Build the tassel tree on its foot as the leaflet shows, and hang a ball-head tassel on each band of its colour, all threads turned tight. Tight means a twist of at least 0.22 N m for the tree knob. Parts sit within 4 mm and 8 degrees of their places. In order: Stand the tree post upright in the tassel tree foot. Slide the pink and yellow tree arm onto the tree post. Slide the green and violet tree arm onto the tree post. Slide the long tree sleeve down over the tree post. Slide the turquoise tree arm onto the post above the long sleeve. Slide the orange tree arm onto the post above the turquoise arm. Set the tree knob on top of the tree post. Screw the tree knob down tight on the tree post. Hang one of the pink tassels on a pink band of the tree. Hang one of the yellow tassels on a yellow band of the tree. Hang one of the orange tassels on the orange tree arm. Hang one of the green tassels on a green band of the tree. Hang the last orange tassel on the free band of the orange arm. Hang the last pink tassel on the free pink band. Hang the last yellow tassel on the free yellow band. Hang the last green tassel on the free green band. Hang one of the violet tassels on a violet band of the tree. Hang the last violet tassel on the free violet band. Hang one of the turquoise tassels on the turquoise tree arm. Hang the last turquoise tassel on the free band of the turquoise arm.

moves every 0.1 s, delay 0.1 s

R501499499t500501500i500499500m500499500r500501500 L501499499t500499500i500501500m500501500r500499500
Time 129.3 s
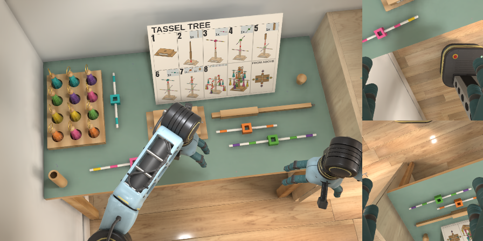C569 R579767308500600500402500522112t519434631i519566631m481566631r481434631e648723276 L495770327500600500598500478112t519566631i519434631m481434631r481566631e459731262

Rt500512500i500488500m500488500r500512500 L503501501501501500500t500488500i500512500m500512500r500488500
L507503504502503500500
R501500498t500511499i500489499m500489499r500511499 L515509512505506499500t500489500i500511500m500511500r500489500
Rt500511499i500490499m500490499r500510499 L525515521509509498500t500489500i500511500m500511500r500489500e506499513
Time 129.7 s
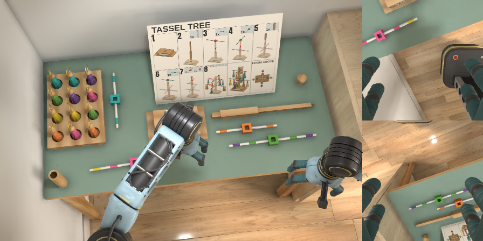C569 R579767309500600500402500522094t519445631i519556632m481556632r481444632e648723276 L496771329500600501597500476095t519555631i519444631m481444631r481556631e459731262

Rt500512500i500489500m500489500r500511500 L534521529512512496500t500489500i500511500m500511500r500489500e507498514
Rt500513500i500488500m500488500r500512500 L540526535515513495500t500489500i500511500m500511500r500489500e510496518
Rt500513500i500488500m500488500r500512500 L543528539517513493500t500489500i500511500m500511500r500489500
Rt500512500i500488500m500488500r500512500 L544529540519512492500t500490500i500511500m500511500r500489500
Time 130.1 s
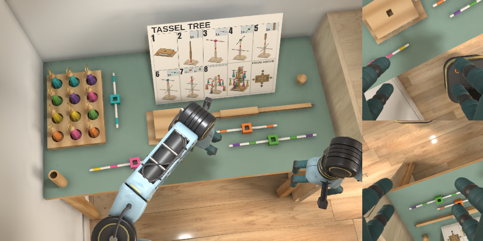C569 R579768308500600500402500522067t519460631i519543631m481543631r481457631e648723276 L508779340505599515593501463070t519542631i519456631m481456631r481544632e462729267

Rt500511500i500488500m500488500r500512500 L544528541520510490500t500496500i500509500m500509500r500491500
Rt500505500i500489500m500489500r500511500 L544527541521507489500t500496500i500505500m500505500r500496500
Rt500504500i500495500m500495500r500505500 L542524542521505488500i500502499r500498499
Rt500501500i500499500m500499500r500501500 L540522541521504486500t500491498i500511498m500511498r500489498
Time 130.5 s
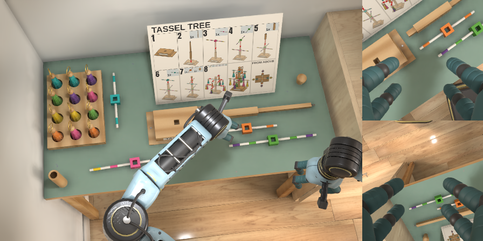C569 R579767308500600500402500522043t519471631i519530631m481530631r481470631e648723276 L523789356518592535588501453053t519534632i519465632m481465632r481535632e467729275

Rt500508499i500490498m500490498r500510498 L536519540521502485500t500498499i500502499m500502499r500498499
Rt500501500i500498500m500498500r500502500 L532517538521500484500t500501500i500499500
Rt500507498i500488497m500488497r500512497 L528514536520499483500t500504501r500503501
Rt500497501i500502501m500502501r500498501 L524512534519498483500r500502501
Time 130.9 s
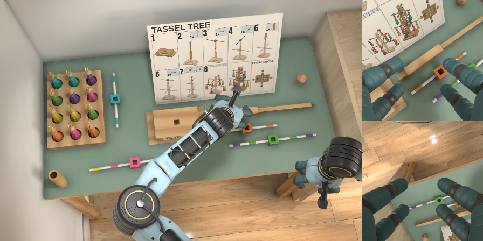C569 R579767308500600500402500522033t519475631i519525631m481525631r481475631e648723276 L535796371533577555587498451047t519532631i519468631m481469631r481531630e472732282

Rt500497501 L520511532518498482500
Rt500496501 L516512530516498482500
Ri500503500m500503500r500497500 L512514528514498482500
L506517525512496484500
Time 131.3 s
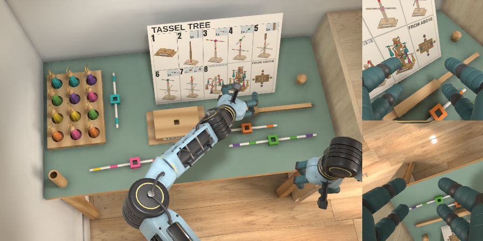C569 R579767308500600500402500522036t519473631i519526631m481526631r481474631e648723276 L542800383545556570587489452050t519533631i519467631m481468631r481533631e476738287

L500522523510494487500
L492526522507490491500
L486528520505485496500
L481527518503481501500e520559487
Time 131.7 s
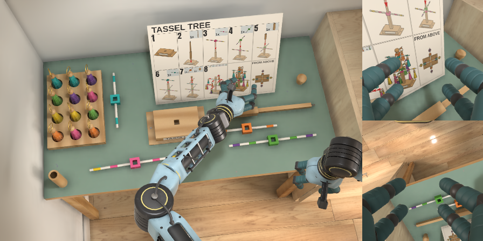C569 R579767308500600500402500522038t519473631i519527631m481527631r481473631e648723276 L543808392546542578589482457050t519533631i519467631m481468631r481533631e480756287

L477525513502478505500e523557485
L474521508500476507500e524549485
L472517503499476508500e522540486
L471513499498476509500e521531488
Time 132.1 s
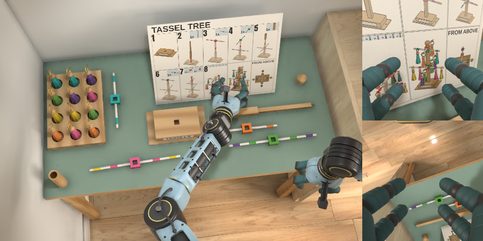C569 R579767308500600500402500522038t519473631i519527631m481527631r481473631e648723276 L535816397524543587597487480050t519533631i519467631m481468631r481533631e486774283

L472510494497478509500
L475507491496480508500
L480505491496484506500
L485503493497488504500
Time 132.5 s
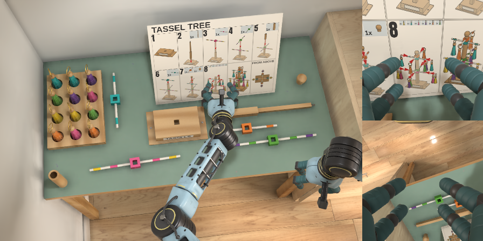C569 R579767308500600500402500522038t519473631i519527631m481527631r481473631e648722276 L524821395495548587600497507050t519533631i519467631m481468631r481533631e492783279

L491502495498493503500
hold
hold
L500499498
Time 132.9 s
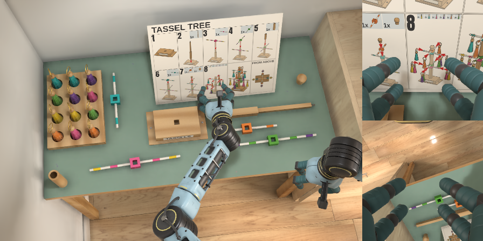C569 R579767308500600500402500522038t519473631i519527631m481527631r481473631e648722276 L522821394489550586599500513050t519533631i519467631m481468631r481533631e493783279

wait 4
R501499498 L501498498
hold
hold
R501499498
hold
hold
L500501502
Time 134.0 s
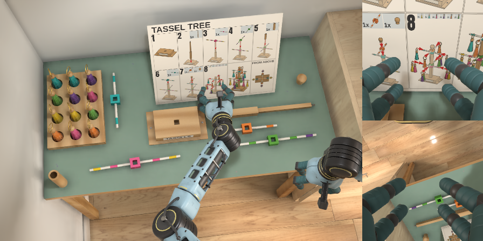C569 R579767308500600500402500522038t519473631i519527631m481527631r481473631e648722276 L522821393489550586599500513050t519533631i519467631m481468631r481533631e492784279

L500503505
L499508511
L498510516
L498509517
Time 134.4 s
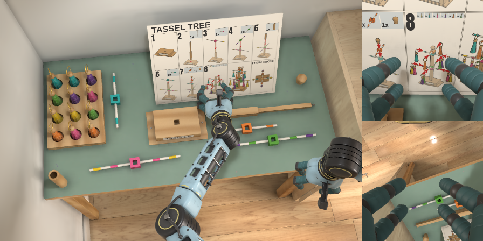C569 R579767308500600500402500522038t519473631i519527631m481527631r481473631e648722276 L521823396489550586599500513050t519533631i519467631m481468631r481533631e494784280

L499506515
L499503513
L499500512
L499499511
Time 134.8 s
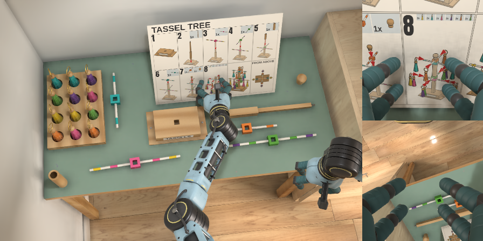C569 R579767308500600500402500522038t519473631i519527631m481527631r481473631e648722276 L521826402489550586599500513050t519533631i519467631m481468631r481533631e500783284

L499498511
L499499512
L499499512
L499499511
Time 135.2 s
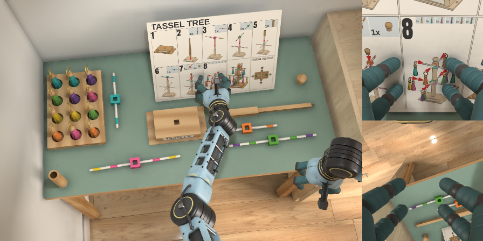C569 R579767308500600500402500522038t519473631i519527631m481527631r481473631e648722276 L520826407489550586599500513050t519533631i519467631m481468631r481533631e505780288

L499499509
L499499506
L500499503
hold
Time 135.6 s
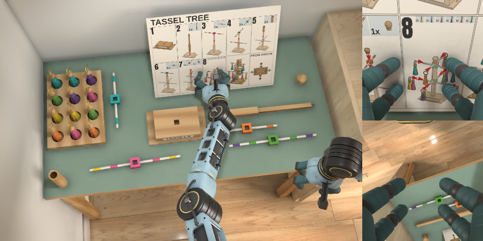C569 R579767308500600500402500522038t519473631i519527631m481527631r481473631e648722276 L520826410489550586599500513051t519533631i519467631m481468631r481533631e508779290

hold
hold
L501498497
L501496494
L502492487
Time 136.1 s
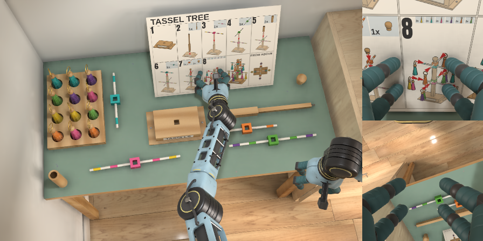C569 R579767308500600500402500522038t519473631i519527631m481527631r481473631e648722276 L520826410489550586599500513051t519533631i519467631m481468631r481533631e508778290

L503487480500499500500e477506489
L507482472
L512478466
L518472461
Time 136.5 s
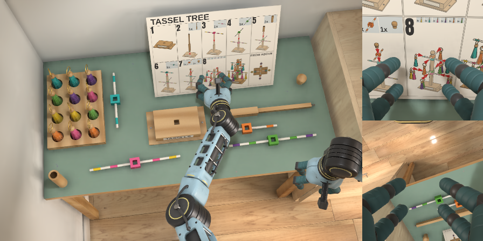C569 R579767308500600500402500522038t519473631i519527631m481527631r481473631e648722276 L521821403488550586599500514051t519533631i519467631m481468631r481533631e501781286

L521469458
L521470460
L519473464
L514480474e490498495
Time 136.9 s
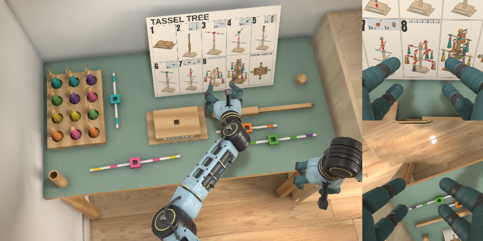C569 R579767308500600500402500522038t519473631i519527631m481527631r481473631e648722276 L528811389488550586599500514051t519533631i519467631m481468631r481533631e492783279

L510487482
L505493491
hold
L502498498
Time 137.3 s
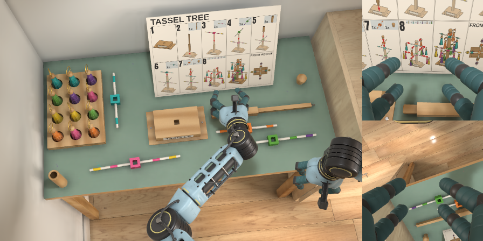C569 R579767308500600500402500522038t519473631i519527631m481527631r481473631e648723276 L531807384488550586599500514051t519533631i519467631m481468631r481533631e489782277

hold
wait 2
R501494499e500496500 L500494499e501495501
R501486499e500487500 L500486499e501487501
R501477498e500479500 L500476499e501479501
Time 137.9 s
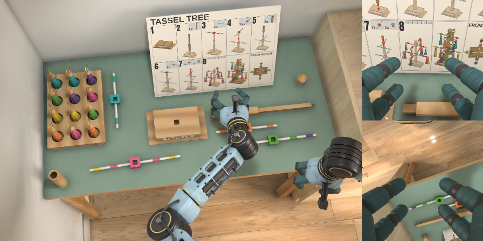C569 R579767308500600500402500522038t519473631i519527631m481527631r481473631e648722276 L531807384488550586599500514051t519533631i519467631m481468631r481533631e489782277

R501471498e499474500 L501470498e501474501
R501469498e499473500 L501468498e501473501
R501472499e499474500 L501471499e501473501
R501479499e500477501 L500478499e502475500
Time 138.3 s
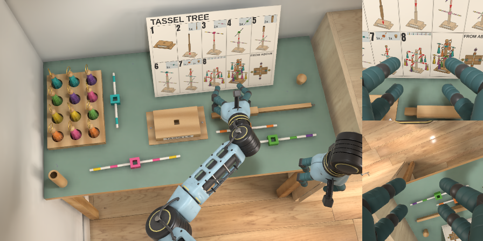C569 R579756308500600500402500522038t519473631i519527631m481527631r481473631e648711275 L531796383488550586599500514051t519533631i519467631m481468631r481533631e489771278

R501488499e499485501
hold
hold
L501498499
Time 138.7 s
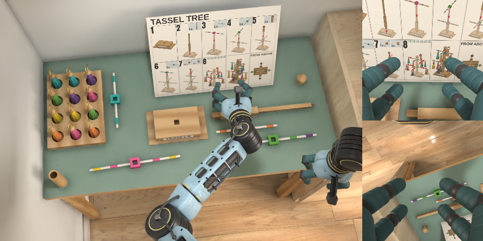C569 R579752308500600500402500522038t519473631i519527631m481527631r481473631e648707276 L531792383488550586599500514051t519533631i519467631m481468631r481533631e489767277

hold
hold
B500500501
B504502507
B512507518
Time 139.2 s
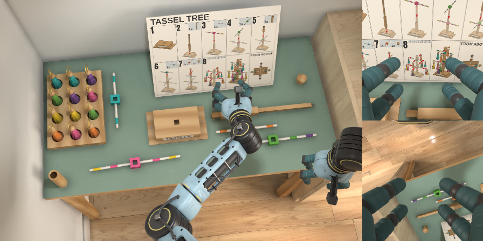C569 R579752308500600500402500521038t519473631i519527631m481527631r481473631e647707277 L530792383488550586599500514051t519533631i519467631m481468631r481533631e488767277

B521512532
B528517545
B534521556
B540524564
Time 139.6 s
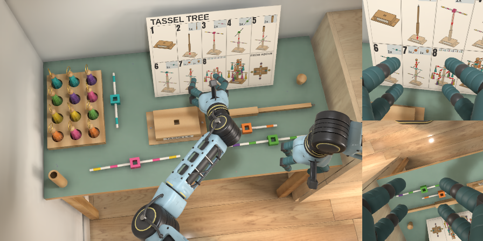C569 R565752319500600500401500511038t519473631i519527631m481527631r481473631e638708291 L509792388479550584597500525051t519533631i519467631m481468631r481533631e480768278

B543526570
B545528573
B546529575
B545529574
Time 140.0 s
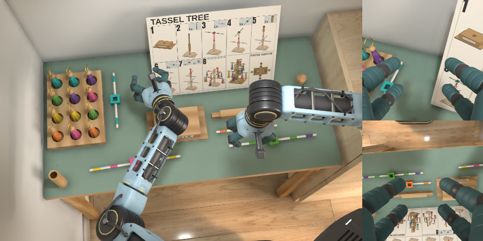C569 R533752335500600500401500490038t519473631i519527631m481527631r481473631e612708322 L463792391461550578589500545051t519533631i519467631m481468631r481533631e459767277

B543527570
B539524563
B534521555
B527517545
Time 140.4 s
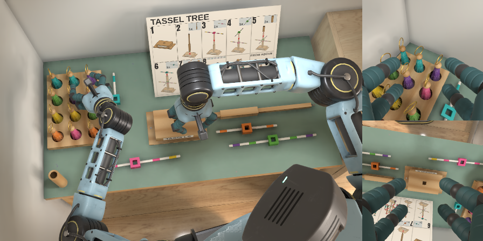C569 R499753343501600500405500470038t519473631i519527631m481527631r481473631e578707347 L419792383447550568578500562051t519533631i519467631m481468631r481533631e438767271

B520511532
B512506519
hold
hold
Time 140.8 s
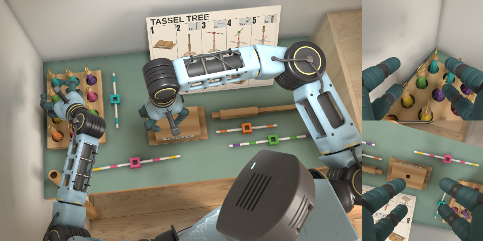C569 R485752344501600500408500461038t519473631i519527631m481527631r481473631e561707357 L402792378441550563573500568051t519533631i519467631m481468631r481533631e429767266

hold
hold
hold
hold
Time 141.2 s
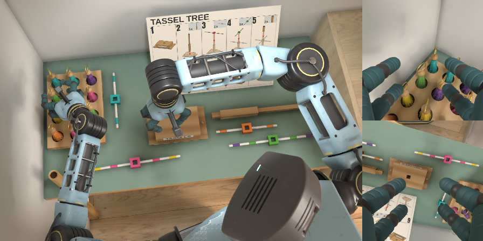C569 R486752344500600500408500462038t519473631i519527631m481527631r481473631e560707357 L403792377441550563573500568051t519533631i519467631m481468631r481533631e429767266

hold
hold
hold
hold
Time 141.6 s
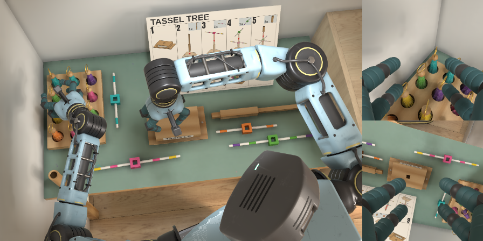C569 R485752344500600500408500462038t519473631i519527631m481527631r481473631e560707357 L403792378441550563573500568051t519533631i519467631m481468631r481533631e429767266

hold
R505504502500498500500t500501500i500499500m500499500r500501500
R511509505500495501500t500508498i500489497m500489497r500511497
R520518511500490501500t500503500i500497500m500497500r500503500
R529527516499485502500t500509498i500486497m500486497r500514497
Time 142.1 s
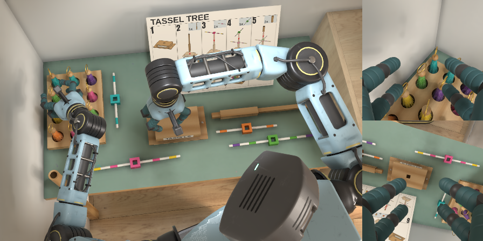C569 R487754345500600500409500458029t519477630i519522630m481522630r481478630e564709359 L402792378441550563573500568051t519533631i519467631m481468631r481533631e429767266

R536535521499481502500t500498501i500503502m500503502r500497502
R542541524498478502500i500504501m500504501r500496501
R544543526498477501500e546523511
R544544526499477501500
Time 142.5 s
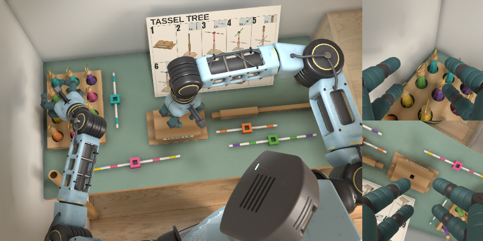C569 R497765352497600498419497441027t519478631i519521631m481521631r481479631e574716364 L403792378441550563573500568051t519533631i519467631m481468631r481533631e429767266

R544544526499477501500
R544543526498477501500
R544544526498476501500
R544544526498476501500
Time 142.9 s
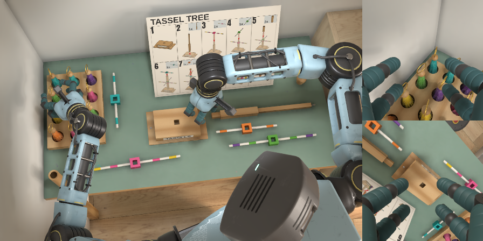C569 R514783363497600495442494419032t519476631i519524631m481524631r481476631e595726366 L403792378441550563573500568051t519533631i519467631m481468631r481533631e429768266

R544544526498476501500e534515494
R544544526498477501500
R544544526498477501500
R544544526499477501500
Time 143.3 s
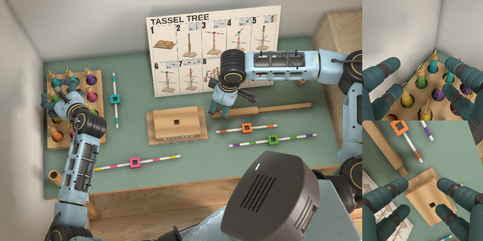C569 R529799373497600491468490406032t519476631i519524631m481524631r481476631e607732363 L403792378441550563573500568051t519533631i519467631m481468631r481533631e429768266

R543543526499476501500
R543543526498476500500
R539539524498478500500
R534534520499481500500
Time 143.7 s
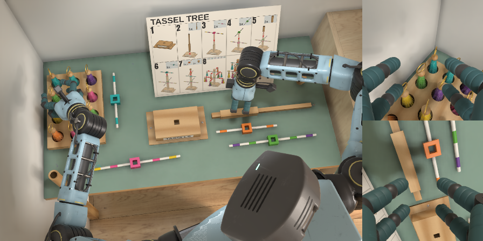C569 R543812381499599488493488401032t519476631i519524631m481524631r481476631e612736361 L403792378441550563573500568051t519533631i519467631m481468631r481533631e429768266

R526525515500486500500
R517517510500491500500
R509509504e497500501
hold
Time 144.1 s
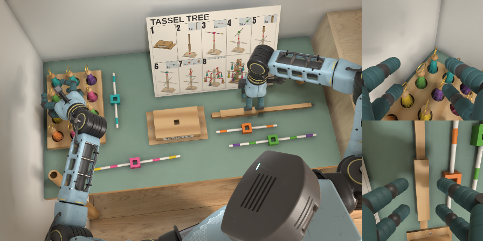C569 R552823388501599486511486402032t519476631i519524631m481524631r481476631e614739360 L403792378441550563573500568051t519533631i519467631m481468631r481533631e429768266

R501499500501499500500
R500499499
hold
hold
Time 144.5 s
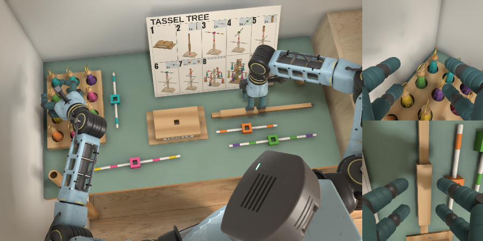C569 R553824388501599486513486402032t519476631i519524631m481524631r481476631e613738360 L403792378441550563573500568051t519533631i519467631m481468631r481533631e429767266

hold
hold
R499499499
hold
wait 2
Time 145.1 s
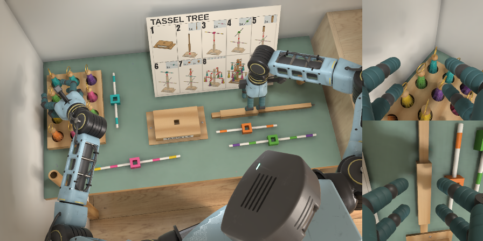C569 R553824388501599486513486402032t519476631i519524631m481524631r481476631e613738360 L403792378441550563573500568051t519533631i519467631m481468631r481533631e429767266

R501509498
R501519496
R501527495500500499500
R501529495
R501527495
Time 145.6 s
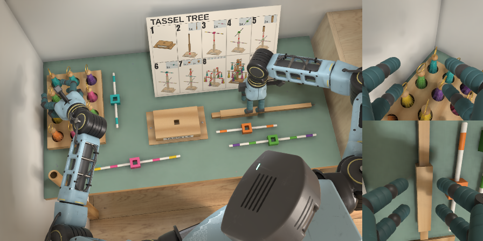C569 R553829387502599486513486402032t519476631i519524631m481524631r481476631e612741360 L403792378441550563573500568051t519533631i519467631m481468631r481533631e429767266

R501524495t500505500i500496500m500496500r500504500
R501518496
R501512497t500505500i500496500m500496500r500504500
Rt500505500i500496500m500496500r500504500
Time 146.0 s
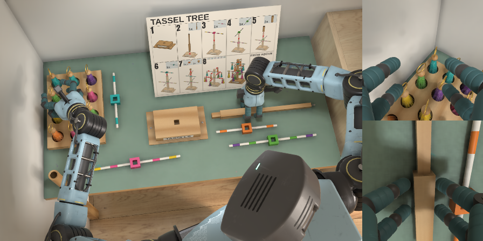C569 R553838386502599486513486402025t519480631i519521631m481521631r481479631e609746359 L403792378441550563573500568051t519533631i519467631m481468631r481533631e429767266

Rt500505500i500496500m500496500r500504500
R500500499t500500499i500501500m500499500r500504500
Rt500506498i500492498m500492498r500507498
Rt500519492i500473488m500474488r500525488
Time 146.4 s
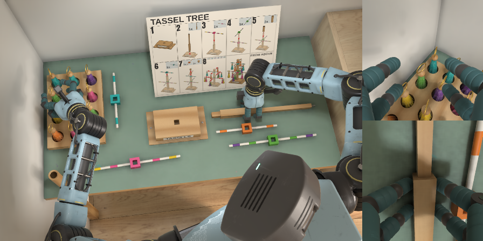C569 R553839386502599486513486402021t519483631i519520631m481519631r481482631e609746359 L403792378441550563573500568051t519533631i519467631m481468631r481533631e429767266

R500499499t500529484i500459474m500459474r500539475
R500493499t500531481i500456468m500456468r500542469
R500487499i500456469m500457469r500542470
R501479499500499499500t500530482
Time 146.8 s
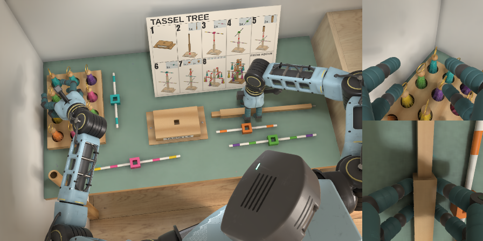C569 R553838386502599486513486402017t519485630i519518631m481517630r481484630e609746359 L403792378441550563573500568051t519533631i519467631m481468631r481533631e429768266

R501475499501496498500
R499477500501491496500
R498482499502486493500
R497485499503482491500e486490507
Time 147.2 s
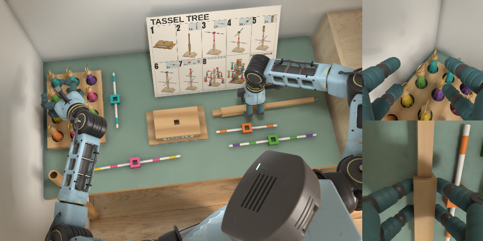C569 R553831386506599488519487403017t519485630i519518631m481517630r481484630e611742360 L403792378441550563573500568051t519533631i519467631m481468631r481533631e429767266

R496486498504480491500
R496485499504479491500
R495486498505479491500
R495486498505479491500
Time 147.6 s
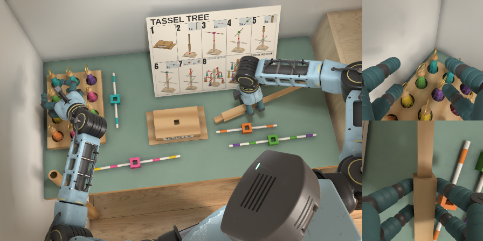C569 R552825386520598497544488411017t519485630i519518631m481517630r481484630e606738362 L403792378441550563573500568051t519533631i519467631m481468631r481533631e429767266

R494486498506479491500
R493486498507479491500
R492487498507479492500
R492487498507479493500
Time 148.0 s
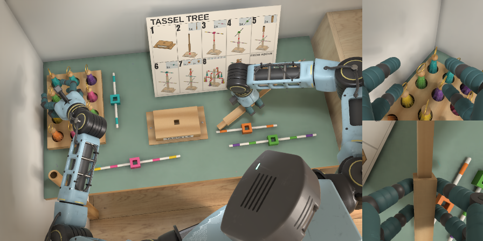C569 R550821385529595509562489422017t519485630i519518631m481517630r481484630e602736364 L403792378441550563573500568051t519533631i519467631m481468631r481533631e429767266

R491487498508479493500
R491487498509479493500e489491503
R491487498509479494500e490489503
R490487498509479495500t500529483i500456468
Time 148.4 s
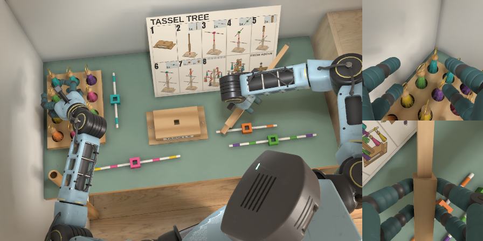C569 R547817385532591527579490440017t519485630i519518631m481517630r481484630e599734365 L403792378441550563573500568051t519533631i519467631m481468631r481533631e429767266

R490487498509479495500
R489488498510479496500
R490488498510480496500
R489488498510480497500
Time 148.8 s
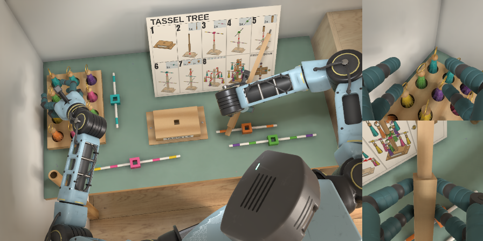C569 R543812385527585545592491461017t519485630i519518631m481517630r481484630e596730365 L403792378441550563573500568051t519533631i519467631m481468631r481533631e429767266

R489488498510479498500
R488489498510479499500
R488489498511479499500
R488489498511479500500
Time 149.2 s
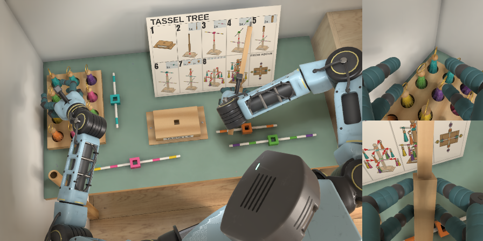C569 R538808385516578561598492484017t519485630i519518631m481517630r481484630e595728366 L403792378441550563573500568051t519533631i519467631m481468631r481533631e429767266

R488489498511479500500
R488490498510479501500
R488491498510480502500
R487490498510480503500
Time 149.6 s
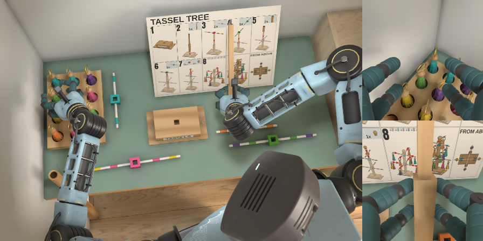C569 R533805385498569572599493509017t519485630i519518631m481517630r481484630e595725366 L403792378441550563573500568051t519533631i519467631m481468631r481533631e429767266

R486490497510479503500
R486491497510479503500
R486492497510479504500
R486493497510479505500
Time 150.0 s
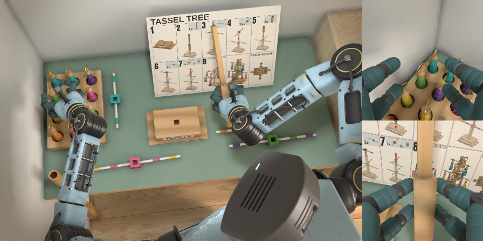C569 R527801385474558577593494536017t519485630i519518631m481517630r481484630e598723365 L403792378441550563573500568051t519533631i519467631m481468631r481533631e429767266

R486493497510479506500
R485493496509479506500
R484494496508479507500e518506497
R484494495508479507500e522512495 Le501501501
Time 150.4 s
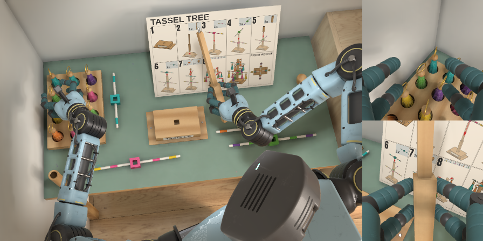C569 R522799384453548574583495555017t519485630i519518631m481517630r481484630e601722365 L403792378441550563573500568051t519533631i519467631m481468631r481533631e429767266

R484495495508479508500e526518493
R484495495507479509500e524516493
R483496496507479509500e522519492
R483497495506479509500e519519492
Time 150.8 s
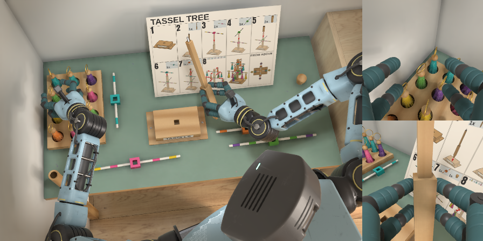C569 R514797381429535561564497576017t519485630i519518631m481517630r481484630e610729363 L403792378441550563573500568051t519533631i519467631m481468631r481533631e429768266

R482498494506479510500e517523491
R481499493505479510500t500529484m500457468e512523492
R481499493505479510500e509525492
R481500493504479510500
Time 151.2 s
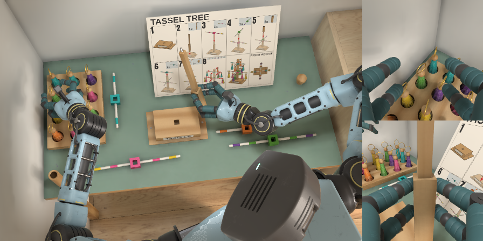C569 R507796379414524545546498589017t519485630i519518631m481517630r481484630e614734361 L403792378441550563573500568051t519533631i519467631m481468631r481533631e429768266

R481501493503479510500
R480502492502480511500
R479502491501480511500
R480502490501481510500
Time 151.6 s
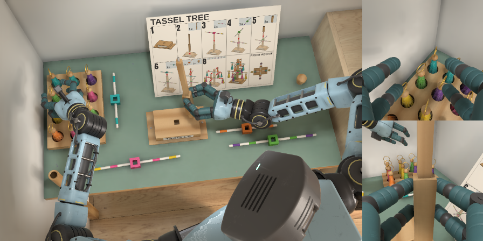C569 R500796376403511523523499597017t519485630i519518631m481517630r481484630e613741360 L403792378441550563573500568051t519533631i519467631m481468631r481533631e429768266

R482502490501483508500
R487502492500487506500
R491501494500491504500
R496500496
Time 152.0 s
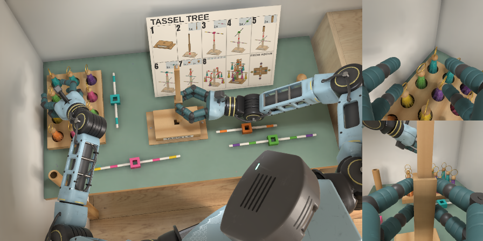C569 R494797373400501503503500600017t519485630i519518631m481517630r481484630e602742362 L403792378441550563573500568051t519533631i519467631m481468631r481533631e429768266

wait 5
R501499500
hold
R501499500
R501499500
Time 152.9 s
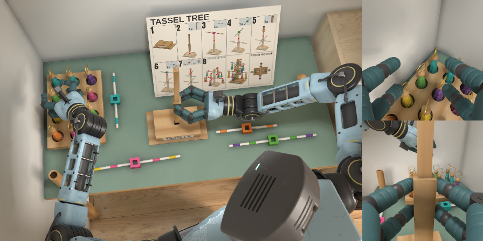C569 R493797373400500501501500600017t519485630i519518631m481517630r481484630e602742362 L403792378441550563573500568051t519533631i519467631m481468631r481533631e429768266

hold
Rt500528485i500456467
hold
R500501499500499501500
R500504499501499501500
R500509499502498501500
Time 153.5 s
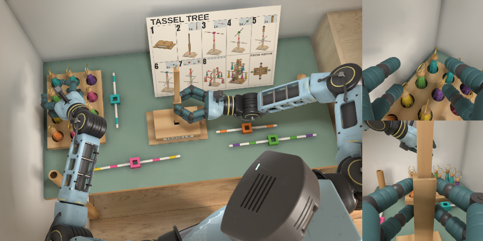C569 R493797373400499501501500600017t519485630i519518630m481517630r481484630e601742362 L403792378441550563573500568051t519533631i519467631m481468631r481533631e429768266

R499513499502497500500
R500515499e493512497
R500516499e494514496
R501516499e495516495
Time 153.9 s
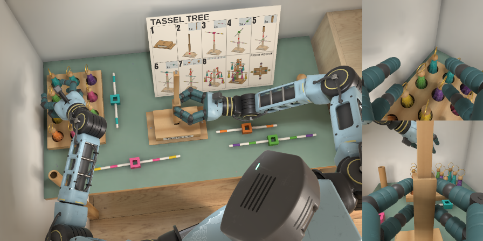C569 R493802373400499498498498600017t519485630i519518630m481517630r481484630e598746362 L403792378441550563573500568051t519533631i519467631m481468631r481533631e429768266

R501516499e495515495
R501516499
R500514499
R500510499
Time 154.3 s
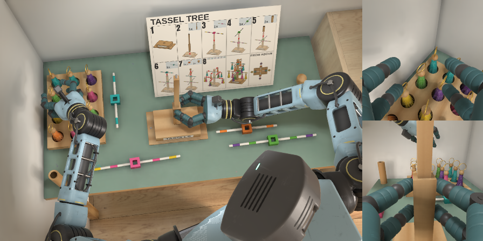C569 R493808373400499498498498600017t519485630i519518630m481517630r481484630e597750360 L403792378441550563573500568051t519533631i519467631m481468631r481533631e429768266

R501507499
R501503499
hold
hold
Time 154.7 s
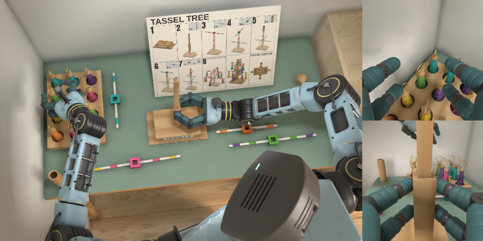C569 R493810372400499498498498600017t519485630i519518630m481517630r481484630e596752360 L403792378441550563573500568051t519533631i519467631m481468631r481533631e429768266

Rt500522490i500464478m500465479r500534480
Rt500508497i500486495m500487495r500513495
Rt500499500i500501500m500501500r500499500
Rt500497500i500503500m500503500r500497500
Rt500496500i500505500m500505500r500496500
Rt500488500i500511500m500511500r500489500
Ri500509500m500509500
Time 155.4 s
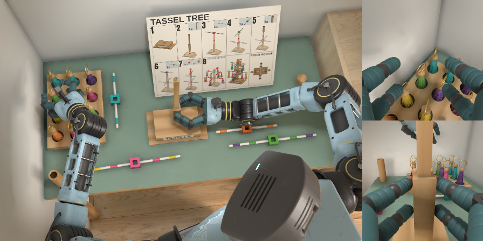C569 R493810373400499498498498600026t519480631i519522631m481522631r481480630e596752360 L403792378441550563573500568051t519533631i519467631m481468631r481533631e429768266

Rt500493500i500505500m500506500r500493500
hold
hold
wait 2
R506500499
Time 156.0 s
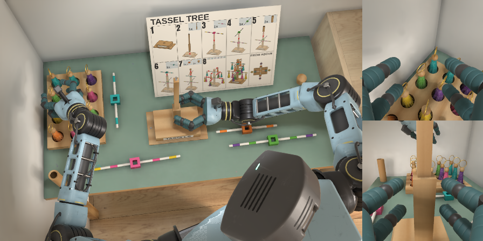C569 R493810372400499498498498600042t519471631i519529631m481529631r481471631e596752360 L403792378441550563573500568051t519533631i519467631m481468631r481533631e429768266

R513500499
R521500499
R526500498
R525501491500499498500
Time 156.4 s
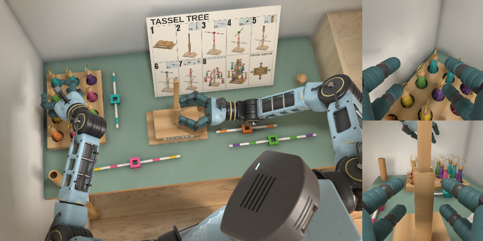C569 R497810372400499498498498600042t519471631i519529631m481529631r481471631e598752359 L403792378441550563573500568051t519533631i519467631m481468631r481533631e429768266

R520504482500498496500t500498500i500502500m500502500r500498500e522498496
R511509469500497494500
R502514458500496492500
R487517452500496490500
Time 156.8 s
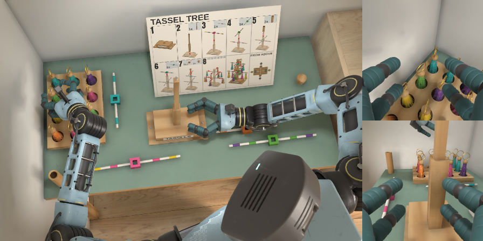C569 R504813363400506496496498600045t519469631i519531631m481531631r481470631e607751358 L403792378441550563573500568051t519533631i519467631m481468631r481533631e429768266

R473519453500496489500
R459518458500495489500
R450516465500495488500
R444512472501495488500
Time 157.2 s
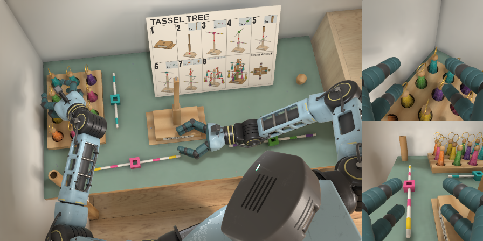C569 R491820348402519490490499600045t519469631i519531631m481531631r481469631e600757357 L403792378441550563573500568051t519533631i519467631m481468631r481533631e429768266

R442510477501495488500
R446506483501495488500
R452503488501496489500
R464501492501497492500
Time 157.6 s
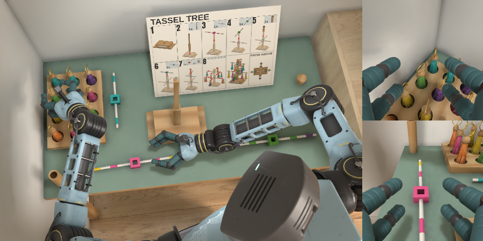C569 R474824341406531485484500599045t519469631i519531631m481531631r481469631e588760356 L403792378441550563573500568051t519533631i519467631m481468631r481533631e429768266

R476500495501498495500
R488499498
hold
hold
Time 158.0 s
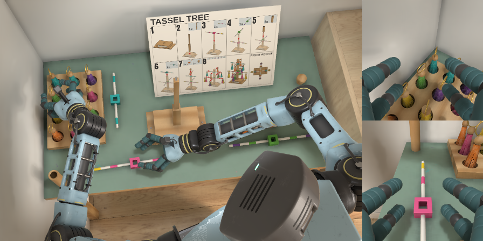C569 R466824340409537483482500598045t519469631i519531631m481531631r481469631e578759355 L402792378441550563573500568051t519533631i519467631m481468631r481533631e429768266

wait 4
R502500499
hold
hold
hold
R496507498500500499500
R491515497
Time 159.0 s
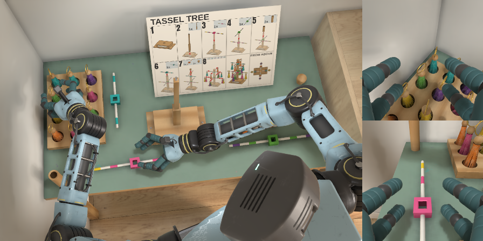C569 R466824340409537483482500598045t519469631i519531631m481531631r481469631e577759355 L402792378441550563573500568051t519533631i519467631m481468631r481533631e429768266

R487520496
R486522496
R487520496
R489517497t500505500i500495500m500495500r500505500
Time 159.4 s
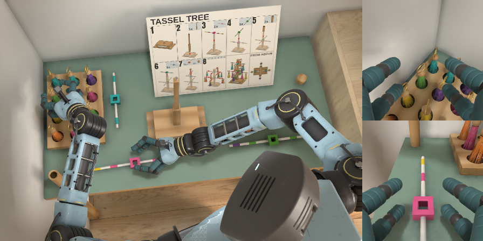C569 R462831339409538483482500598045t519469631i519531631m481531631r481469631e570761352 L402792378441550563573500568051t519533631i519467631m481468631r481533631e429768266

R492512498t500501500i500498500m500499500r500501500
R495508499t500505499i500491499m500492499r500508499
Rt500504500i500495500m500491500r500504500
R500501499m500496501r500504501
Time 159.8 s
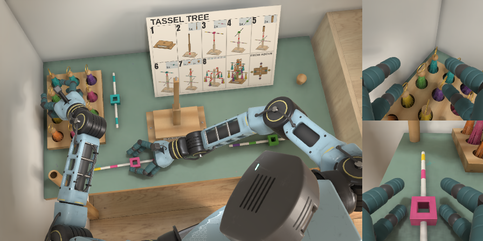C569 R458836338409538483482500598039t519472631i519527631m481528630r481472631e564763348 L402792378441550563573500568051t519533631i519467631m481468631r481533631e429768266

Rt500503501i500496501m500497501r500503501
Rt500504500m500497500r500504500
Rt500504500i500496500r500505500
Rt500503499i500495498m500494498r500506498
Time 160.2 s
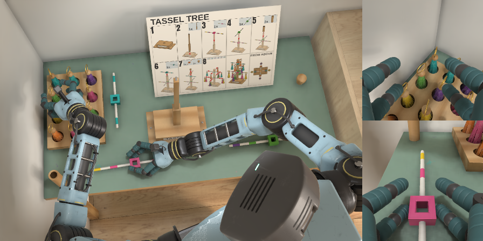C569 R458836338409538483482500598029t519477631i519522631m481523631r481476631e564763348 L403792378441550563573500568051t519533631i519467631m481468631r481533631e429768266

Rt500506498i500489496m500487496r500513496
Rt500510496i500483493m500480492r500520492
Rm500480493r500519493
Ri500492497
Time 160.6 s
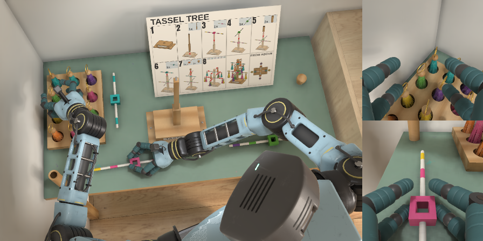C569 R458836338409538483482500598006t519486628i519509627m481521631r481478631e564763348 L402792378441550563573500568051t519533631i519467631m481468631r481533631e429768266

Rt500493504i500513506m500498501r500502501
Ri500515506
Ri500513505r500503500
Rm500496500r500505500
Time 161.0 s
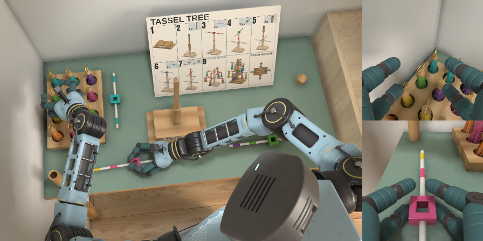C569 R458836338409538483482500598014t519483630i519514629m481522632r481477632e564763348 L402792378441550563573500568051t519533631i519467631m481468631r481533631e429768266

Rm500495499r500505499
R501494499r500506499
R502487499m500494498
R503474498500498500500r500507498
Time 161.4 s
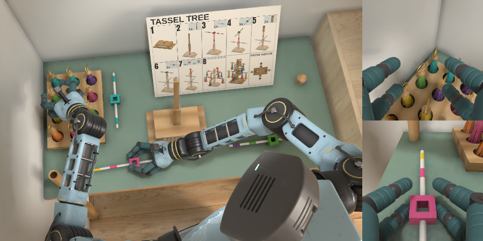C569 R458836338409538483482500598022t519481631i519519631m481522632r481478632e564763348 L402792378441550563573500568051t519533631i519467631m481468631r481533631e429768266

R507462495500496499500m500493498
R516454489500493498500r500508498
R526450482500492498500m500492498
R533449478500492498500m500492497r500508497
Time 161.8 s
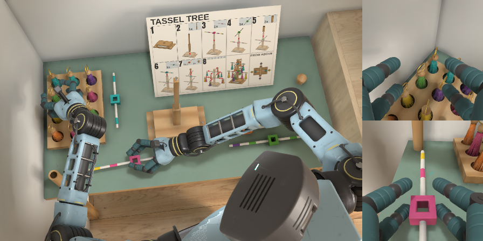C569 R461823336411540479477500597022t519481631i519519631m481522632r481478632e574756356 L402792378441550563573500568051t519533631i519467631m481468631r481533631e429768266

R537448476500492499500m500491497r500509497
R537447478500494500500
R535445481500495500500m500490497r500510497
R532442488
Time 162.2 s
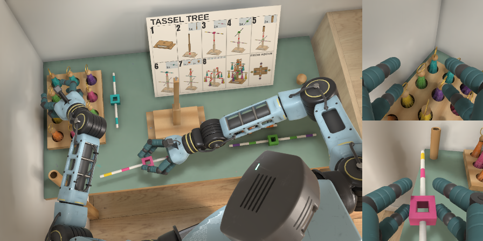C569 R472807330413542473470500595022t519481631i519519631m481522632r481478632e589755359 L403792378441550563573500568051t519533631i519467631m481468631r481533631e429768266

R529440494m500489497
R525439501r500511497
R522439507499500500500
R518439514499501501500m500488497
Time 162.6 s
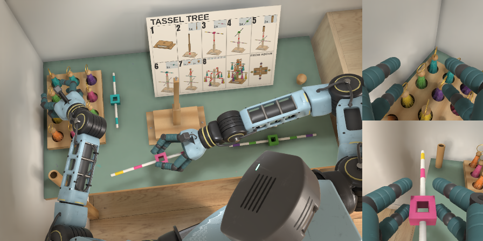C569 R482787329414542471468500595022t519481631i519519631m481522631r481478632e603749360 L403792378441550563573500568051t519533631i519467631m481468631r481533631e429768266

R515440520499502501500m500488496r500512496
R511442526499503501500m500487496
R509444531499504501500r500513496e516472499
R507447537500505502500e514479498
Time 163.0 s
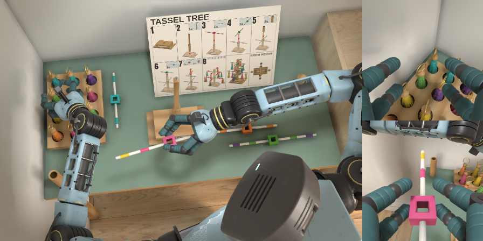C569 R488764337413541474471500596022t519481631i519519631m481522631r481478631e612734361 L403792378441550563573500568051t519533631i519467631m481468631r481533631e429768266

R506451542500506502500m500486496e510483498
R504456546500507502500r500514496
R503460549499508502500
R502468547499507502500m500485495r500515495
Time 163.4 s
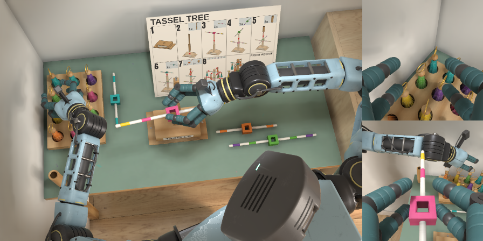C569 R490748351411540479477500597022t519481631i519519631m481522631r481478632e615729361 L403792378441550563573500568051t519533631i519467631m481468631r481533631e429768266

R501475541500507502500
R501484531500505502500
R501490521500504502500m500484495
R501495511r500516495
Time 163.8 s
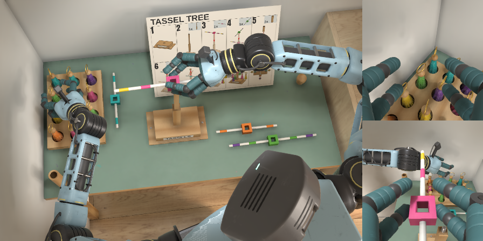C569 R490739366409538486485501599022t519481631i519519631m481522631r481479631e615728361 L403792378441550563573500568051t519533631i519467631m481468631r481533631e429768266

hold
Rm500483495
Rm500483494r500517494
hold
Rm500482494r500518494
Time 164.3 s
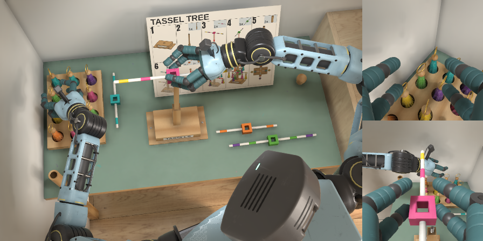C569 R489738369408537487487501599022t519481631i519519631m481521631r481479631e615728361 L403792378441550563573500568051t519533631i519467631m481468631r481533631e429768266

hold
R500499499e496505501
Re495520500
Rm500481493r500519493e491533499
Re488542497
Rr500520493e484545495
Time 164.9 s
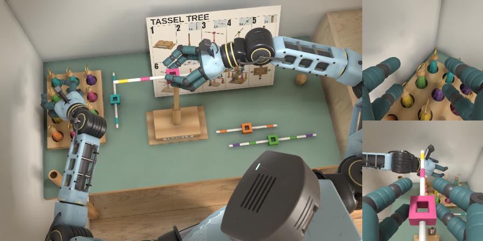C569 R489738369408537487486501599022t519481631i519519631m481521631r481479631e612737361 L403792378441550563573500568051t519533631i519467631m481468631r481533631e429768266

Rm500480493e480547493
Re475548490
Re470549487
Rm500479493r500521492e467545484
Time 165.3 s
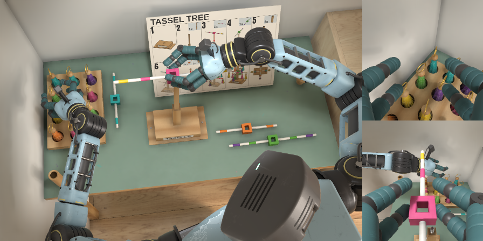C569 R489738369408537487486501599022t519481631i519519631m481521631r481479631e607750359 L403792378441550563573500568051t519533631i519467631m481468631r481533631e429768266

Rm500479492e474532487
hold
Rr500522492
Rm500478492
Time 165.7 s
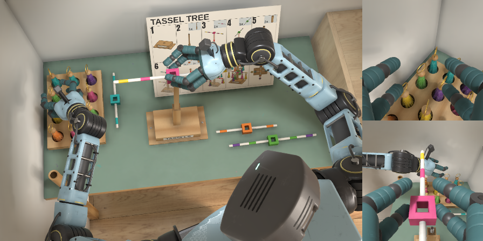C569 R489738369408537487487501599022t519481631i519519631m481521631r481479631e598762354 L403792378441550563573500568051t519533631i519467631m481468631r481533631e429768266

hold
Rr500523492
R502501500m500478491r500523491
R503505503501500499500m500477491
R505510506
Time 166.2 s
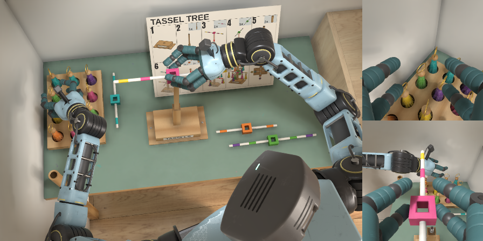C569 R489738369408537487487501599022t519481631i519519631m481521631r481479631e598762354 L403792378441550563573500568051t519533631i519467631m481468631r481533631e429768266

R507516509501501499500r500524491
R507520508
R505522505m500476491r500524490
R502526502501500500500m500476490
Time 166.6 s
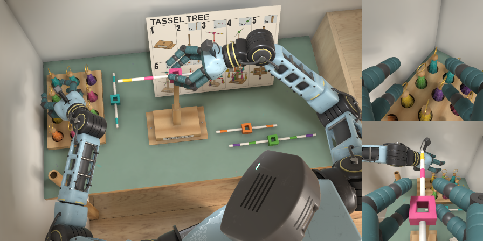C569 R491744372408538488488500599022t519481631i519519631m481521631r481479631e601763353 L403792378441550563573500568051t519533631i519467631m481468631r481533631e429768266

R501533500r500525490
R501541500
R501549499m500475490
R501554499
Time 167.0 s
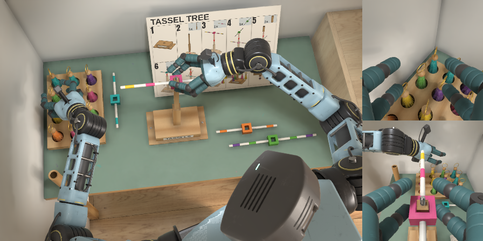C569 R491756373408538489487499599022t519481631i519519631m481521631r481479631e603767349 L403792378441550563573500568051t519533631i519467631m481468631r481533631e429768266

R501557499r500526489e504519480
R501558500m500474489e502519480
R501558499e500517481
R501555499e499514483
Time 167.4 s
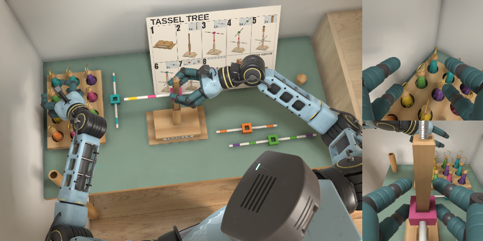C569 R491776373408538488487499599022t519481631i519519631m481521631r481479631e606774342 L403792378441550563573500568051t519533631i519467631m481468631r481533631e429768266

R501548499e497511486
R501538499r500527489e496509490
R501525499m500473489r500527488
R501514499m500473488
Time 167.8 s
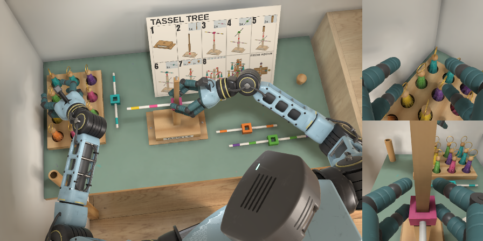C569 R491793373408538488487499599022t519481631i519519631m481521631r481479631e605778336 L403792378441550563573500568051t519533631i519467631m481468631r481533631e429768266

hold
Rr500528488
Rm500472488
hold
Rm500472487r500528487
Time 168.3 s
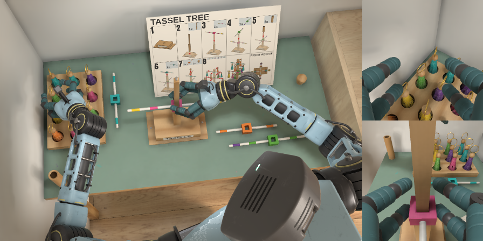C569 R491795373408538489487499599022t519481631i519519631m481521631r481479631e605779335 L403792378441550563573500568051t519533631i519467631m481468631r481533631e429768266

Rt500489500i500511500m500482491r500519491
Rm500483491r500517491
Rm500485492r500515492
Rm500486493r500514493
Rm500488495r500512495
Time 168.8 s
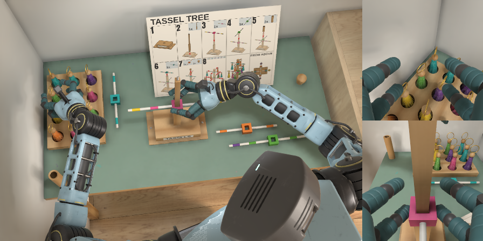C569 R491795373408538489487499599043t519470631i519529631m481521629r481479629e605779335 L403792378441550563573500568051t519533631i519467631m481468631r481533631e429768266

Rm500489496r500511496
Rm500491497r500509497
Rm500492497r500508497
Rm500494498r500506498
Rm500495499r500505499
Rm500497499r500504499
Rm500498500r500502500
Rm500499500r500501500
Rm500500501r500500501
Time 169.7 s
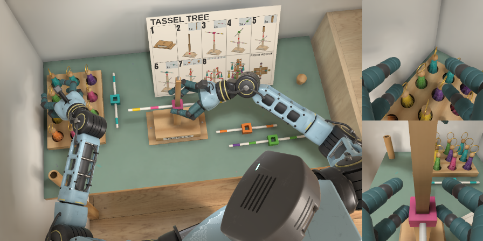C569 R491795373408538489487499599044t519470631i519530631m481523629r481477629e605779335 L403792378441550563573500568051t519533631i519467631m481468631r481533631e429768266

Rm500502501r500498501
Rm500503501r500497501
Rm500504501r500496501
Rm500505501r500495501
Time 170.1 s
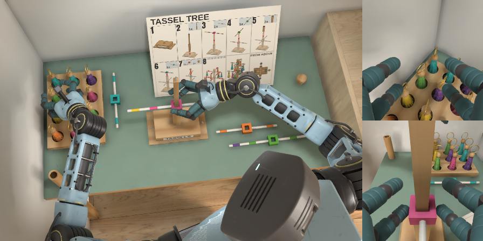C569 R491795373408538489487499599044t519470631i519530631m481525630r481475630e605779335 L403792378441550563573500568051t519533631i519467631m481468631r481533631e429768266

hold
Rm500503500r500497500
hold
hold
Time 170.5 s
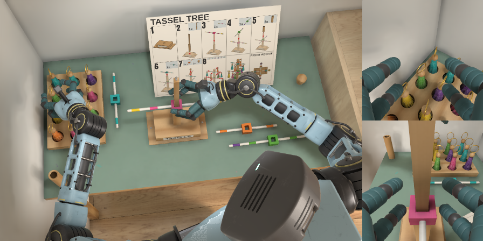C569 R491795373408538489487499599044t519470631i519530631m481529631r481471631e605779335 L403792378441550563573500568051t519533631i519467631m481468631r481533631e429768266

hold
hold
hold
hold
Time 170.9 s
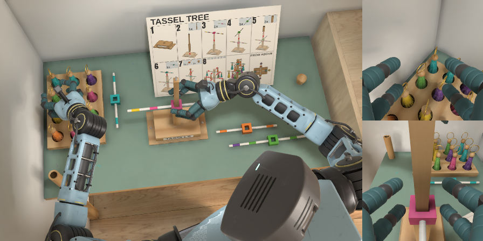C569 R491795373408538489487499599044t519470631i519530631m481530631r481470631e605779335 L403792378441550563573500568051t519533631i519467631m481468631r481533631e429768266

hold
hold
hold
hold
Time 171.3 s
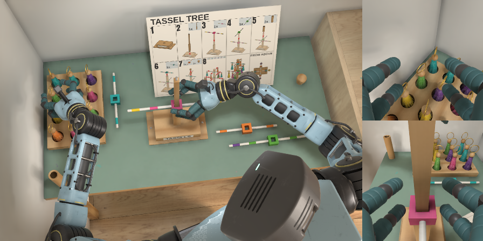C569 R491795373408538489487499599044t519470631i519530631m481530631r481470631e605779335 L403792378441550563573500568051t519533631i519467631m481468631r481533631e429768266

hold
R506497500 L505499496500502501500t500495500i500505501m500504501r500495500
R512494501 L511500491501505501500
R522490501 L521501484501510502500t500499500i500501500m500501500r500499500
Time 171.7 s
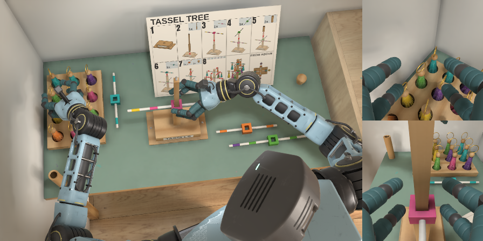C569 R493795373408538489487499599044t519470631i519530631m481530631r481470631e606779335 L404792377442550565574500567044t519530631i519470631m481470631r481530631e429768265

R529488502500501500500 L530502477502514503500t500493499i500511498m500511498r500489498
R528487504500504499500 L540504472502519503500t500499500i500502500m500501500r500499500e494498460
R521486507500509498500 L546505470502522503500e495496456
R515482515500514497500 L549508470502523503500e500498457
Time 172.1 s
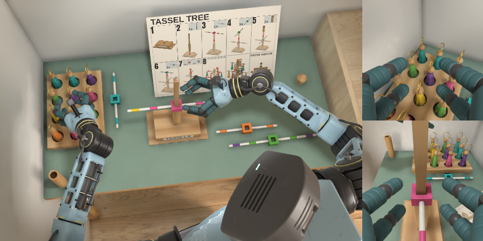C569 R501791375408539492490499600044t519470631i519530631m481530631r481470631e613777335 L415793370452546575585502553036t519527631i519474631m481474631r481526631e427767255

R511478524500518496500 L551510471503523504500i500498500e500496460
R509472533499520495500 L552512473503524504500e500493466
R508469538499522494500 L554513475503524503500e502495470
R509467539499522494500 L556514478503524502500e506499474
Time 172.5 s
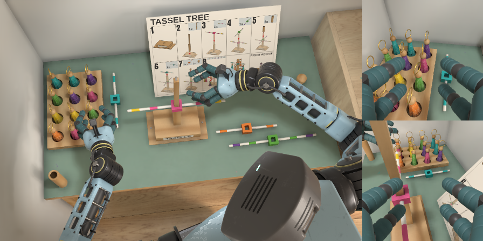C569 R505783384411544511512500599044t519470631i519530631m481530631r481470631e617774336 L433796361473542587596505528040t519528631i519472631m481472631r481528631e427766241

R511467538499523494500 L557516480503524502500e507502479
R515468534498522495500 L558517482503524502500e506502486
R518470530498522495500 L559518484503525502500
R522473525497522494500e492495510 L560519486503525501500
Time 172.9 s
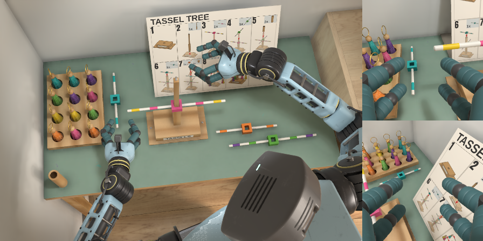C569 R509772398420551532538500593044t519470631i519530631m481530631r481470631e615770342 L453802354497539592600507500040t519528631i519472631m481472631r481528631e429766233

R524475520497522494500 L561520488503525501500
R526476516496522494500 L562520490502524501500
R527479512496522495500 L562520492502524501500
R528481509495522495500 L563520494502525501500
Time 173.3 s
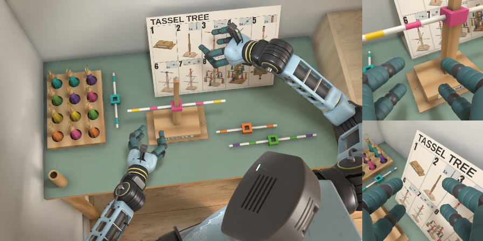C569 R518763406435558550561500579044t519470631i519530631m481530631r481470631e613768345 L475809351523536590595509472040t519528631i519472631m481472631r481528631e431768234

R528483506495522495500 L564520496502525501500
R525485504495520495500 L565519498502525502500
R521488503496517496500 L565518500501525502500
R515491501496512497500 L566516501501525502500
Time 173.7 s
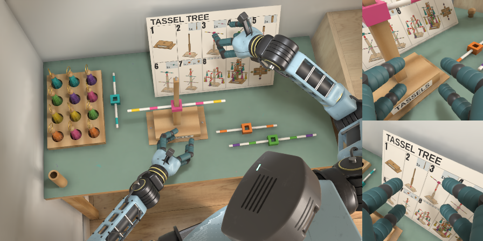C569 R527758409453564560579500561044t519470631i519530631m481530631r481470631e612765348 L498816350548534581583512446040t519528631i519472631m481472631r481528631e432772243

R510494500497508498500 L566515502501525502500
L566514504501525502500
L566512505501525502500
R501500499 L566510506501525502500
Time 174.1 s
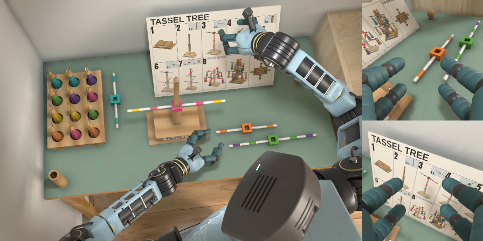C569 R531756409460567563584500554044t519470631i519530631m481530631r481470631e610763350 L525822352571534562561515422040t519528631i519472631m481472631r481528631e435773269

L565507507501525503500
L565504508501525503500
L564502509501524503500e546480565
L559500509501522503500
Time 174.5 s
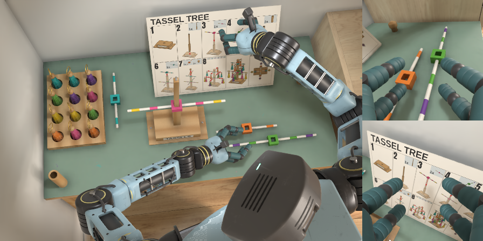C569 R531756409460567563584500554044t519470631i519530631m481530631r481470631e610763350 L546824354584534542539517409040t519528631i519472631m481472631r481528631e443770287

L552498508501519503500
L538497506501514503500
L525497503501509502500
L512498501501505501500
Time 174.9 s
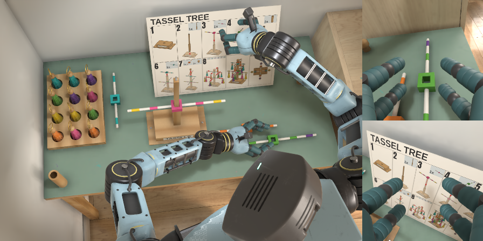C569 R531756410460567562584500554044t519470631i519530631m481530631r481470631e611763350 L564823357590537523517519403040t519528631i519472631m481472631r481528631e462763305

hold
L501499499
hold
hold
hold
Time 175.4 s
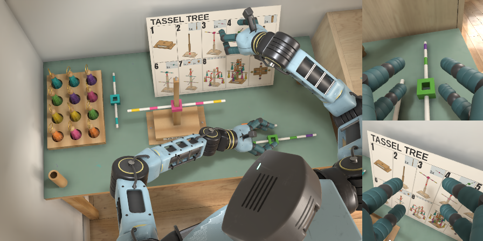C569 R531756409460567562584500554044t519470631i519530631m481530631r481470631e611763350 L565823357591537521515519403040t519528631i519472631m481472631r481528631e463763306

hold
R498499498
L498500498
R498499498
hold
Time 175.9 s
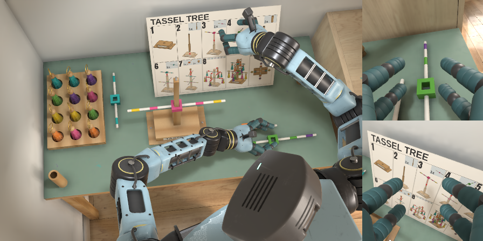C569 R531756409460567562584500554044t519470631i519530631m481530631r481470631e610763350 L565823357591537521515519403040t519528631i519472631m481472631r481528631e463763306

hold
hold
L505507500
L510515501
L514521502
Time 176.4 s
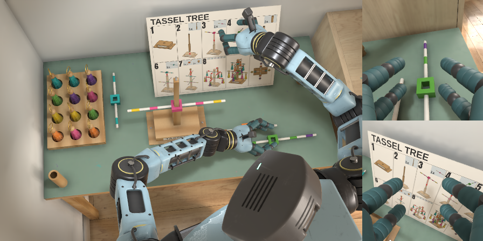C569 R531756409460567562584500554044t519470631i519530631m481530631r481470631e610763350 L565824357591537521515519403040t519528631i519472631m481472631r481528631e464763306

L515522502
L514520502
L512517501t500494500i500505500m500505500r500494500
L509512500
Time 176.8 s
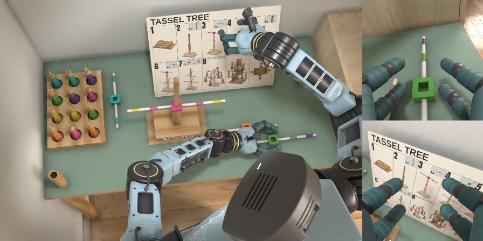C569 R531756409460567562584500554044t519470631i519530631m481530631r481470631e610763350 L570832358591536521515519403040t519528631i519472631m481472631r481528631e474768304

L506508500t500494500i500505500m500505500
Lt500496500i500505500m500505500r500495500
L500502499t500498499i500503499m500504499r500496499
Lt500495498i500508497m500510497r500490497
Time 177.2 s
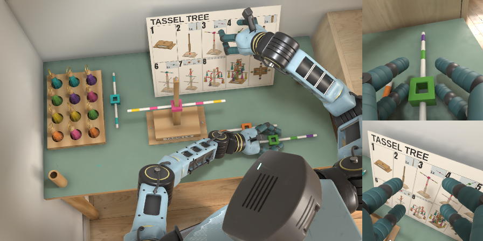C569 R531756409460567562584500554044t519470631i519530631m481530631r481470631e610763350 L573835359591536521515519403028t519521631i519477631m481476631r481523631e480770303

Lt500491496i500514495m500516494r500483494
Lt500490496i500516494m500520493r500480493
L499498499r500481493
L499494500t500497499i500505498m500518493r500482493
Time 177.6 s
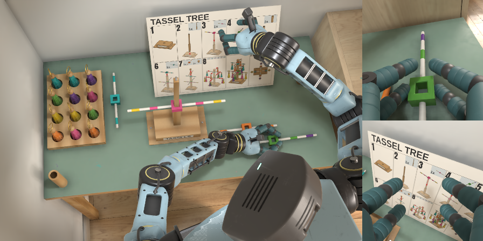C569 R531756409460567562584500554044t519470631i519530631m481530631r481470631e610763350 L573836359591537521515519403004t519511627i519492626m481478631r481521631e480770303

L500488500t500509504i500487505m500503500r500498500
L500482499499497501500i500486506m500504500
L499476498499493502500
L497469496499487503500m500506500r500496500
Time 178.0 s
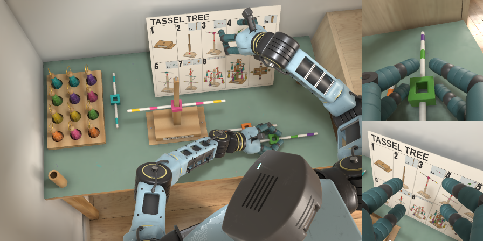C569 R531756409460567562584500554044t519470631i519530631m481530631r481470631e610763350 L573831359590538523517519403018t519518630i519484630m481477631r481523632e474767305

L493464495499482504500m500506500r500495500
L489458494499479504500m500507499r500494499
L485453493499478504500r500493498
L481449492499477504500m500507498r500492498e471486500
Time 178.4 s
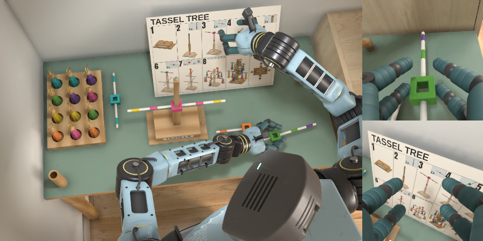C569 R531756409460567562584500554044t519470631i519530631m481530631r481470631e610763350 L571821358582542538533519408022t519519631i519481631m481478632r481523632e465764305

L478447492498477504500m500508498r500492498
L474445491498477503500r500491497
L471444491498477503500e481486500
L467443491498476503500m500509497r500490497e484485501
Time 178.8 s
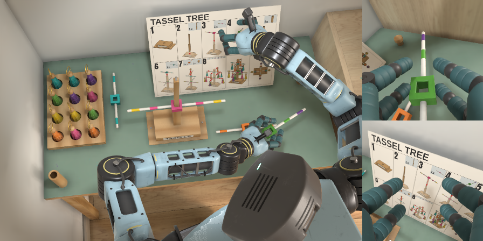C569 R531756409460567562584500554044t519470631i519530631m481530631r481470631e610763350 L563803356567547558557519420023t519519631i519481631m481478632r481523632e455759305

L465443491498476502500e486485502
L462444492498477502500m500510497r500489497e490484503
L460445494499477502500e491485503
L458447496499477501500m500511496e492485503
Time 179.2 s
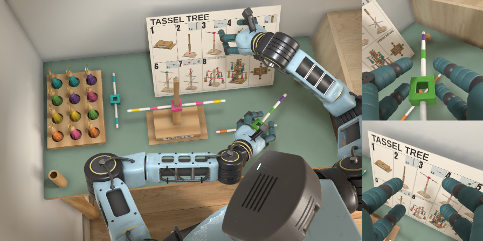C569 R531756409460567562584500554044t519470631i519530631m481530631r481470631e610763350 L549781353544551574578519441023t519519631i519481631m481478632r481522632e448752306

L455449498500477501500r500488496e492484503
L453452500500477500500m500512496r500487496e491484502
L451454503501477500500e491484501
L449457508502478500500r500487496e487485498
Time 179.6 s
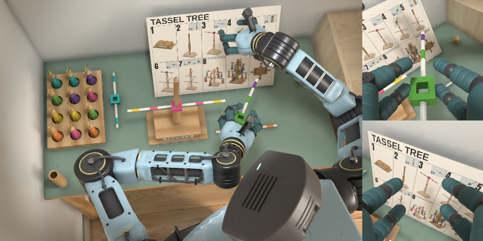C569 R531756409460567562584500554044t519470631i519530631m481530631r481470631e610763350 L534765353525552582590519461023t519519631i519481631m481478631r481522632e446748306

L448460513503479500500m500513496r500486496e485484496
L447464519505480500500e481486492
L447467524506481499500r500485495e481486490
L448470529507483499500m500514495e481487488
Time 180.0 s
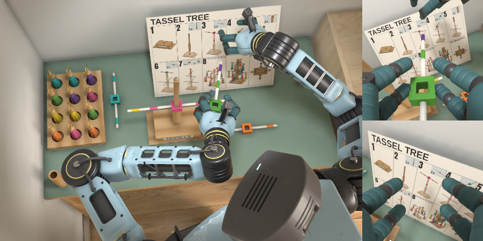C569 R531756409460567562584500554044t519470631i519530631m481530631r481470631e610763350 L513749358501548588597520488023t519519631i519481631m481478631r481522632e438741303

L450472533507485500500r500484495e482488488
L456476533507487501500m500515495e485490490
L462480530507490501500e488491491
L473485523506493500500m500516495r500483494
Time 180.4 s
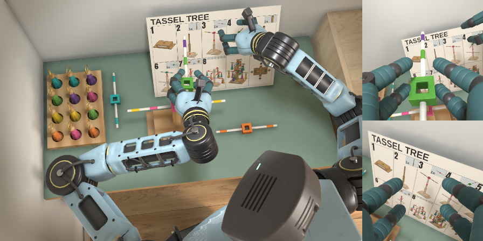C569 R530756409460567562584500554044t519470631i519530631m481530631r481470631e610763350 L497741367487542590598520505023t519519631i519481631m481478631r481522632e434738300

L482490516504496500500
L491495508r500482494
Lm500517495
L499499500501499500500
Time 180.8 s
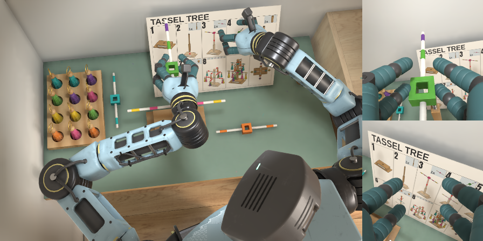C569 R530756409460567562584500554044t519470631i519530631m481530631r481470631e610763350 L489737374481538591597519512023t519519631i519481631m481478631r481522631e431737298

Lr500481493
Lm500518494
L501500498
L503504497500500499500m500519494r500480493
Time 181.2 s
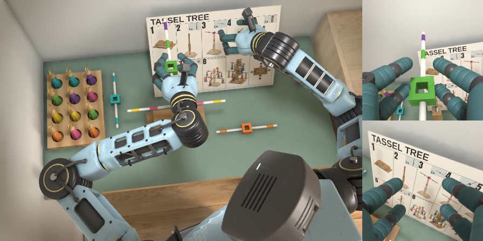C569 R531756409460567562584500554044t519470631i519530631m481530631r481470631e610763350 L489737375480537591597519513023t519519631i519481631m481478632r481521631e431737298

L506509495501500498500
L508516494501500497500m500520493
L508522494501500497500r500479493
L505525496
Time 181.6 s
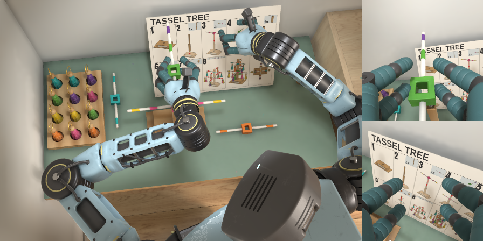C569 R531756409460567562584500554044t519470631i519530631m481530631r481470631e610763350 L492741373481537591598516513023t519519631i519481631m481478632r481521631e432740298

L503529497m500521493e503526492
L501536498e505537487
L500545498m500522492r500478492e507546481
L499552499e506544477
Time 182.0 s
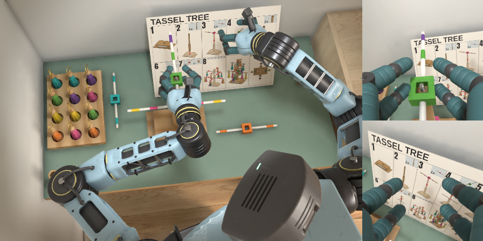C569 R531756409460567562584500554044t519470631i519530631m481530631r481470631e610763350 L492752373482537591598516513023t519519631i519481631m481478632r481521632e433747296

L499557499m500522492e507542474
L500560498e508539472
L500560498m500523491r500477491e511538470
L500555498e511533472
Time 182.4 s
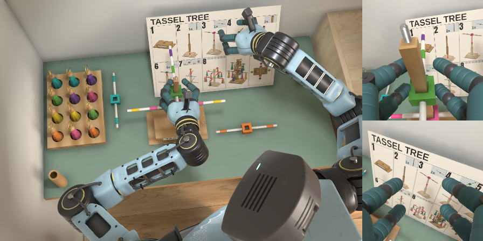C569 R531756409460567562584500554044t519470631i519530631m481530631r481470631e610763350 L492775373482537591598516514023t519519631i519481631m481478632r481521632e437766285

L500548498e512528474
L500534498m500524491r500476491e509519482
L500521498r500476490
hold
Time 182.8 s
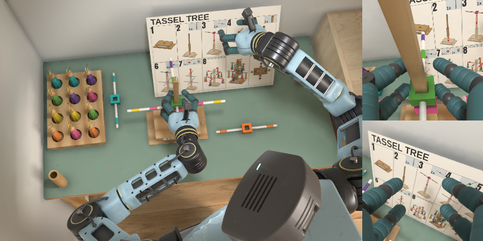C569 R531756409460567562584500554044t519470631i519530631m481530631r481470631e610763350 L492788373481537591598516514023t519519631i519481631m481479632r481521632e440773279

L500503499m500525490r500475490
hold
hold
Lt500507500i500493500m500519491r500481491
Lt500511500i500489500m500514493r500486493
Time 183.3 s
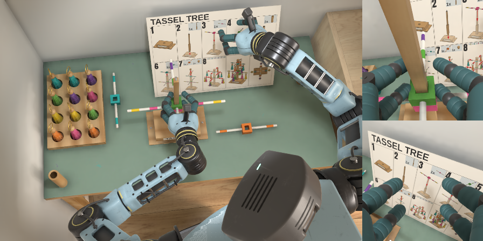C569 R531756409460567562584500554044t519470631i519530631m481530631r481470631e610763350 L492789373482537591598516513023t519519631i519481631m481479632r481521632e441774278

Lm500513493r500487493
Lm500511494r500489494
Lm500510495r500490495
Lm500508497r500491496
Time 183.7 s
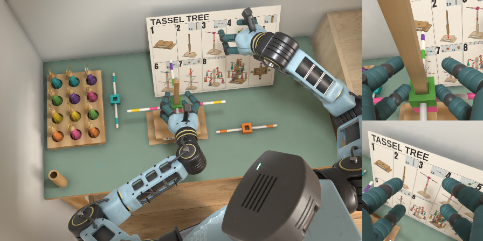C569 R531756409460567562584500554044t519470631i519530631m481530631r481470631e610763350 L492789373482537591598516513044t519530631i519470631m481478629r481522629e441774278

Lm500506498r500493497
Lm500505499r500494498
Lm500504499r500495499
Lm500502500r500497500
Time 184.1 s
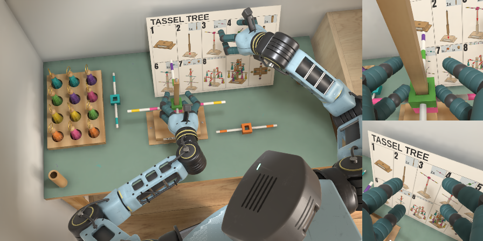C569 R531756409460567562584500554044t519470631i519530631m481530631r481470631e610763350 L492789373482537591598516513044t519530631i519470631m481478629r481523629e441774278

Lm500501500r500498500
Lm500500501r500499501
Lm500499501r500500501
Lm500498501r500501501
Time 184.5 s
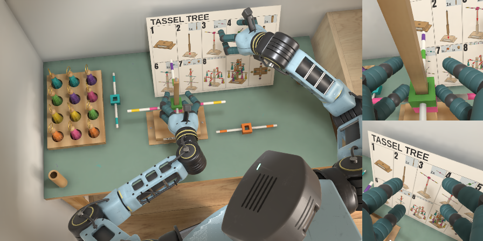C569 R531756409460567562584500554044t519470631i519530631m481530631r481470631e610763350 L492789373482537591598516513044t519530631i519470631m481476630r481523630e441774278

Lm500497501r500503501
Lm500495501r500504501
Lr500505500
Lm500496500r500504500
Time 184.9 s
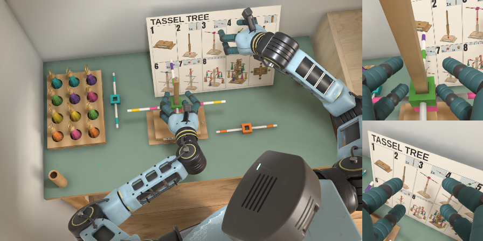C569 R531756409460567562584500554044t519470631i519530631m481530631r481470631e610763350 L492789373482537591598516513044t519530631i519470631m481474631r481526631e441774278

hold
hold
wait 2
L501497493
L502494487
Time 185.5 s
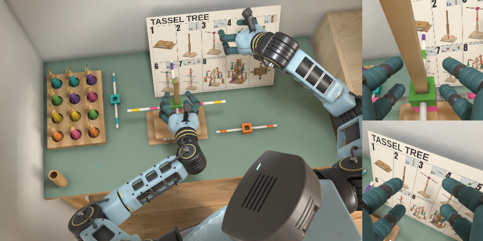C569 R531756409460567562584500554044t519470631i519530631m481530631r481470631e610763350 L492789373482537591598516513044t519530631i519470631m481470631r481529631e441774277

L504491477
L506488472500501499500
L513488477501504496500
L521489487502508493500t500502500i500498500m500498500r500503500
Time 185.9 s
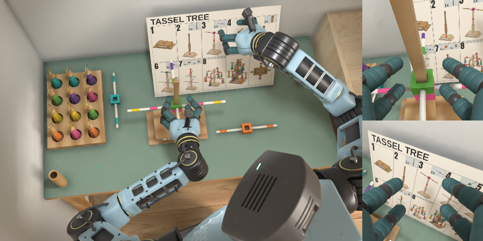C569 R531756409460567562584500554044t519470631i519530631m481530631r481470631e610763350 L493787367482537591598515513044t519530631i519470631m481470631r481529631e440775275

L530489494504512489500e504506493
L535489496504514487500e508510489
L538487495504516485500e509512487
L539486493504517485500e510512486
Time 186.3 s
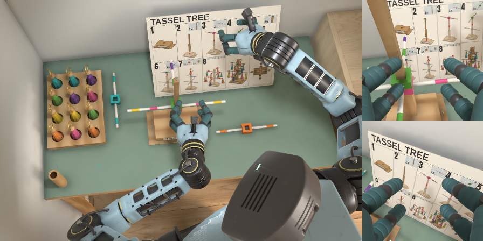C569 R530756409460567562584500554044t519470631i519530631m481530631r481470631e610763350 L503783363498535594600504501048t519532631i519468631m481468631r481532631e441777272

L538485490504518485500e508510486
L537485488504518484500e508510484
L535484486504518484500e507508485
L534484484504517484500e507508484
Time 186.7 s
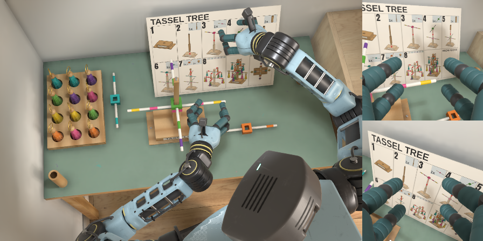C569 R531756409460567562584500554044t519470631i519530631m481530631r481470631e610763350 L519777361526528592596484478048t519532631i519468631m481468631r481532631e445782266

L532483482504517484500e503504487
L530483480504518484500
L527483478503518484500
L524484476503518484500e496499490
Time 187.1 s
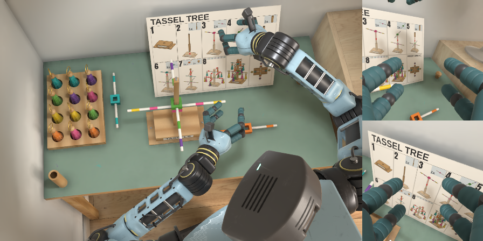C569 R531756409460567562584500554044t519470631i519530631m481530631r481470631e610763350 L530772355546518587586470460048t519532631i519468631m481468631r481532631e446783262

L521485474503517484500
L518485472503517484500
L514486470503517483500
L510487470503516483500
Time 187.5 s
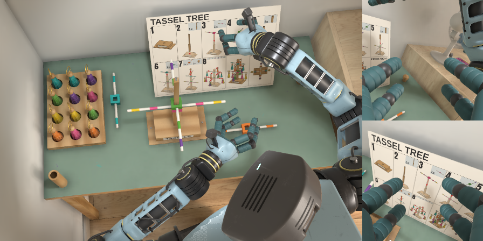C569 R531756409460567562584500554044t519470631i519530631m481530631r481470631e610763350 L538766347566504575569456442048t519532631i519468631m481468631r481532631e445782258

L504489469504515482500
L498491468504514482500
L489496467504513481500
L480501467504510480500
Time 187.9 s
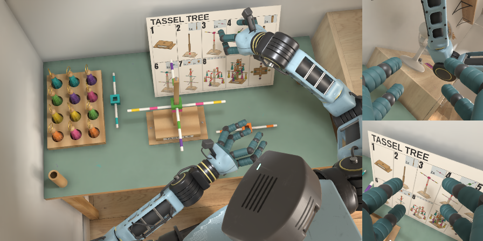C569 R531756409460567562584500554044t519470631i519530631m481530631r481470631e610763350 L541761336577485562546447429048t519532631i519468631m481468631r481532631e440780253

L467509469504504480500
L457517472504498482500
L449525477504492486500e498486451
L446531482503488490500
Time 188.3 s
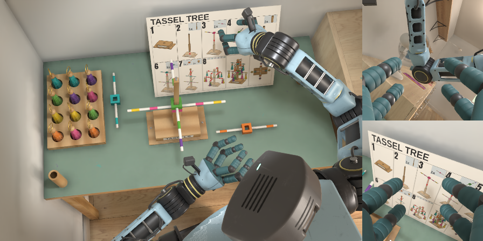C569 R530756409460567562584500554044t519470631i519530631m481530631r481470631e610763350 L531763325575464555528442424048t519532631i519468631m481468631r481532631e436775240

L445535486502484495500
L445537489501481500500
L445537491500479504500e503484468
L445538492499479507500e505486471
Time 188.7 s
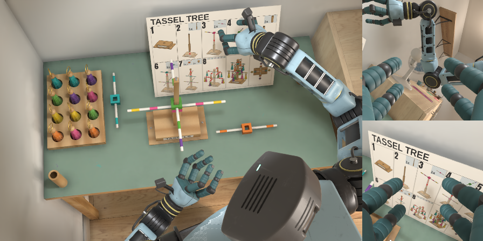C569 R530756409460567562584500554044t519470631i519530631m481530631r481470631e610763350 L511774319562457566536441427048t519532631i519468631m481468631r481532631e435769226

L446537493499478509500e505487476
L447536494499479511500e504488480
L449533494498479512500e504490483
L450532495498480513500
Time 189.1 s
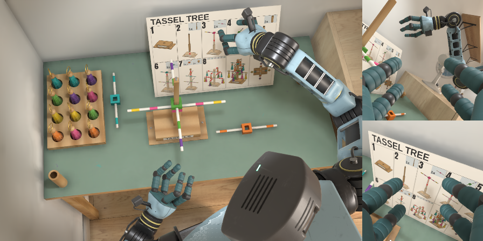C569 R530756409460567562584500554044t519470631i519530631m481530631r481470631e610763350 L492787317548463580558445440048t519532631i519468631m481468631r481532631e436764217

L452530495497480514500
L452528496497480514500
L453526496497480515500
L453525497496481515500
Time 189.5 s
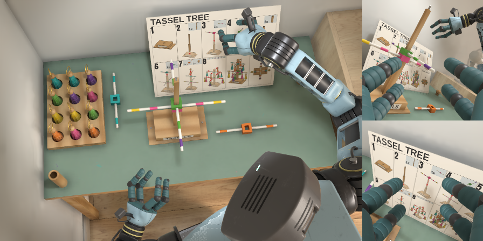C569 R530756409460567562584500554044t519470631i519530631m481530631r481470631e610763350 L474797315533472590578455457048t519532631i519468631m481468631r481532631e438761212

L452525497495481515500
L452524498495481515500
L452522497495481514500
L452521497494481514500
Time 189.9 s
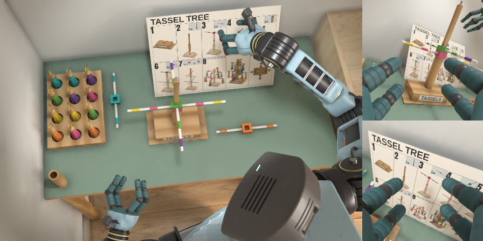C569 R530756409460567562584500554044t519470631i519530631m481530631r481470631e610763350 L457806314516481597592469478048t519532631i519468631m481468631r481532631e440761209

L451520496494480513500
L450520496493480512500
L449519495493479511500
L449519493492479510500
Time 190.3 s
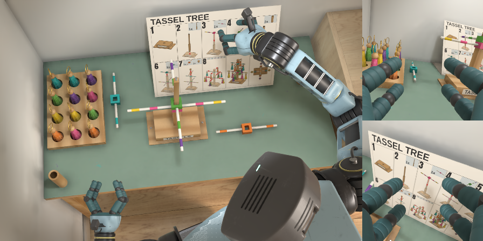C569 R530756409460567562584500554044t519470631i519530631m481530631r481470631e610763350 L437814313494489599599485505048t519532631i519468631m481468631r481532631e446763207

L449518491492478509500
L450517489492478507500
L455516489493480505500
L462514489494482503500
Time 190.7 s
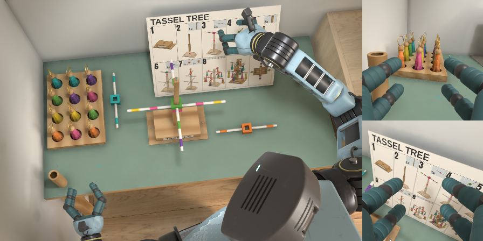C569 R530756409460567562584500554044t519470631i519530631m481530631r481470631e610763350 L420819310473495596596495527048t519532631i519468631m481468631r481532631e450766207

L472511490495486501500
L481507492496490500500
L490504495
R501499499
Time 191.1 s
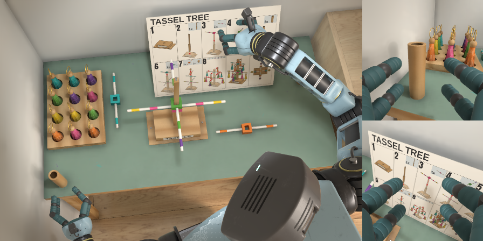C569 R530756409460567562584500554044t519470631i519530631m481530631r481470631e610763350 L409823306456499590590499544048t519532631i519468631m481468631r481532631e455770207

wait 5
L501499500
hold
hold
hold
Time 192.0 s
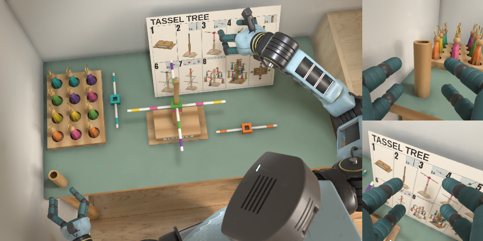C569 R530756409460567563584500554044t519470631i519530631m481530631r481470631e610763350 L408824306455501589589500545048t519532631i519468631m481468631r481532631e456770207

L497499508500499501500
L493499517
L489499525
L487499527
L487499526
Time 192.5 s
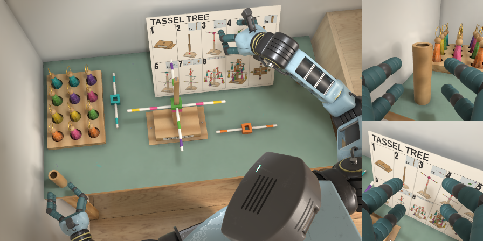C569 R530756409460567563584500554044t519470631i519530631m481530631r481470631e610763350 L405824312454500589589500546048t519532631i519468631m481468631r481532631e455774212

L489499522t500494500i500506500m500506500r500494500
L492499516t500488500i500512500m500512500r500488500
L496499510t500489500
L498499505t500498499i500504499m500504499r500496499
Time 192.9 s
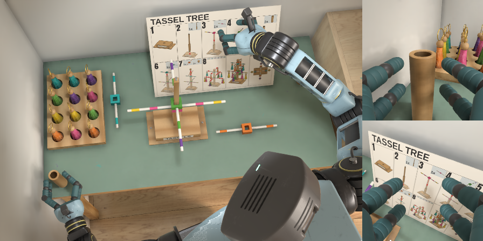C569 R530756409460567562584500554044t519470631i519530631m481530631r481470631e610763350 L401824320454500589589500546033t519524631i519475631m481475631r481525631e453777217

Lt500495499i500509498m500509498r500491498
Lt500491497i500515495m500515495r500486496
Lt500489497i500515495m500515495r500485495
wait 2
L501494500
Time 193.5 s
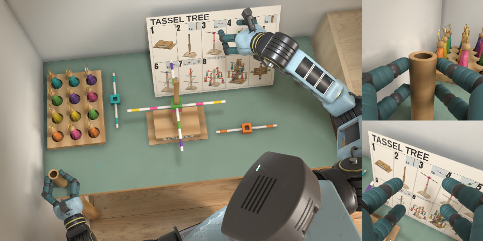C569 R530756409460567563584500554044t519470631i519530631m481530631r481470631e610763350 L400824321454500589589500546026t519521630i519479630m481479630r481521630e452777217

L501487500
L503477501500503500500
L506469504500506500500
L513460511501510500500
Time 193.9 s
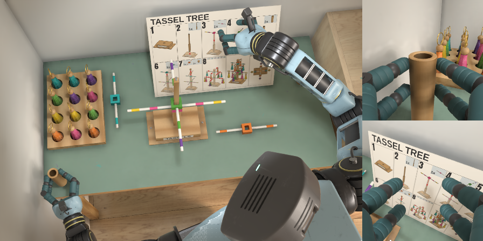C569 R530756409460567562584500554044t519470631i519530631m481530631r481470631e610763350 L401820321455501589589500545026t519521630i519479630m481479630r481521630e452775215

L521454518501511500500
L528451523501512500500
L532450526500511501500
L534450527500510501500
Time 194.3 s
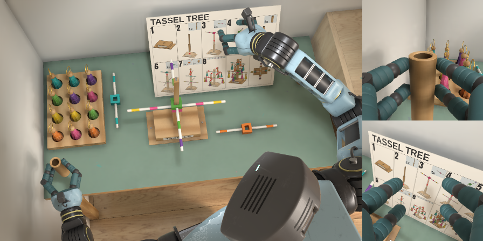C569 R530756409460567563584500554044t519470631i519530631m481530631r481470631e610763350 L408803328467500594594500533026t519521630i519479630m481479630r481521630e449769210

L535450528501510501500
L536451528501510500500
L537452528501510500500
L538453528500509500500
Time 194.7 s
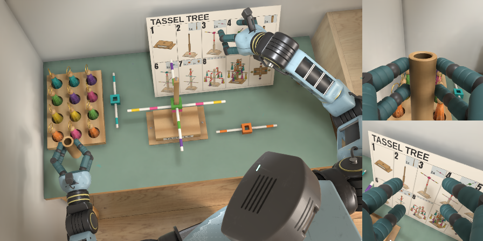C569 R530756409460567563584500554044t519470631i519530631m481530631r481470631e610763350 L419788337477500597597501523026t519521630i519479630m481479630r481521630e450771211

L538453528501509500500
L539453528501509500500e511523528
L539453527501509500500e507521533
L540454526500509500500e505520538
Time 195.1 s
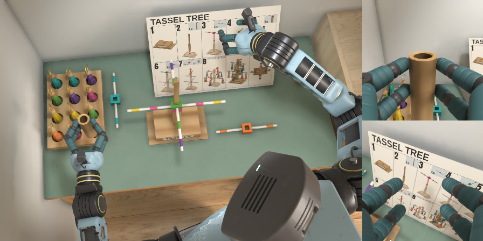C569 R530756409460567563584500554044t519470631i519530631m481530631r481470631e610763350 L432771347488500599599500512026t519521630i519479630m481479630r481521630e456779219

L541455526500510500500e503519543
L542455526500510500500e500516547
L543456525500511500500e497512550
L544456523500511500500e495508552
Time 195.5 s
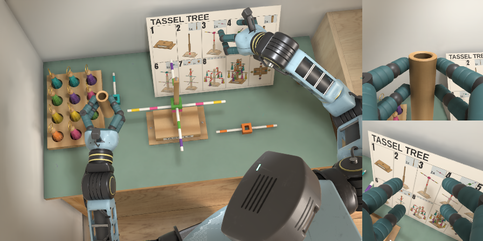C569 R530756409460567563584500554044t519470631i519530631m481530631r481470631e610763350 L446756357499500600600500501026t519521630i519479630m481479630r481521630e458786233

L546457522501512500500e494504554
L548458520501512500500e494501555
L550460519500513500500e495497555
L552463516500514500500e496493553
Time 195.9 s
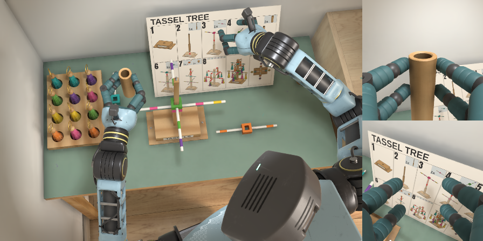C569 R530756409460567563584500554044t519470631i519530631m481530631r481470631e610763350 L462741366512500599599501488026t519521630i519479630m481479630r481521630e457789251

L554466512500515500500
L552472508500515500500
L547478504500514500500
L536486501500511500500
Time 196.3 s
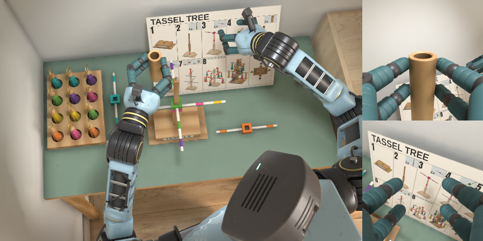C569 R530756409460567563584500554044t519470631i519530631m481530631r481470631e610763350 L481729371528500596596501472026t519521630i519479630m481479630r481521630e456786269

L524492499500507499500
L513496499501504499500
hold
hold
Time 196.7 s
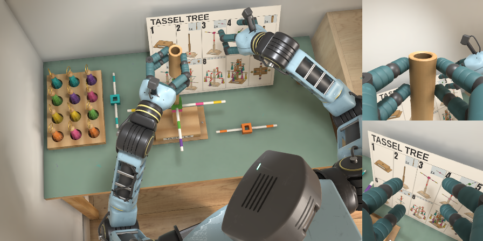C569 R531756409460567562584500554044t519470631i519530631m481530631r481470631e610763350 L491725371537500593593500463026t519521630i519479630m481479630r481521630e457785275

hold
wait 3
L499500498
hold
hold
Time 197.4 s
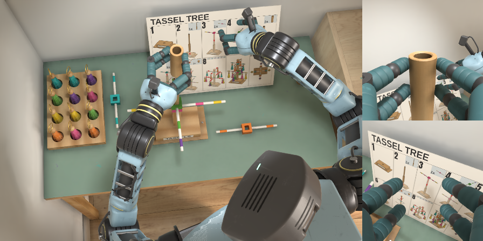C569 R531756409460567562584500554044t519470631i519530631m481530631r481470631e610763350 L491725372538500593593500462026t519521630i519479630m481479630r481521630e457785275

hold
L500505498
L499511497
L499518497501501500500
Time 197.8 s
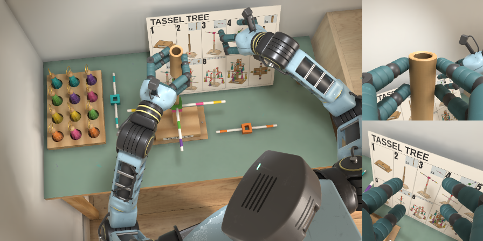C569 R531756409460567562584500554044t519470631i519530631m481530631r481470631e610763350 L491727371538500593593500462026t519521630i519479630m481479630r481521630e457785273

L499521497
L499524498
L500527498
L500534499
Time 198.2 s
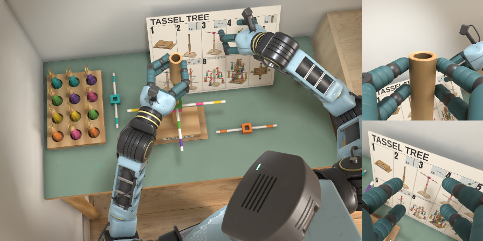C569 R531756409460567562584500554044t519470631i519530631m481530631r481470631e610763350 L491735371539499592592501461026t519521630i519479630m481479630r481521630e457788265

L500541499
L500547499
L500552498
L500554498
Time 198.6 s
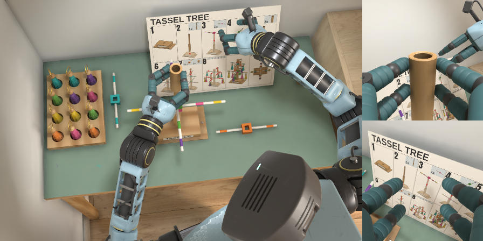C569 R531756409460567562584500554044t519470631i519530631m481530631r481470631e610763350 L491748371539499592592501461026t519521630i519479630m481479630r481521630e457789257

L500554498
L499548499
L499540499
L500527499
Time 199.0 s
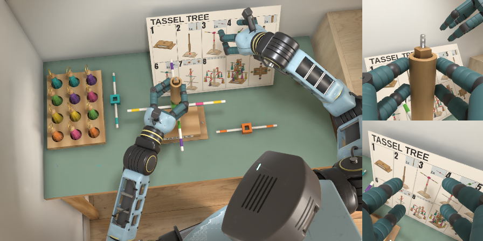C569 R531756409460567562584500554044t519470631i519530631m481530631r481470631e610763350 L491767371539498592592501461026t519521630i519479630m481479630r481521630e454788248

L500516499
L500507499
hold
hold
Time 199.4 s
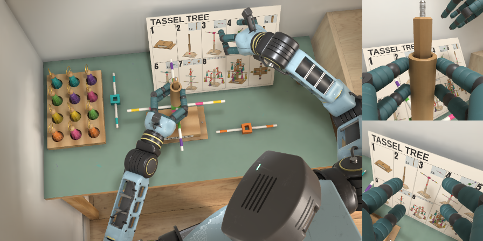C569 R531756409460567563584500554044t519470631i519530631m481530631r481470631e610763350 L491772371539499592592500461026t519521630i519479630m481479630r481521630e451786247

hold
Lt500496499i500508498m500507498r500493498
Lt499500500i500500501m500500499r500499500
Lt500502500i500498500m500498500r500502500
Lt500504500i500496500m500496500r500504500
Lt500509500i500491499m500491500r500509500
Lr500509501
Li500494500r500506500
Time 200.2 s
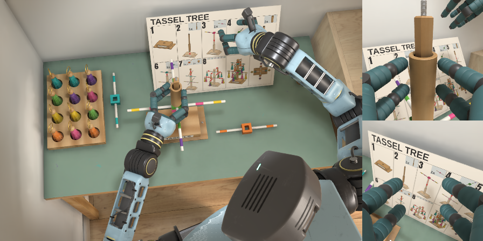C569 R530756409460567562584500554044t519470631i519530631m481530631r481470631e610763350 L491773371539499592592500461036t518526630i519474631m481474630r481526630e451786247

Lt500502501m500497501
Lr500501500
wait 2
R500494499 L498500493
R500487499 L495500487
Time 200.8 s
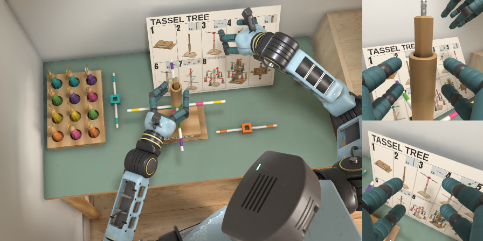C569 R530756409460567562584500554044t519470631i519530631m481530631r481470631e610763350 L491773371539499592592500461047t518532631i519468631m481468631r481532631e451786247

R500474499 L491500477
R500462498e485486514 L486499470499499500500
R500449498e485474520 L478500469496497503500
R500443498e488463523 L471501474493494506500t500496500i500504500m500504500r500496500
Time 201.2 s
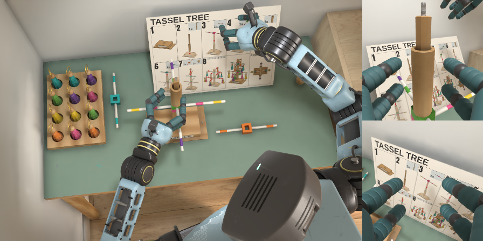C569 R530749409460567562584500554044t519470631i519530631m481530631r481470631e608760353 L488773364538499592592500462047t518532631i519468631m481468631r481532631e448783240

R500444499e495456522 L461504488490491508500t500496499i500505499m500506499r500495499
R501451499e496461517 L453508503488488509500t500497500i500503500m500504500r500497500
R501464500 L451512521487486509500t500496499i500505499m500506499r500495499
R501477500 L454515535487484509500t501500500i500500501m500500501r500500501e518518538
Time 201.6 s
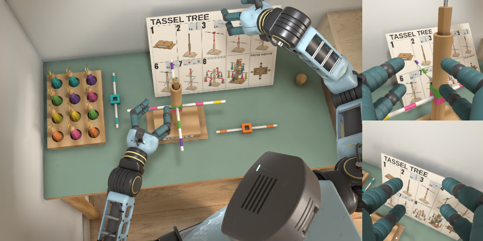C569 R530730409460567563584500554044t519470631i519530631m481530631r481470631e605746360 L475774359530512595595504470040t518528631i519472630m481472631r481529630e449782232

R500488500 L464518546487483509500t500501500m500499500
L474520552486482508500r500501501
L484521554486481507500
R501499498 L492521552487480506500
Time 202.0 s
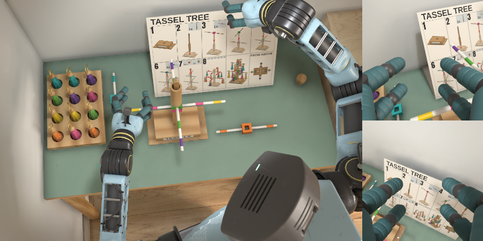C569 R530724409460567562584500554044t519470631i519530631m481530631r481470631e603742362 L461781373510529595599511487040t518528631i519472631m481472631r481528631e456788248

R501499498 L497520546489482506500
L500517538490484505500
L501513527493488503500
L501508517495492502500
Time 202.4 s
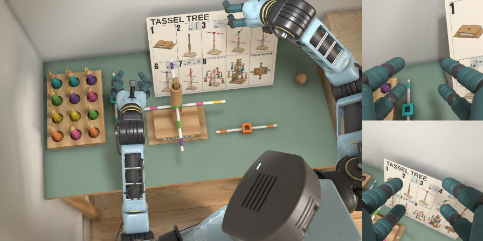C569 R531724409460567562584500554044t519470631i519530631m481530631r481470631e603742362 L457790391485544589598517508040t518528631i519472631m481472631r481528631e472790271

L501504508
hold
L500500500500499500500
hold
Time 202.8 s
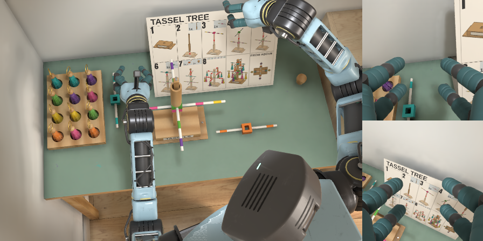C569 R531724409460567562584500554044t519470631i519530631m481530631r481470631e603742362 L457792394480546587597519512040t518528631i519472631m481472631r481528631e474789274

hold
L500499499 B500501500
B502510500
B506524500
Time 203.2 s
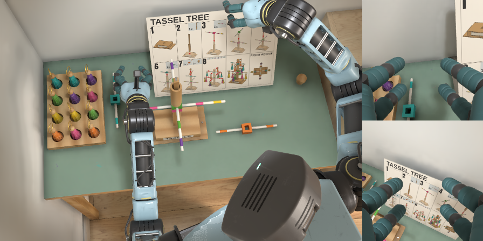C569 R531724409460567562584500554044t519470631i519530631m481530631r481470631e603742362 L457792395480546586597519513040t518528631i519472631m481472631r481528631e474789274

B509535500
B509538501
B507531501
B503515500
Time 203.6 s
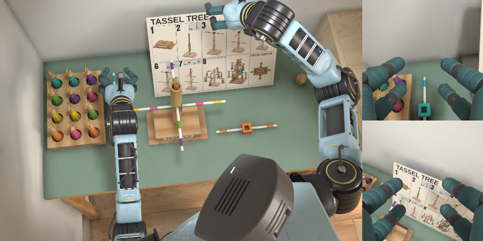C569 R513724407460567562584500554044t519470631i519530631m481530631r481470631e586742360 L440792392480546586597518513040t518528631i519472631m481472631r481528631e457789271

hold
hold
hold
hold
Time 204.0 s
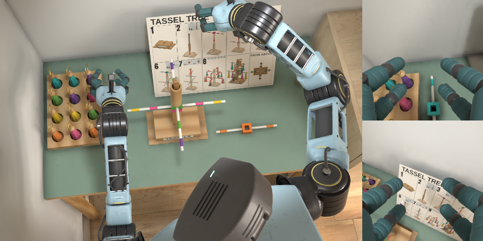C569 R515724406460567563584500554044t519470631i519530631m481530631r481470631e587742359 L441791392480546587597519513040t518528631i519472631m481472631r481528631e457789271

hold
hold
hold
hold
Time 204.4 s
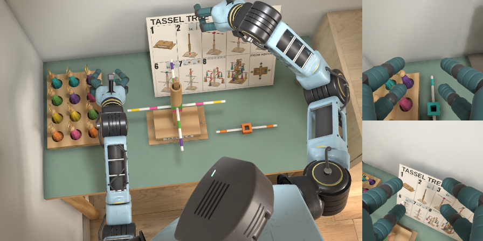C569 R513724406460567562584500554044t519470631i519530631m481530631r481470631e586742359 L440792392480546586597519513040t518528631i519472631m481472631r481528631e457789271

hold
hold
hold
L500504499
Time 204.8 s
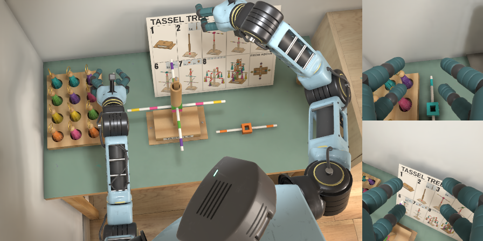C569 R514724406460567562584500554044t519470631i519530631m481530631r481470631e586742359 L440791392480546586597519513040t518528631i519472631m481472631r481528631e457789271

L500509499
L500520500
L499529501
L499539502
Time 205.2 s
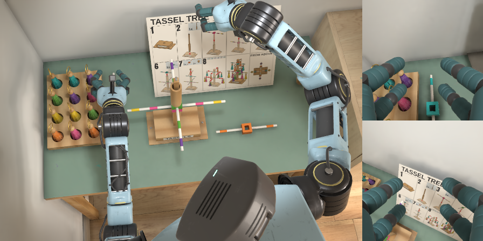C569 R514724406460567562584500554044t519470631i519530631m481530631r481470631e586742359 L440796392480546586597519513040t518528631i519472631m481472631r481528631e458789270

L499543502
L499545502
L499545502
L499544502
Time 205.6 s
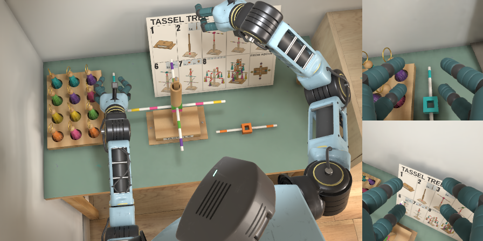C569 R513724406460567562584500554044t519470631i519530631m481530631r481470631e586742359 L440811393480546586597519513040t518528631i519472631m481472631r481528631e459790270

L499543502
L499539502
L499535503
L499529503
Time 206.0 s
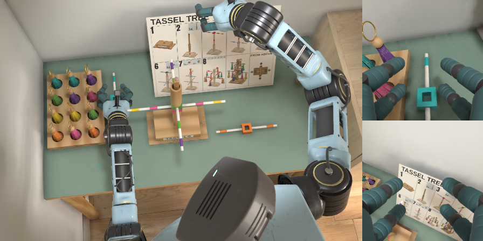C569 R513724406460567562584500554044t519470631i519530631m481530631r481470631e586742359 L439825394480546587597519513040t518528631i519472631m481472631r481528631e461789271

L499524503t500495500i500506500m500505500r500494500
L499517502
L500511501t500495500i500506500m500505500
L500505500t500495500i500505500m500505500r500495500
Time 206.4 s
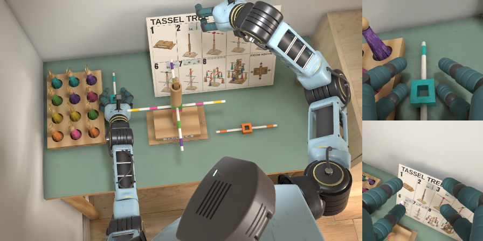C569 R513724406460567562584500554044t519470631i519530631m481530631r481470631e586742359 L439834396480546587597519513033t518525631i519475631m481475631r481524631e461788275

Lt500499500i500503499m500502500r500497499
Lt500496498i500508497m500509497r500491497
Lt500492497i500514495m500516495r500484494
Lt500490497i500517494m500520493r500480493
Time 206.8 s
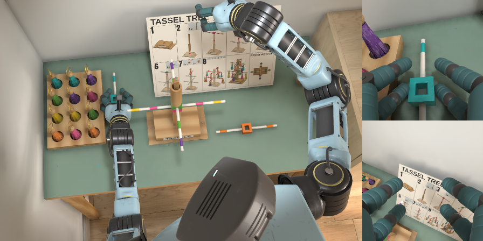C569 R514724406460567562584500554044t519470631i519530631m481530631r481470631e586742359 L439836396480546587597519513024t518521630i519481630m481477631r481522631e462787276

L500498499t500493498i500512495
L499493498i500506497r500481493
L499487499t500508503i500486505m500503500r500498500e492501496
L499482499500503500500m500504500e484501495
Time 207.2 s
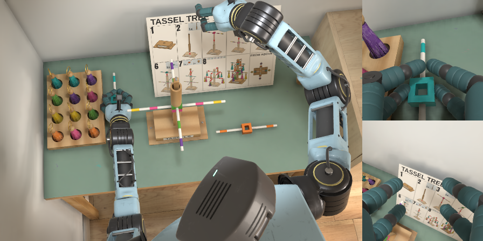C569 R513724406460567562584500554044t519470631i519530631m481530631r481470631e586742359 L439835396480546586597519513000t518511627i519496625m481478631r481521631e462788276

L500479500500506500500i500487505m500505500e475500494
L501476501501511500500t500502501m500506500r500496500
L503472502501516500500m500507499
L506465503500519500500m500507499r500494500
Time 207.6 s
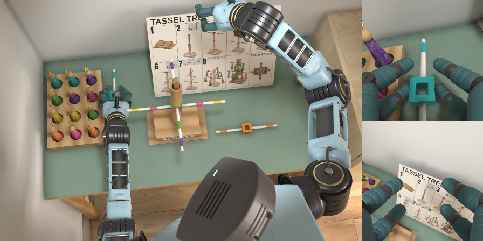C569 R514724406460567562584500554044t519470631i519530631m481530631r481470631e586742359 L439828396485546587598519507022t518520631i519482630m481477632r481523632e454788273

L508459504500521500500r500493498
L511453504500523500500m500507498r500492498
L513448503500524499500
L515444501499524499500m500508497r500491497
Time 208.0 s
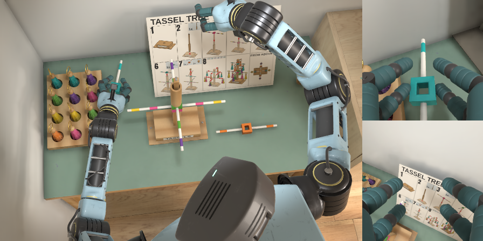C569 R513724406460567562584500554044t519470631i519530631m481530631r481470631e586742359 L443813399509546589596520480023t518520631i519481631m481478632r481523632e430779274

L517440499500524499500
L519437497500524500500m500509497r500490497
L522435495500524500500r500490497
L524435492500524500500m500510497r500489497
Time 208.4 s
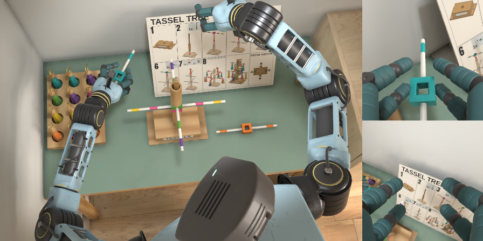C569 R513724406460567562584500554044t519470631i519530631m481530631r481470631e586742359 L449792399533546582587519455023t518520631i519481631m481478632r481522632e418767278

L526436490500524499500
L528437487501525499500m500511497
L530439484501525500500r500488496
L533442482501525500500r500487496
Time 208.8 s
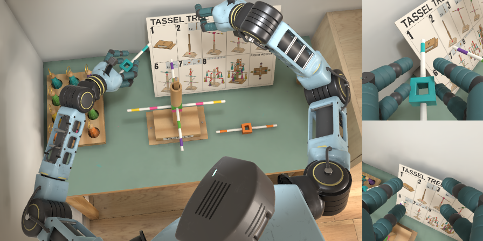C569 R513724406460567562584500554044t519470631i519530631m481530631r481470631e586742359 L457773396552546572573519434023t518520631i519481631m481478632r481522632e416761282

L535446480500524500500m500512497
L539450478500524499500r500487496e505479523
L541453476500524499500m500513496r500486495e508480523
L544458475500524500500
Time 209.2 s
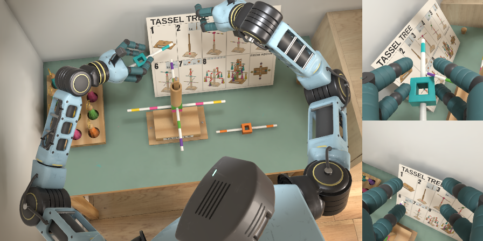C569 R513724406460567562584500554044t519470631i519530631m481530631r481470631e586742359 L472753388572546551548519415023t518520631i519481631m481478632r481522632e416753290

L546462474500524500500m500514496r500485495
L545469475500522500500
L541475478500519499500
L531483483500514499500m500515495r500484495
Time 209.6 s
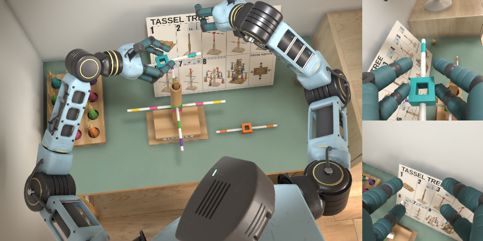C569 R513724406460567562584500554044t519470631i519530631m481530631r481470631e586742359 L488741379583547530523519405023t518520631i519481631m481478632r481522631e421748298

L521489488500510500500
L511494493m500516495
Lr500483495
Lm500517494
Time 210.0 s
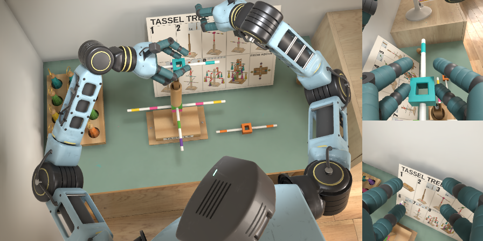C569 R513724406460567562584500554044t519470631i519530631m481530631r481470631e586742359 L495737376586547520513519403023t518520631i519481631m481478632r481522631e424747300

hold
Lr500482494
Lm500518494
L498502496
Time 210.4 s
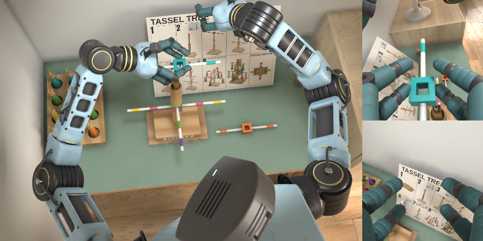C569 R513724406460567562584500554044t519470631i519530631m481530631r481470631e586742359 L495737376586547520512519403023t518520631i519481631m481478632r481522632e424747301

L496506494499500499500r500481493
L494511491498499499500
L493516490497499499500m500519493r500480493
L494519491
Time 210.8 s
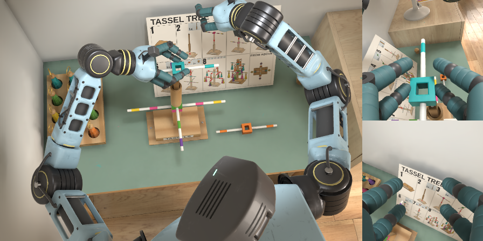C569 R513724406460567562584500554044t519470631i519530631m481530631r481470631e586742359 L494740374586546520513517402023t518520631i519481631m481478632r481522632e423748299

L497520494m500520493
L499522497r500479492
L500525498500499500500
L500527498500498500500m500521492
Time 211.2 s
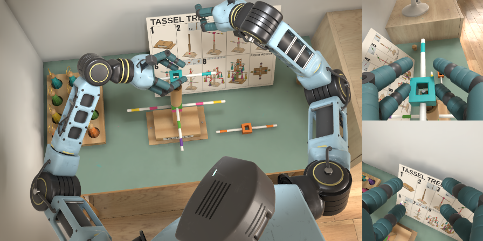C569 R513724406460567562584500554044t519470631i519530631m481530631r481470631e586742359 L493747372587546520514516402023t518520631i519481631m481479632r481522632e422752296

L500526498r500478492
L500520499500498500500
L500513499
L500506499m500522491r500477491
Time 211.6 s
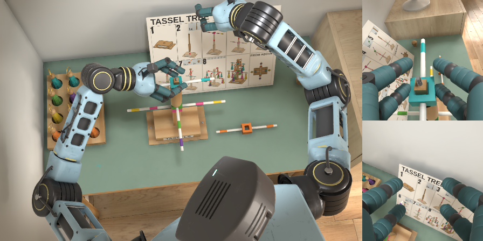C569 R513724406460567562584500554044t519470631i519530631m481530631r481470631e586742359 L493756372586546522516516403023t518520631i519481631m481479631r481521632e422757292

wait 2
Lm500523491r500476491
hold
Lt500507500i500493500m500517493r500482492
Lt500511500i500489500m500512494r500487493
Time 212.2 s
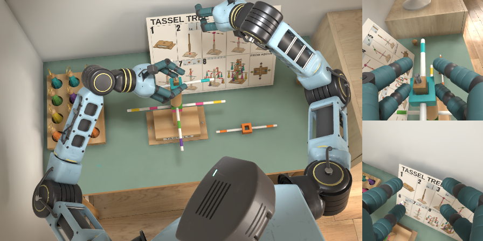C569 R513724406460567562584500554044t519470631i519530631m481530631r481470631e586742359 L493757372586546522516516403023t518520631i519481631m481479631r481521632e422758292

Lt500509500m500510494r500489494
Li500494500m500509495r500490495
Lm500508496r500492496
Lm500506497r500493497
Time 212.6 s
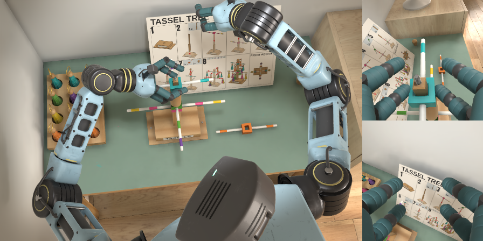C569 R513724406460567562584500554044t519470631i519530631m481530631r481470631e586742359 L493757372586546522516516403043t518530631i519471631m481478629r481522630e422758292

Lm500505498r500495498
Lm500504499r500496499
Lm500503500r500498499
Lm500501500r500499500
Lm500500501r500500501
Lm500499501r500501501
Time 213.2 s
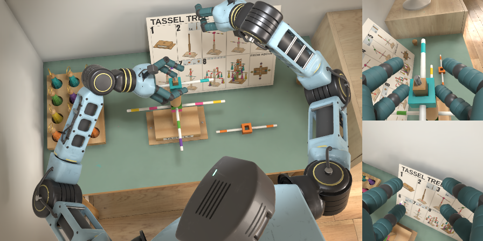C569 R513724406460567562584500554044t519470631i519530631m481530631r481470631e586742359 L493757372586546522516516403044t518530631i519470631m481477629r481523629e422758292

Lm500498501r500502501
Lm500497501r500503501
Lm500495501r500505501
Lr500505501
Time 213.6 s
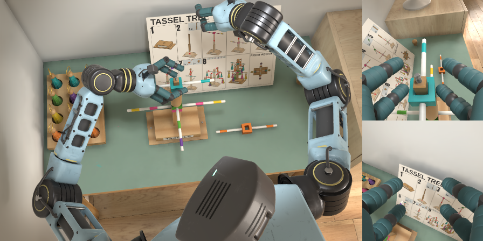C569 R513724406460567562584500554044t519470631i519530631m481530631r481470631e586742359 L493757372586546522516516403044t518530631i519470631m481474630r481525630e422758292

hold
Lm500498500
hold
Re514486500 Lr500501500
Re527470499
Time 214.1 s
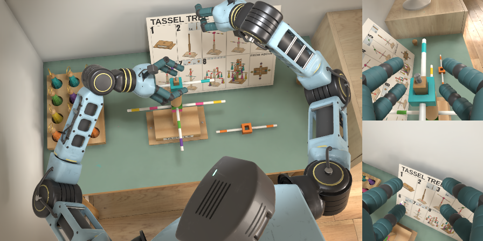C569 R513724406460567562584500554044t519470631i519530631m481530631r481470631e586742359 L493757372586546522516516403044t518530631i519470631m481471631r481529631e422758292

Re533460497
R501499498e533457494
Re529457492 Le501500501
Re524458490
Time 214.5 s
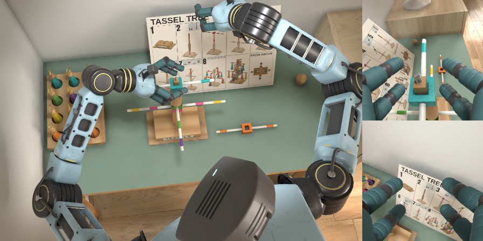C569 R513724406460567563584499554044t519470631i519530631m481530631r481470631e596730359 L493757372586546522516516403044t518530631i519470631m481470631r481530631e422758292

Re519459489
Re516462488
Re513463487
R501499499e510463486
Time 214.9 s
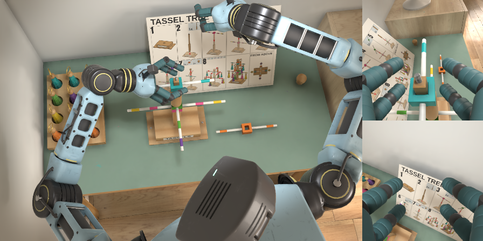C569 R513724406460567563584500554044t519470631i519530631m481530631r481470631e604716355 L493757372586546522516516403044t518530631i519470631m481470631r481530631e422758292

Re507463485
Re504464484 Le498497501
Re502464484
R501499499e500472487
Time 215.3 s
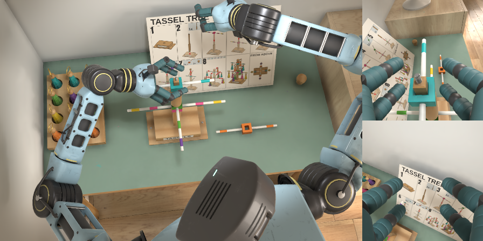C569 R513724406460567563584500554044t519470631i519530631m481530631r481470631e607703350 L493757372586546522516516403044t518530631i519470631m481470631r481530631e422758292

hold
hold
hold
hold
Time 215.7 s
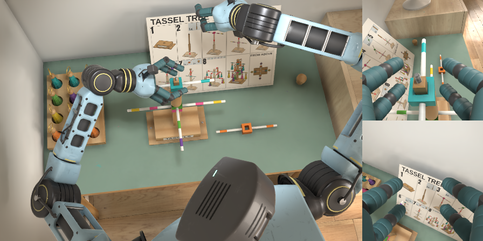C569 R513724406460567563584500554044t519470631i519530631m481530631r481470631e607696346 L493757372586546522516516403044t518530631i519470631m481470631r481530631e421757292

hold
R502503497499502500500t500499500i500501500m500501500r500499500 L495496497
R504507496499505499500 L488493496
R508515493497509498500 L478488494
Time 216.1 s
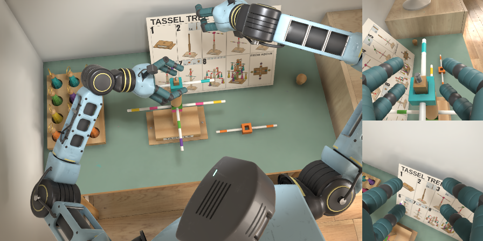C569 R514724406461567563585501553045t519469631i519530631m481530631r481470631e607696346 L492756372586546522516516403044t518530631i519470631m481470631r481530631e421757292

R511522491496513498500 L471485492
R515530489494517497500 L466487493500496496500
R517534488493520497500 L464495494499492491500
R518537487493521497500 L459509495500488487500
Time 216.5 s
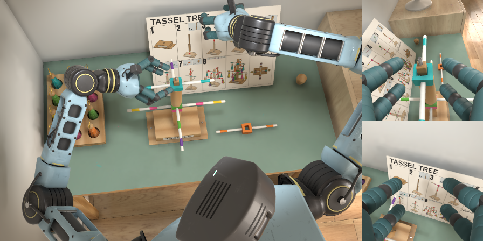C569 R518733404473572564592501538046t519469631i519531631m481531631r481470631e607696347 L482752370586544524519515403044t518530631i519470631m481470631r481530631e417756289

R518537487493521498500e491499505 L454523495500486485500
R517537487492521498500 L454536492501484486500
R517537487492522499500 L457546488501484487500
R517537487492522499500 L465552481502483489500
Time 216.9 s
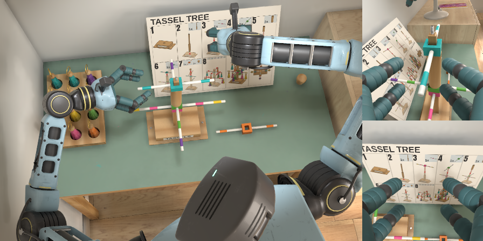C569 R525746400491578562599501513046t519469631i519531631m481531631r481469631e605696348 L466760368587529540538511408044t518530631i519470631m481470631r481530631e413763275

R517537488492522500500 L472556475502483490500
R516537488492522500500 L480556467501483491500
R516537488493522501500 L486555461501483492500e511516436
R515537487493522501500 L492552455501483493500
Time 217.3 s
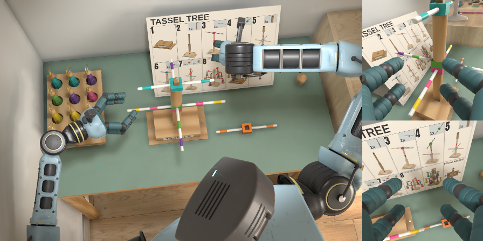C569 R531760395507584554599501486046t519469631i519531631m481531631r481469631e602699351 L456779359580517558557507418044t518530631i519470631m481470631r481530631e414772254

R516537487493522502500 L497549451501483494500
R515537487493521502500e492508507 L502544446501483495500
R515537488493521503500e493510507 L506539444501483495500
R514537487494522503500 L509532446500485496500
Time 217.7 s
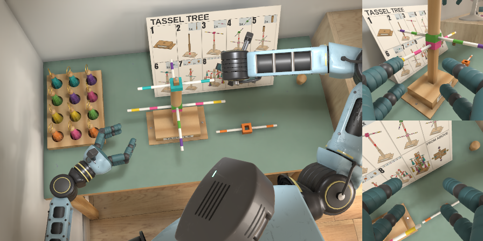C569 R537775391519589542590500457046t519469631i519531631m481531631r481469631e599703354 L455797340565510575576503435044t518530631i519470631m481470631r481530631e425776224

R514537487494522504500 L509526452500487496500
R514537487494522504500 L508518464500490497500
R514537487494522504500 L506512475
R513537486495522505500e505523503 L504506487500497499500
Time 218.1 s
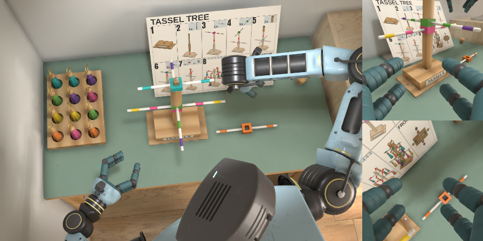C569 R542787386525592531578500437046t519469631i519531631m481531631r481469631e598707356 L457804327555508583584500445044t518530631i519470631m481470631r481530631e436774211

R512537485495521505500e506525502 L502502494
R512536485496521505500e509523500
R513536484496522506500
R513537484497522506500
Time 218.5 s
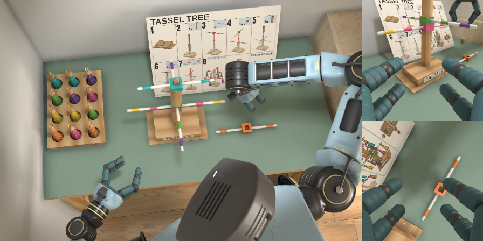C569 R546800381526595519558500419046t519469631i519531631m481531631r481469631e600715357 L458805325553508584584500446044t518530631i519470631m481470631r481530631e440774208

R513537483497522506500
R512537483497522506500
R512535483498521506500
R511532484498519506500e512520493
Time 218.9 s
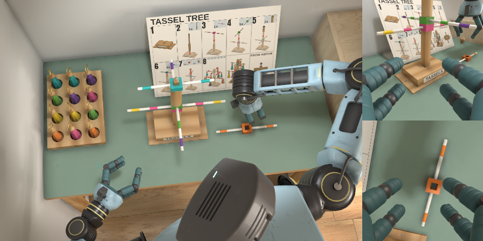C569 R551814376523597508534500406046t519469631i519531631m481531631r481469631e603722356 L458805325554508584584500446044t518530631i519470631m481470631r481530631e439774208

R509528485499517505500e512519493
R507521489499513504500
R505514493500508503500
R503507496500504502500
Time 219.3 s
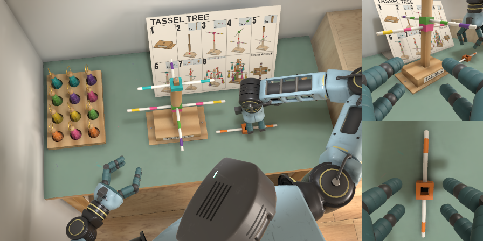C569 R554823371518598503515500401046t519469631i519531631m481531631r481469631e606728354 L458805325554508584584500446044t518530631i519470631m481470631r481530631e440774208

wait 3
R500499499
hold
hold
L501500500
hold
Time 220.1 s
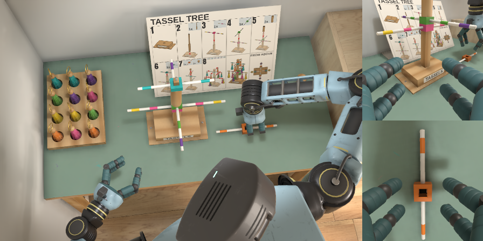C569 R554824370517599502513500401046t519469631i519531631m481531631r481469631e607729353 L458805325554508584584500446044t518530631i519470631m481470631r481530631e440774208

hold
hold
R501509499
R502519499
R503526499500500499500
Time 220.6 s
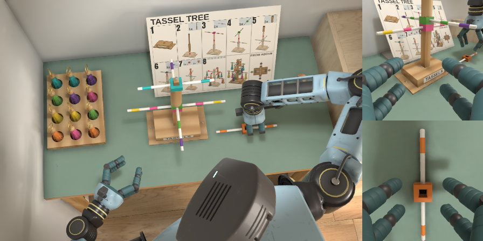C569 R554826370517599502513500401046t519469631i519531631m481531631r481469631e607729354 L458805325554508584584500446044t518530631i519470631m481470631r481530631e440774208

R503527500
R503525500
R502522500t500506500i500494500m500494500r500506500 L500500499501500500500
R502516499t500502500i500498500m500498500r500502500
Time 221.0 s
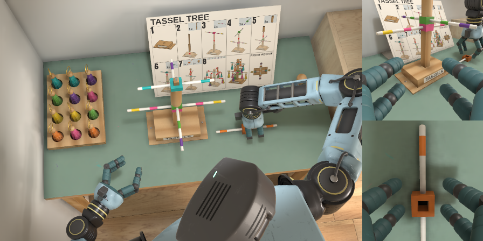C569 R555836371518598502513500401044t519470631i519530631m481530631r481470631e603735355 L458805325554508584584500446044t518530631i519470631m481470631r481530631e440774208

R501510499t500506498i500491498m500491498r500509498
R501505499t500506500i500495500m500495500r500505500 L501499499
Rt500505500i500495500
Rt500504501i500496501m500497501r500503501
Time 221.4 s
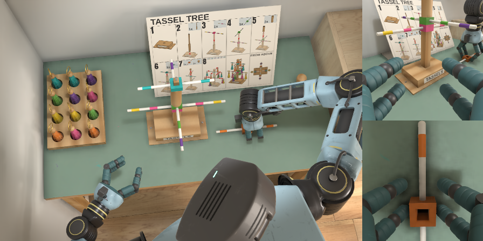C569 R555839371518598502513500401031t519476631i519524631m481524630r481476630e602736355 L458805325553507584584500446044t518530631i519470631m481470631r481530631e440774208

Rt500503500i500496500m500496500r500504500
Rt500504498i500494498m500493498r500506498 L500500499
Rt500508497i500488496m500486496r500514496
Rt500510496i500483493m500481493r500519493
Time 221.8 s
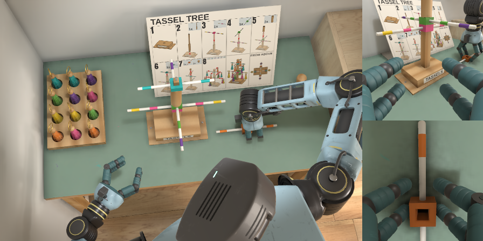C569 R555839371518598502513500401021t519481630i519518630m481522631r481478631e603736355 L458805325554507584584500446044t518530631i519470631m481470631r481530631e440774208

Ri500487495
R501500500i500494498m500483494
Rt500492504i500513506m500498501r500502501
hold
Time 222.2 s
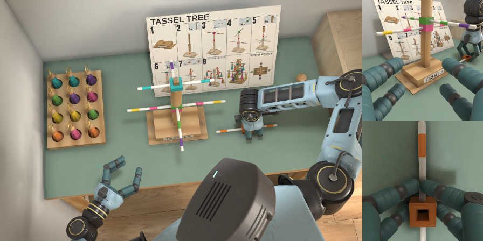C569 R555839371518598502513500401003t519488628i519507627m481522631r481478631e603736355 L458805325554507584584500446044t518530631i519470631m481470631r481530631e440774208

Ri500512504m500497500r500503500
Rm500496500r500504500
Rm500495499r500505499
R501497499m500494499r500506499
R501492499
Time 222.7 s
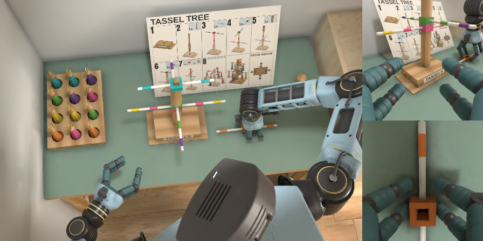C569 R555839371518598502513500401022t519481631i519519631m481522632r481478632e603736355 L458805325554507584584500446044t518530631i519470631m481470631r481530631e440774208

R500484499500498500500m500493499r500507499
R500476499500494500500m500493498e508486498
R499467499500489500500m500492498r500507498
R498458498500484500500r500508498
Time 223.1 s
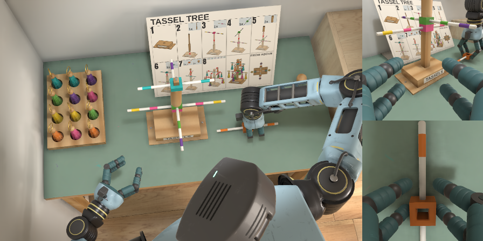C569 R556834371517598503516500401022t519481631i519519631m481522632r481478632e605733354 L458805325554507584584500446044t518530631i519470631m481470631r481530631e440774208

R496449497500480500500m500492497
R493442497500478499500m500491497r500509497
R491438496500477499500
R488436496500477499500m500490497r500510497e509478493
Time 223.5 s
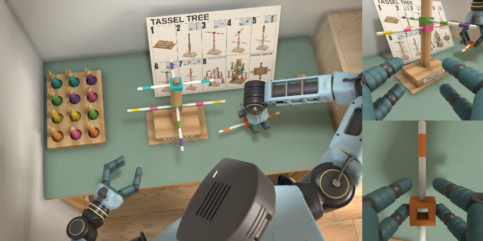C569 R554818370516598507537500407022t519481631i519519631m481522632r481478632e611726352 L458805325554507584584500446044t518530631i519470631m481470631r481530631e440774208

R485436495500478499500r500510497e504477496
R482436495500479500500e499477498
R479437495500479500500m500489497r500511496
R476438495500479499500
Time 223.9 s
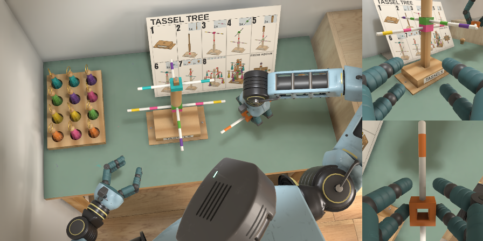C569 R549795369514598512560501420022t519481631i519519631m481522632r481478632e613719349 L458805325554507584584500446044t518530631i519470631m481470631r481530631e440774208

R472439495500478499500m500488496r500512496
R468441495499478499500
R464444496499478500500m500487496
R460446497499477500500r500513496e471471509
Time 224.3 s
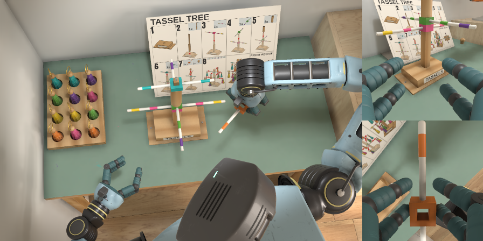C569 R540774368511598515579500439022t519481631i519519631m481522632r481478631e609711351 L458805325554507584584500446044t518530631i519470631m481470631r481530631e440774208

R456450498500477500500m500487496
R453455500500477500500m500486496
R450460502500477500500r500514496
R448465504500477501500r500514495
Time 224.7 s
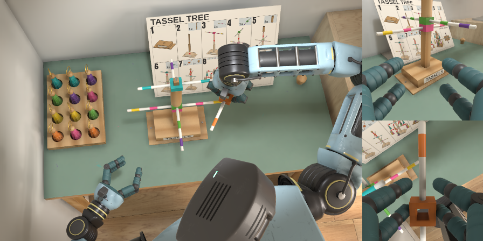C569 R525756367507598517593500463022t519481631i519519631m481522632r481478631e597701354 L458805325553507584584500446044t518530631i519470631m481470631r481530631e440774208

R446470507500477501500m500485495
R444475510500477501500r500515495
R445480511500478501500
R449485512500481501500m500484495
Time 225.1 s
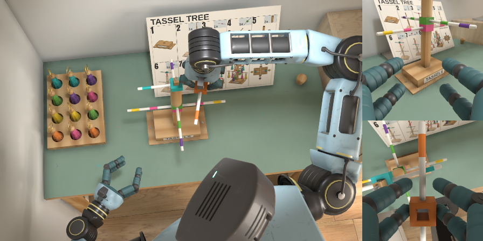C569 R506745369502598518600499490022t519481631i519519631m481522631r481479631e580696357 L458805325553507584584500446044t518530631i519470631m481470631r481530631e440774208

R459490511500485501500r500516495
R472495508500489501500
R484497505501493501500m500483494
Rr500517494
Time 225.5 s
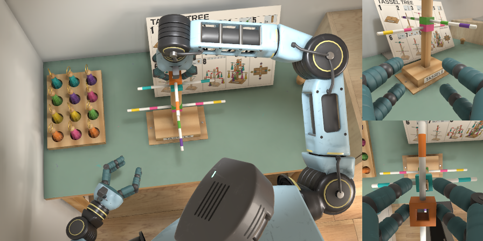C569 R489741373499599517599499510022t519481631i519519631m481522632r481479631e566696357 L458805325553507584584500446044t518530631i519470631m481470631r481530631e440774208

Rm500482494
R501500500
Rr500518494
hold
Rm500481493
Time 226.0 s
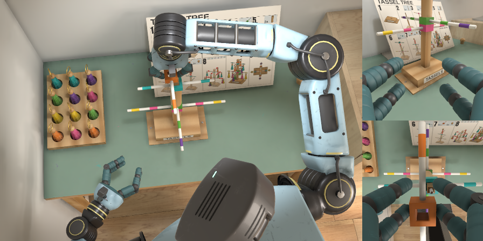C569 R488740374498598518599500513022t519481631i519519631m481521631r481479631e564696356 L458805325554507584584500446044t518530631i519470631m481470631r481530631e440774208

Rr500519494
R502499499
Rm500480493
Rr500520493
hold
Rm500479493
Rr500521493
R502500500m500479492
R504503502r500521492
R507507504m500478492r500522492
R509513507
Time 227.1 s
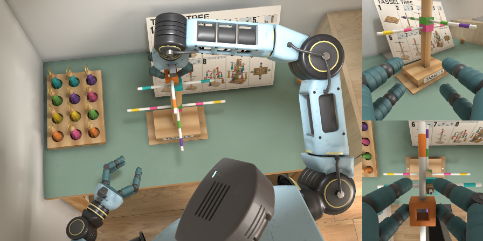C569 R488741374498598518599500513022t519481631i519519631m481521632r481479632e565696357 L458805325554507584584500446044t518530631i519470631m481470631r481530631e440774208

R511518509
R508521507501500501500m500478491
R505522503r500523491e506506503
R502521500500499500500m500477491
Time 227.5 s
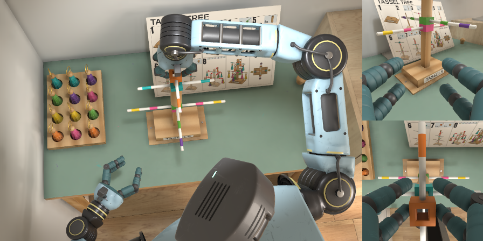C569 R491746377497598518599500513022t519481631i519519631m481521632r481479632e568699358 L458805325554507584584500446044t518530631i519470631m481470631r481530631e440774208

R501519499500497500500
R501516499500496500500r500524491
R501511499500496500500r500524490
R501506499m500476490
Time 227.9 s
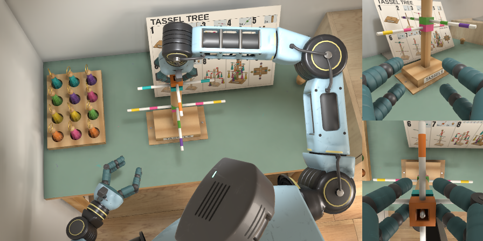C569 R491754377497598518599500517022t519481631i519519631m481521631r481479632e569702359 L458805325554507584584500446044t518530631i519470631m481470631r481530631e440774208

Rr500525490
hold
R501500499
Rm500475490r500525489
Rt500494500i500506500m500481491r500520491
Rt500489500i500511500m500487493r500514492
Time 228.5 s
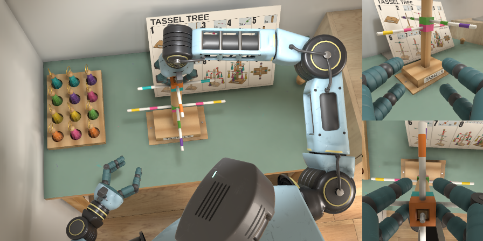C569 R491755377497598518598500518023t519481631i519520631m481521631r481479631e569702359 L458805325554507584584500446044t518530631i519470631m481470631r481530631e440774208

Rm500488493r500512493
Ri500506500m500489494r500511494
Rm500491496r500509496
Rm500492497r500508497
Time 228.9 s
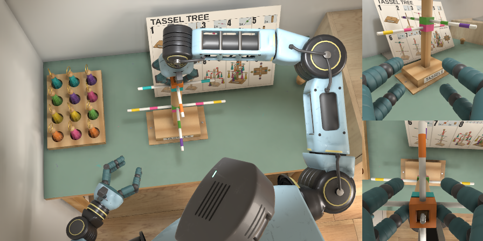C569 R491755377497598518598500518042t519470631i519529631m481522629r481478629e569702359 L458805325554507584584500446044t518530631i519470631m481470631r481530631e440774208

Rm500494498r500507498
Rm500495498r500505498
Rm500496499r500504499
Rm500498500r500502500
Rm500499500r500501500
Rm500500501r500500501
Rm500501501r500498501
Rm500502501r500497501
Rm500504501r500496501
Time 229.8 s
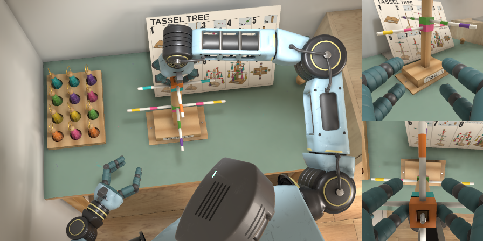C569 R491755377497598518598500518043t519470631i519530631m481524630r481476630e569702359 L458805325554507584584500446044t518530631i519470631m481470631r481530631e440774208

Rm500505501r500495501
Rm500505501
Rr500497500
R501498499r500498500
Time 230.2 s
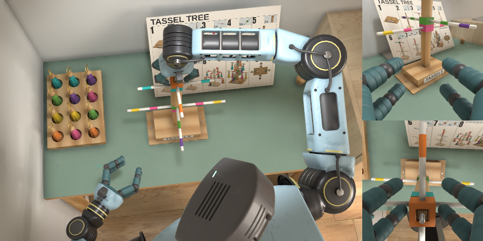C569 R491755377497598518598500518043t519470631i519530631m481528631r481472631e569702359 L458805325554507584584500446044t518530631i519470631m481470631r481530631e440774208

R501493498
R502486497
R502476495
R504467494
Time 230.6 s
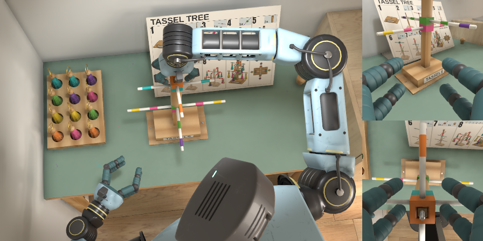C569 R491753377497598518598500518043t519470631i519530631m481530631r481470631e569701359 L458805325554507584584500446044t518530631i519470631m481470631r481530631e440774208

R509465497498499500500
R518468503496498499500t500505500i500495500m500495500r500505500
R532477513494498499500t500504499i500495499m500494499r500505499
R545486523494498499500t500504500i500496500m500496500r500504500
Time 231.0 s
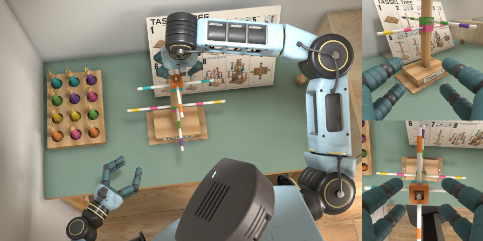C569 R494742376497599516598500519042t519471631i519529631m481529631r481471631e571697358 L458805325554507584584500446044t518530631i519470631m481470631r481530631e440774208

R555498529495498499500t500505499i500494499m500493498r500506499
R559508532496498499500t500500501i500500501m500499500r500500501
R558518532496498499500t500500501m500501500e539514497
R557524531497498499500i500502501r500498501
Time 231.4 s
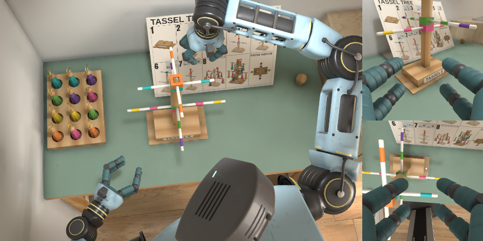C569 R510740386497600509598501522031t519476631i519524630m481523630r481476630e584700358 L458805325554507584584500446044t518530631i519470631m481470631r481530631e440774208

R555530529497498499500
R553534528
R552537526498499498500
R551539524
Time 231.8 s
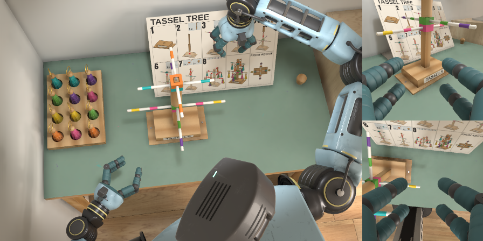C569 R530750397497600505597501524034t519475632i519525631m481525631r481475631e597707356 L458805325554507584584500446044t518530631i519470631m481470631r481530631e440774208

R549541522499499499500
R549543520499499499500
R548545518499498499500
R548546517
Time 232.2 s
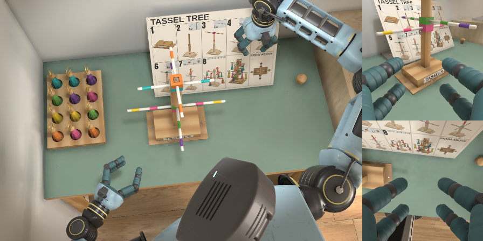C569 R547765406498600503597501525034t519475632i519525631m481525631r481475631e606714354 L458805325554507584584500446044t518530631i519470631m481470631r481530631e440774208

R547547515e515514492
R547548513500499500500e513514493
R547548510499499500500e511513493
R547549508
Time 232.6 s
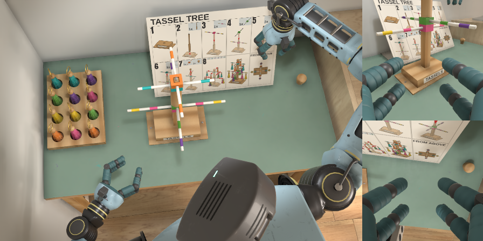C569 R564782412499600502596501526034t519475632i519525631m481525631r481475631e611720351 L458805325554507584584500446044t518530631i519470631m481470631r481530631e440774208

R546549507500499499500
R546549505
R546549504500499499500
R546549502500499500500
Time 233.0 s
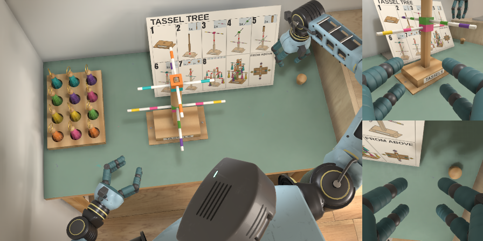C569 R580799415499600500596501528034t519475632i519525631m481525631r481475631e614725349 L458805325554507584584500446044t518530631i519470631m481470631r481530631e440774208

R542545501
R537539500501499500500
R527528499
R518518499
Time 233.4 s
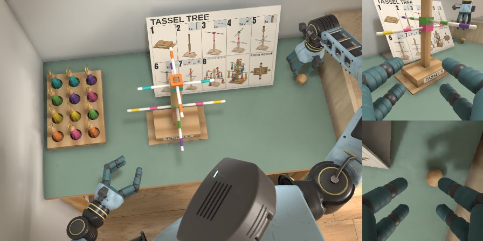C569 R596816416499600500596501529034t519475632i519525631m481525631r481475631e615731348 L458805325554507584584500446044t518530631i519470631m481470631r481530631e440774208

R509509499
hold
hold
hold
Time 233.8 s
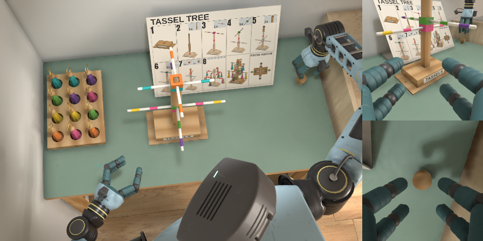C569 R601821416499600500596501529034t519475632i519525631m481525631r481475631e614733348 L458805325554507584584500446044t518530631i519470631m481470631r481530631e440774208

hold
hold
R499499498
R498499498
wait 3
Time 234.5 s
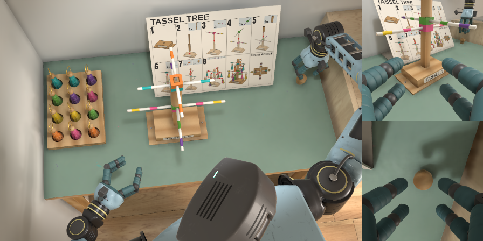C569 R600821416499600500596501529034t519475632i519525631m481525631r481475631e614733348 L458805325554507584584500446044t518530631i519470631m481470631r481530631e440774208

R500508499500499499500
R500518499
R500525498
R500526499
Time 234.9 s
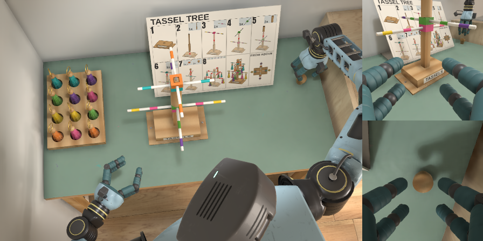C569 R600825416500600500595500530034t519475632i519525631m481525631r481475631e613734349 L458805325553507584584500446044t518530631i519470631m481470631r481530631e440774208

R500524499
R500521499t500507500i500494500m500496501r500506500
R499515499
R500510499t500507499i500494499m500495500r500506499
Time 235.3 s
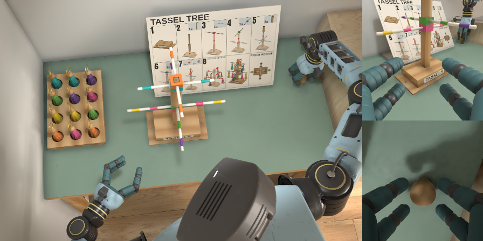C569 R600834416500600500595500530028t519479632i519523631m481523631r481477631e609739351 L458805325553507584584500446044t518530631i519470631m481470631r481530631e440774208

Rt500507500i500494500m500494500r500506500
Rt500506500i500495500m500494500r500505500
Rt500506500i500495500m500495500r500505500
Rt500506500i500495500m500494500r500505500
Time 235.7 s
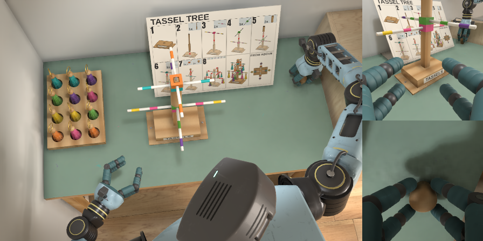C569 R600836416500600500595500530013t519487632i519516631m481517631r481484631e608740351 L458805325554507584584500446044t518530631i519470631m481470631r481530631e440774208

Rt500506500i500495500m500499500r500505500
Rt500507500i500499500r500501500
R500494499t500504498i500496498m500494498r500504498
R499487499500501500500t500506496i500490496m500487496r500510496
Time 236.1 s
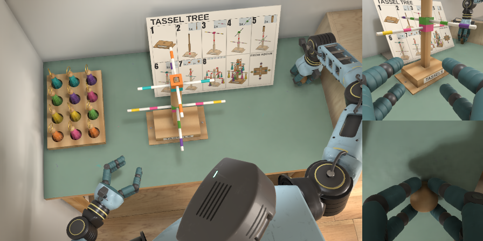C569 R600835416500600500595500530005t519492632i519514631m481517632r481487631e608740351 L458805325554507584584500446044t518530631i519470631m481470631r481530631e440774208

R496475499499504499500t499507495i500487495m500485494r500512495
R490465497499508499500
R480456495498511500500t499506497e511477497
R469451493498513500500t499507497i500489495m500485494r500513494e508474499
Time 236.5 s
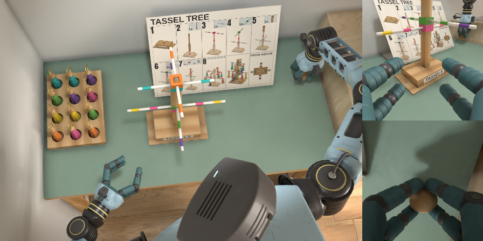C569 R598827416501600500597499524001t519493630i519510630m481514631r481487631e611736350 L458805325554507584584500446044t518530631i519470631m481470631r481530631e440774208

R460450492498514500500t499508496i500488494m500484493r500515493e505476499
R455451491498514500500i500487494m500483493r500516493e501481502
R452452490498512500500
R451453489498511500500
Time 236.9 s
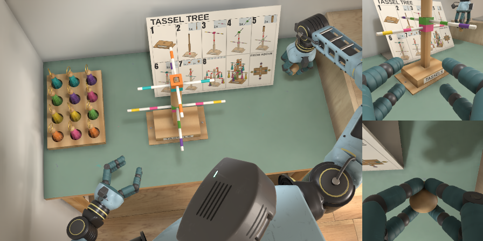C569 R583807413501600497600500506000t519494630i519510630m481514631r481488631e614727349 L458805325554507584584500446044t518530631i519470631m481470631r481530631e440775208

R451454489498511500500
R450455489498511500500
R449455488498511500500
R450456488499511500500
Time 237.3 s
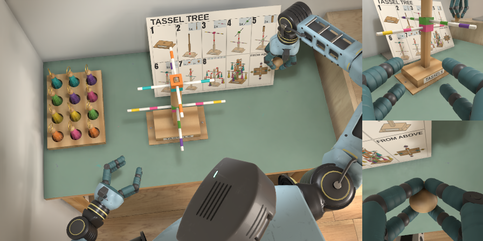C569 R568794409501600496600499494000t519494630i519510630m481514631r481488631e612723351 L458805325554507584584500446044t518530631i519470631m481470631r481530631e440774208

R450455487499511501500
R450455487499511501500
R451456486499511501500
R451456486499511500500
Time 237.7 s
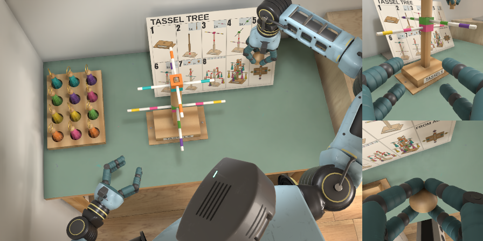C569 R550778405499600495598500481000t519494630i519510630m481514631r481488631e606718354 L458805325554507584584500446044t518530631i519470631m481470631r481530631e440774208

R451456485499511500500e472480510
R451456484499512500500e469478509
R452457483500512500500
R452458482500513500500
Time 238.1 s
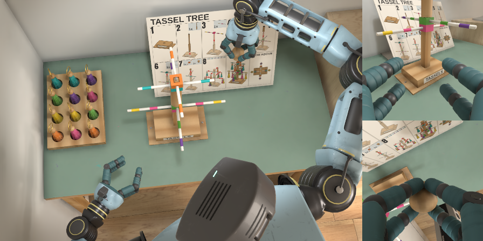C569 R533762400499600494594499467000t519494630i519510630m481514631r481488631e597711357 L458805325553507584584500446044t518530631i519470631m481470631r481530631e440774208

R452458480501514500500
R452459478501515500500
R452462474501517500500
R451465471501518500500
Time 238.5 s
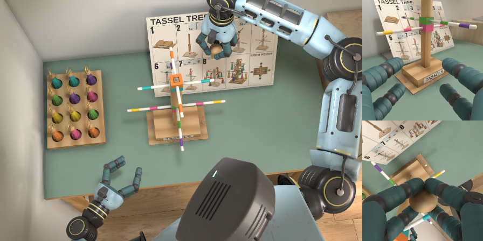C569 R515748393499600496587499451000t519494630i519510630m481514631r481488631e585704359 L458805325553507584584500446044t518530631i519470631m481470631r481530631e440774208

R451471466501520500500
R452477463502521499500
R457487463502520499500e466482492
R463494466502517499500e471486492
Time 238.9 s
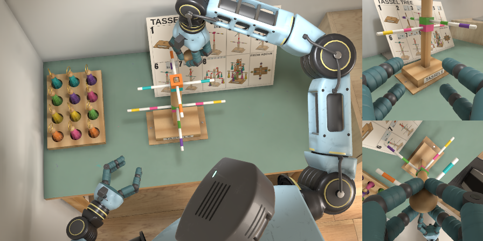C569 R496738379499600499571499429000t519494630i519510630m481514631r481488631e569696357 L458805325553507584584500446044t518530631i519470631m481470631r481530631e440774208

R473499474501513499500
R483501482500509499500
R493501490500505500500
hold
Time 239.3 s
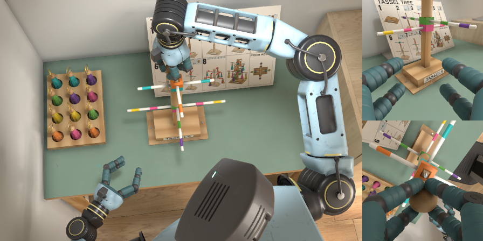C569 R489738372501600500561499421000t519494630i519510630m481514631r481488631e563694355 L458805325554507584584500446044t518530631i519470631m481470631r481530631e440774208

R501500498
hold
hold
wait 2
R502500500
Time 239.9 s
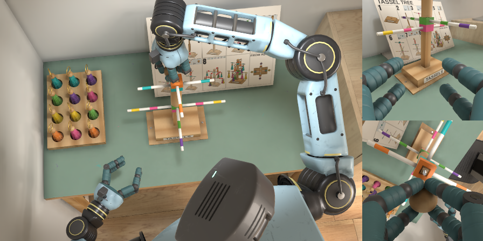C569 R488738371500600500561499420000t519494630i519510630m481514631r481488631e562694355 L458805325554507584584500446044t518530631i519470631m481470631r481530631e440774208

R503500500
R503500500
hold
hold
hold
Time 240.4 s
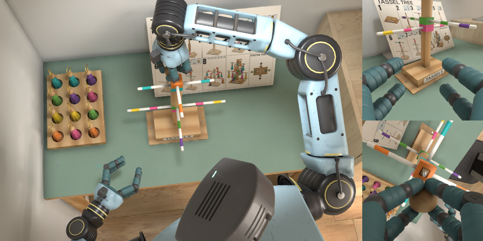C569 R489738372500600500561500420000t519494630i519510630m481514631r481488631e563694355 L458805325554507584584500446044t518530631i519470631m481470631r481530631e440774208

R502500500
R504502500
R507505501
R509508502
R509511503
R507514502
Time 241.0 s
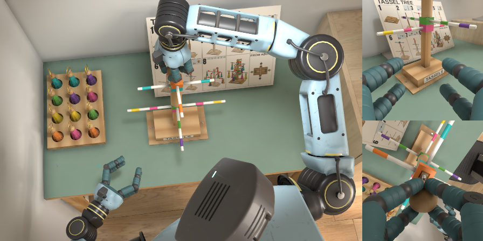C569 R491740372500600500561500420000t519494630i519510630m481514631r481488631e565695356 L458805325554507584584500446044t518530631i519470631m481470631r481530631e440774208

R504515501
R502514500
R501510499
R501507499
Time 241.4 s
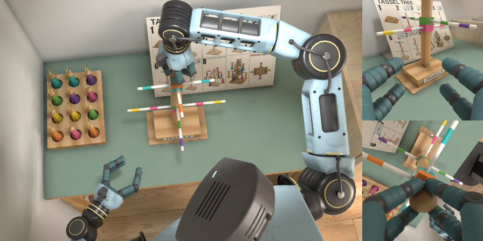C569 R492745373500600500561500420000t519494630i519510630m481514631r481488631e566696357 L458805325554507584584500446044t518530631i519470631m481470631r481530631e440774208

hold
hold
hold
R501502500501506500500
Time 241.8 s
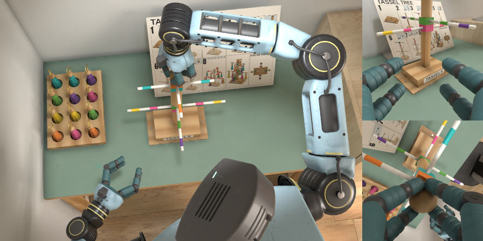C569 R492746373500600500561500420000t519494630i519510630m481513631r481488631e566697357 L458805325554507584584500446044t518530631i519470631m481470631r481530631e440774208

R501502499501514500500
R501502499500530500500
R501502499500543500500
R501502500500553500500
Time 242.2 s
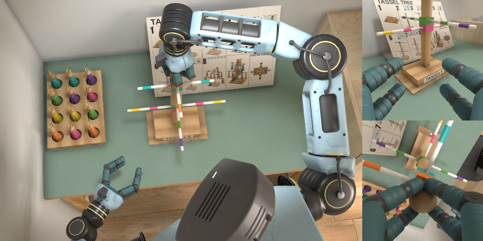C569 R492746373500600500541500409000t519494630i519510630m481513631r481488631e567696357 L458805325554507584584500446044t518530631i519470631m481470631r481530631e440774208

R501502500500556500500
R501502500500557500500
R501502500500557499500e498491495
R501502500500557499500
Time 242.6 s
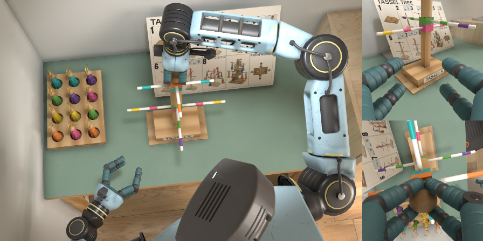C569 R492746373499600500485500401000t519494629i519510630m481513631r481488631e567694356 L458805325554507584584500446044t518530631i519470631m481470631r481530631e440774208

R501502499500557500500
R501502499500557500500
R502502499500555500500
R502502500500547500500e497490494
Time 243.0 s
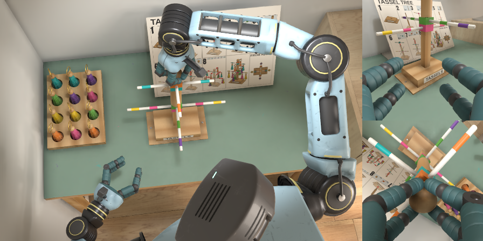C569 R492746373500600501425500433000t519494629i519510630m481513631r481488631e566691354 L458805325554507584584500446044t518530631i519470631m481470631r481530631e440774208

R501502500499536500500
R501502500499522500500
hold
hold
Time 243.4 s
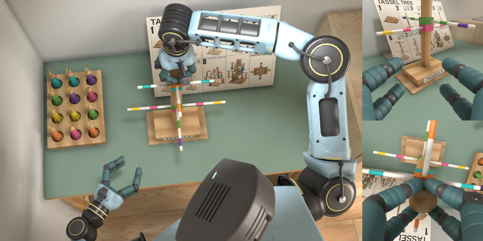C569 R492746373500600500403500476000t519494629i519510630m481513631r481488630e566688352 L458805325554507584584500446044t518530631i519470631m481470631r481530631e440774208

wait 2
Rt499506497i500490495m500486494r500513494
Rt499497500i500499499m500495497r500504498
Rt499487501i500509501m500505499r500493500
Rt499484501i500513501m500509500r500490500
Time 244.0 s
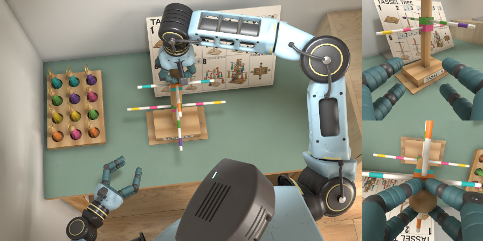C569 R492746373500600500403500477000t519493629i519510630m481513631r481487630e566688352 L458805325554507584584500446044t518530631i519470631m481470631r481530631e440774208

Rt499485502i500514502m500510501r500490501
Rt500492501i500509501
Rt500498500i500503500m500503500r500498500
Rt500501500
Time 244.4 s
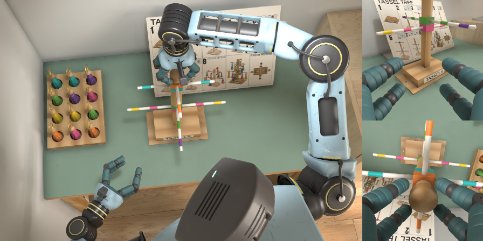C569 R492747373500600500403500477030t518476631i519523631m481522631r481478631e566688352 L458805325554507584584500446044t518530631i519470631m481470631r481530631e440774208

R501499499500496500500i500499500m500499500
R501500499500489500500
R501500499500474500500
R501500499501457500500
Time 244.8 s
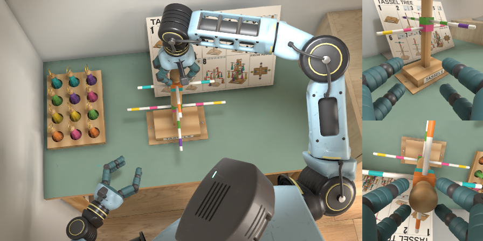C569 R492747373500600500405500469029t518477631i519523631m481523631r481478631e566689353 L458805325554507584584500446044t518530631i519470631m481470631r481530631e440774208

R501499500501443500500
R501499499500436500500
R501500499500434500500
R501500499500434500500
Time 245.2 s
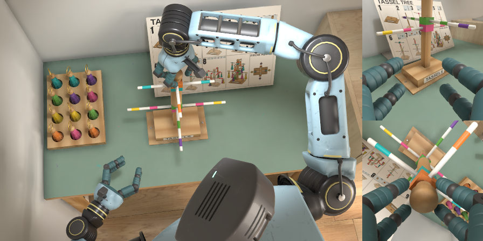C569 R492747373500600500445500416029t518477631i519523631m481522631r481478631e566693355 L458805325554507584584500446044t518530631i519470631m481470631r481530631e440774208

R502500499500434500500
R501500499500434500500
R501500500500434500500e500507503
R501500499500434500500
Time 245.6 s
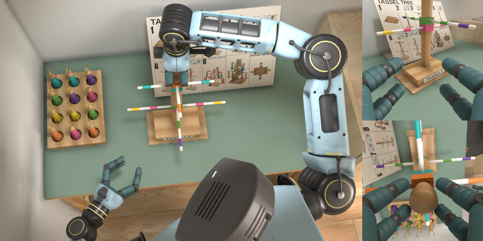C569 R492747373500600500513500401029t518477631i519523631m481522631r481478631e567696357 L458805325554507584584500446044t518530631i519470631m481470631r481530631e440774208

R501499499501434500500
R501499499500434500500
R501500499500433500500
R501500499500433500500
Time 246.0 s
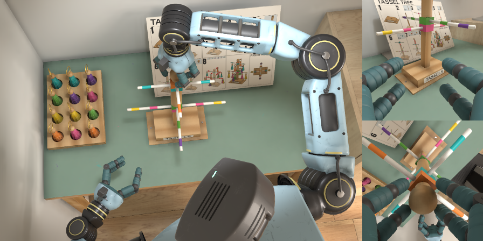C569 R492747373500600500586500449029t518477631i519523631m481522631r481478631e566699358 L458805325554507584584500446044t518530631i519470631m481470631r481530631e440774208

R501500499500434500500
R502499499500434500500
R502499500500434500500e500506502
R501500500500434501500
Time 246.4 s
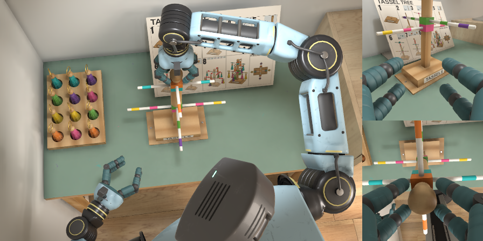C569 R492747373500600500596500527029t518477631i519523631m481522631r481478631e566702359 L458805325554507584584500446044t518530631i519470631m481470631r481530631e440774208

R501500499500434500500
R501500499500434500500
R501499499500433500500
R501500499500433500500
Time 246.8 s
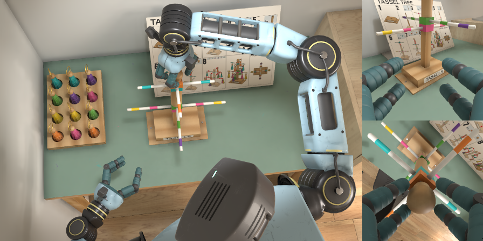C569 R492747373500600500547500588029t518477631i519523631m481522631r481478631e566705360 L458805325554507584584500446044t518530631i519470631m481470631r481530631e440774208

R501499499500434500500e500504501
R501500499500434500500
R501499500500434500500
R501500500500434500500
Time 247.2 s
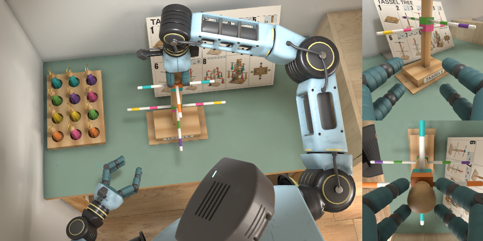C569 R492747373500600500478500597029t518477631i519523631m481522631r481478631e566706360 L458805325554507584584500446044t518530631i519470631m481470631r481530631e440774208

R501500499500440500500t500505500i500495500m500495500r500504500
R501500499500451500500
R501499499500467500500t500505500i500495500m500495500r500504500
R501499499500482500500t500505500i500495500m500495500r500504500
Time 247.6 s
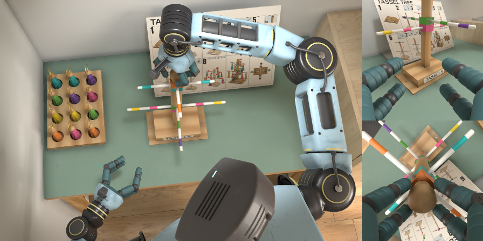C569 R492747373500600500415500553021t518481631i519519631m481519631r481480631e566708361 L458805325554507584584500446044t518530631i519470631m481470631r481530631e440774208

Rt500505500i500495500m500495500r500504500
R501500499t500506500i500495500m500495500r500504500
R502500499500504500500t500501500i500495500m500498500r500504501
R502500499500512500500i500499500m500501500r500504501
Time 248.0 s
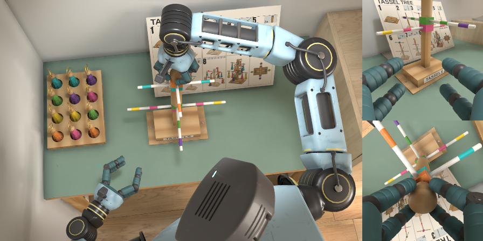C569 R492747373500600500410500544012t518486632i519515631m481515631r481485631e565708361 L458805325554507584584500446044t518530631i519470631m481470631r481530631e440774208

R502500500500527500500t500504498i500496498m500496498r500502499
R501500500500545500500t500509497i500491496m500489496r500507496e500494498
R501500500500558500500t500512496i500486494m500483493r500512494
R501499499500565500500i500486494r500513494
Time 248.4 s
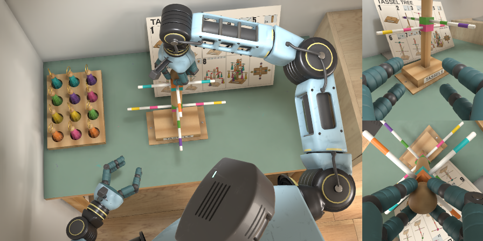C569 R492747373500600500426500567009t519488631i519513631m481514631r481486631e566708361 L458805325554507584584500446044t518530631i519470631m481470631r481530631e440774208

R501499499500567501500t500510496i500485493m500484493r500514494
R501499499500568501500
R501499499500568500500i500486494
R501499499500568500500t499509496
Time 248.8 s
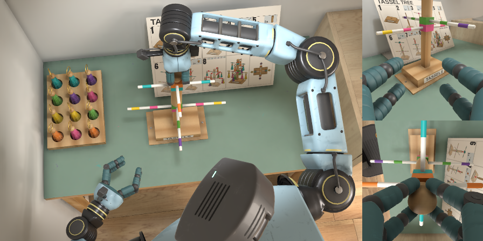C569 R492747373500600500497500600005t519490630i519511630m481512630r481487630e566706360 L458805325554507584584500446044t518530631i519470631m481470631r481530631e440774208

R501499499500567500500e500492498
R501499499501567500500
R502499499501568500500
R502499499500568500500
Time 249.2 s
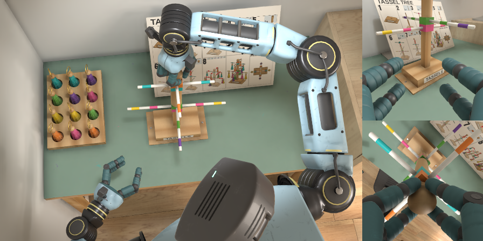C569 R492747373500600500578500563003t520491630i519511630m481512630r481487630e566703359 L458805325554507584584500446044t518530631i519470631m481470631r481530631e440774208

R502499499500568500500
R501499500500567501500e499490497
R501499499500567500500
R501499499501568500500
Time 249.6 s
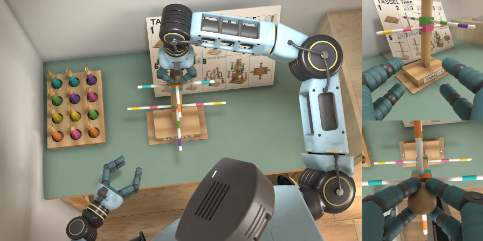C569 R492747373500600500600500495003t520491630i519511630m481512630r481487630e567701359 L458805325554507584584500446044t518530631i519470631m481470631r481530631e440774208

R501499499500568500500
R501499499500568500500
R501499499500567500500
R501499500500567500500
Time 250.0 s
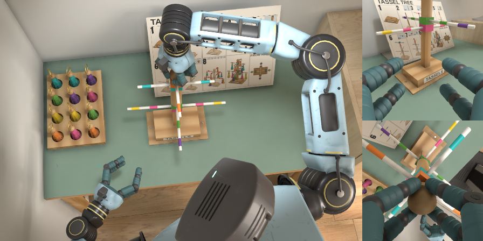C569 R492747373500600500564500423003t520491630i519511630m481512630r481487630e567698358 L458805325554507584584500446044t518530631i519470631m481470631r481530631e440774208

R501499499500568500500e498488494
R501499499500568500500
R501498499500568500500
R501498500500567500500
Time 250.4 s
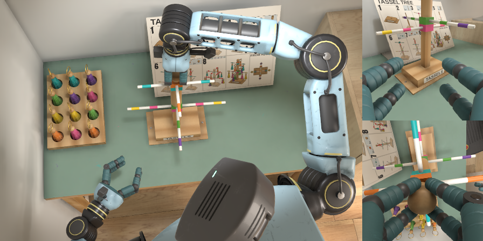C569 R492747373500600500477500403003t520491630i519511630m481512630r481487630e566693355 L458805325554507584584500446044t518530631i519470631m481470631r481530631e440774208

R501498500500568500500
R502498499500568500500
R502498499500561500500
R501498498500550500500
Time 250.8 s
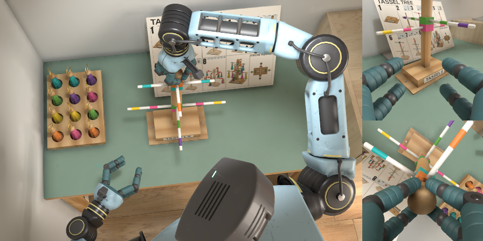C569 R492747373500600500419500442003t520491630i519511630m481512630r481487630e566691354 L458805325554507584584500446044t518530631i519470631m481470631r481530631e440774208

R501499499500534500500
R501499499500518500500
Rt499505498i500491496m500490496r500509496
hold
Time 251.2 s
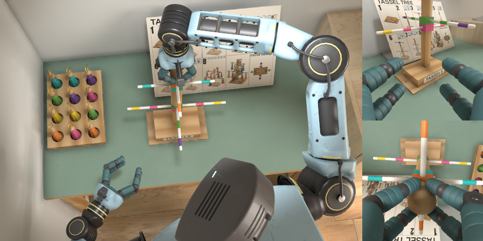C569 R492747373500600500401500486003t520491630i519511630m481512630r481487630e566689353 L458805325554507584584500446044t518530631i519470631m481470631r481530631e440774208

hold
Rt499505498
Rt499501499i500496498m500495498r500505498
Rt499493501i500505500m500504500r500497500
Rt499488501i500511501m500510501r500492501
Rt499488501i500512501m500511501r500491501
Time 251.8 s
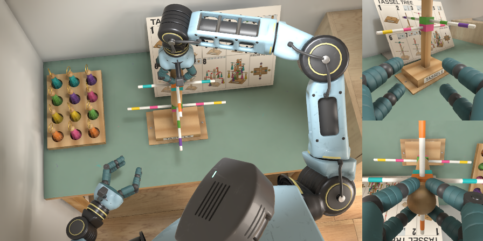C569 R492747373500600500401500487007t520489630i519512630m481513630r481486630e566689353 L458805325554507584584500446044t518530631i519470631m481470631r481530631e440774208

Ri500510501r500492501
Ri500504500m500504500r500496500
Rm500501500r500499500
R501499499500499500500t500501500
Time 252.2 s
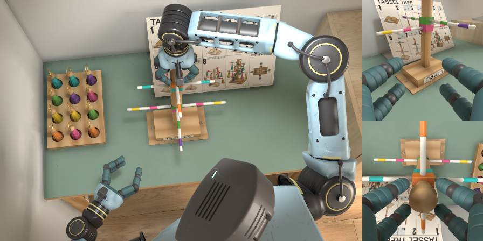C569 R492747373500600500401500487030t519477631i519523631m481523631r481477631e566689353 L458805325554507584584500446044t518530631i519470631m481470631r481530631e440774208

R501499499500492500500t500501500
R501499499500483500500
R501500500500465500500
R502500500500448500500e502506504
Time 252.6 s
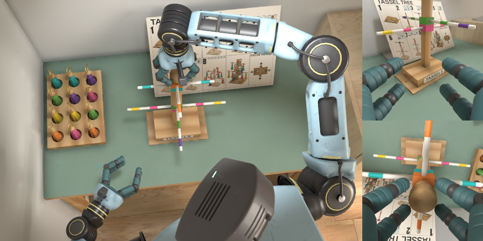C569 R492747373500600500403500474029t519478631i519523631m481523631r481477631e565689353 L458805325554507584584500446044t518530631i519470631m481470631r481530631e440774208

R502500499500437500500
R501500499500434500500
R501500499500433500500
R501499499500433500500
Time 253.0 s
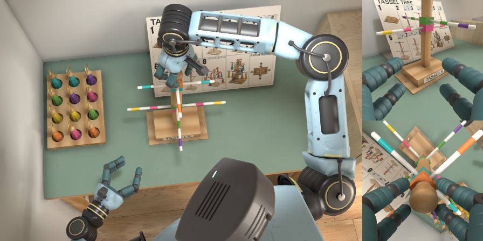C569 R492747373500600500446500416029t519478631i519523631m481523631r481477631e566692355 L458805325554507584584500446044t518530631i519470631m481470631r481530631e440774208

R501499499500432500500
R501499499500432500500
R501500500500433500500
R501500499500433500500
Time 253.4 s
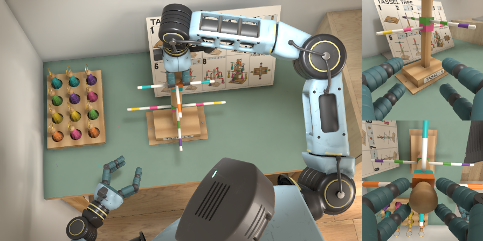C569 R492747373500600500536500407029t519478631i519523631m481523631r481477631e566697357 L458805325554507584584500446044t518530631i519470631m481470631r481530631e440774208

R501500499500433500500e500507503
R501499499500432501500
R501499499500432500500
R502500499500432500500
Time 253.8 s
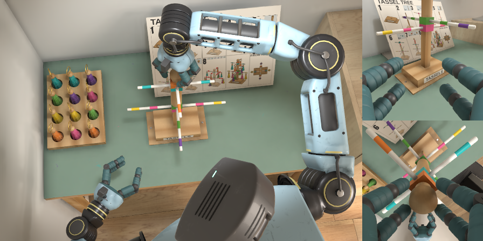C569 R492747373500600500588500453029t519478631i519523631m481523631r481477631e566699358 L458805325554507584584500446044t518530631i519470631m481470631r481530631e440774208

R501500499500433500500
R501500499500433500500
R501499500500433501500
R501499499500432501500e501504501
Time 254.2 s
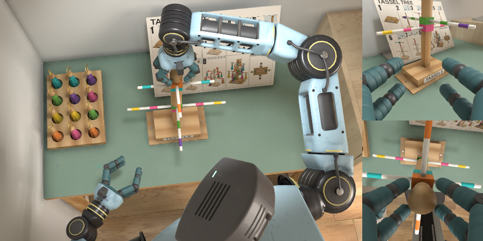C569 R492747373500600500594500533029t519478631i519523631m481523631r481477631e566702359 L458805325554507584584500446044t518530631i519470631m481470631r481530631e440774208

R502500499500432500500
R501500499500433500500
R501500499500433500500
R501500500500433500500
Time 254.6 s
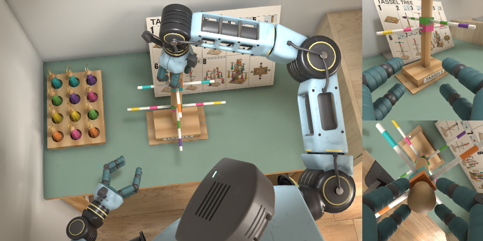C569 R492747373500600500540500592029t519478631i519523631m481523631r481477631e566704360 L458805325554507584584500446044t518530631i519470631m481470631r481530631e440774208

R501499500500432500500
R501499499500432500500
R501499499500432500500
R502500499500435500500t500505500i500495500m500495500r500505500
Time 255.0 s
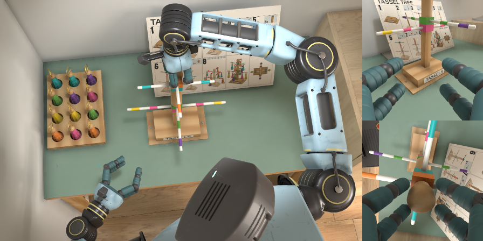C569 R492747373500600500459500591029t519478631i519523631m481523631r481477631e566707360 L458805325554507584584500446044t518530631i519470631m481470631r481530631e440774208

R501500499500445500500
R501500499500458500500t500505500m500495500r500505500e500500500
R501499499500474500500t500505500i500495500m500495500r500505500
Rt500505500i500495500m500495500r500505500
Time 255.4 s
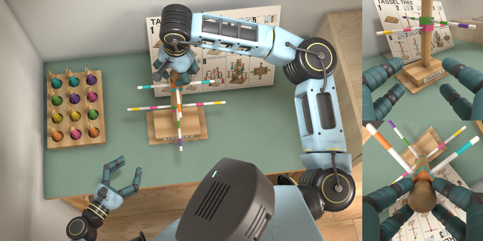C569 R492747373500600500413500549019t519483631i519518631m481518631r481482631e565708361 L458805325554507584584500446044t518530631i519470631m481470631r481530631e440774208

R501500500t500505500i500495500m500495500r500505500
R501501500500501500500i500495500m500494500r500505500
R501501499500508500500t500501499i500499499m500498499r500501499
R501500499500518500500t500505498i500493497m500493497r500507497
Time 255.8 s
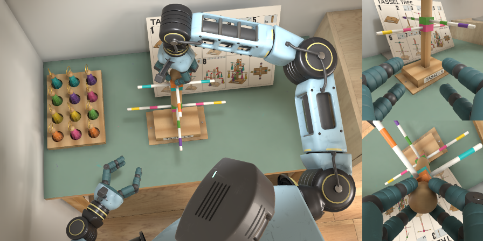C569 R492747373500600500411500546011t519487631i519514631m481514632r481486631e565708361 L458805325554507584584500446044t518530631i519470631m481470631r481530631e440774208

R501500499500536500500t500509496i500488495m500487494r500512495
R501500500500552500500t500511495i500485493m500483492r500515493
R501499499500563500500i500486494m500484493
R502499499500566500500
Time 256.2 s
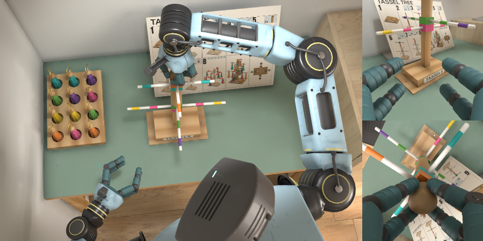C569 R492747373500600500440500580006t519489630i519512630m481512630r481488630e565708361 L458805325554507584584500446044t518530631i519470631m481470631r481530631e440774208

R502499499501567500500t499508497r500514494
R502499499501568500500e502492498
R501499499501568501500
R501499499500568501500
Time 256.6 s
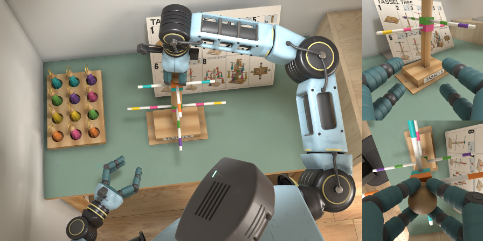C569 R492747373500600500527500596005t520491629i519511630m481512630r481488630e566705360 L458805325554507584584500446044t518530631i519470631m481470631r481530631e440774208

R501499499500567501500
R501499500500568500500
R501499500500568500500
R501499499500568500500e500491497
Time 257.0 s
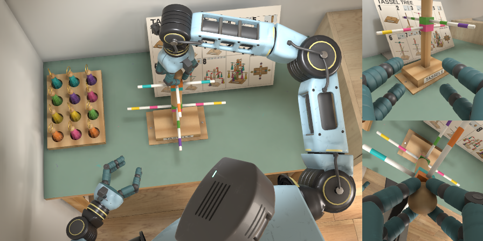C569 R492747373500600500589500545005t520491630i519511630m481512630r481488630e566703360 L458805325554507584584500446044t518530631i519470631m481470631r481530631e440774208

R501499499500567500500
R501499499501567500500
R501499499500568500500
R502499499500568500500
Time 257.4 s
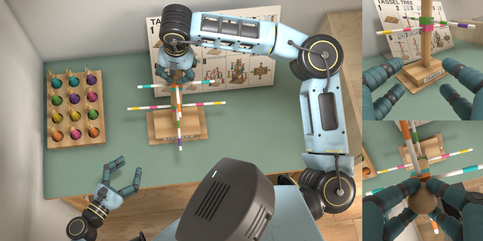C569 R492747373500600500597500475005t520490630i519511630m481512630r481488630e566701359 L458805325554507584584500446044t518530631i519470631m481470631r481530631e440774208

R502499499500568500500e500490496
R501499499500567500500
R501499499500567500500
R501499499500568500500
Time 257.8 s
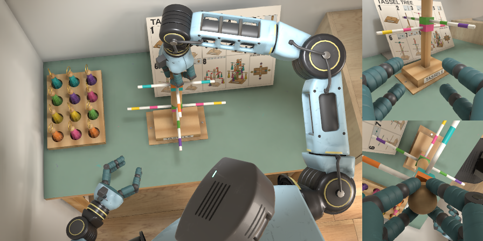C569 R492747373500600500548500412005t520491630i519511630m481512630r481488630e567698358 L458805325554507584584500446044t518530631i519470631m481470631r481530631e440774208

R501499499500568500500
R501499499500568500500
R501499499500567500500e498487493
R501498499500567500500
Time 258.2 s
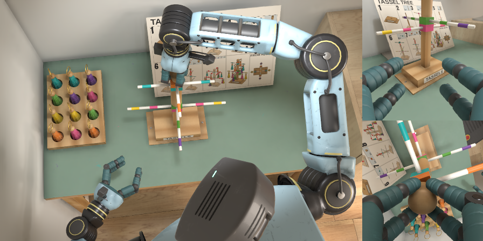C569 R492747373500600500467500405005t520491630i519511630m481512630r481488630e567695356 L458805325554507584584500446044t518530631i519470631m481470631r481530631e440774208

R501498500500568500500
R501498500500566500500
R502498500500556500500
R502499499500543500500
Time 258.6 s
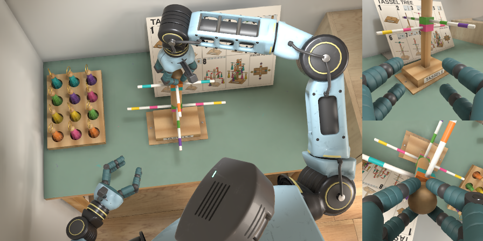C569 R492747373500600500409500458005t520490630i519511630m481512630r481488630e566690354 L458805325554507584584500446044t518530631i519470631m481470631r481530631e440774208

R501499499500525500500
R501499499500512500500
hold
hold
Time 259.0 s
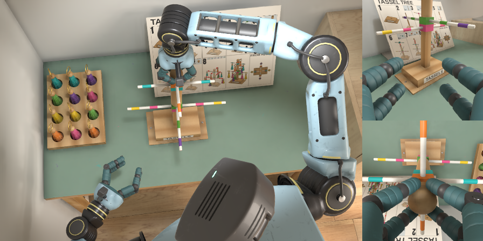C569 R492747373501600500401501487005t520490630i519511630m481512630r481488630e565689353 L458805325554507584584500446044t518530631i519470631m481470631r481530631e440774208

hold
Rm500486494
Rt499503499i500493497m500491496r500508496
Rt499494501i500503500m500502500r500498500
Rt499488501i500510501m500510500r500490500
Rt499488501i500511501m500511501r500490501
R501499499t499490501i500511501m500510501r500490501
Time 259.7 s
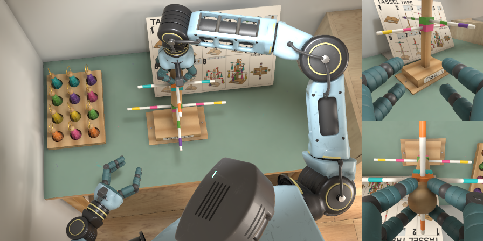C569 R492747373500600500401500487013t519485630i519515630m481515630r481485630e565689353 L458805325554507584584500446044t518530631i519470631m481470631r481530631e440774208

Rt500497500i500505500m500504500r500495500
Ri500501500m500501500r500499500
R501499499500498501500t500501500
R502499499500492501500
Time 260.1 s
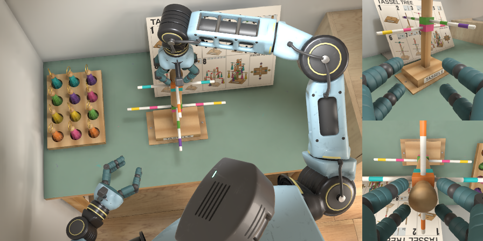C569 R492747373500600500401500487030t519477631i519524631m481523631r481477631e565689353 L458805325554507584584500446044t518530631i519470631m481470631r481530631e440774208

R502500499500482500500
R502500499500465500500
R501500499500449500500
R501499499500438500500
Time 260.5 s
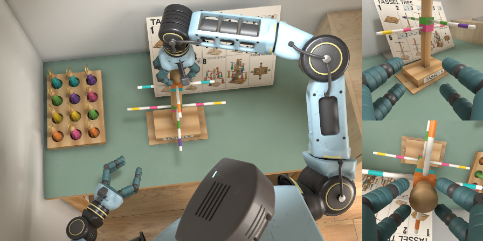C569 R492747373500600500408500460029t519477631i519523631m481523631r481477631e566691354 L458805325554507584584500446044t518530631i519470631m481470631r481530631e440774208

R501500499500434500500
R501500500500432500500
R501500500500432500500
R501499499501432500500e500508504
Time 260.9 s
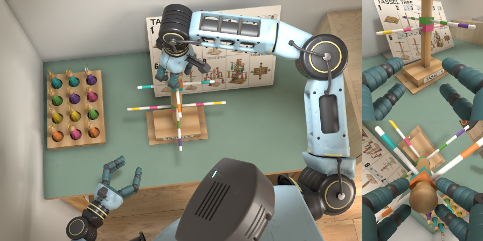C569 R492747373500600500455500411029t519477631i519523631m481523631r481477631e566694356 L458805325554507584584500446044t518530631i519470631m481470631r481530631e440774208

R501499499501433500500
R501500499500433500500
R501500499500433500500
R501500499500432500500
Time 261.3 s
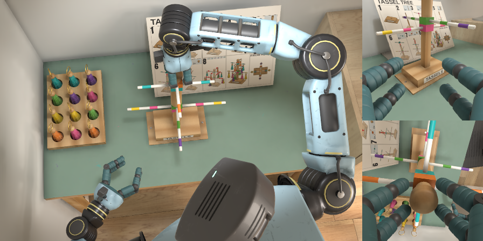C569 R492747373500600500545500411029t519477631i519523631m481523631r481477631e566698358 L458805325554507584584500446044t518530631i519470631m481470631r481530631e440774208

R501499499500432500500
R501499499500433500500e500506502
R501499499500433500500
R502500499500433500500
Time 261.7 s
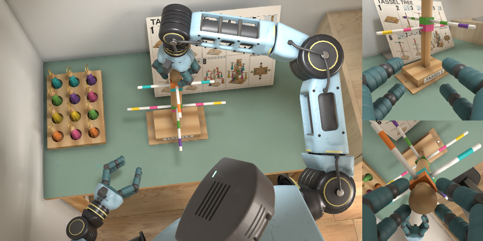C569 R492747373500600500593500463029t519477631i519523631m481523631r481477631e566700358 L458805325554507584584500446044t518530631i519470631m481470631r481530631e440774208

R502500499500432500500
R501500500500432501500
R501500499500432501500
R501499499500433500500
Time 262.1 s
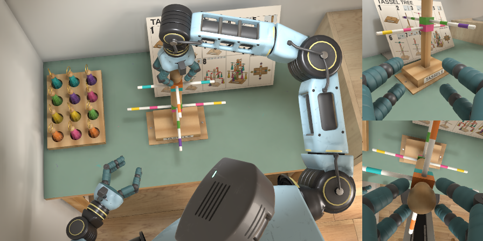C569 R492747373500600500590500543029t519477631i519523631m481523631r481477631e566703359 L458805325554507584584500446044t518530631i519470631m481470631r481530631e440774208

R501499499500433500500e499504501
R501499500500433500500
R501500499500433500500
R501500499500432500500
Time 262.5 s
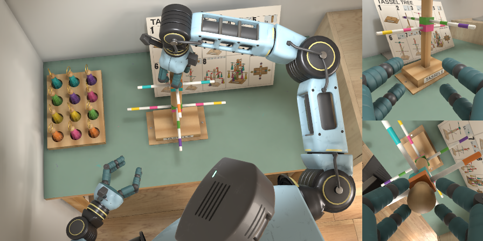C569 R492747373500600500520500598029t519477631i519523631m481523631r481477631e566706360 L458805325554507584584500446044t518530631i519470631m481470631r481530631e440774208

R501500499500432500500
R501499500500432500500
R501500499500435500500t500505500i500496500m500495500r500505500
R501500499500445500500
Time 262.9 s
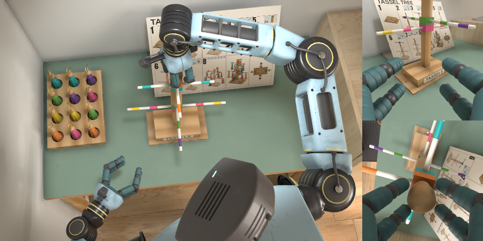C569 R492747373500600500450500587029t519477631i519523631m481523631r481477631e566708361 L458805325554507584584500446044t518530631i519470631m481470631r481530631e440774208

R501500499500457500500t500505500i500496500m500495500
R501499499500474500500t500505500i500496500m500495500r500505500
Rt500505500i500496500m500495500
Rt500505500i500496500m500495500r500504500
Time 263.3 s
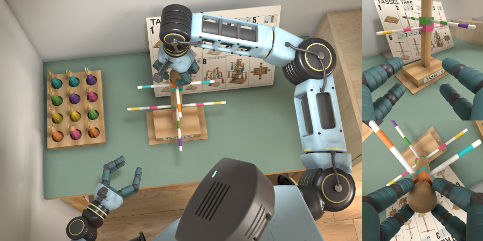C569 R492747373500600500411500546019t519483631i519518631m481517631r481483631e565709361 L458805325554507584584500446044t518530631i519470631m481470631r481530631e440774208

R502501499500501500500t500505500i500496500m500495500r500505500
R502501499500508500500t500500499i500496500m500500499
R501501500500518500500t500502499i500498499m500497499r500502499e501496499
R501500500500536500500t500506497i500493497m500490496r500507497
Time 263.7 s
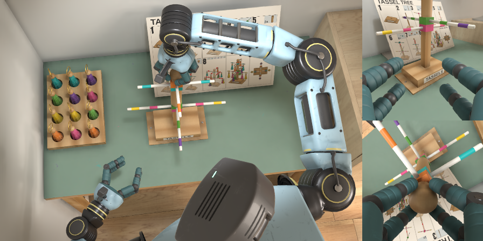C569 R492747373500600500411500546011t519487631i519515631m481515632r481487631e565709361 L458805325554507584584500446044t518530631i519470631m481470631r481530631e440774208

R501500500500552500500t500511496i500488495m500484494r500512495
R501500499500563500500t500511496i500486494m500483493r500514494
R501499499500566501500
R501499499500567501500
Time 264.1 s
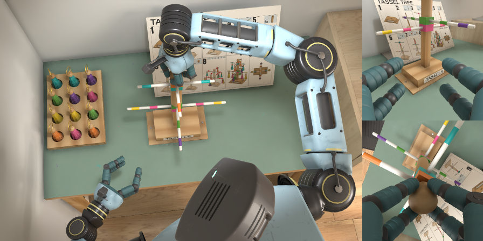C569 R492747373500600500457500590007t519489630i519513630m481512631r481489630e566707361 L458805325554507584584500446044t518530631i519470631m481470631r481530631e440774208

R502499499500568500500
R502499499500568500500e501492498
R501499499501568500500
R501499499501567500500
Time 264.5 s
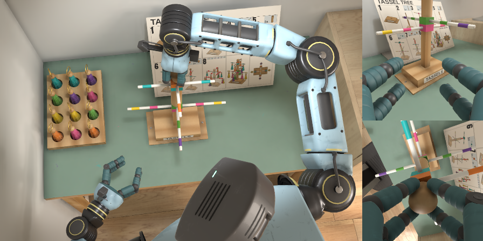C569 R492747373500600500537500593007t519489630i519513630m481512631r481489630e566705360 L458805325554507584584500446044t518530631i519470631m481470631r481530631e440774208

R501499499500567500500
R501499500500568500500
R501499500500568500500e500491497
R501499499500568500500
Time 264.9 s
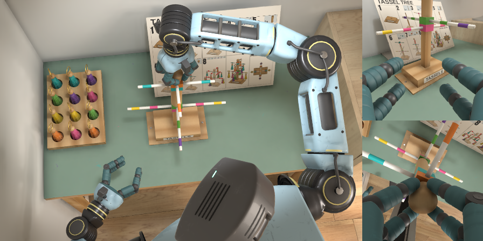C569 R492747373500600500589500545007t519490630i519513630m481512631r481489630e566703360 L458805325554507584584500446044t518530631i519470631m481470631r481530631e440774208

R501499499501568500500
R501499499501568500500
R501499499500567500500
R501499499500567501500
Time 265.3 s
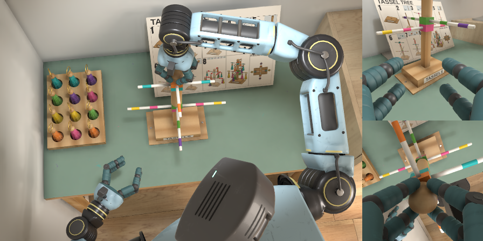C569 R492748373500600500594500465006t520490630i519512630m481512631r481489630e566700359 L458805325554507584584500446044t518530631i519470631m481470631r481530631e440774208

R501499499500567500500
R502499499500568500500e499489495
R502499499500568500500
R501499499500568500500
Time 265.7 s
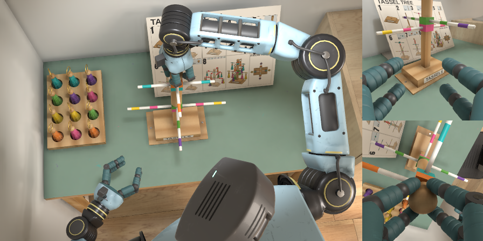C569 R492748373500600500538500408006t520490630i519512630m481512631r481489630e567698358 L458805325554507584584500446044t518530631i519470631m481470631r481530631e440774208

R501499499500568500500
R501499500500567500500
R501499500500567500500
R501499499500568500500
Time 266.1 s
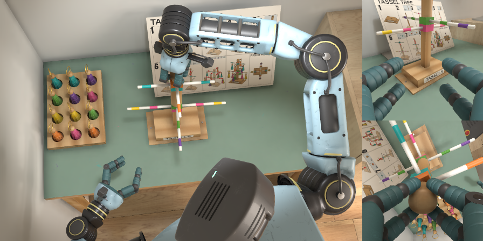C569 R492748373500600500449500414005t520490630i519512630m481512631r481489630e566693355 L458805325554507584584500446044t518530631i519470631m481470631r481530631e440774208

R501499499500566500500e498487493
R502499499500556500500
R502499500500543500500
R502499499500525500500
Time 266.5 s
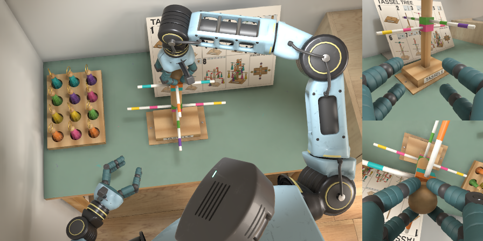C569 R492748373500600500406500465005t520490630i519512630m481512631r481489630e566690354 L458805325554507584584500446044t518530631i519470631m481470631r481530631e440774208

R501499499500512501500
hold
hold
hold
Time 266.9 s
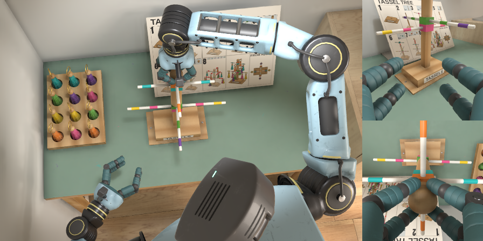C569 R492748373500600500401500488005t520490630i519512630m481512631r481489630e566689353 L458805325554507584584500446044t518530631i519470631m481470631r481530631e440774208

Rr500513494
Rt499503498i500493497m500491496r500508496
Rt499494500i500503500m500502499r500497499
Rt499488501i500509501m500509500r500490501
Rt499488501i500511501m500511501r500489501
Rt499491501i500510501m500510501r500489501
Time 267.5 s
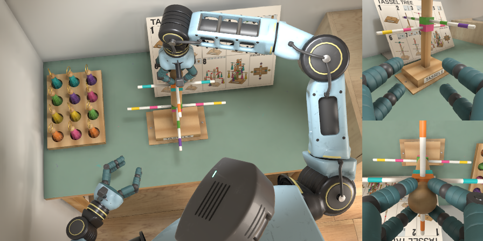C569 R492748373500600500401500487014t519485630i519515630m481515630r481485630e566689353 L458805325554507584584500446044t518530631i519470631m481470631r481530631e440774208

Rt500497500i500505500m500504500r500495500
Ri500501500m500501500r500499500
R501499500500498500500
R501499500500492500500
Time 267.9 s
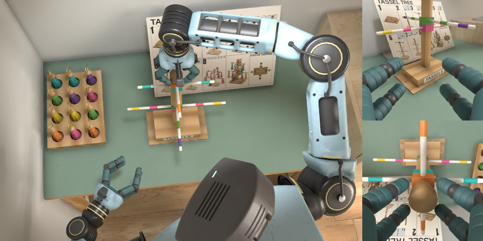C569 R492747373500600500401500487030t519477631i519524631m481523631r481476631e566689353 L458805325554507584584500446044t518530631i519470631m481470631r481530631e440774208

R501499499500482500500
R501500499500465500500
R501500499501449500500
R501500499501438500500
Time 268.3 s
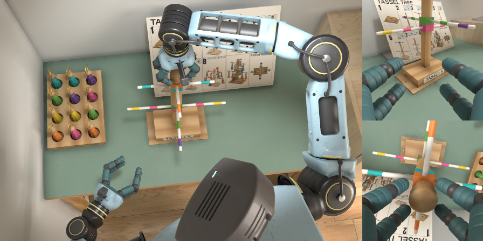C569 R492747373500600500405500468029t519477631i519523631m481523631r481477631e566690354 L458805325554507584584500446044t518530631i519470631m481470631r481530631e440774208

R502499499500434500500
R502499499500433500500
R502499500500432500500
R501500499500432500500
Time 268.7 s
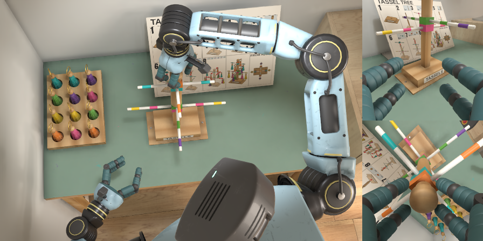C569 R492747373500600500464500407029t519477631i519523631m481523631r481477631e567695356 L458805325554507584584500446044t518530631i519470631m481470631r481530631e440774208

R501500499500432500500e499508503
R500500499501433500500
R501500499501433500500
R501499499500433500500
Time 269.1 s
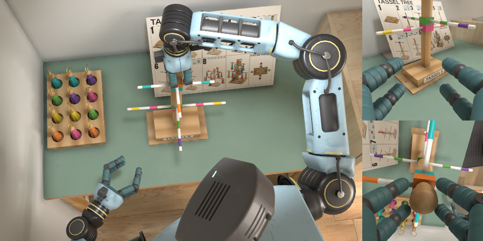C569 R492747373500600500535500406029t519477631i519523631m481523631r481477631e567697357 L458805325554507584584500446044t518530631i519470631m481470631r481530631e440774208

R501499500500432500500
R501500499500432500500
R501500499500432500500
R502500499500433500500e500505502
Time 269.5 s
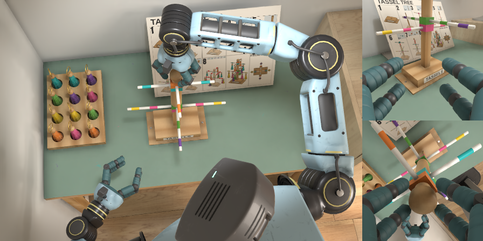C569 R492747373500600500593500463029t519477631i519523631m481523631r481477631e566701359 L458805325554507584584500446044t518530631i519470631m481470631r481530631e440774208

R501499500500433500500
R501499499500433500500
R501500499500432500500
R501500499500432501500
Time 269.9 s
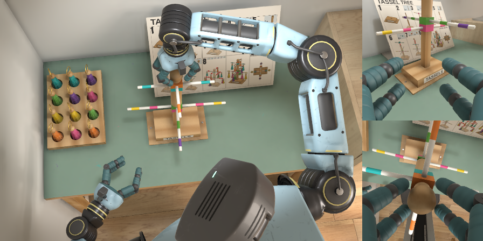C569 R492747373500600500586500552029t519477631i519523631m481523631r481477631e566704360 L458805325554507584584500446044t518530631i519470631m481470631r481530631e440774208

R501500499500433501500
R501499499500433500500
R502499499500433500500
R501500499500432500500e499504501
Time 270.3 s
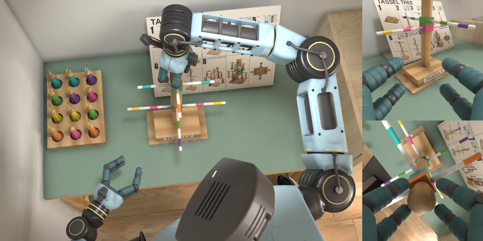C569 R492747373500600500530500595029t519477631i519523631m481523631r481477631e566706360 L458805325554507584584500446044t518530631i519470631m481470631r481530631e440774208

R501500500500432500500
R501500500500432500500
R501499499500435500500t500504500i500496500m500495500r500505500
R501499499500445500500
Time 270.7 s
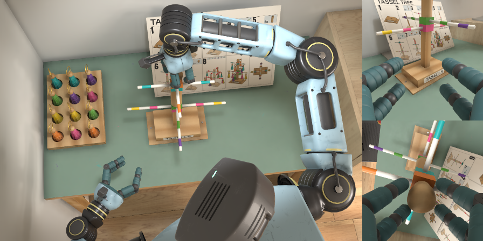C569 R492747373500600500450500587029t519477631i519523631m481523631r481477631e566707361 L458805325554507584584500446044t518530631i519470631m481470631r481530631e440774208

R501499499500458500500t500504500i500496500m500495500
R501500499500474500500t500504500i500496500m500495500r500505500
Rt500504500i500496500m500495500
Rt500504500i500496500m500495500r500505500
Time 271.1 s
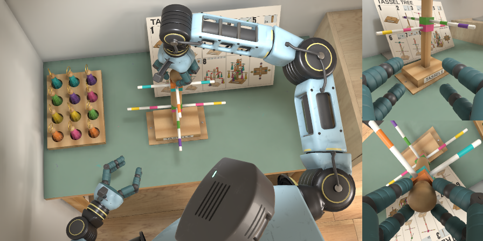C569 R492747373500600500412500547020t519482631i519518631m481517631r481482631e565709361 L458805325554507584584500446044t518530631i519470631m481470631r481530631e440774208

R501500499500501500500t500504500i500496500m500495500r500505500
R501500499500508500500t499500500i500496500m500495500
R502500500500518500500t500501499i500498499m500497499r500502499
R502500500500536500500t500505498i500493497m500492496r500507497
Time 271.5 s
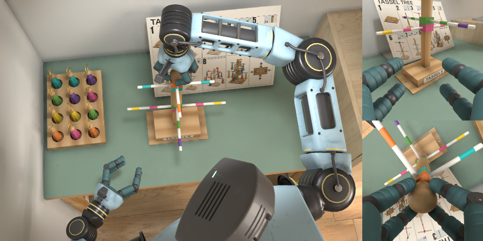C569 R492747373500600500413500548014t518485631i519515631m481513632r481487631e565709361 L458805325554507584584500446044t518530631i519470631m481470631r481530631e440774208

R501500500500552500500t500510496i500488495m500486494r500513494e500495499
R501500499500563500500t500511496i500486494m500485493r500515493
R501499499501566500500r500514494
R501499499501567500500r500512495
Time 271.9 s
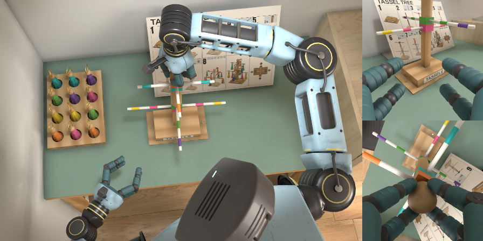C569 R492748373500600500457500590010t519487630i519513630m481510630r481489630e566707361 L458805325554507584584500446044t518530631i519470631m481470631r481530631e440774208

R501499499500568501500
R501499499500568501500e502492498
R502499499500568500500
R502499499500567500500
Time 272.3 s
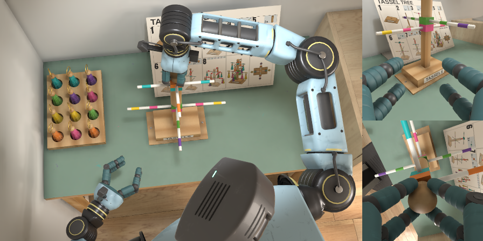C569 R492748373500600500537500593009t519487630i519513630m481510630r481490630e566705360 L458805325554507584584500446044t518530631i519470631m481470631r481530631e440774208

R501499499500567500500
R501499500501568500500
R501499499500568500500
R501499499500568500500e500492497
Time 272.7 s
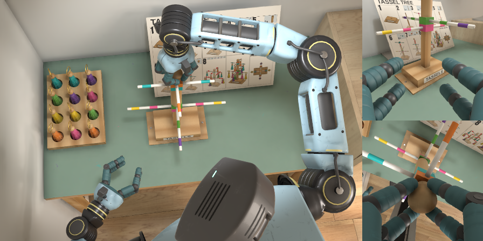C569 R492748373500600500593500536009t519487630i519513630m481510630r481490630e566703360 L458805325554507584584500446044t518530631i519470631m481470631r481530631e440774208

R501499499500568500500
R501499499501568500500
R501499499500567500500
R501499499500567500500
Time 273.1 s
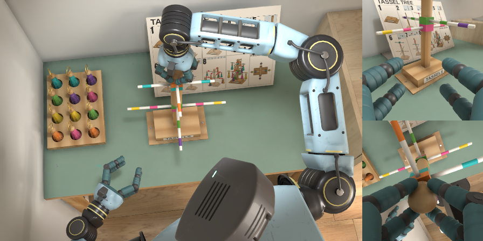C569 R492748373500600500594500465009t519487630i519513630m481510630r481490630e567701359 L458805325554507584584500446044t518530631i519470631m481470631r481530631e440774208

R501499499500567500500e500490496
R501499500500568500500
R502499499500568500500
R501499499500568500500
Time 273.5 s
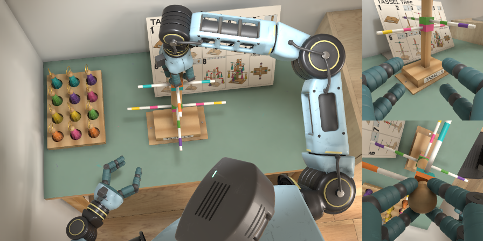C569 R492748373500600500528500404009t519487630i519513630m481510630r481490630e567697357 L458805325554507584584500446044t518530631i519470631m481470631r481530631e440774208

R501499499500568500500
R501499499500567500500
R501499499500567500500e499489494
R502499499500567500500
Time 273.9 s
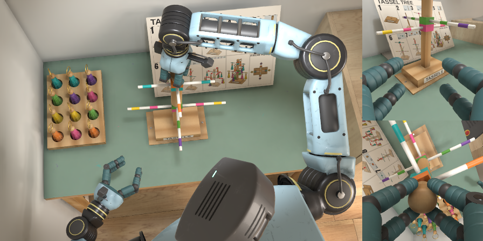C569 R492748373500600500458500409009t519487630i519513630m481510630r481490630e566695356 L458805325554507584584500446044t518530631i519470631m481470631r481530631e440774208

R502499500500566500500
R502499500500556500500
R501499500500543500500
R501499499500526500500
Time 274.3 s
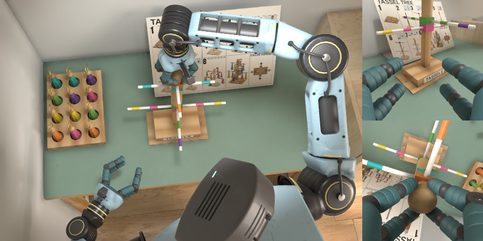C569 R492748373500600500404500472009t519487630i519513630m481510630r481490630e566691354 L458805325554507584584500446044t518530631i519470631m481470631r481530631e440774208

hold
Ri500486494m500488495
hold
hold
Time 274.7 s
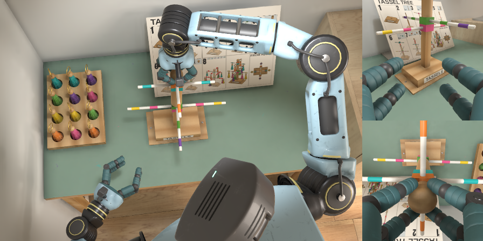C569 R492748373500600500401500487010t519487630i519513630m481510630r481489630e566690354 L458805325554507584584500446044t518530631i519470631m481470631r481530631e440774208

Rt500504499i500493498m500494498r500506498
Rt499500500i500501500m500500499r500501500
Rt500498500i500502500m500502500r500498500
Rt500496500i500504500m500504500r500496500
Rt500492500i500507500m500510500r500490500
Rt499491500i500508500m500512500r500489500
Rt499494500
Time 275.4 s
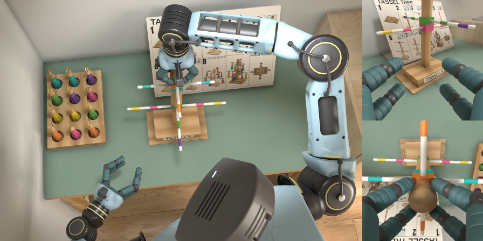C569 R492748373500600500401500487022t519481630i519519631m481517630r481483630e566690354 L458805325554507584584500446044t518530631i519470631m481470631r481530631e440774208

Rt500498501i500502501m500504501r500496501
R501499499501496500500
R501499499501489500500
R501499499500474500500m500499500
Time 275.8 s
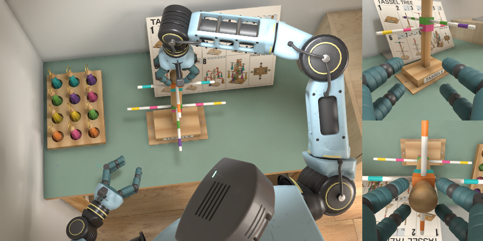C569 R492748373500600500401500485030t519477631i519523631m481523631r481477631e566690354 L458805325554507584584500446044t518530631i519470631m481470631r481530631e440774208

R501500499500456500500
R501500500500443500500
R501499500500436500500e501508504
R502499499500434500500
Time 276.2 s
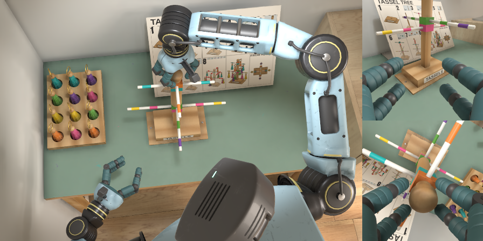C569 R492748373500600500430500429029t519477631i519523631m481523631r481477631e566693355 L458805325554507584584500446044t518530631i519470631m481470631r481530631e440774208

R502499499500434500500
R501500499500434500500
R501500499500434500500
R501500499500434500500
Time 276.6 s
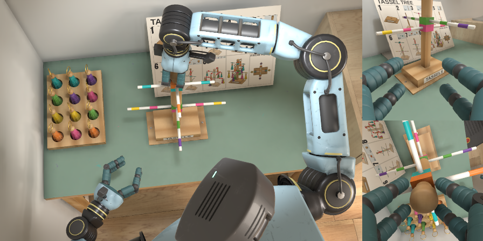C569 R492748373500600500503500400029t519477631i519523631m481523631r481477631e567697357 L458805325554507584584500446044t518530631i519470631m481470631r481530631e440774208

R501499499500434500500
R501500499500434500500
R501500499500434500500e499506502
R501500499500434500500
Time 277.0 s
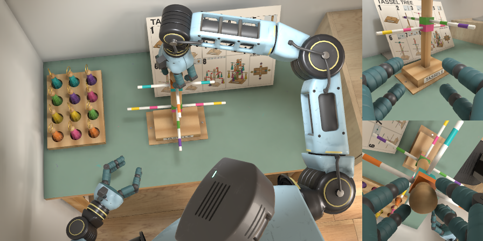C569 R492748373500600500567500426029t519477631i519523631m481523631r481477631e567699358 L458805325554507584584500446044t518530631i519470631m481470631r481530631e440774208

R501499499501433500500
R501499499500433500500
R502500500500434500500
R501500500500434500500
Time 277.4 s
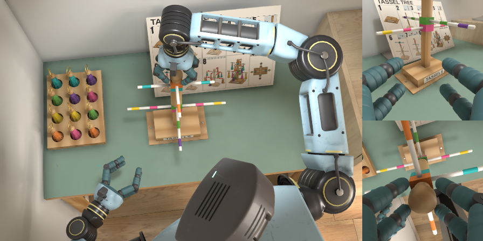C569 R492748373500600500600500498029t519477631i519523631m481523631r481477631e566702359 L458805325554507584584500446044t518530631i519470631m481470631r481530631e440774208

R501500499500434501500
R501499499500434500500
R501499499500434500500e500504501
R501500500500433500500
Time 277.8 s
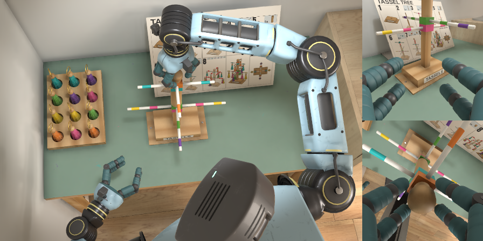C569 R492748373500600500571500571029t519477631i519523631m481523631r481477631e566705360 L458805325554507584584500446044t518530631i519470631m481470631r481530631e440774208

R501500499500433500500
R502500499500434500500
R502500499500434500500
R501499500500434500500
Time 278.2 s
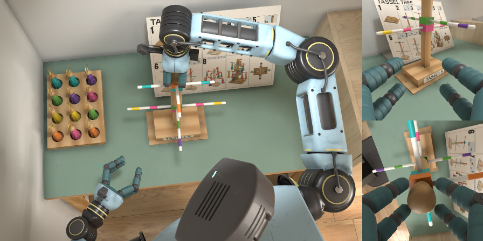C569 R492748373500600500498500600029t519477631i519523631m481523631r481477631e566706360 L458805325554507584584500446044t518530631i519470631m481470631r481530631e440774208

R501499499500434500500
R501499499500440500500t500506500i500494500m500495500r500505500
R501499499500451500500
R501500499500467500500t500506500i500494500m500495500r500506500
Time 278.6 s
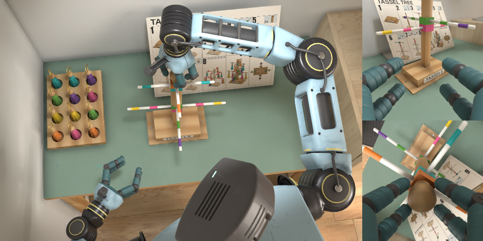C569 R492748373500600500424500565021t519481631i519519632m481520631r481480631e566709361 L458805325554507584584500446044t518530631i519470631m481470631r481530631e440774208

R501500499500482500500t500506500i500494500m500495500r500506500
Rt500506500i500494500m500495500r500506500
Rt500506500i500494500m500495500r500506500
R501500500500504500500t500501499i500499499m500498500r500501499e500496499
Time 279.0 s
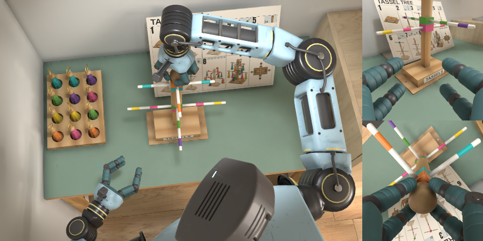C569 R492748373500600500415500552011t519487632i519514632m481515631r481485632e566710361 L458805325554507584584500446044t518530631i519470631m481470631r481530631e440774208

R501501500500512500500t499504498i500492497m500494498r500507497
R501501499500526500500t499508496i500487494m500488495r500513495
R501500499500543500500t500511495i500483492m500483492r500517492
R501499499500556500500r500516493
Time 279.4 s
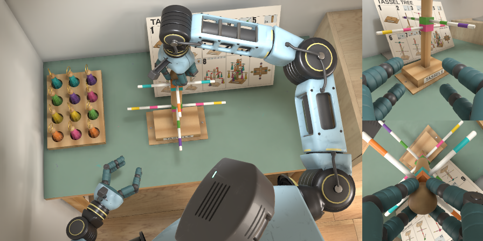C569 R492748373500600500427500568006t519489630i519512631m481514631r481487631e566708361 L458805325554507584584500446044t518530631i519470631m481470631r481530631e440774208

R501499500500563500500t500508497i500486494m500487494r500513494
R501499499500565501500i500485493m500486494r500515493
R502499499500565501500
R502499499500565500500
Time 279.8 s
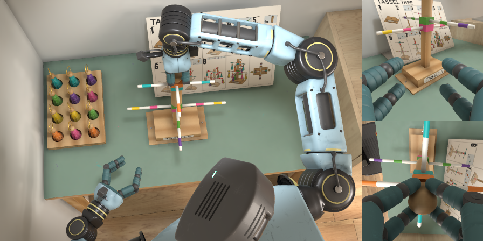C569 R492748373500600500493500600004t520491630i519511630m481513630r481488630e566707361 L458805325554507584584500446044t518530631i519470631m481470631r481530631e440774208

R502499499500565500500t499505498i500490496m500491496r500510496e501492498
R501499499501565500500
R501499499501566500500
R501499499500566500500
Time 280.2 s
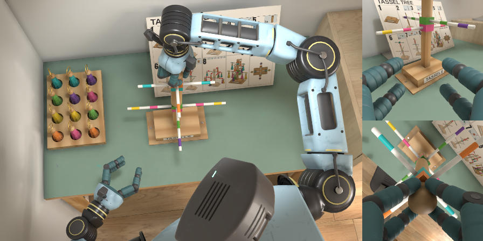C569 R492748373500600500566500575003t520491630i519510630m481513630r481488630e566705360 L458805325554507584584500446044t518530631i519470631m481470631r481530631e440774208

R501499500500566500500
R501499500500566500500
R501499499500566500500t499506497i500488494m500488495r500512495e501491497
R502499499501566500500t499507497i500487494m500486494r500513494
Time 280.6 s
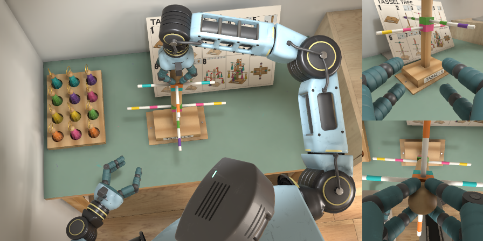C569 R492748373500600500600500495003t519490630i519509630m481513630r481489630e566702359 L458805325554507584584500446044t518530631i519470631m481470631r481530631e440774208

R501499499501566500500t499508497i500487494r500513494
R502499499500566500500
R501499499500566501500m500486494
R501499499500567500500
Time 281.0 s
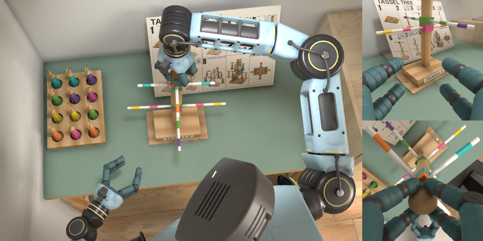C569 R492748373500600500574500433002t519490630i519509630m481513630r481490630e567700358 L458805325554507584584500446044t518530631i519470631m481470631r481530631e440774208

R501499500500567500500
R501499500500567500500e499489495
R501499499500567500500
R501499499500568500500
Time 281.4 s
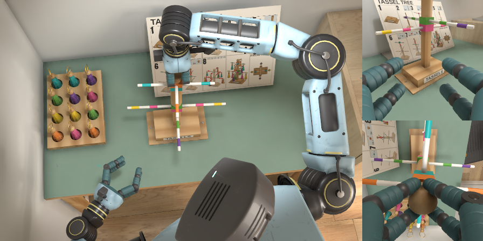C569 R492748373500600500505500400000t519491630i519508630m481513630r481490630e567698357 L458805325554507584584500446044t518530631i519470631m481470631r481530631e440774208

R501499499500568500500
R501499499500567500500m500481493r500514494
R501499499500567500500t500507497
R500499499500561500500r500512495
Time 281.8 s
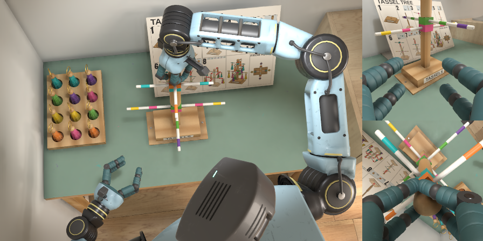C569 R492748373500600500425500434000t519490630i519500627m481522633r481493629e567693355 L458805325554507584584500446044t518530631i519470631m481470631r481530631e440774208

R500499499500550500500m500475491
R500499499500534500500
R501499499500519500500t500510496
hold
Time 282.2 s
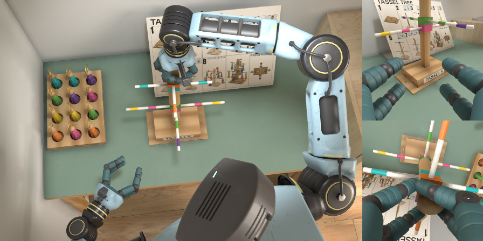C569 R492748373500600501403500475000t519489630i519499626m481524633r481496628e566691354 L458805325554507584584500446044t518530631i519470631m481470631r481530631e440774208

Rt500508497i500501500m500477492r500503498
Rt500502500i500509503m500486496r500496502
Rt500501500
Ri500509503r500497501
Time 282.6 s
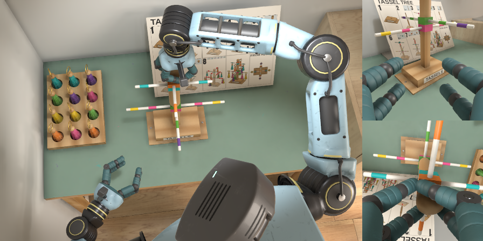C569 R492748373500600500403500477000t519489631i519501626m481524633r481493629e566691354 L458805325554507584584500446044t518530631i519470631m481470631r481530631e440774208

hold
hold
R501500499500491500500m500486496
R501500499500483500500t500503499i500504502m500485495r500503499
R501500500500484500500t500505498i500502501m500483494r500506498
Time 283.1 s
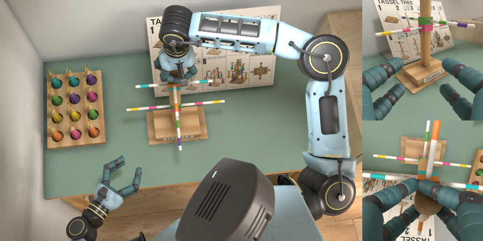C569 R492748373500600500404500472000t519489631i519503627m481522633r481490630e566692354 L458805325554507584584500446044t518530631i519470631m481470631r481530631e440774208

R501500500500491500500t500503499i500503502m500485496r500505499
Rt500501500i500505503m500489497r500502500
Rr500503499
hold
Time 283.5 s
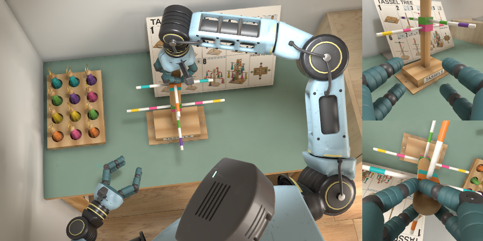C569 R492748373500600500408500462000t519490630i519503627m481520633r481489631e566692355 L458805325554507584584500446044t518530631i519470631m481470631r481530631e440774208

Ri500506503m500490497r500503499
Rr500502499
Rt500501500
Rm500491497
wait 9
Rr500501499
Rt500497500i500511504m500495498r500498500
Rt500491500i500517504m500500498r500492500
Rt500488500i500521504m500503499r500489501
Rt500490500i500522504m500502499r500490501
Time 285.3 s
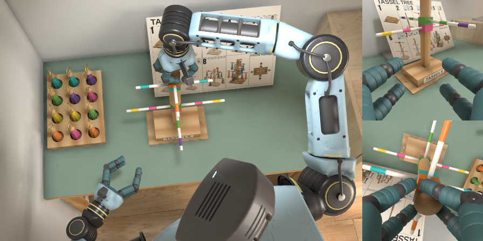C569 R492748373500600500408500462006t519484631i519506628m481524632r481484631e566692355 L458805325554507584584500446044t518530631i519470631m481470631r481530631e440774208

Ri500522503m500499498
Ri500521503r500497500
Ri500519503m500495498
Ri500502501m500498500
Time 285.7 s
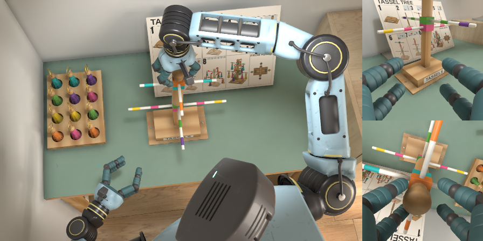C569 R492748373500600500408500461035t519476631i519528631m481525631r481476631e566692355 L458805325554507584584500446044t518530631i519470631m481470631r481530631e440774208

Ri500495500
Ri500493499
hold
hold
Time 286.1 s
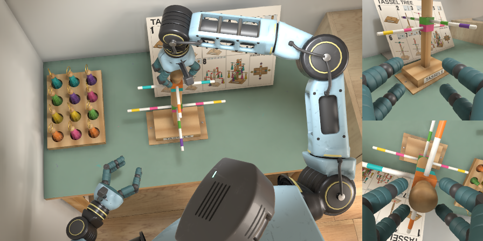C569 R492748373500600500408500461033t519476631i519525631m481524631r481476631e566692355 L458805325554507584584500446044t518530631i519470631m481470631r481530631e440774208

hold
Ri500499500
hold
hold
R501494499
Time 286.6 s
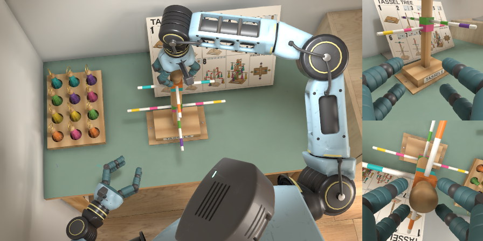C569 R492748373500600500408500461032t519476631i519524631m481524631r481476631e566692355 L458805325554507584584500446044t518530631i519470631m481470631r481530631e440774208

R501488499
R501480499
R503475498500499500500
R511475494e508488493
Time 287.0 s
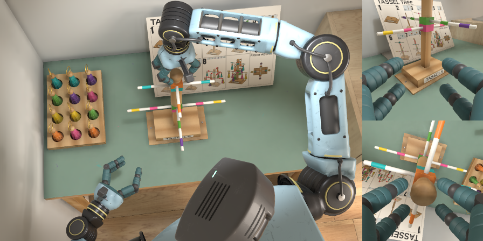C569 R492743373500600500408500462032t519476631i519524631m481524631r481476631e566691354 L458805325554507584584500446044t518530631i519470631m481470631r481530631e440774208

R521479490501498500500
R534487485
R544495481
R546504481
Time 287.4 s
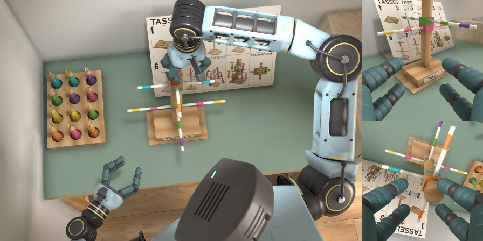C569 R499737370500600502408500460032t519476631i519524631m481524631r481476631e572687352 L458805325554507584584500446044t518530631i519470631m481470631r481530631e440774208

R542509483499501500500
R531510487
R521508490498502499500
R511504494
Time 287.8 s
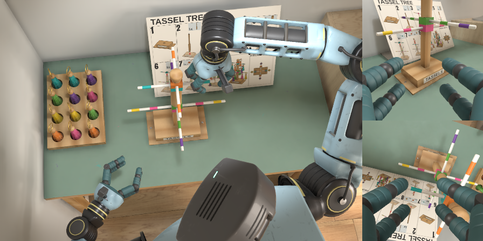C569 R513740364499600501408499460032t519476631i519524631m481524631r481476631e588688351 L458805325554507584584500446044t518530631i519470631m481470631r481530631e440775208

hold
hold
R501500499
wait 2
B493498494
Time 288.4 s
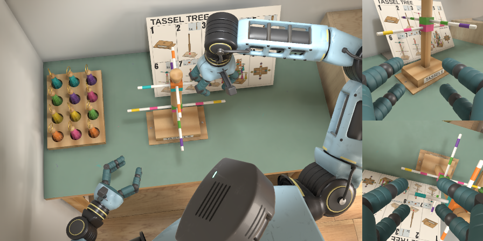C569 R515740364500600500408500461032t519476631i519524631m481524631r481476631e590689350 L458805325554507584584500446044t518530631i519470631m481470631r481530631e440775208

B480495484
B465492473
B454490465
B446488459
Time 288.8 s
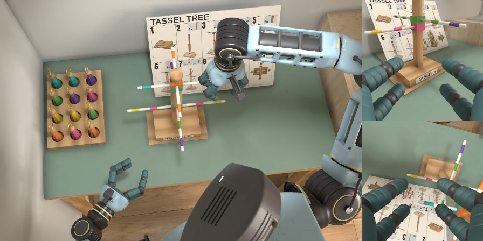C569 R526741356500600500406500467032t519476631i519524631m481524631r481476631e605689334 L468806321558507581581500441044t518530631i519470631m481470631r481530631e445774203

B442488456
B442488456
B447489459
B455490465
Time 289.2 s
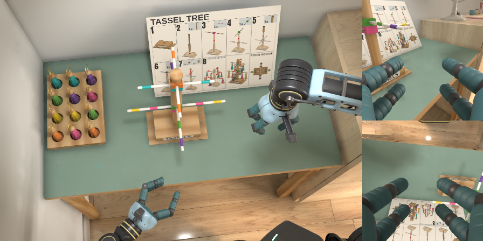C569 R554740332500600500402500480032t519476631i519524631m481524631r481476631e628689302 L492805305568507573573500431044t518530631i519470631m481470631r481530631e452775193

B466492473
B479495483
hold
hold
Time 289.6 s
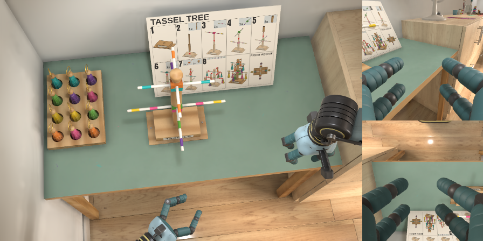C569 R568740319500600500401500486032t519476631i519524631m481524631r481476631e636689288 L503805296573507568568501427044t518530631i519470631m481470631r481530631e455775189

hold
hold
hold
hold
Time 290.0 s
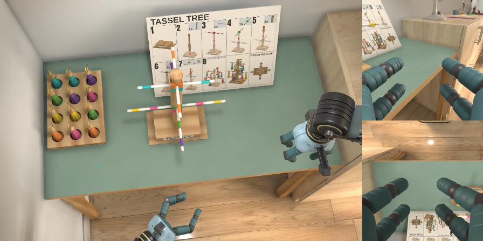C569 R566741321500600500401500486032t519476631i519524631m481524631r481476631e636689288 L502806298573507568568500427044t518530631i519470631m481470631r481530631e455775189

hold
hold
L495501503499499501500t500498500i500502500m500502500r500497500
L489502507499497502500t500495500i500505500m500505500r500495500
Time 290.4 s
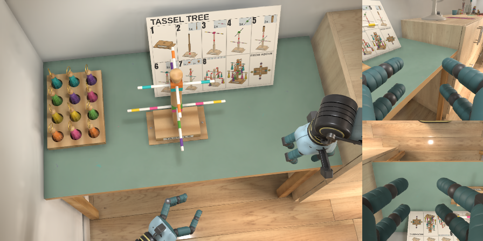C569 R567740320500600500401500486032t519476631i519524631m481524631r481476631e636689288 L502805297573507568568500427044t518530631i519470631m481470631r481530631e455775189

L478504513497494503500r500495500
L467506520496491504500t500499500i500501500m500501500r500499500
L456508527494489506500t500496499i500506499m500507499r500493499
L449509531493487506500t500499500i500501500m500501500r500499500
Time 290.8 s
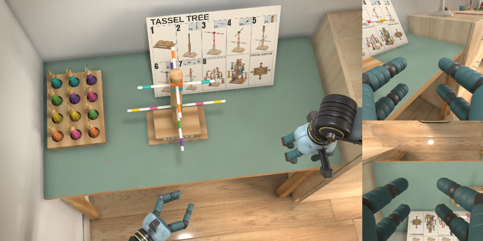C569 R567740320500600500401500486032t519476631i519524631m481524631r481476631e636689288 L493807303568513573573500432036t518526631i519474631m481474631r481526631e452774192

L445509532493487506500t500495499i500508498m500508498r500492498e478493519
L444509531493486506500t500500501i500500501m500499500r500501500
L443508531493486506500i500499501
L443508531492486505500m500497501
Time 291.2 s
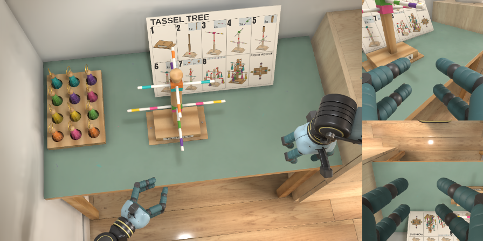C569 R567740320500600500401500486032t519476631i519524631m481524631r481476631e636689288 L476811313557522579581500442028t518522631i519479630m481479630r481521630e446773197

L442507530492486505500
L442507530492486505500
L442506529493486505500
L442506529493486504500e481486530
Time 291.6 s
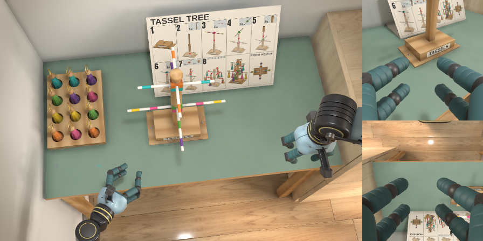C569 R567740320500600500401500486032t519476631i519524631m481524631r481476631e636689288 L455814324542533585590500456032t518524632i519476631m481476631r481524631e439769205

L441506529492485504500
L441506529492484503500
L441505528492484503500
L442505527492484502500
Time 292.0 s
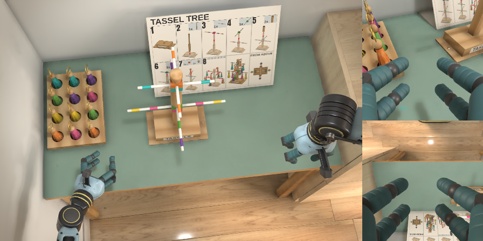C569 R567740320500600500401500486032t519476631i519524631m481524631r481476631e636689288 L431817335523543587597500474032t518524632i519476631m481476631r481524631e432764219

L447504525492484502500
L454503522493485502500
L466502516494488502500
L478501510496492501500
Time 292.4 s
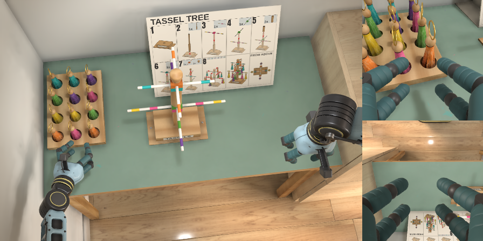C569 R567740320500600500401500486032t519476631i519524631m481524631r481476631e636689288 L414818343509550586599500490032t518524632i519476631m481476631r481524631e430762228

L489500504
hold
hold
hold
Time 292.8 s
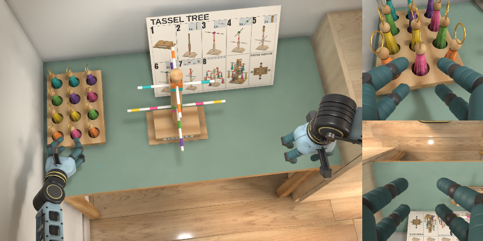C569 R567740320500600500401500486032t519476631i519524631m481524631r481476631e636689288 L408819346503553585600500497032t518524632i519476631m481476631r481524631e430760232

hold
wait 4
L502498500
Le506509500
Le512518498
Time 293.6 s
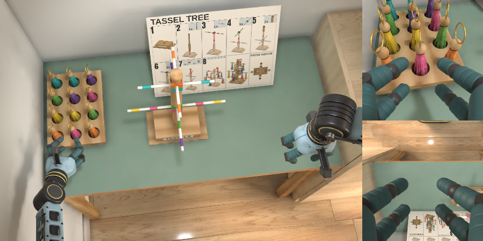C569 R567740320500600500401500486032t519476631i519524631m481524631r481476631e636689288 L408819346503553585600500497032t518524632i519476631m481476631r481524631e430760232

Le517525498
Le521527499
Le524528502
Le527528505
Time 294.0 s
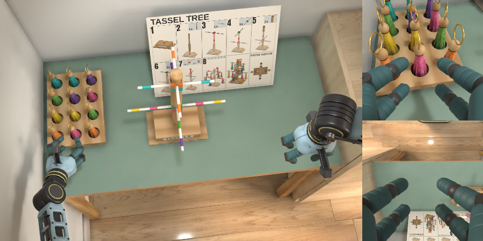C569 R567740320500600500401500486032t519476631i519524631m481524631r481476631e636689288 L409819346503553585600500496032t518524632i519476631m481476631r481524631e437770232

Le530527509
Le525520509
hold
hold
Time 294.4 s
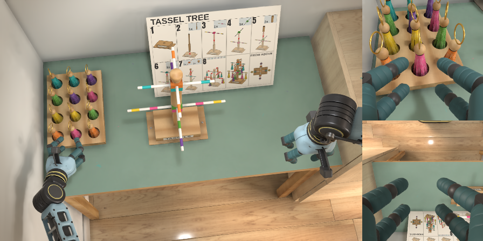C569 R567740320500600500401500486032t519476631i519524631m481524631r481476631e636689288 L408819346503553585600500497032t518524632i519476631m481476631r481524631e445777234

L500499499
L500499499
hold
L501500500
L499503507
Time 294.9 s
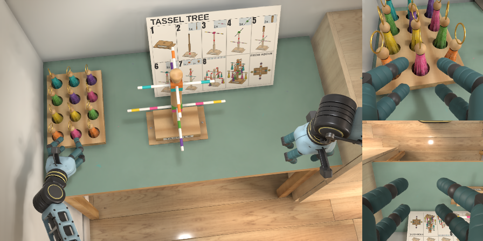C569 R567740320500600500401500486032t519476631i519524631m481524631r481476631e636689288 L408819346503553585600500497032t518524632i519476631m481476631r481524631e445777234

L498507515500499501500
L498510520
L500512521
L501511519
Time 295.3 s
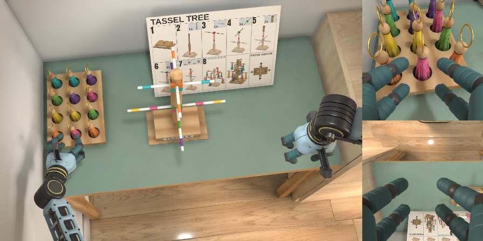C569 R567740320500600500401500486032t519476631i519524631m481524631r481476631e636689288 L407821350502553585600501497032t518524632i519476631m481476631r481524631e446776240

L502509516
L502506512
L502504507
L502502504
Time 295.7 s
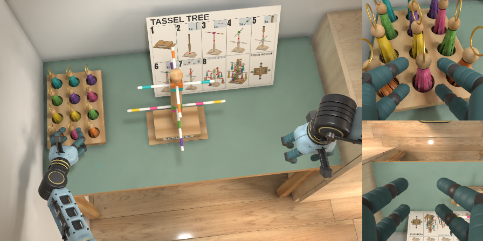C569 R567740320500600500401500486032t519476631i519524631m481524631r481476631e636689288 L407825357502553585600501498032t518524632i519476631m481476631r481524631e449774250

L501500501
hold
Lt500494499i500506499m500506500r500496500
Li500506499m500510500
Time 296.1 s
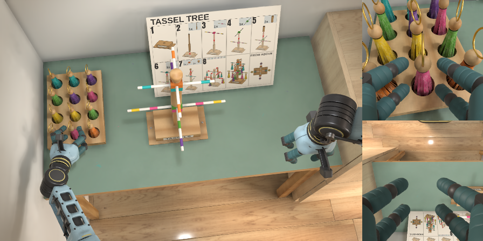C569 R567740320500600500401500486032t519476631i519524631m481524631r481476631e636689288 L408826358502553585600501498032t518524632i519476631m481476631r481524631e449773252

Lt500494500i500505500m500505500r500496500
Lt500495500i500504500m500505500r500496500
Li500504500r500496500
Lr500496500
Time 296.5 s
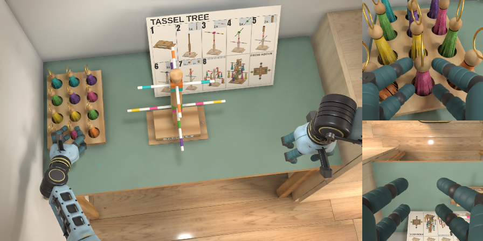C569 R567740320500600500401500486032t519476631i519524631m481524631r481476631e636689288 L407826358501553585600501498019t518517631i519482631m481483631r481519631e449773252

Li500502499m500502499r500499499
Lt500496498i500505498m500505498r500496498
hold
Lt500496499i500506499m500504499
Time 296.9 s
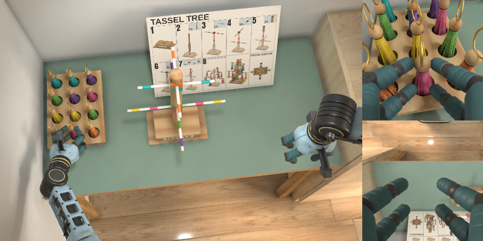C569 R567740320500600500401500486032t519476631i519524631m481524631r481476631e636689288 L407826358501553585600501498017t518516631i519483631m481486630r481516630e449773252

Li500506498r500498500
hold
Lt500496499i500507498m500501500
Lr500499500
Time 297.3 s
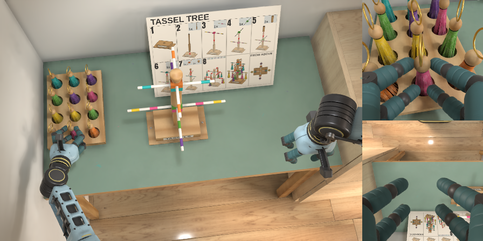C569 R567740320500600500401500486032t519476631i519524631m481524631r481476631e636689288 L407826358501553585600501498016t518515631i519483631m481490629r481513629e449773252

L501498499
L501493499
L501487499
L501475498
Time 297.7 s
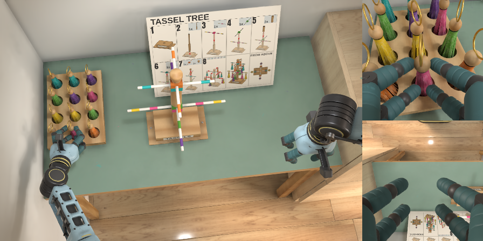C569 R567740320500600500401500486032t519476631i519524631m481524631r481476631e636689288 L407825358501553585600501498016t518515631i519483631m481490629r481512629e448773251

L502464498
L507451496
L513443494
L523440490
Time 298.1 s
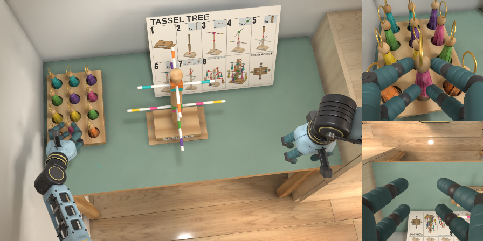C569 R567740320500600500401500486032t519476631i519524631m481524631r481476631e636689288 L408812357501553585600501498016t518515631i519483631m481490629r481512629e444773243

L530441487500500500500
L538446484
L544450482
L550456481500500499500
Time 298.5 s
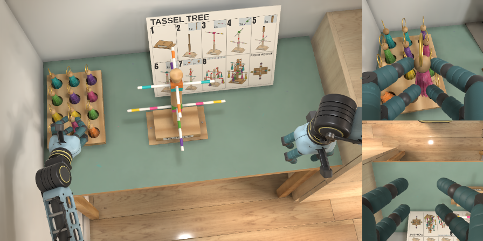C569 R567740320500600500401500486032t519476631i519524631m481524631r481476631e636689288 L419792353500554584600501499016t518515631i519483631m481490629r481512629e441774233

L554460479
L557465479500499499500
L559470478
L561474478
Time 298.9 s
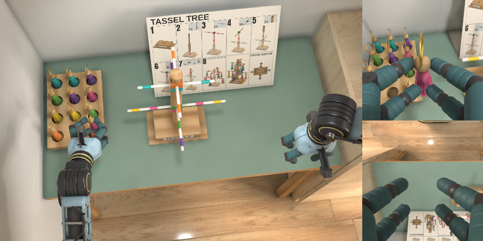C569 R567740320500600500401500486032t519476631i519524631m481524631r481476631e636689288 L435780347500554584600501499016t518515631i519483631m481490629r481512629e443776229

L562478478500500500500
L564482479
L565486480500500500500
L566490481e519512510
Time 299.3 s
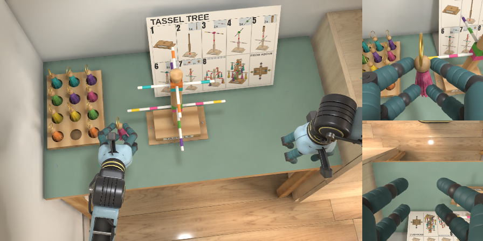C569 R567740320500600500401500486032t519476631i519524631m481524631r481476631e636689288 L457772340499554584600501501016t518515631i519483631m481490629r481512629e448780228

L567494482500499499500e522512513
L567498484e526513515
L568501486500499499500e531513517
L568506490500499500500e535512517
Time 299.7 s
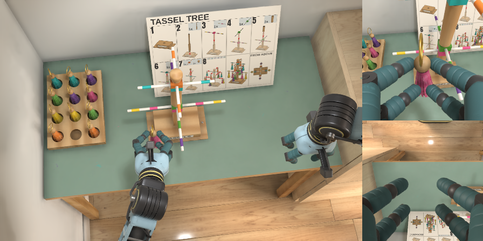C569 R567740320500600500401500486032t519476631i519524631m481524631r481476631e636689288 L480769334498554584600501502016t518515631i519483631m481490629r481512629e455784231

L567511493500499500500e538511517
L566517499500499500500e539510515
L564522504500499500500e540508514
L560528512500498500500e538505514
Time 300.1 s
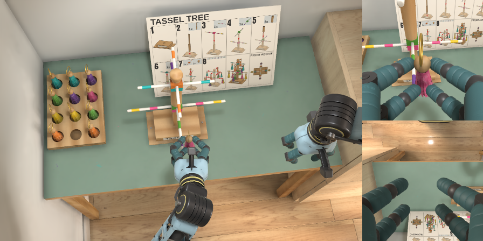C569 R567740320500600500401500486032t519476631i519524631m481524631r481476631e636689288 L504773332496554584600501504016t518515631i519483631m481490629r481512629e468789237

L555532519500498499500e537502515
L547536528500498499500e533500517
L540538535500498499500e531497519
L531540542500498500500e528493523
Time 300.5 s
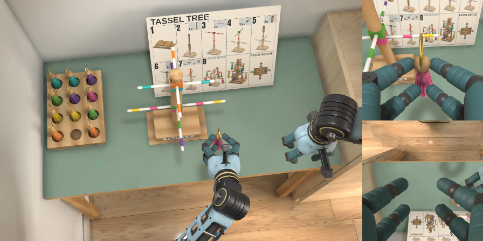C569 R567740320500600500401500486032t519476631i519524631m481524631r481476631e636689288 L524784339493554584600501507016t518515631i519483631m481490629r481512629e481790243

L525540547500498500500e526489526
L517538552501498499500e524485530
L512536553501498499500e523481532
L507532549500498499500e521479532
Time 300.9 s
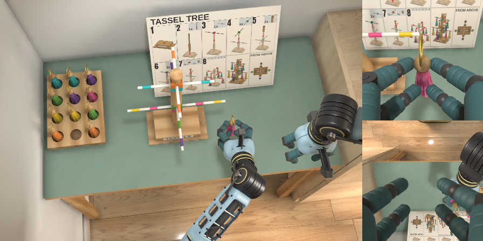C569 R567740320500600500401500486032t519476631i519524631m481524631r481476631e636689288 L534798356490553584599501511016t518515631i519483631m481490629r481512629e491786252

L504526542
L501518530500499499500
L499511520
L498506510
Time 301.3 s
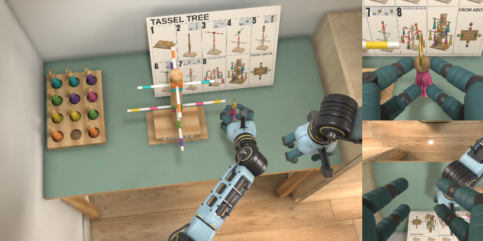C569 R567740320500600500401500486032t519476631i519524631m481524631r481476631e636689288 L536808372488553584599501513016t518515631i519483631m481490629r481512629e499778263

R499499498
hold
hold
hold
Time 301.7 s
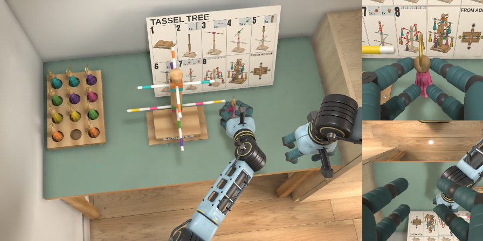C569 R567740320500600500401500486032t519476631i519524631m481524631r481476631e636689288 L536809374488553584599501513016t518515631i519483631m481490629r481512629e500778264

hold
L498499499
L497500499
L497500499
hold
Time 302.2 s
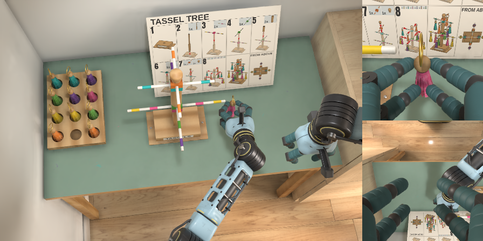C569 R567740320500600500401500486032t519476631i519524631m481524631r481476631e636689288 L536809374488553584599501513016t518515631i519483631m481490629r481512629e499778264

hold
hold
L495498498501499502500
L490497497502498504500
L480497496502498504500
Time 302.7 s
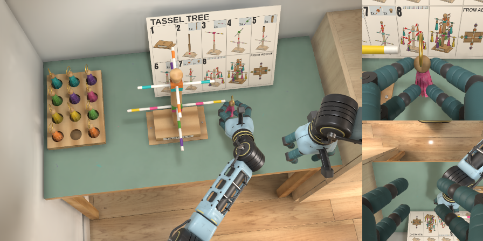C569 R567740320500600500401500486032t519476631i519524631m481524631r481476631e636689288 L535809374487552584599502514016t518515631i519483631m481490629r481512629e499778264

L471498496
L465499495501499501500
L463500495e474509492
L463500495e473507492
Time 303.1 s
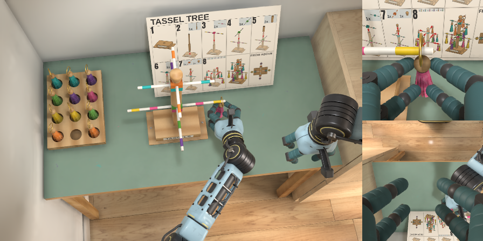C569 R567740320500600500401500486032t519476631i519524631m481524631r481476631e636689288 L525808373484551585599504516016t518515631i519483631m481490629r481512629e494781261

L464500495
L467500496
L472502496
L482504497
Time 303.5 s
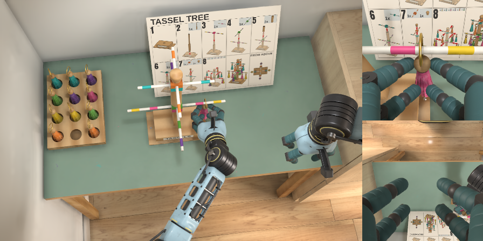C569 R567740320500600500401500486032t519476631i519524631m481524631r481476631e636689288 L513809371484551585599504516016t518515631i519483631m481490629r481512629e485783258

L491506498t500497499i500505498
Lt500499500i500502500
L499502499t500501500i500499500m500499500r500501500
Lt500503500i500497500m500496500r500504500
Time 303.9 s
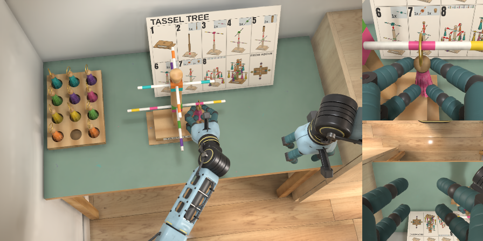C569 R567740320500600500401500486032t519476631i519524631m481524631r481476631e636689288 L509811371484551585599504516017t518515631i519483631m481490629r481512629e482784256

Lt500505499i500495499m500494500r500506500
Lt500508500i500492500m500489501r500509501
Lt500506500i500495500m500490501r500508501
Li500498500m500492501r500506501
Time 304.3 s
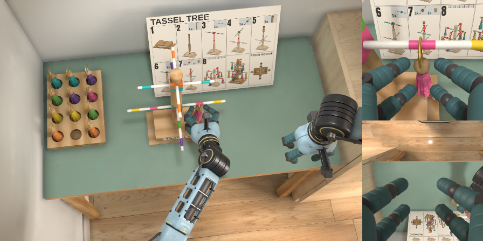C569 R567740320500600500401500486032t519476631i519524631m481524631r481476631e636689288 L509811371484551585599504516031t518523631i519476631m481481630r481520630e482784256

Lm500495501r500504501
hold
hold
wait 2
L500499499
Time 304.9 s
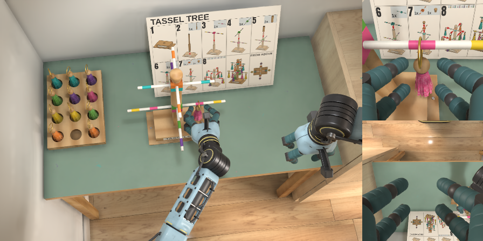C569 R567740320500600500401500486032t519476631i519524631m481524631r481476631e636689288 L509811371484551585599504516032t518524631i519476631m481477631r481524631e482784256

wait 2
R497494498 L501496493
R494487498 L502493487
R488473497 L503489481499501500500
R482461496 L503486477498502499500
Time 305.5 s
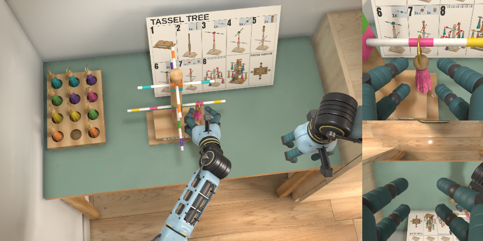C569 R566738320500600500401500486032t519476631i519524631m481524631r481476631e636688288 L510809368484551585599505516032t518524631i519476631m481477631r481524631e482785255

R476450496 L504488477496506499500e486503490
R473445496 L505491476493510499500t500505500i500495500m500494500r500505500e481501493
R474447495e466478495 L508493470489514499500e478500492
R477452495e468476490 L511493462487517500500e476500490
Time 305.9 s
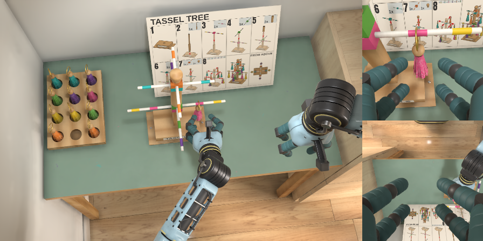C569 R558720319500600500401500486032t519476631i519524631m481524631r481476631e627682287 L512806360491556583600504508036t518527631i519474631m481474631r481526631e478786251

R483464496e474481490 L512492454486519500500m500498500e474499487
R489475497 L510493449486520501500e473498486
L505493447485520502500e471496486
R498495499 L499494449485520503500e470494487
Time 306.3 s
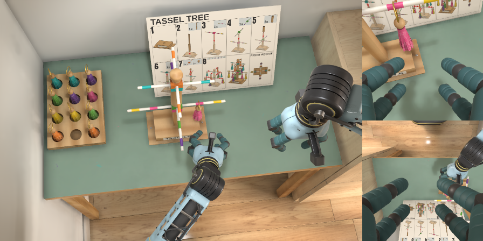C569 R552708318500600500401500486032t519476631i519524631m481524631r481476631e618675284 L516804344509568572599504485042t518529631i519471631m481471631r481529631e469786246

L491495452485520504500e468491489
L485496455486520504500e467488489
L477496460486519505500
L471496465486519506500
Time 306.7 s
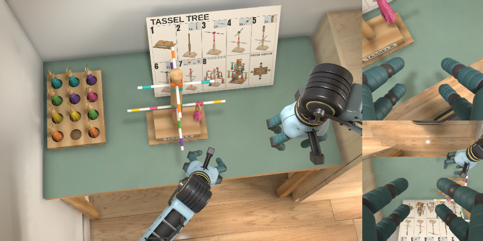C569 R552708318500600500401500486032t519476631i519524631m481524631r481476631e617675284 L513802327521580556592503461042t518529631i519471631m481471631r481529631e458784241

L464496471487520507500
L459497476487520507500
L454497482488520508500
L450497487489519508500
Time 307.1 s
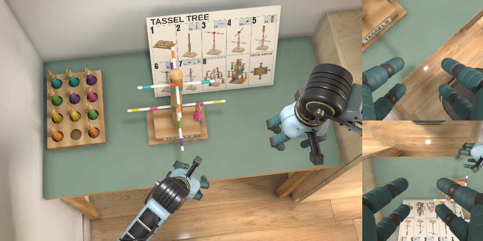C569 R552708318500600500401500486032t519476631i519524631m481524631r481476631e617675284 L501801317525589538580503440042t518529631i519471631m481471631r481529631e446777237

L447497492489519509500
L444497496490519510500
L443497500491520511500
L442498504491520511500
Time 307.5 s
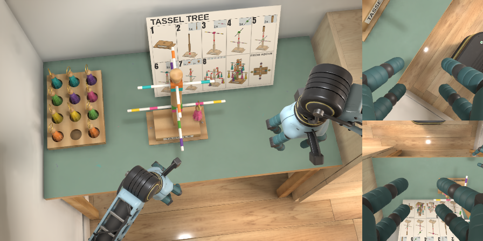C569 R552708318500600500401500486032t519476631i519524631m481524631r481476631e617675284 L482801313522595520563502423042t518529631i519471631m481471631r481529631e437768236

L442498508492519512500
L442498511493519512500
L442498513494519513500
L443498515495520513500
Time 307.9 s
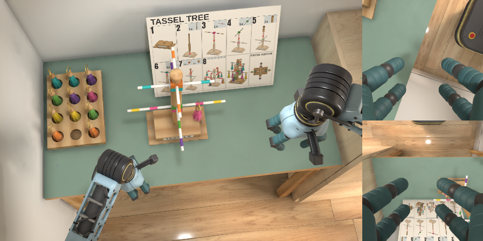C569 R552708318500600500401500486032t519476631i519524631m481524631r481476631e617675284 L461801316512599507543501409042t518529631i519471631m481471631r481529631e432761240

L444498518496520514500
L445498521497520514500
L447498522497519514500
L450498523498519514500
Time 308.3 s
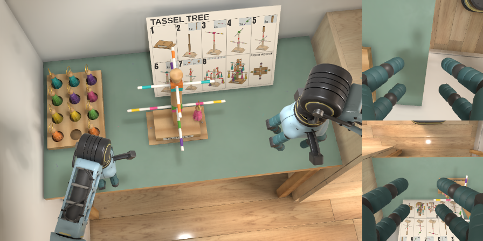C569 R552708318500600500401500486032t519476631i519524631m481524631r481476631e617675284 L441800322498600500519500402042t518529631i519471631m481471631r481529631e432756246

L455498523499517513500
L462498521500516512500
L472498516501512510500
L482498510501508507500
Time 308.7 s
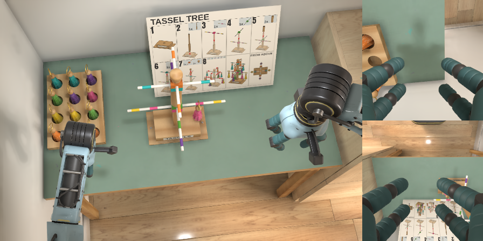C569 R552708318500600500401500486032t519476631i519524631m481524631r481476631e617675284 L425800329484599499499499400042t518529631i519471631m481471631r481529631e433753253

L491499505501504504500
L497499502
hold
hold
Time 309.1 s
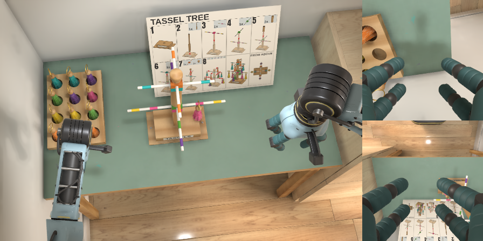C569 R552708318500600500401500486032t519476631i519524631m481524631r481476631e617675284 L421800332480598501493499400042t518529631i519471631m481471631r481529631e434752254

hold
hold
hold
L502499499
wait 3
B501500500
B506500500
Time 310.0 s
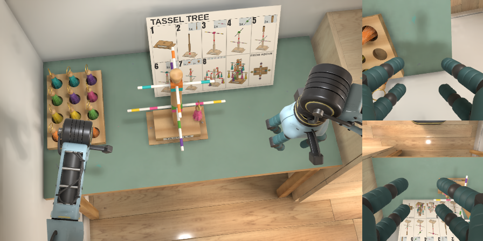C569 R552708318500600500401500486032t519476631i519524631m481524631r481476631e617675284 L421800332480598501493500400042t518529631i519471631m481471631r481529631e434752254

B515500500
B526501500
R501501504 L501501503 B535501500
B543501500
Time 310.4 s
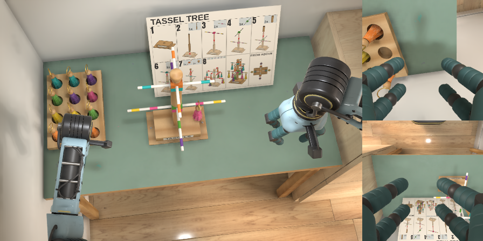C569 R551708325500600500401500486032t519476631i519524631m481524631r481476631e615675294 L420799339480598501493500400042t518529631i519471631m481471631r481529631e432752265

B548501500
B549501500
B548501500
B545501499
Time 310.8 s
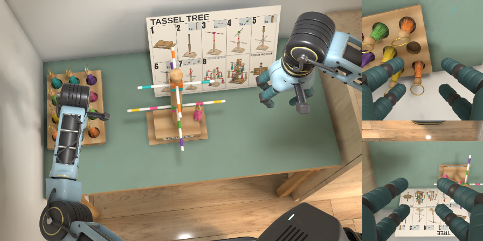C569 R547708347500600500401500486032t519476631i519524631m481524631r481476631e612675315 L417800361480598501493499400042t518529631i519471631m481471631r481529631e429752286

B540500499
B531500500
B522500500
B511501500
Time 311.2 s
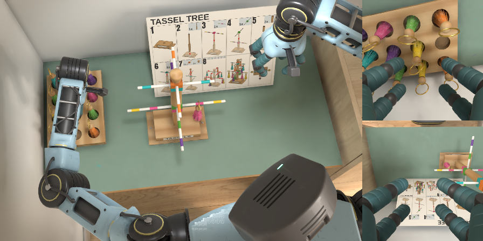C569 R545708362500600500401500487032t519476631i519524631m481524631r481476631e611675327 L415800375480598501493499400042t518529631i519471631m481471631r481529631e427752297

hold
hold
hold
hold
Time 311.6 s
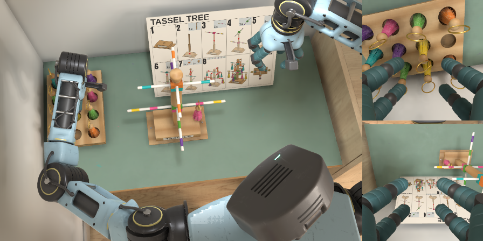C569 R544707363500600500401500486032t519476631i519524631m481524631r481476631e610674329 L414800377480598501493500400042t518529631i519471631m481471631r481529631e426752300

hold
hold
hold
hold
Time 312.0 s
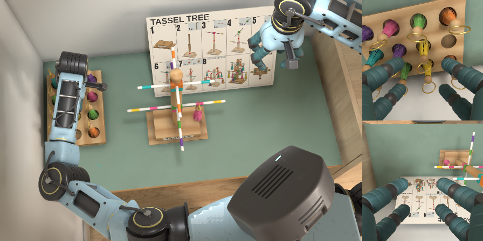C569 R545708364500600500401500487032t519476631i519524631m481524631r481476631e610675329 L414800378480598501493499400042t518529631i519471631m481471631r481529631e427752300

hold
hold
hold
hold
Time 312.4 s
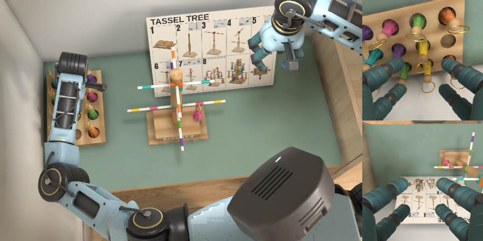C569 R545708363500600500401500486032t519476631i519524631m481524631r481476631e610675329 L414800377480598501493500400042t518529631i519471631m481471631r481529631e427752300

Le495489501
Le491479501
Le490474501
Le491472502
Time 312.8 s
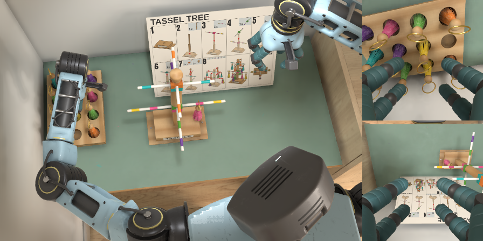C569 R545708363500600500401500487032t519476631i519524631m481524631r481476631e610675329 L414800378479598501493499400042t518529631i519471631m481471631r481529631e425749300

Le493472503
Le494471502
Le496472503
Le498475505
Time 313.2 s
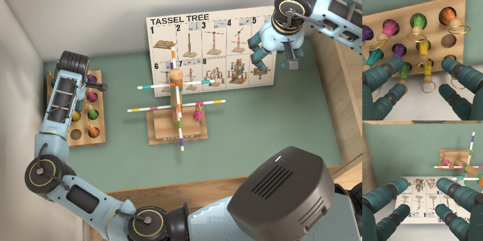C569 R545708364500600500401500487032t519476631i519524631m481524631r481476631e610675329 L414800378479598501493500400042t518529631i519471631m481471631r481529631e422739301

Le500476507
Le501476506
Le502474507
Re499500501 Le504474508
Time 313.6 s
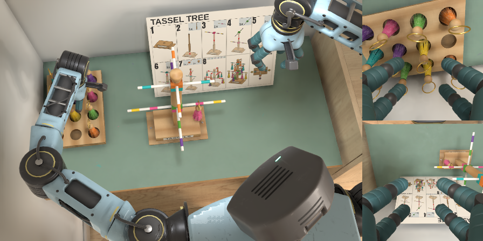C569 R545708363500600500401500486032t519476631i519524631m481524631r481476631e610675329 L414800378479598501493500400042t518529631i519471631m481471631r481529631e421730302

Le506476509
hold
hold
hold
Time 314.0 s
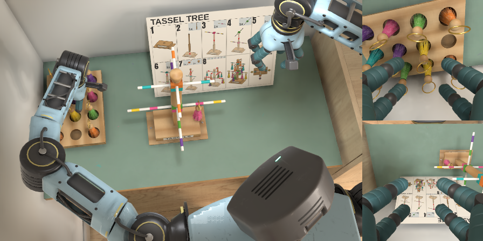C569 R545708364500600500401500487032t519476631i519524631m481524631r481476631e610675329 L414800378480598501493500400042t518529631i519471631m481471631r481529631e422721304

hold
L501503498
L500508498
L499517498
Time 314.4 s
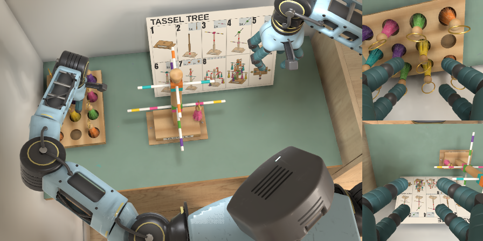C569 R544708363500600500401500486032t519476631i519524631m481524631r481476631e610675329 L414801377480598501493500400042t518529631i519471631m481471631r481529631e422721304

L498524498500501501500
L497530498e505510508
L496532498e507510509
L496530498e507511509
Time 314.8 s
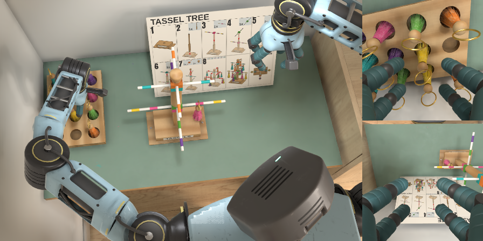C569 R544708364500600500401500486032t519476631i519524631m481524631r481476631e610675329 L413811377479598501493499400042t518529631i519471631m481471631r481529631e424725307

L496526499501501500500
L497522499
L497518499
L498513499
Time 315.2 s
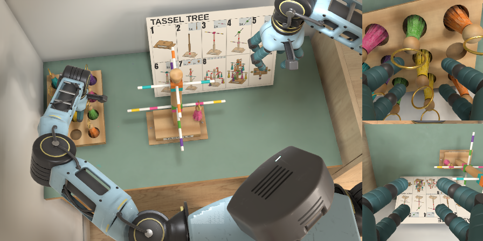C569 R545708363500600500401500487032t519476631i519524631m481524631r481476631e610675329 L411820377479598501492500400042t518529631i519471631m481471631r481529631e426729309

L499508499
hold
hold
hold
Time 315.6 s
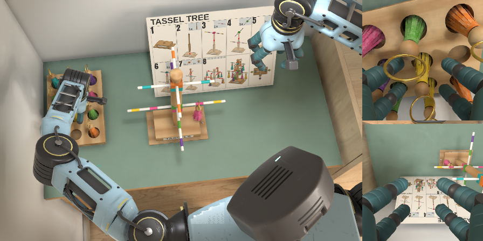C569 R545708363500600500401500486032t519476631i519524631m481524631r481476631e610675329 L411822377479598502492500400042t518529631i519471631m481471631r481529631e426730309

Lt500488500i500512500m500512500r500489500
hold
Lt500488500i500512500m500512500r500489500
L501499499t500498499i500504499m500504499r500496499
Lt500496499i500507498m500507498r500493498
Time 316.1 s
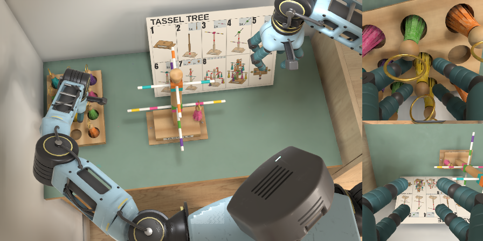C569 R545708363500600500401500487032t519476631i519524631m481524631r481476631e610675329 L410822377479598502492500400020t518517631i519482631m481482631r481519631e426730309

Lt500499500i500502500m500502500r500499500
Lt500496499i500506498m500506498r500494498
Li500504499r500494499
Lt500497499m500506498
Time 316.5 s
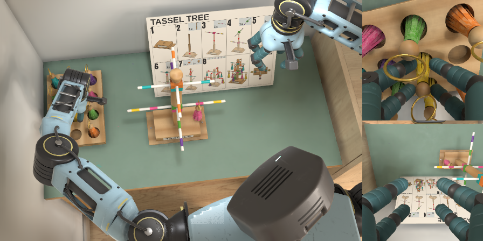C569 R545708363500600500401500487032t519476631i519524631m481524631r481476631e610675329 L410822377479598502492500400011t518514630i519487630m481484630r481517630e426730309

hold
hold
hold
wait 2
L501493499
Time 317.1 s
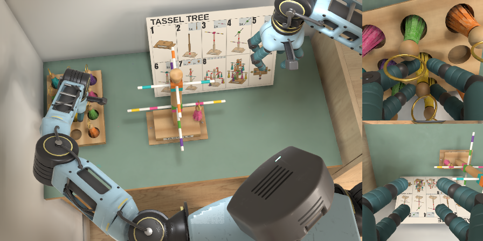C569 R545708363500600500401500487032t519476631i519524631m481524631r481476631e610675329 L410822377479598502492500400006t518512629i519490629m481484630r481516631e426730309

L501486499
L501475499
L502465498
L505456496500501500500
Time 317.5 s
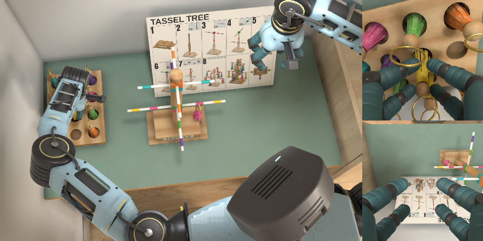C569 R545708364500600500401500487032t519476631i519524631m481524631r481476631e610675329 L410817377479598502492500400006t518512629i519490629m481484630r481517631e425729308

L509450493500503500500
L516447488499504500500e489478480
L522445482499504500500e489477478
L529447477499504500500
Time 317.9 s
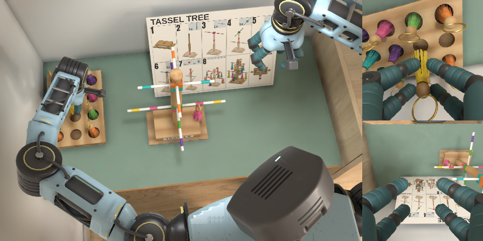C569 R544708363500600500401500487032t519476631i519524631m481524631r481476631e610675329 L414800375479598503488500401006t518512629i519490629m481485630r481517631e421722301

L535450473499504499500
L540455470499503499500
L543459468499503500500
L546464466499503500500
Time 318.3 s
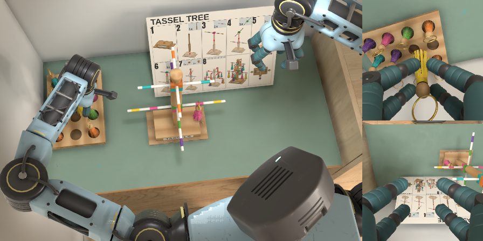C569 R545708363500600500401500487032t519476631i519524631m481524631r481476631e610675329 L426783366480598504484501401006t518512629i519490629m481485630r481517631e417716292

L548467466499503500500
L550471465499503499500
L552474465499503499500e501490497
L553477465499503499500
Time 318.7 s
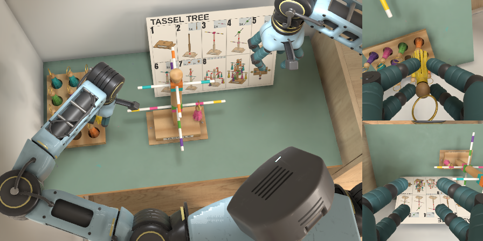C569 R545708363500600500401500486032t519476631i519524631m481524631r481476631e610675329 L443771354480598505480501402006t518512629i519490629m481485630r481517631e415714286

L555480465499503499500
L556483465498503499500
L557486466498503500500
L559490468499503500500
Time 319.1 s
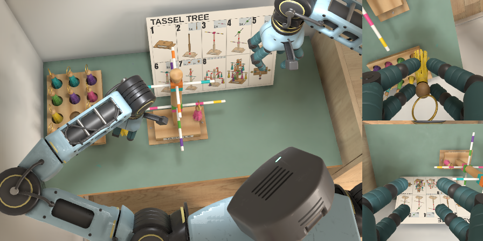C569 R545708363500600500401500486032t519476631i519524631m481524631r481476631e610675329 L462764343480598506476501403006t518512629i519490629m481485630r481517631e416710287

L561493469499503499500e521475531
L562496471499503499500e527473536
L563499474499503499500e535473541
L564504478499504499500e543476545
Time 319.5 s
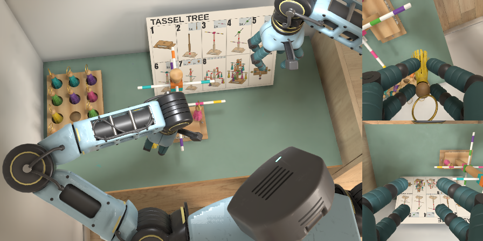C569 R545708363500600500401500487032t519476631i519524631m481524631r481476631e610675329 L483762333480598506472500404006t518512629i519490629m481485630r481517631e423702298

L565508482e550480547
L565514489499503498500e557487547
L564519497499503498500e560494544
L561526506499504498500
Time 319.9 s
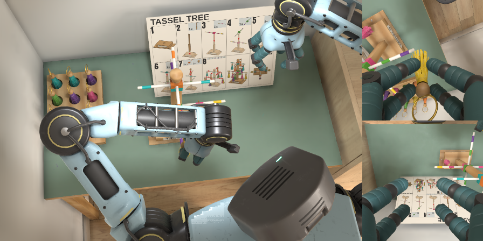C569 R545708364500600500401500487032t519476631i519524631m481524631r481476631e610675329 L505765329480598507469500405006t518512629i519490629m481485630r481517631e440694314

L556530515
L550534525500503499500
L543537533500503499500
L536538540
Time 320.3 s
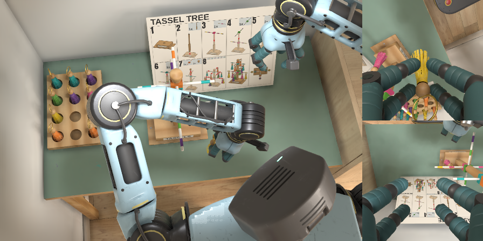C569 R545708364500600500401500487032t519476631i519524631m481524631r481476631e610675329 L524776335480598506465499406006t518512629i519490629m481485630r481517631e460697327

L530538544501502499500
L525538547e531527512
L521538549501502499500e531529510
L517537551e529531508
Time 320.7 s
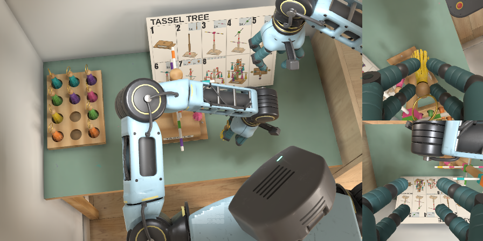C569 R545708364500600500401500487032t519476631i519524631m481524631r481476631e610675329 L534789351480598506464498407006t518512629i519490629m481485630r481517631e473706334

L514536552502502499500e528533506
L511532548e525529503
L509528542
L506520531
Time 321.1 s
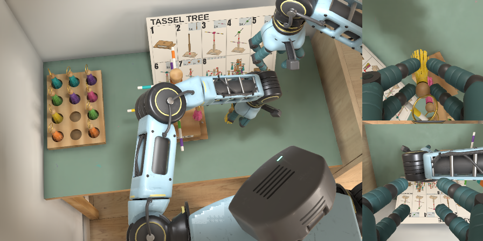C569 R545708364500600500401500487032t519476631i519524631m481524631r481476631e610675329 L538801369480598507462499407006t518512629i519490629m481485630r481517631e483717336

L503514520
L501507510
hold
hold
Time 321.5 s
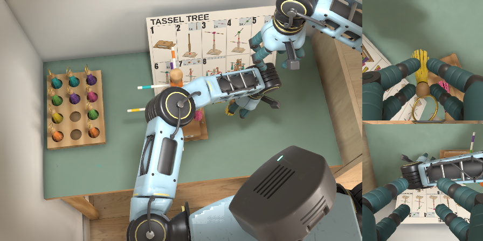C569 R545708364500600500401500487032t519476631i519524631m481524631r481476631e610674329 L539805376480598507462499408006t518512629i519490629m481485630r481517631e489723336

hold
L500500499
hold
L498500498499500501500
L495500498499501504500
L488500497499501505500
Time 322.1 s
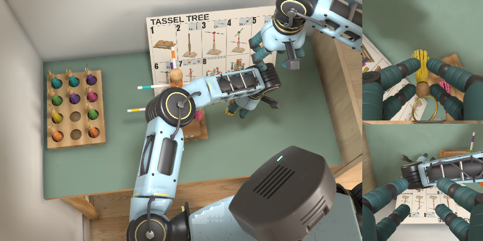C569 R545708364500600500401500487032t519476631i519524631m481524631r481476631e610674329 L539806376480598507462499408006t518512629i519490629m481485630r481517631e489723336

L479500496
L472500496
L471502496
L478504497
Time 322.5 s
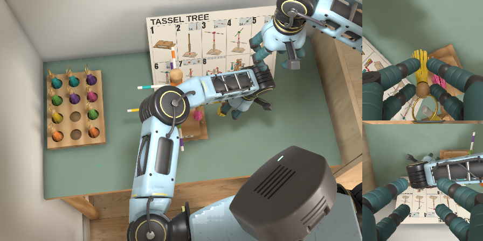C569 R545708364500600500401500487032t519476631i519524631m481524631r481476631e610674329 L532806376476597507461497408006t518512629i519490629m481485630r481517631e485722337

L487505498
L495505498t500502500i500499500m500504499r500496498
L499503499t500508501i500492501m500497500r500503499
Lt500515502i500484502m500489501r500510500
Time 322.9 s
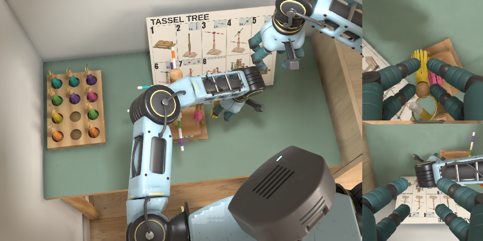C569 R545708364500600500401500487032t519476631i519524631m481524631r481476631e610674329 L528808375476597507461497408008t518513629i519489629m481484630r481517631e480722337

Lt500515502i500483502m500487501r500512501
hold
Lt500504500r500505500
hold
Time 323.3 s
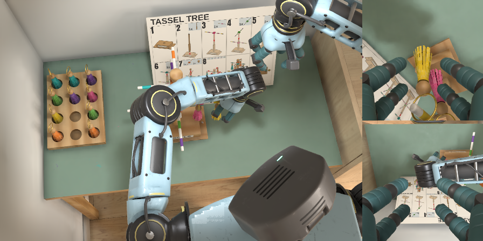C569 R545708364500600500401500487032t519476631i519524631m481524631r481476631e610674329 L528808375476597507461497408040t518528632i519473631m481473631r481528631e480722337

hold
hold
hold
hold
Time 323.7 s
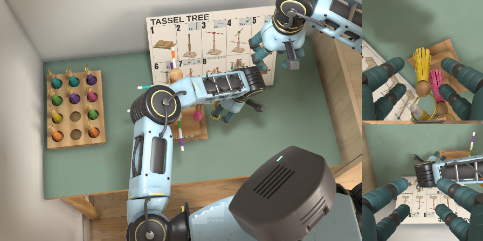C569 R545708364500600500401500487032t519476631i519524631m481524631r481476631e610674329 L528808375476597507461497408042t518529631i519471631m481471631r481529631e480722337

hold
L499499498
L498499498
hold
L499500499
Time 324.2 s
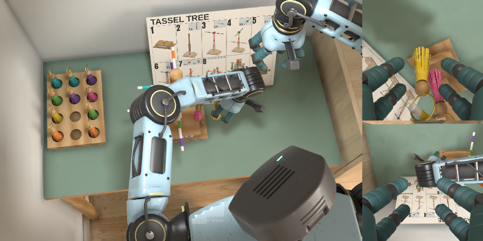C569 R545708364500600500401500487032t519476631i519524631m481524631r481476631e610674329 L527808375476597507461497408042t518529631i519471631m481471631r481529631e480722337

Le504497500
hold
L500498499
L501493498
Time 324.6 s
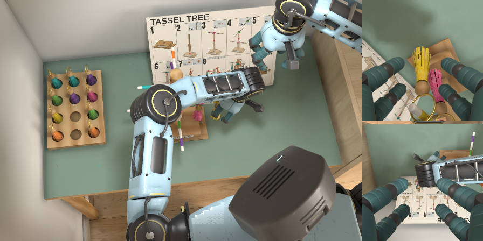C569 R545708364500600500401500487032t519476631i519524631m481524631r481476631e610674329 L527808375476597507461497408042t518529631i519471631m481471631r481529631e481721337

L503487498
L504479498500501500500
L505473497499503500500
L504473493499509499500
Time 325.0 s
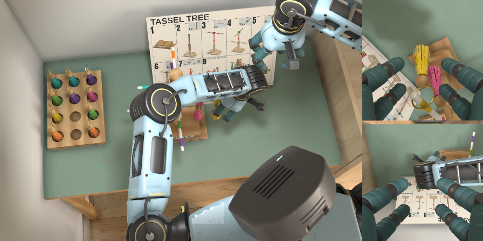C569 R545708364500600500401500487032t519476631i519524631m481524631r481476631e610674329 L528803375476597507460497408042t518529631i519471631m481471631r481529631e481719337

L502476488499514499500
L498477481500519499500
L495477474500522499500
L490476468499523499500
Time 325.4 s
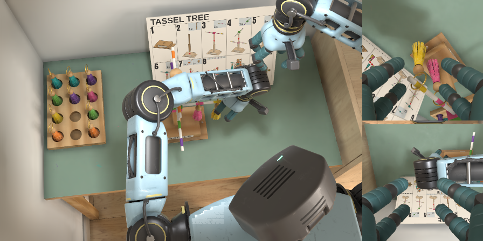C569 R545708364500600500401500487032t519476631i519524631m481524631r481476631e610674329 L529794369480597511442497419042t518529631i519471631m481471631r481529631e474712335

L487477463498523498500e469477490
L483478461498523498500
L480478461498524499500
L476479462498524499500
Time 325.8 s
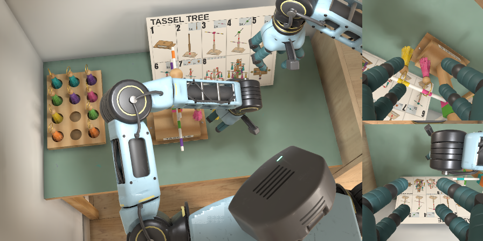C569 R545708364500600500401500486032t519476631i519524631m481524631r481476631e610675329 L525787358485598515423498436042t518529631i519471631m481471631r481529631e466705332

L473480463497523499500
L470482466497523499500
L467484470497523499500
L464486474497524500500
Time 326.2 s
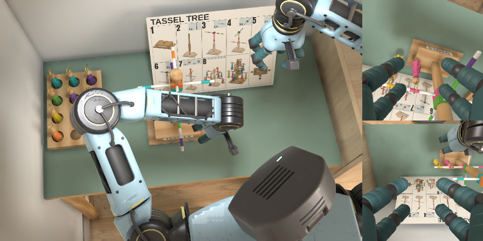C569 R545708364500600500401500486032t519476631i519524631m481524631r481476631e610675329 L516780346492598516408499461042t518529631i519471631m481471631r481529631e451701325

L462488479497523500500
L459491484496523500500e454506462
L456494489496523500500e454510457
L453498494496523500500e457515454
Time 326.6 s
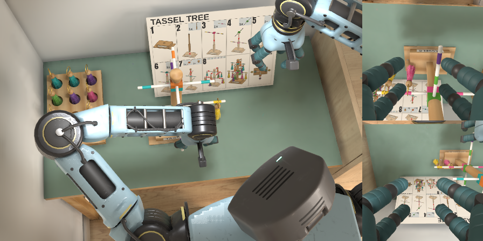C569 R545708364500600500401500486032t519476631i519524631m481524631r481476631e610675329 L502776339497599515401499488042t518529631i519471631m481471631r481529631e435701313

L450501498497523501500
L449505502497522501500
L448508506497522501500
L447512510496521501500
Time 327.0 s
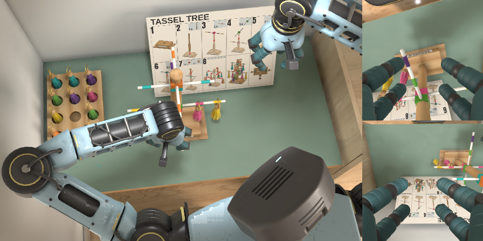C569 R545708363500600500401500486032t519476631i519524631m481524631r481476631e610675329 L483776338502599511402500520042t518529631i519471631m481471631r481529631e418710292

L445515513496521502500
L443519516497520502500
L441522518497520502500
L440526520497519502500
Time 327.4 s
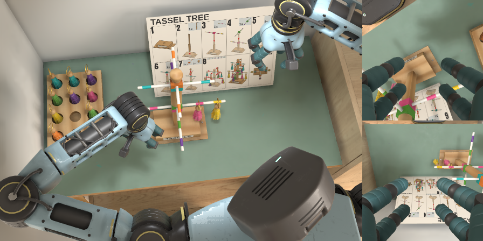C569 R545708363500600500401500487032t519476631i519524631m481524631r481476631e610675330 L466782343504600507409500541042t518529631i519471631m481471631r481529631e414716283

L441528521498519503500
L442529522498518503500
L443531522498517503500
L443532521498516503500
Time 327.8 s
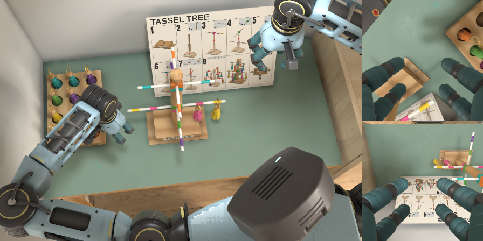C569 R544708363500600500401500487032t519476631i519524631m481524631r481476631e610675330 L445791350503600503421501561042t518529631i519471631m481471631r481529631e413720280

L445533521499516503500
L449531519499514503500
L456527516499512503500
L468521512500509502500
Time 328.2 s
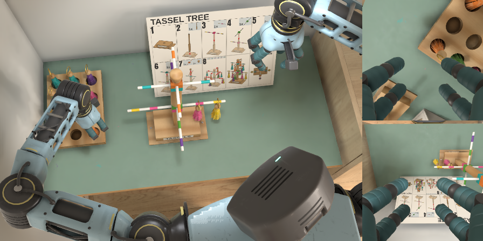C569 R544708364500600500401500487032t519476631i519524631m481524631r481476631e610675329 L425804358502600499435502576042t518529631i519471631m481471631r481529631e415723286

L478514508500506502500
L488508504
hold
hold
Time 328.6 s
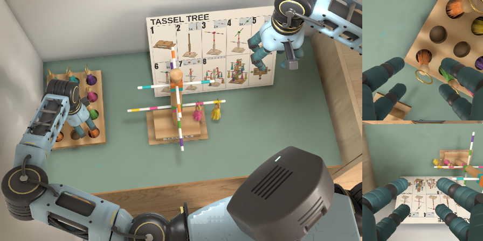C569 R545708364500600500401500487032t519476631i519524631m481524631r481476631e610675329 L419807360501600499439501579042t518529631i519471631m481471631r481529631e415723289

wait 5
L502498499
hold
hold
hold
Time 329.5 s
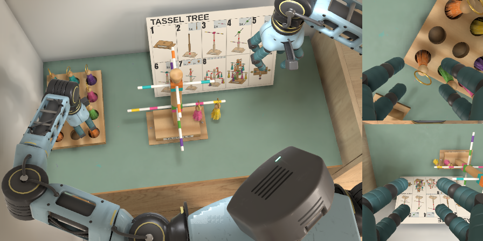C569 R545708363500600500401500487032t519476631i519524631m481524631r481476631e610675329 L419807360500600499439501579042t518529631i519471631m481471631r481529631e415724289

L502509500501501500500
L502518500e502503509
L502524500e503504511
L501524500e505507511
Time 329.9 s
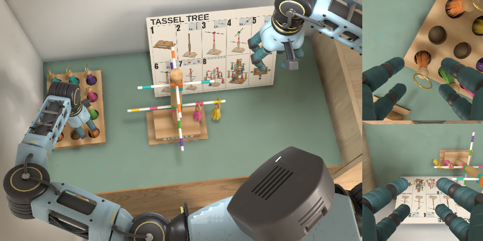C569 R545708363500600500401500487032t519476631i519524631m481524631r481476631e610674329 L419813361500600500439500579042t518529631i519471631m481471631r481529631e416724291

L501522499e503511506
L501519499
L501514498
L501509499
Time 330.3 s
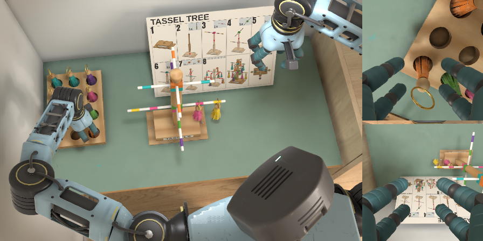C569 R545708364500600500401500486032t519476631i519524631m481524631r481476631e610675329 L419819361500600500439500579042t518529631i519471631m481471631r481529631e417727293

hold
hold
hold
Lt500494500i500506500m500506500r500494500
Lt500488500i500512500m500512500r500488500
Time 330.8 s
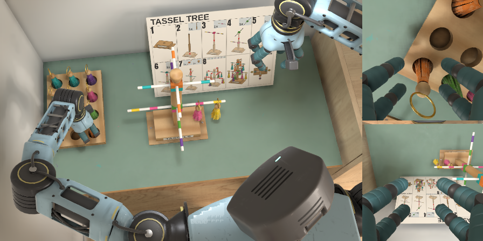C569 R545708363500600500401500486032t519476631i519524631m481524631r481476631e610675329 L419821361500600500439500579041t518529631i519471631m481471631r481529631e417728294

Lt500488500i500512500m500513500r500488500
Lt500498499i500503499m500503499r500498499
Lt500495498i500508497m500508497r500493498
Lt500498499i500502499m500503499r500498499
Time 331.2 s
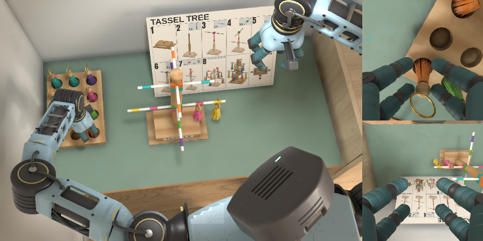C569 R545708363500600500401500487032t519476631i519524631m481524631r481476631e610675329 L419821360500600500439500579020t518518630i519482630m481482631r481519630e417728294

Lt500494499i500507498m500508498r500493498
Li500505499m500506499r500494499
Lt500498500
Li500502500
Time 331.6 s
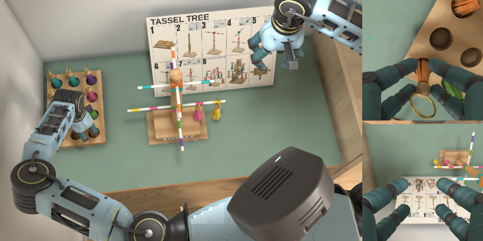C569 R545708363500600500401500486032t519476631i519524631m481524631r481476631e610675329 L419821360500600500439500579009t518513629i519488629m481485630r481517630e417728294

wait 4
L501493499
L501486499
L502477499500498500500
L503471498500496500500
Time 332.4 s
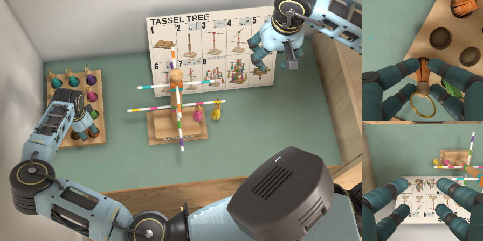C569 R545708364500600500401500487032t519476631i519524631m481524631r481476631e610675329 L419819360500600500439500579008t518513630i519489629m481485631r481517631e417728293

L510468495500490500500
L518467490500484500500
L530466483500479500500
L540464477500478500500
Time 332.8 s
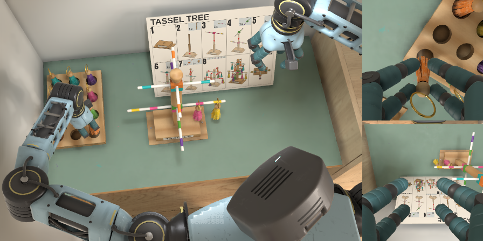C569 R545708364500600500401500487032t519476631i519524631m481524631r481476631e610675329 L423808359500600500429500570008t518513630i519489629m481485631r481517631e414724286

L548464473500478500500
L553466471499478500500
L555467471499478499500
L557469471499479499500e500493496
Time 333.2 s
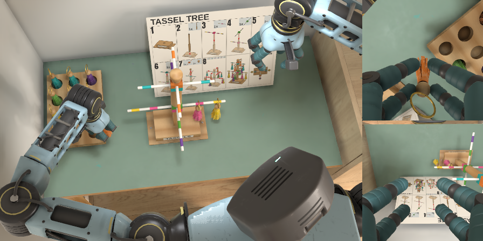C569 R545708363500600500401500487032t519476631i519524631m481524631r481476631e610675329 L439795350499600501413499549008t518513630i519489629m481485631r481517631e413723279

L557470471499479499500e500491501
L558470471499479499500e502489508
L558471473499478499500
L557471475499477499500
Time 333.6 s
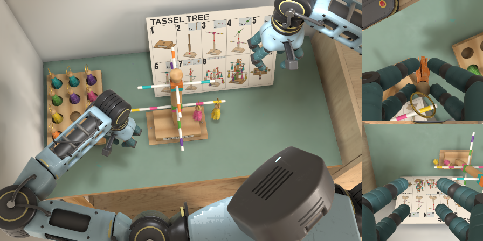C569 R545708363500600500401500487032t519476631i519524631m481524631r481476631e610675330 L459785340499600501403499525008t518513630i519489629m481485631r481517631e413720281

L555472478499477499500
L552474481499476499500
L548476485500476499500
L544477489500476499500e517478532
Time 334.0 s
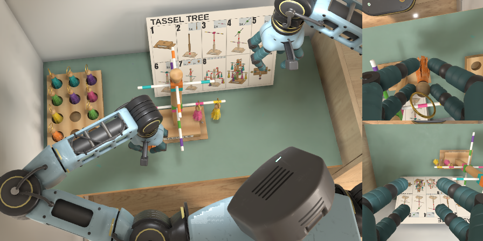C569 R545708363500600500401500487032t519476631i519524631m481524631r481476631e610675330 L476776334499600501400499500008t518513630i519489629m481485631r481517631e416716288

L539479493500476499500e519477530
L535480498499476499500
L530482502499476499500
L527484506499476499500
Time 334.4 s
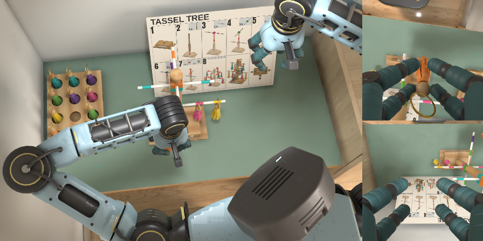C569 R545708363500600500401500487032t519476631i519524631m481524631r481476631e610675329 L490769332499600501404499471008t518513630i519489629m481485631r481517631e422708299

L522487508500478499500
L517489509500481499500
L511492508500486499500
L507495505500491499500
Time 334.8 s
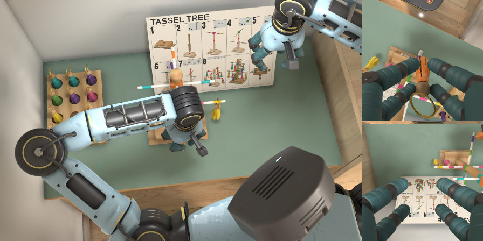C569 R545708364500600500401500487032t519476631i519524631m481524631r481476631e610675329 L498764335499600500416499446008t518513630i519489629m481485631r481517631e428703306

hold
L502499500501498500500
hold
hold
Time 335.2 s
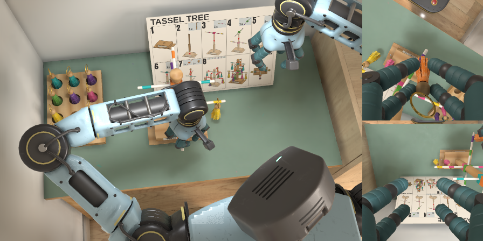C569 R545708363500600500401500487032t519476631i519524631m481524631r481476631e610675329 L499762337500600500421500439008t518513630i519489629m481485631r481517631e429702307

hold
L497498510500501500500
L495496521499502500500
L494497530e505501507
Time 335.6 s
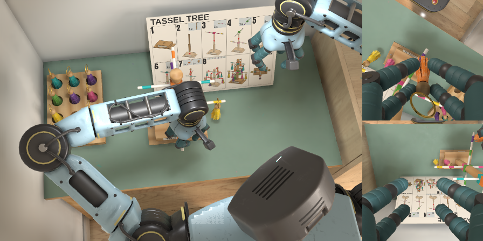C569 R545708363500600500401500487032t519476631i519524631m481524631r481476631e610675329 L499762337500600500420500439008t518513630i519489629m481485631r481517631e429702308

L495500532e507500509
L497504523e506500507
L499506512
L501505503t500504500i500495501m500501499r500499499
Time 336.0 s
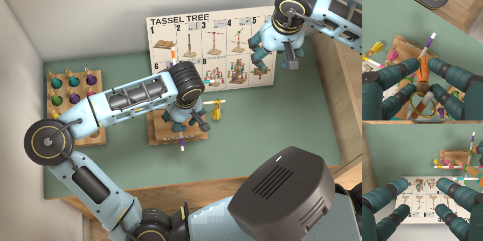C569 R545708364500600500401500487032t519476631i519524631m481524631r481476631e610675329 L497762348500600499420499441008t518513630i519489629m481485631r481517631e431703310

Lt500511501i500488502m500493500r500507500
Lt500515501i500483502m500487500r500511500
Li500486501m500488501r500511501
hold
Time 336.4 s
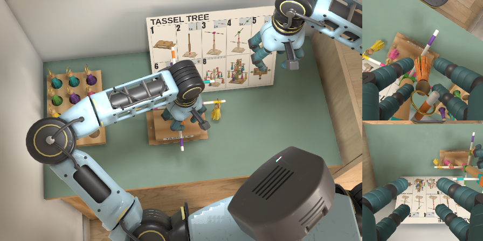C569 R545708363500600500401500487032t519476631i519524631m481524631r481476631e610675329 L497764349500600499420499441027t518523631i519480631m481479631r481522631e431703311

Lm500496500
hold
hold
hold
R502498494 L500494499
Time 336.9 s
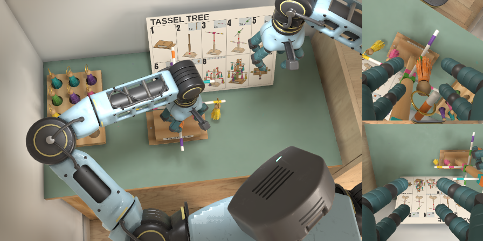C569 R545708363500600500401500486032t519476631i519524631m481524631r481476631e610675329 L497764349500600500420499441042t518529631i519471631m481471631r481529631e431703311

R503496489500499500500e504495493 L500488499
R505493479500498500500e508490486 L501480499
R507490469501497500500e511489482 L501474498500499500500
R508485458e515490480 L500475499498496498500
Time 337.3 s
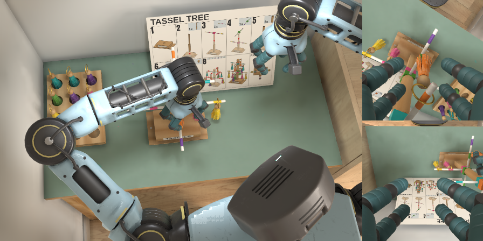C569 R546706358500600500401500485032t519476631i519524631m481524631r481476631e613672325 L497758349500600500420500440042t518529631i519471631m481471631r481529631e432701310

R508481450500498500500e515490480 L499479500496492497500t500496500i500505500m500505500r500495500
R506478448499500500500 L497480502495487495500
R505477449499501500500 L495477503494484494500t500499500i500501500m500501500r500498499
R504478454499502500500 L493474505493482493500t500496499i500506499m500507499r500493498
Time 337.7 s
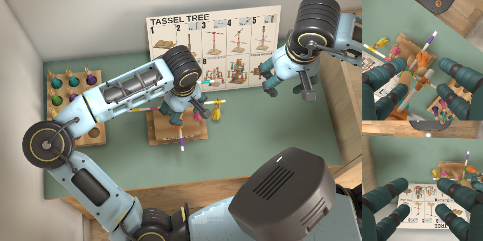C569 R549699341500600501401500484032t519476631i519524631m481524631r481476631e618668318 L496750350506600495428500430035t518525631i519475631m481474631r481525631e431700308

R503481461499502500500 L492472506493482492500t501500500i500501500m500501500r500499500
R502486472499502500500 L490471507493482492500t500497500i500505499m500505499r500495499
R501490482 L489471508494482492500t500500501i500499501m500499501r500502501
R501494490 L487472509495481492500
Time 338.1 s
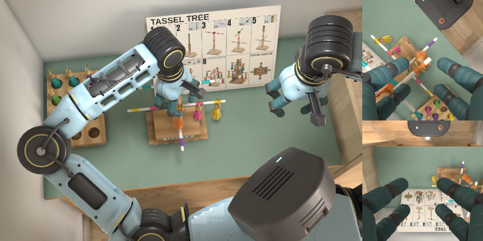C569 R549693330499600501401500486032t519476631i519524631m481524631r481476631e619666313 L493740352517598489446500416030t519523631i519478631m481478631r481522630e429700306

L487473510495482491500
L488476509496484492500m500499500r500501500e496497492
L490479508497487493500
L493484506498490495500
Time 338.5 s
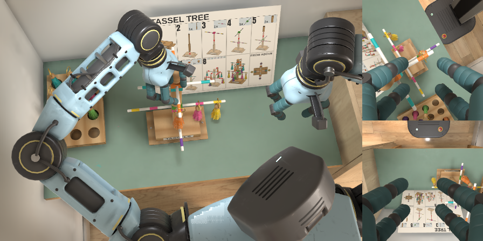C569 R549693329500600500401500486032t519476631i519524631m481524631r481476631e619666313 L489732355529595488462500407032t519524631i519476631m481476631r481524631e428699304

L496489503499493497500
L498494501
hold
hold
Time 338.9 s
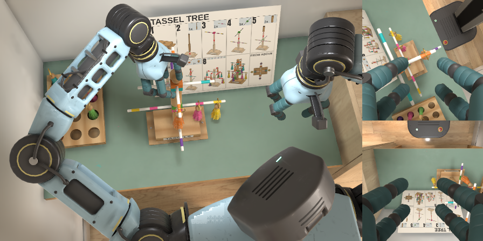C569 R549693329500600500401500486032t519476631i519524631m481524631r481476631e619666313 L487729357533594489470500405032t519524631i519476632m481476631r481524631e427699302

L501500499500500500500
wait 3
B502499503
B508498514
B517496529
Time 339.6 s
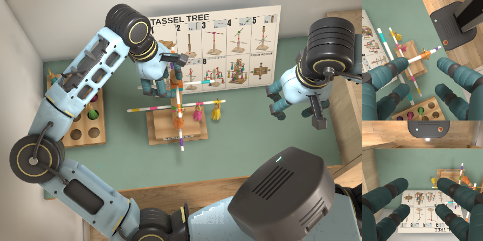C569 R549693329500600500401500486032t519476631i519524631m481524631r481476631e619666313 L487729357533594490470500405032t519524631i519476632m481476631r481524631e427699302

B526494543
B533492554
B539492563
B542491569
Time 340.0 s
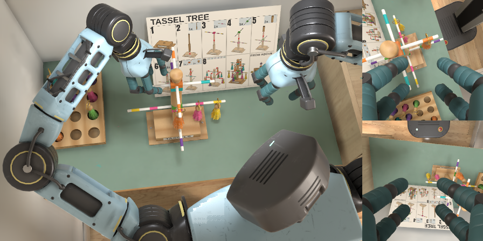C569 R542693339499600500403500474032t519476631i519524631m481524631r481476631e613666333 L476729360534594494482500402032t519524631i519476632m481476631r481524631e424699299

B543491572
B543491572
B541492568
B536493560
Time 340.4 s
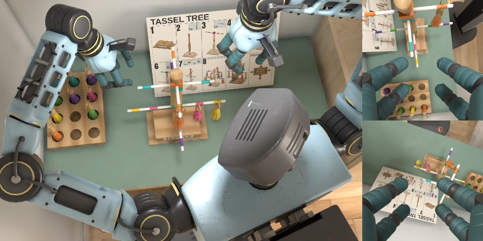C569 R525693357499600500411499454032t519476631i519524631m481524631r481476631e596666365 L457729363535594501503500400032t519524631i519476632m481476631r481524631e418699292

B530494550
B522495537
B514496523
B505498509
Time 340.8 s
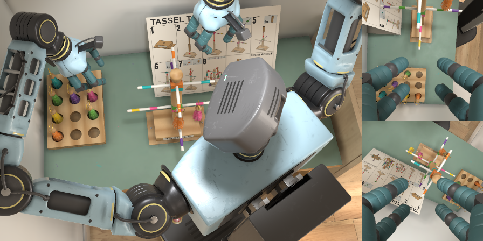C569 R509693368500600500420500440032t519476631i519524631m481524631r481476631e578666388 L441729363534594507519500402032t519524631i519476632m481476631r481524631e415699285

hold
hold
hold
hold
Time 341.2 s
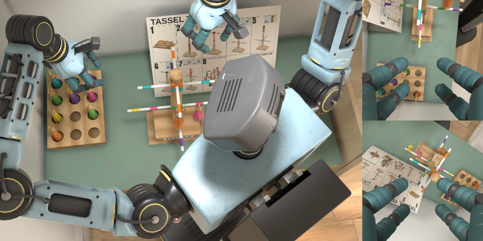C569 R509692367499600500420500440032t519476631i519524631m481524631r481476631e578666388 L441728361534594507520500402032t519524631i519476632m481476631r481524631e415699285

hold
hold
hold
hold
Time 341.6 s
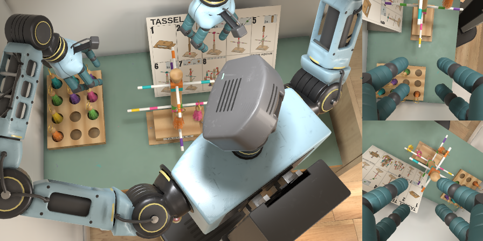C569 R509693368500600500420500440032t519476631i519524631m481524631r481476631e577666388 L441729362534594507520500402032t519524631i519476632m481476631r481524631e415699285

L504502496500498499500
L507506493500496498500
L513514487501492495500
L518521481502488493500
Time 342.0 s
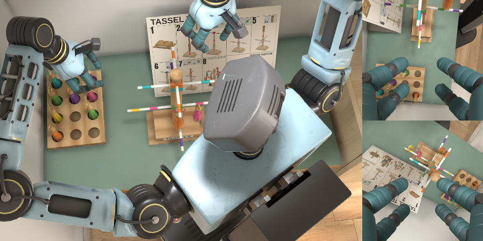C569 R509693368499600500420500440032t519476631i519524631m481524631r481476631e577666388 L442730361535593508522500402032t519524631i519476632m481476631r481524631e415699284

L522531477503485491500
L523540476504482490500
L522549478505481490500
R501500500 L520556482505480490500
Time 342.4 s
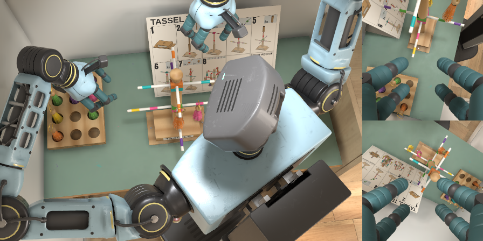C569 R509693368499600500420499440032t519476631i519524631m481524631r481476631e577666388 L449740355541589517538500408032t519524631i519476632m481476631r481524631e413707272

L516561487505481490500
L513563491505482491500
L509564494506483492500
L505565497506483492500
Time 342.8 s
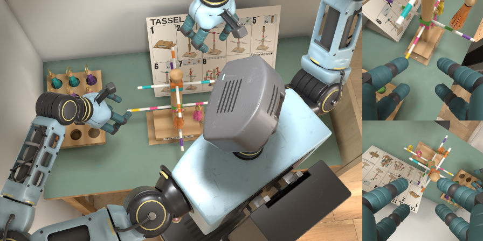C569 R509693368499600500420500440032t519476631i519524631m481524631r481476631e577666388 L454760350546583533559500419032t519524631i519476632m481476631r481524631e415719257

L501565500507483493500
L496566503507483494500
L491565506507483495500
L485564509507483495500
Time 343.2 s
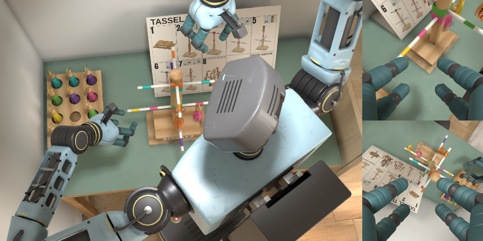C569 R509693368499600500420500440032t519476631i519524631m481524631r481476631e577666388 L455783350545575549574500433032t519524631i519476632m481476631r481524631e417726250

L479561511507483496500
L474557512508483496500
L472547512507484497500
L470537512507486498500
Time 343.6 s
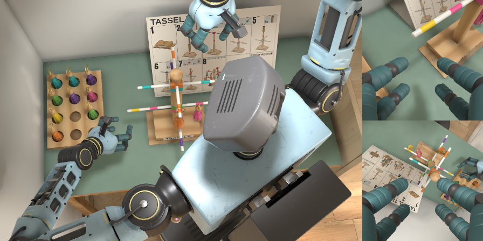C569 R509693368499600500420500440032t519476631i519524631m481524631r481476631e577666388 L449804355538567564586499449032t519524631i519476632m481476631r481524631e416730254

L469528511506487499500
L467523511505488499500
L464517512505488499500
L461513513506488499500
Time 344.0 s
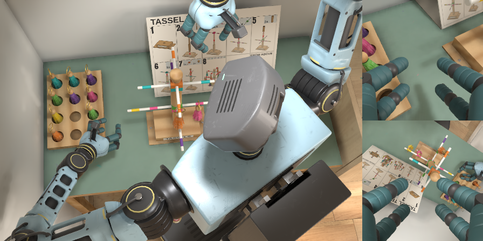C569 R509693368499600500420500440032t519476631i519524631m481524631r481476631e577666388 L438816359529561574593500463032t519524631i519476632m481476631r481524631e415736257

L459507512506488499500
L460503511506488499500
L468500509505491500500e507517496
L480499506503494500500
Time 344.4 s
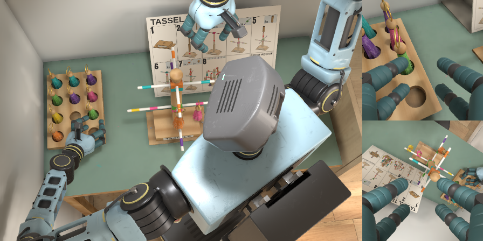C569 R509693368499600500420500440032t519476631i519524631m481524631r481476631e577666388 L424819363520555581597500476032t519524631i519476632m481476631r481524631e418744257

hold
L497498501
hold
hold
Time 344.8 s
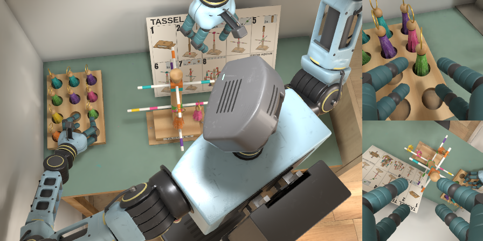C569 R509693368500600500420500440032t519476631i519524631m481524631r481476631e577666388 L418819364516553583598500481032t519524631i519476632m481476631r481524631e419747256

hold
L502504508
L503509516501499501500
L504512521
L505513521
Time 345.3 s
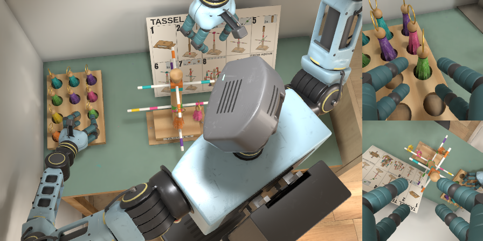C569 R509693368500600500420500440032t519476631i519524631m481524631r481476631e577666388 L418821368515553584598501482032t519524631i519476632m481476631r481524631e419748258

L505511519
L505510516
L503506512500500500500
L503504508
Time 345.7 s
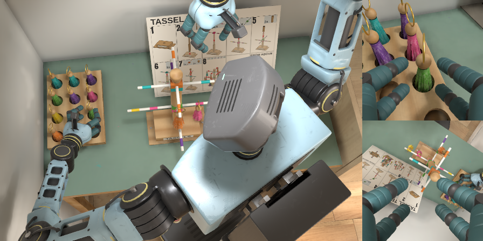C569 R509693368500600500420500440032t519476631i519524631m481524631r481476631e577666388 L419825375515553584598501482032t519524631i519476632m481476631r481524631e419753264

L502502504
hold
hold
Lt500494500i500506500m500505500r500495500
hold
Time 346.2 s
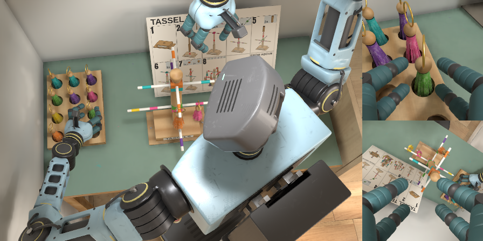C569 R509693368500600500420500440032t519476631i519524631m481524631r481476631e577666388 L420826376515553584598501482032t519524631i519476632m481476631r481524631e419755266

Lt500494500i500506500m500505500
Lt500495500i500506500m500505500r500495500
Lm500505500r500495500
Lt500498499i500503499m500502499r500499500
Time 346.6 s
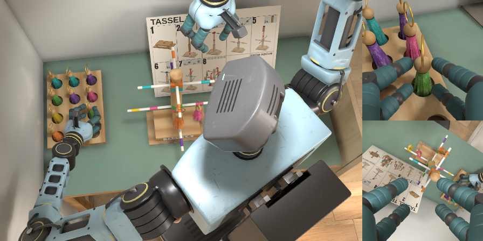C569 R509693368500600500420500440032t519476631i519524631m481524631r481476631e577666388 L420826376515553584598501482019t519517631i519482632m481481631r481519631e419755267

Lt500496498i500507497m500505498r500496498
Li500508497m500505498r500496498
Lt500495498m500505498r500495498
Lt500495499m500503499
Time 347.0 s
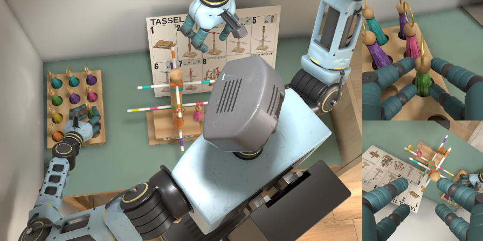C569 R509693368500600500420500440032t519476631i519524631m481524631r481476631e577666388 L420826376515553584598501482016t519516631i519484631m481486630r481514630e419755266

hold
hold
L501493500
L501487500
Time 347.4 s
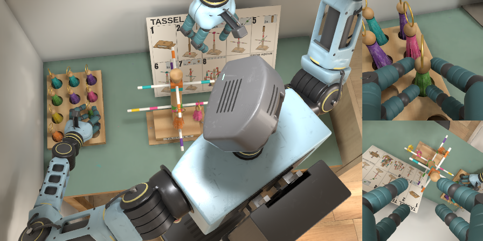C569 R509693368500600500420500440032t519476631i519524631m481524631r481476631e577666388 L420826376515553584598501482016t519515631i519484631m481489629r481511629e419755266

L501480500500501500500
L501477500499503500500
L502479502498508499500
L503483505496513499500e495491509
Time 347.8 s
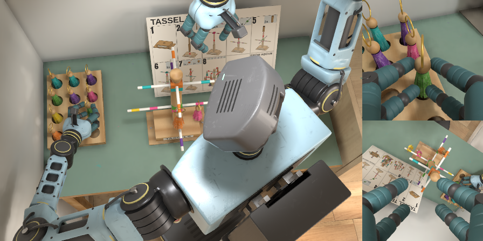C569 R509693368500600500420500440032t519476631i519524631m481524631r481476631e577666388 L420819376516553583598500480015t519515631i519484631m481489629r481511629e416748266

L506483510495518499500
L509481514494520500500
L513478518493521500500
L518476521492522500500
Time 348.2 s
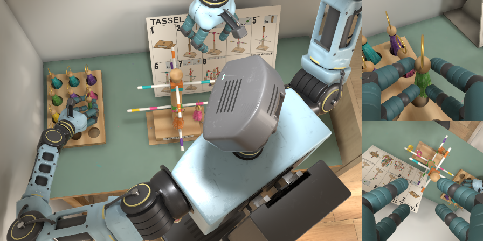C569 R509693368500600500420500440032t519476631i519524631m481524631r481476631e577666388 L421814379531557576593498463015t519515631i519484631m481489629r481511629e415747270

L522475524492522501500
L525476525492522502500
L528477526492521502500
L531479526492521503500e504491550
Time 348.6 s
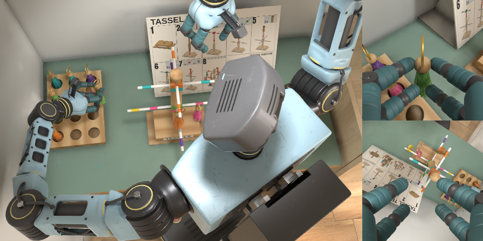C569 R509693368500600500420500440032t519476631i519524631m481524631r481476631e577666388 L430805388551564557578493438015t519515631i519484631m481489629r481511629e413745287

L534481525492521504500e507488552
L537482524492521505500
L539485523492521506500
L541487522492520506500
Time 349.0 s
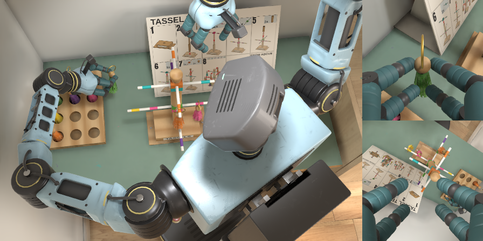C569 R509693368500600500420500440032t519476631i519524631m481524631r481476631e577666388 L441799397560572535560489421015t519515631i519484631m481489629r481511629e416741305

L543489520492520507500
L544491519492520508500
L545492517493520509500
L545493516493519510500
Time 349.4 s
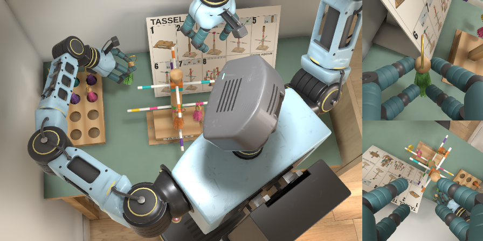C569 R509693368500600500420500440032t519476631i519524631m481524631r481476631e577666388 L456796404560579512539484409015t519515631i519484631m481489629r481511629e426738324

L541493514494517510500
L536494512495514509500
L527495509497511506500
L518497505498507504500
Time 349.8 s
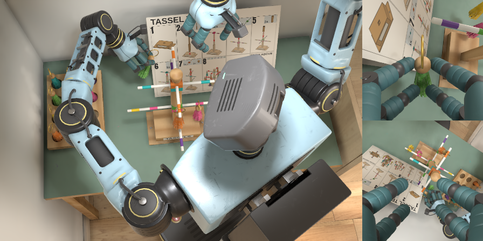C569 R509693368499600500420500440032t519476631i519524631m481524631r481476631e577666388 L470794409552586495522481404015t519515631i519484631m481489629r481511629e440735337

L510498502
Le506495504
hold
hold
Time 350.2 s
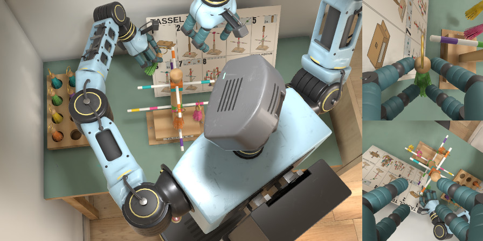C569 R509693368499600500420500440032t519476631i519524631m481524631r481476631e577666388 L473794410549587491518480404015t519515631i519484631m481489629r481511629e443734339

hold
L501501498
L503503498500500501500
L506507498
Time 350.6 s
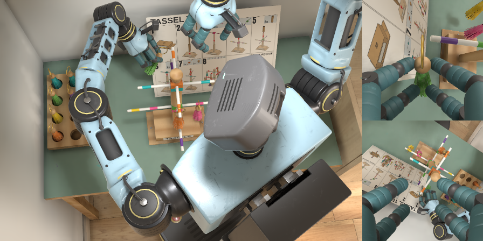C569 R509693368499600500420499440032t519476631i519524631m481524631r481476631e577666388 L473794410549587491518480404015t519515631i519484631m481489629r481511629e443733339

L509510498501501502500
L511512497501501502500
L513513497501501503500
L512511493
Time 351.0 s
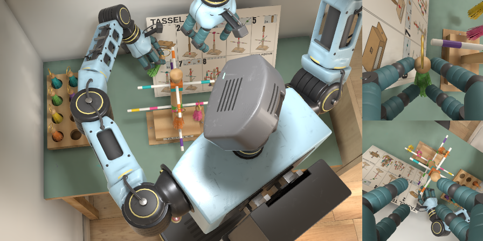C569 R509693368499600500420499440032t519476631i519524631m481524631r481476631e577666388 L476797410547588491518481404015t519515631i519484631m481489629r481511629e443735339

L510509488
L506506482501500499500
L504504478502500495500
L504503477505500490500
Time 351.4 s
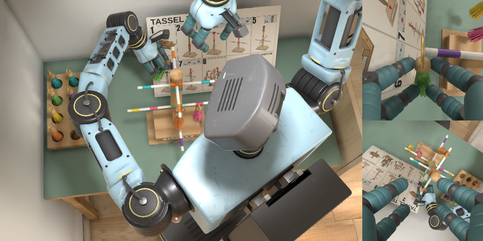C569 R509693368499600500420499440032t519476631i519524631m481524631r481476631e577666388 L479801407546588492518482403015t519515631i519484631m481489629r481511629e441736337

L505503477508500485500
L506504477509500482500
L506505477510500481500
L506505478510500480500e481523468
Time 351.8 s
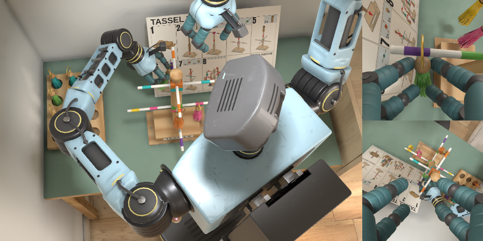C569 R509693368499600500420499440032t519476631i519524631m481524631r481476631e577666388 L482802399559581499516487402015t519515631i519484631m481489629r481511629e430741327

L506505479510500480500
L506505480510500481500
L506506482509500483500
L505507487506500489500
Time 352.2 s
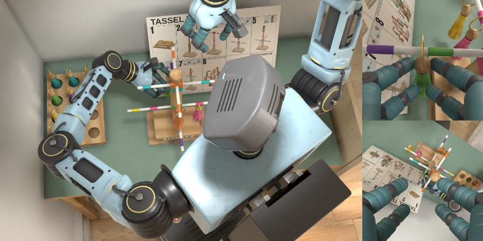C569 R509693368499600500420499440032t519476631i519524631m481524631r481476631e577666388 L484803392576565508514497401015t519515631i519484631m481489629r481511629e424749316

L503508493503501494500t500496498i500505498
Lt500499500i500502500
Lt500501500i500499500m500499500r500501500
Lt500504500i500497500m500496500r500503500
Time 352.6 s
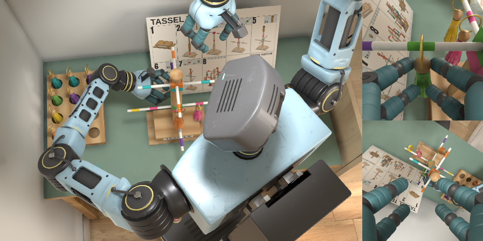C569 R509693368499600500420500440032t519476631i519524631m481524631r481476631e577666388 L485806389582556511513501401016t519515631i519483631m481489629r481511629e424754311

Lt500505500i500495500m500494501r500506501
Lt500508500i500493500m500491502r500509502
Lt500505500i500495500m500491502r500509502
hold
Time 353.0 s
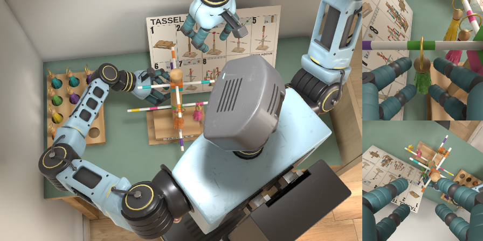C569 R509693368499600500420500440032t519476631i519524631m481524631r481476631e577666388 L485806389582556511513501401027t519521631i519479632m481484630r481516630e424754311

Lm500495501r500504501
Lr500503500
Lr500502500
Lm500499500
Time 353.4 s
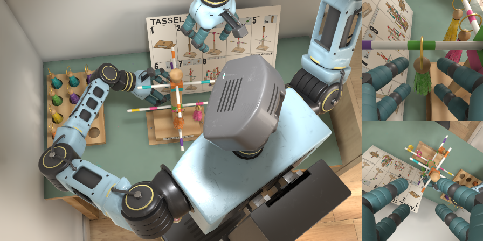C569 R509693368499600500420500440032t519476631i519524631m481524631r481476631e577666388 L485806389582556511513501401032t519524631i519476631m481477631r481523631e424754311

hold
hold
hold
hold
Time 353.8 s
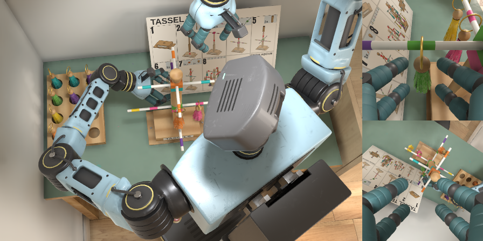C569 R509693368499600500420500440032t519476631i519524631m481524631r481476631e577666388 L485806389582556511513501401032t519524631i519476631m481476631r481524631e424754311

L500500499
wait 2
L496497498
L490493498
L482487497500500501500
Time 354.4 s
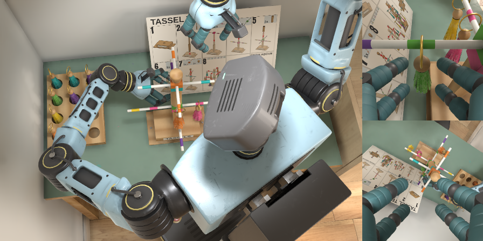C569 R509693368499600500420500440032t519476631i519524631m481524631r481476631e577666388 L485806389582556511513501401032t519524631i519476631m481476631r481524631e424754311

L477483496500502502500
L474482496500506506500
L471484496499510511500t500505500i500495500m500495500r500505500
L465485496499513515500e496474512
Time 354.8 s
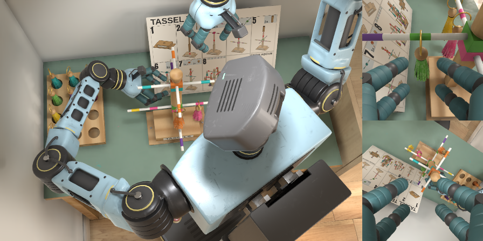C569 R509693368499600500420500440032t519476631i519524631m481524631r481476631e577666388 L477801388581558509511501401032t519524631i519476631m481476631r481524631e422751309

L459486494500514517500e496473511
L452487491501515518500e495473508
L448489488501515518500
L444493485502515518500
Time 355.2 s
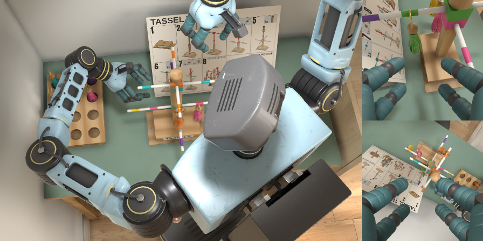C569 R509693368499600500420499440032t519476631i519524631m481524631r481476631e577666388 L461796385567574496492501400042t519529631i519471632m481471631r481529631e419740312

L443495482502516518500
L442499479503516518500
L442502477504516518500e492486487
L443505474505515518500e490487482
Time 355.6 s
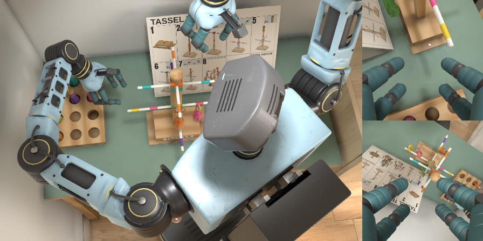C569 R509693368499600500420500440032t519476631i519524631m481524631r481476631e577666388 L440795379548587488474501404042t519529631i519471632m481471631r481529631e416735309

L444508473506515518500e489487477
L446511471507516517500
L447513471508516517500
L449516471508515516500
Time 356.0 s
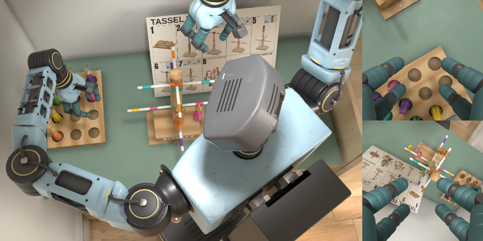C569 R509693368499600500420500440032t519476631i519524631m481524631r481476631e577666388 L422798370529595488458501409042t519529631i519471632m481471631r481529631e413732302

L452518472509515516500
L457518475509514514500
L464516478508512512500
L474512484506509509500
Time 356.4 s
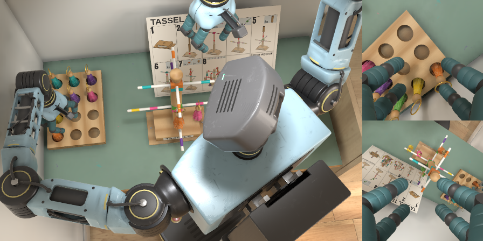C569 R509693368499600500420500440032t519476631i519524631m481524631r481476631e577666388 L403805359508600496441501419042t519529631i519471632m481471631r481529631e411732287

L484508490504506507500
L492504495
L498501498
hold
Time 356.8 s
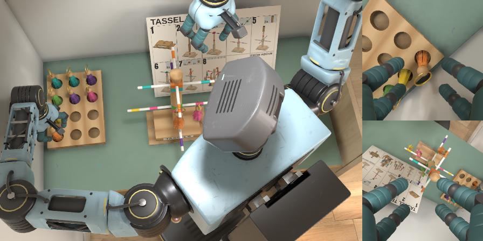C569 R509693368500600500420500440032t519476631i519524631m481524631r481476631e577666388 L397808356500600500435500424042t519529631i519471632m481471631r481529631e410732284

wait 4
L502499500
hold
hold
hold
L502508501
L502517501e501503507
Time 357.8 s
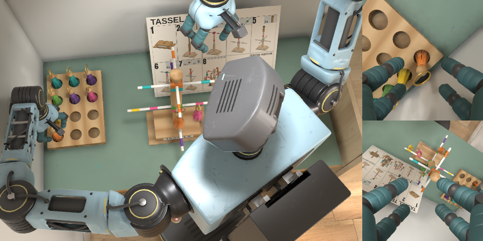C569 R509693368500600500420500440032t519476631i519524631m481524631r481476631e577666388 L397808356500600500435500424042t519529631i519471632m481471631r481529631e410732284

L502523501
L501523501501500500500
L501521500
L501519500
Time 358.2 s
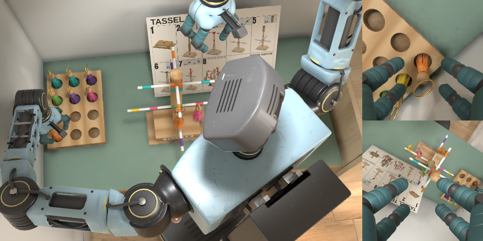C569 R509693368500600500420500440032t519476631i519524631m481524631r481476631e577666388 L397815357500600500435500424042t519529631i519471632m481471631r481529631e411734286

L501514500
L501509500
hold
L501501499
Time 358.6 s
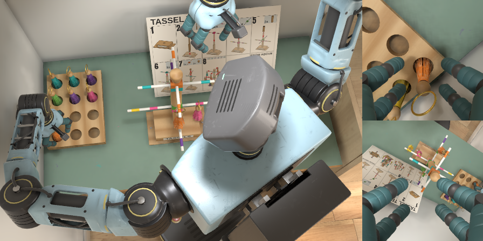C569 R509693368500600500420500440032t519476631i519524631m481524631r481476631e577666388 L397821357500600500435500424042t519529631i519471632m481471631r481529631e411737287

hold
Lt500488500i500513500m500512500r500488500
hold
Lt500488500i500512500m500512500r500488500
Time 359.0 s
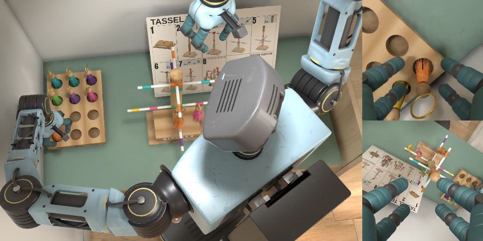C569 R509693368500600500420500440032t519476631i519524631m481524631r481476631e577666388 L397821357500600500435500424037t519526631i519473632m481473631r481527631e411737287

Lt500497499i500506498m500505498r500496499
Lt500495498i500508497m500508497r500493498
Lt500498499i500503499m500503499r500498499
Lt500496499i500506498m500507498r500493498
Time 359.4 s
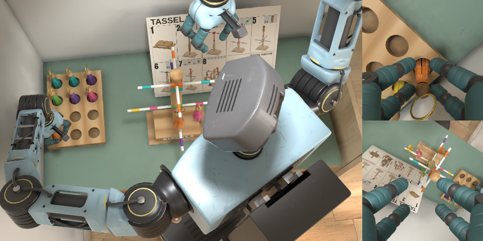C569 R509693368500600500420500440032t519476631i519524631m481524631r481476631e577666388 L397821357500600500435500424014t519515630i519486630m481484630r481517631e411737287

Li500504499
hold
hold
L501493500
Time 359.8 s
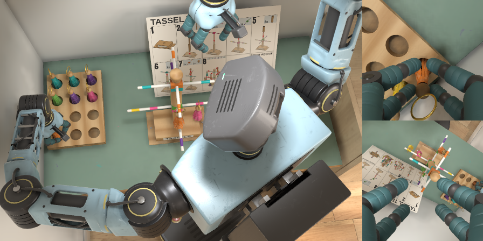C569 R509693368500600500420500440032t519476631i519524631m481524631r481476631e577666388 L397821357500600500435500424005t519512629i519491629m481484630r481516631e411737287

L501486500
L502479500500499500500
L502475500500497500500
L503476502499492499500
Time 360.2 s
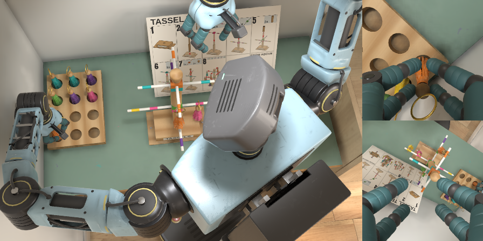C569 R509693368500600500420500440032t519476631i519524631m481524631r481476631e577666388 L397817357500600500436500423004t519512629i519491629m481484630r481516631e411735286

L504478504499487499500
L506477509499482499500
L509473514499479499500
L514468519499477499500e501490514
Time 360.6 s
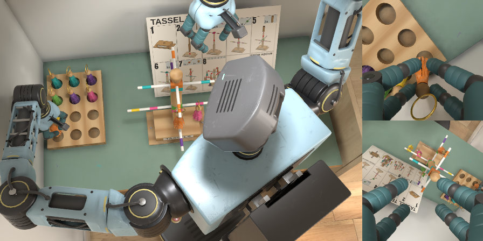C569 R509693368500600500420500440032t519476631i519524631m481524631r481476631e577666388 L398808359501600500449500414004t519512629i519491629m481484630r481516631e411733286

L519466523499477498500e501487520
L523463528500477498500
L527462532500477499500
L531460536500477499500
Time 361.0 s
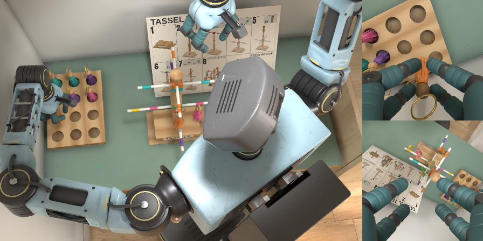C569 R509693368499600500420500440032t519476631i519524631m481524631r481476631e577667388 L405795369503600500479500402004t519512629i519491629m481484630r481516631e411728294

L535461537500478499500
L539463539500478499500
L542465539500479499500
L544467539501479499500
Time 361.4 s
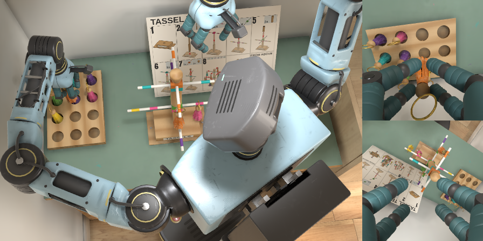C569 R509693368500600500420500440032t519476631i519524631m481524631r481476631e577667388 L418781383504600500506500400004t519512629i519491629m481484630r481516631e415724306

L546469538501480499500e520485540
L547471537501480500500
L549473536500480500500
L551476535500480500500
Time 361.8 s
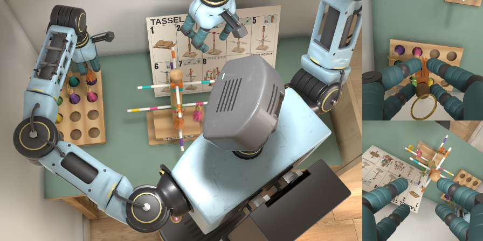C569 R509693368500600500420500440032t519476631i519524631m481524631r481476631e577666388 L432772395504600501528500404004t519512629i519491629m481484630r481516631e420720316

L553477534501480500500
L555480532501480501500
L557482529501479501500e540490535
L558484525500478501500e542489530
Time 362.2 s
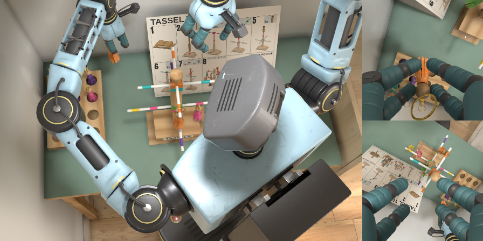C569 R509693368500600500420500440032t519476631i519524631m481524631r481476631e577666388 L450765408503600502551500414004t519512629i519491629m481484630r481516631e431716330

L558487521500477501500e543490527
L556491514500477501500e539492522
L554495508500477501500
L550498499500477501500
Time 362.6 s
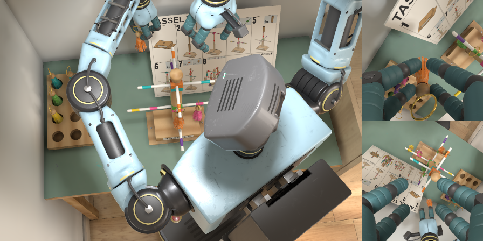C569 R509693368499600500420500440032t519476631i519524631m481524631r481476631e577666388 L472760416501600502575500434004t519512629i519491629m481484630r481516631e449712342

L545500491500478501500
L537503484499480501500
L529504481499483500500
L519504482499487500500
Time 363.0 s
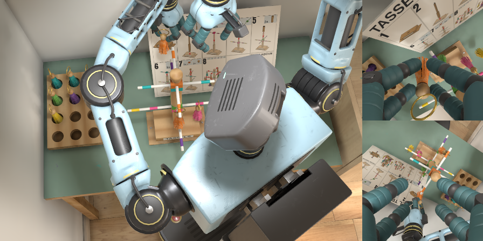C569 R509693368499600500420499440032t519476631i519524631m481524631r481476631e577666388 L486761413499600501588501452004t519512629i519491629m481484630r481516631e452712344

L512503486499491500500
hold
hold
hold
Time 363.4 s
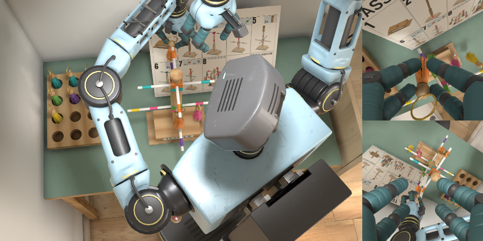C569 R509693368499600500420499440032t519476631i519524631m481524631r481476631e577666388 L490762409499600500592501461004t519512629i519491629m481484630r481516631e452712343

hold
hold
L500499498
L499500497
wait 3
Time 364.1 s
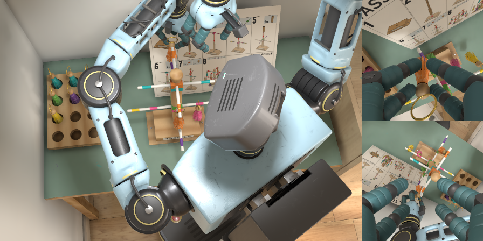C569 R509693368499600500420499440032t519476631i519524631m481524631r481476631e577666388 L490762409499600500592501461004t519512629i519491629m481484630r481516631e451712343

hold
L500498495500499498500
L501498490499499497500
L501499481499500497500
L502500474e482498491
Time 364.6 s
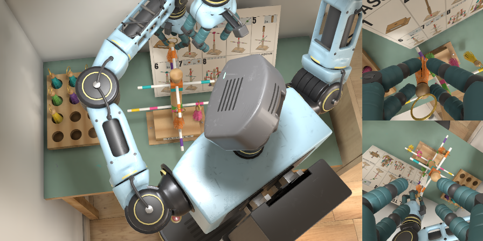C569 R509693368499600500420499440032t519476631i519524631m481524631r481476631e577666388 L490762408501600499593499462004t519512629i519491629m481484630r481516631e450712342

L502501472e481496489
L502502475
L502504484
L501506492r500494498
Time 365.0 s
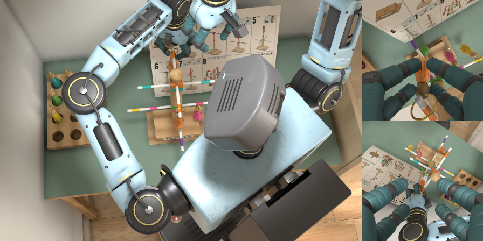C569 R509693368499600500420499440032t519476631i519524631m481524631r481476631e577666388 L491763398502600499592498462004t519512629i519491629m481484630r481516631e442711338

Lt500504501i500495501m500501499r500499499
Lt500512501i500486502m500493500r500507500
Lt500516502i500481502m500487501r500512501
Lt500513501m500488501r500512501
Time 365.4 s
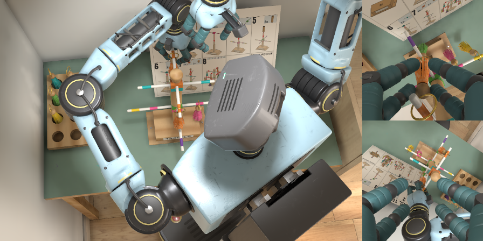C569 R509693368499600500420499440032t519476631i519524631m481524631r481476631e577666388 L491764398502600499592497462013t519516630i519487630m481483630r481518630e442712338

Lr500508500
hold
Li500498500r500501500
hold
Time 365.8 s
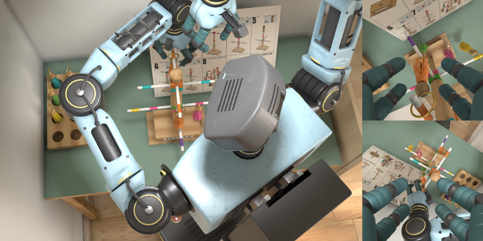C569 R509693368499600500420499440032t519476631i519524631m481524631r481476631e577666388 L491764397502600499592497462041t519529631i519472631m481471631r481529631e442712338

hold
L500496499
L500491499
L500484499
L500480499
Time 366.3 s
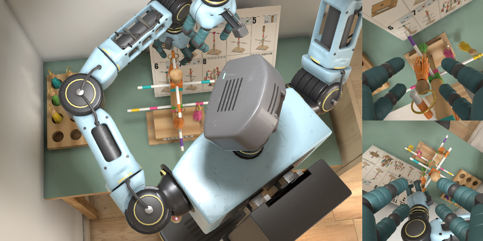C569 R509693368499600500420499440032t519476631i519524631m481524631r481476631e577666388 L491762398502600499592497462042t519529631i519472631m481471631r481529631e442711338

L500481499
L500485499
L500491499
hold
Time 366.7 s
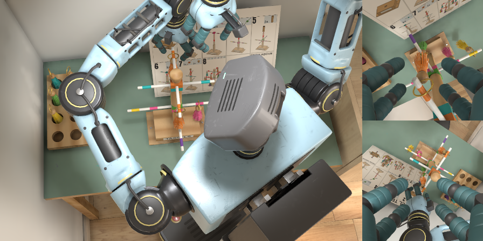C569 R509693368499600500420499440032t519476631i519524631m481524631r481476631e577666388 L491756398502600499592497462042t519529631i519472631m481471631r481529631e443709338

hold
hold
hold
Le500512503
Le500525506
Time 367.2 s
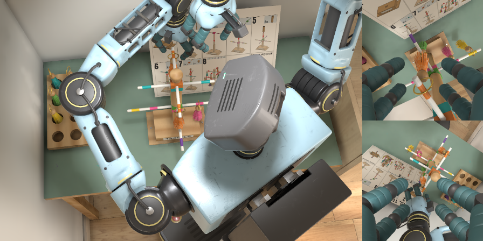C569 R509693368499600500420499440032t519476631i519524631m481524631r481476631e577666388 L491756398502600499592497462042t519529631i519472631m481471631r481529631e443709338

Le501533507
Le503533506
hold
hold
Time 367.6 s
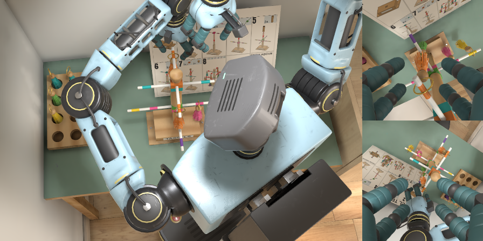C569 R509693368499600500420499440032t519476631i519524631m481524631r481476631e577666388 L491756398503600499592497462042t519529631i519471631m481471631r481529631e443718340

hold
hold
hold
L499499499t500499500i500501500m500501500r500499500
L497496498502499499500t500498500i500503500m500503500r500497500
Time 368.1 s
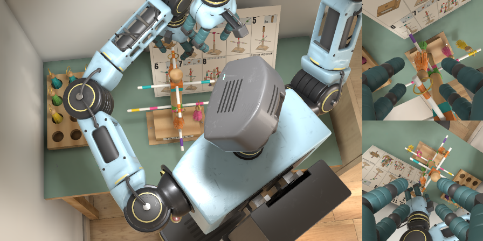C569 R509693368499600500420499440032t519476631i519524631m481524631r481476631e577667388 L491756398502600499592497462042t519529631i519471631m481471631r481529631e444720340

L494491497504498498500t500495499i500507499m500507499r500493499e489491492
L487484494508497497500t500498500i500502500m500502500r500498500e479487485
L478479493512495496500t500495499i500506499m500507499r500493499e470488477
L468480491515493494500t500499500i500501500m500502500r500498500
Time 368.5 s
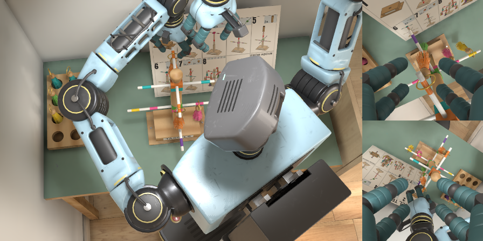C569 R509693368499600500420499440032t519476631i519524631m481524631r481476631e577667387 L489753397504600503593498463034t519526631i519476630m481475631r481525631e440718338

L461486491518492494500t500496499i500506499m500507499r500493499
L454498492519491494500t500500501i500499501m500498501r500502501
L450510493519490495500i500498501
Re499499500 L448523494519490495500e463533447
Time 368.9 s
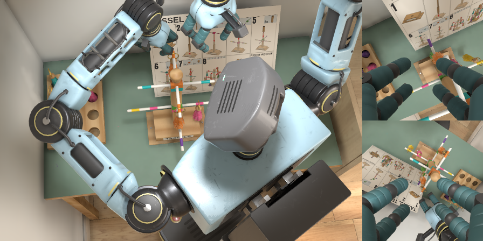C569 R509693368499600500420499440032t519476631i519524631m481524631r481476631e577667387 L476748395509596525596498472028t519523630i519479630m481480631r481521631e426719325

L448532494518490496500m500498500
L451540494517490497500
L453545493515490498500
L457548493514489499500
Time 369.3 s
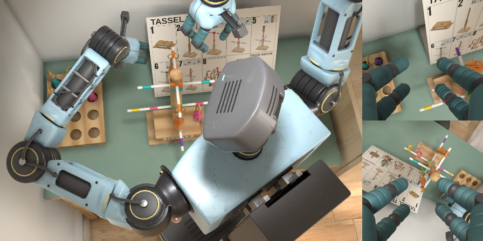C569 R509693368499600500420499440032t519476631i519524631m481524631r481476631e577667387 L458758394510588547599498483031t519524631i519476631m481476631r481524632e414731305

L459550492514489500500
L462552492514489500500
L464554491513490500500
L467556490513489501500
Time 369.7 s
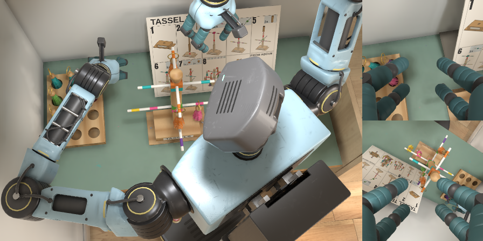C569 R509693368499600500420499440032t519476631i519524631m481524631r481476631e577667387 L442776392503578562600499496032t519524631i519476631m481476631r481524632e412740287

L469557488513489501500e506518468
L473556487512488502500e508519473
L477555486512488502500e510522478
L482552485511489502500
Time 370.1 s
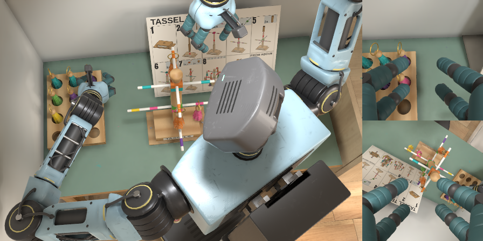C569 R509693368499600500420500440032t519476631i519524631m481524631r481476631e577667388 L431795388493567574600499509032t519524631i519476631m481476631r481524632e414747275

L485548485510489502500
L489541487509490502500
L492534489507492502500e519530487
L495524491505494502500e517525489
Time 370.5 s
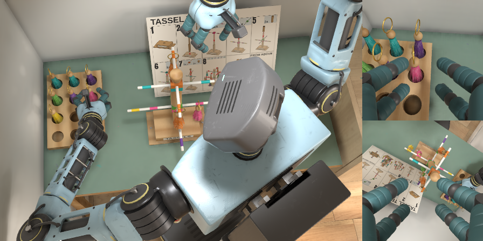C569 R509693368499600500420500440032t519476631i519524631m481524631r481476631e577667388 L424812383482558580598500522032t519524631i519476631m481476631r481524632e418756268

L498515494503496501500e514519492
L499507496502497501500e508510496
Le504505499
hold
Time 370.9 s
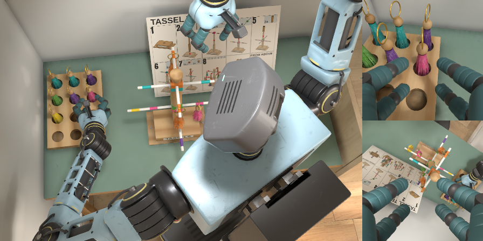C569 R509693368499600500420500440032t519476631i519524631m481524631r481476631e577667388 L423819381477553581596500528032t519524631i519476631m481476631r481524632e424763265

L501499500
hold
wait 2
L502499501
hold
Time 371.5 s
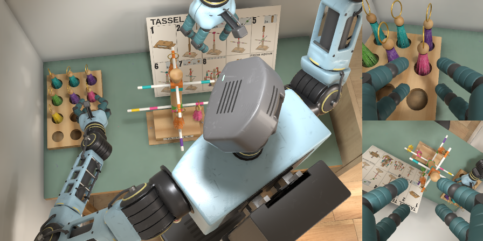C569 R509693368499600500420500440032t519476631i519524631m481524631r481476631e577667388 L423819381476553581596500528032t519524631i519476631m481476631r481524632e424763265

hold
hold
L501498500498500500500
L501497501496500499500
L500494502493500498500e496496506
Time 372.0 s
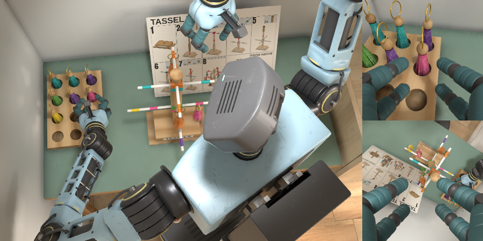C569 R509693368500600500420500440032t519476631i519524631m481524631r481476631e577667388 L423819381476554581596500528032t519524631i519476631m481476631r481524632e423763266

L500493502491501498500
L500494502491501498500
L501495501493501498500
L501497500
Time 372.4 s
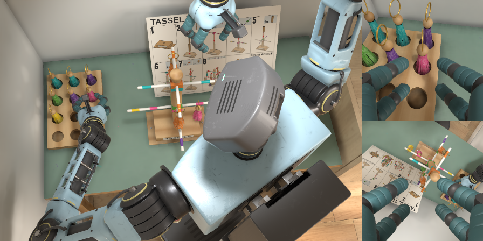C569 R509693368500600500420500440032t519476631i519524631m481524631r481476631e577667388 L423817382478561576596500528032t519524631i519476631m481476631r481524632e422761268

hold
hold
hold
L499505507500499500500
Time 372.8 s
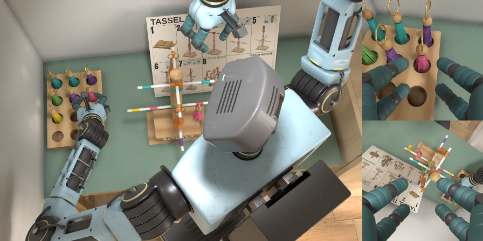C569 R509693368499600500420500440032t519476631i519524631m481524631r481476631e577667388 L423817382479564574596500527032t519524631i519476631m481476631r481524632e421760269

L496511514
L495515518
L495515518500499501500
L496514516
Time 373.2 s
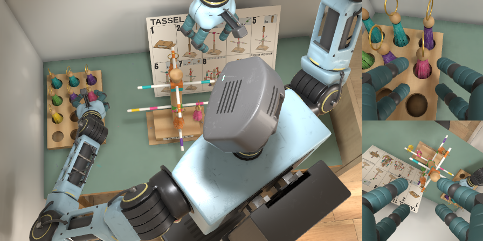C569 R509693368499600500420500440032t519476631i519524631m481524631r481476631e577667388 L421821386479564574596500528032t519524631i519476631m481476631r481524632e422763273

L497512514
L499508510500500500500
L500505507
L500502503
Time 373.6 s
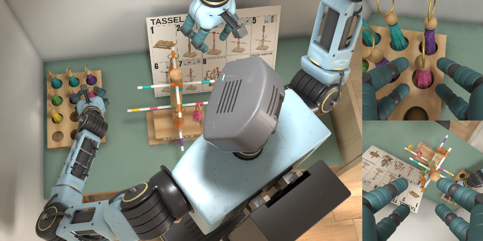C569 R509693368499600500420500440032t519476631i519524631m481524631r481476631e577667388 L420825391478564573596500528032t519524631i519476631m481476631r481524632e424766278

hold
hold
Lt500494500i500505500m500505500r500494500
hold
Lt500494500i500505500m500505500r500494500
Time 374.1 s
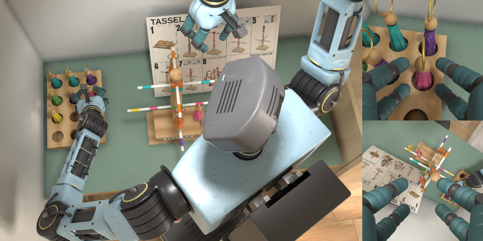C569 R509693368499600500420500440032t519476631i519524631m481524631r481476631e577667388 L419825392478564573596500528027t519521632i519478631m481478631r481522632e424767279

Lt500495500i500505500m500505500r500494500
Li500505500m500505500
Lt500496498i500505498m500505498r500494498
Lt500495498i500507497m500506498r500494497
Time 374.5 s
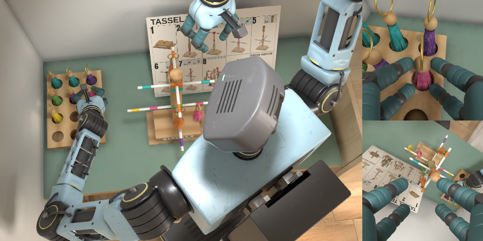C569 R509693368499600500420500440032t519476631i519524631m481524631r481476631e577667388 L419825392478564573596500528017t519516631i519483631m481484631r481515631e424767279

Lt500494498i500508497m500506498r500493497
hold
hold
Lr500499500
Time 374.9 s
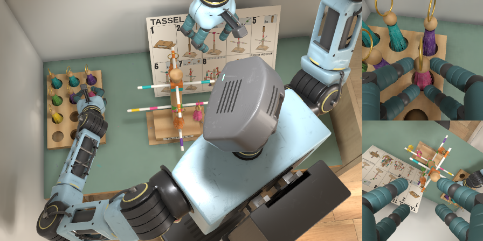C569 R509693368499600500420500440032t519476631i519524631m481524631r481476631e577667388 L419825392478564573596500528016t519515631i519483631m481490629r481508629e424767279

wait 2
L501493500
L501486500
L501477499
L503469496501500501500e491487493
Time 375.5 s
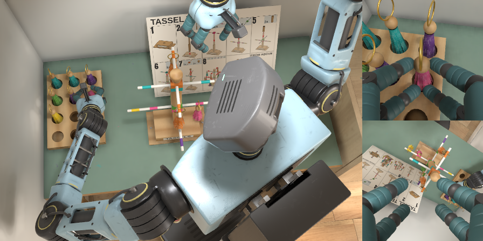C569 R509693368500600500420500440032t519476631i519524631m481524631r481476631e577667388 L419823392478564573596500528016t519515631i519483631m481490629r481508629e423766279

L510464487502500501500e490485485
L517462478
L523465470
L524470468499500500500
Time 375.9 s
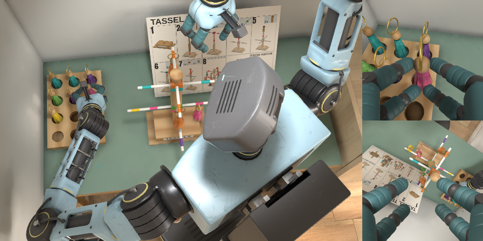C569 R509693368500600500420500440032t519476631i519524631m481524631r481476631e577667387 L424809386477563574596501529016t519515631i519483631m481490629r481508629e420760271

L520479473
L514486482498500499500
L508493490
hold
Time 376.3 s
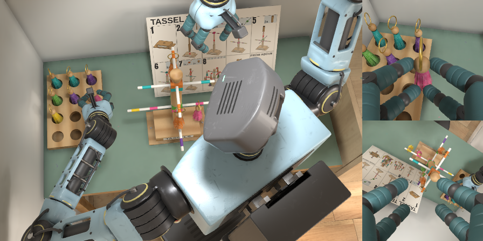C569 R509693368499600500420500440032t519476631i519524631m481524631r481476631e577667387 L430803378478564573596501529016t519515631i519483631m481490629r481508629e419757266

hold
hold
B499501500
B491505501
B479511503
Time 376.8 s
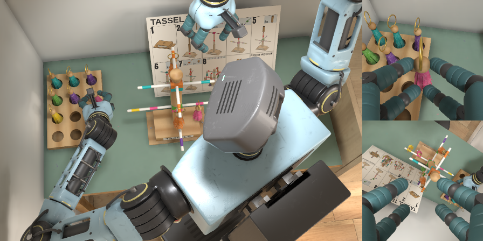C569 R509693368500600500420500440032t519476631i519524631m481524631r481476631e577667387 L430803378478565573596500529016t519515631i519483631m481490629r481508629e419756265

B469516504
B469517503
B478513502
hold
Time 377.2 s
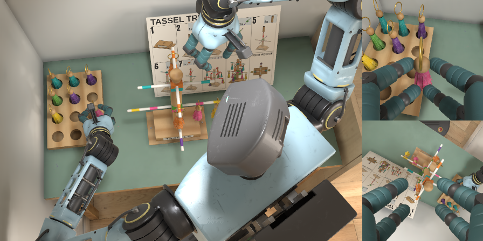C569 R511692354499600500421500439032t519476631i519524631m481524631r481476631e579667375 L432802364477564573596500530016t519515631i519483631m481490629r481508629e421756252

hold
hold
hold
hold
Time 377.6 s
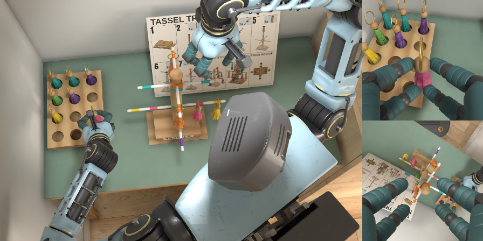C569 R510693354500600499421499439032t519476631i519524631m481524631r481476631e579667373 L431803363477565573596500530016t519515631i519483631m481490629r481508629e422756250

hold
hold
hold
hold
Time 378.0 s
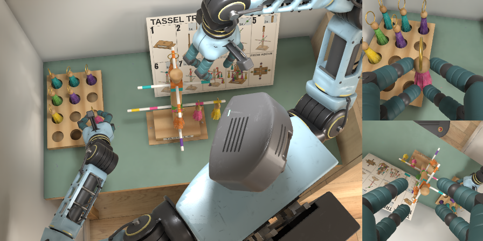C569 R510693352499600500421500439032t519476631i519524631m481524631r481476631e578667373 L431803361477564573595500530016t519515631i519483631m481490629r481508629e422756249

hold
hold
hold
L505501499500501500500
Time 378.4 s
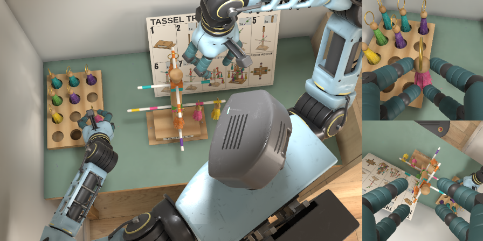C569 R510693353500600500421500439032t519476631i519524631m481524631r481476631e578667373 L431803362477565573596500530016t519515631i519483631m481490629r481508629e422756249

L511503499499503500500
L522507498499506500500
L532509497499509500500
L538511499500510500500
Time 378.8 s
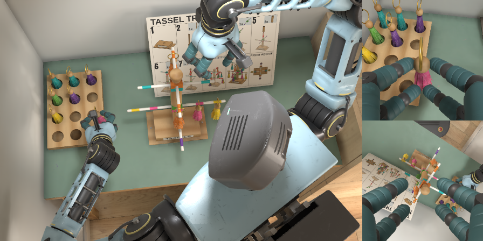C569 R510693353500600500421500439032t519476631i519524631m481524631r481476631e578667373 L434804361480565573596500527016t519515631i519483631m481490629r481508629e422757249

L538511501501510500500
L530508503502508500500
L521505503
L511502502
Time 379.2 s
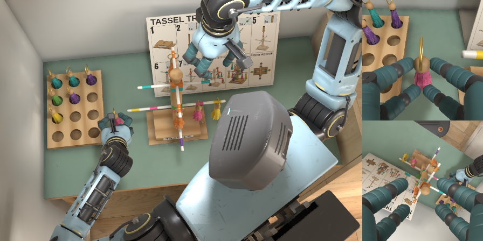C569 R510693352499600500421500439032t519476631i519524631m481524631r481476631e578667373 L447808362488564575599501515016t519515631i519483631m481490629r481508629e424761251

L505500501500501500500
hold
hold
hold
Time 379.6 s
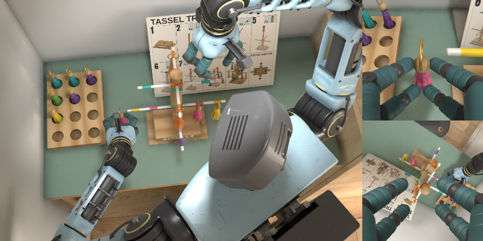C569 R510693353500600500421500439032t519476631i519524631m481524631r481476631e578667373 L450808363490564576599500513016t519515631i519483631m481490629r481508629e425762252

L510499502500500501500
L521499504499499502500e505512514
L532499505
L538499505
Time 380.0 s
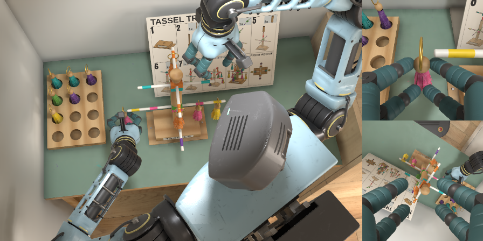C569 R510693352500600500421500439032t519476631i519524631m481524631r481476631e578667373 L454808364488565576599502514016t519515631i519483631m481490629r481508629e425764253

L540500504
L541500504
L539500503
L535501503e516517518
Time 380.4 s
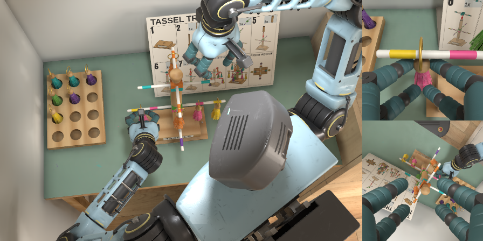C569 R510693353500600500421500439032t519476631i519524631m481524631r481476631e578667373 L469808366488565575599502514016t519515631i519483631m481490629r481508629e432774262

L524504502
L513507501t500497499i500506498
Lt500499500i500502500
Lt500501500i500499500m500499500r500501500
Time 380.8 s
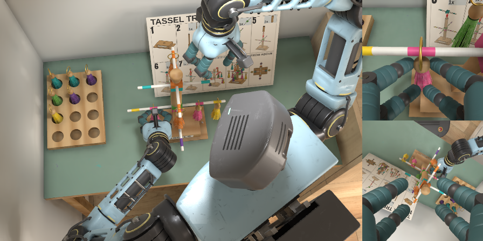C569 R510693353499600500421500439032t519476631i519524631m481524631r481476631e578667373 L475810367488565575599502514016t519515631i519483631m481490629r481508629e435777265

Lt500503500i500497500m500496500r500504500
Lt500505499i500495499m500494500r500506500
Lt500508500i500492500m500490502r500512502
Li500496500m500490502r500511502
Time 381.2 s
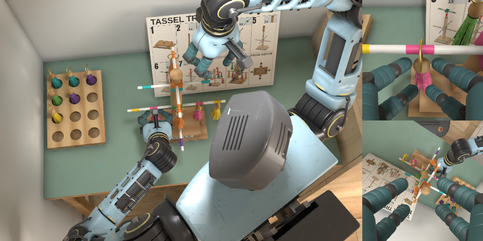C569 R510693353499600500421500439032t519476631i519524631m481524631r481476631e578667373 L475810367488565575599502514024t519519631i519479631m481486629r481512629e435777265

Lr500509501
Lm500495501r500505501
Lr500503501
hold
hold
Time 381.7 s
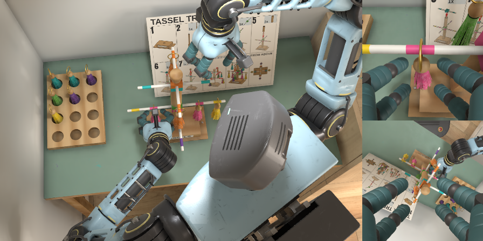C569 R510693353499600500421500439032t519476631i519524631m481524631r481476631e578667373 L475810366488565575599502514032t519524631i519476631m481477631r481524631e435777265

hold
hold
L500500499
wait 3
L501496495
L502492490
L503486483
L501481477
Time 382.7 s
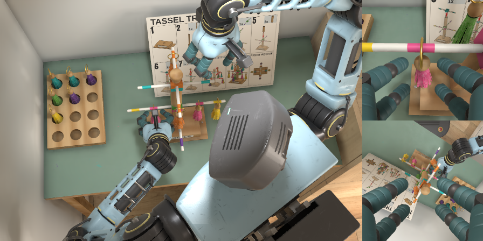C569 R510693353499600500421500439032t519476631i519524631m481524631r481476631e578667373 L475809365488565575599502514032t519524631i519476631m481477631r481524631e435777264

L493481476502499500500
L481484477504499500500
L464489480505498500500e478467465
L450493483504498501500
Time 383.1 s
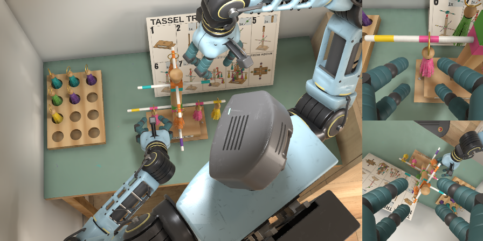C569 R510693353499600500421499439032t519476631i519524631m481524631r481476631e578667373 L472803356487563577599501515032t519524631i519476631m481477631r481524631e430770253

L441498488504498501500
L437501493504498501500
L436504498504498500500
L436507502503497500500
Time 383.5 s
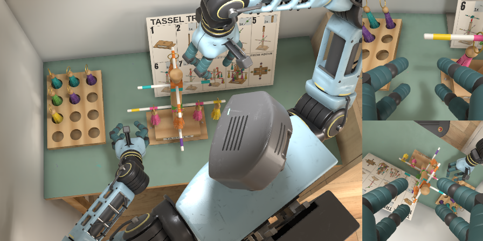C569 R510693353499600500421500439032t519476631i519524631m481524631r481476631e578667373 L454802352486559579599501517032t519524631i519476631m481477631r481524631e425758243

L437510506503497500500
L438513509503496501500
L439515511503496501500
L441518512502496501500e497502510
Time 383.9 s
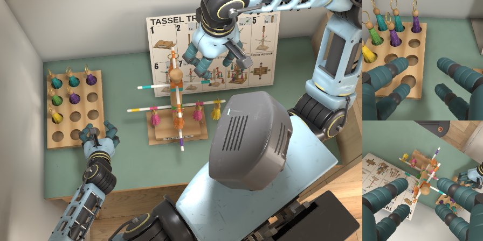C569 R510693353499600500421500439032t519476631i519524631m481524631r481476631e578667373 L431805354483556581598500520032t519524631i519476631m481477631r481524631e422750239

L442521513502496500500e497506515
L444522513502495501500
L449522511
L457520508500496501500
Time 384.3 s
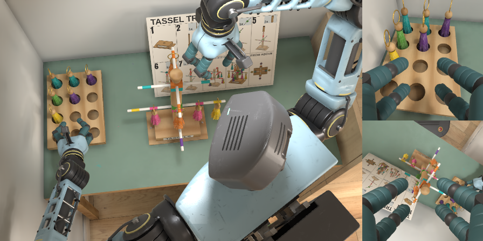C569 R510693353499600500421500439032t519476631i519524631m481524631r481476631e578667373 L407813359478553582597500525032t519524631i519476631m481477631r481524631e421753245

L469515506500497500500
L480510503
L491505501
L497501501
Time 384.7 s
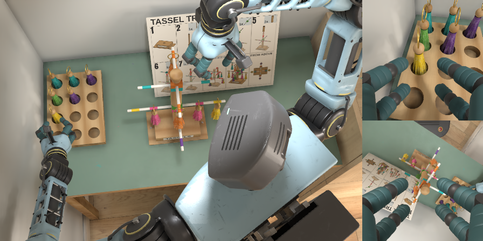C569 R510693353500600500421500439032t519476631i519524631m481524631r481476631e578667373 L396819360476553581596500528032t519524631i519476631m481477631r481524631e421755249

hold
hold
hold
hold
hold
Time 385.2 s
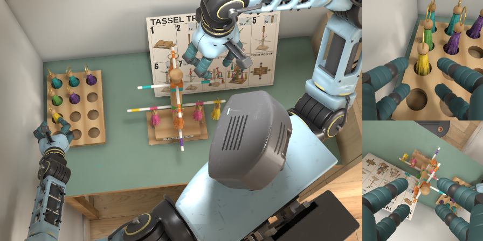C569 R510693352500600500421500439032t519476631i519524631m481524631r481476631e578667373 L395819361476553581596500528032t519524631i519476631m481477631r481524631e421755249

hold
L502499500
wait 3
L499504507
L497508515501501501500
L495511520
L495512521
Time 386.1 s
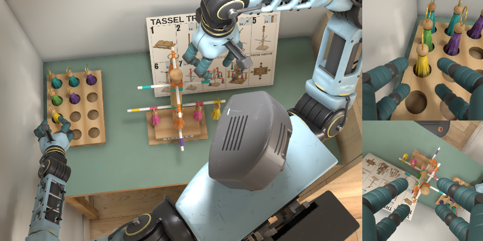C569 R510693352499600500421500439032t519476631i519524631m481524631r481476631e578667373 L395820363476553581596500528032t519524631i519476631m481477631r481524631e421756251

L496511519
L497509517
L498506512
L499504508
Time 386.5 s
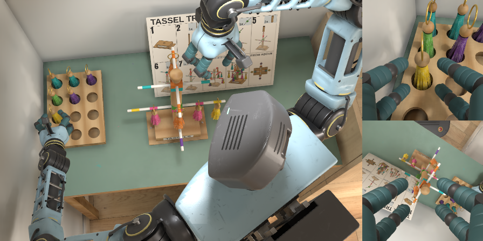C569 R510693353500600500421500439032t519476631i519524631m481524631r481476631e578667373 L392825371476553582596500527032t519524631i519476631m481477631r481524631e422760261

hold
hold
hold
Lt500495500i500505500m500505500r500494500
hold
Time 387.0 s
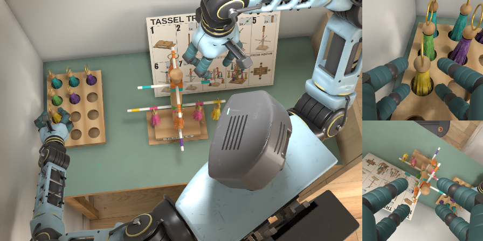C569 R510693352500600500421500439032t519476631i519524631m481524631r481476631e578667373 L392826372476553582596500528032t519524631i519476631m481477631r481524631e422760262

Lt500495500m500505500r500494500
Lt500495500i500505500m500505500r500495500
Lt500495500m500505500r500496500
Li500504500
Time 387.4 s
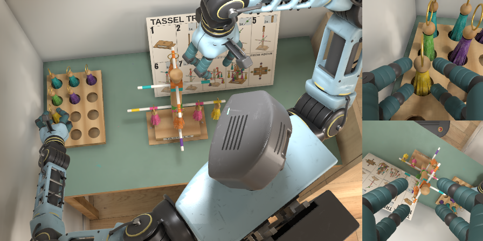C569 R510693353500600500421500439032t519476631i519524631m481524631r481476631e578667373 L392826372476553582596500528021t519518631i519481631m481482631r481517631e422760262

Lt500497498i500504498m500505498r500495498
Lt500496498i500507497m500505497r500494497
Lt500495499i500508498m500506498r500493498
Li500507498
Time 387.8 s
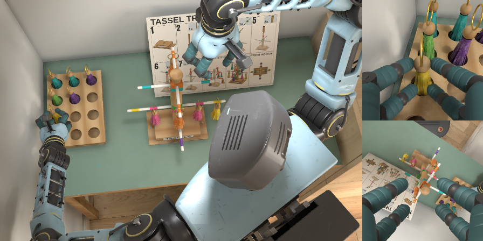C569 R510693352500600500421500439032t519476631i519524631m481524631r481476631e578667373 L392826372476553582596500528017t519516630i519483631m481488630r481512630e422760262

Lt500496499
hold
Li500506498m500499500r500501500
Lt500497499i500504499m500498501r500502501
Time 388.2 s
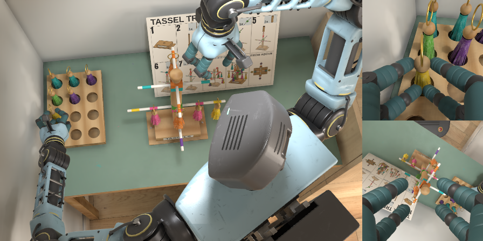C569 R510693352500600500421500439032t519476631i519524631m481524631r481476631e578667373 L392826372476553582596500528016t519515631i519483631m481492629r481508629e422760262

hold
L501494500i500506498r500501500
L501488500500501500500m500501500r500499500
L502479500m500500499r500500499
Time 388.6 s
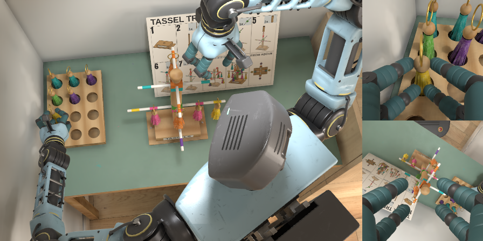C569 R510693353500600500421500439032t519476631i519524631m481524631r481476631e578667373 L392826372476553582596500528016t519515631i519483631m481490630r481509630e422760262

L505473499501501500500
L513469496502502501500
L524470493504504501500
L537473489504505501500t500496499i500507498m500501500r500499500e501495476
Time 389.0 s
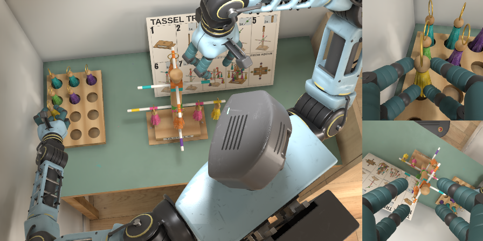C569 R510693353500600500421500439032t519476631i519524631m481524631r481476631e578667373 L394816372478551583597501526016t519515631i519483631m481490629r481509629e419755256

L548476486504505501500e504498474
L555479484503504501500e506500475
L559484484502504500500e509505475
L561489484501504500500
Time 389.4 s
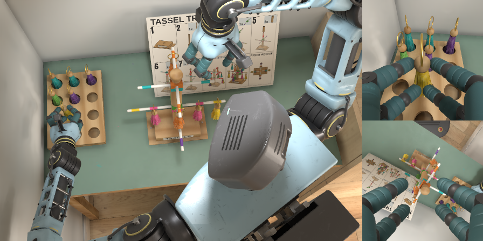C569 R510693352500600500421500439032t519476631i519524631m481524631r481476631e578667373 L408808368481548586598501521016t519515631i519483631m481491629r481508629e421754249

L562495486500504500500
L561500489499504500500
L560504492498504499500
L555507496496503499500
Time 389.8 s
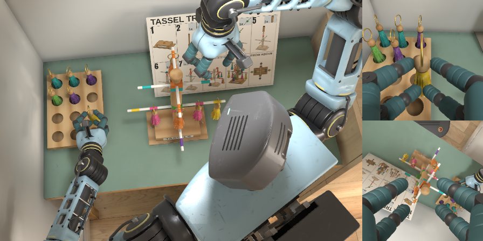C569 R510693352500600500421500439032t519476631i519524631m481524631r481476631e578667373 L430806363485548586599501517016t519515631i519483631m481491629r481508629e424758244

L548507500496503499500
L535505502497502499500
L524504501
L513502500499501500500
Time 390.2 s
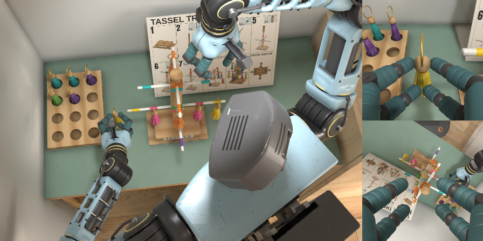C569 R510693353500600500421500439032t519476631i519524631m481524631r481476631e578667373 L447808363488552585599501514016t519515631i519483631m481491629r481508629e428764246

Li500506498m500499500r500501500
hold
hold
L511499503500501499500i500507498m500501500r500499500e500503506
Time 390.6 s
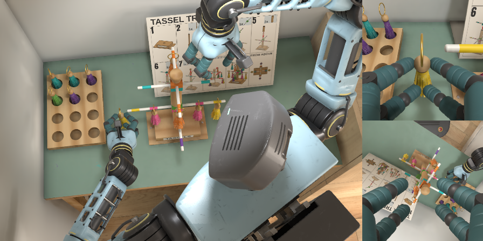C569 R510693353500600500421500439032t519476631i519524631m481524631r481476631e578667373 L450809363489553584599501513016t519515631i519483631m481490629r481509629e428766247

L522500505e504509511
L531500505
L532501504500501500500
L524504502
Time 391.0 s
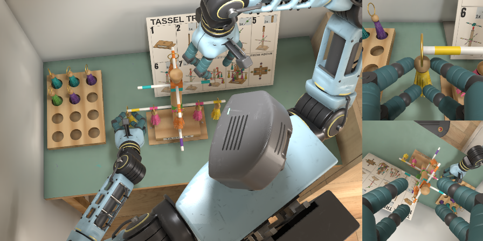C569 R510693353500600500421500439032t519476631i519524631m481524631r481476631e578667373 L457809364490553584599500512016t519515631i519483631m481491629r481508629e430768249

L513506501t500497499i500505499m500499500
L505506500t500499500i500502500m500499500
Lt500501500i500499500r500501500
Lt500503500i500497500m500497500r500504500
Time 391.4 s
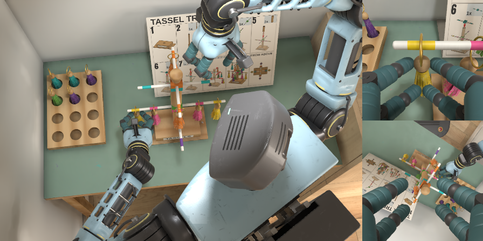C569 R510693353499600500421500439032t519476631i519524631m481524631r481476631e578667373 L462811365490553584599500512017t519516631i519482631m481491629r481508629e433772251

Lt500505499i500495499m500495500r500506500
Lt500508500i500492500m500489502r500513502
Lt500506500i500496500m500489502r500512502
Lm500491502r500510502
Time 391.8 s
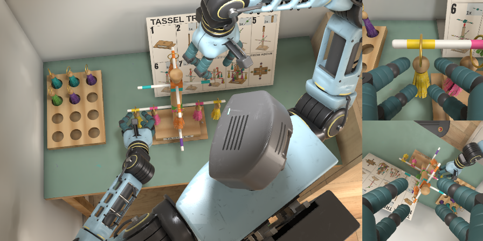C569 R510693353499600500421500439032t519476631i519524631m481524631r481476631e578667373 L462811365490553584599500512030t519522631i519477631m481484630r481516630e433772251

Lm500494501
hold
hold
Lr500501500
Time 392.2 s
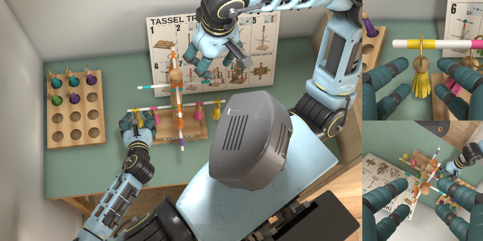C569 R510693353499600500421500439032t519476631i519524631m481524631r481476631e578667373 L462811365490553584599500512032t519524631i519476631m481476631r481524631e433772251

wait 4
L500499499
hold
hold
hold
L501498497
L501495493
L502491487
L503489482
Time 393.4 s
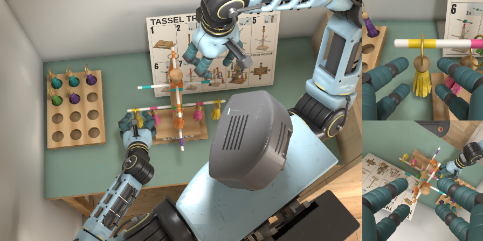C569 R510693353499600500421500439032t519476631i519524631m481524631r481476631e578667373 L461810364490553584599500511032t519524631i519476631m481476631r481524631e432771249

L503490483
L502492487
hold
hold
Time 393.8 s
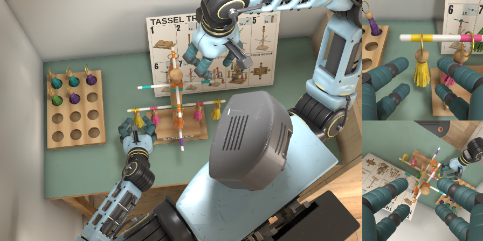C569 R510693352499600500421500439032t519476631i519524631m481524631r481476631e578667373 L462807359490553584599500511032t519524631i519476631m481476631r481524631e431769246

hold
hold
Le510509494
Le523518487
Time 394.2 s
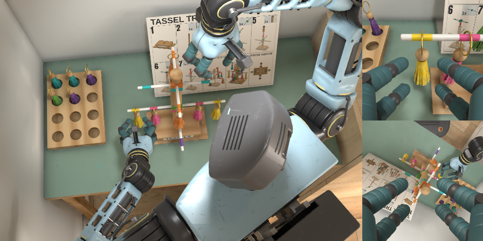C569 R510693353499600500421500439032t519476631i519524631m481524631r481476631e578667373 L462807358490553584599500511032t519524631i519476631m481476631r481524631e432769245

L501499499e534525482
Le542527481
Le548527483
Le553526485
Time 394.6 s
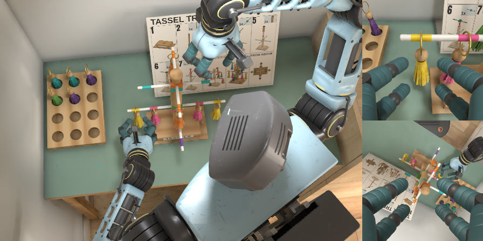C569 R510693352499600500421500439032t519476631i519524631m481524631r481476631e578667373 L462807358491553584599499511032t519524631i519476631m481476631r481524631e441776240

Le558524489
Le561522492
Le548515496
hold
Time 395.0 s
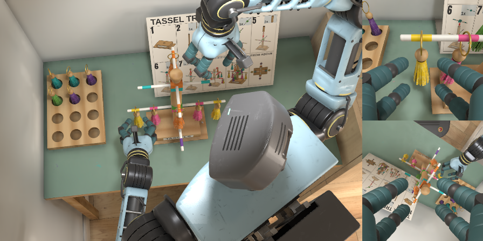C569 R510693353500600500421500439032t519476631i519524631m481524631r481476631e578667373 L462807358491553584599499511032t519524631i519476631m481476631r481524631e460784236

hold
hold
hold
hold
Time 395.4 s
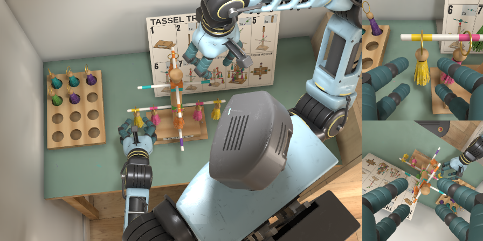C569 R510693353500600500421500439032t519476631i519524631m481524631r481476631e578667373 L462807358490553584599500511032t519524631i519476631m481476631r481524631e467786236

L497502496499501500500
L492505492498502500500
L480510487497503500500
L468514485496504500500
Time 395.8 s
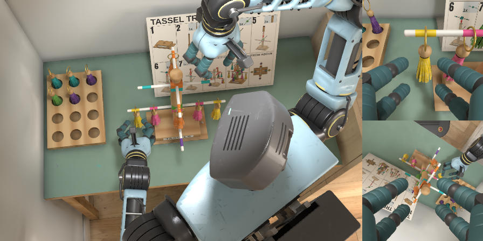C569 R510693353499600500421499439032t519476631i519524631m481524631r481476631e578667373 L461808357492554584599500510032t519524631i519476631m481476631r481524631e465785235

L455516490496504500500
L446517498497504500500
L441515507
L439512514499500501500
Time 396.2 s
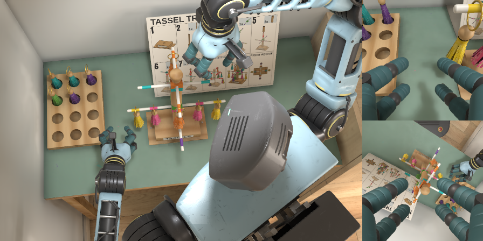C569 R510693353499600500421500439032t519476631i519524631m481524631r481476631e578667373 L442815354497558582600500504032t519524631i519476631m481476631r481524631e447776233

L439509519500498501500e466487524
L441508523
L441506525501497501500
L442504527502496501500
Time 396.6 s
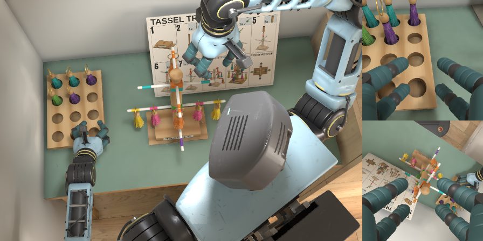C569 R510693353499600500421500439032t519476631i519524631m481524631r481476631e578667373 L423818361495558582600500506032t519524631i519476631m481476631r481524631e438773240

L444502529503496501500
L446500529503496501500
L452499527502496501500
L459498524502496501500
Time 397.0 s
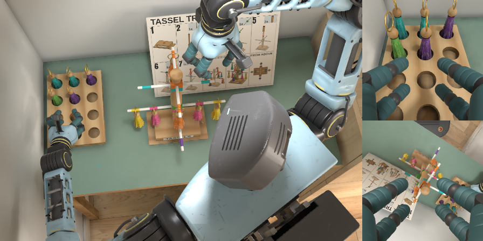C569 R510693353499600500421500439032t519476631i519524631m481524631r481476631e578667373 L402819370491555583599500511032t519524631i519476631m481476631r481524631e431771252

L472499518502496500500
L483499512
L492500506
hold
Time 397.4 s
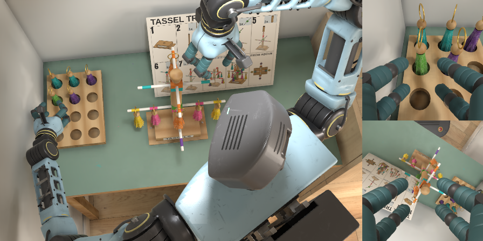C569 R510693353500600500421500439032t519476631i519524631m481524631r481476631e578667373 L391818376488553584599500515032t519524631i519476631m481476631r481524631e430771262

hold
L502499500
hold
L502500501
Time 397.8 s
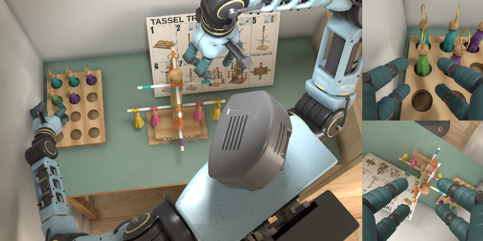C569 R510693352499600500421500439032t519476631i519524631m481524631r481476631e578667373 L391819377487553584599500515032t519524631i519476631m481476631r481524631e430771263

L501504508
L500509515
L499512520500500501500
L499513521
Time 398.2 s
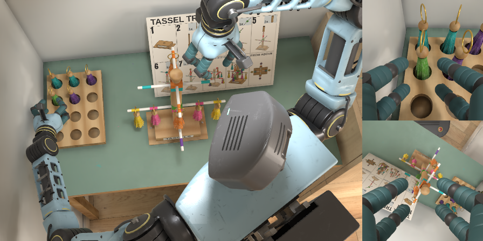C569 R510693352500600500421500439032t519476631i519524631m481524631r481476631e578667373 L391821380488553584599500515032t519524631i519476631m481476631r481524631e430772266

L499511520
L499509517
L499507512
L500504508
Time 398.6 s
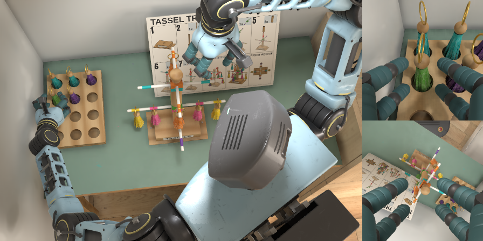C569 R510693353500600500421500439032t519476631i519524631m481524631r481476631e578667373 L390825387487553584599501515032t519524631i519476631m481476631r481524631e433774276

hold
hold
hold
Lt500495500i500505500m500505500r500495500
hold
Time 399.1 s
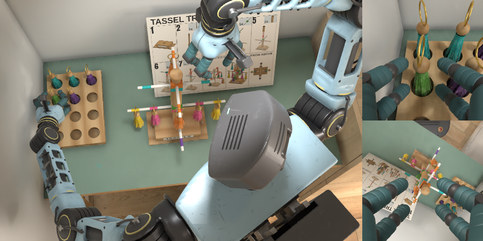C569 R510693353499600500421500439032t519476631i519524631m481524631r481476631e578667373 L389826388487553584599501515032t519524631i519476631m481476631r481524631e433774279

Lt500495500i500505500m500505500r500495500
Lt500495500i500505500m500505500r500495500
Lt500495500i500505500m500505500r500495500
Lt500497499i500505499m500505499r500495499
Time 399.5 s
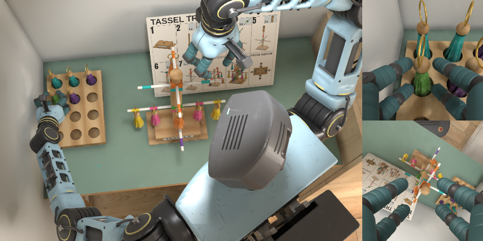C569 R510693353499600500421500439032t519476631i519524631m481524631r481476631e578667373 L389826388487553584599501515021t519518631i519482631m481482631r481518631e433774279

Lt500496499i500507498m500506498r500494498
Lt500495498i500508497m500506498r500494498
hold
hold
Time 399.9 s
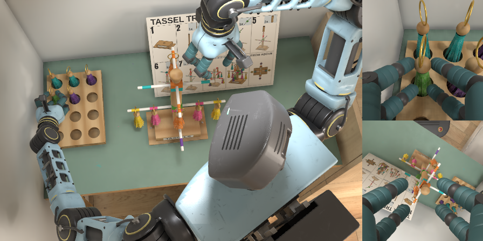C569 R510693353499600500421500439032t519476631i519524631m481524631r481476631e578667373 L389826388487553584599501515016t519516631i519484631m481488630r481512630e433774279

L501494499i500507498
L501488499
L501478499500501500500
L503469497500502500500
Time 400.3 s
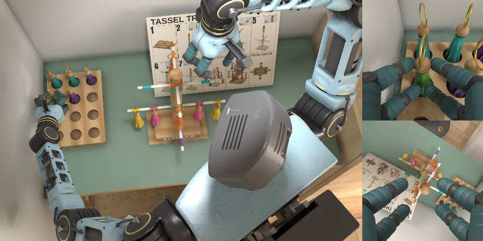C569 R510693353500600500421500439032t519476631i519524631m481524631r481476631e578667373 L389824388487553584599501515016t519516631i519484631m481490629r481510629e432773277

L510463491501505500500e486489477
L520462482501508500500
L529465473501511500500
L536469466501512500500
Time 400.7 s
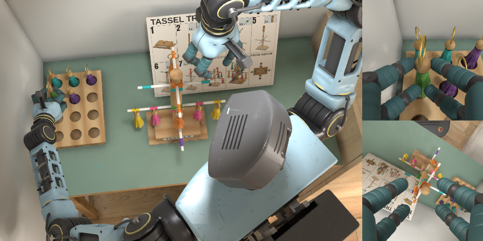C569 R510693353500600500421500439032t519476631i519524631m481524631r481476631e578667373 L392813386491553585599501510016t519516631i519484631m481490629r481510629e428770270

L541475461501513500500
L544479458501513499500
L546483455501514499500
L547486454500516499500
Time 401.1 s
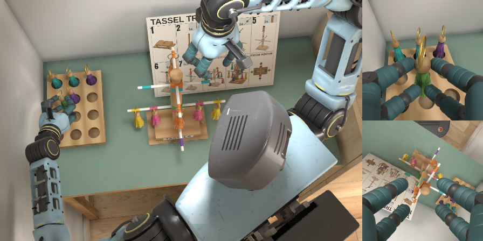C569 R510693352500600500421500439032t519476631i519524631m481524631r481476631e578667373 L405804373502552585600501496016t519516631i519484631m481491629r481510629e426765253

L549490454500518500500
L549493455500519500500
L550497456501520500500
L550500458500522499500
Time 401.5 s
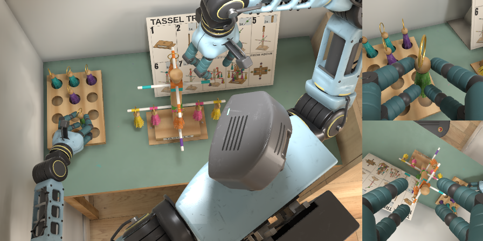C569 R510693352500600500421500439032t519476631i519524631m481524631r481476631e578667373 L422800357519552583597501477016t519516631i519484631m481491629r481510629e426755237

L550503461500524499500
L549504466500524499500
L549506470500524499500e503495492
L549506474500524500500e502500497
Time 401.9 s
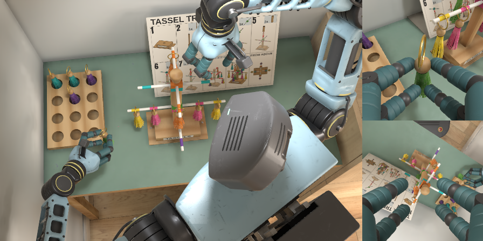C569 R510693352500600500421500439032t519476631i519524631m481524631r481476631e578667373 L440800343540552576588501453016t519516631i519484631m481491629r481510629e427748229

L550506478500524500500e503508501
L551505481500524500500e503513504
L553505484500524500500
L555504486500524500500
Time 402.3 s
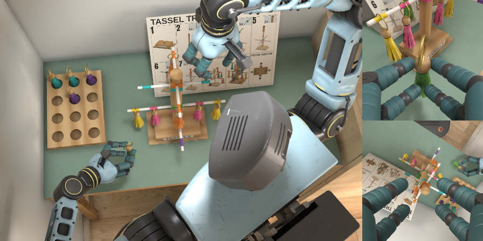C569 R510693352500600500421500439032t519476631i519524631m481524631r481476631e578667373 L458803335559552561571501430016t519516631i519484631m481491629r481510629e428750229

L558503488500524500500
L559501489500524500500
L556500491500521501500
L550499493500519501500
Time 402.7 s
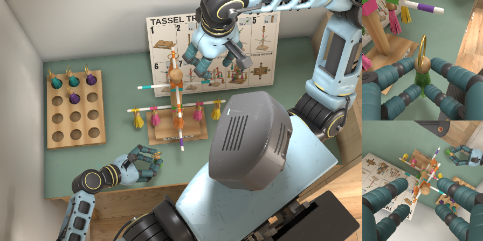C569 R510693352500600500421500439032t519476631i519524631m481524631r481476631e578667373 L478804330574552542549501413016t519516631i519484631m481491629r481510629e430758233

L538499495499514501500
L526499497499509500500
L514499498500505500500
hold
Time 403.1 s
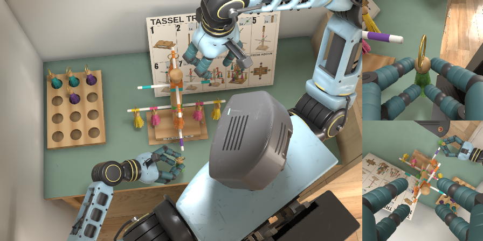C569 R510693353500600500421500439032t519476631i519524631m481524631r481476631e578667373 L493804328580553527531501405016t519516631i519484631m481491629r481510629e432767240

hold
hold
L500500512
L499499525500499500500
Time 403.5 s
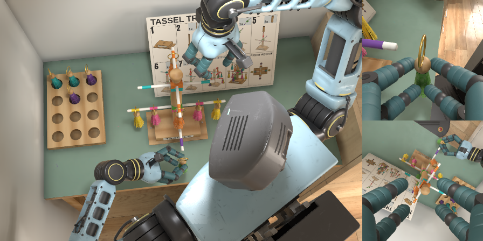C569 R510693352499600500421500439032t519476631i519524631m481524631r481476631e578667373 L494804328581553526530501405016t519516631i519484631m481491629r481510629e432767241

L499499534
L498499538
L497500538
L497500538
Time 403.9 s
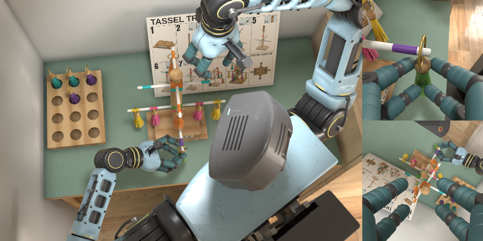C569 R510693353500600500421500439032t519476631i519524631m481524631r481476631e578667373 L493804338581553526530501405016t519516631i519484631m481491629r481510629e434773249

L497500536500499501500
L498501532
L498504522
L499506510t500497499i500506498
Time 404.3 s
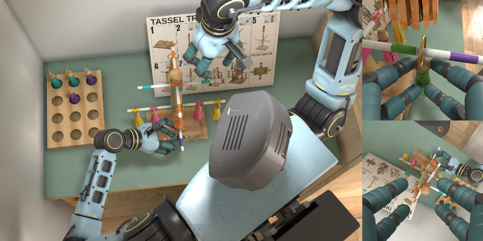C569 R510693353499600500421500439032t519476631i519524631m481524631r481476631e578667373 L491804353581553526530500405016t519516631i519484631m481491629r481510629e436777263

L500505503t500499500i500502499
Lt500501500i500499500m500499500r500501500
Lt500503500i500497500m500496500r500504500
Lt500505500i500495500m500494500r500506500
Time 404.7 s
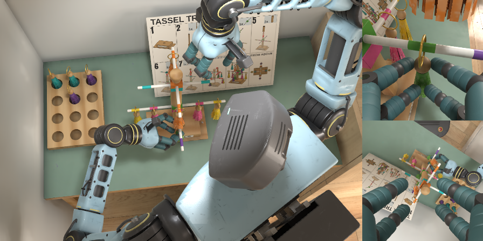C569 R510693353499600500421500439032t519476631i519524631m481524631r481476631e578667373 L491806354580553526531501405017t519516631i519483631m481490629r481510629e436778264

Lt500508500i500493500m500489501r500511501
Lt500505500i500495500m500490502r500510502
Lm500492502r500508502
Lm500495501
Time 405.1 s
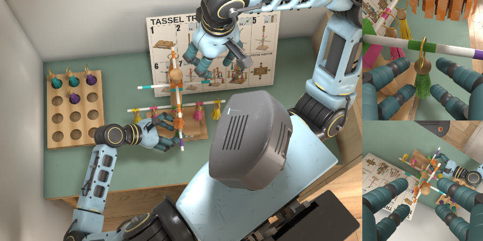C569 R510693353499600500421500439032t519476631i519524631m481524631r481476631e578667373 L491806354580553527531501405031t519524631i519477631m481481630r481519630e436778264

hold
hold
L496497498r500501500
L491493496
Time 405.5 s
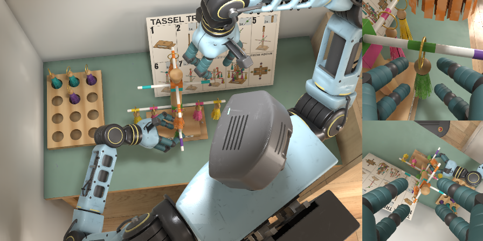C569 R510693353499600500421500439032t519476631i519524631m481524631r481476631e578667373 L491806354580553527531501405032t519524631i519476631m481476631r481523631e436778264

L483488494500499500500
L477484492500497500500
L472483492500492500500
L470484493500486500500
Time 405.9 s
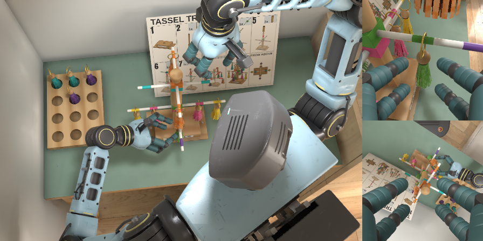C569 R510693353499600500421499439032t519476631i519524631m481524631r481476631e578667373 L484802352580553529533501406032t519524631i519476631m481476631r481524631e434776261

L466487496500481500500
L462490499500479499500
L457494503500478499500
L454497507500477500500
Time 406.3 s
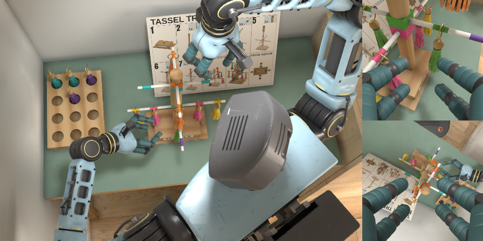C569 R510693352499600500421500439032t519476631i519524631m481524631r481476631e578667373 L471797351571553546554500416032t519524631i519476631m481476631r481524631e431770251

L452501510500477500500
L452505512501477500500
L452508515501477500500
L453511517500477500500
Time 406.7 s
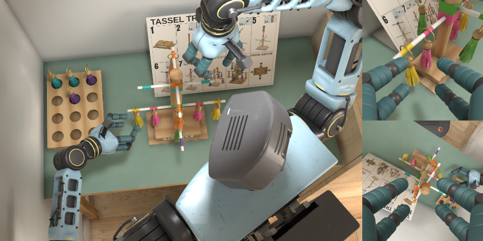C569 R510693353499600500421500439032t519476631i519524631m481524631r481476631e578667373 L454798355556553564575500434032t519524631i519476631m481476631r481524631e430767244

L453514519500477501500
L454516520500477501500
L456518521500477501500
L457520522500477500500e502508513
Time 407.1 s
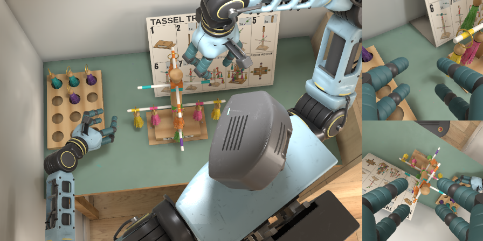C569 R510693353499600500421500439032t519476631i519524631m481524631r481476631e578667373 L434804363534553578591500459032t519524631i519476631m481476631r481524631e431768246

L459521523500477500500
L460522523500477501500
L462521524500476501500
L464521523500477501500
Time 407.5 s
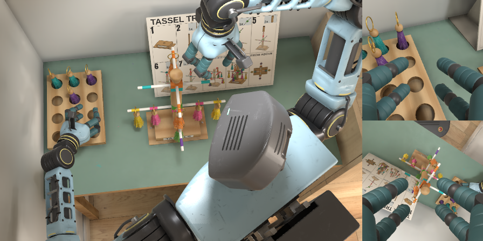C569 R510693353499600500421500439032t519476631i519524631m481524631r481476631e578667373 L420811370515553584598500482032t519524631i519476631m481476631r481524631e432771250

L468518521500479501500
L473516518500482501500
L481511513500486501500
L489507509500491500500
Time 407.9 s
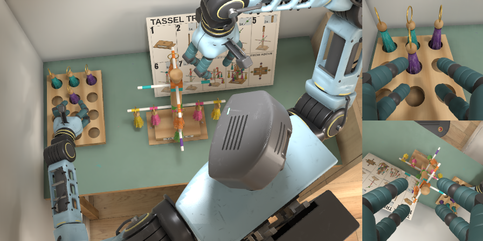C569 R510693353500600500421500439032t519476631i519524631m481524631r481476631e578667373 L408817377495553585600500506032t519524631i519476631m481476631r481524631e435776257

L495503505500495500500
hold
hold
hold
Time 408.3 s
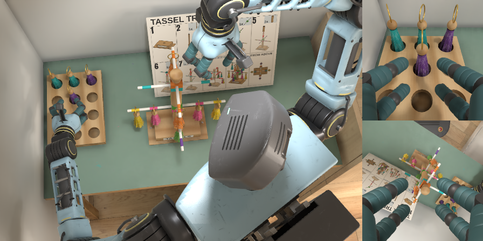C569 R510693353499600500421500439032t519476631i519524631m481524631r481476631e578667373 L406819379490553584599500512032t519524631i519476631m481476631r481524631e437778261

L500505508499499501500
L499509516
L498512521500499501500
L498512521500499501500
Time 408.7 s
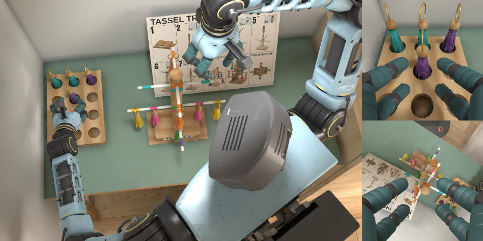C569 R510693352499600500421500439032t519476631i519524631m481524631r481476631e578667373 L405821382489553584599501513032t519524631i519476631m481476631r481524631e437779264

L499512519
L499510516
L499507512
L500504508
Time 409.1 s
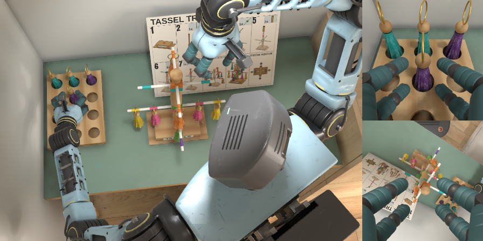C569 R510693353499600500421500439032t519476631i519524631m481524631r481476631e578667373 L404825389488553584599501514032t519524631i519476631m481476631r481524631e438779272

hold
hold
hold
Lt500495500i500505500m500505500r500495500
hold
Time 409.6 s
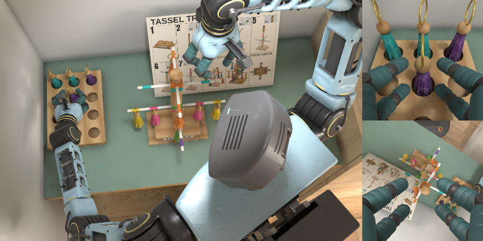C569 R510693353499600500421500439032t519476631i519524631m481524631r481476631e578667373 L404826390488553584599501514032t519524631i519476631m481476631r481524631e439779275

Li500505500r500495500
Lt500495500i500505500m500505500r500495500
Li500505500m500505500r500495500
Lt500499500i500502500m500502500r500498500
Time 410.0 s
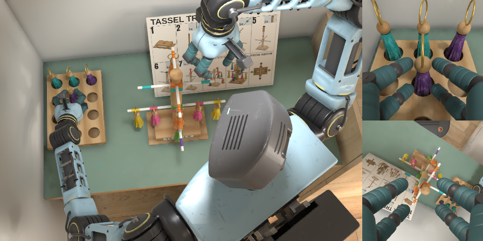C569 R510693353499600500421500439032t519476631i519524631m481524631r481476631e578667373 L404826390488553584599501514018t519517631i519483631m481483631r481517631e439779275

Lt500497499i500507498m500506498r500493498
hold
Lt500495498i500507497m500505498r500494498
Li500506498m500503499
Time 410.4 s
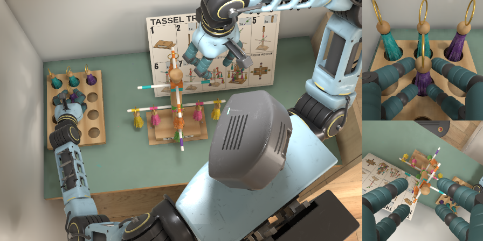C569 R510693353499600500421500439032t519476631i519524631m481524631r481476631e578667373 L404826390488553584599501514016t519516631i519485631m481488629r481511630e439779275

Lt500495499
hold
hold
hold
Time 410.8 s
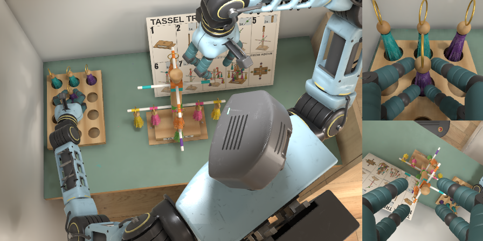C569 R510693353499600500421500439032t519476631i519524631m481524631r481476631e578667373 L404826390488553584599501514016t519516631i519484631m481490629r481509629e439779275

L501494500
L500487499
L501477499500502500500
L502469497500504500500
L505464493500510500500
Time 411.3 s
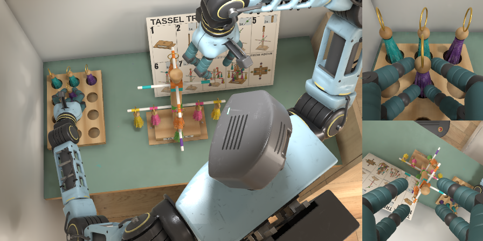C569 R510693353499600500421500439032t519476631i519524631m481524631r481476631e578667373 L404821390488553584599501513016t519516631i519484631m481490629r481509629e437778273

L509463486500516500500
L516464476500521500500
L522466467500523499500
L529470459500524499500
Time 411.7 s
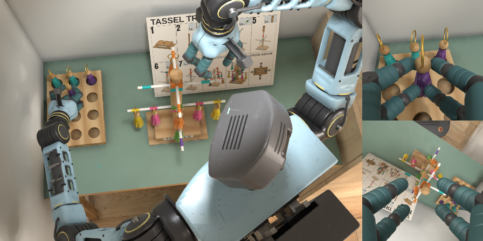C569 R510693353499600500421500439032t519476631i519524631m481524631r481476631e578667373 L408809385504554584600501494016t519516631i519484631m481490629r481509629e431773265

L534474455500524499500
L538479452500525500500e492483462
L540482451500525500500
L543486451500525499500
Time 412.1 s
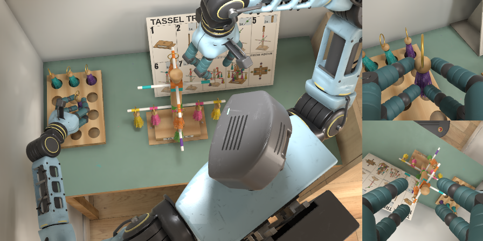C569 R510693352500600500421500439032t519476631i519524631m481524631r481476631e578667373 L418801371524554581596501470016t519516631i519484631m481490629r481509629e429769254

L545489452500525499500
L547493455500525499500
L548496457500524499500
L550498460500524499500
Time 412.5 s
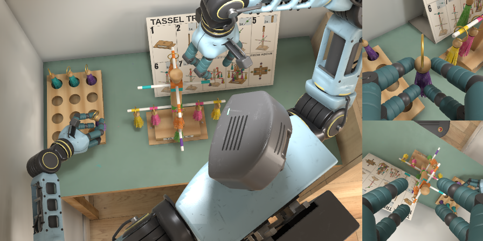C569 R510693352500600500421500439032t519476631i519524631m481524631r481476631e578667373 L434797354546554570583501444016t519516631i519484631m481490629r481509629e428763242

L552501463500524499500
L554503467500525499500
L555505470500525499500
L557507474500524499500
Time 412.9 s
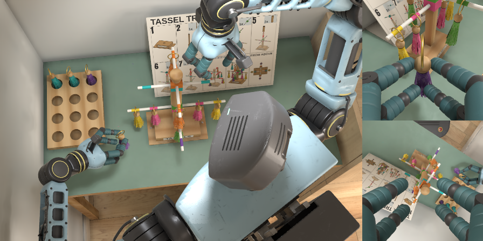C569 R510693352500600500421500439032t519476631i519524631m481524631r481476631e578667373 L455797340566554552561501421016t519516631i519484631m481490629r481509629e430760236

L559508477500524499500
L560509481500524499500
L561511485500524500500
L557511489500522500500
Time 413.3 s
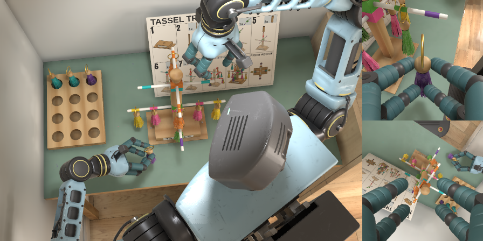C569 R510693352500600500421500439032t519476631i519524631m481524631r481476631e578667373 L472800333577553534540501408016t519516631i519484631m481490629r481509629e431764238

L550510492500519500500
L538507494500514500500
L526505496500509500500
L514502498500505500500
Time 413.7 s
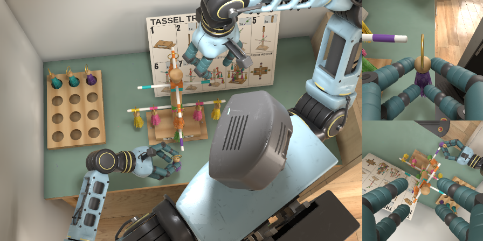C569 R510693353500600500421500439032t519476631i519524631m481524631r481476631e578667373 L490803330583553515517501402016t519516631i519484631m481490629r481509629e434772246

hold
hold
hold
L500500511
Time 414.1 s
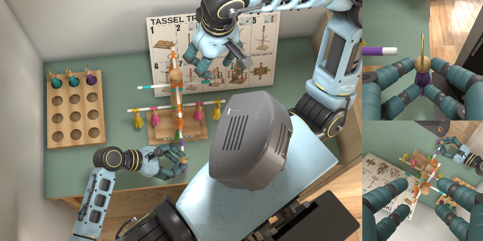C569 R510693353499600500421500439032t519476631i519524631m481524631r481476631e578667373 L494804329584553511513501401016t519516631i519484631m481490629r481509629e435773248

L500501522500500501500
L499501531
L498502532
L498504523
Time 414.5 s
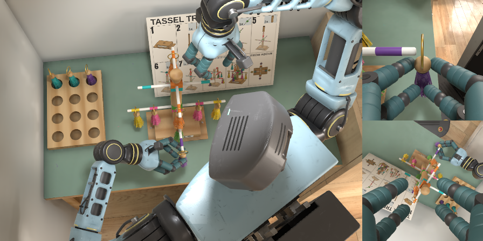C569 R510693353499600500421500439032t519476631i519524631m481524631r481476631e578667373 L493804337584554511513501401016t519516631i519484631m481490629r481509629e436777257

L499506512t500497499i500505499
L500505503t500499500i500502500
Lt500501500i500499500m500499500r500501500
Lt500503500i500497500m500496500r500504500
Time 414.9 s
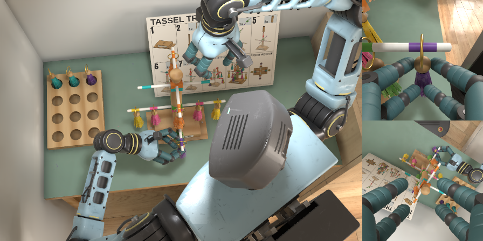C569 R510693353499600500421500439032t519476631i519524631m481524631r481476631e578667373 L492806341584554511513501401017t519516631i519483632m481490629r481509629e437778259

Lt500505499i500495499m500494500r500506500
Lt500508500i500492499m500490501r500511501
Lt500506500i500495500m500491502r500511502
Lm500493502
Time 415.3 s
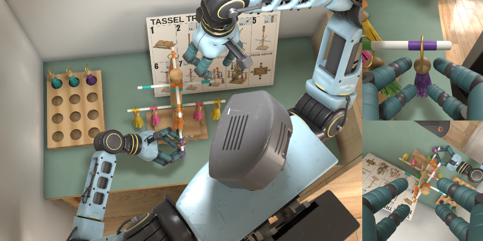C569 R510693353499600500421500439032t519476631i519524631m481524631r481476631e578667373 L492806341584554511513501401026t519521631i519479631m481484629r481515629e437778259

Lm500495501r500505501
hold
hold
L496497499
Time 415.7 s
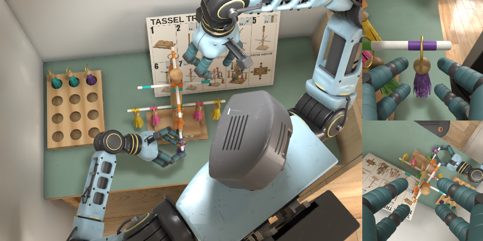C569 R510693353499600500421500439032t519476631i519524631m481524631r481476631e578667373 L492806341583554511513501401033t519525631i519476631m481477631r481523631e437778259

L491493498r500501500
L483488497500499500500
L478483497500498499500
L478479499501493498500
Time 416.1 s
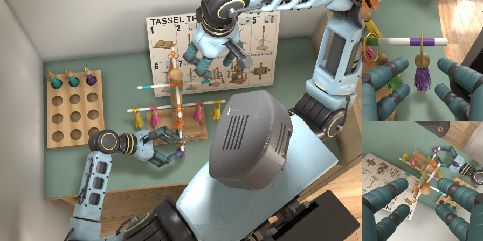C569 R510693353499600500421500439032t519476631i519524631m481524631r481476631e578667373 L487803341583554512514501401033t519525631i519476631m481476631r481524631e435776258

L481475501501488495500
L484467505502483493500
L485458509502481492500
L487449514503480492500
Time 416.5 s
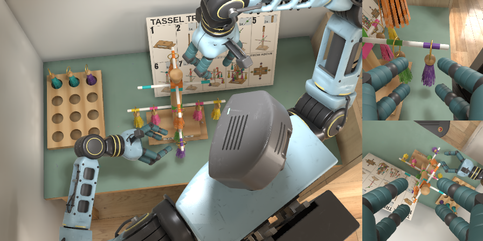C569 R510693353499600500421500439032t519476631i519524631m481524631r481476631e578667373 L481794342583549526529501404033t519525631i519476631m481476631r481524631e433773253

L489444518503479491500
L491442520504479491500
L492441522505479491500
L492441522506479492500
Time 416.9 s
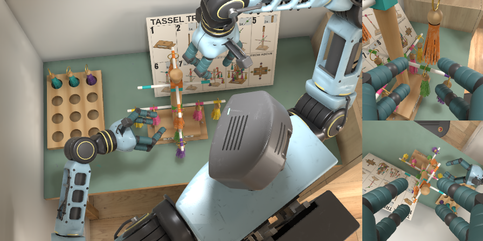C569 R510693353500600500421500439032t519476631i519524631m481524631r481476631e578667373 L477774349579540547551501414033t519525631i519476631m481476631r481524631e431770248

L492442523506479492500e492491502
L492444522507479492500
L491446522508478492500
L490448522508478493500
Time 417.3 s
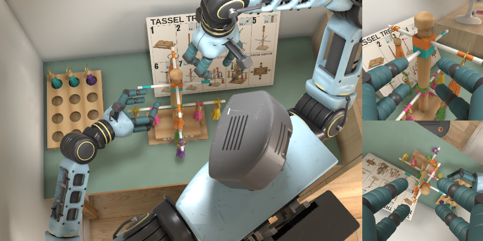C569 R510693353500600500421500439032t519476631i519524631m481524631r481476631e578667373 L472752358565528571574501432033t519525631i519476631m481476631r481524631e428766249

L489451521508479493500
L488453520509479494500
L488455519509480495500
L489460517509481496500
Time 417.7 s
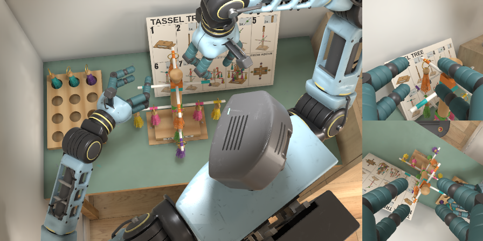C569 R510693353500600500421500439032t519476631i519524631m481524631r481476631e578667373 L468737365549518586587500451033t519525631i519476631m481476631r481524631e425763252

L489465514508484496500
L492474510507488497500
L494483506505492498500
L497491503503495499500
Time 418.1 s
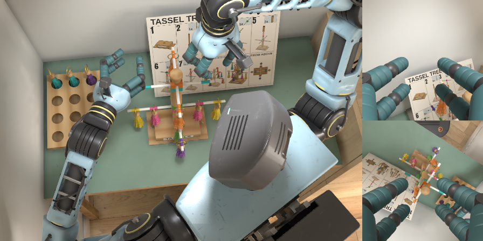C569 R510693353500600500421500439032t519476631i519524631m481524631r481476631e578667373 L463725370532508594595500468033t519525631i519476631m481476631r481524631e425765259

hold
hold
hold
hold
hold
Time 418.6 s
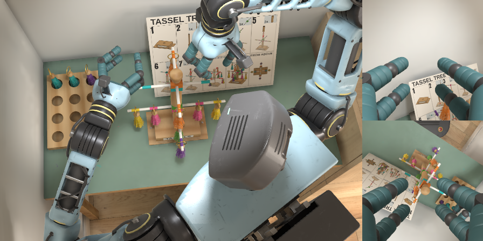C569 R510693353499600500421500439032t519476631i519524631m481524631r481476631e578667373 L463725371530507595595500470033t519525631i519476631m481476631r481524631e425765260

L502500499
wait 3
B500500497
B499502490
B497504478
B496506467
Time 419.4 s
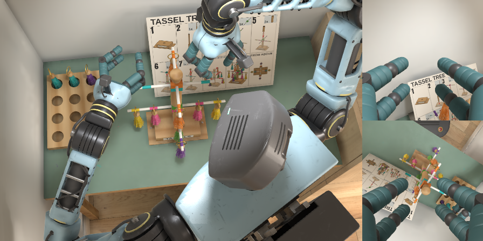C569 R511693353499600500420500440032t519476631i519524631m481524631r481476631e579667372 L464725371531507595595500469033t519525631i519476631m481476631r481524631e425765261

L502499498 B495508456
B494510447
B494511439
B493512432
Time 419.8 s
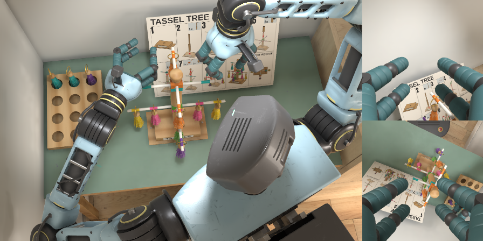C569 R518693352499600500413500450032t519476631i519524631m481524631r481476631e588667363 L474725376543507590590500457033t519525631i519476631m481476631r481524631e421766272

B492513427
B492514424
B492514422
B492514422
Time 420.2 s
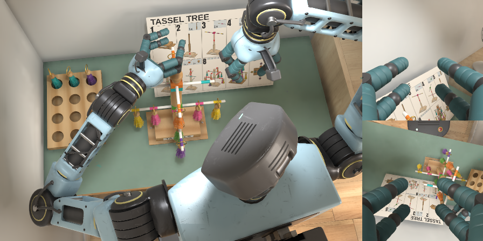C569 R530693349499600500405499470032t519476631i519524631m481524631r481476631e600667344 L492725382561507579579500438033t519525631i519476631m481476631r481524631e418766292

B492514424
B493513428
B493512434
B494511441
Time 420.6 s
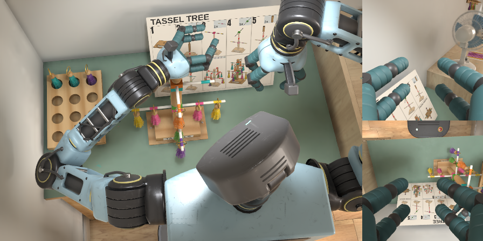C569 R541693343499600500400500493032t519476631i519524631m481524631r481476631e609667322 L512725384578507562562500422033t519525631i519476631m481476631r481524631e419766314

B494509449
B495507458
B496506469
B498504480
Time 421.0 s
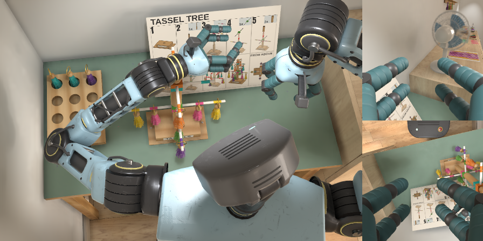C569 R548693337500600500401500510032t519476631i519524631m481524631r481476631e612667304 L526725383587507548548500412033t519525631i519476631m481476631r481524631e423766330

B499501491
hold
hold
hold
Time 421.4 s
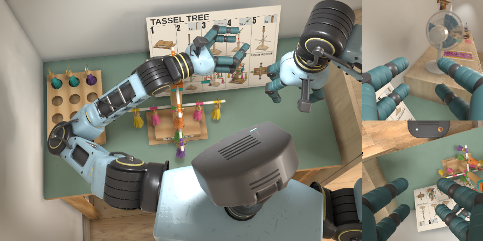C569 R549693336500600500401500513032t519476631i519524631m481524631r481476631e612667302 L528725382589507546546500411033t519525631i519476631m481476631r481524631e424766331

hold
hold
hold
hold
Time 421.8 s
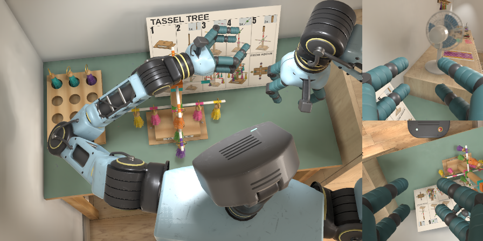C569 R549693336500600500401500512032t519476631i519524631m481524631r481476631e612667302 L528725382589507546546500411033t519525631i519476631m481476631r481524631e424766331

L495499502500498501500
L488498505499496501500
L475498512499492503500
L463499518498489504500
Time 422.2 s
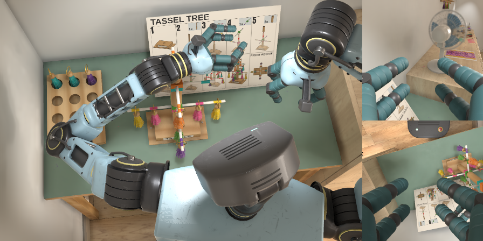C569 R549693336500600500401500512032t519476631i519524631m481524631r481476631e612667302 L526724384587508549549500413033t519525631i519476631m481476631r481524631e423765330

L451503523497486505500
L445507525496483505500
L442514524496483505500
L441519523496483505500
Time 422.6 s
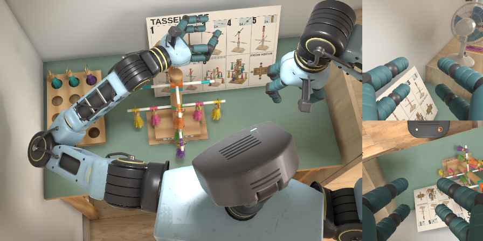C569 R549693336500600500401500512032t519476631i519524631m481524631r481476631e612667302 L508726392577515562563500422033t519525631i519476631m481476631r481524631e414760323

L442525521495483505500
L443530519495484505500
L445535516495484505500
L446539514495485505500
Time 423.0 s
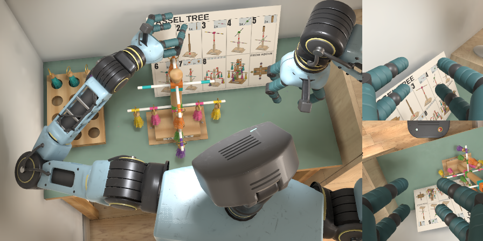C569 R549693336500600500401500512032t519476631i519524631m481524631r481476631e612667302 L485737400561523575578500437033t519525631i519476631m481476631r481524631e409760307

L447542511495485505500
L448544509495486504500
L450546507495486503500
L451549505495486503500
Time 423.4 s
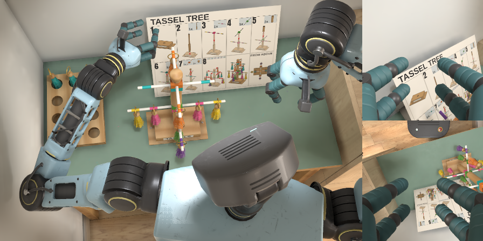C569 R549693336500600500401500512032t519476631i519524631m481524631r481476631e612667303 L466752404547530583587500451033t519525631i519476631m481476631r481524631e412767295

L453550503494487503500
L454552501494487503500e509508474
L456552499494487503500e509506476
L457553497495488503500
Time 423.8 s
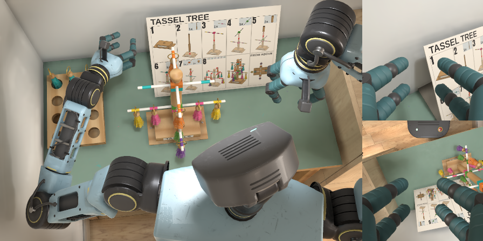C569 R549693336500600500401500512032t519476631i519524631m481524631r481476631e612667303 L452768405535536586593500463033t519525631i519476631m481476631r481524631e415769288

L459554495495488503500
L460554494494488502500
L461554492494488502500
L462555490494488502500
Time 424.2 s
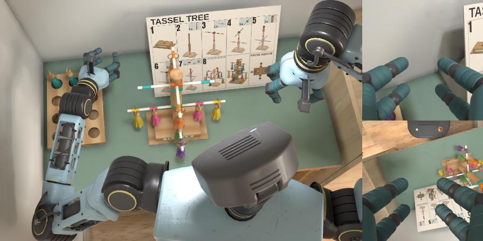C569 R549693336500600500401500512032t519476631i519524631m481524631r481476631e612667303 L437787404521543588597500476033t519525631i519476631m481476631r481524631e419772280

L463555488494489501500
L465554486494489501500
L468550485494489501500e508505493
L473544486495491501500e508505495
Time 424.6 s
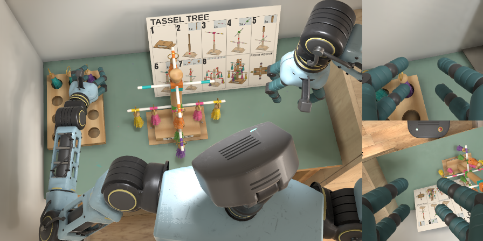C569 R549693336500600500401500512032t519476631i519524631m481524631r481476631e612667303 L423807400509549587599500489033t519525631i519476631m481476631r481524631e422774276

L481533489496493501500e506505497
L487521492497495501500e506504498
L493510495e504503499
hold
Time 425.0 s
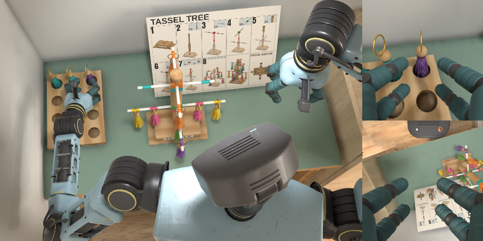C569 R549693336500600500401500512032t519476631i519524631m481524631r481476631e612667303 L416818396502553585600500497033t519525631i519476631m481476631r481524631e424775275

hold
L501499499
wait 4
L501498500
hold
hold
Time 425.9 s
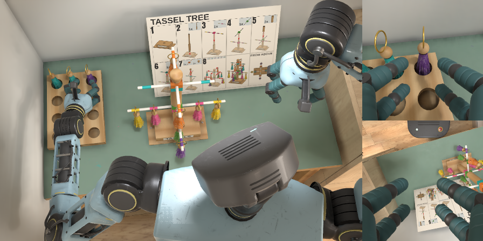C569 R549693336500600500401500512032t519476631i519524631m481524631r481476631e612667303 L416819396501553585600501498033t519525631i519476631m481476631r481524631e425776275

L500498499
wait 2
L501504507501500500500
L502509515
L502513520
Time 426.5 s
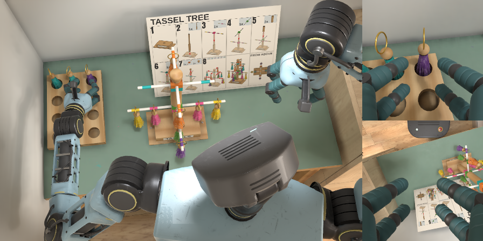C569 R549693336500600500401500512032t519476631i519524631m481524631r481476631e612667303 L416819398501553585600500498033t519525631i519476631m481476631r481524631e425777277

L502513521
L502511519
L502509517
L501506512
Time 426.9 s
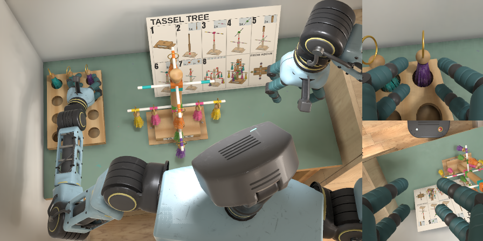C569 R549693336500600500401500512032t519476631i519524631m481524631r481476631e612667303 L416824404502553585600500498033t519525631i519476631m481476631r481524631e426779283

L501504508
hold
hold
hold
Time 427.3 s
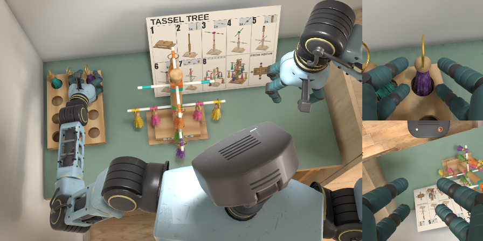C569 R549693336500600500401500512032t519476631i519524631m481524631r481476631e612667302 L416826408502553585600500498033t519525631i519476631m481476631r481524631e426780287

L500499499t500495500i500506500m500505500r500495500
Lt500490500m500509500
Lt500496500m500504500
Lt500495500i500506500m500504500r500496500
Lt500497500m500503500r500496500
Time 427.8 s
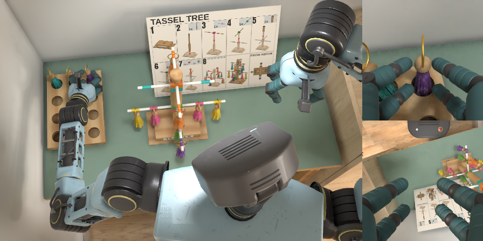C569 R549693336500600500401500512032t519476631i519524631m481524631r481476631e612667303 L416826408502553585600500498021t519518631i519481631m481482631r481520631e426780287

Lr500496500
Lt500498499i500505498m500503499r500497499
Lt500497498i500508497m500504498r500496498
Li500507497
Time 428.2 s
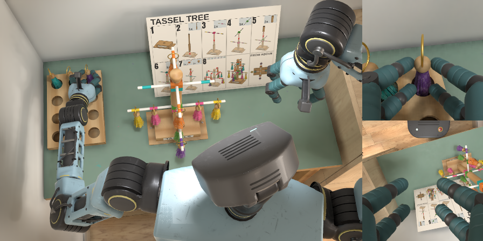C569 R549693336500600500401500512032t519476631i519524631m481524631r481476631e612667303 L416826408501553585600500498017t519516631i519483632m481485631r481516631e426780287

Lt500495499i500508498m500505499r500496499
hold
Li500507498m500502500
hold
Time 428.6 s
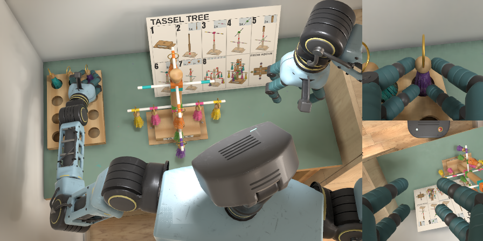C569 R549693336500600500401500512032t519476631i519524631m481524631r481476631e612667303 L416826408501553585600500498016t519516631i519484631m481490629r481512629e426780287

hold
L501493499
L501487499
L501480499500501500500
L502476499499503499500
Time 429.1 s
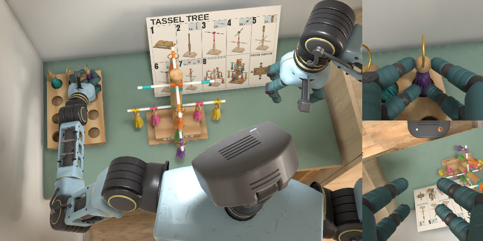C569 R549693336500600500401500512032t519476631i519524631m481524631r481476631e612667303 L416824408501553585600500498016t519516631i519484631m481490629r481511629e426780287

L504478500497507499500
L508482501495512499500
L515483502493516499500
L522481503492519499500e471471518
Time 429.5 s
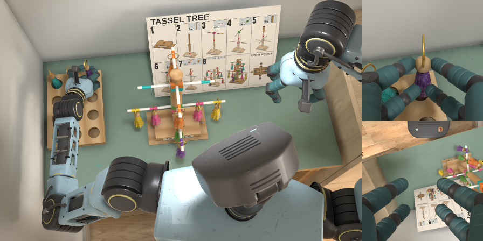C569 R549693336500600500401500512032t519476631i519524631m481524631r481476631e612667303 L417817408508555583600499491016t519516631i519484631m481490629r481511629e421775287

L530478504491521499500
L535477504491521499500
L538477504491522500500
L538477503491522500500
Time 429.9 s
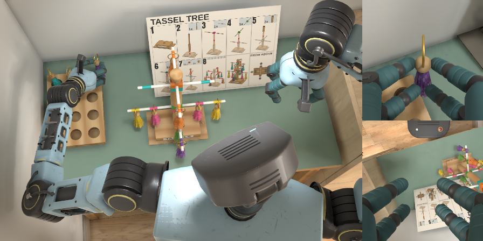C569 R549693336500600500401500512032t519476631i519524631m481524631r481476631e612667302 L427811410527563572595496468016t519516631i519484631m481490629r481511629e412766294

L538478502491522501500
L537480501491522502500
L535481500492522502500
L534482500492522502500
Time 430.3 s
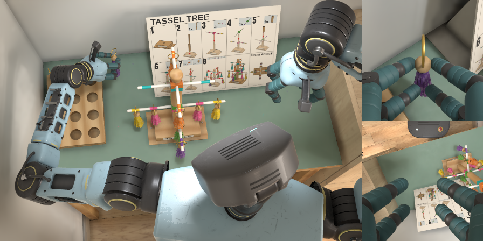C569 R549693336500600500401500512032t519476631i519524631m481524631r481476631e612667302 L442803411545572553582492443016t519516631i519484631m481490629r481511629e409760307

L533484499492522503500
L531486499492522503500
L530488498493521504500
L529489498493521504500
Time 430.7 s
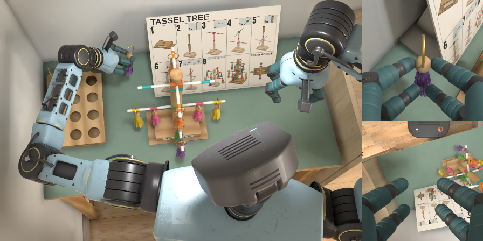C569 R549693336500600500401500512032t519476631i519524631m481524631r481476631e612667302 L452799411553577535567488426016t519516631i519484631m481490629r481511629e411759316

L528490498494522505500
L527491498494522505500
L526492498495522505500
L526493498495521505500
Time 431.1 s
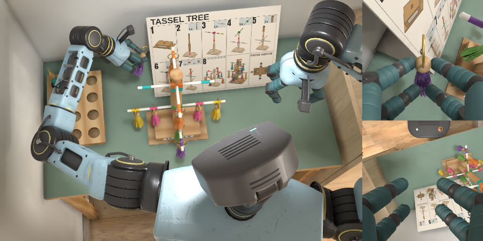C569 R549693336500600500401500512032t519476631i519524631m481524631r481476631e612667302 L462796410555582515546485412016t519516631i519484631m481490629r481511629e417760327

L524493499496519505500
L521494499496516505500
L516495499497512504500
L511497499498508502500
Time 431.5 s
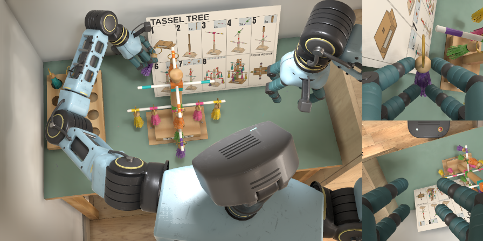C569 R549693336500600500401500512032t519476631i519524631m481524631r481476631e612667302 L470794410552586497525481405016t519516631i519484631m481490629r481511629e424759338

L506498499500504501500
hold
L501499499
L500499499500500500500
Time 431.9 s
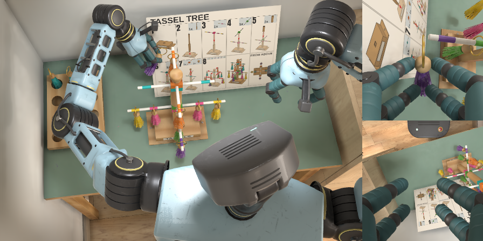C569 R549693336500600500401500512032t519476631i519524631m481524631r481476631e612667302 L473793410549587492518481404016t519516631i519484631m481490629r481511629e427758341

hold
hold
L502501499
L504503499
L507507499
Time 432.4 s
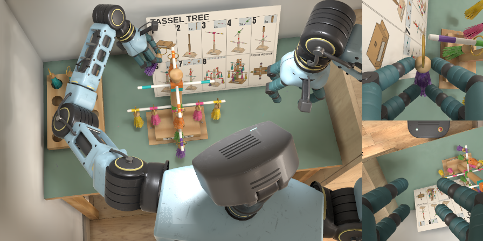C569 R549693336500600500401500512032t519476631i519524631m481524631r481476631e612667302 L473793410549587492518481404016t519516631i519484631m481490629r481511629e427758341

L510511499499500500500
L512514499
L513515498
L512513495500501500500
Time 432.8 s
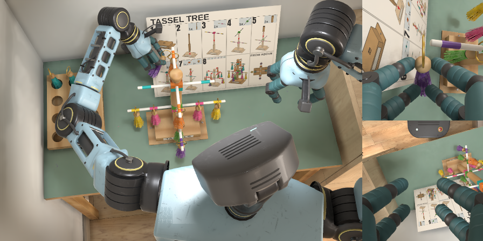C569 R549693336500600500401500512032t519476631i519524631m481524631r481476631e612667302 L476797410550586491518479404016t519516631i519484631m481490629r481511629e429760341

L511510491501501498500
L508507489504500493500
L506506489507500486500
L504505491510500482500
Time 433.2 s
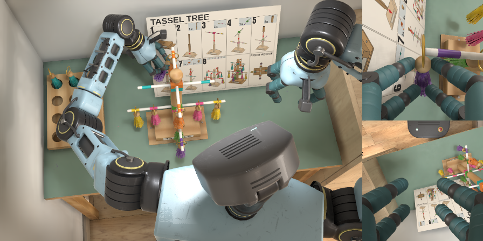C569 R549693336500600500401500512032t519476631i519524631m481524631r481476631e612667302 L480801407556583494516482403016t519516631i519484631m481490629r481511629e428764337

L505505492511500480500
L505505492511499480500
L505505492511500479500
L506505492510500480500
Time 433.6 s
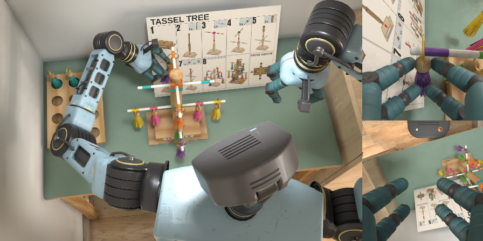C569 R549693336500600500401500512032t519476631i519524631m481524631r481476631e612667302 L482803405572570503513491401016t519516631i519484631m481490629r481511629e425768330

L506506493510500482500
L504507495507500488500
L503508497t500496499i500506498
L501506499501500498500t500499500i500502500
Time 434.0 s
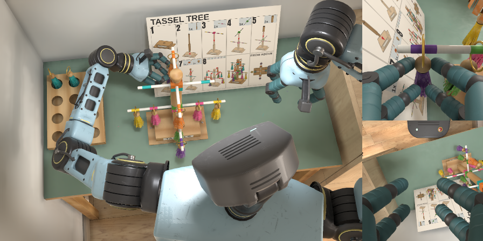C569 R549693336500600500401500512032t519476631i519524631m481524631r481476631e612667302 L484805403584553510512499401016t519516631i519484631m481490629r481511629e426773322

Lt500501500i500499500m500499500r500501500
Lt500503500i500497500m500496500r500504500
Lt500505499i500495499m500494500r500506500
Lt500508499i500492499m500489501r500510501
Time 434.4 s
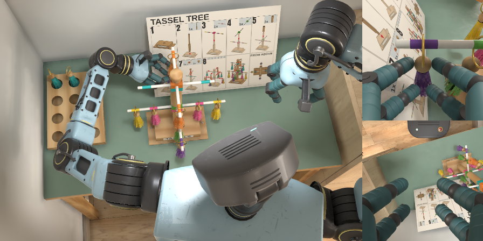C569 R549693336500600500401500512032t519476631i519524631m481524631r481476631e612667302 L484806403584553510512499401022t519519631i519481632m481487629r481514629e426774322

Lt500505500i500494500m500490502r500509502
hold
Li500499500m500495501r500504501
hold
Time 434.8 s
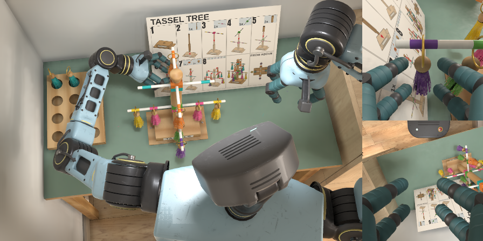C569 R549693336500600500401500512032t519476631i519524631m481524631r481476631e612667302 L484806403584553510512499401033t519524631i519476631m481478631r481522631e426774322

hold
L496496498r500501500
L491493498
L482487497
L473483497500499502500
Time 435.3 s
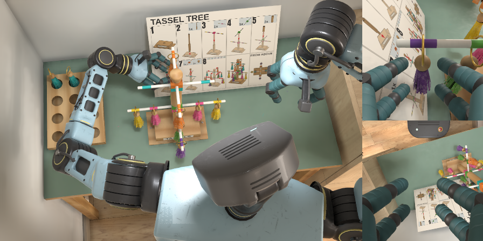C569 R549693336500600500401500512032t519476631i519524631m481524631r481476631e612667302 L482805403584553510512499401033t519524631i519476631m481476631r481524631e424773322

L462480498499497507500
L453480500498495513500t500505500i500495500m500495500r500505500
L446483505498494517500
L443487509498494518500
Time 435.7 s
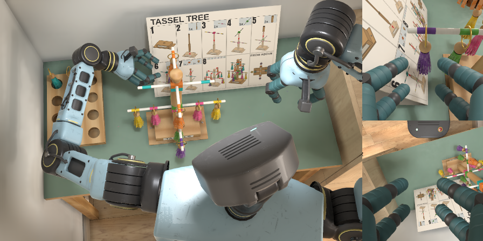C569 R549693336500600500401500512032t519476631i519524631m481524631r481476631e612667302 L468799403578561512516499401037t519527631i519474631m481474631r481526631e417766320

L441492512497495518500
L440496514497495517500r500501500
L440500514496495517500
L440502513496495517500
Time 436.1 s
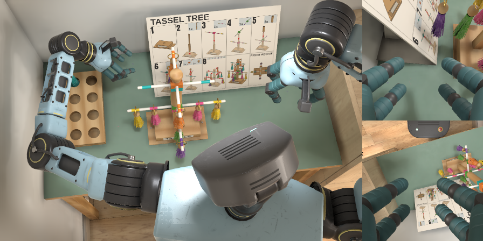C569 R549693336500600500401500512032t519476631i519524631m481524631r481476631e612667302 L449797407565575514522500402042t519529631i519471631m481471631r481528631e414760322

L441505511496495518500
L441508510496496519500
L441512507495496520500
L443514503495496520500
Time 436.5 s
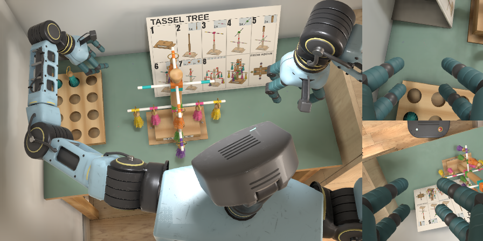C569 R549693336500600500401500512032t519476631i519524631m481524631r481476631e612667302 L424799411545588513528499404042t519529631i519471631m481471631r481529631e414753330

L450516499495496519500
L459517496496497517500
L472514496497498513500
L482510496498499509500
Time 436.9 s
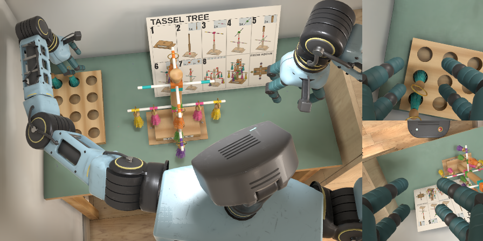C569 R549693336500600500401500512032t519476631i519524631m481524631r481476631e612667302 L406805411526596509532500405042t519529631i519471631m481471631r481529631e415751333

L492505498499499505500
hold
hold
hold
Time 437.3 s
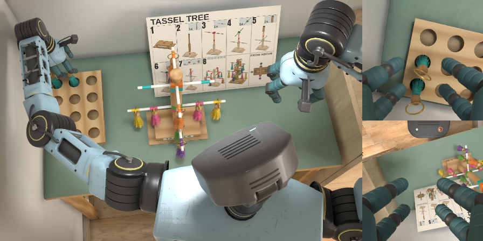C569 R549693336500600500401500512032t519476631i519524631m481524631r481476631e612667302 L403807410520598507534500406042t519529631i519471631m481471631r481529631e415750333

L501499498
hold
Le498495501
L501499499e495487501
Le493482501
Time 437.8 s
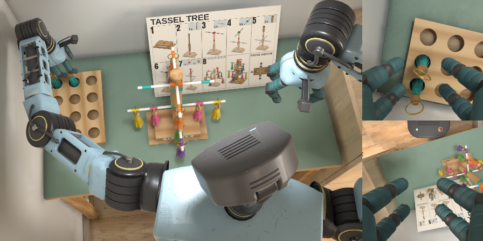C569 R549693336500600500401500512032t519476631i519524631m481524631r481476631e612667302 L403807410520598507533500406042t519529631i519471631m481471631r481529631e415749333

L501498499500500500500e493480501
Le494481502
Le496482502
L500499498e497483503
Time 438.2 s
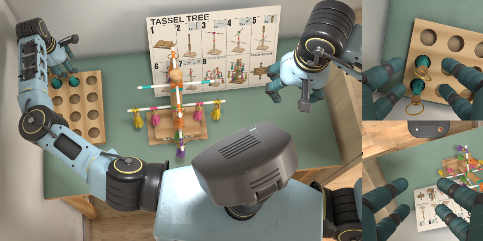C569 R549693336500600500401500513032t519476631i519524631m481524631r481476631e612667302 L403807410520598507533500406042t519529631i519471631m481471631r481529631e413744333

Le498484503
Le499484504
Le500485505
Le501484505
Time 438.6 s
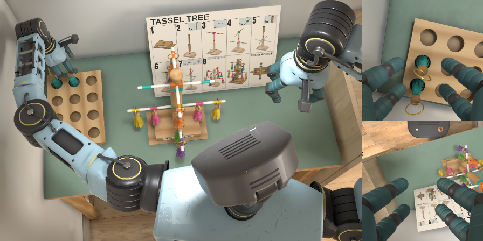C569 R549693336500600500401500512032t519476631i519524631m481524631r481476631e612667302 L403807410520598507533500406042t519529631i519471631m481471631r481529631e411738334

Le501487505
Le502486506
Le503485506
Le504484507
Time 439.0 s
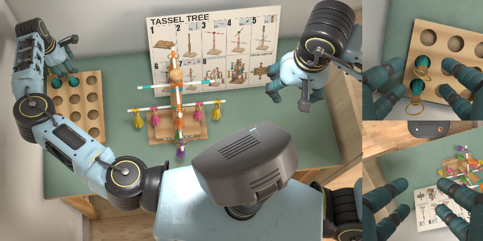C569 R549693336500600500401500512032t519476631i519524631m481524631r481476631e612667302 L403807410520598507533500406042t519529631i519471631m481471631r481529631e412731335

hold
L500499498
Le502497503
hold
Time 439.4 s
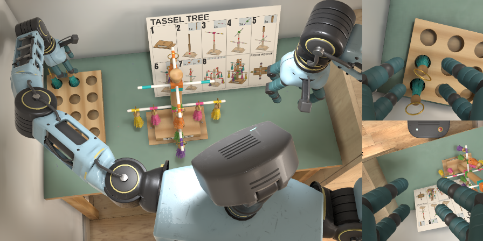C569 R549693336500600500401500512032t519476631i519524631m481524631r481476631e612667302 L403807410520598507533500406042t519529631i519471631m481471631r481529631e412728337

hold
hold
L503508499
L505517500500500501500
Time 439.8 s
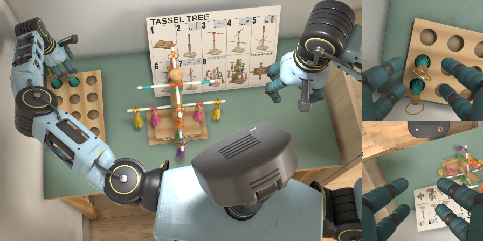C569 R549693336500600500401500512032t519476631i519524631m481524631r481476631e612667302 L403807410520598507533500406042t519529631i519471631m481471631r481529631e412727337

L506523501
L506523501
L505521501
L505518500
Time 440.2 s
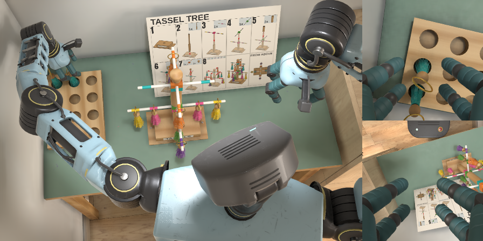C569 R549693336500600500401500512032t519476631i519524631m481524631r481476631e612667302 L404814411519598507533500406042t519529631i519471631m481471631r481529631e414731339

L504513499
L503508499
hold
hold
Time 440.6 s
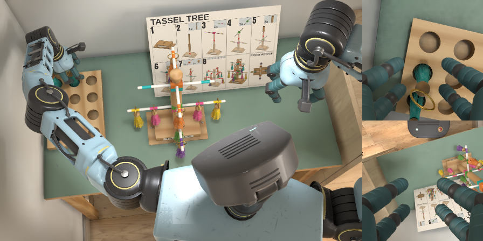C569 R549693336500600500401500512032t519476631i519524631m481524631r481476631e612667302 L405820411519598507533500406042t519529631i519471631m481471631r481529631e416734341

hold
Lt500494500i500506500m500506500r500494500
Lt500488500i500512500m500512500r500488500
Lt500488500i500512500m500512500r500488500
Lt500498500i500503500m500502500r500498500
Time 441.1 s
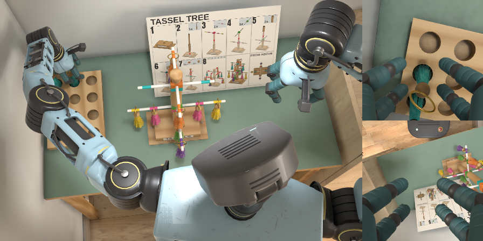C569 R549693336500600500401500512032t519476631i519524631m481524631r481476631e612667302 L406820411519598507533500406032t519524631i519476631m481476631r481524631e416734341

Lt500495499i500508498m500507498r500493498
Lt500498499i500502499m500502499r500498499
Lt500494498i500507498m500507498r500493498
Lt500497499
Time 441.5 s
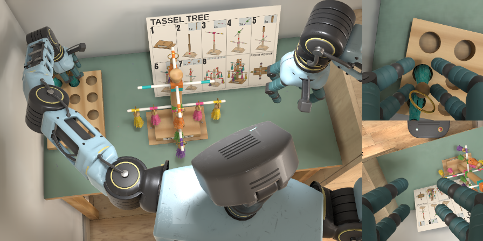C569 R549693336500600500401500512032t519476631i519524631m481524631r481476631e612667302 L405820411519598507533500406016t519516630i519484630m481483630r481517630e416734341

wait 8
L501499499
hold
hold
hold
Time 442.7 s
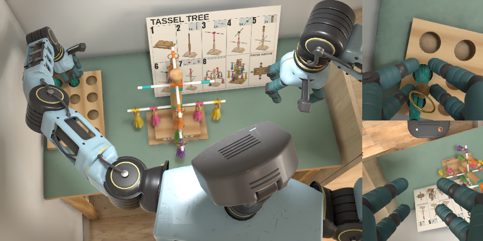C569 R549693336500600500401500512032t519476631i519524631m481524631r481476631e612667302 L405820411519598507533500406009t519514630i519488629m481484630r481516630e416734341

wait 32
L501493498
L501487498
L501479498500502500500
L501475499500505500500
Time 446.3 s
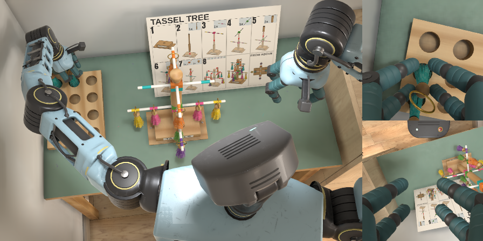C569 R549693336500600500401500512032t519476631i519524631m481524631r481476631e612667302 L405818411519598507533500406009t519514630i519488629m481484630r481516630e416733340

L501476499500510500500
L503479499500514500500e502490504
L505480500500518501500e504490506
L506478500500521501500e504492506
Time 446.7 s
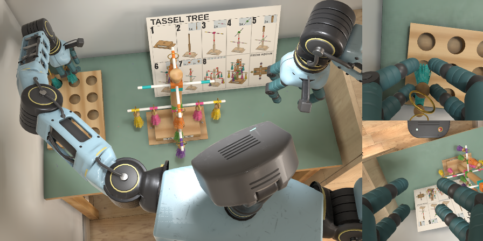C569 R549693336500600500401500512032t519476631i519524631m481524631r481476631e612667302 L406810411520598505521500402009t519514630i519488629m481484630r481516630e414729339

L508474499500523500500
L509471499500523500500
L510469498500523500500
L511468497500523501500
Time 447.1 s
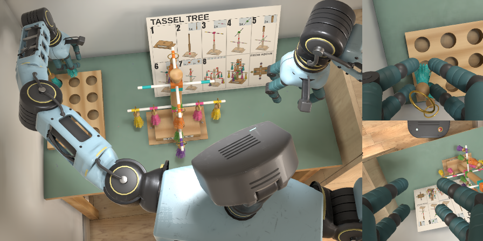C569 R549693336500600500401500512032t519476631i519524631m481524631r481476631e612667302 L408801411520598499494501400009t519514630i519488629m481484630r481516630e415726340

L513467496499523501500
L513467495499523501500
L514467495499523500500
L514466494500523500500
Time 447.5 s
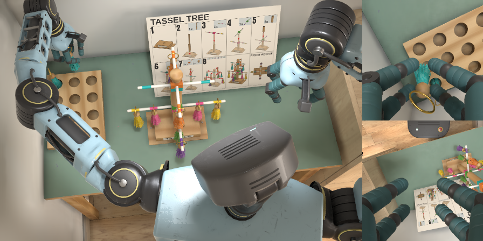C569 R549693336500600500401500512032t519476631i519524631m481524631r481476631e612667302 L413789410518598493463500407009t519514630i519488629m481484630r481516630e414721339

L514466493500523500500
L514467491500523500500e500485498
L514468490500523500500e500485498
L514469489500523500500e499488496
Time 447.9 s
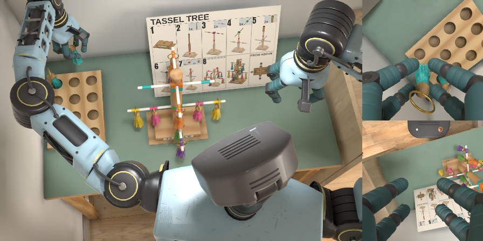C569 R549693336500600500401500512032t519476631i519524631m481524631r481476631e612667302 L417779408515598489441500419009t519514630i519488629m481484630r481516630e414718338

L514471487499522500500
L514473486499522500500
L514475485499523500500
L515476484500523500500
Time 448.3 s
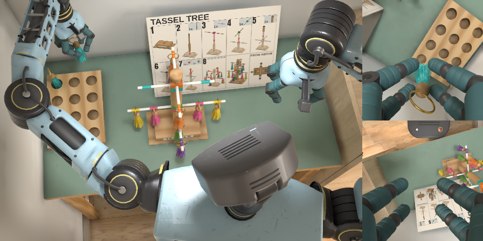C569 R549693336500600500401500512032t519476631i519524631m481524631r481476631e612667302 L422769404511598485421500439009t519514630i519488629m481484630r481516630e413714336

L514478483500523500500
L514480482499523500500
L514482481499523500500
L515484480499523500500
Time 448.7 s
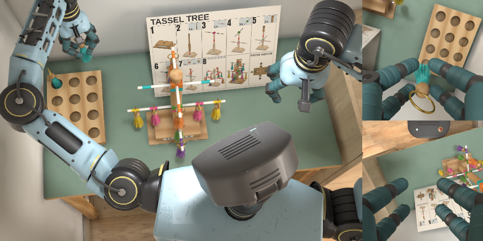C569 R549693336500600500401500512032t519476631i519524631m481524631r481476631e612667302 L426761399507598483407500464009t519514630i519488629m481484630r481516630e411713333

L515486480500523500500
L515489479499523500500
L515492478499522500500e495498491
L516494478499522499500
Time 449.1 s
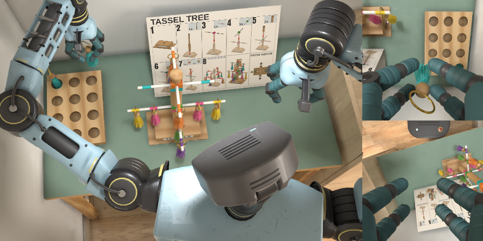C569 R549693336500600500401500512032t519476631i519524631m481524631r481476631e612667302 L431757392501598481400499491009t519514630i519488629m481484630r481516630e409713330

L516496477499523499500
L517498477499523500500
L517500477499523500500
L518503477499523500500
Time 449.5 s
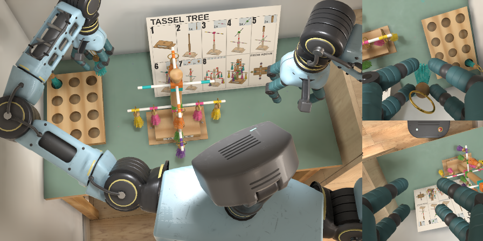C569 R549693336500600500401500513032t519476631i519524631m481524631r481476631e612667302 L437756384496598481402500519009t519514630i519488629m481484630r481516630e407713326

L519505477499523500500
L520507477499523500500
L521509477499522500500
L522510477499522500500
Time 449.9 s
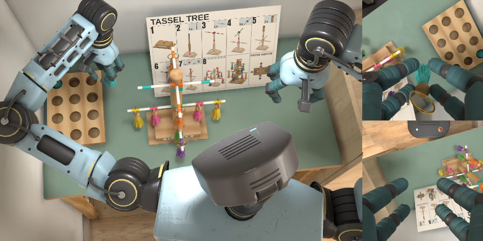C569 R549693336500600500401500512032t519476631i519524631m481524631r481476631e612667302 L443758377490598483411499546009t519514630i519488629m481484630r481516630e406715324

L522512478499522500500
L523513478499522500500
L522513480499521500500
L520512483500518499500e502497502
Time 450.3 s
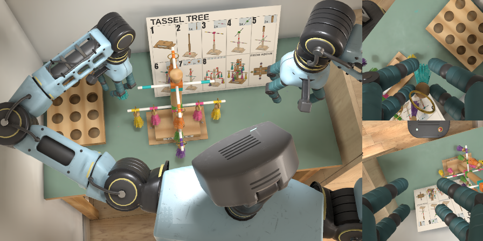C569 R549693336500600500401500512032t519476631i519524631m481524631r481476631e612667302 L451763369485598485427499568009t519514630i519488629m481484630r481516630e405716324

L515509488500513499500
L510506492500508500500
L506503495500504500500
hold
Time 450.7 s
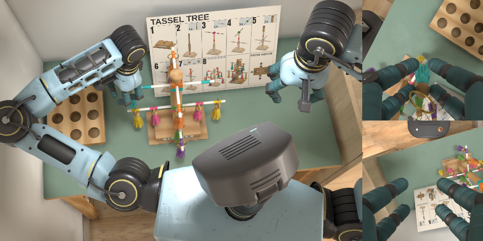C569 R549693336500600500401500512032t519476631i519524631m481524631r481476631e612667302 L456766366483598487438500579009t519514630i519488629m481484630r481516630e406715324

hold
hold
L510499501499502499500
L520499503499503499500
L530499504
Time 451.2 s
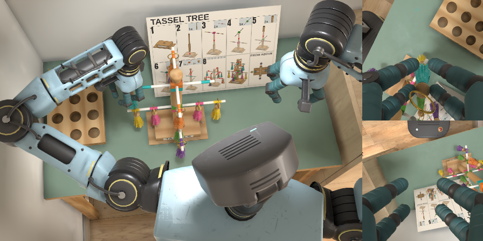C569 R549693336500600500401500512032t519476631i519524631m481524631r481476631e612667302 L457766366484598487439500579009t519514630i519488629m481484630r481516630e406715325

L533501504
L525504502
L514506500
L505505499t500504501i500496501m500501500r500499500
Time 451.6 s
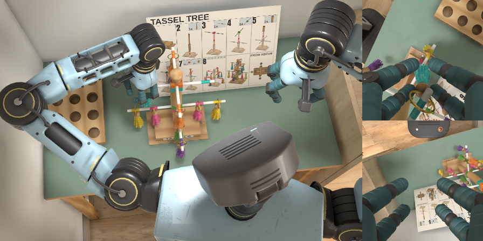C569 R549693336500600500401500513032t519476631i519524631m481524631r481476631e612667302 L467767368483598487441501581009t519514630i519488629m481484630r481516630e412710333

Lt500510502i500488502m500493501r500507501
Lt500514501i500484502m500488501r500512501
Lt500511500i500486501m500488500r500512500
Lt500507500m500492500r500508500
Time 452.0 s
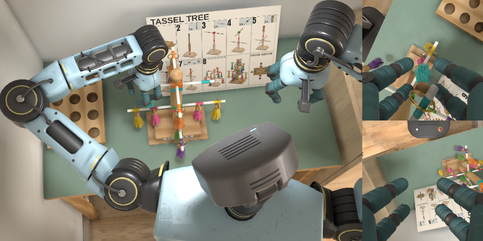C569 R549693336500600500401500512032t519476631i519524631m481524631r481476631e612667302 L468768368484598487441501581027t519522631i519479631m481479631r481521631e412710334

hold
hold
hold
hold
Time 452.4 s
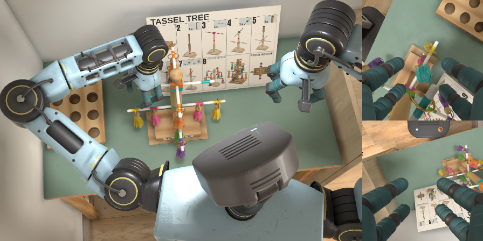C569 R549693336500600500401500512032t519476631i519524631m481524631r481476631e612667302 L468768368484598487441501581042t519529631i519471631m481471631r481529631e412710334

L502493499
L503486500
L504476502500498499500
L505470503501496499500
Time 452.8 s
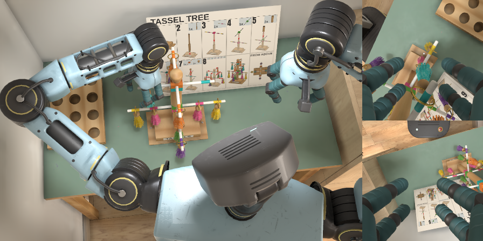C569 R549693336500600500401500512032t519476631i519524631m481524631r481476631e612667302 L468765368484598487441501581042t519529631i519471631m481471631r481529631e413710334

L503469505502490498500
L500472507502485498500e501490497
L495476511503480497500
L491480515503478497500
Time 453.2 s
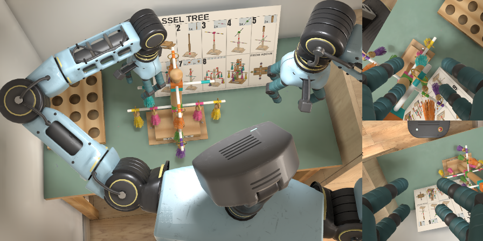C569 R549693336500600500401500512032t519476631i519524631m481524631r481476631e612667302 L469755370488598487431501572042t519529631i519471631m481471631r481529631e413707334

L487484518504477497500
L483488520504477497500
L480493521505477498500
L478497522505477498500
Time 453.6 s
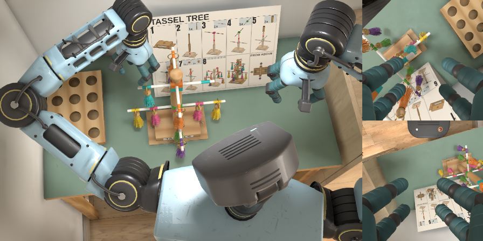C569 R549693336500600500401500512032t519476631i519524631m481524631r481476631e612667302 L464750377496599489414502550042t519529631i519471631m481471631r481529631e412707331

L476501523505477499500
L475504524504477499500
L474507524504477499500
L474510524505477500500
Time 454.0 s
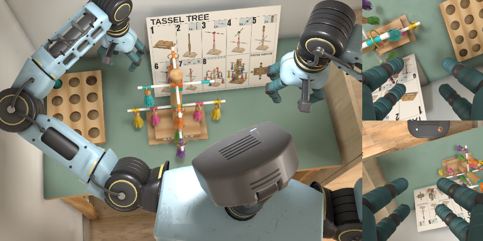C569 R549693336500600500401500512032t519476631i519524631m481524631r481476631e612667302 L455750386500600494403502524042t519529631i519471631m481471631r481529631e410709329

L473513523505477500500e497504497
L473516522505477501500e498503498
L472518521505477501500
L472520520505477501500
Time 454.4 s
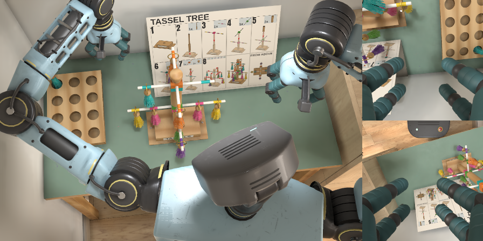C569 R549693336500600500401500512032t519476631i519524631m481524631r481476631e612667302 L445755394501600499400501496042t519529631i519471631m481471631r481529631e409711328

L472522518505476501500
L473523517505476502500
L474525515504477502500
L474525514504477502500
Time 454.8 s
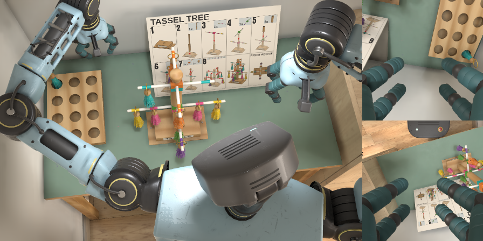C569 R549693336500600500401500512032t519476631i519524631m481524631r481476631e612667302 L435763401500600504406501467042t519529631i519471631m481471631r481529631e408714328

L474527512504477502500
L474528511504477503500
L474529509504477503500
L474530508503477503500
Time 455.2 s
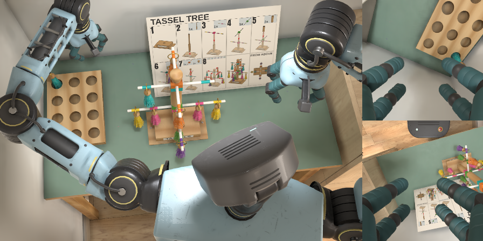C569 R549693336500600500401500512032t519476631i519524631m481524631r481476631e612667302 L425773406496600507418500442042t519529631i519471631m481471631r481529631e407716328

L474530506503477503500
L474531505503477503500
L474531503503477503500
L474532502502476503500
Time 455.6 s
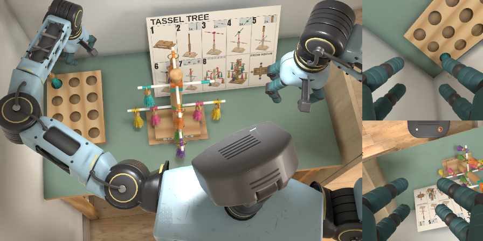C569 R549693336500600500401500512032t519476631i519524631m481524631r481476631e612667302 L415784408490599508438500421042t519529631i519471631m481471631r481529631e408719329

L474532500502476503500
L474532499502477503500
L473532498502477503500
L473532497501477503500
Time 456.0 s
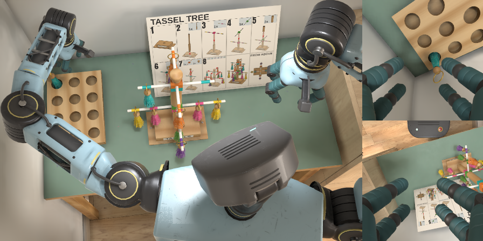C569 R549693336500600500401500512032t519476631i519524631m481524631r481476631e612667302 L406796409485599506463500407042t519529631i519471631m481471631r481529631e409722331

L475529497501479503500
L478525496501482503500
L484518497501487503500
L489512497501491502500
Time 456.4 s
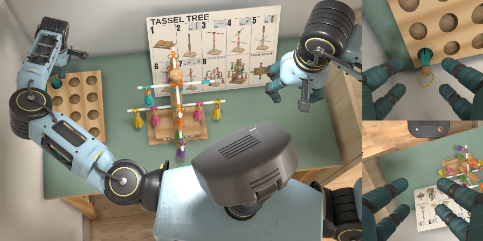C569 R549693336500600500401500512032t519476631i519524631m481524631r481476631e612667302 L396807408480598502489500401042t519529631i519471631m481471631r481529631e411726335

hold
hold
L500500499
hold
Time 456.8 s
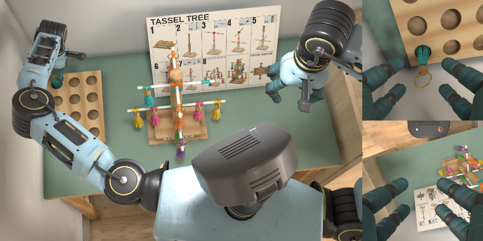C569 R549693336500600500401500512032t519476631i519524631m481524631r481476631e612667302 L394809407479598502493500400042t519529631i519471631m481471631r481529631e411726336

L501499499
L501500499
L499507498
L497516498499501501500
L496522498
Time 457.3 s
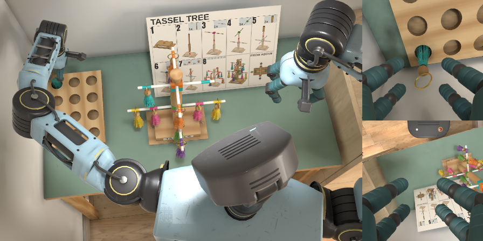C569 R549693336500600500401500512032t519476631i519524631m481524631r481476631e612667302 L394810407479598502493500400042t519529631i519471631m481471631r481529631e412727336

L496523499
L496521499
L497518499
L498513499501500500500
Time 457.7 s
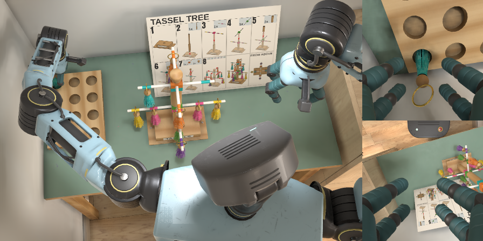C569 R549693336500600500401500512032t519476631i519524631m481524631r481476631e612667302 L393818407479598501492499400042t519529631i519471631m481471631r481529631e414730339

L499508499
hold
hold
hold
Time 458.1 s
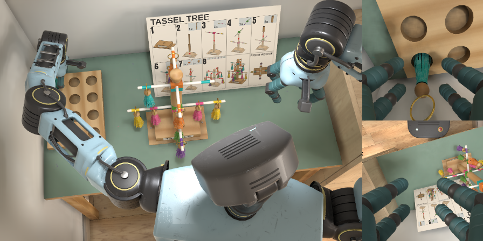C569 R549693336500600500401500512032t519476631i519524631m481524631r481476631e612667302 L392822407479598501492500400042t519529631i519471631m481471631r481529631e415732340

Lt500494500i500506500m500506500r500494500
Lt500488500i500512500m500512500r500488500
Lt500488500i500512500m500512500r500488500
Lt500497500i500502500m500502500r500498500
Lt500496498i500507498m500507498r500493498
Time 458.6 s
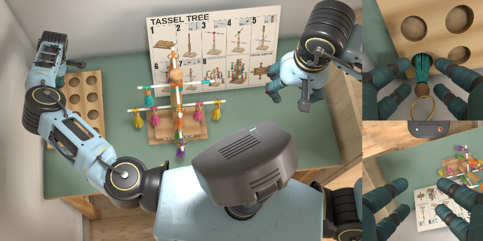C569 R549693336500600500401500512032t519476631i519524631m481524631r481476631e612667302 L392822407479598501492500400023t519519631i519480631m481480631r481520631e415732340

Lt500497500i500504500m500504500r500496500
Lt500497499i500504499m500504499r500496499
Lt500497500i500504499m500505499r500495499
Lt500496499i500505498m500506498r500494498
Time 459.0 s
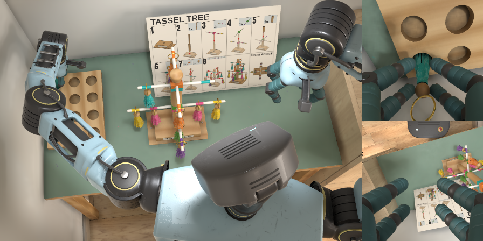C569 R549693336500600500401500512032t519476631i519524631m481524631r481476631e612667302 L392822407479598501492500400015t519516630i519484630m481483631r481517631e415732340

Li500504499
hold
hold
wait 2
L501493499
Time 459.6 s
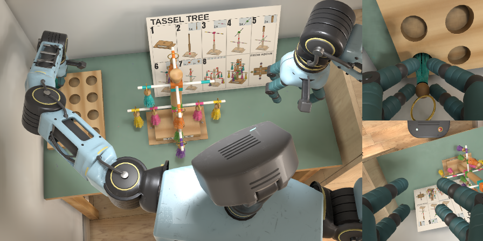C569 R549693336500600500401500512032t519476631i519524631m481524631r481476631e612667302 L392822407479598501492500400007t519512630i519489629m481484630r481516630e415732340

L501485499
L502474500
L506465500500501500500
L516457504500502499500
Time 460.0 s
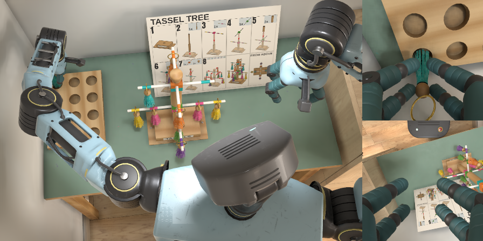C569 R549693336500600500401500512032t519476631i519524631m481524631r481476631e612667302 L392817408479598502492500400007t519512630i519489629m481484630r481516630e414730338

L528453507500503499500
L539452510499503499500
L547453512
L552456512499502500500e510483511
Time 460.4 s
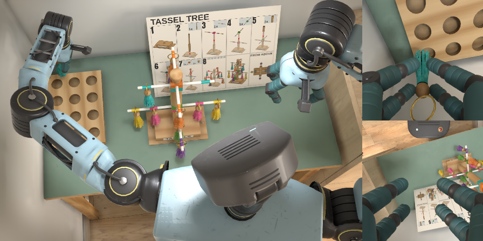C569 R549693336500600500401500512032t519476631i519524631m481524631r481476631e612667302 L402801411480598502489500401007t519512630i519489629m481484630r481516630e411725336

L556459511500502499500e512483514
L557461509500502499500e514483515
L558463508500502499500
L559465507500502500500
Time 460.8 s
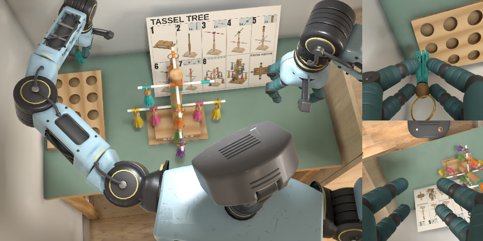C569 R549693336500600500401500512032t519476631i519524631m481524631r481476631e612667302 L423785416481598503486500401007t519512630i519489629m481484630r481516630e416718341

L560467506500502500500
L562468505499502499500
L562469504499502499500e527485519
L563471502500503499500e529484519
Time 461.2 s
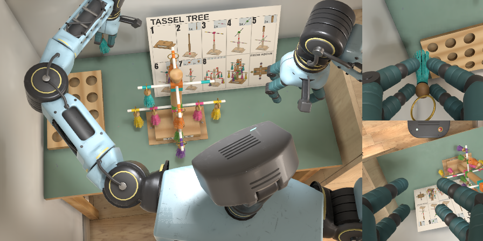C569 R549693336500600500401500512032t519476631i519524631m481524631r481476631e612667302 L445774418481598503484499401007t519512630i519489629m481484630r481516630e424713347

L563472501
L564474499500502500500
L565475497500502500500
L565477495500502499500
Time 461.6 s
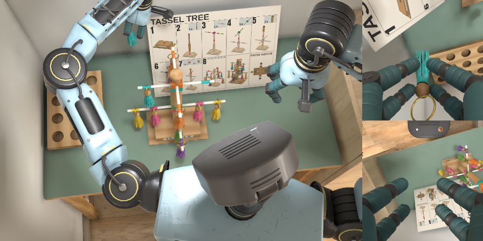C569 R549693336500600500401500512032t519476631i519524631m481524631r481476631e612667302 L464765419481598503482500402007t519512630i519489629m481484630r481516630e432709352

L565479494500503499500e540489514
L565481492e542489512
L565482489500503500500e544489510
L566484486500503500500
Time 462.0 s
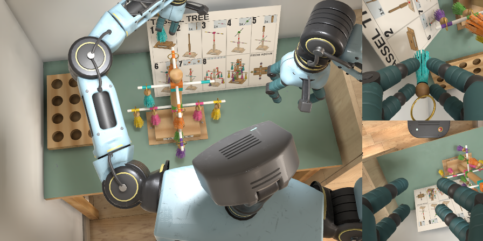C569 R549693336500600500401500512032t519476631i519524631m481524631r481476631e612667302 L490757417481598504478499402007t519512630i519489629m481484630r481516630e449704358

L566486483500503500500
L565489480500503499500
L563493476501503499500
L560497470501504500500e538496499
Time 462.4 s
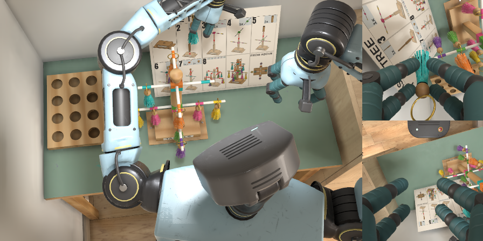C569 R549693336500600500401500512032t519476631i519524631m481524631r481476631e612667302 L513753411481598504475499403007t519512630i519489629m481484630r481516630e464703360

L557501464500504500500e535496497
L549507457500505500500e526497497
L539513451500505500500e514500498
L522521446500506500500e499500500
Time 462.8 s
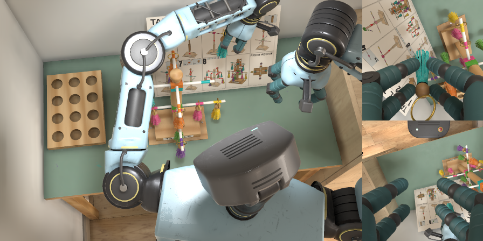C569 R550693336500600500401499513032t519476631i519524631m481524631r481476631e612667302 L532755398481598506469500405007t519512630i519489629m481484630r481516630e474702359

L506526445500506500500
L490527449500505500500
L482524456500504500500
L481518468
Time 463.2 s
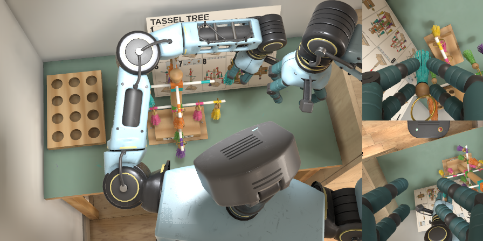C569 R550693336499600500401499512032t519476631i519524631m481524631r481476631e612667302 L533763382481598508464501407007t519512630i519489629m481484630r481516630e471702360

L485513479
L491507489
hold
hold
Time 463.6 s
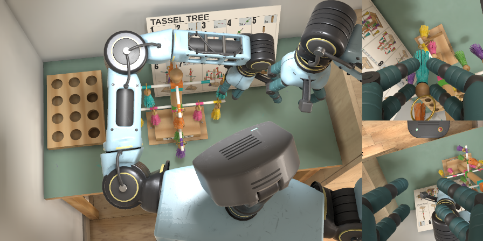C569 R549693336499600500401499512032t519476631i519524631m481524631r481476631e612667302 L529768375481598508462501407007t519512630i519489629m481484630r481516630e465702360

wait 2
L499499499500501500500
L498500499
L494500497499502501500
L488500495499504501500
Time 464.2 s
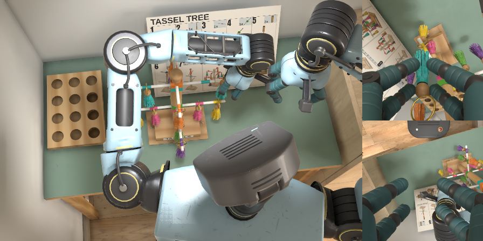C569 R550693336500600500401499512032t519476631i519524631m481524631r481476631e612667302 L528768375481598508461500408007t519512630i519489629m481484630r481516630e464703360

L480499495e483496497
L473500495
L473501496
L477503497
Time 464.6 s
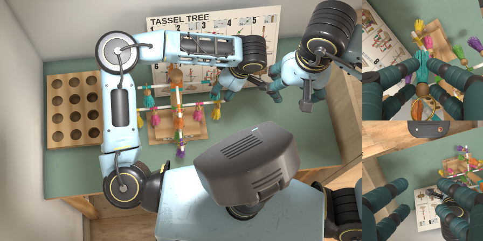C569 R550693336499600500401499512032t519476631i519524631m481524631r481476631e612667302 L523768373481598508458499409007t519512630i519489629m481484630r481516630e458702359

L485505498
L493505499t500501500
L498504499t500505501i500496501m500501500r500499500
Lt500512501i500488501m500493500r500507500
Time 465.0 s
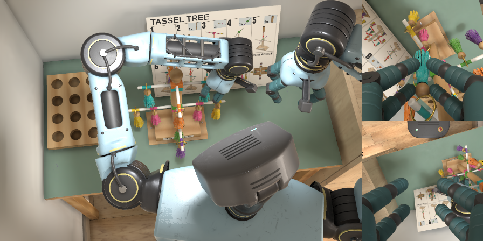C569 R549693336500600500401500512032t519476631i519524631m481524631r481476631e612667302 L516770373481598508458499409007t519512630i519489629m481484630r481516630e453702358

Lt500515502i500483502m500488501r500512501
Lt500512500i500486501m500488500r500512500
Lt500507500i500491501m500492500
Lr500504500
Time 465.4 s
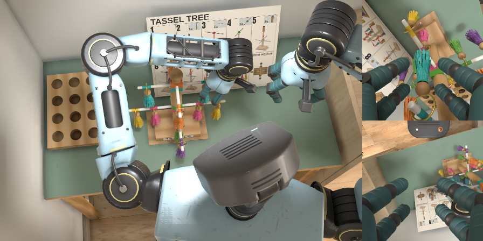C569 R549693336500600500401499512032t519476631i519524631m481524631r481476631e612667302 L516770373480598508458499409035t519526631i519475631m481474631r481525631e453703358

Lm500499500
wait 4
L499500499
hold
hold
hold
L501494498
L502487497
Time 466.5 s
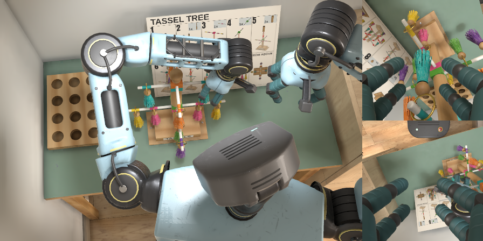C569 R549693336500600500401500512032t519476631i519524631m481524631r481476631e612667302 L516770373480598508458499409042t519529631i519471631m481471631r481529631e453703358

L504479497500499499500
L505475497499498498500
L504479499497495495500
L504486500496492491500
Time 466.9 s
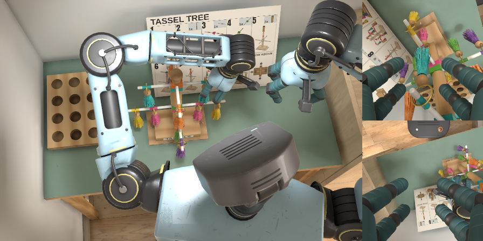C569 R549693336500600500401500512032t519476631i519524631m481524631r481476631e612667302 L518764372481598507459499409042t519529631i519471631m481471631r481529631e453701358

L504491502495488487500
L506492504495486485500e482505497
L508492506495486483500e482505497
L510492508496486483500
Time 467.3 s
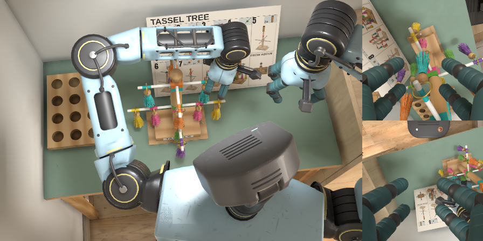C569 R549693336500600500401499512032t519476631i519524631m481524631r481476631e612667302 L520760373494600500471499404042t519529631i519471631m481471631r481529631e448702357

L511492509497485483500
L512492509498485483500
L513493509498485482500
L514494510499485482500
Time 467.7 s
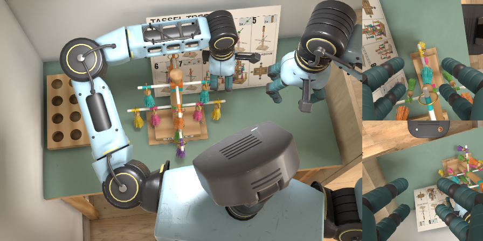C569 R549693336500600500401499513032t519476631i519524631m481524631r481476631e612667302 L524757376515599497488499401042t519529631i519471631m481471631r481529631e442704356

L514495510500485482500
L514496511501485482500
L514497511502485482500
L514498511503485482500
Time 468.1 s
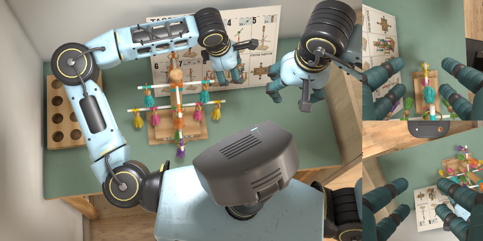C569 R549693336500600500401499512032t519476631i519524631m481524631r481476631e612667302 L529755380536593502507499400042t519529631i519471631m481471631r481529631e437707354

L514500512503485483500
L515502513504485483500
L516504515505485483500e494506498
L517505517506485484500
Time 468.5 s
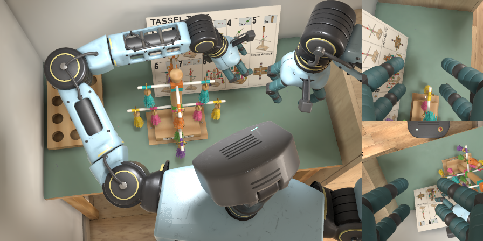C569 R549693336500600500401500512032t519476631i519524631m481524631r481476631e612667302 L535755385554583514525500403042t519529631i519471631m481471631r481529631e433711353

L517506517506486486500
L517506517505488488500
L514505513504491491500
L510503509503494494500
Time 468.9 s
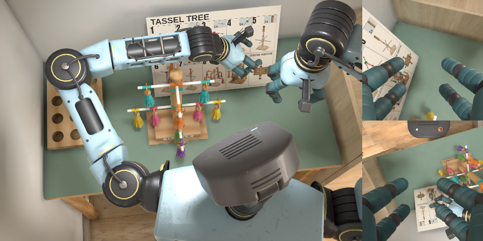C569 R549693336500600500401500512032t519476631i519524631m481524631r481476631e612667302 L541757392563572529541500409042t519529631i519471631m481471631r481529631e433712354

L505502504
L502501501
hold
hold
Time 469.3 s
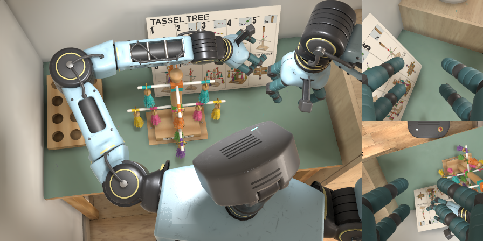C569 R549693336500600500401500512032t519476631i519524631m481524631r481476631e612667302 L543758395566568534546500411042t519529631i519471631m481471631r481529631e434714355

hold
hold
L500499499
hold
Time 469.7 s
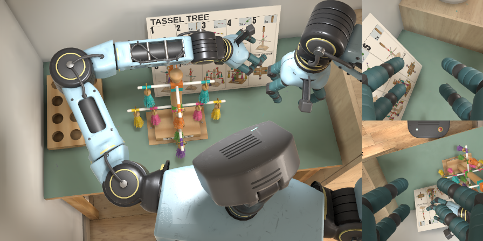C569 R549693336500600500401500512032t519476631i519524631m481524631r481476631e612667302 L543758395565568534546500411042t519529631i519471631m481471631r481529631e434714355

hold
hold
hold
hold
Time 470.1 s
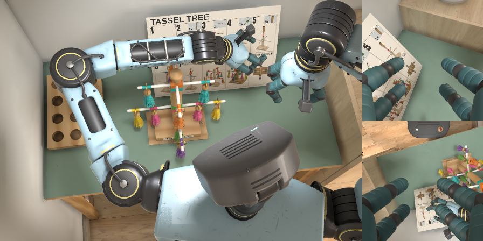C569 R549693336500600500401500512032t519476631i519524631m481524631r481476631e612667302 L543758395565568534546500411042t519529631i519471631m481471631r481529631e434714355

done
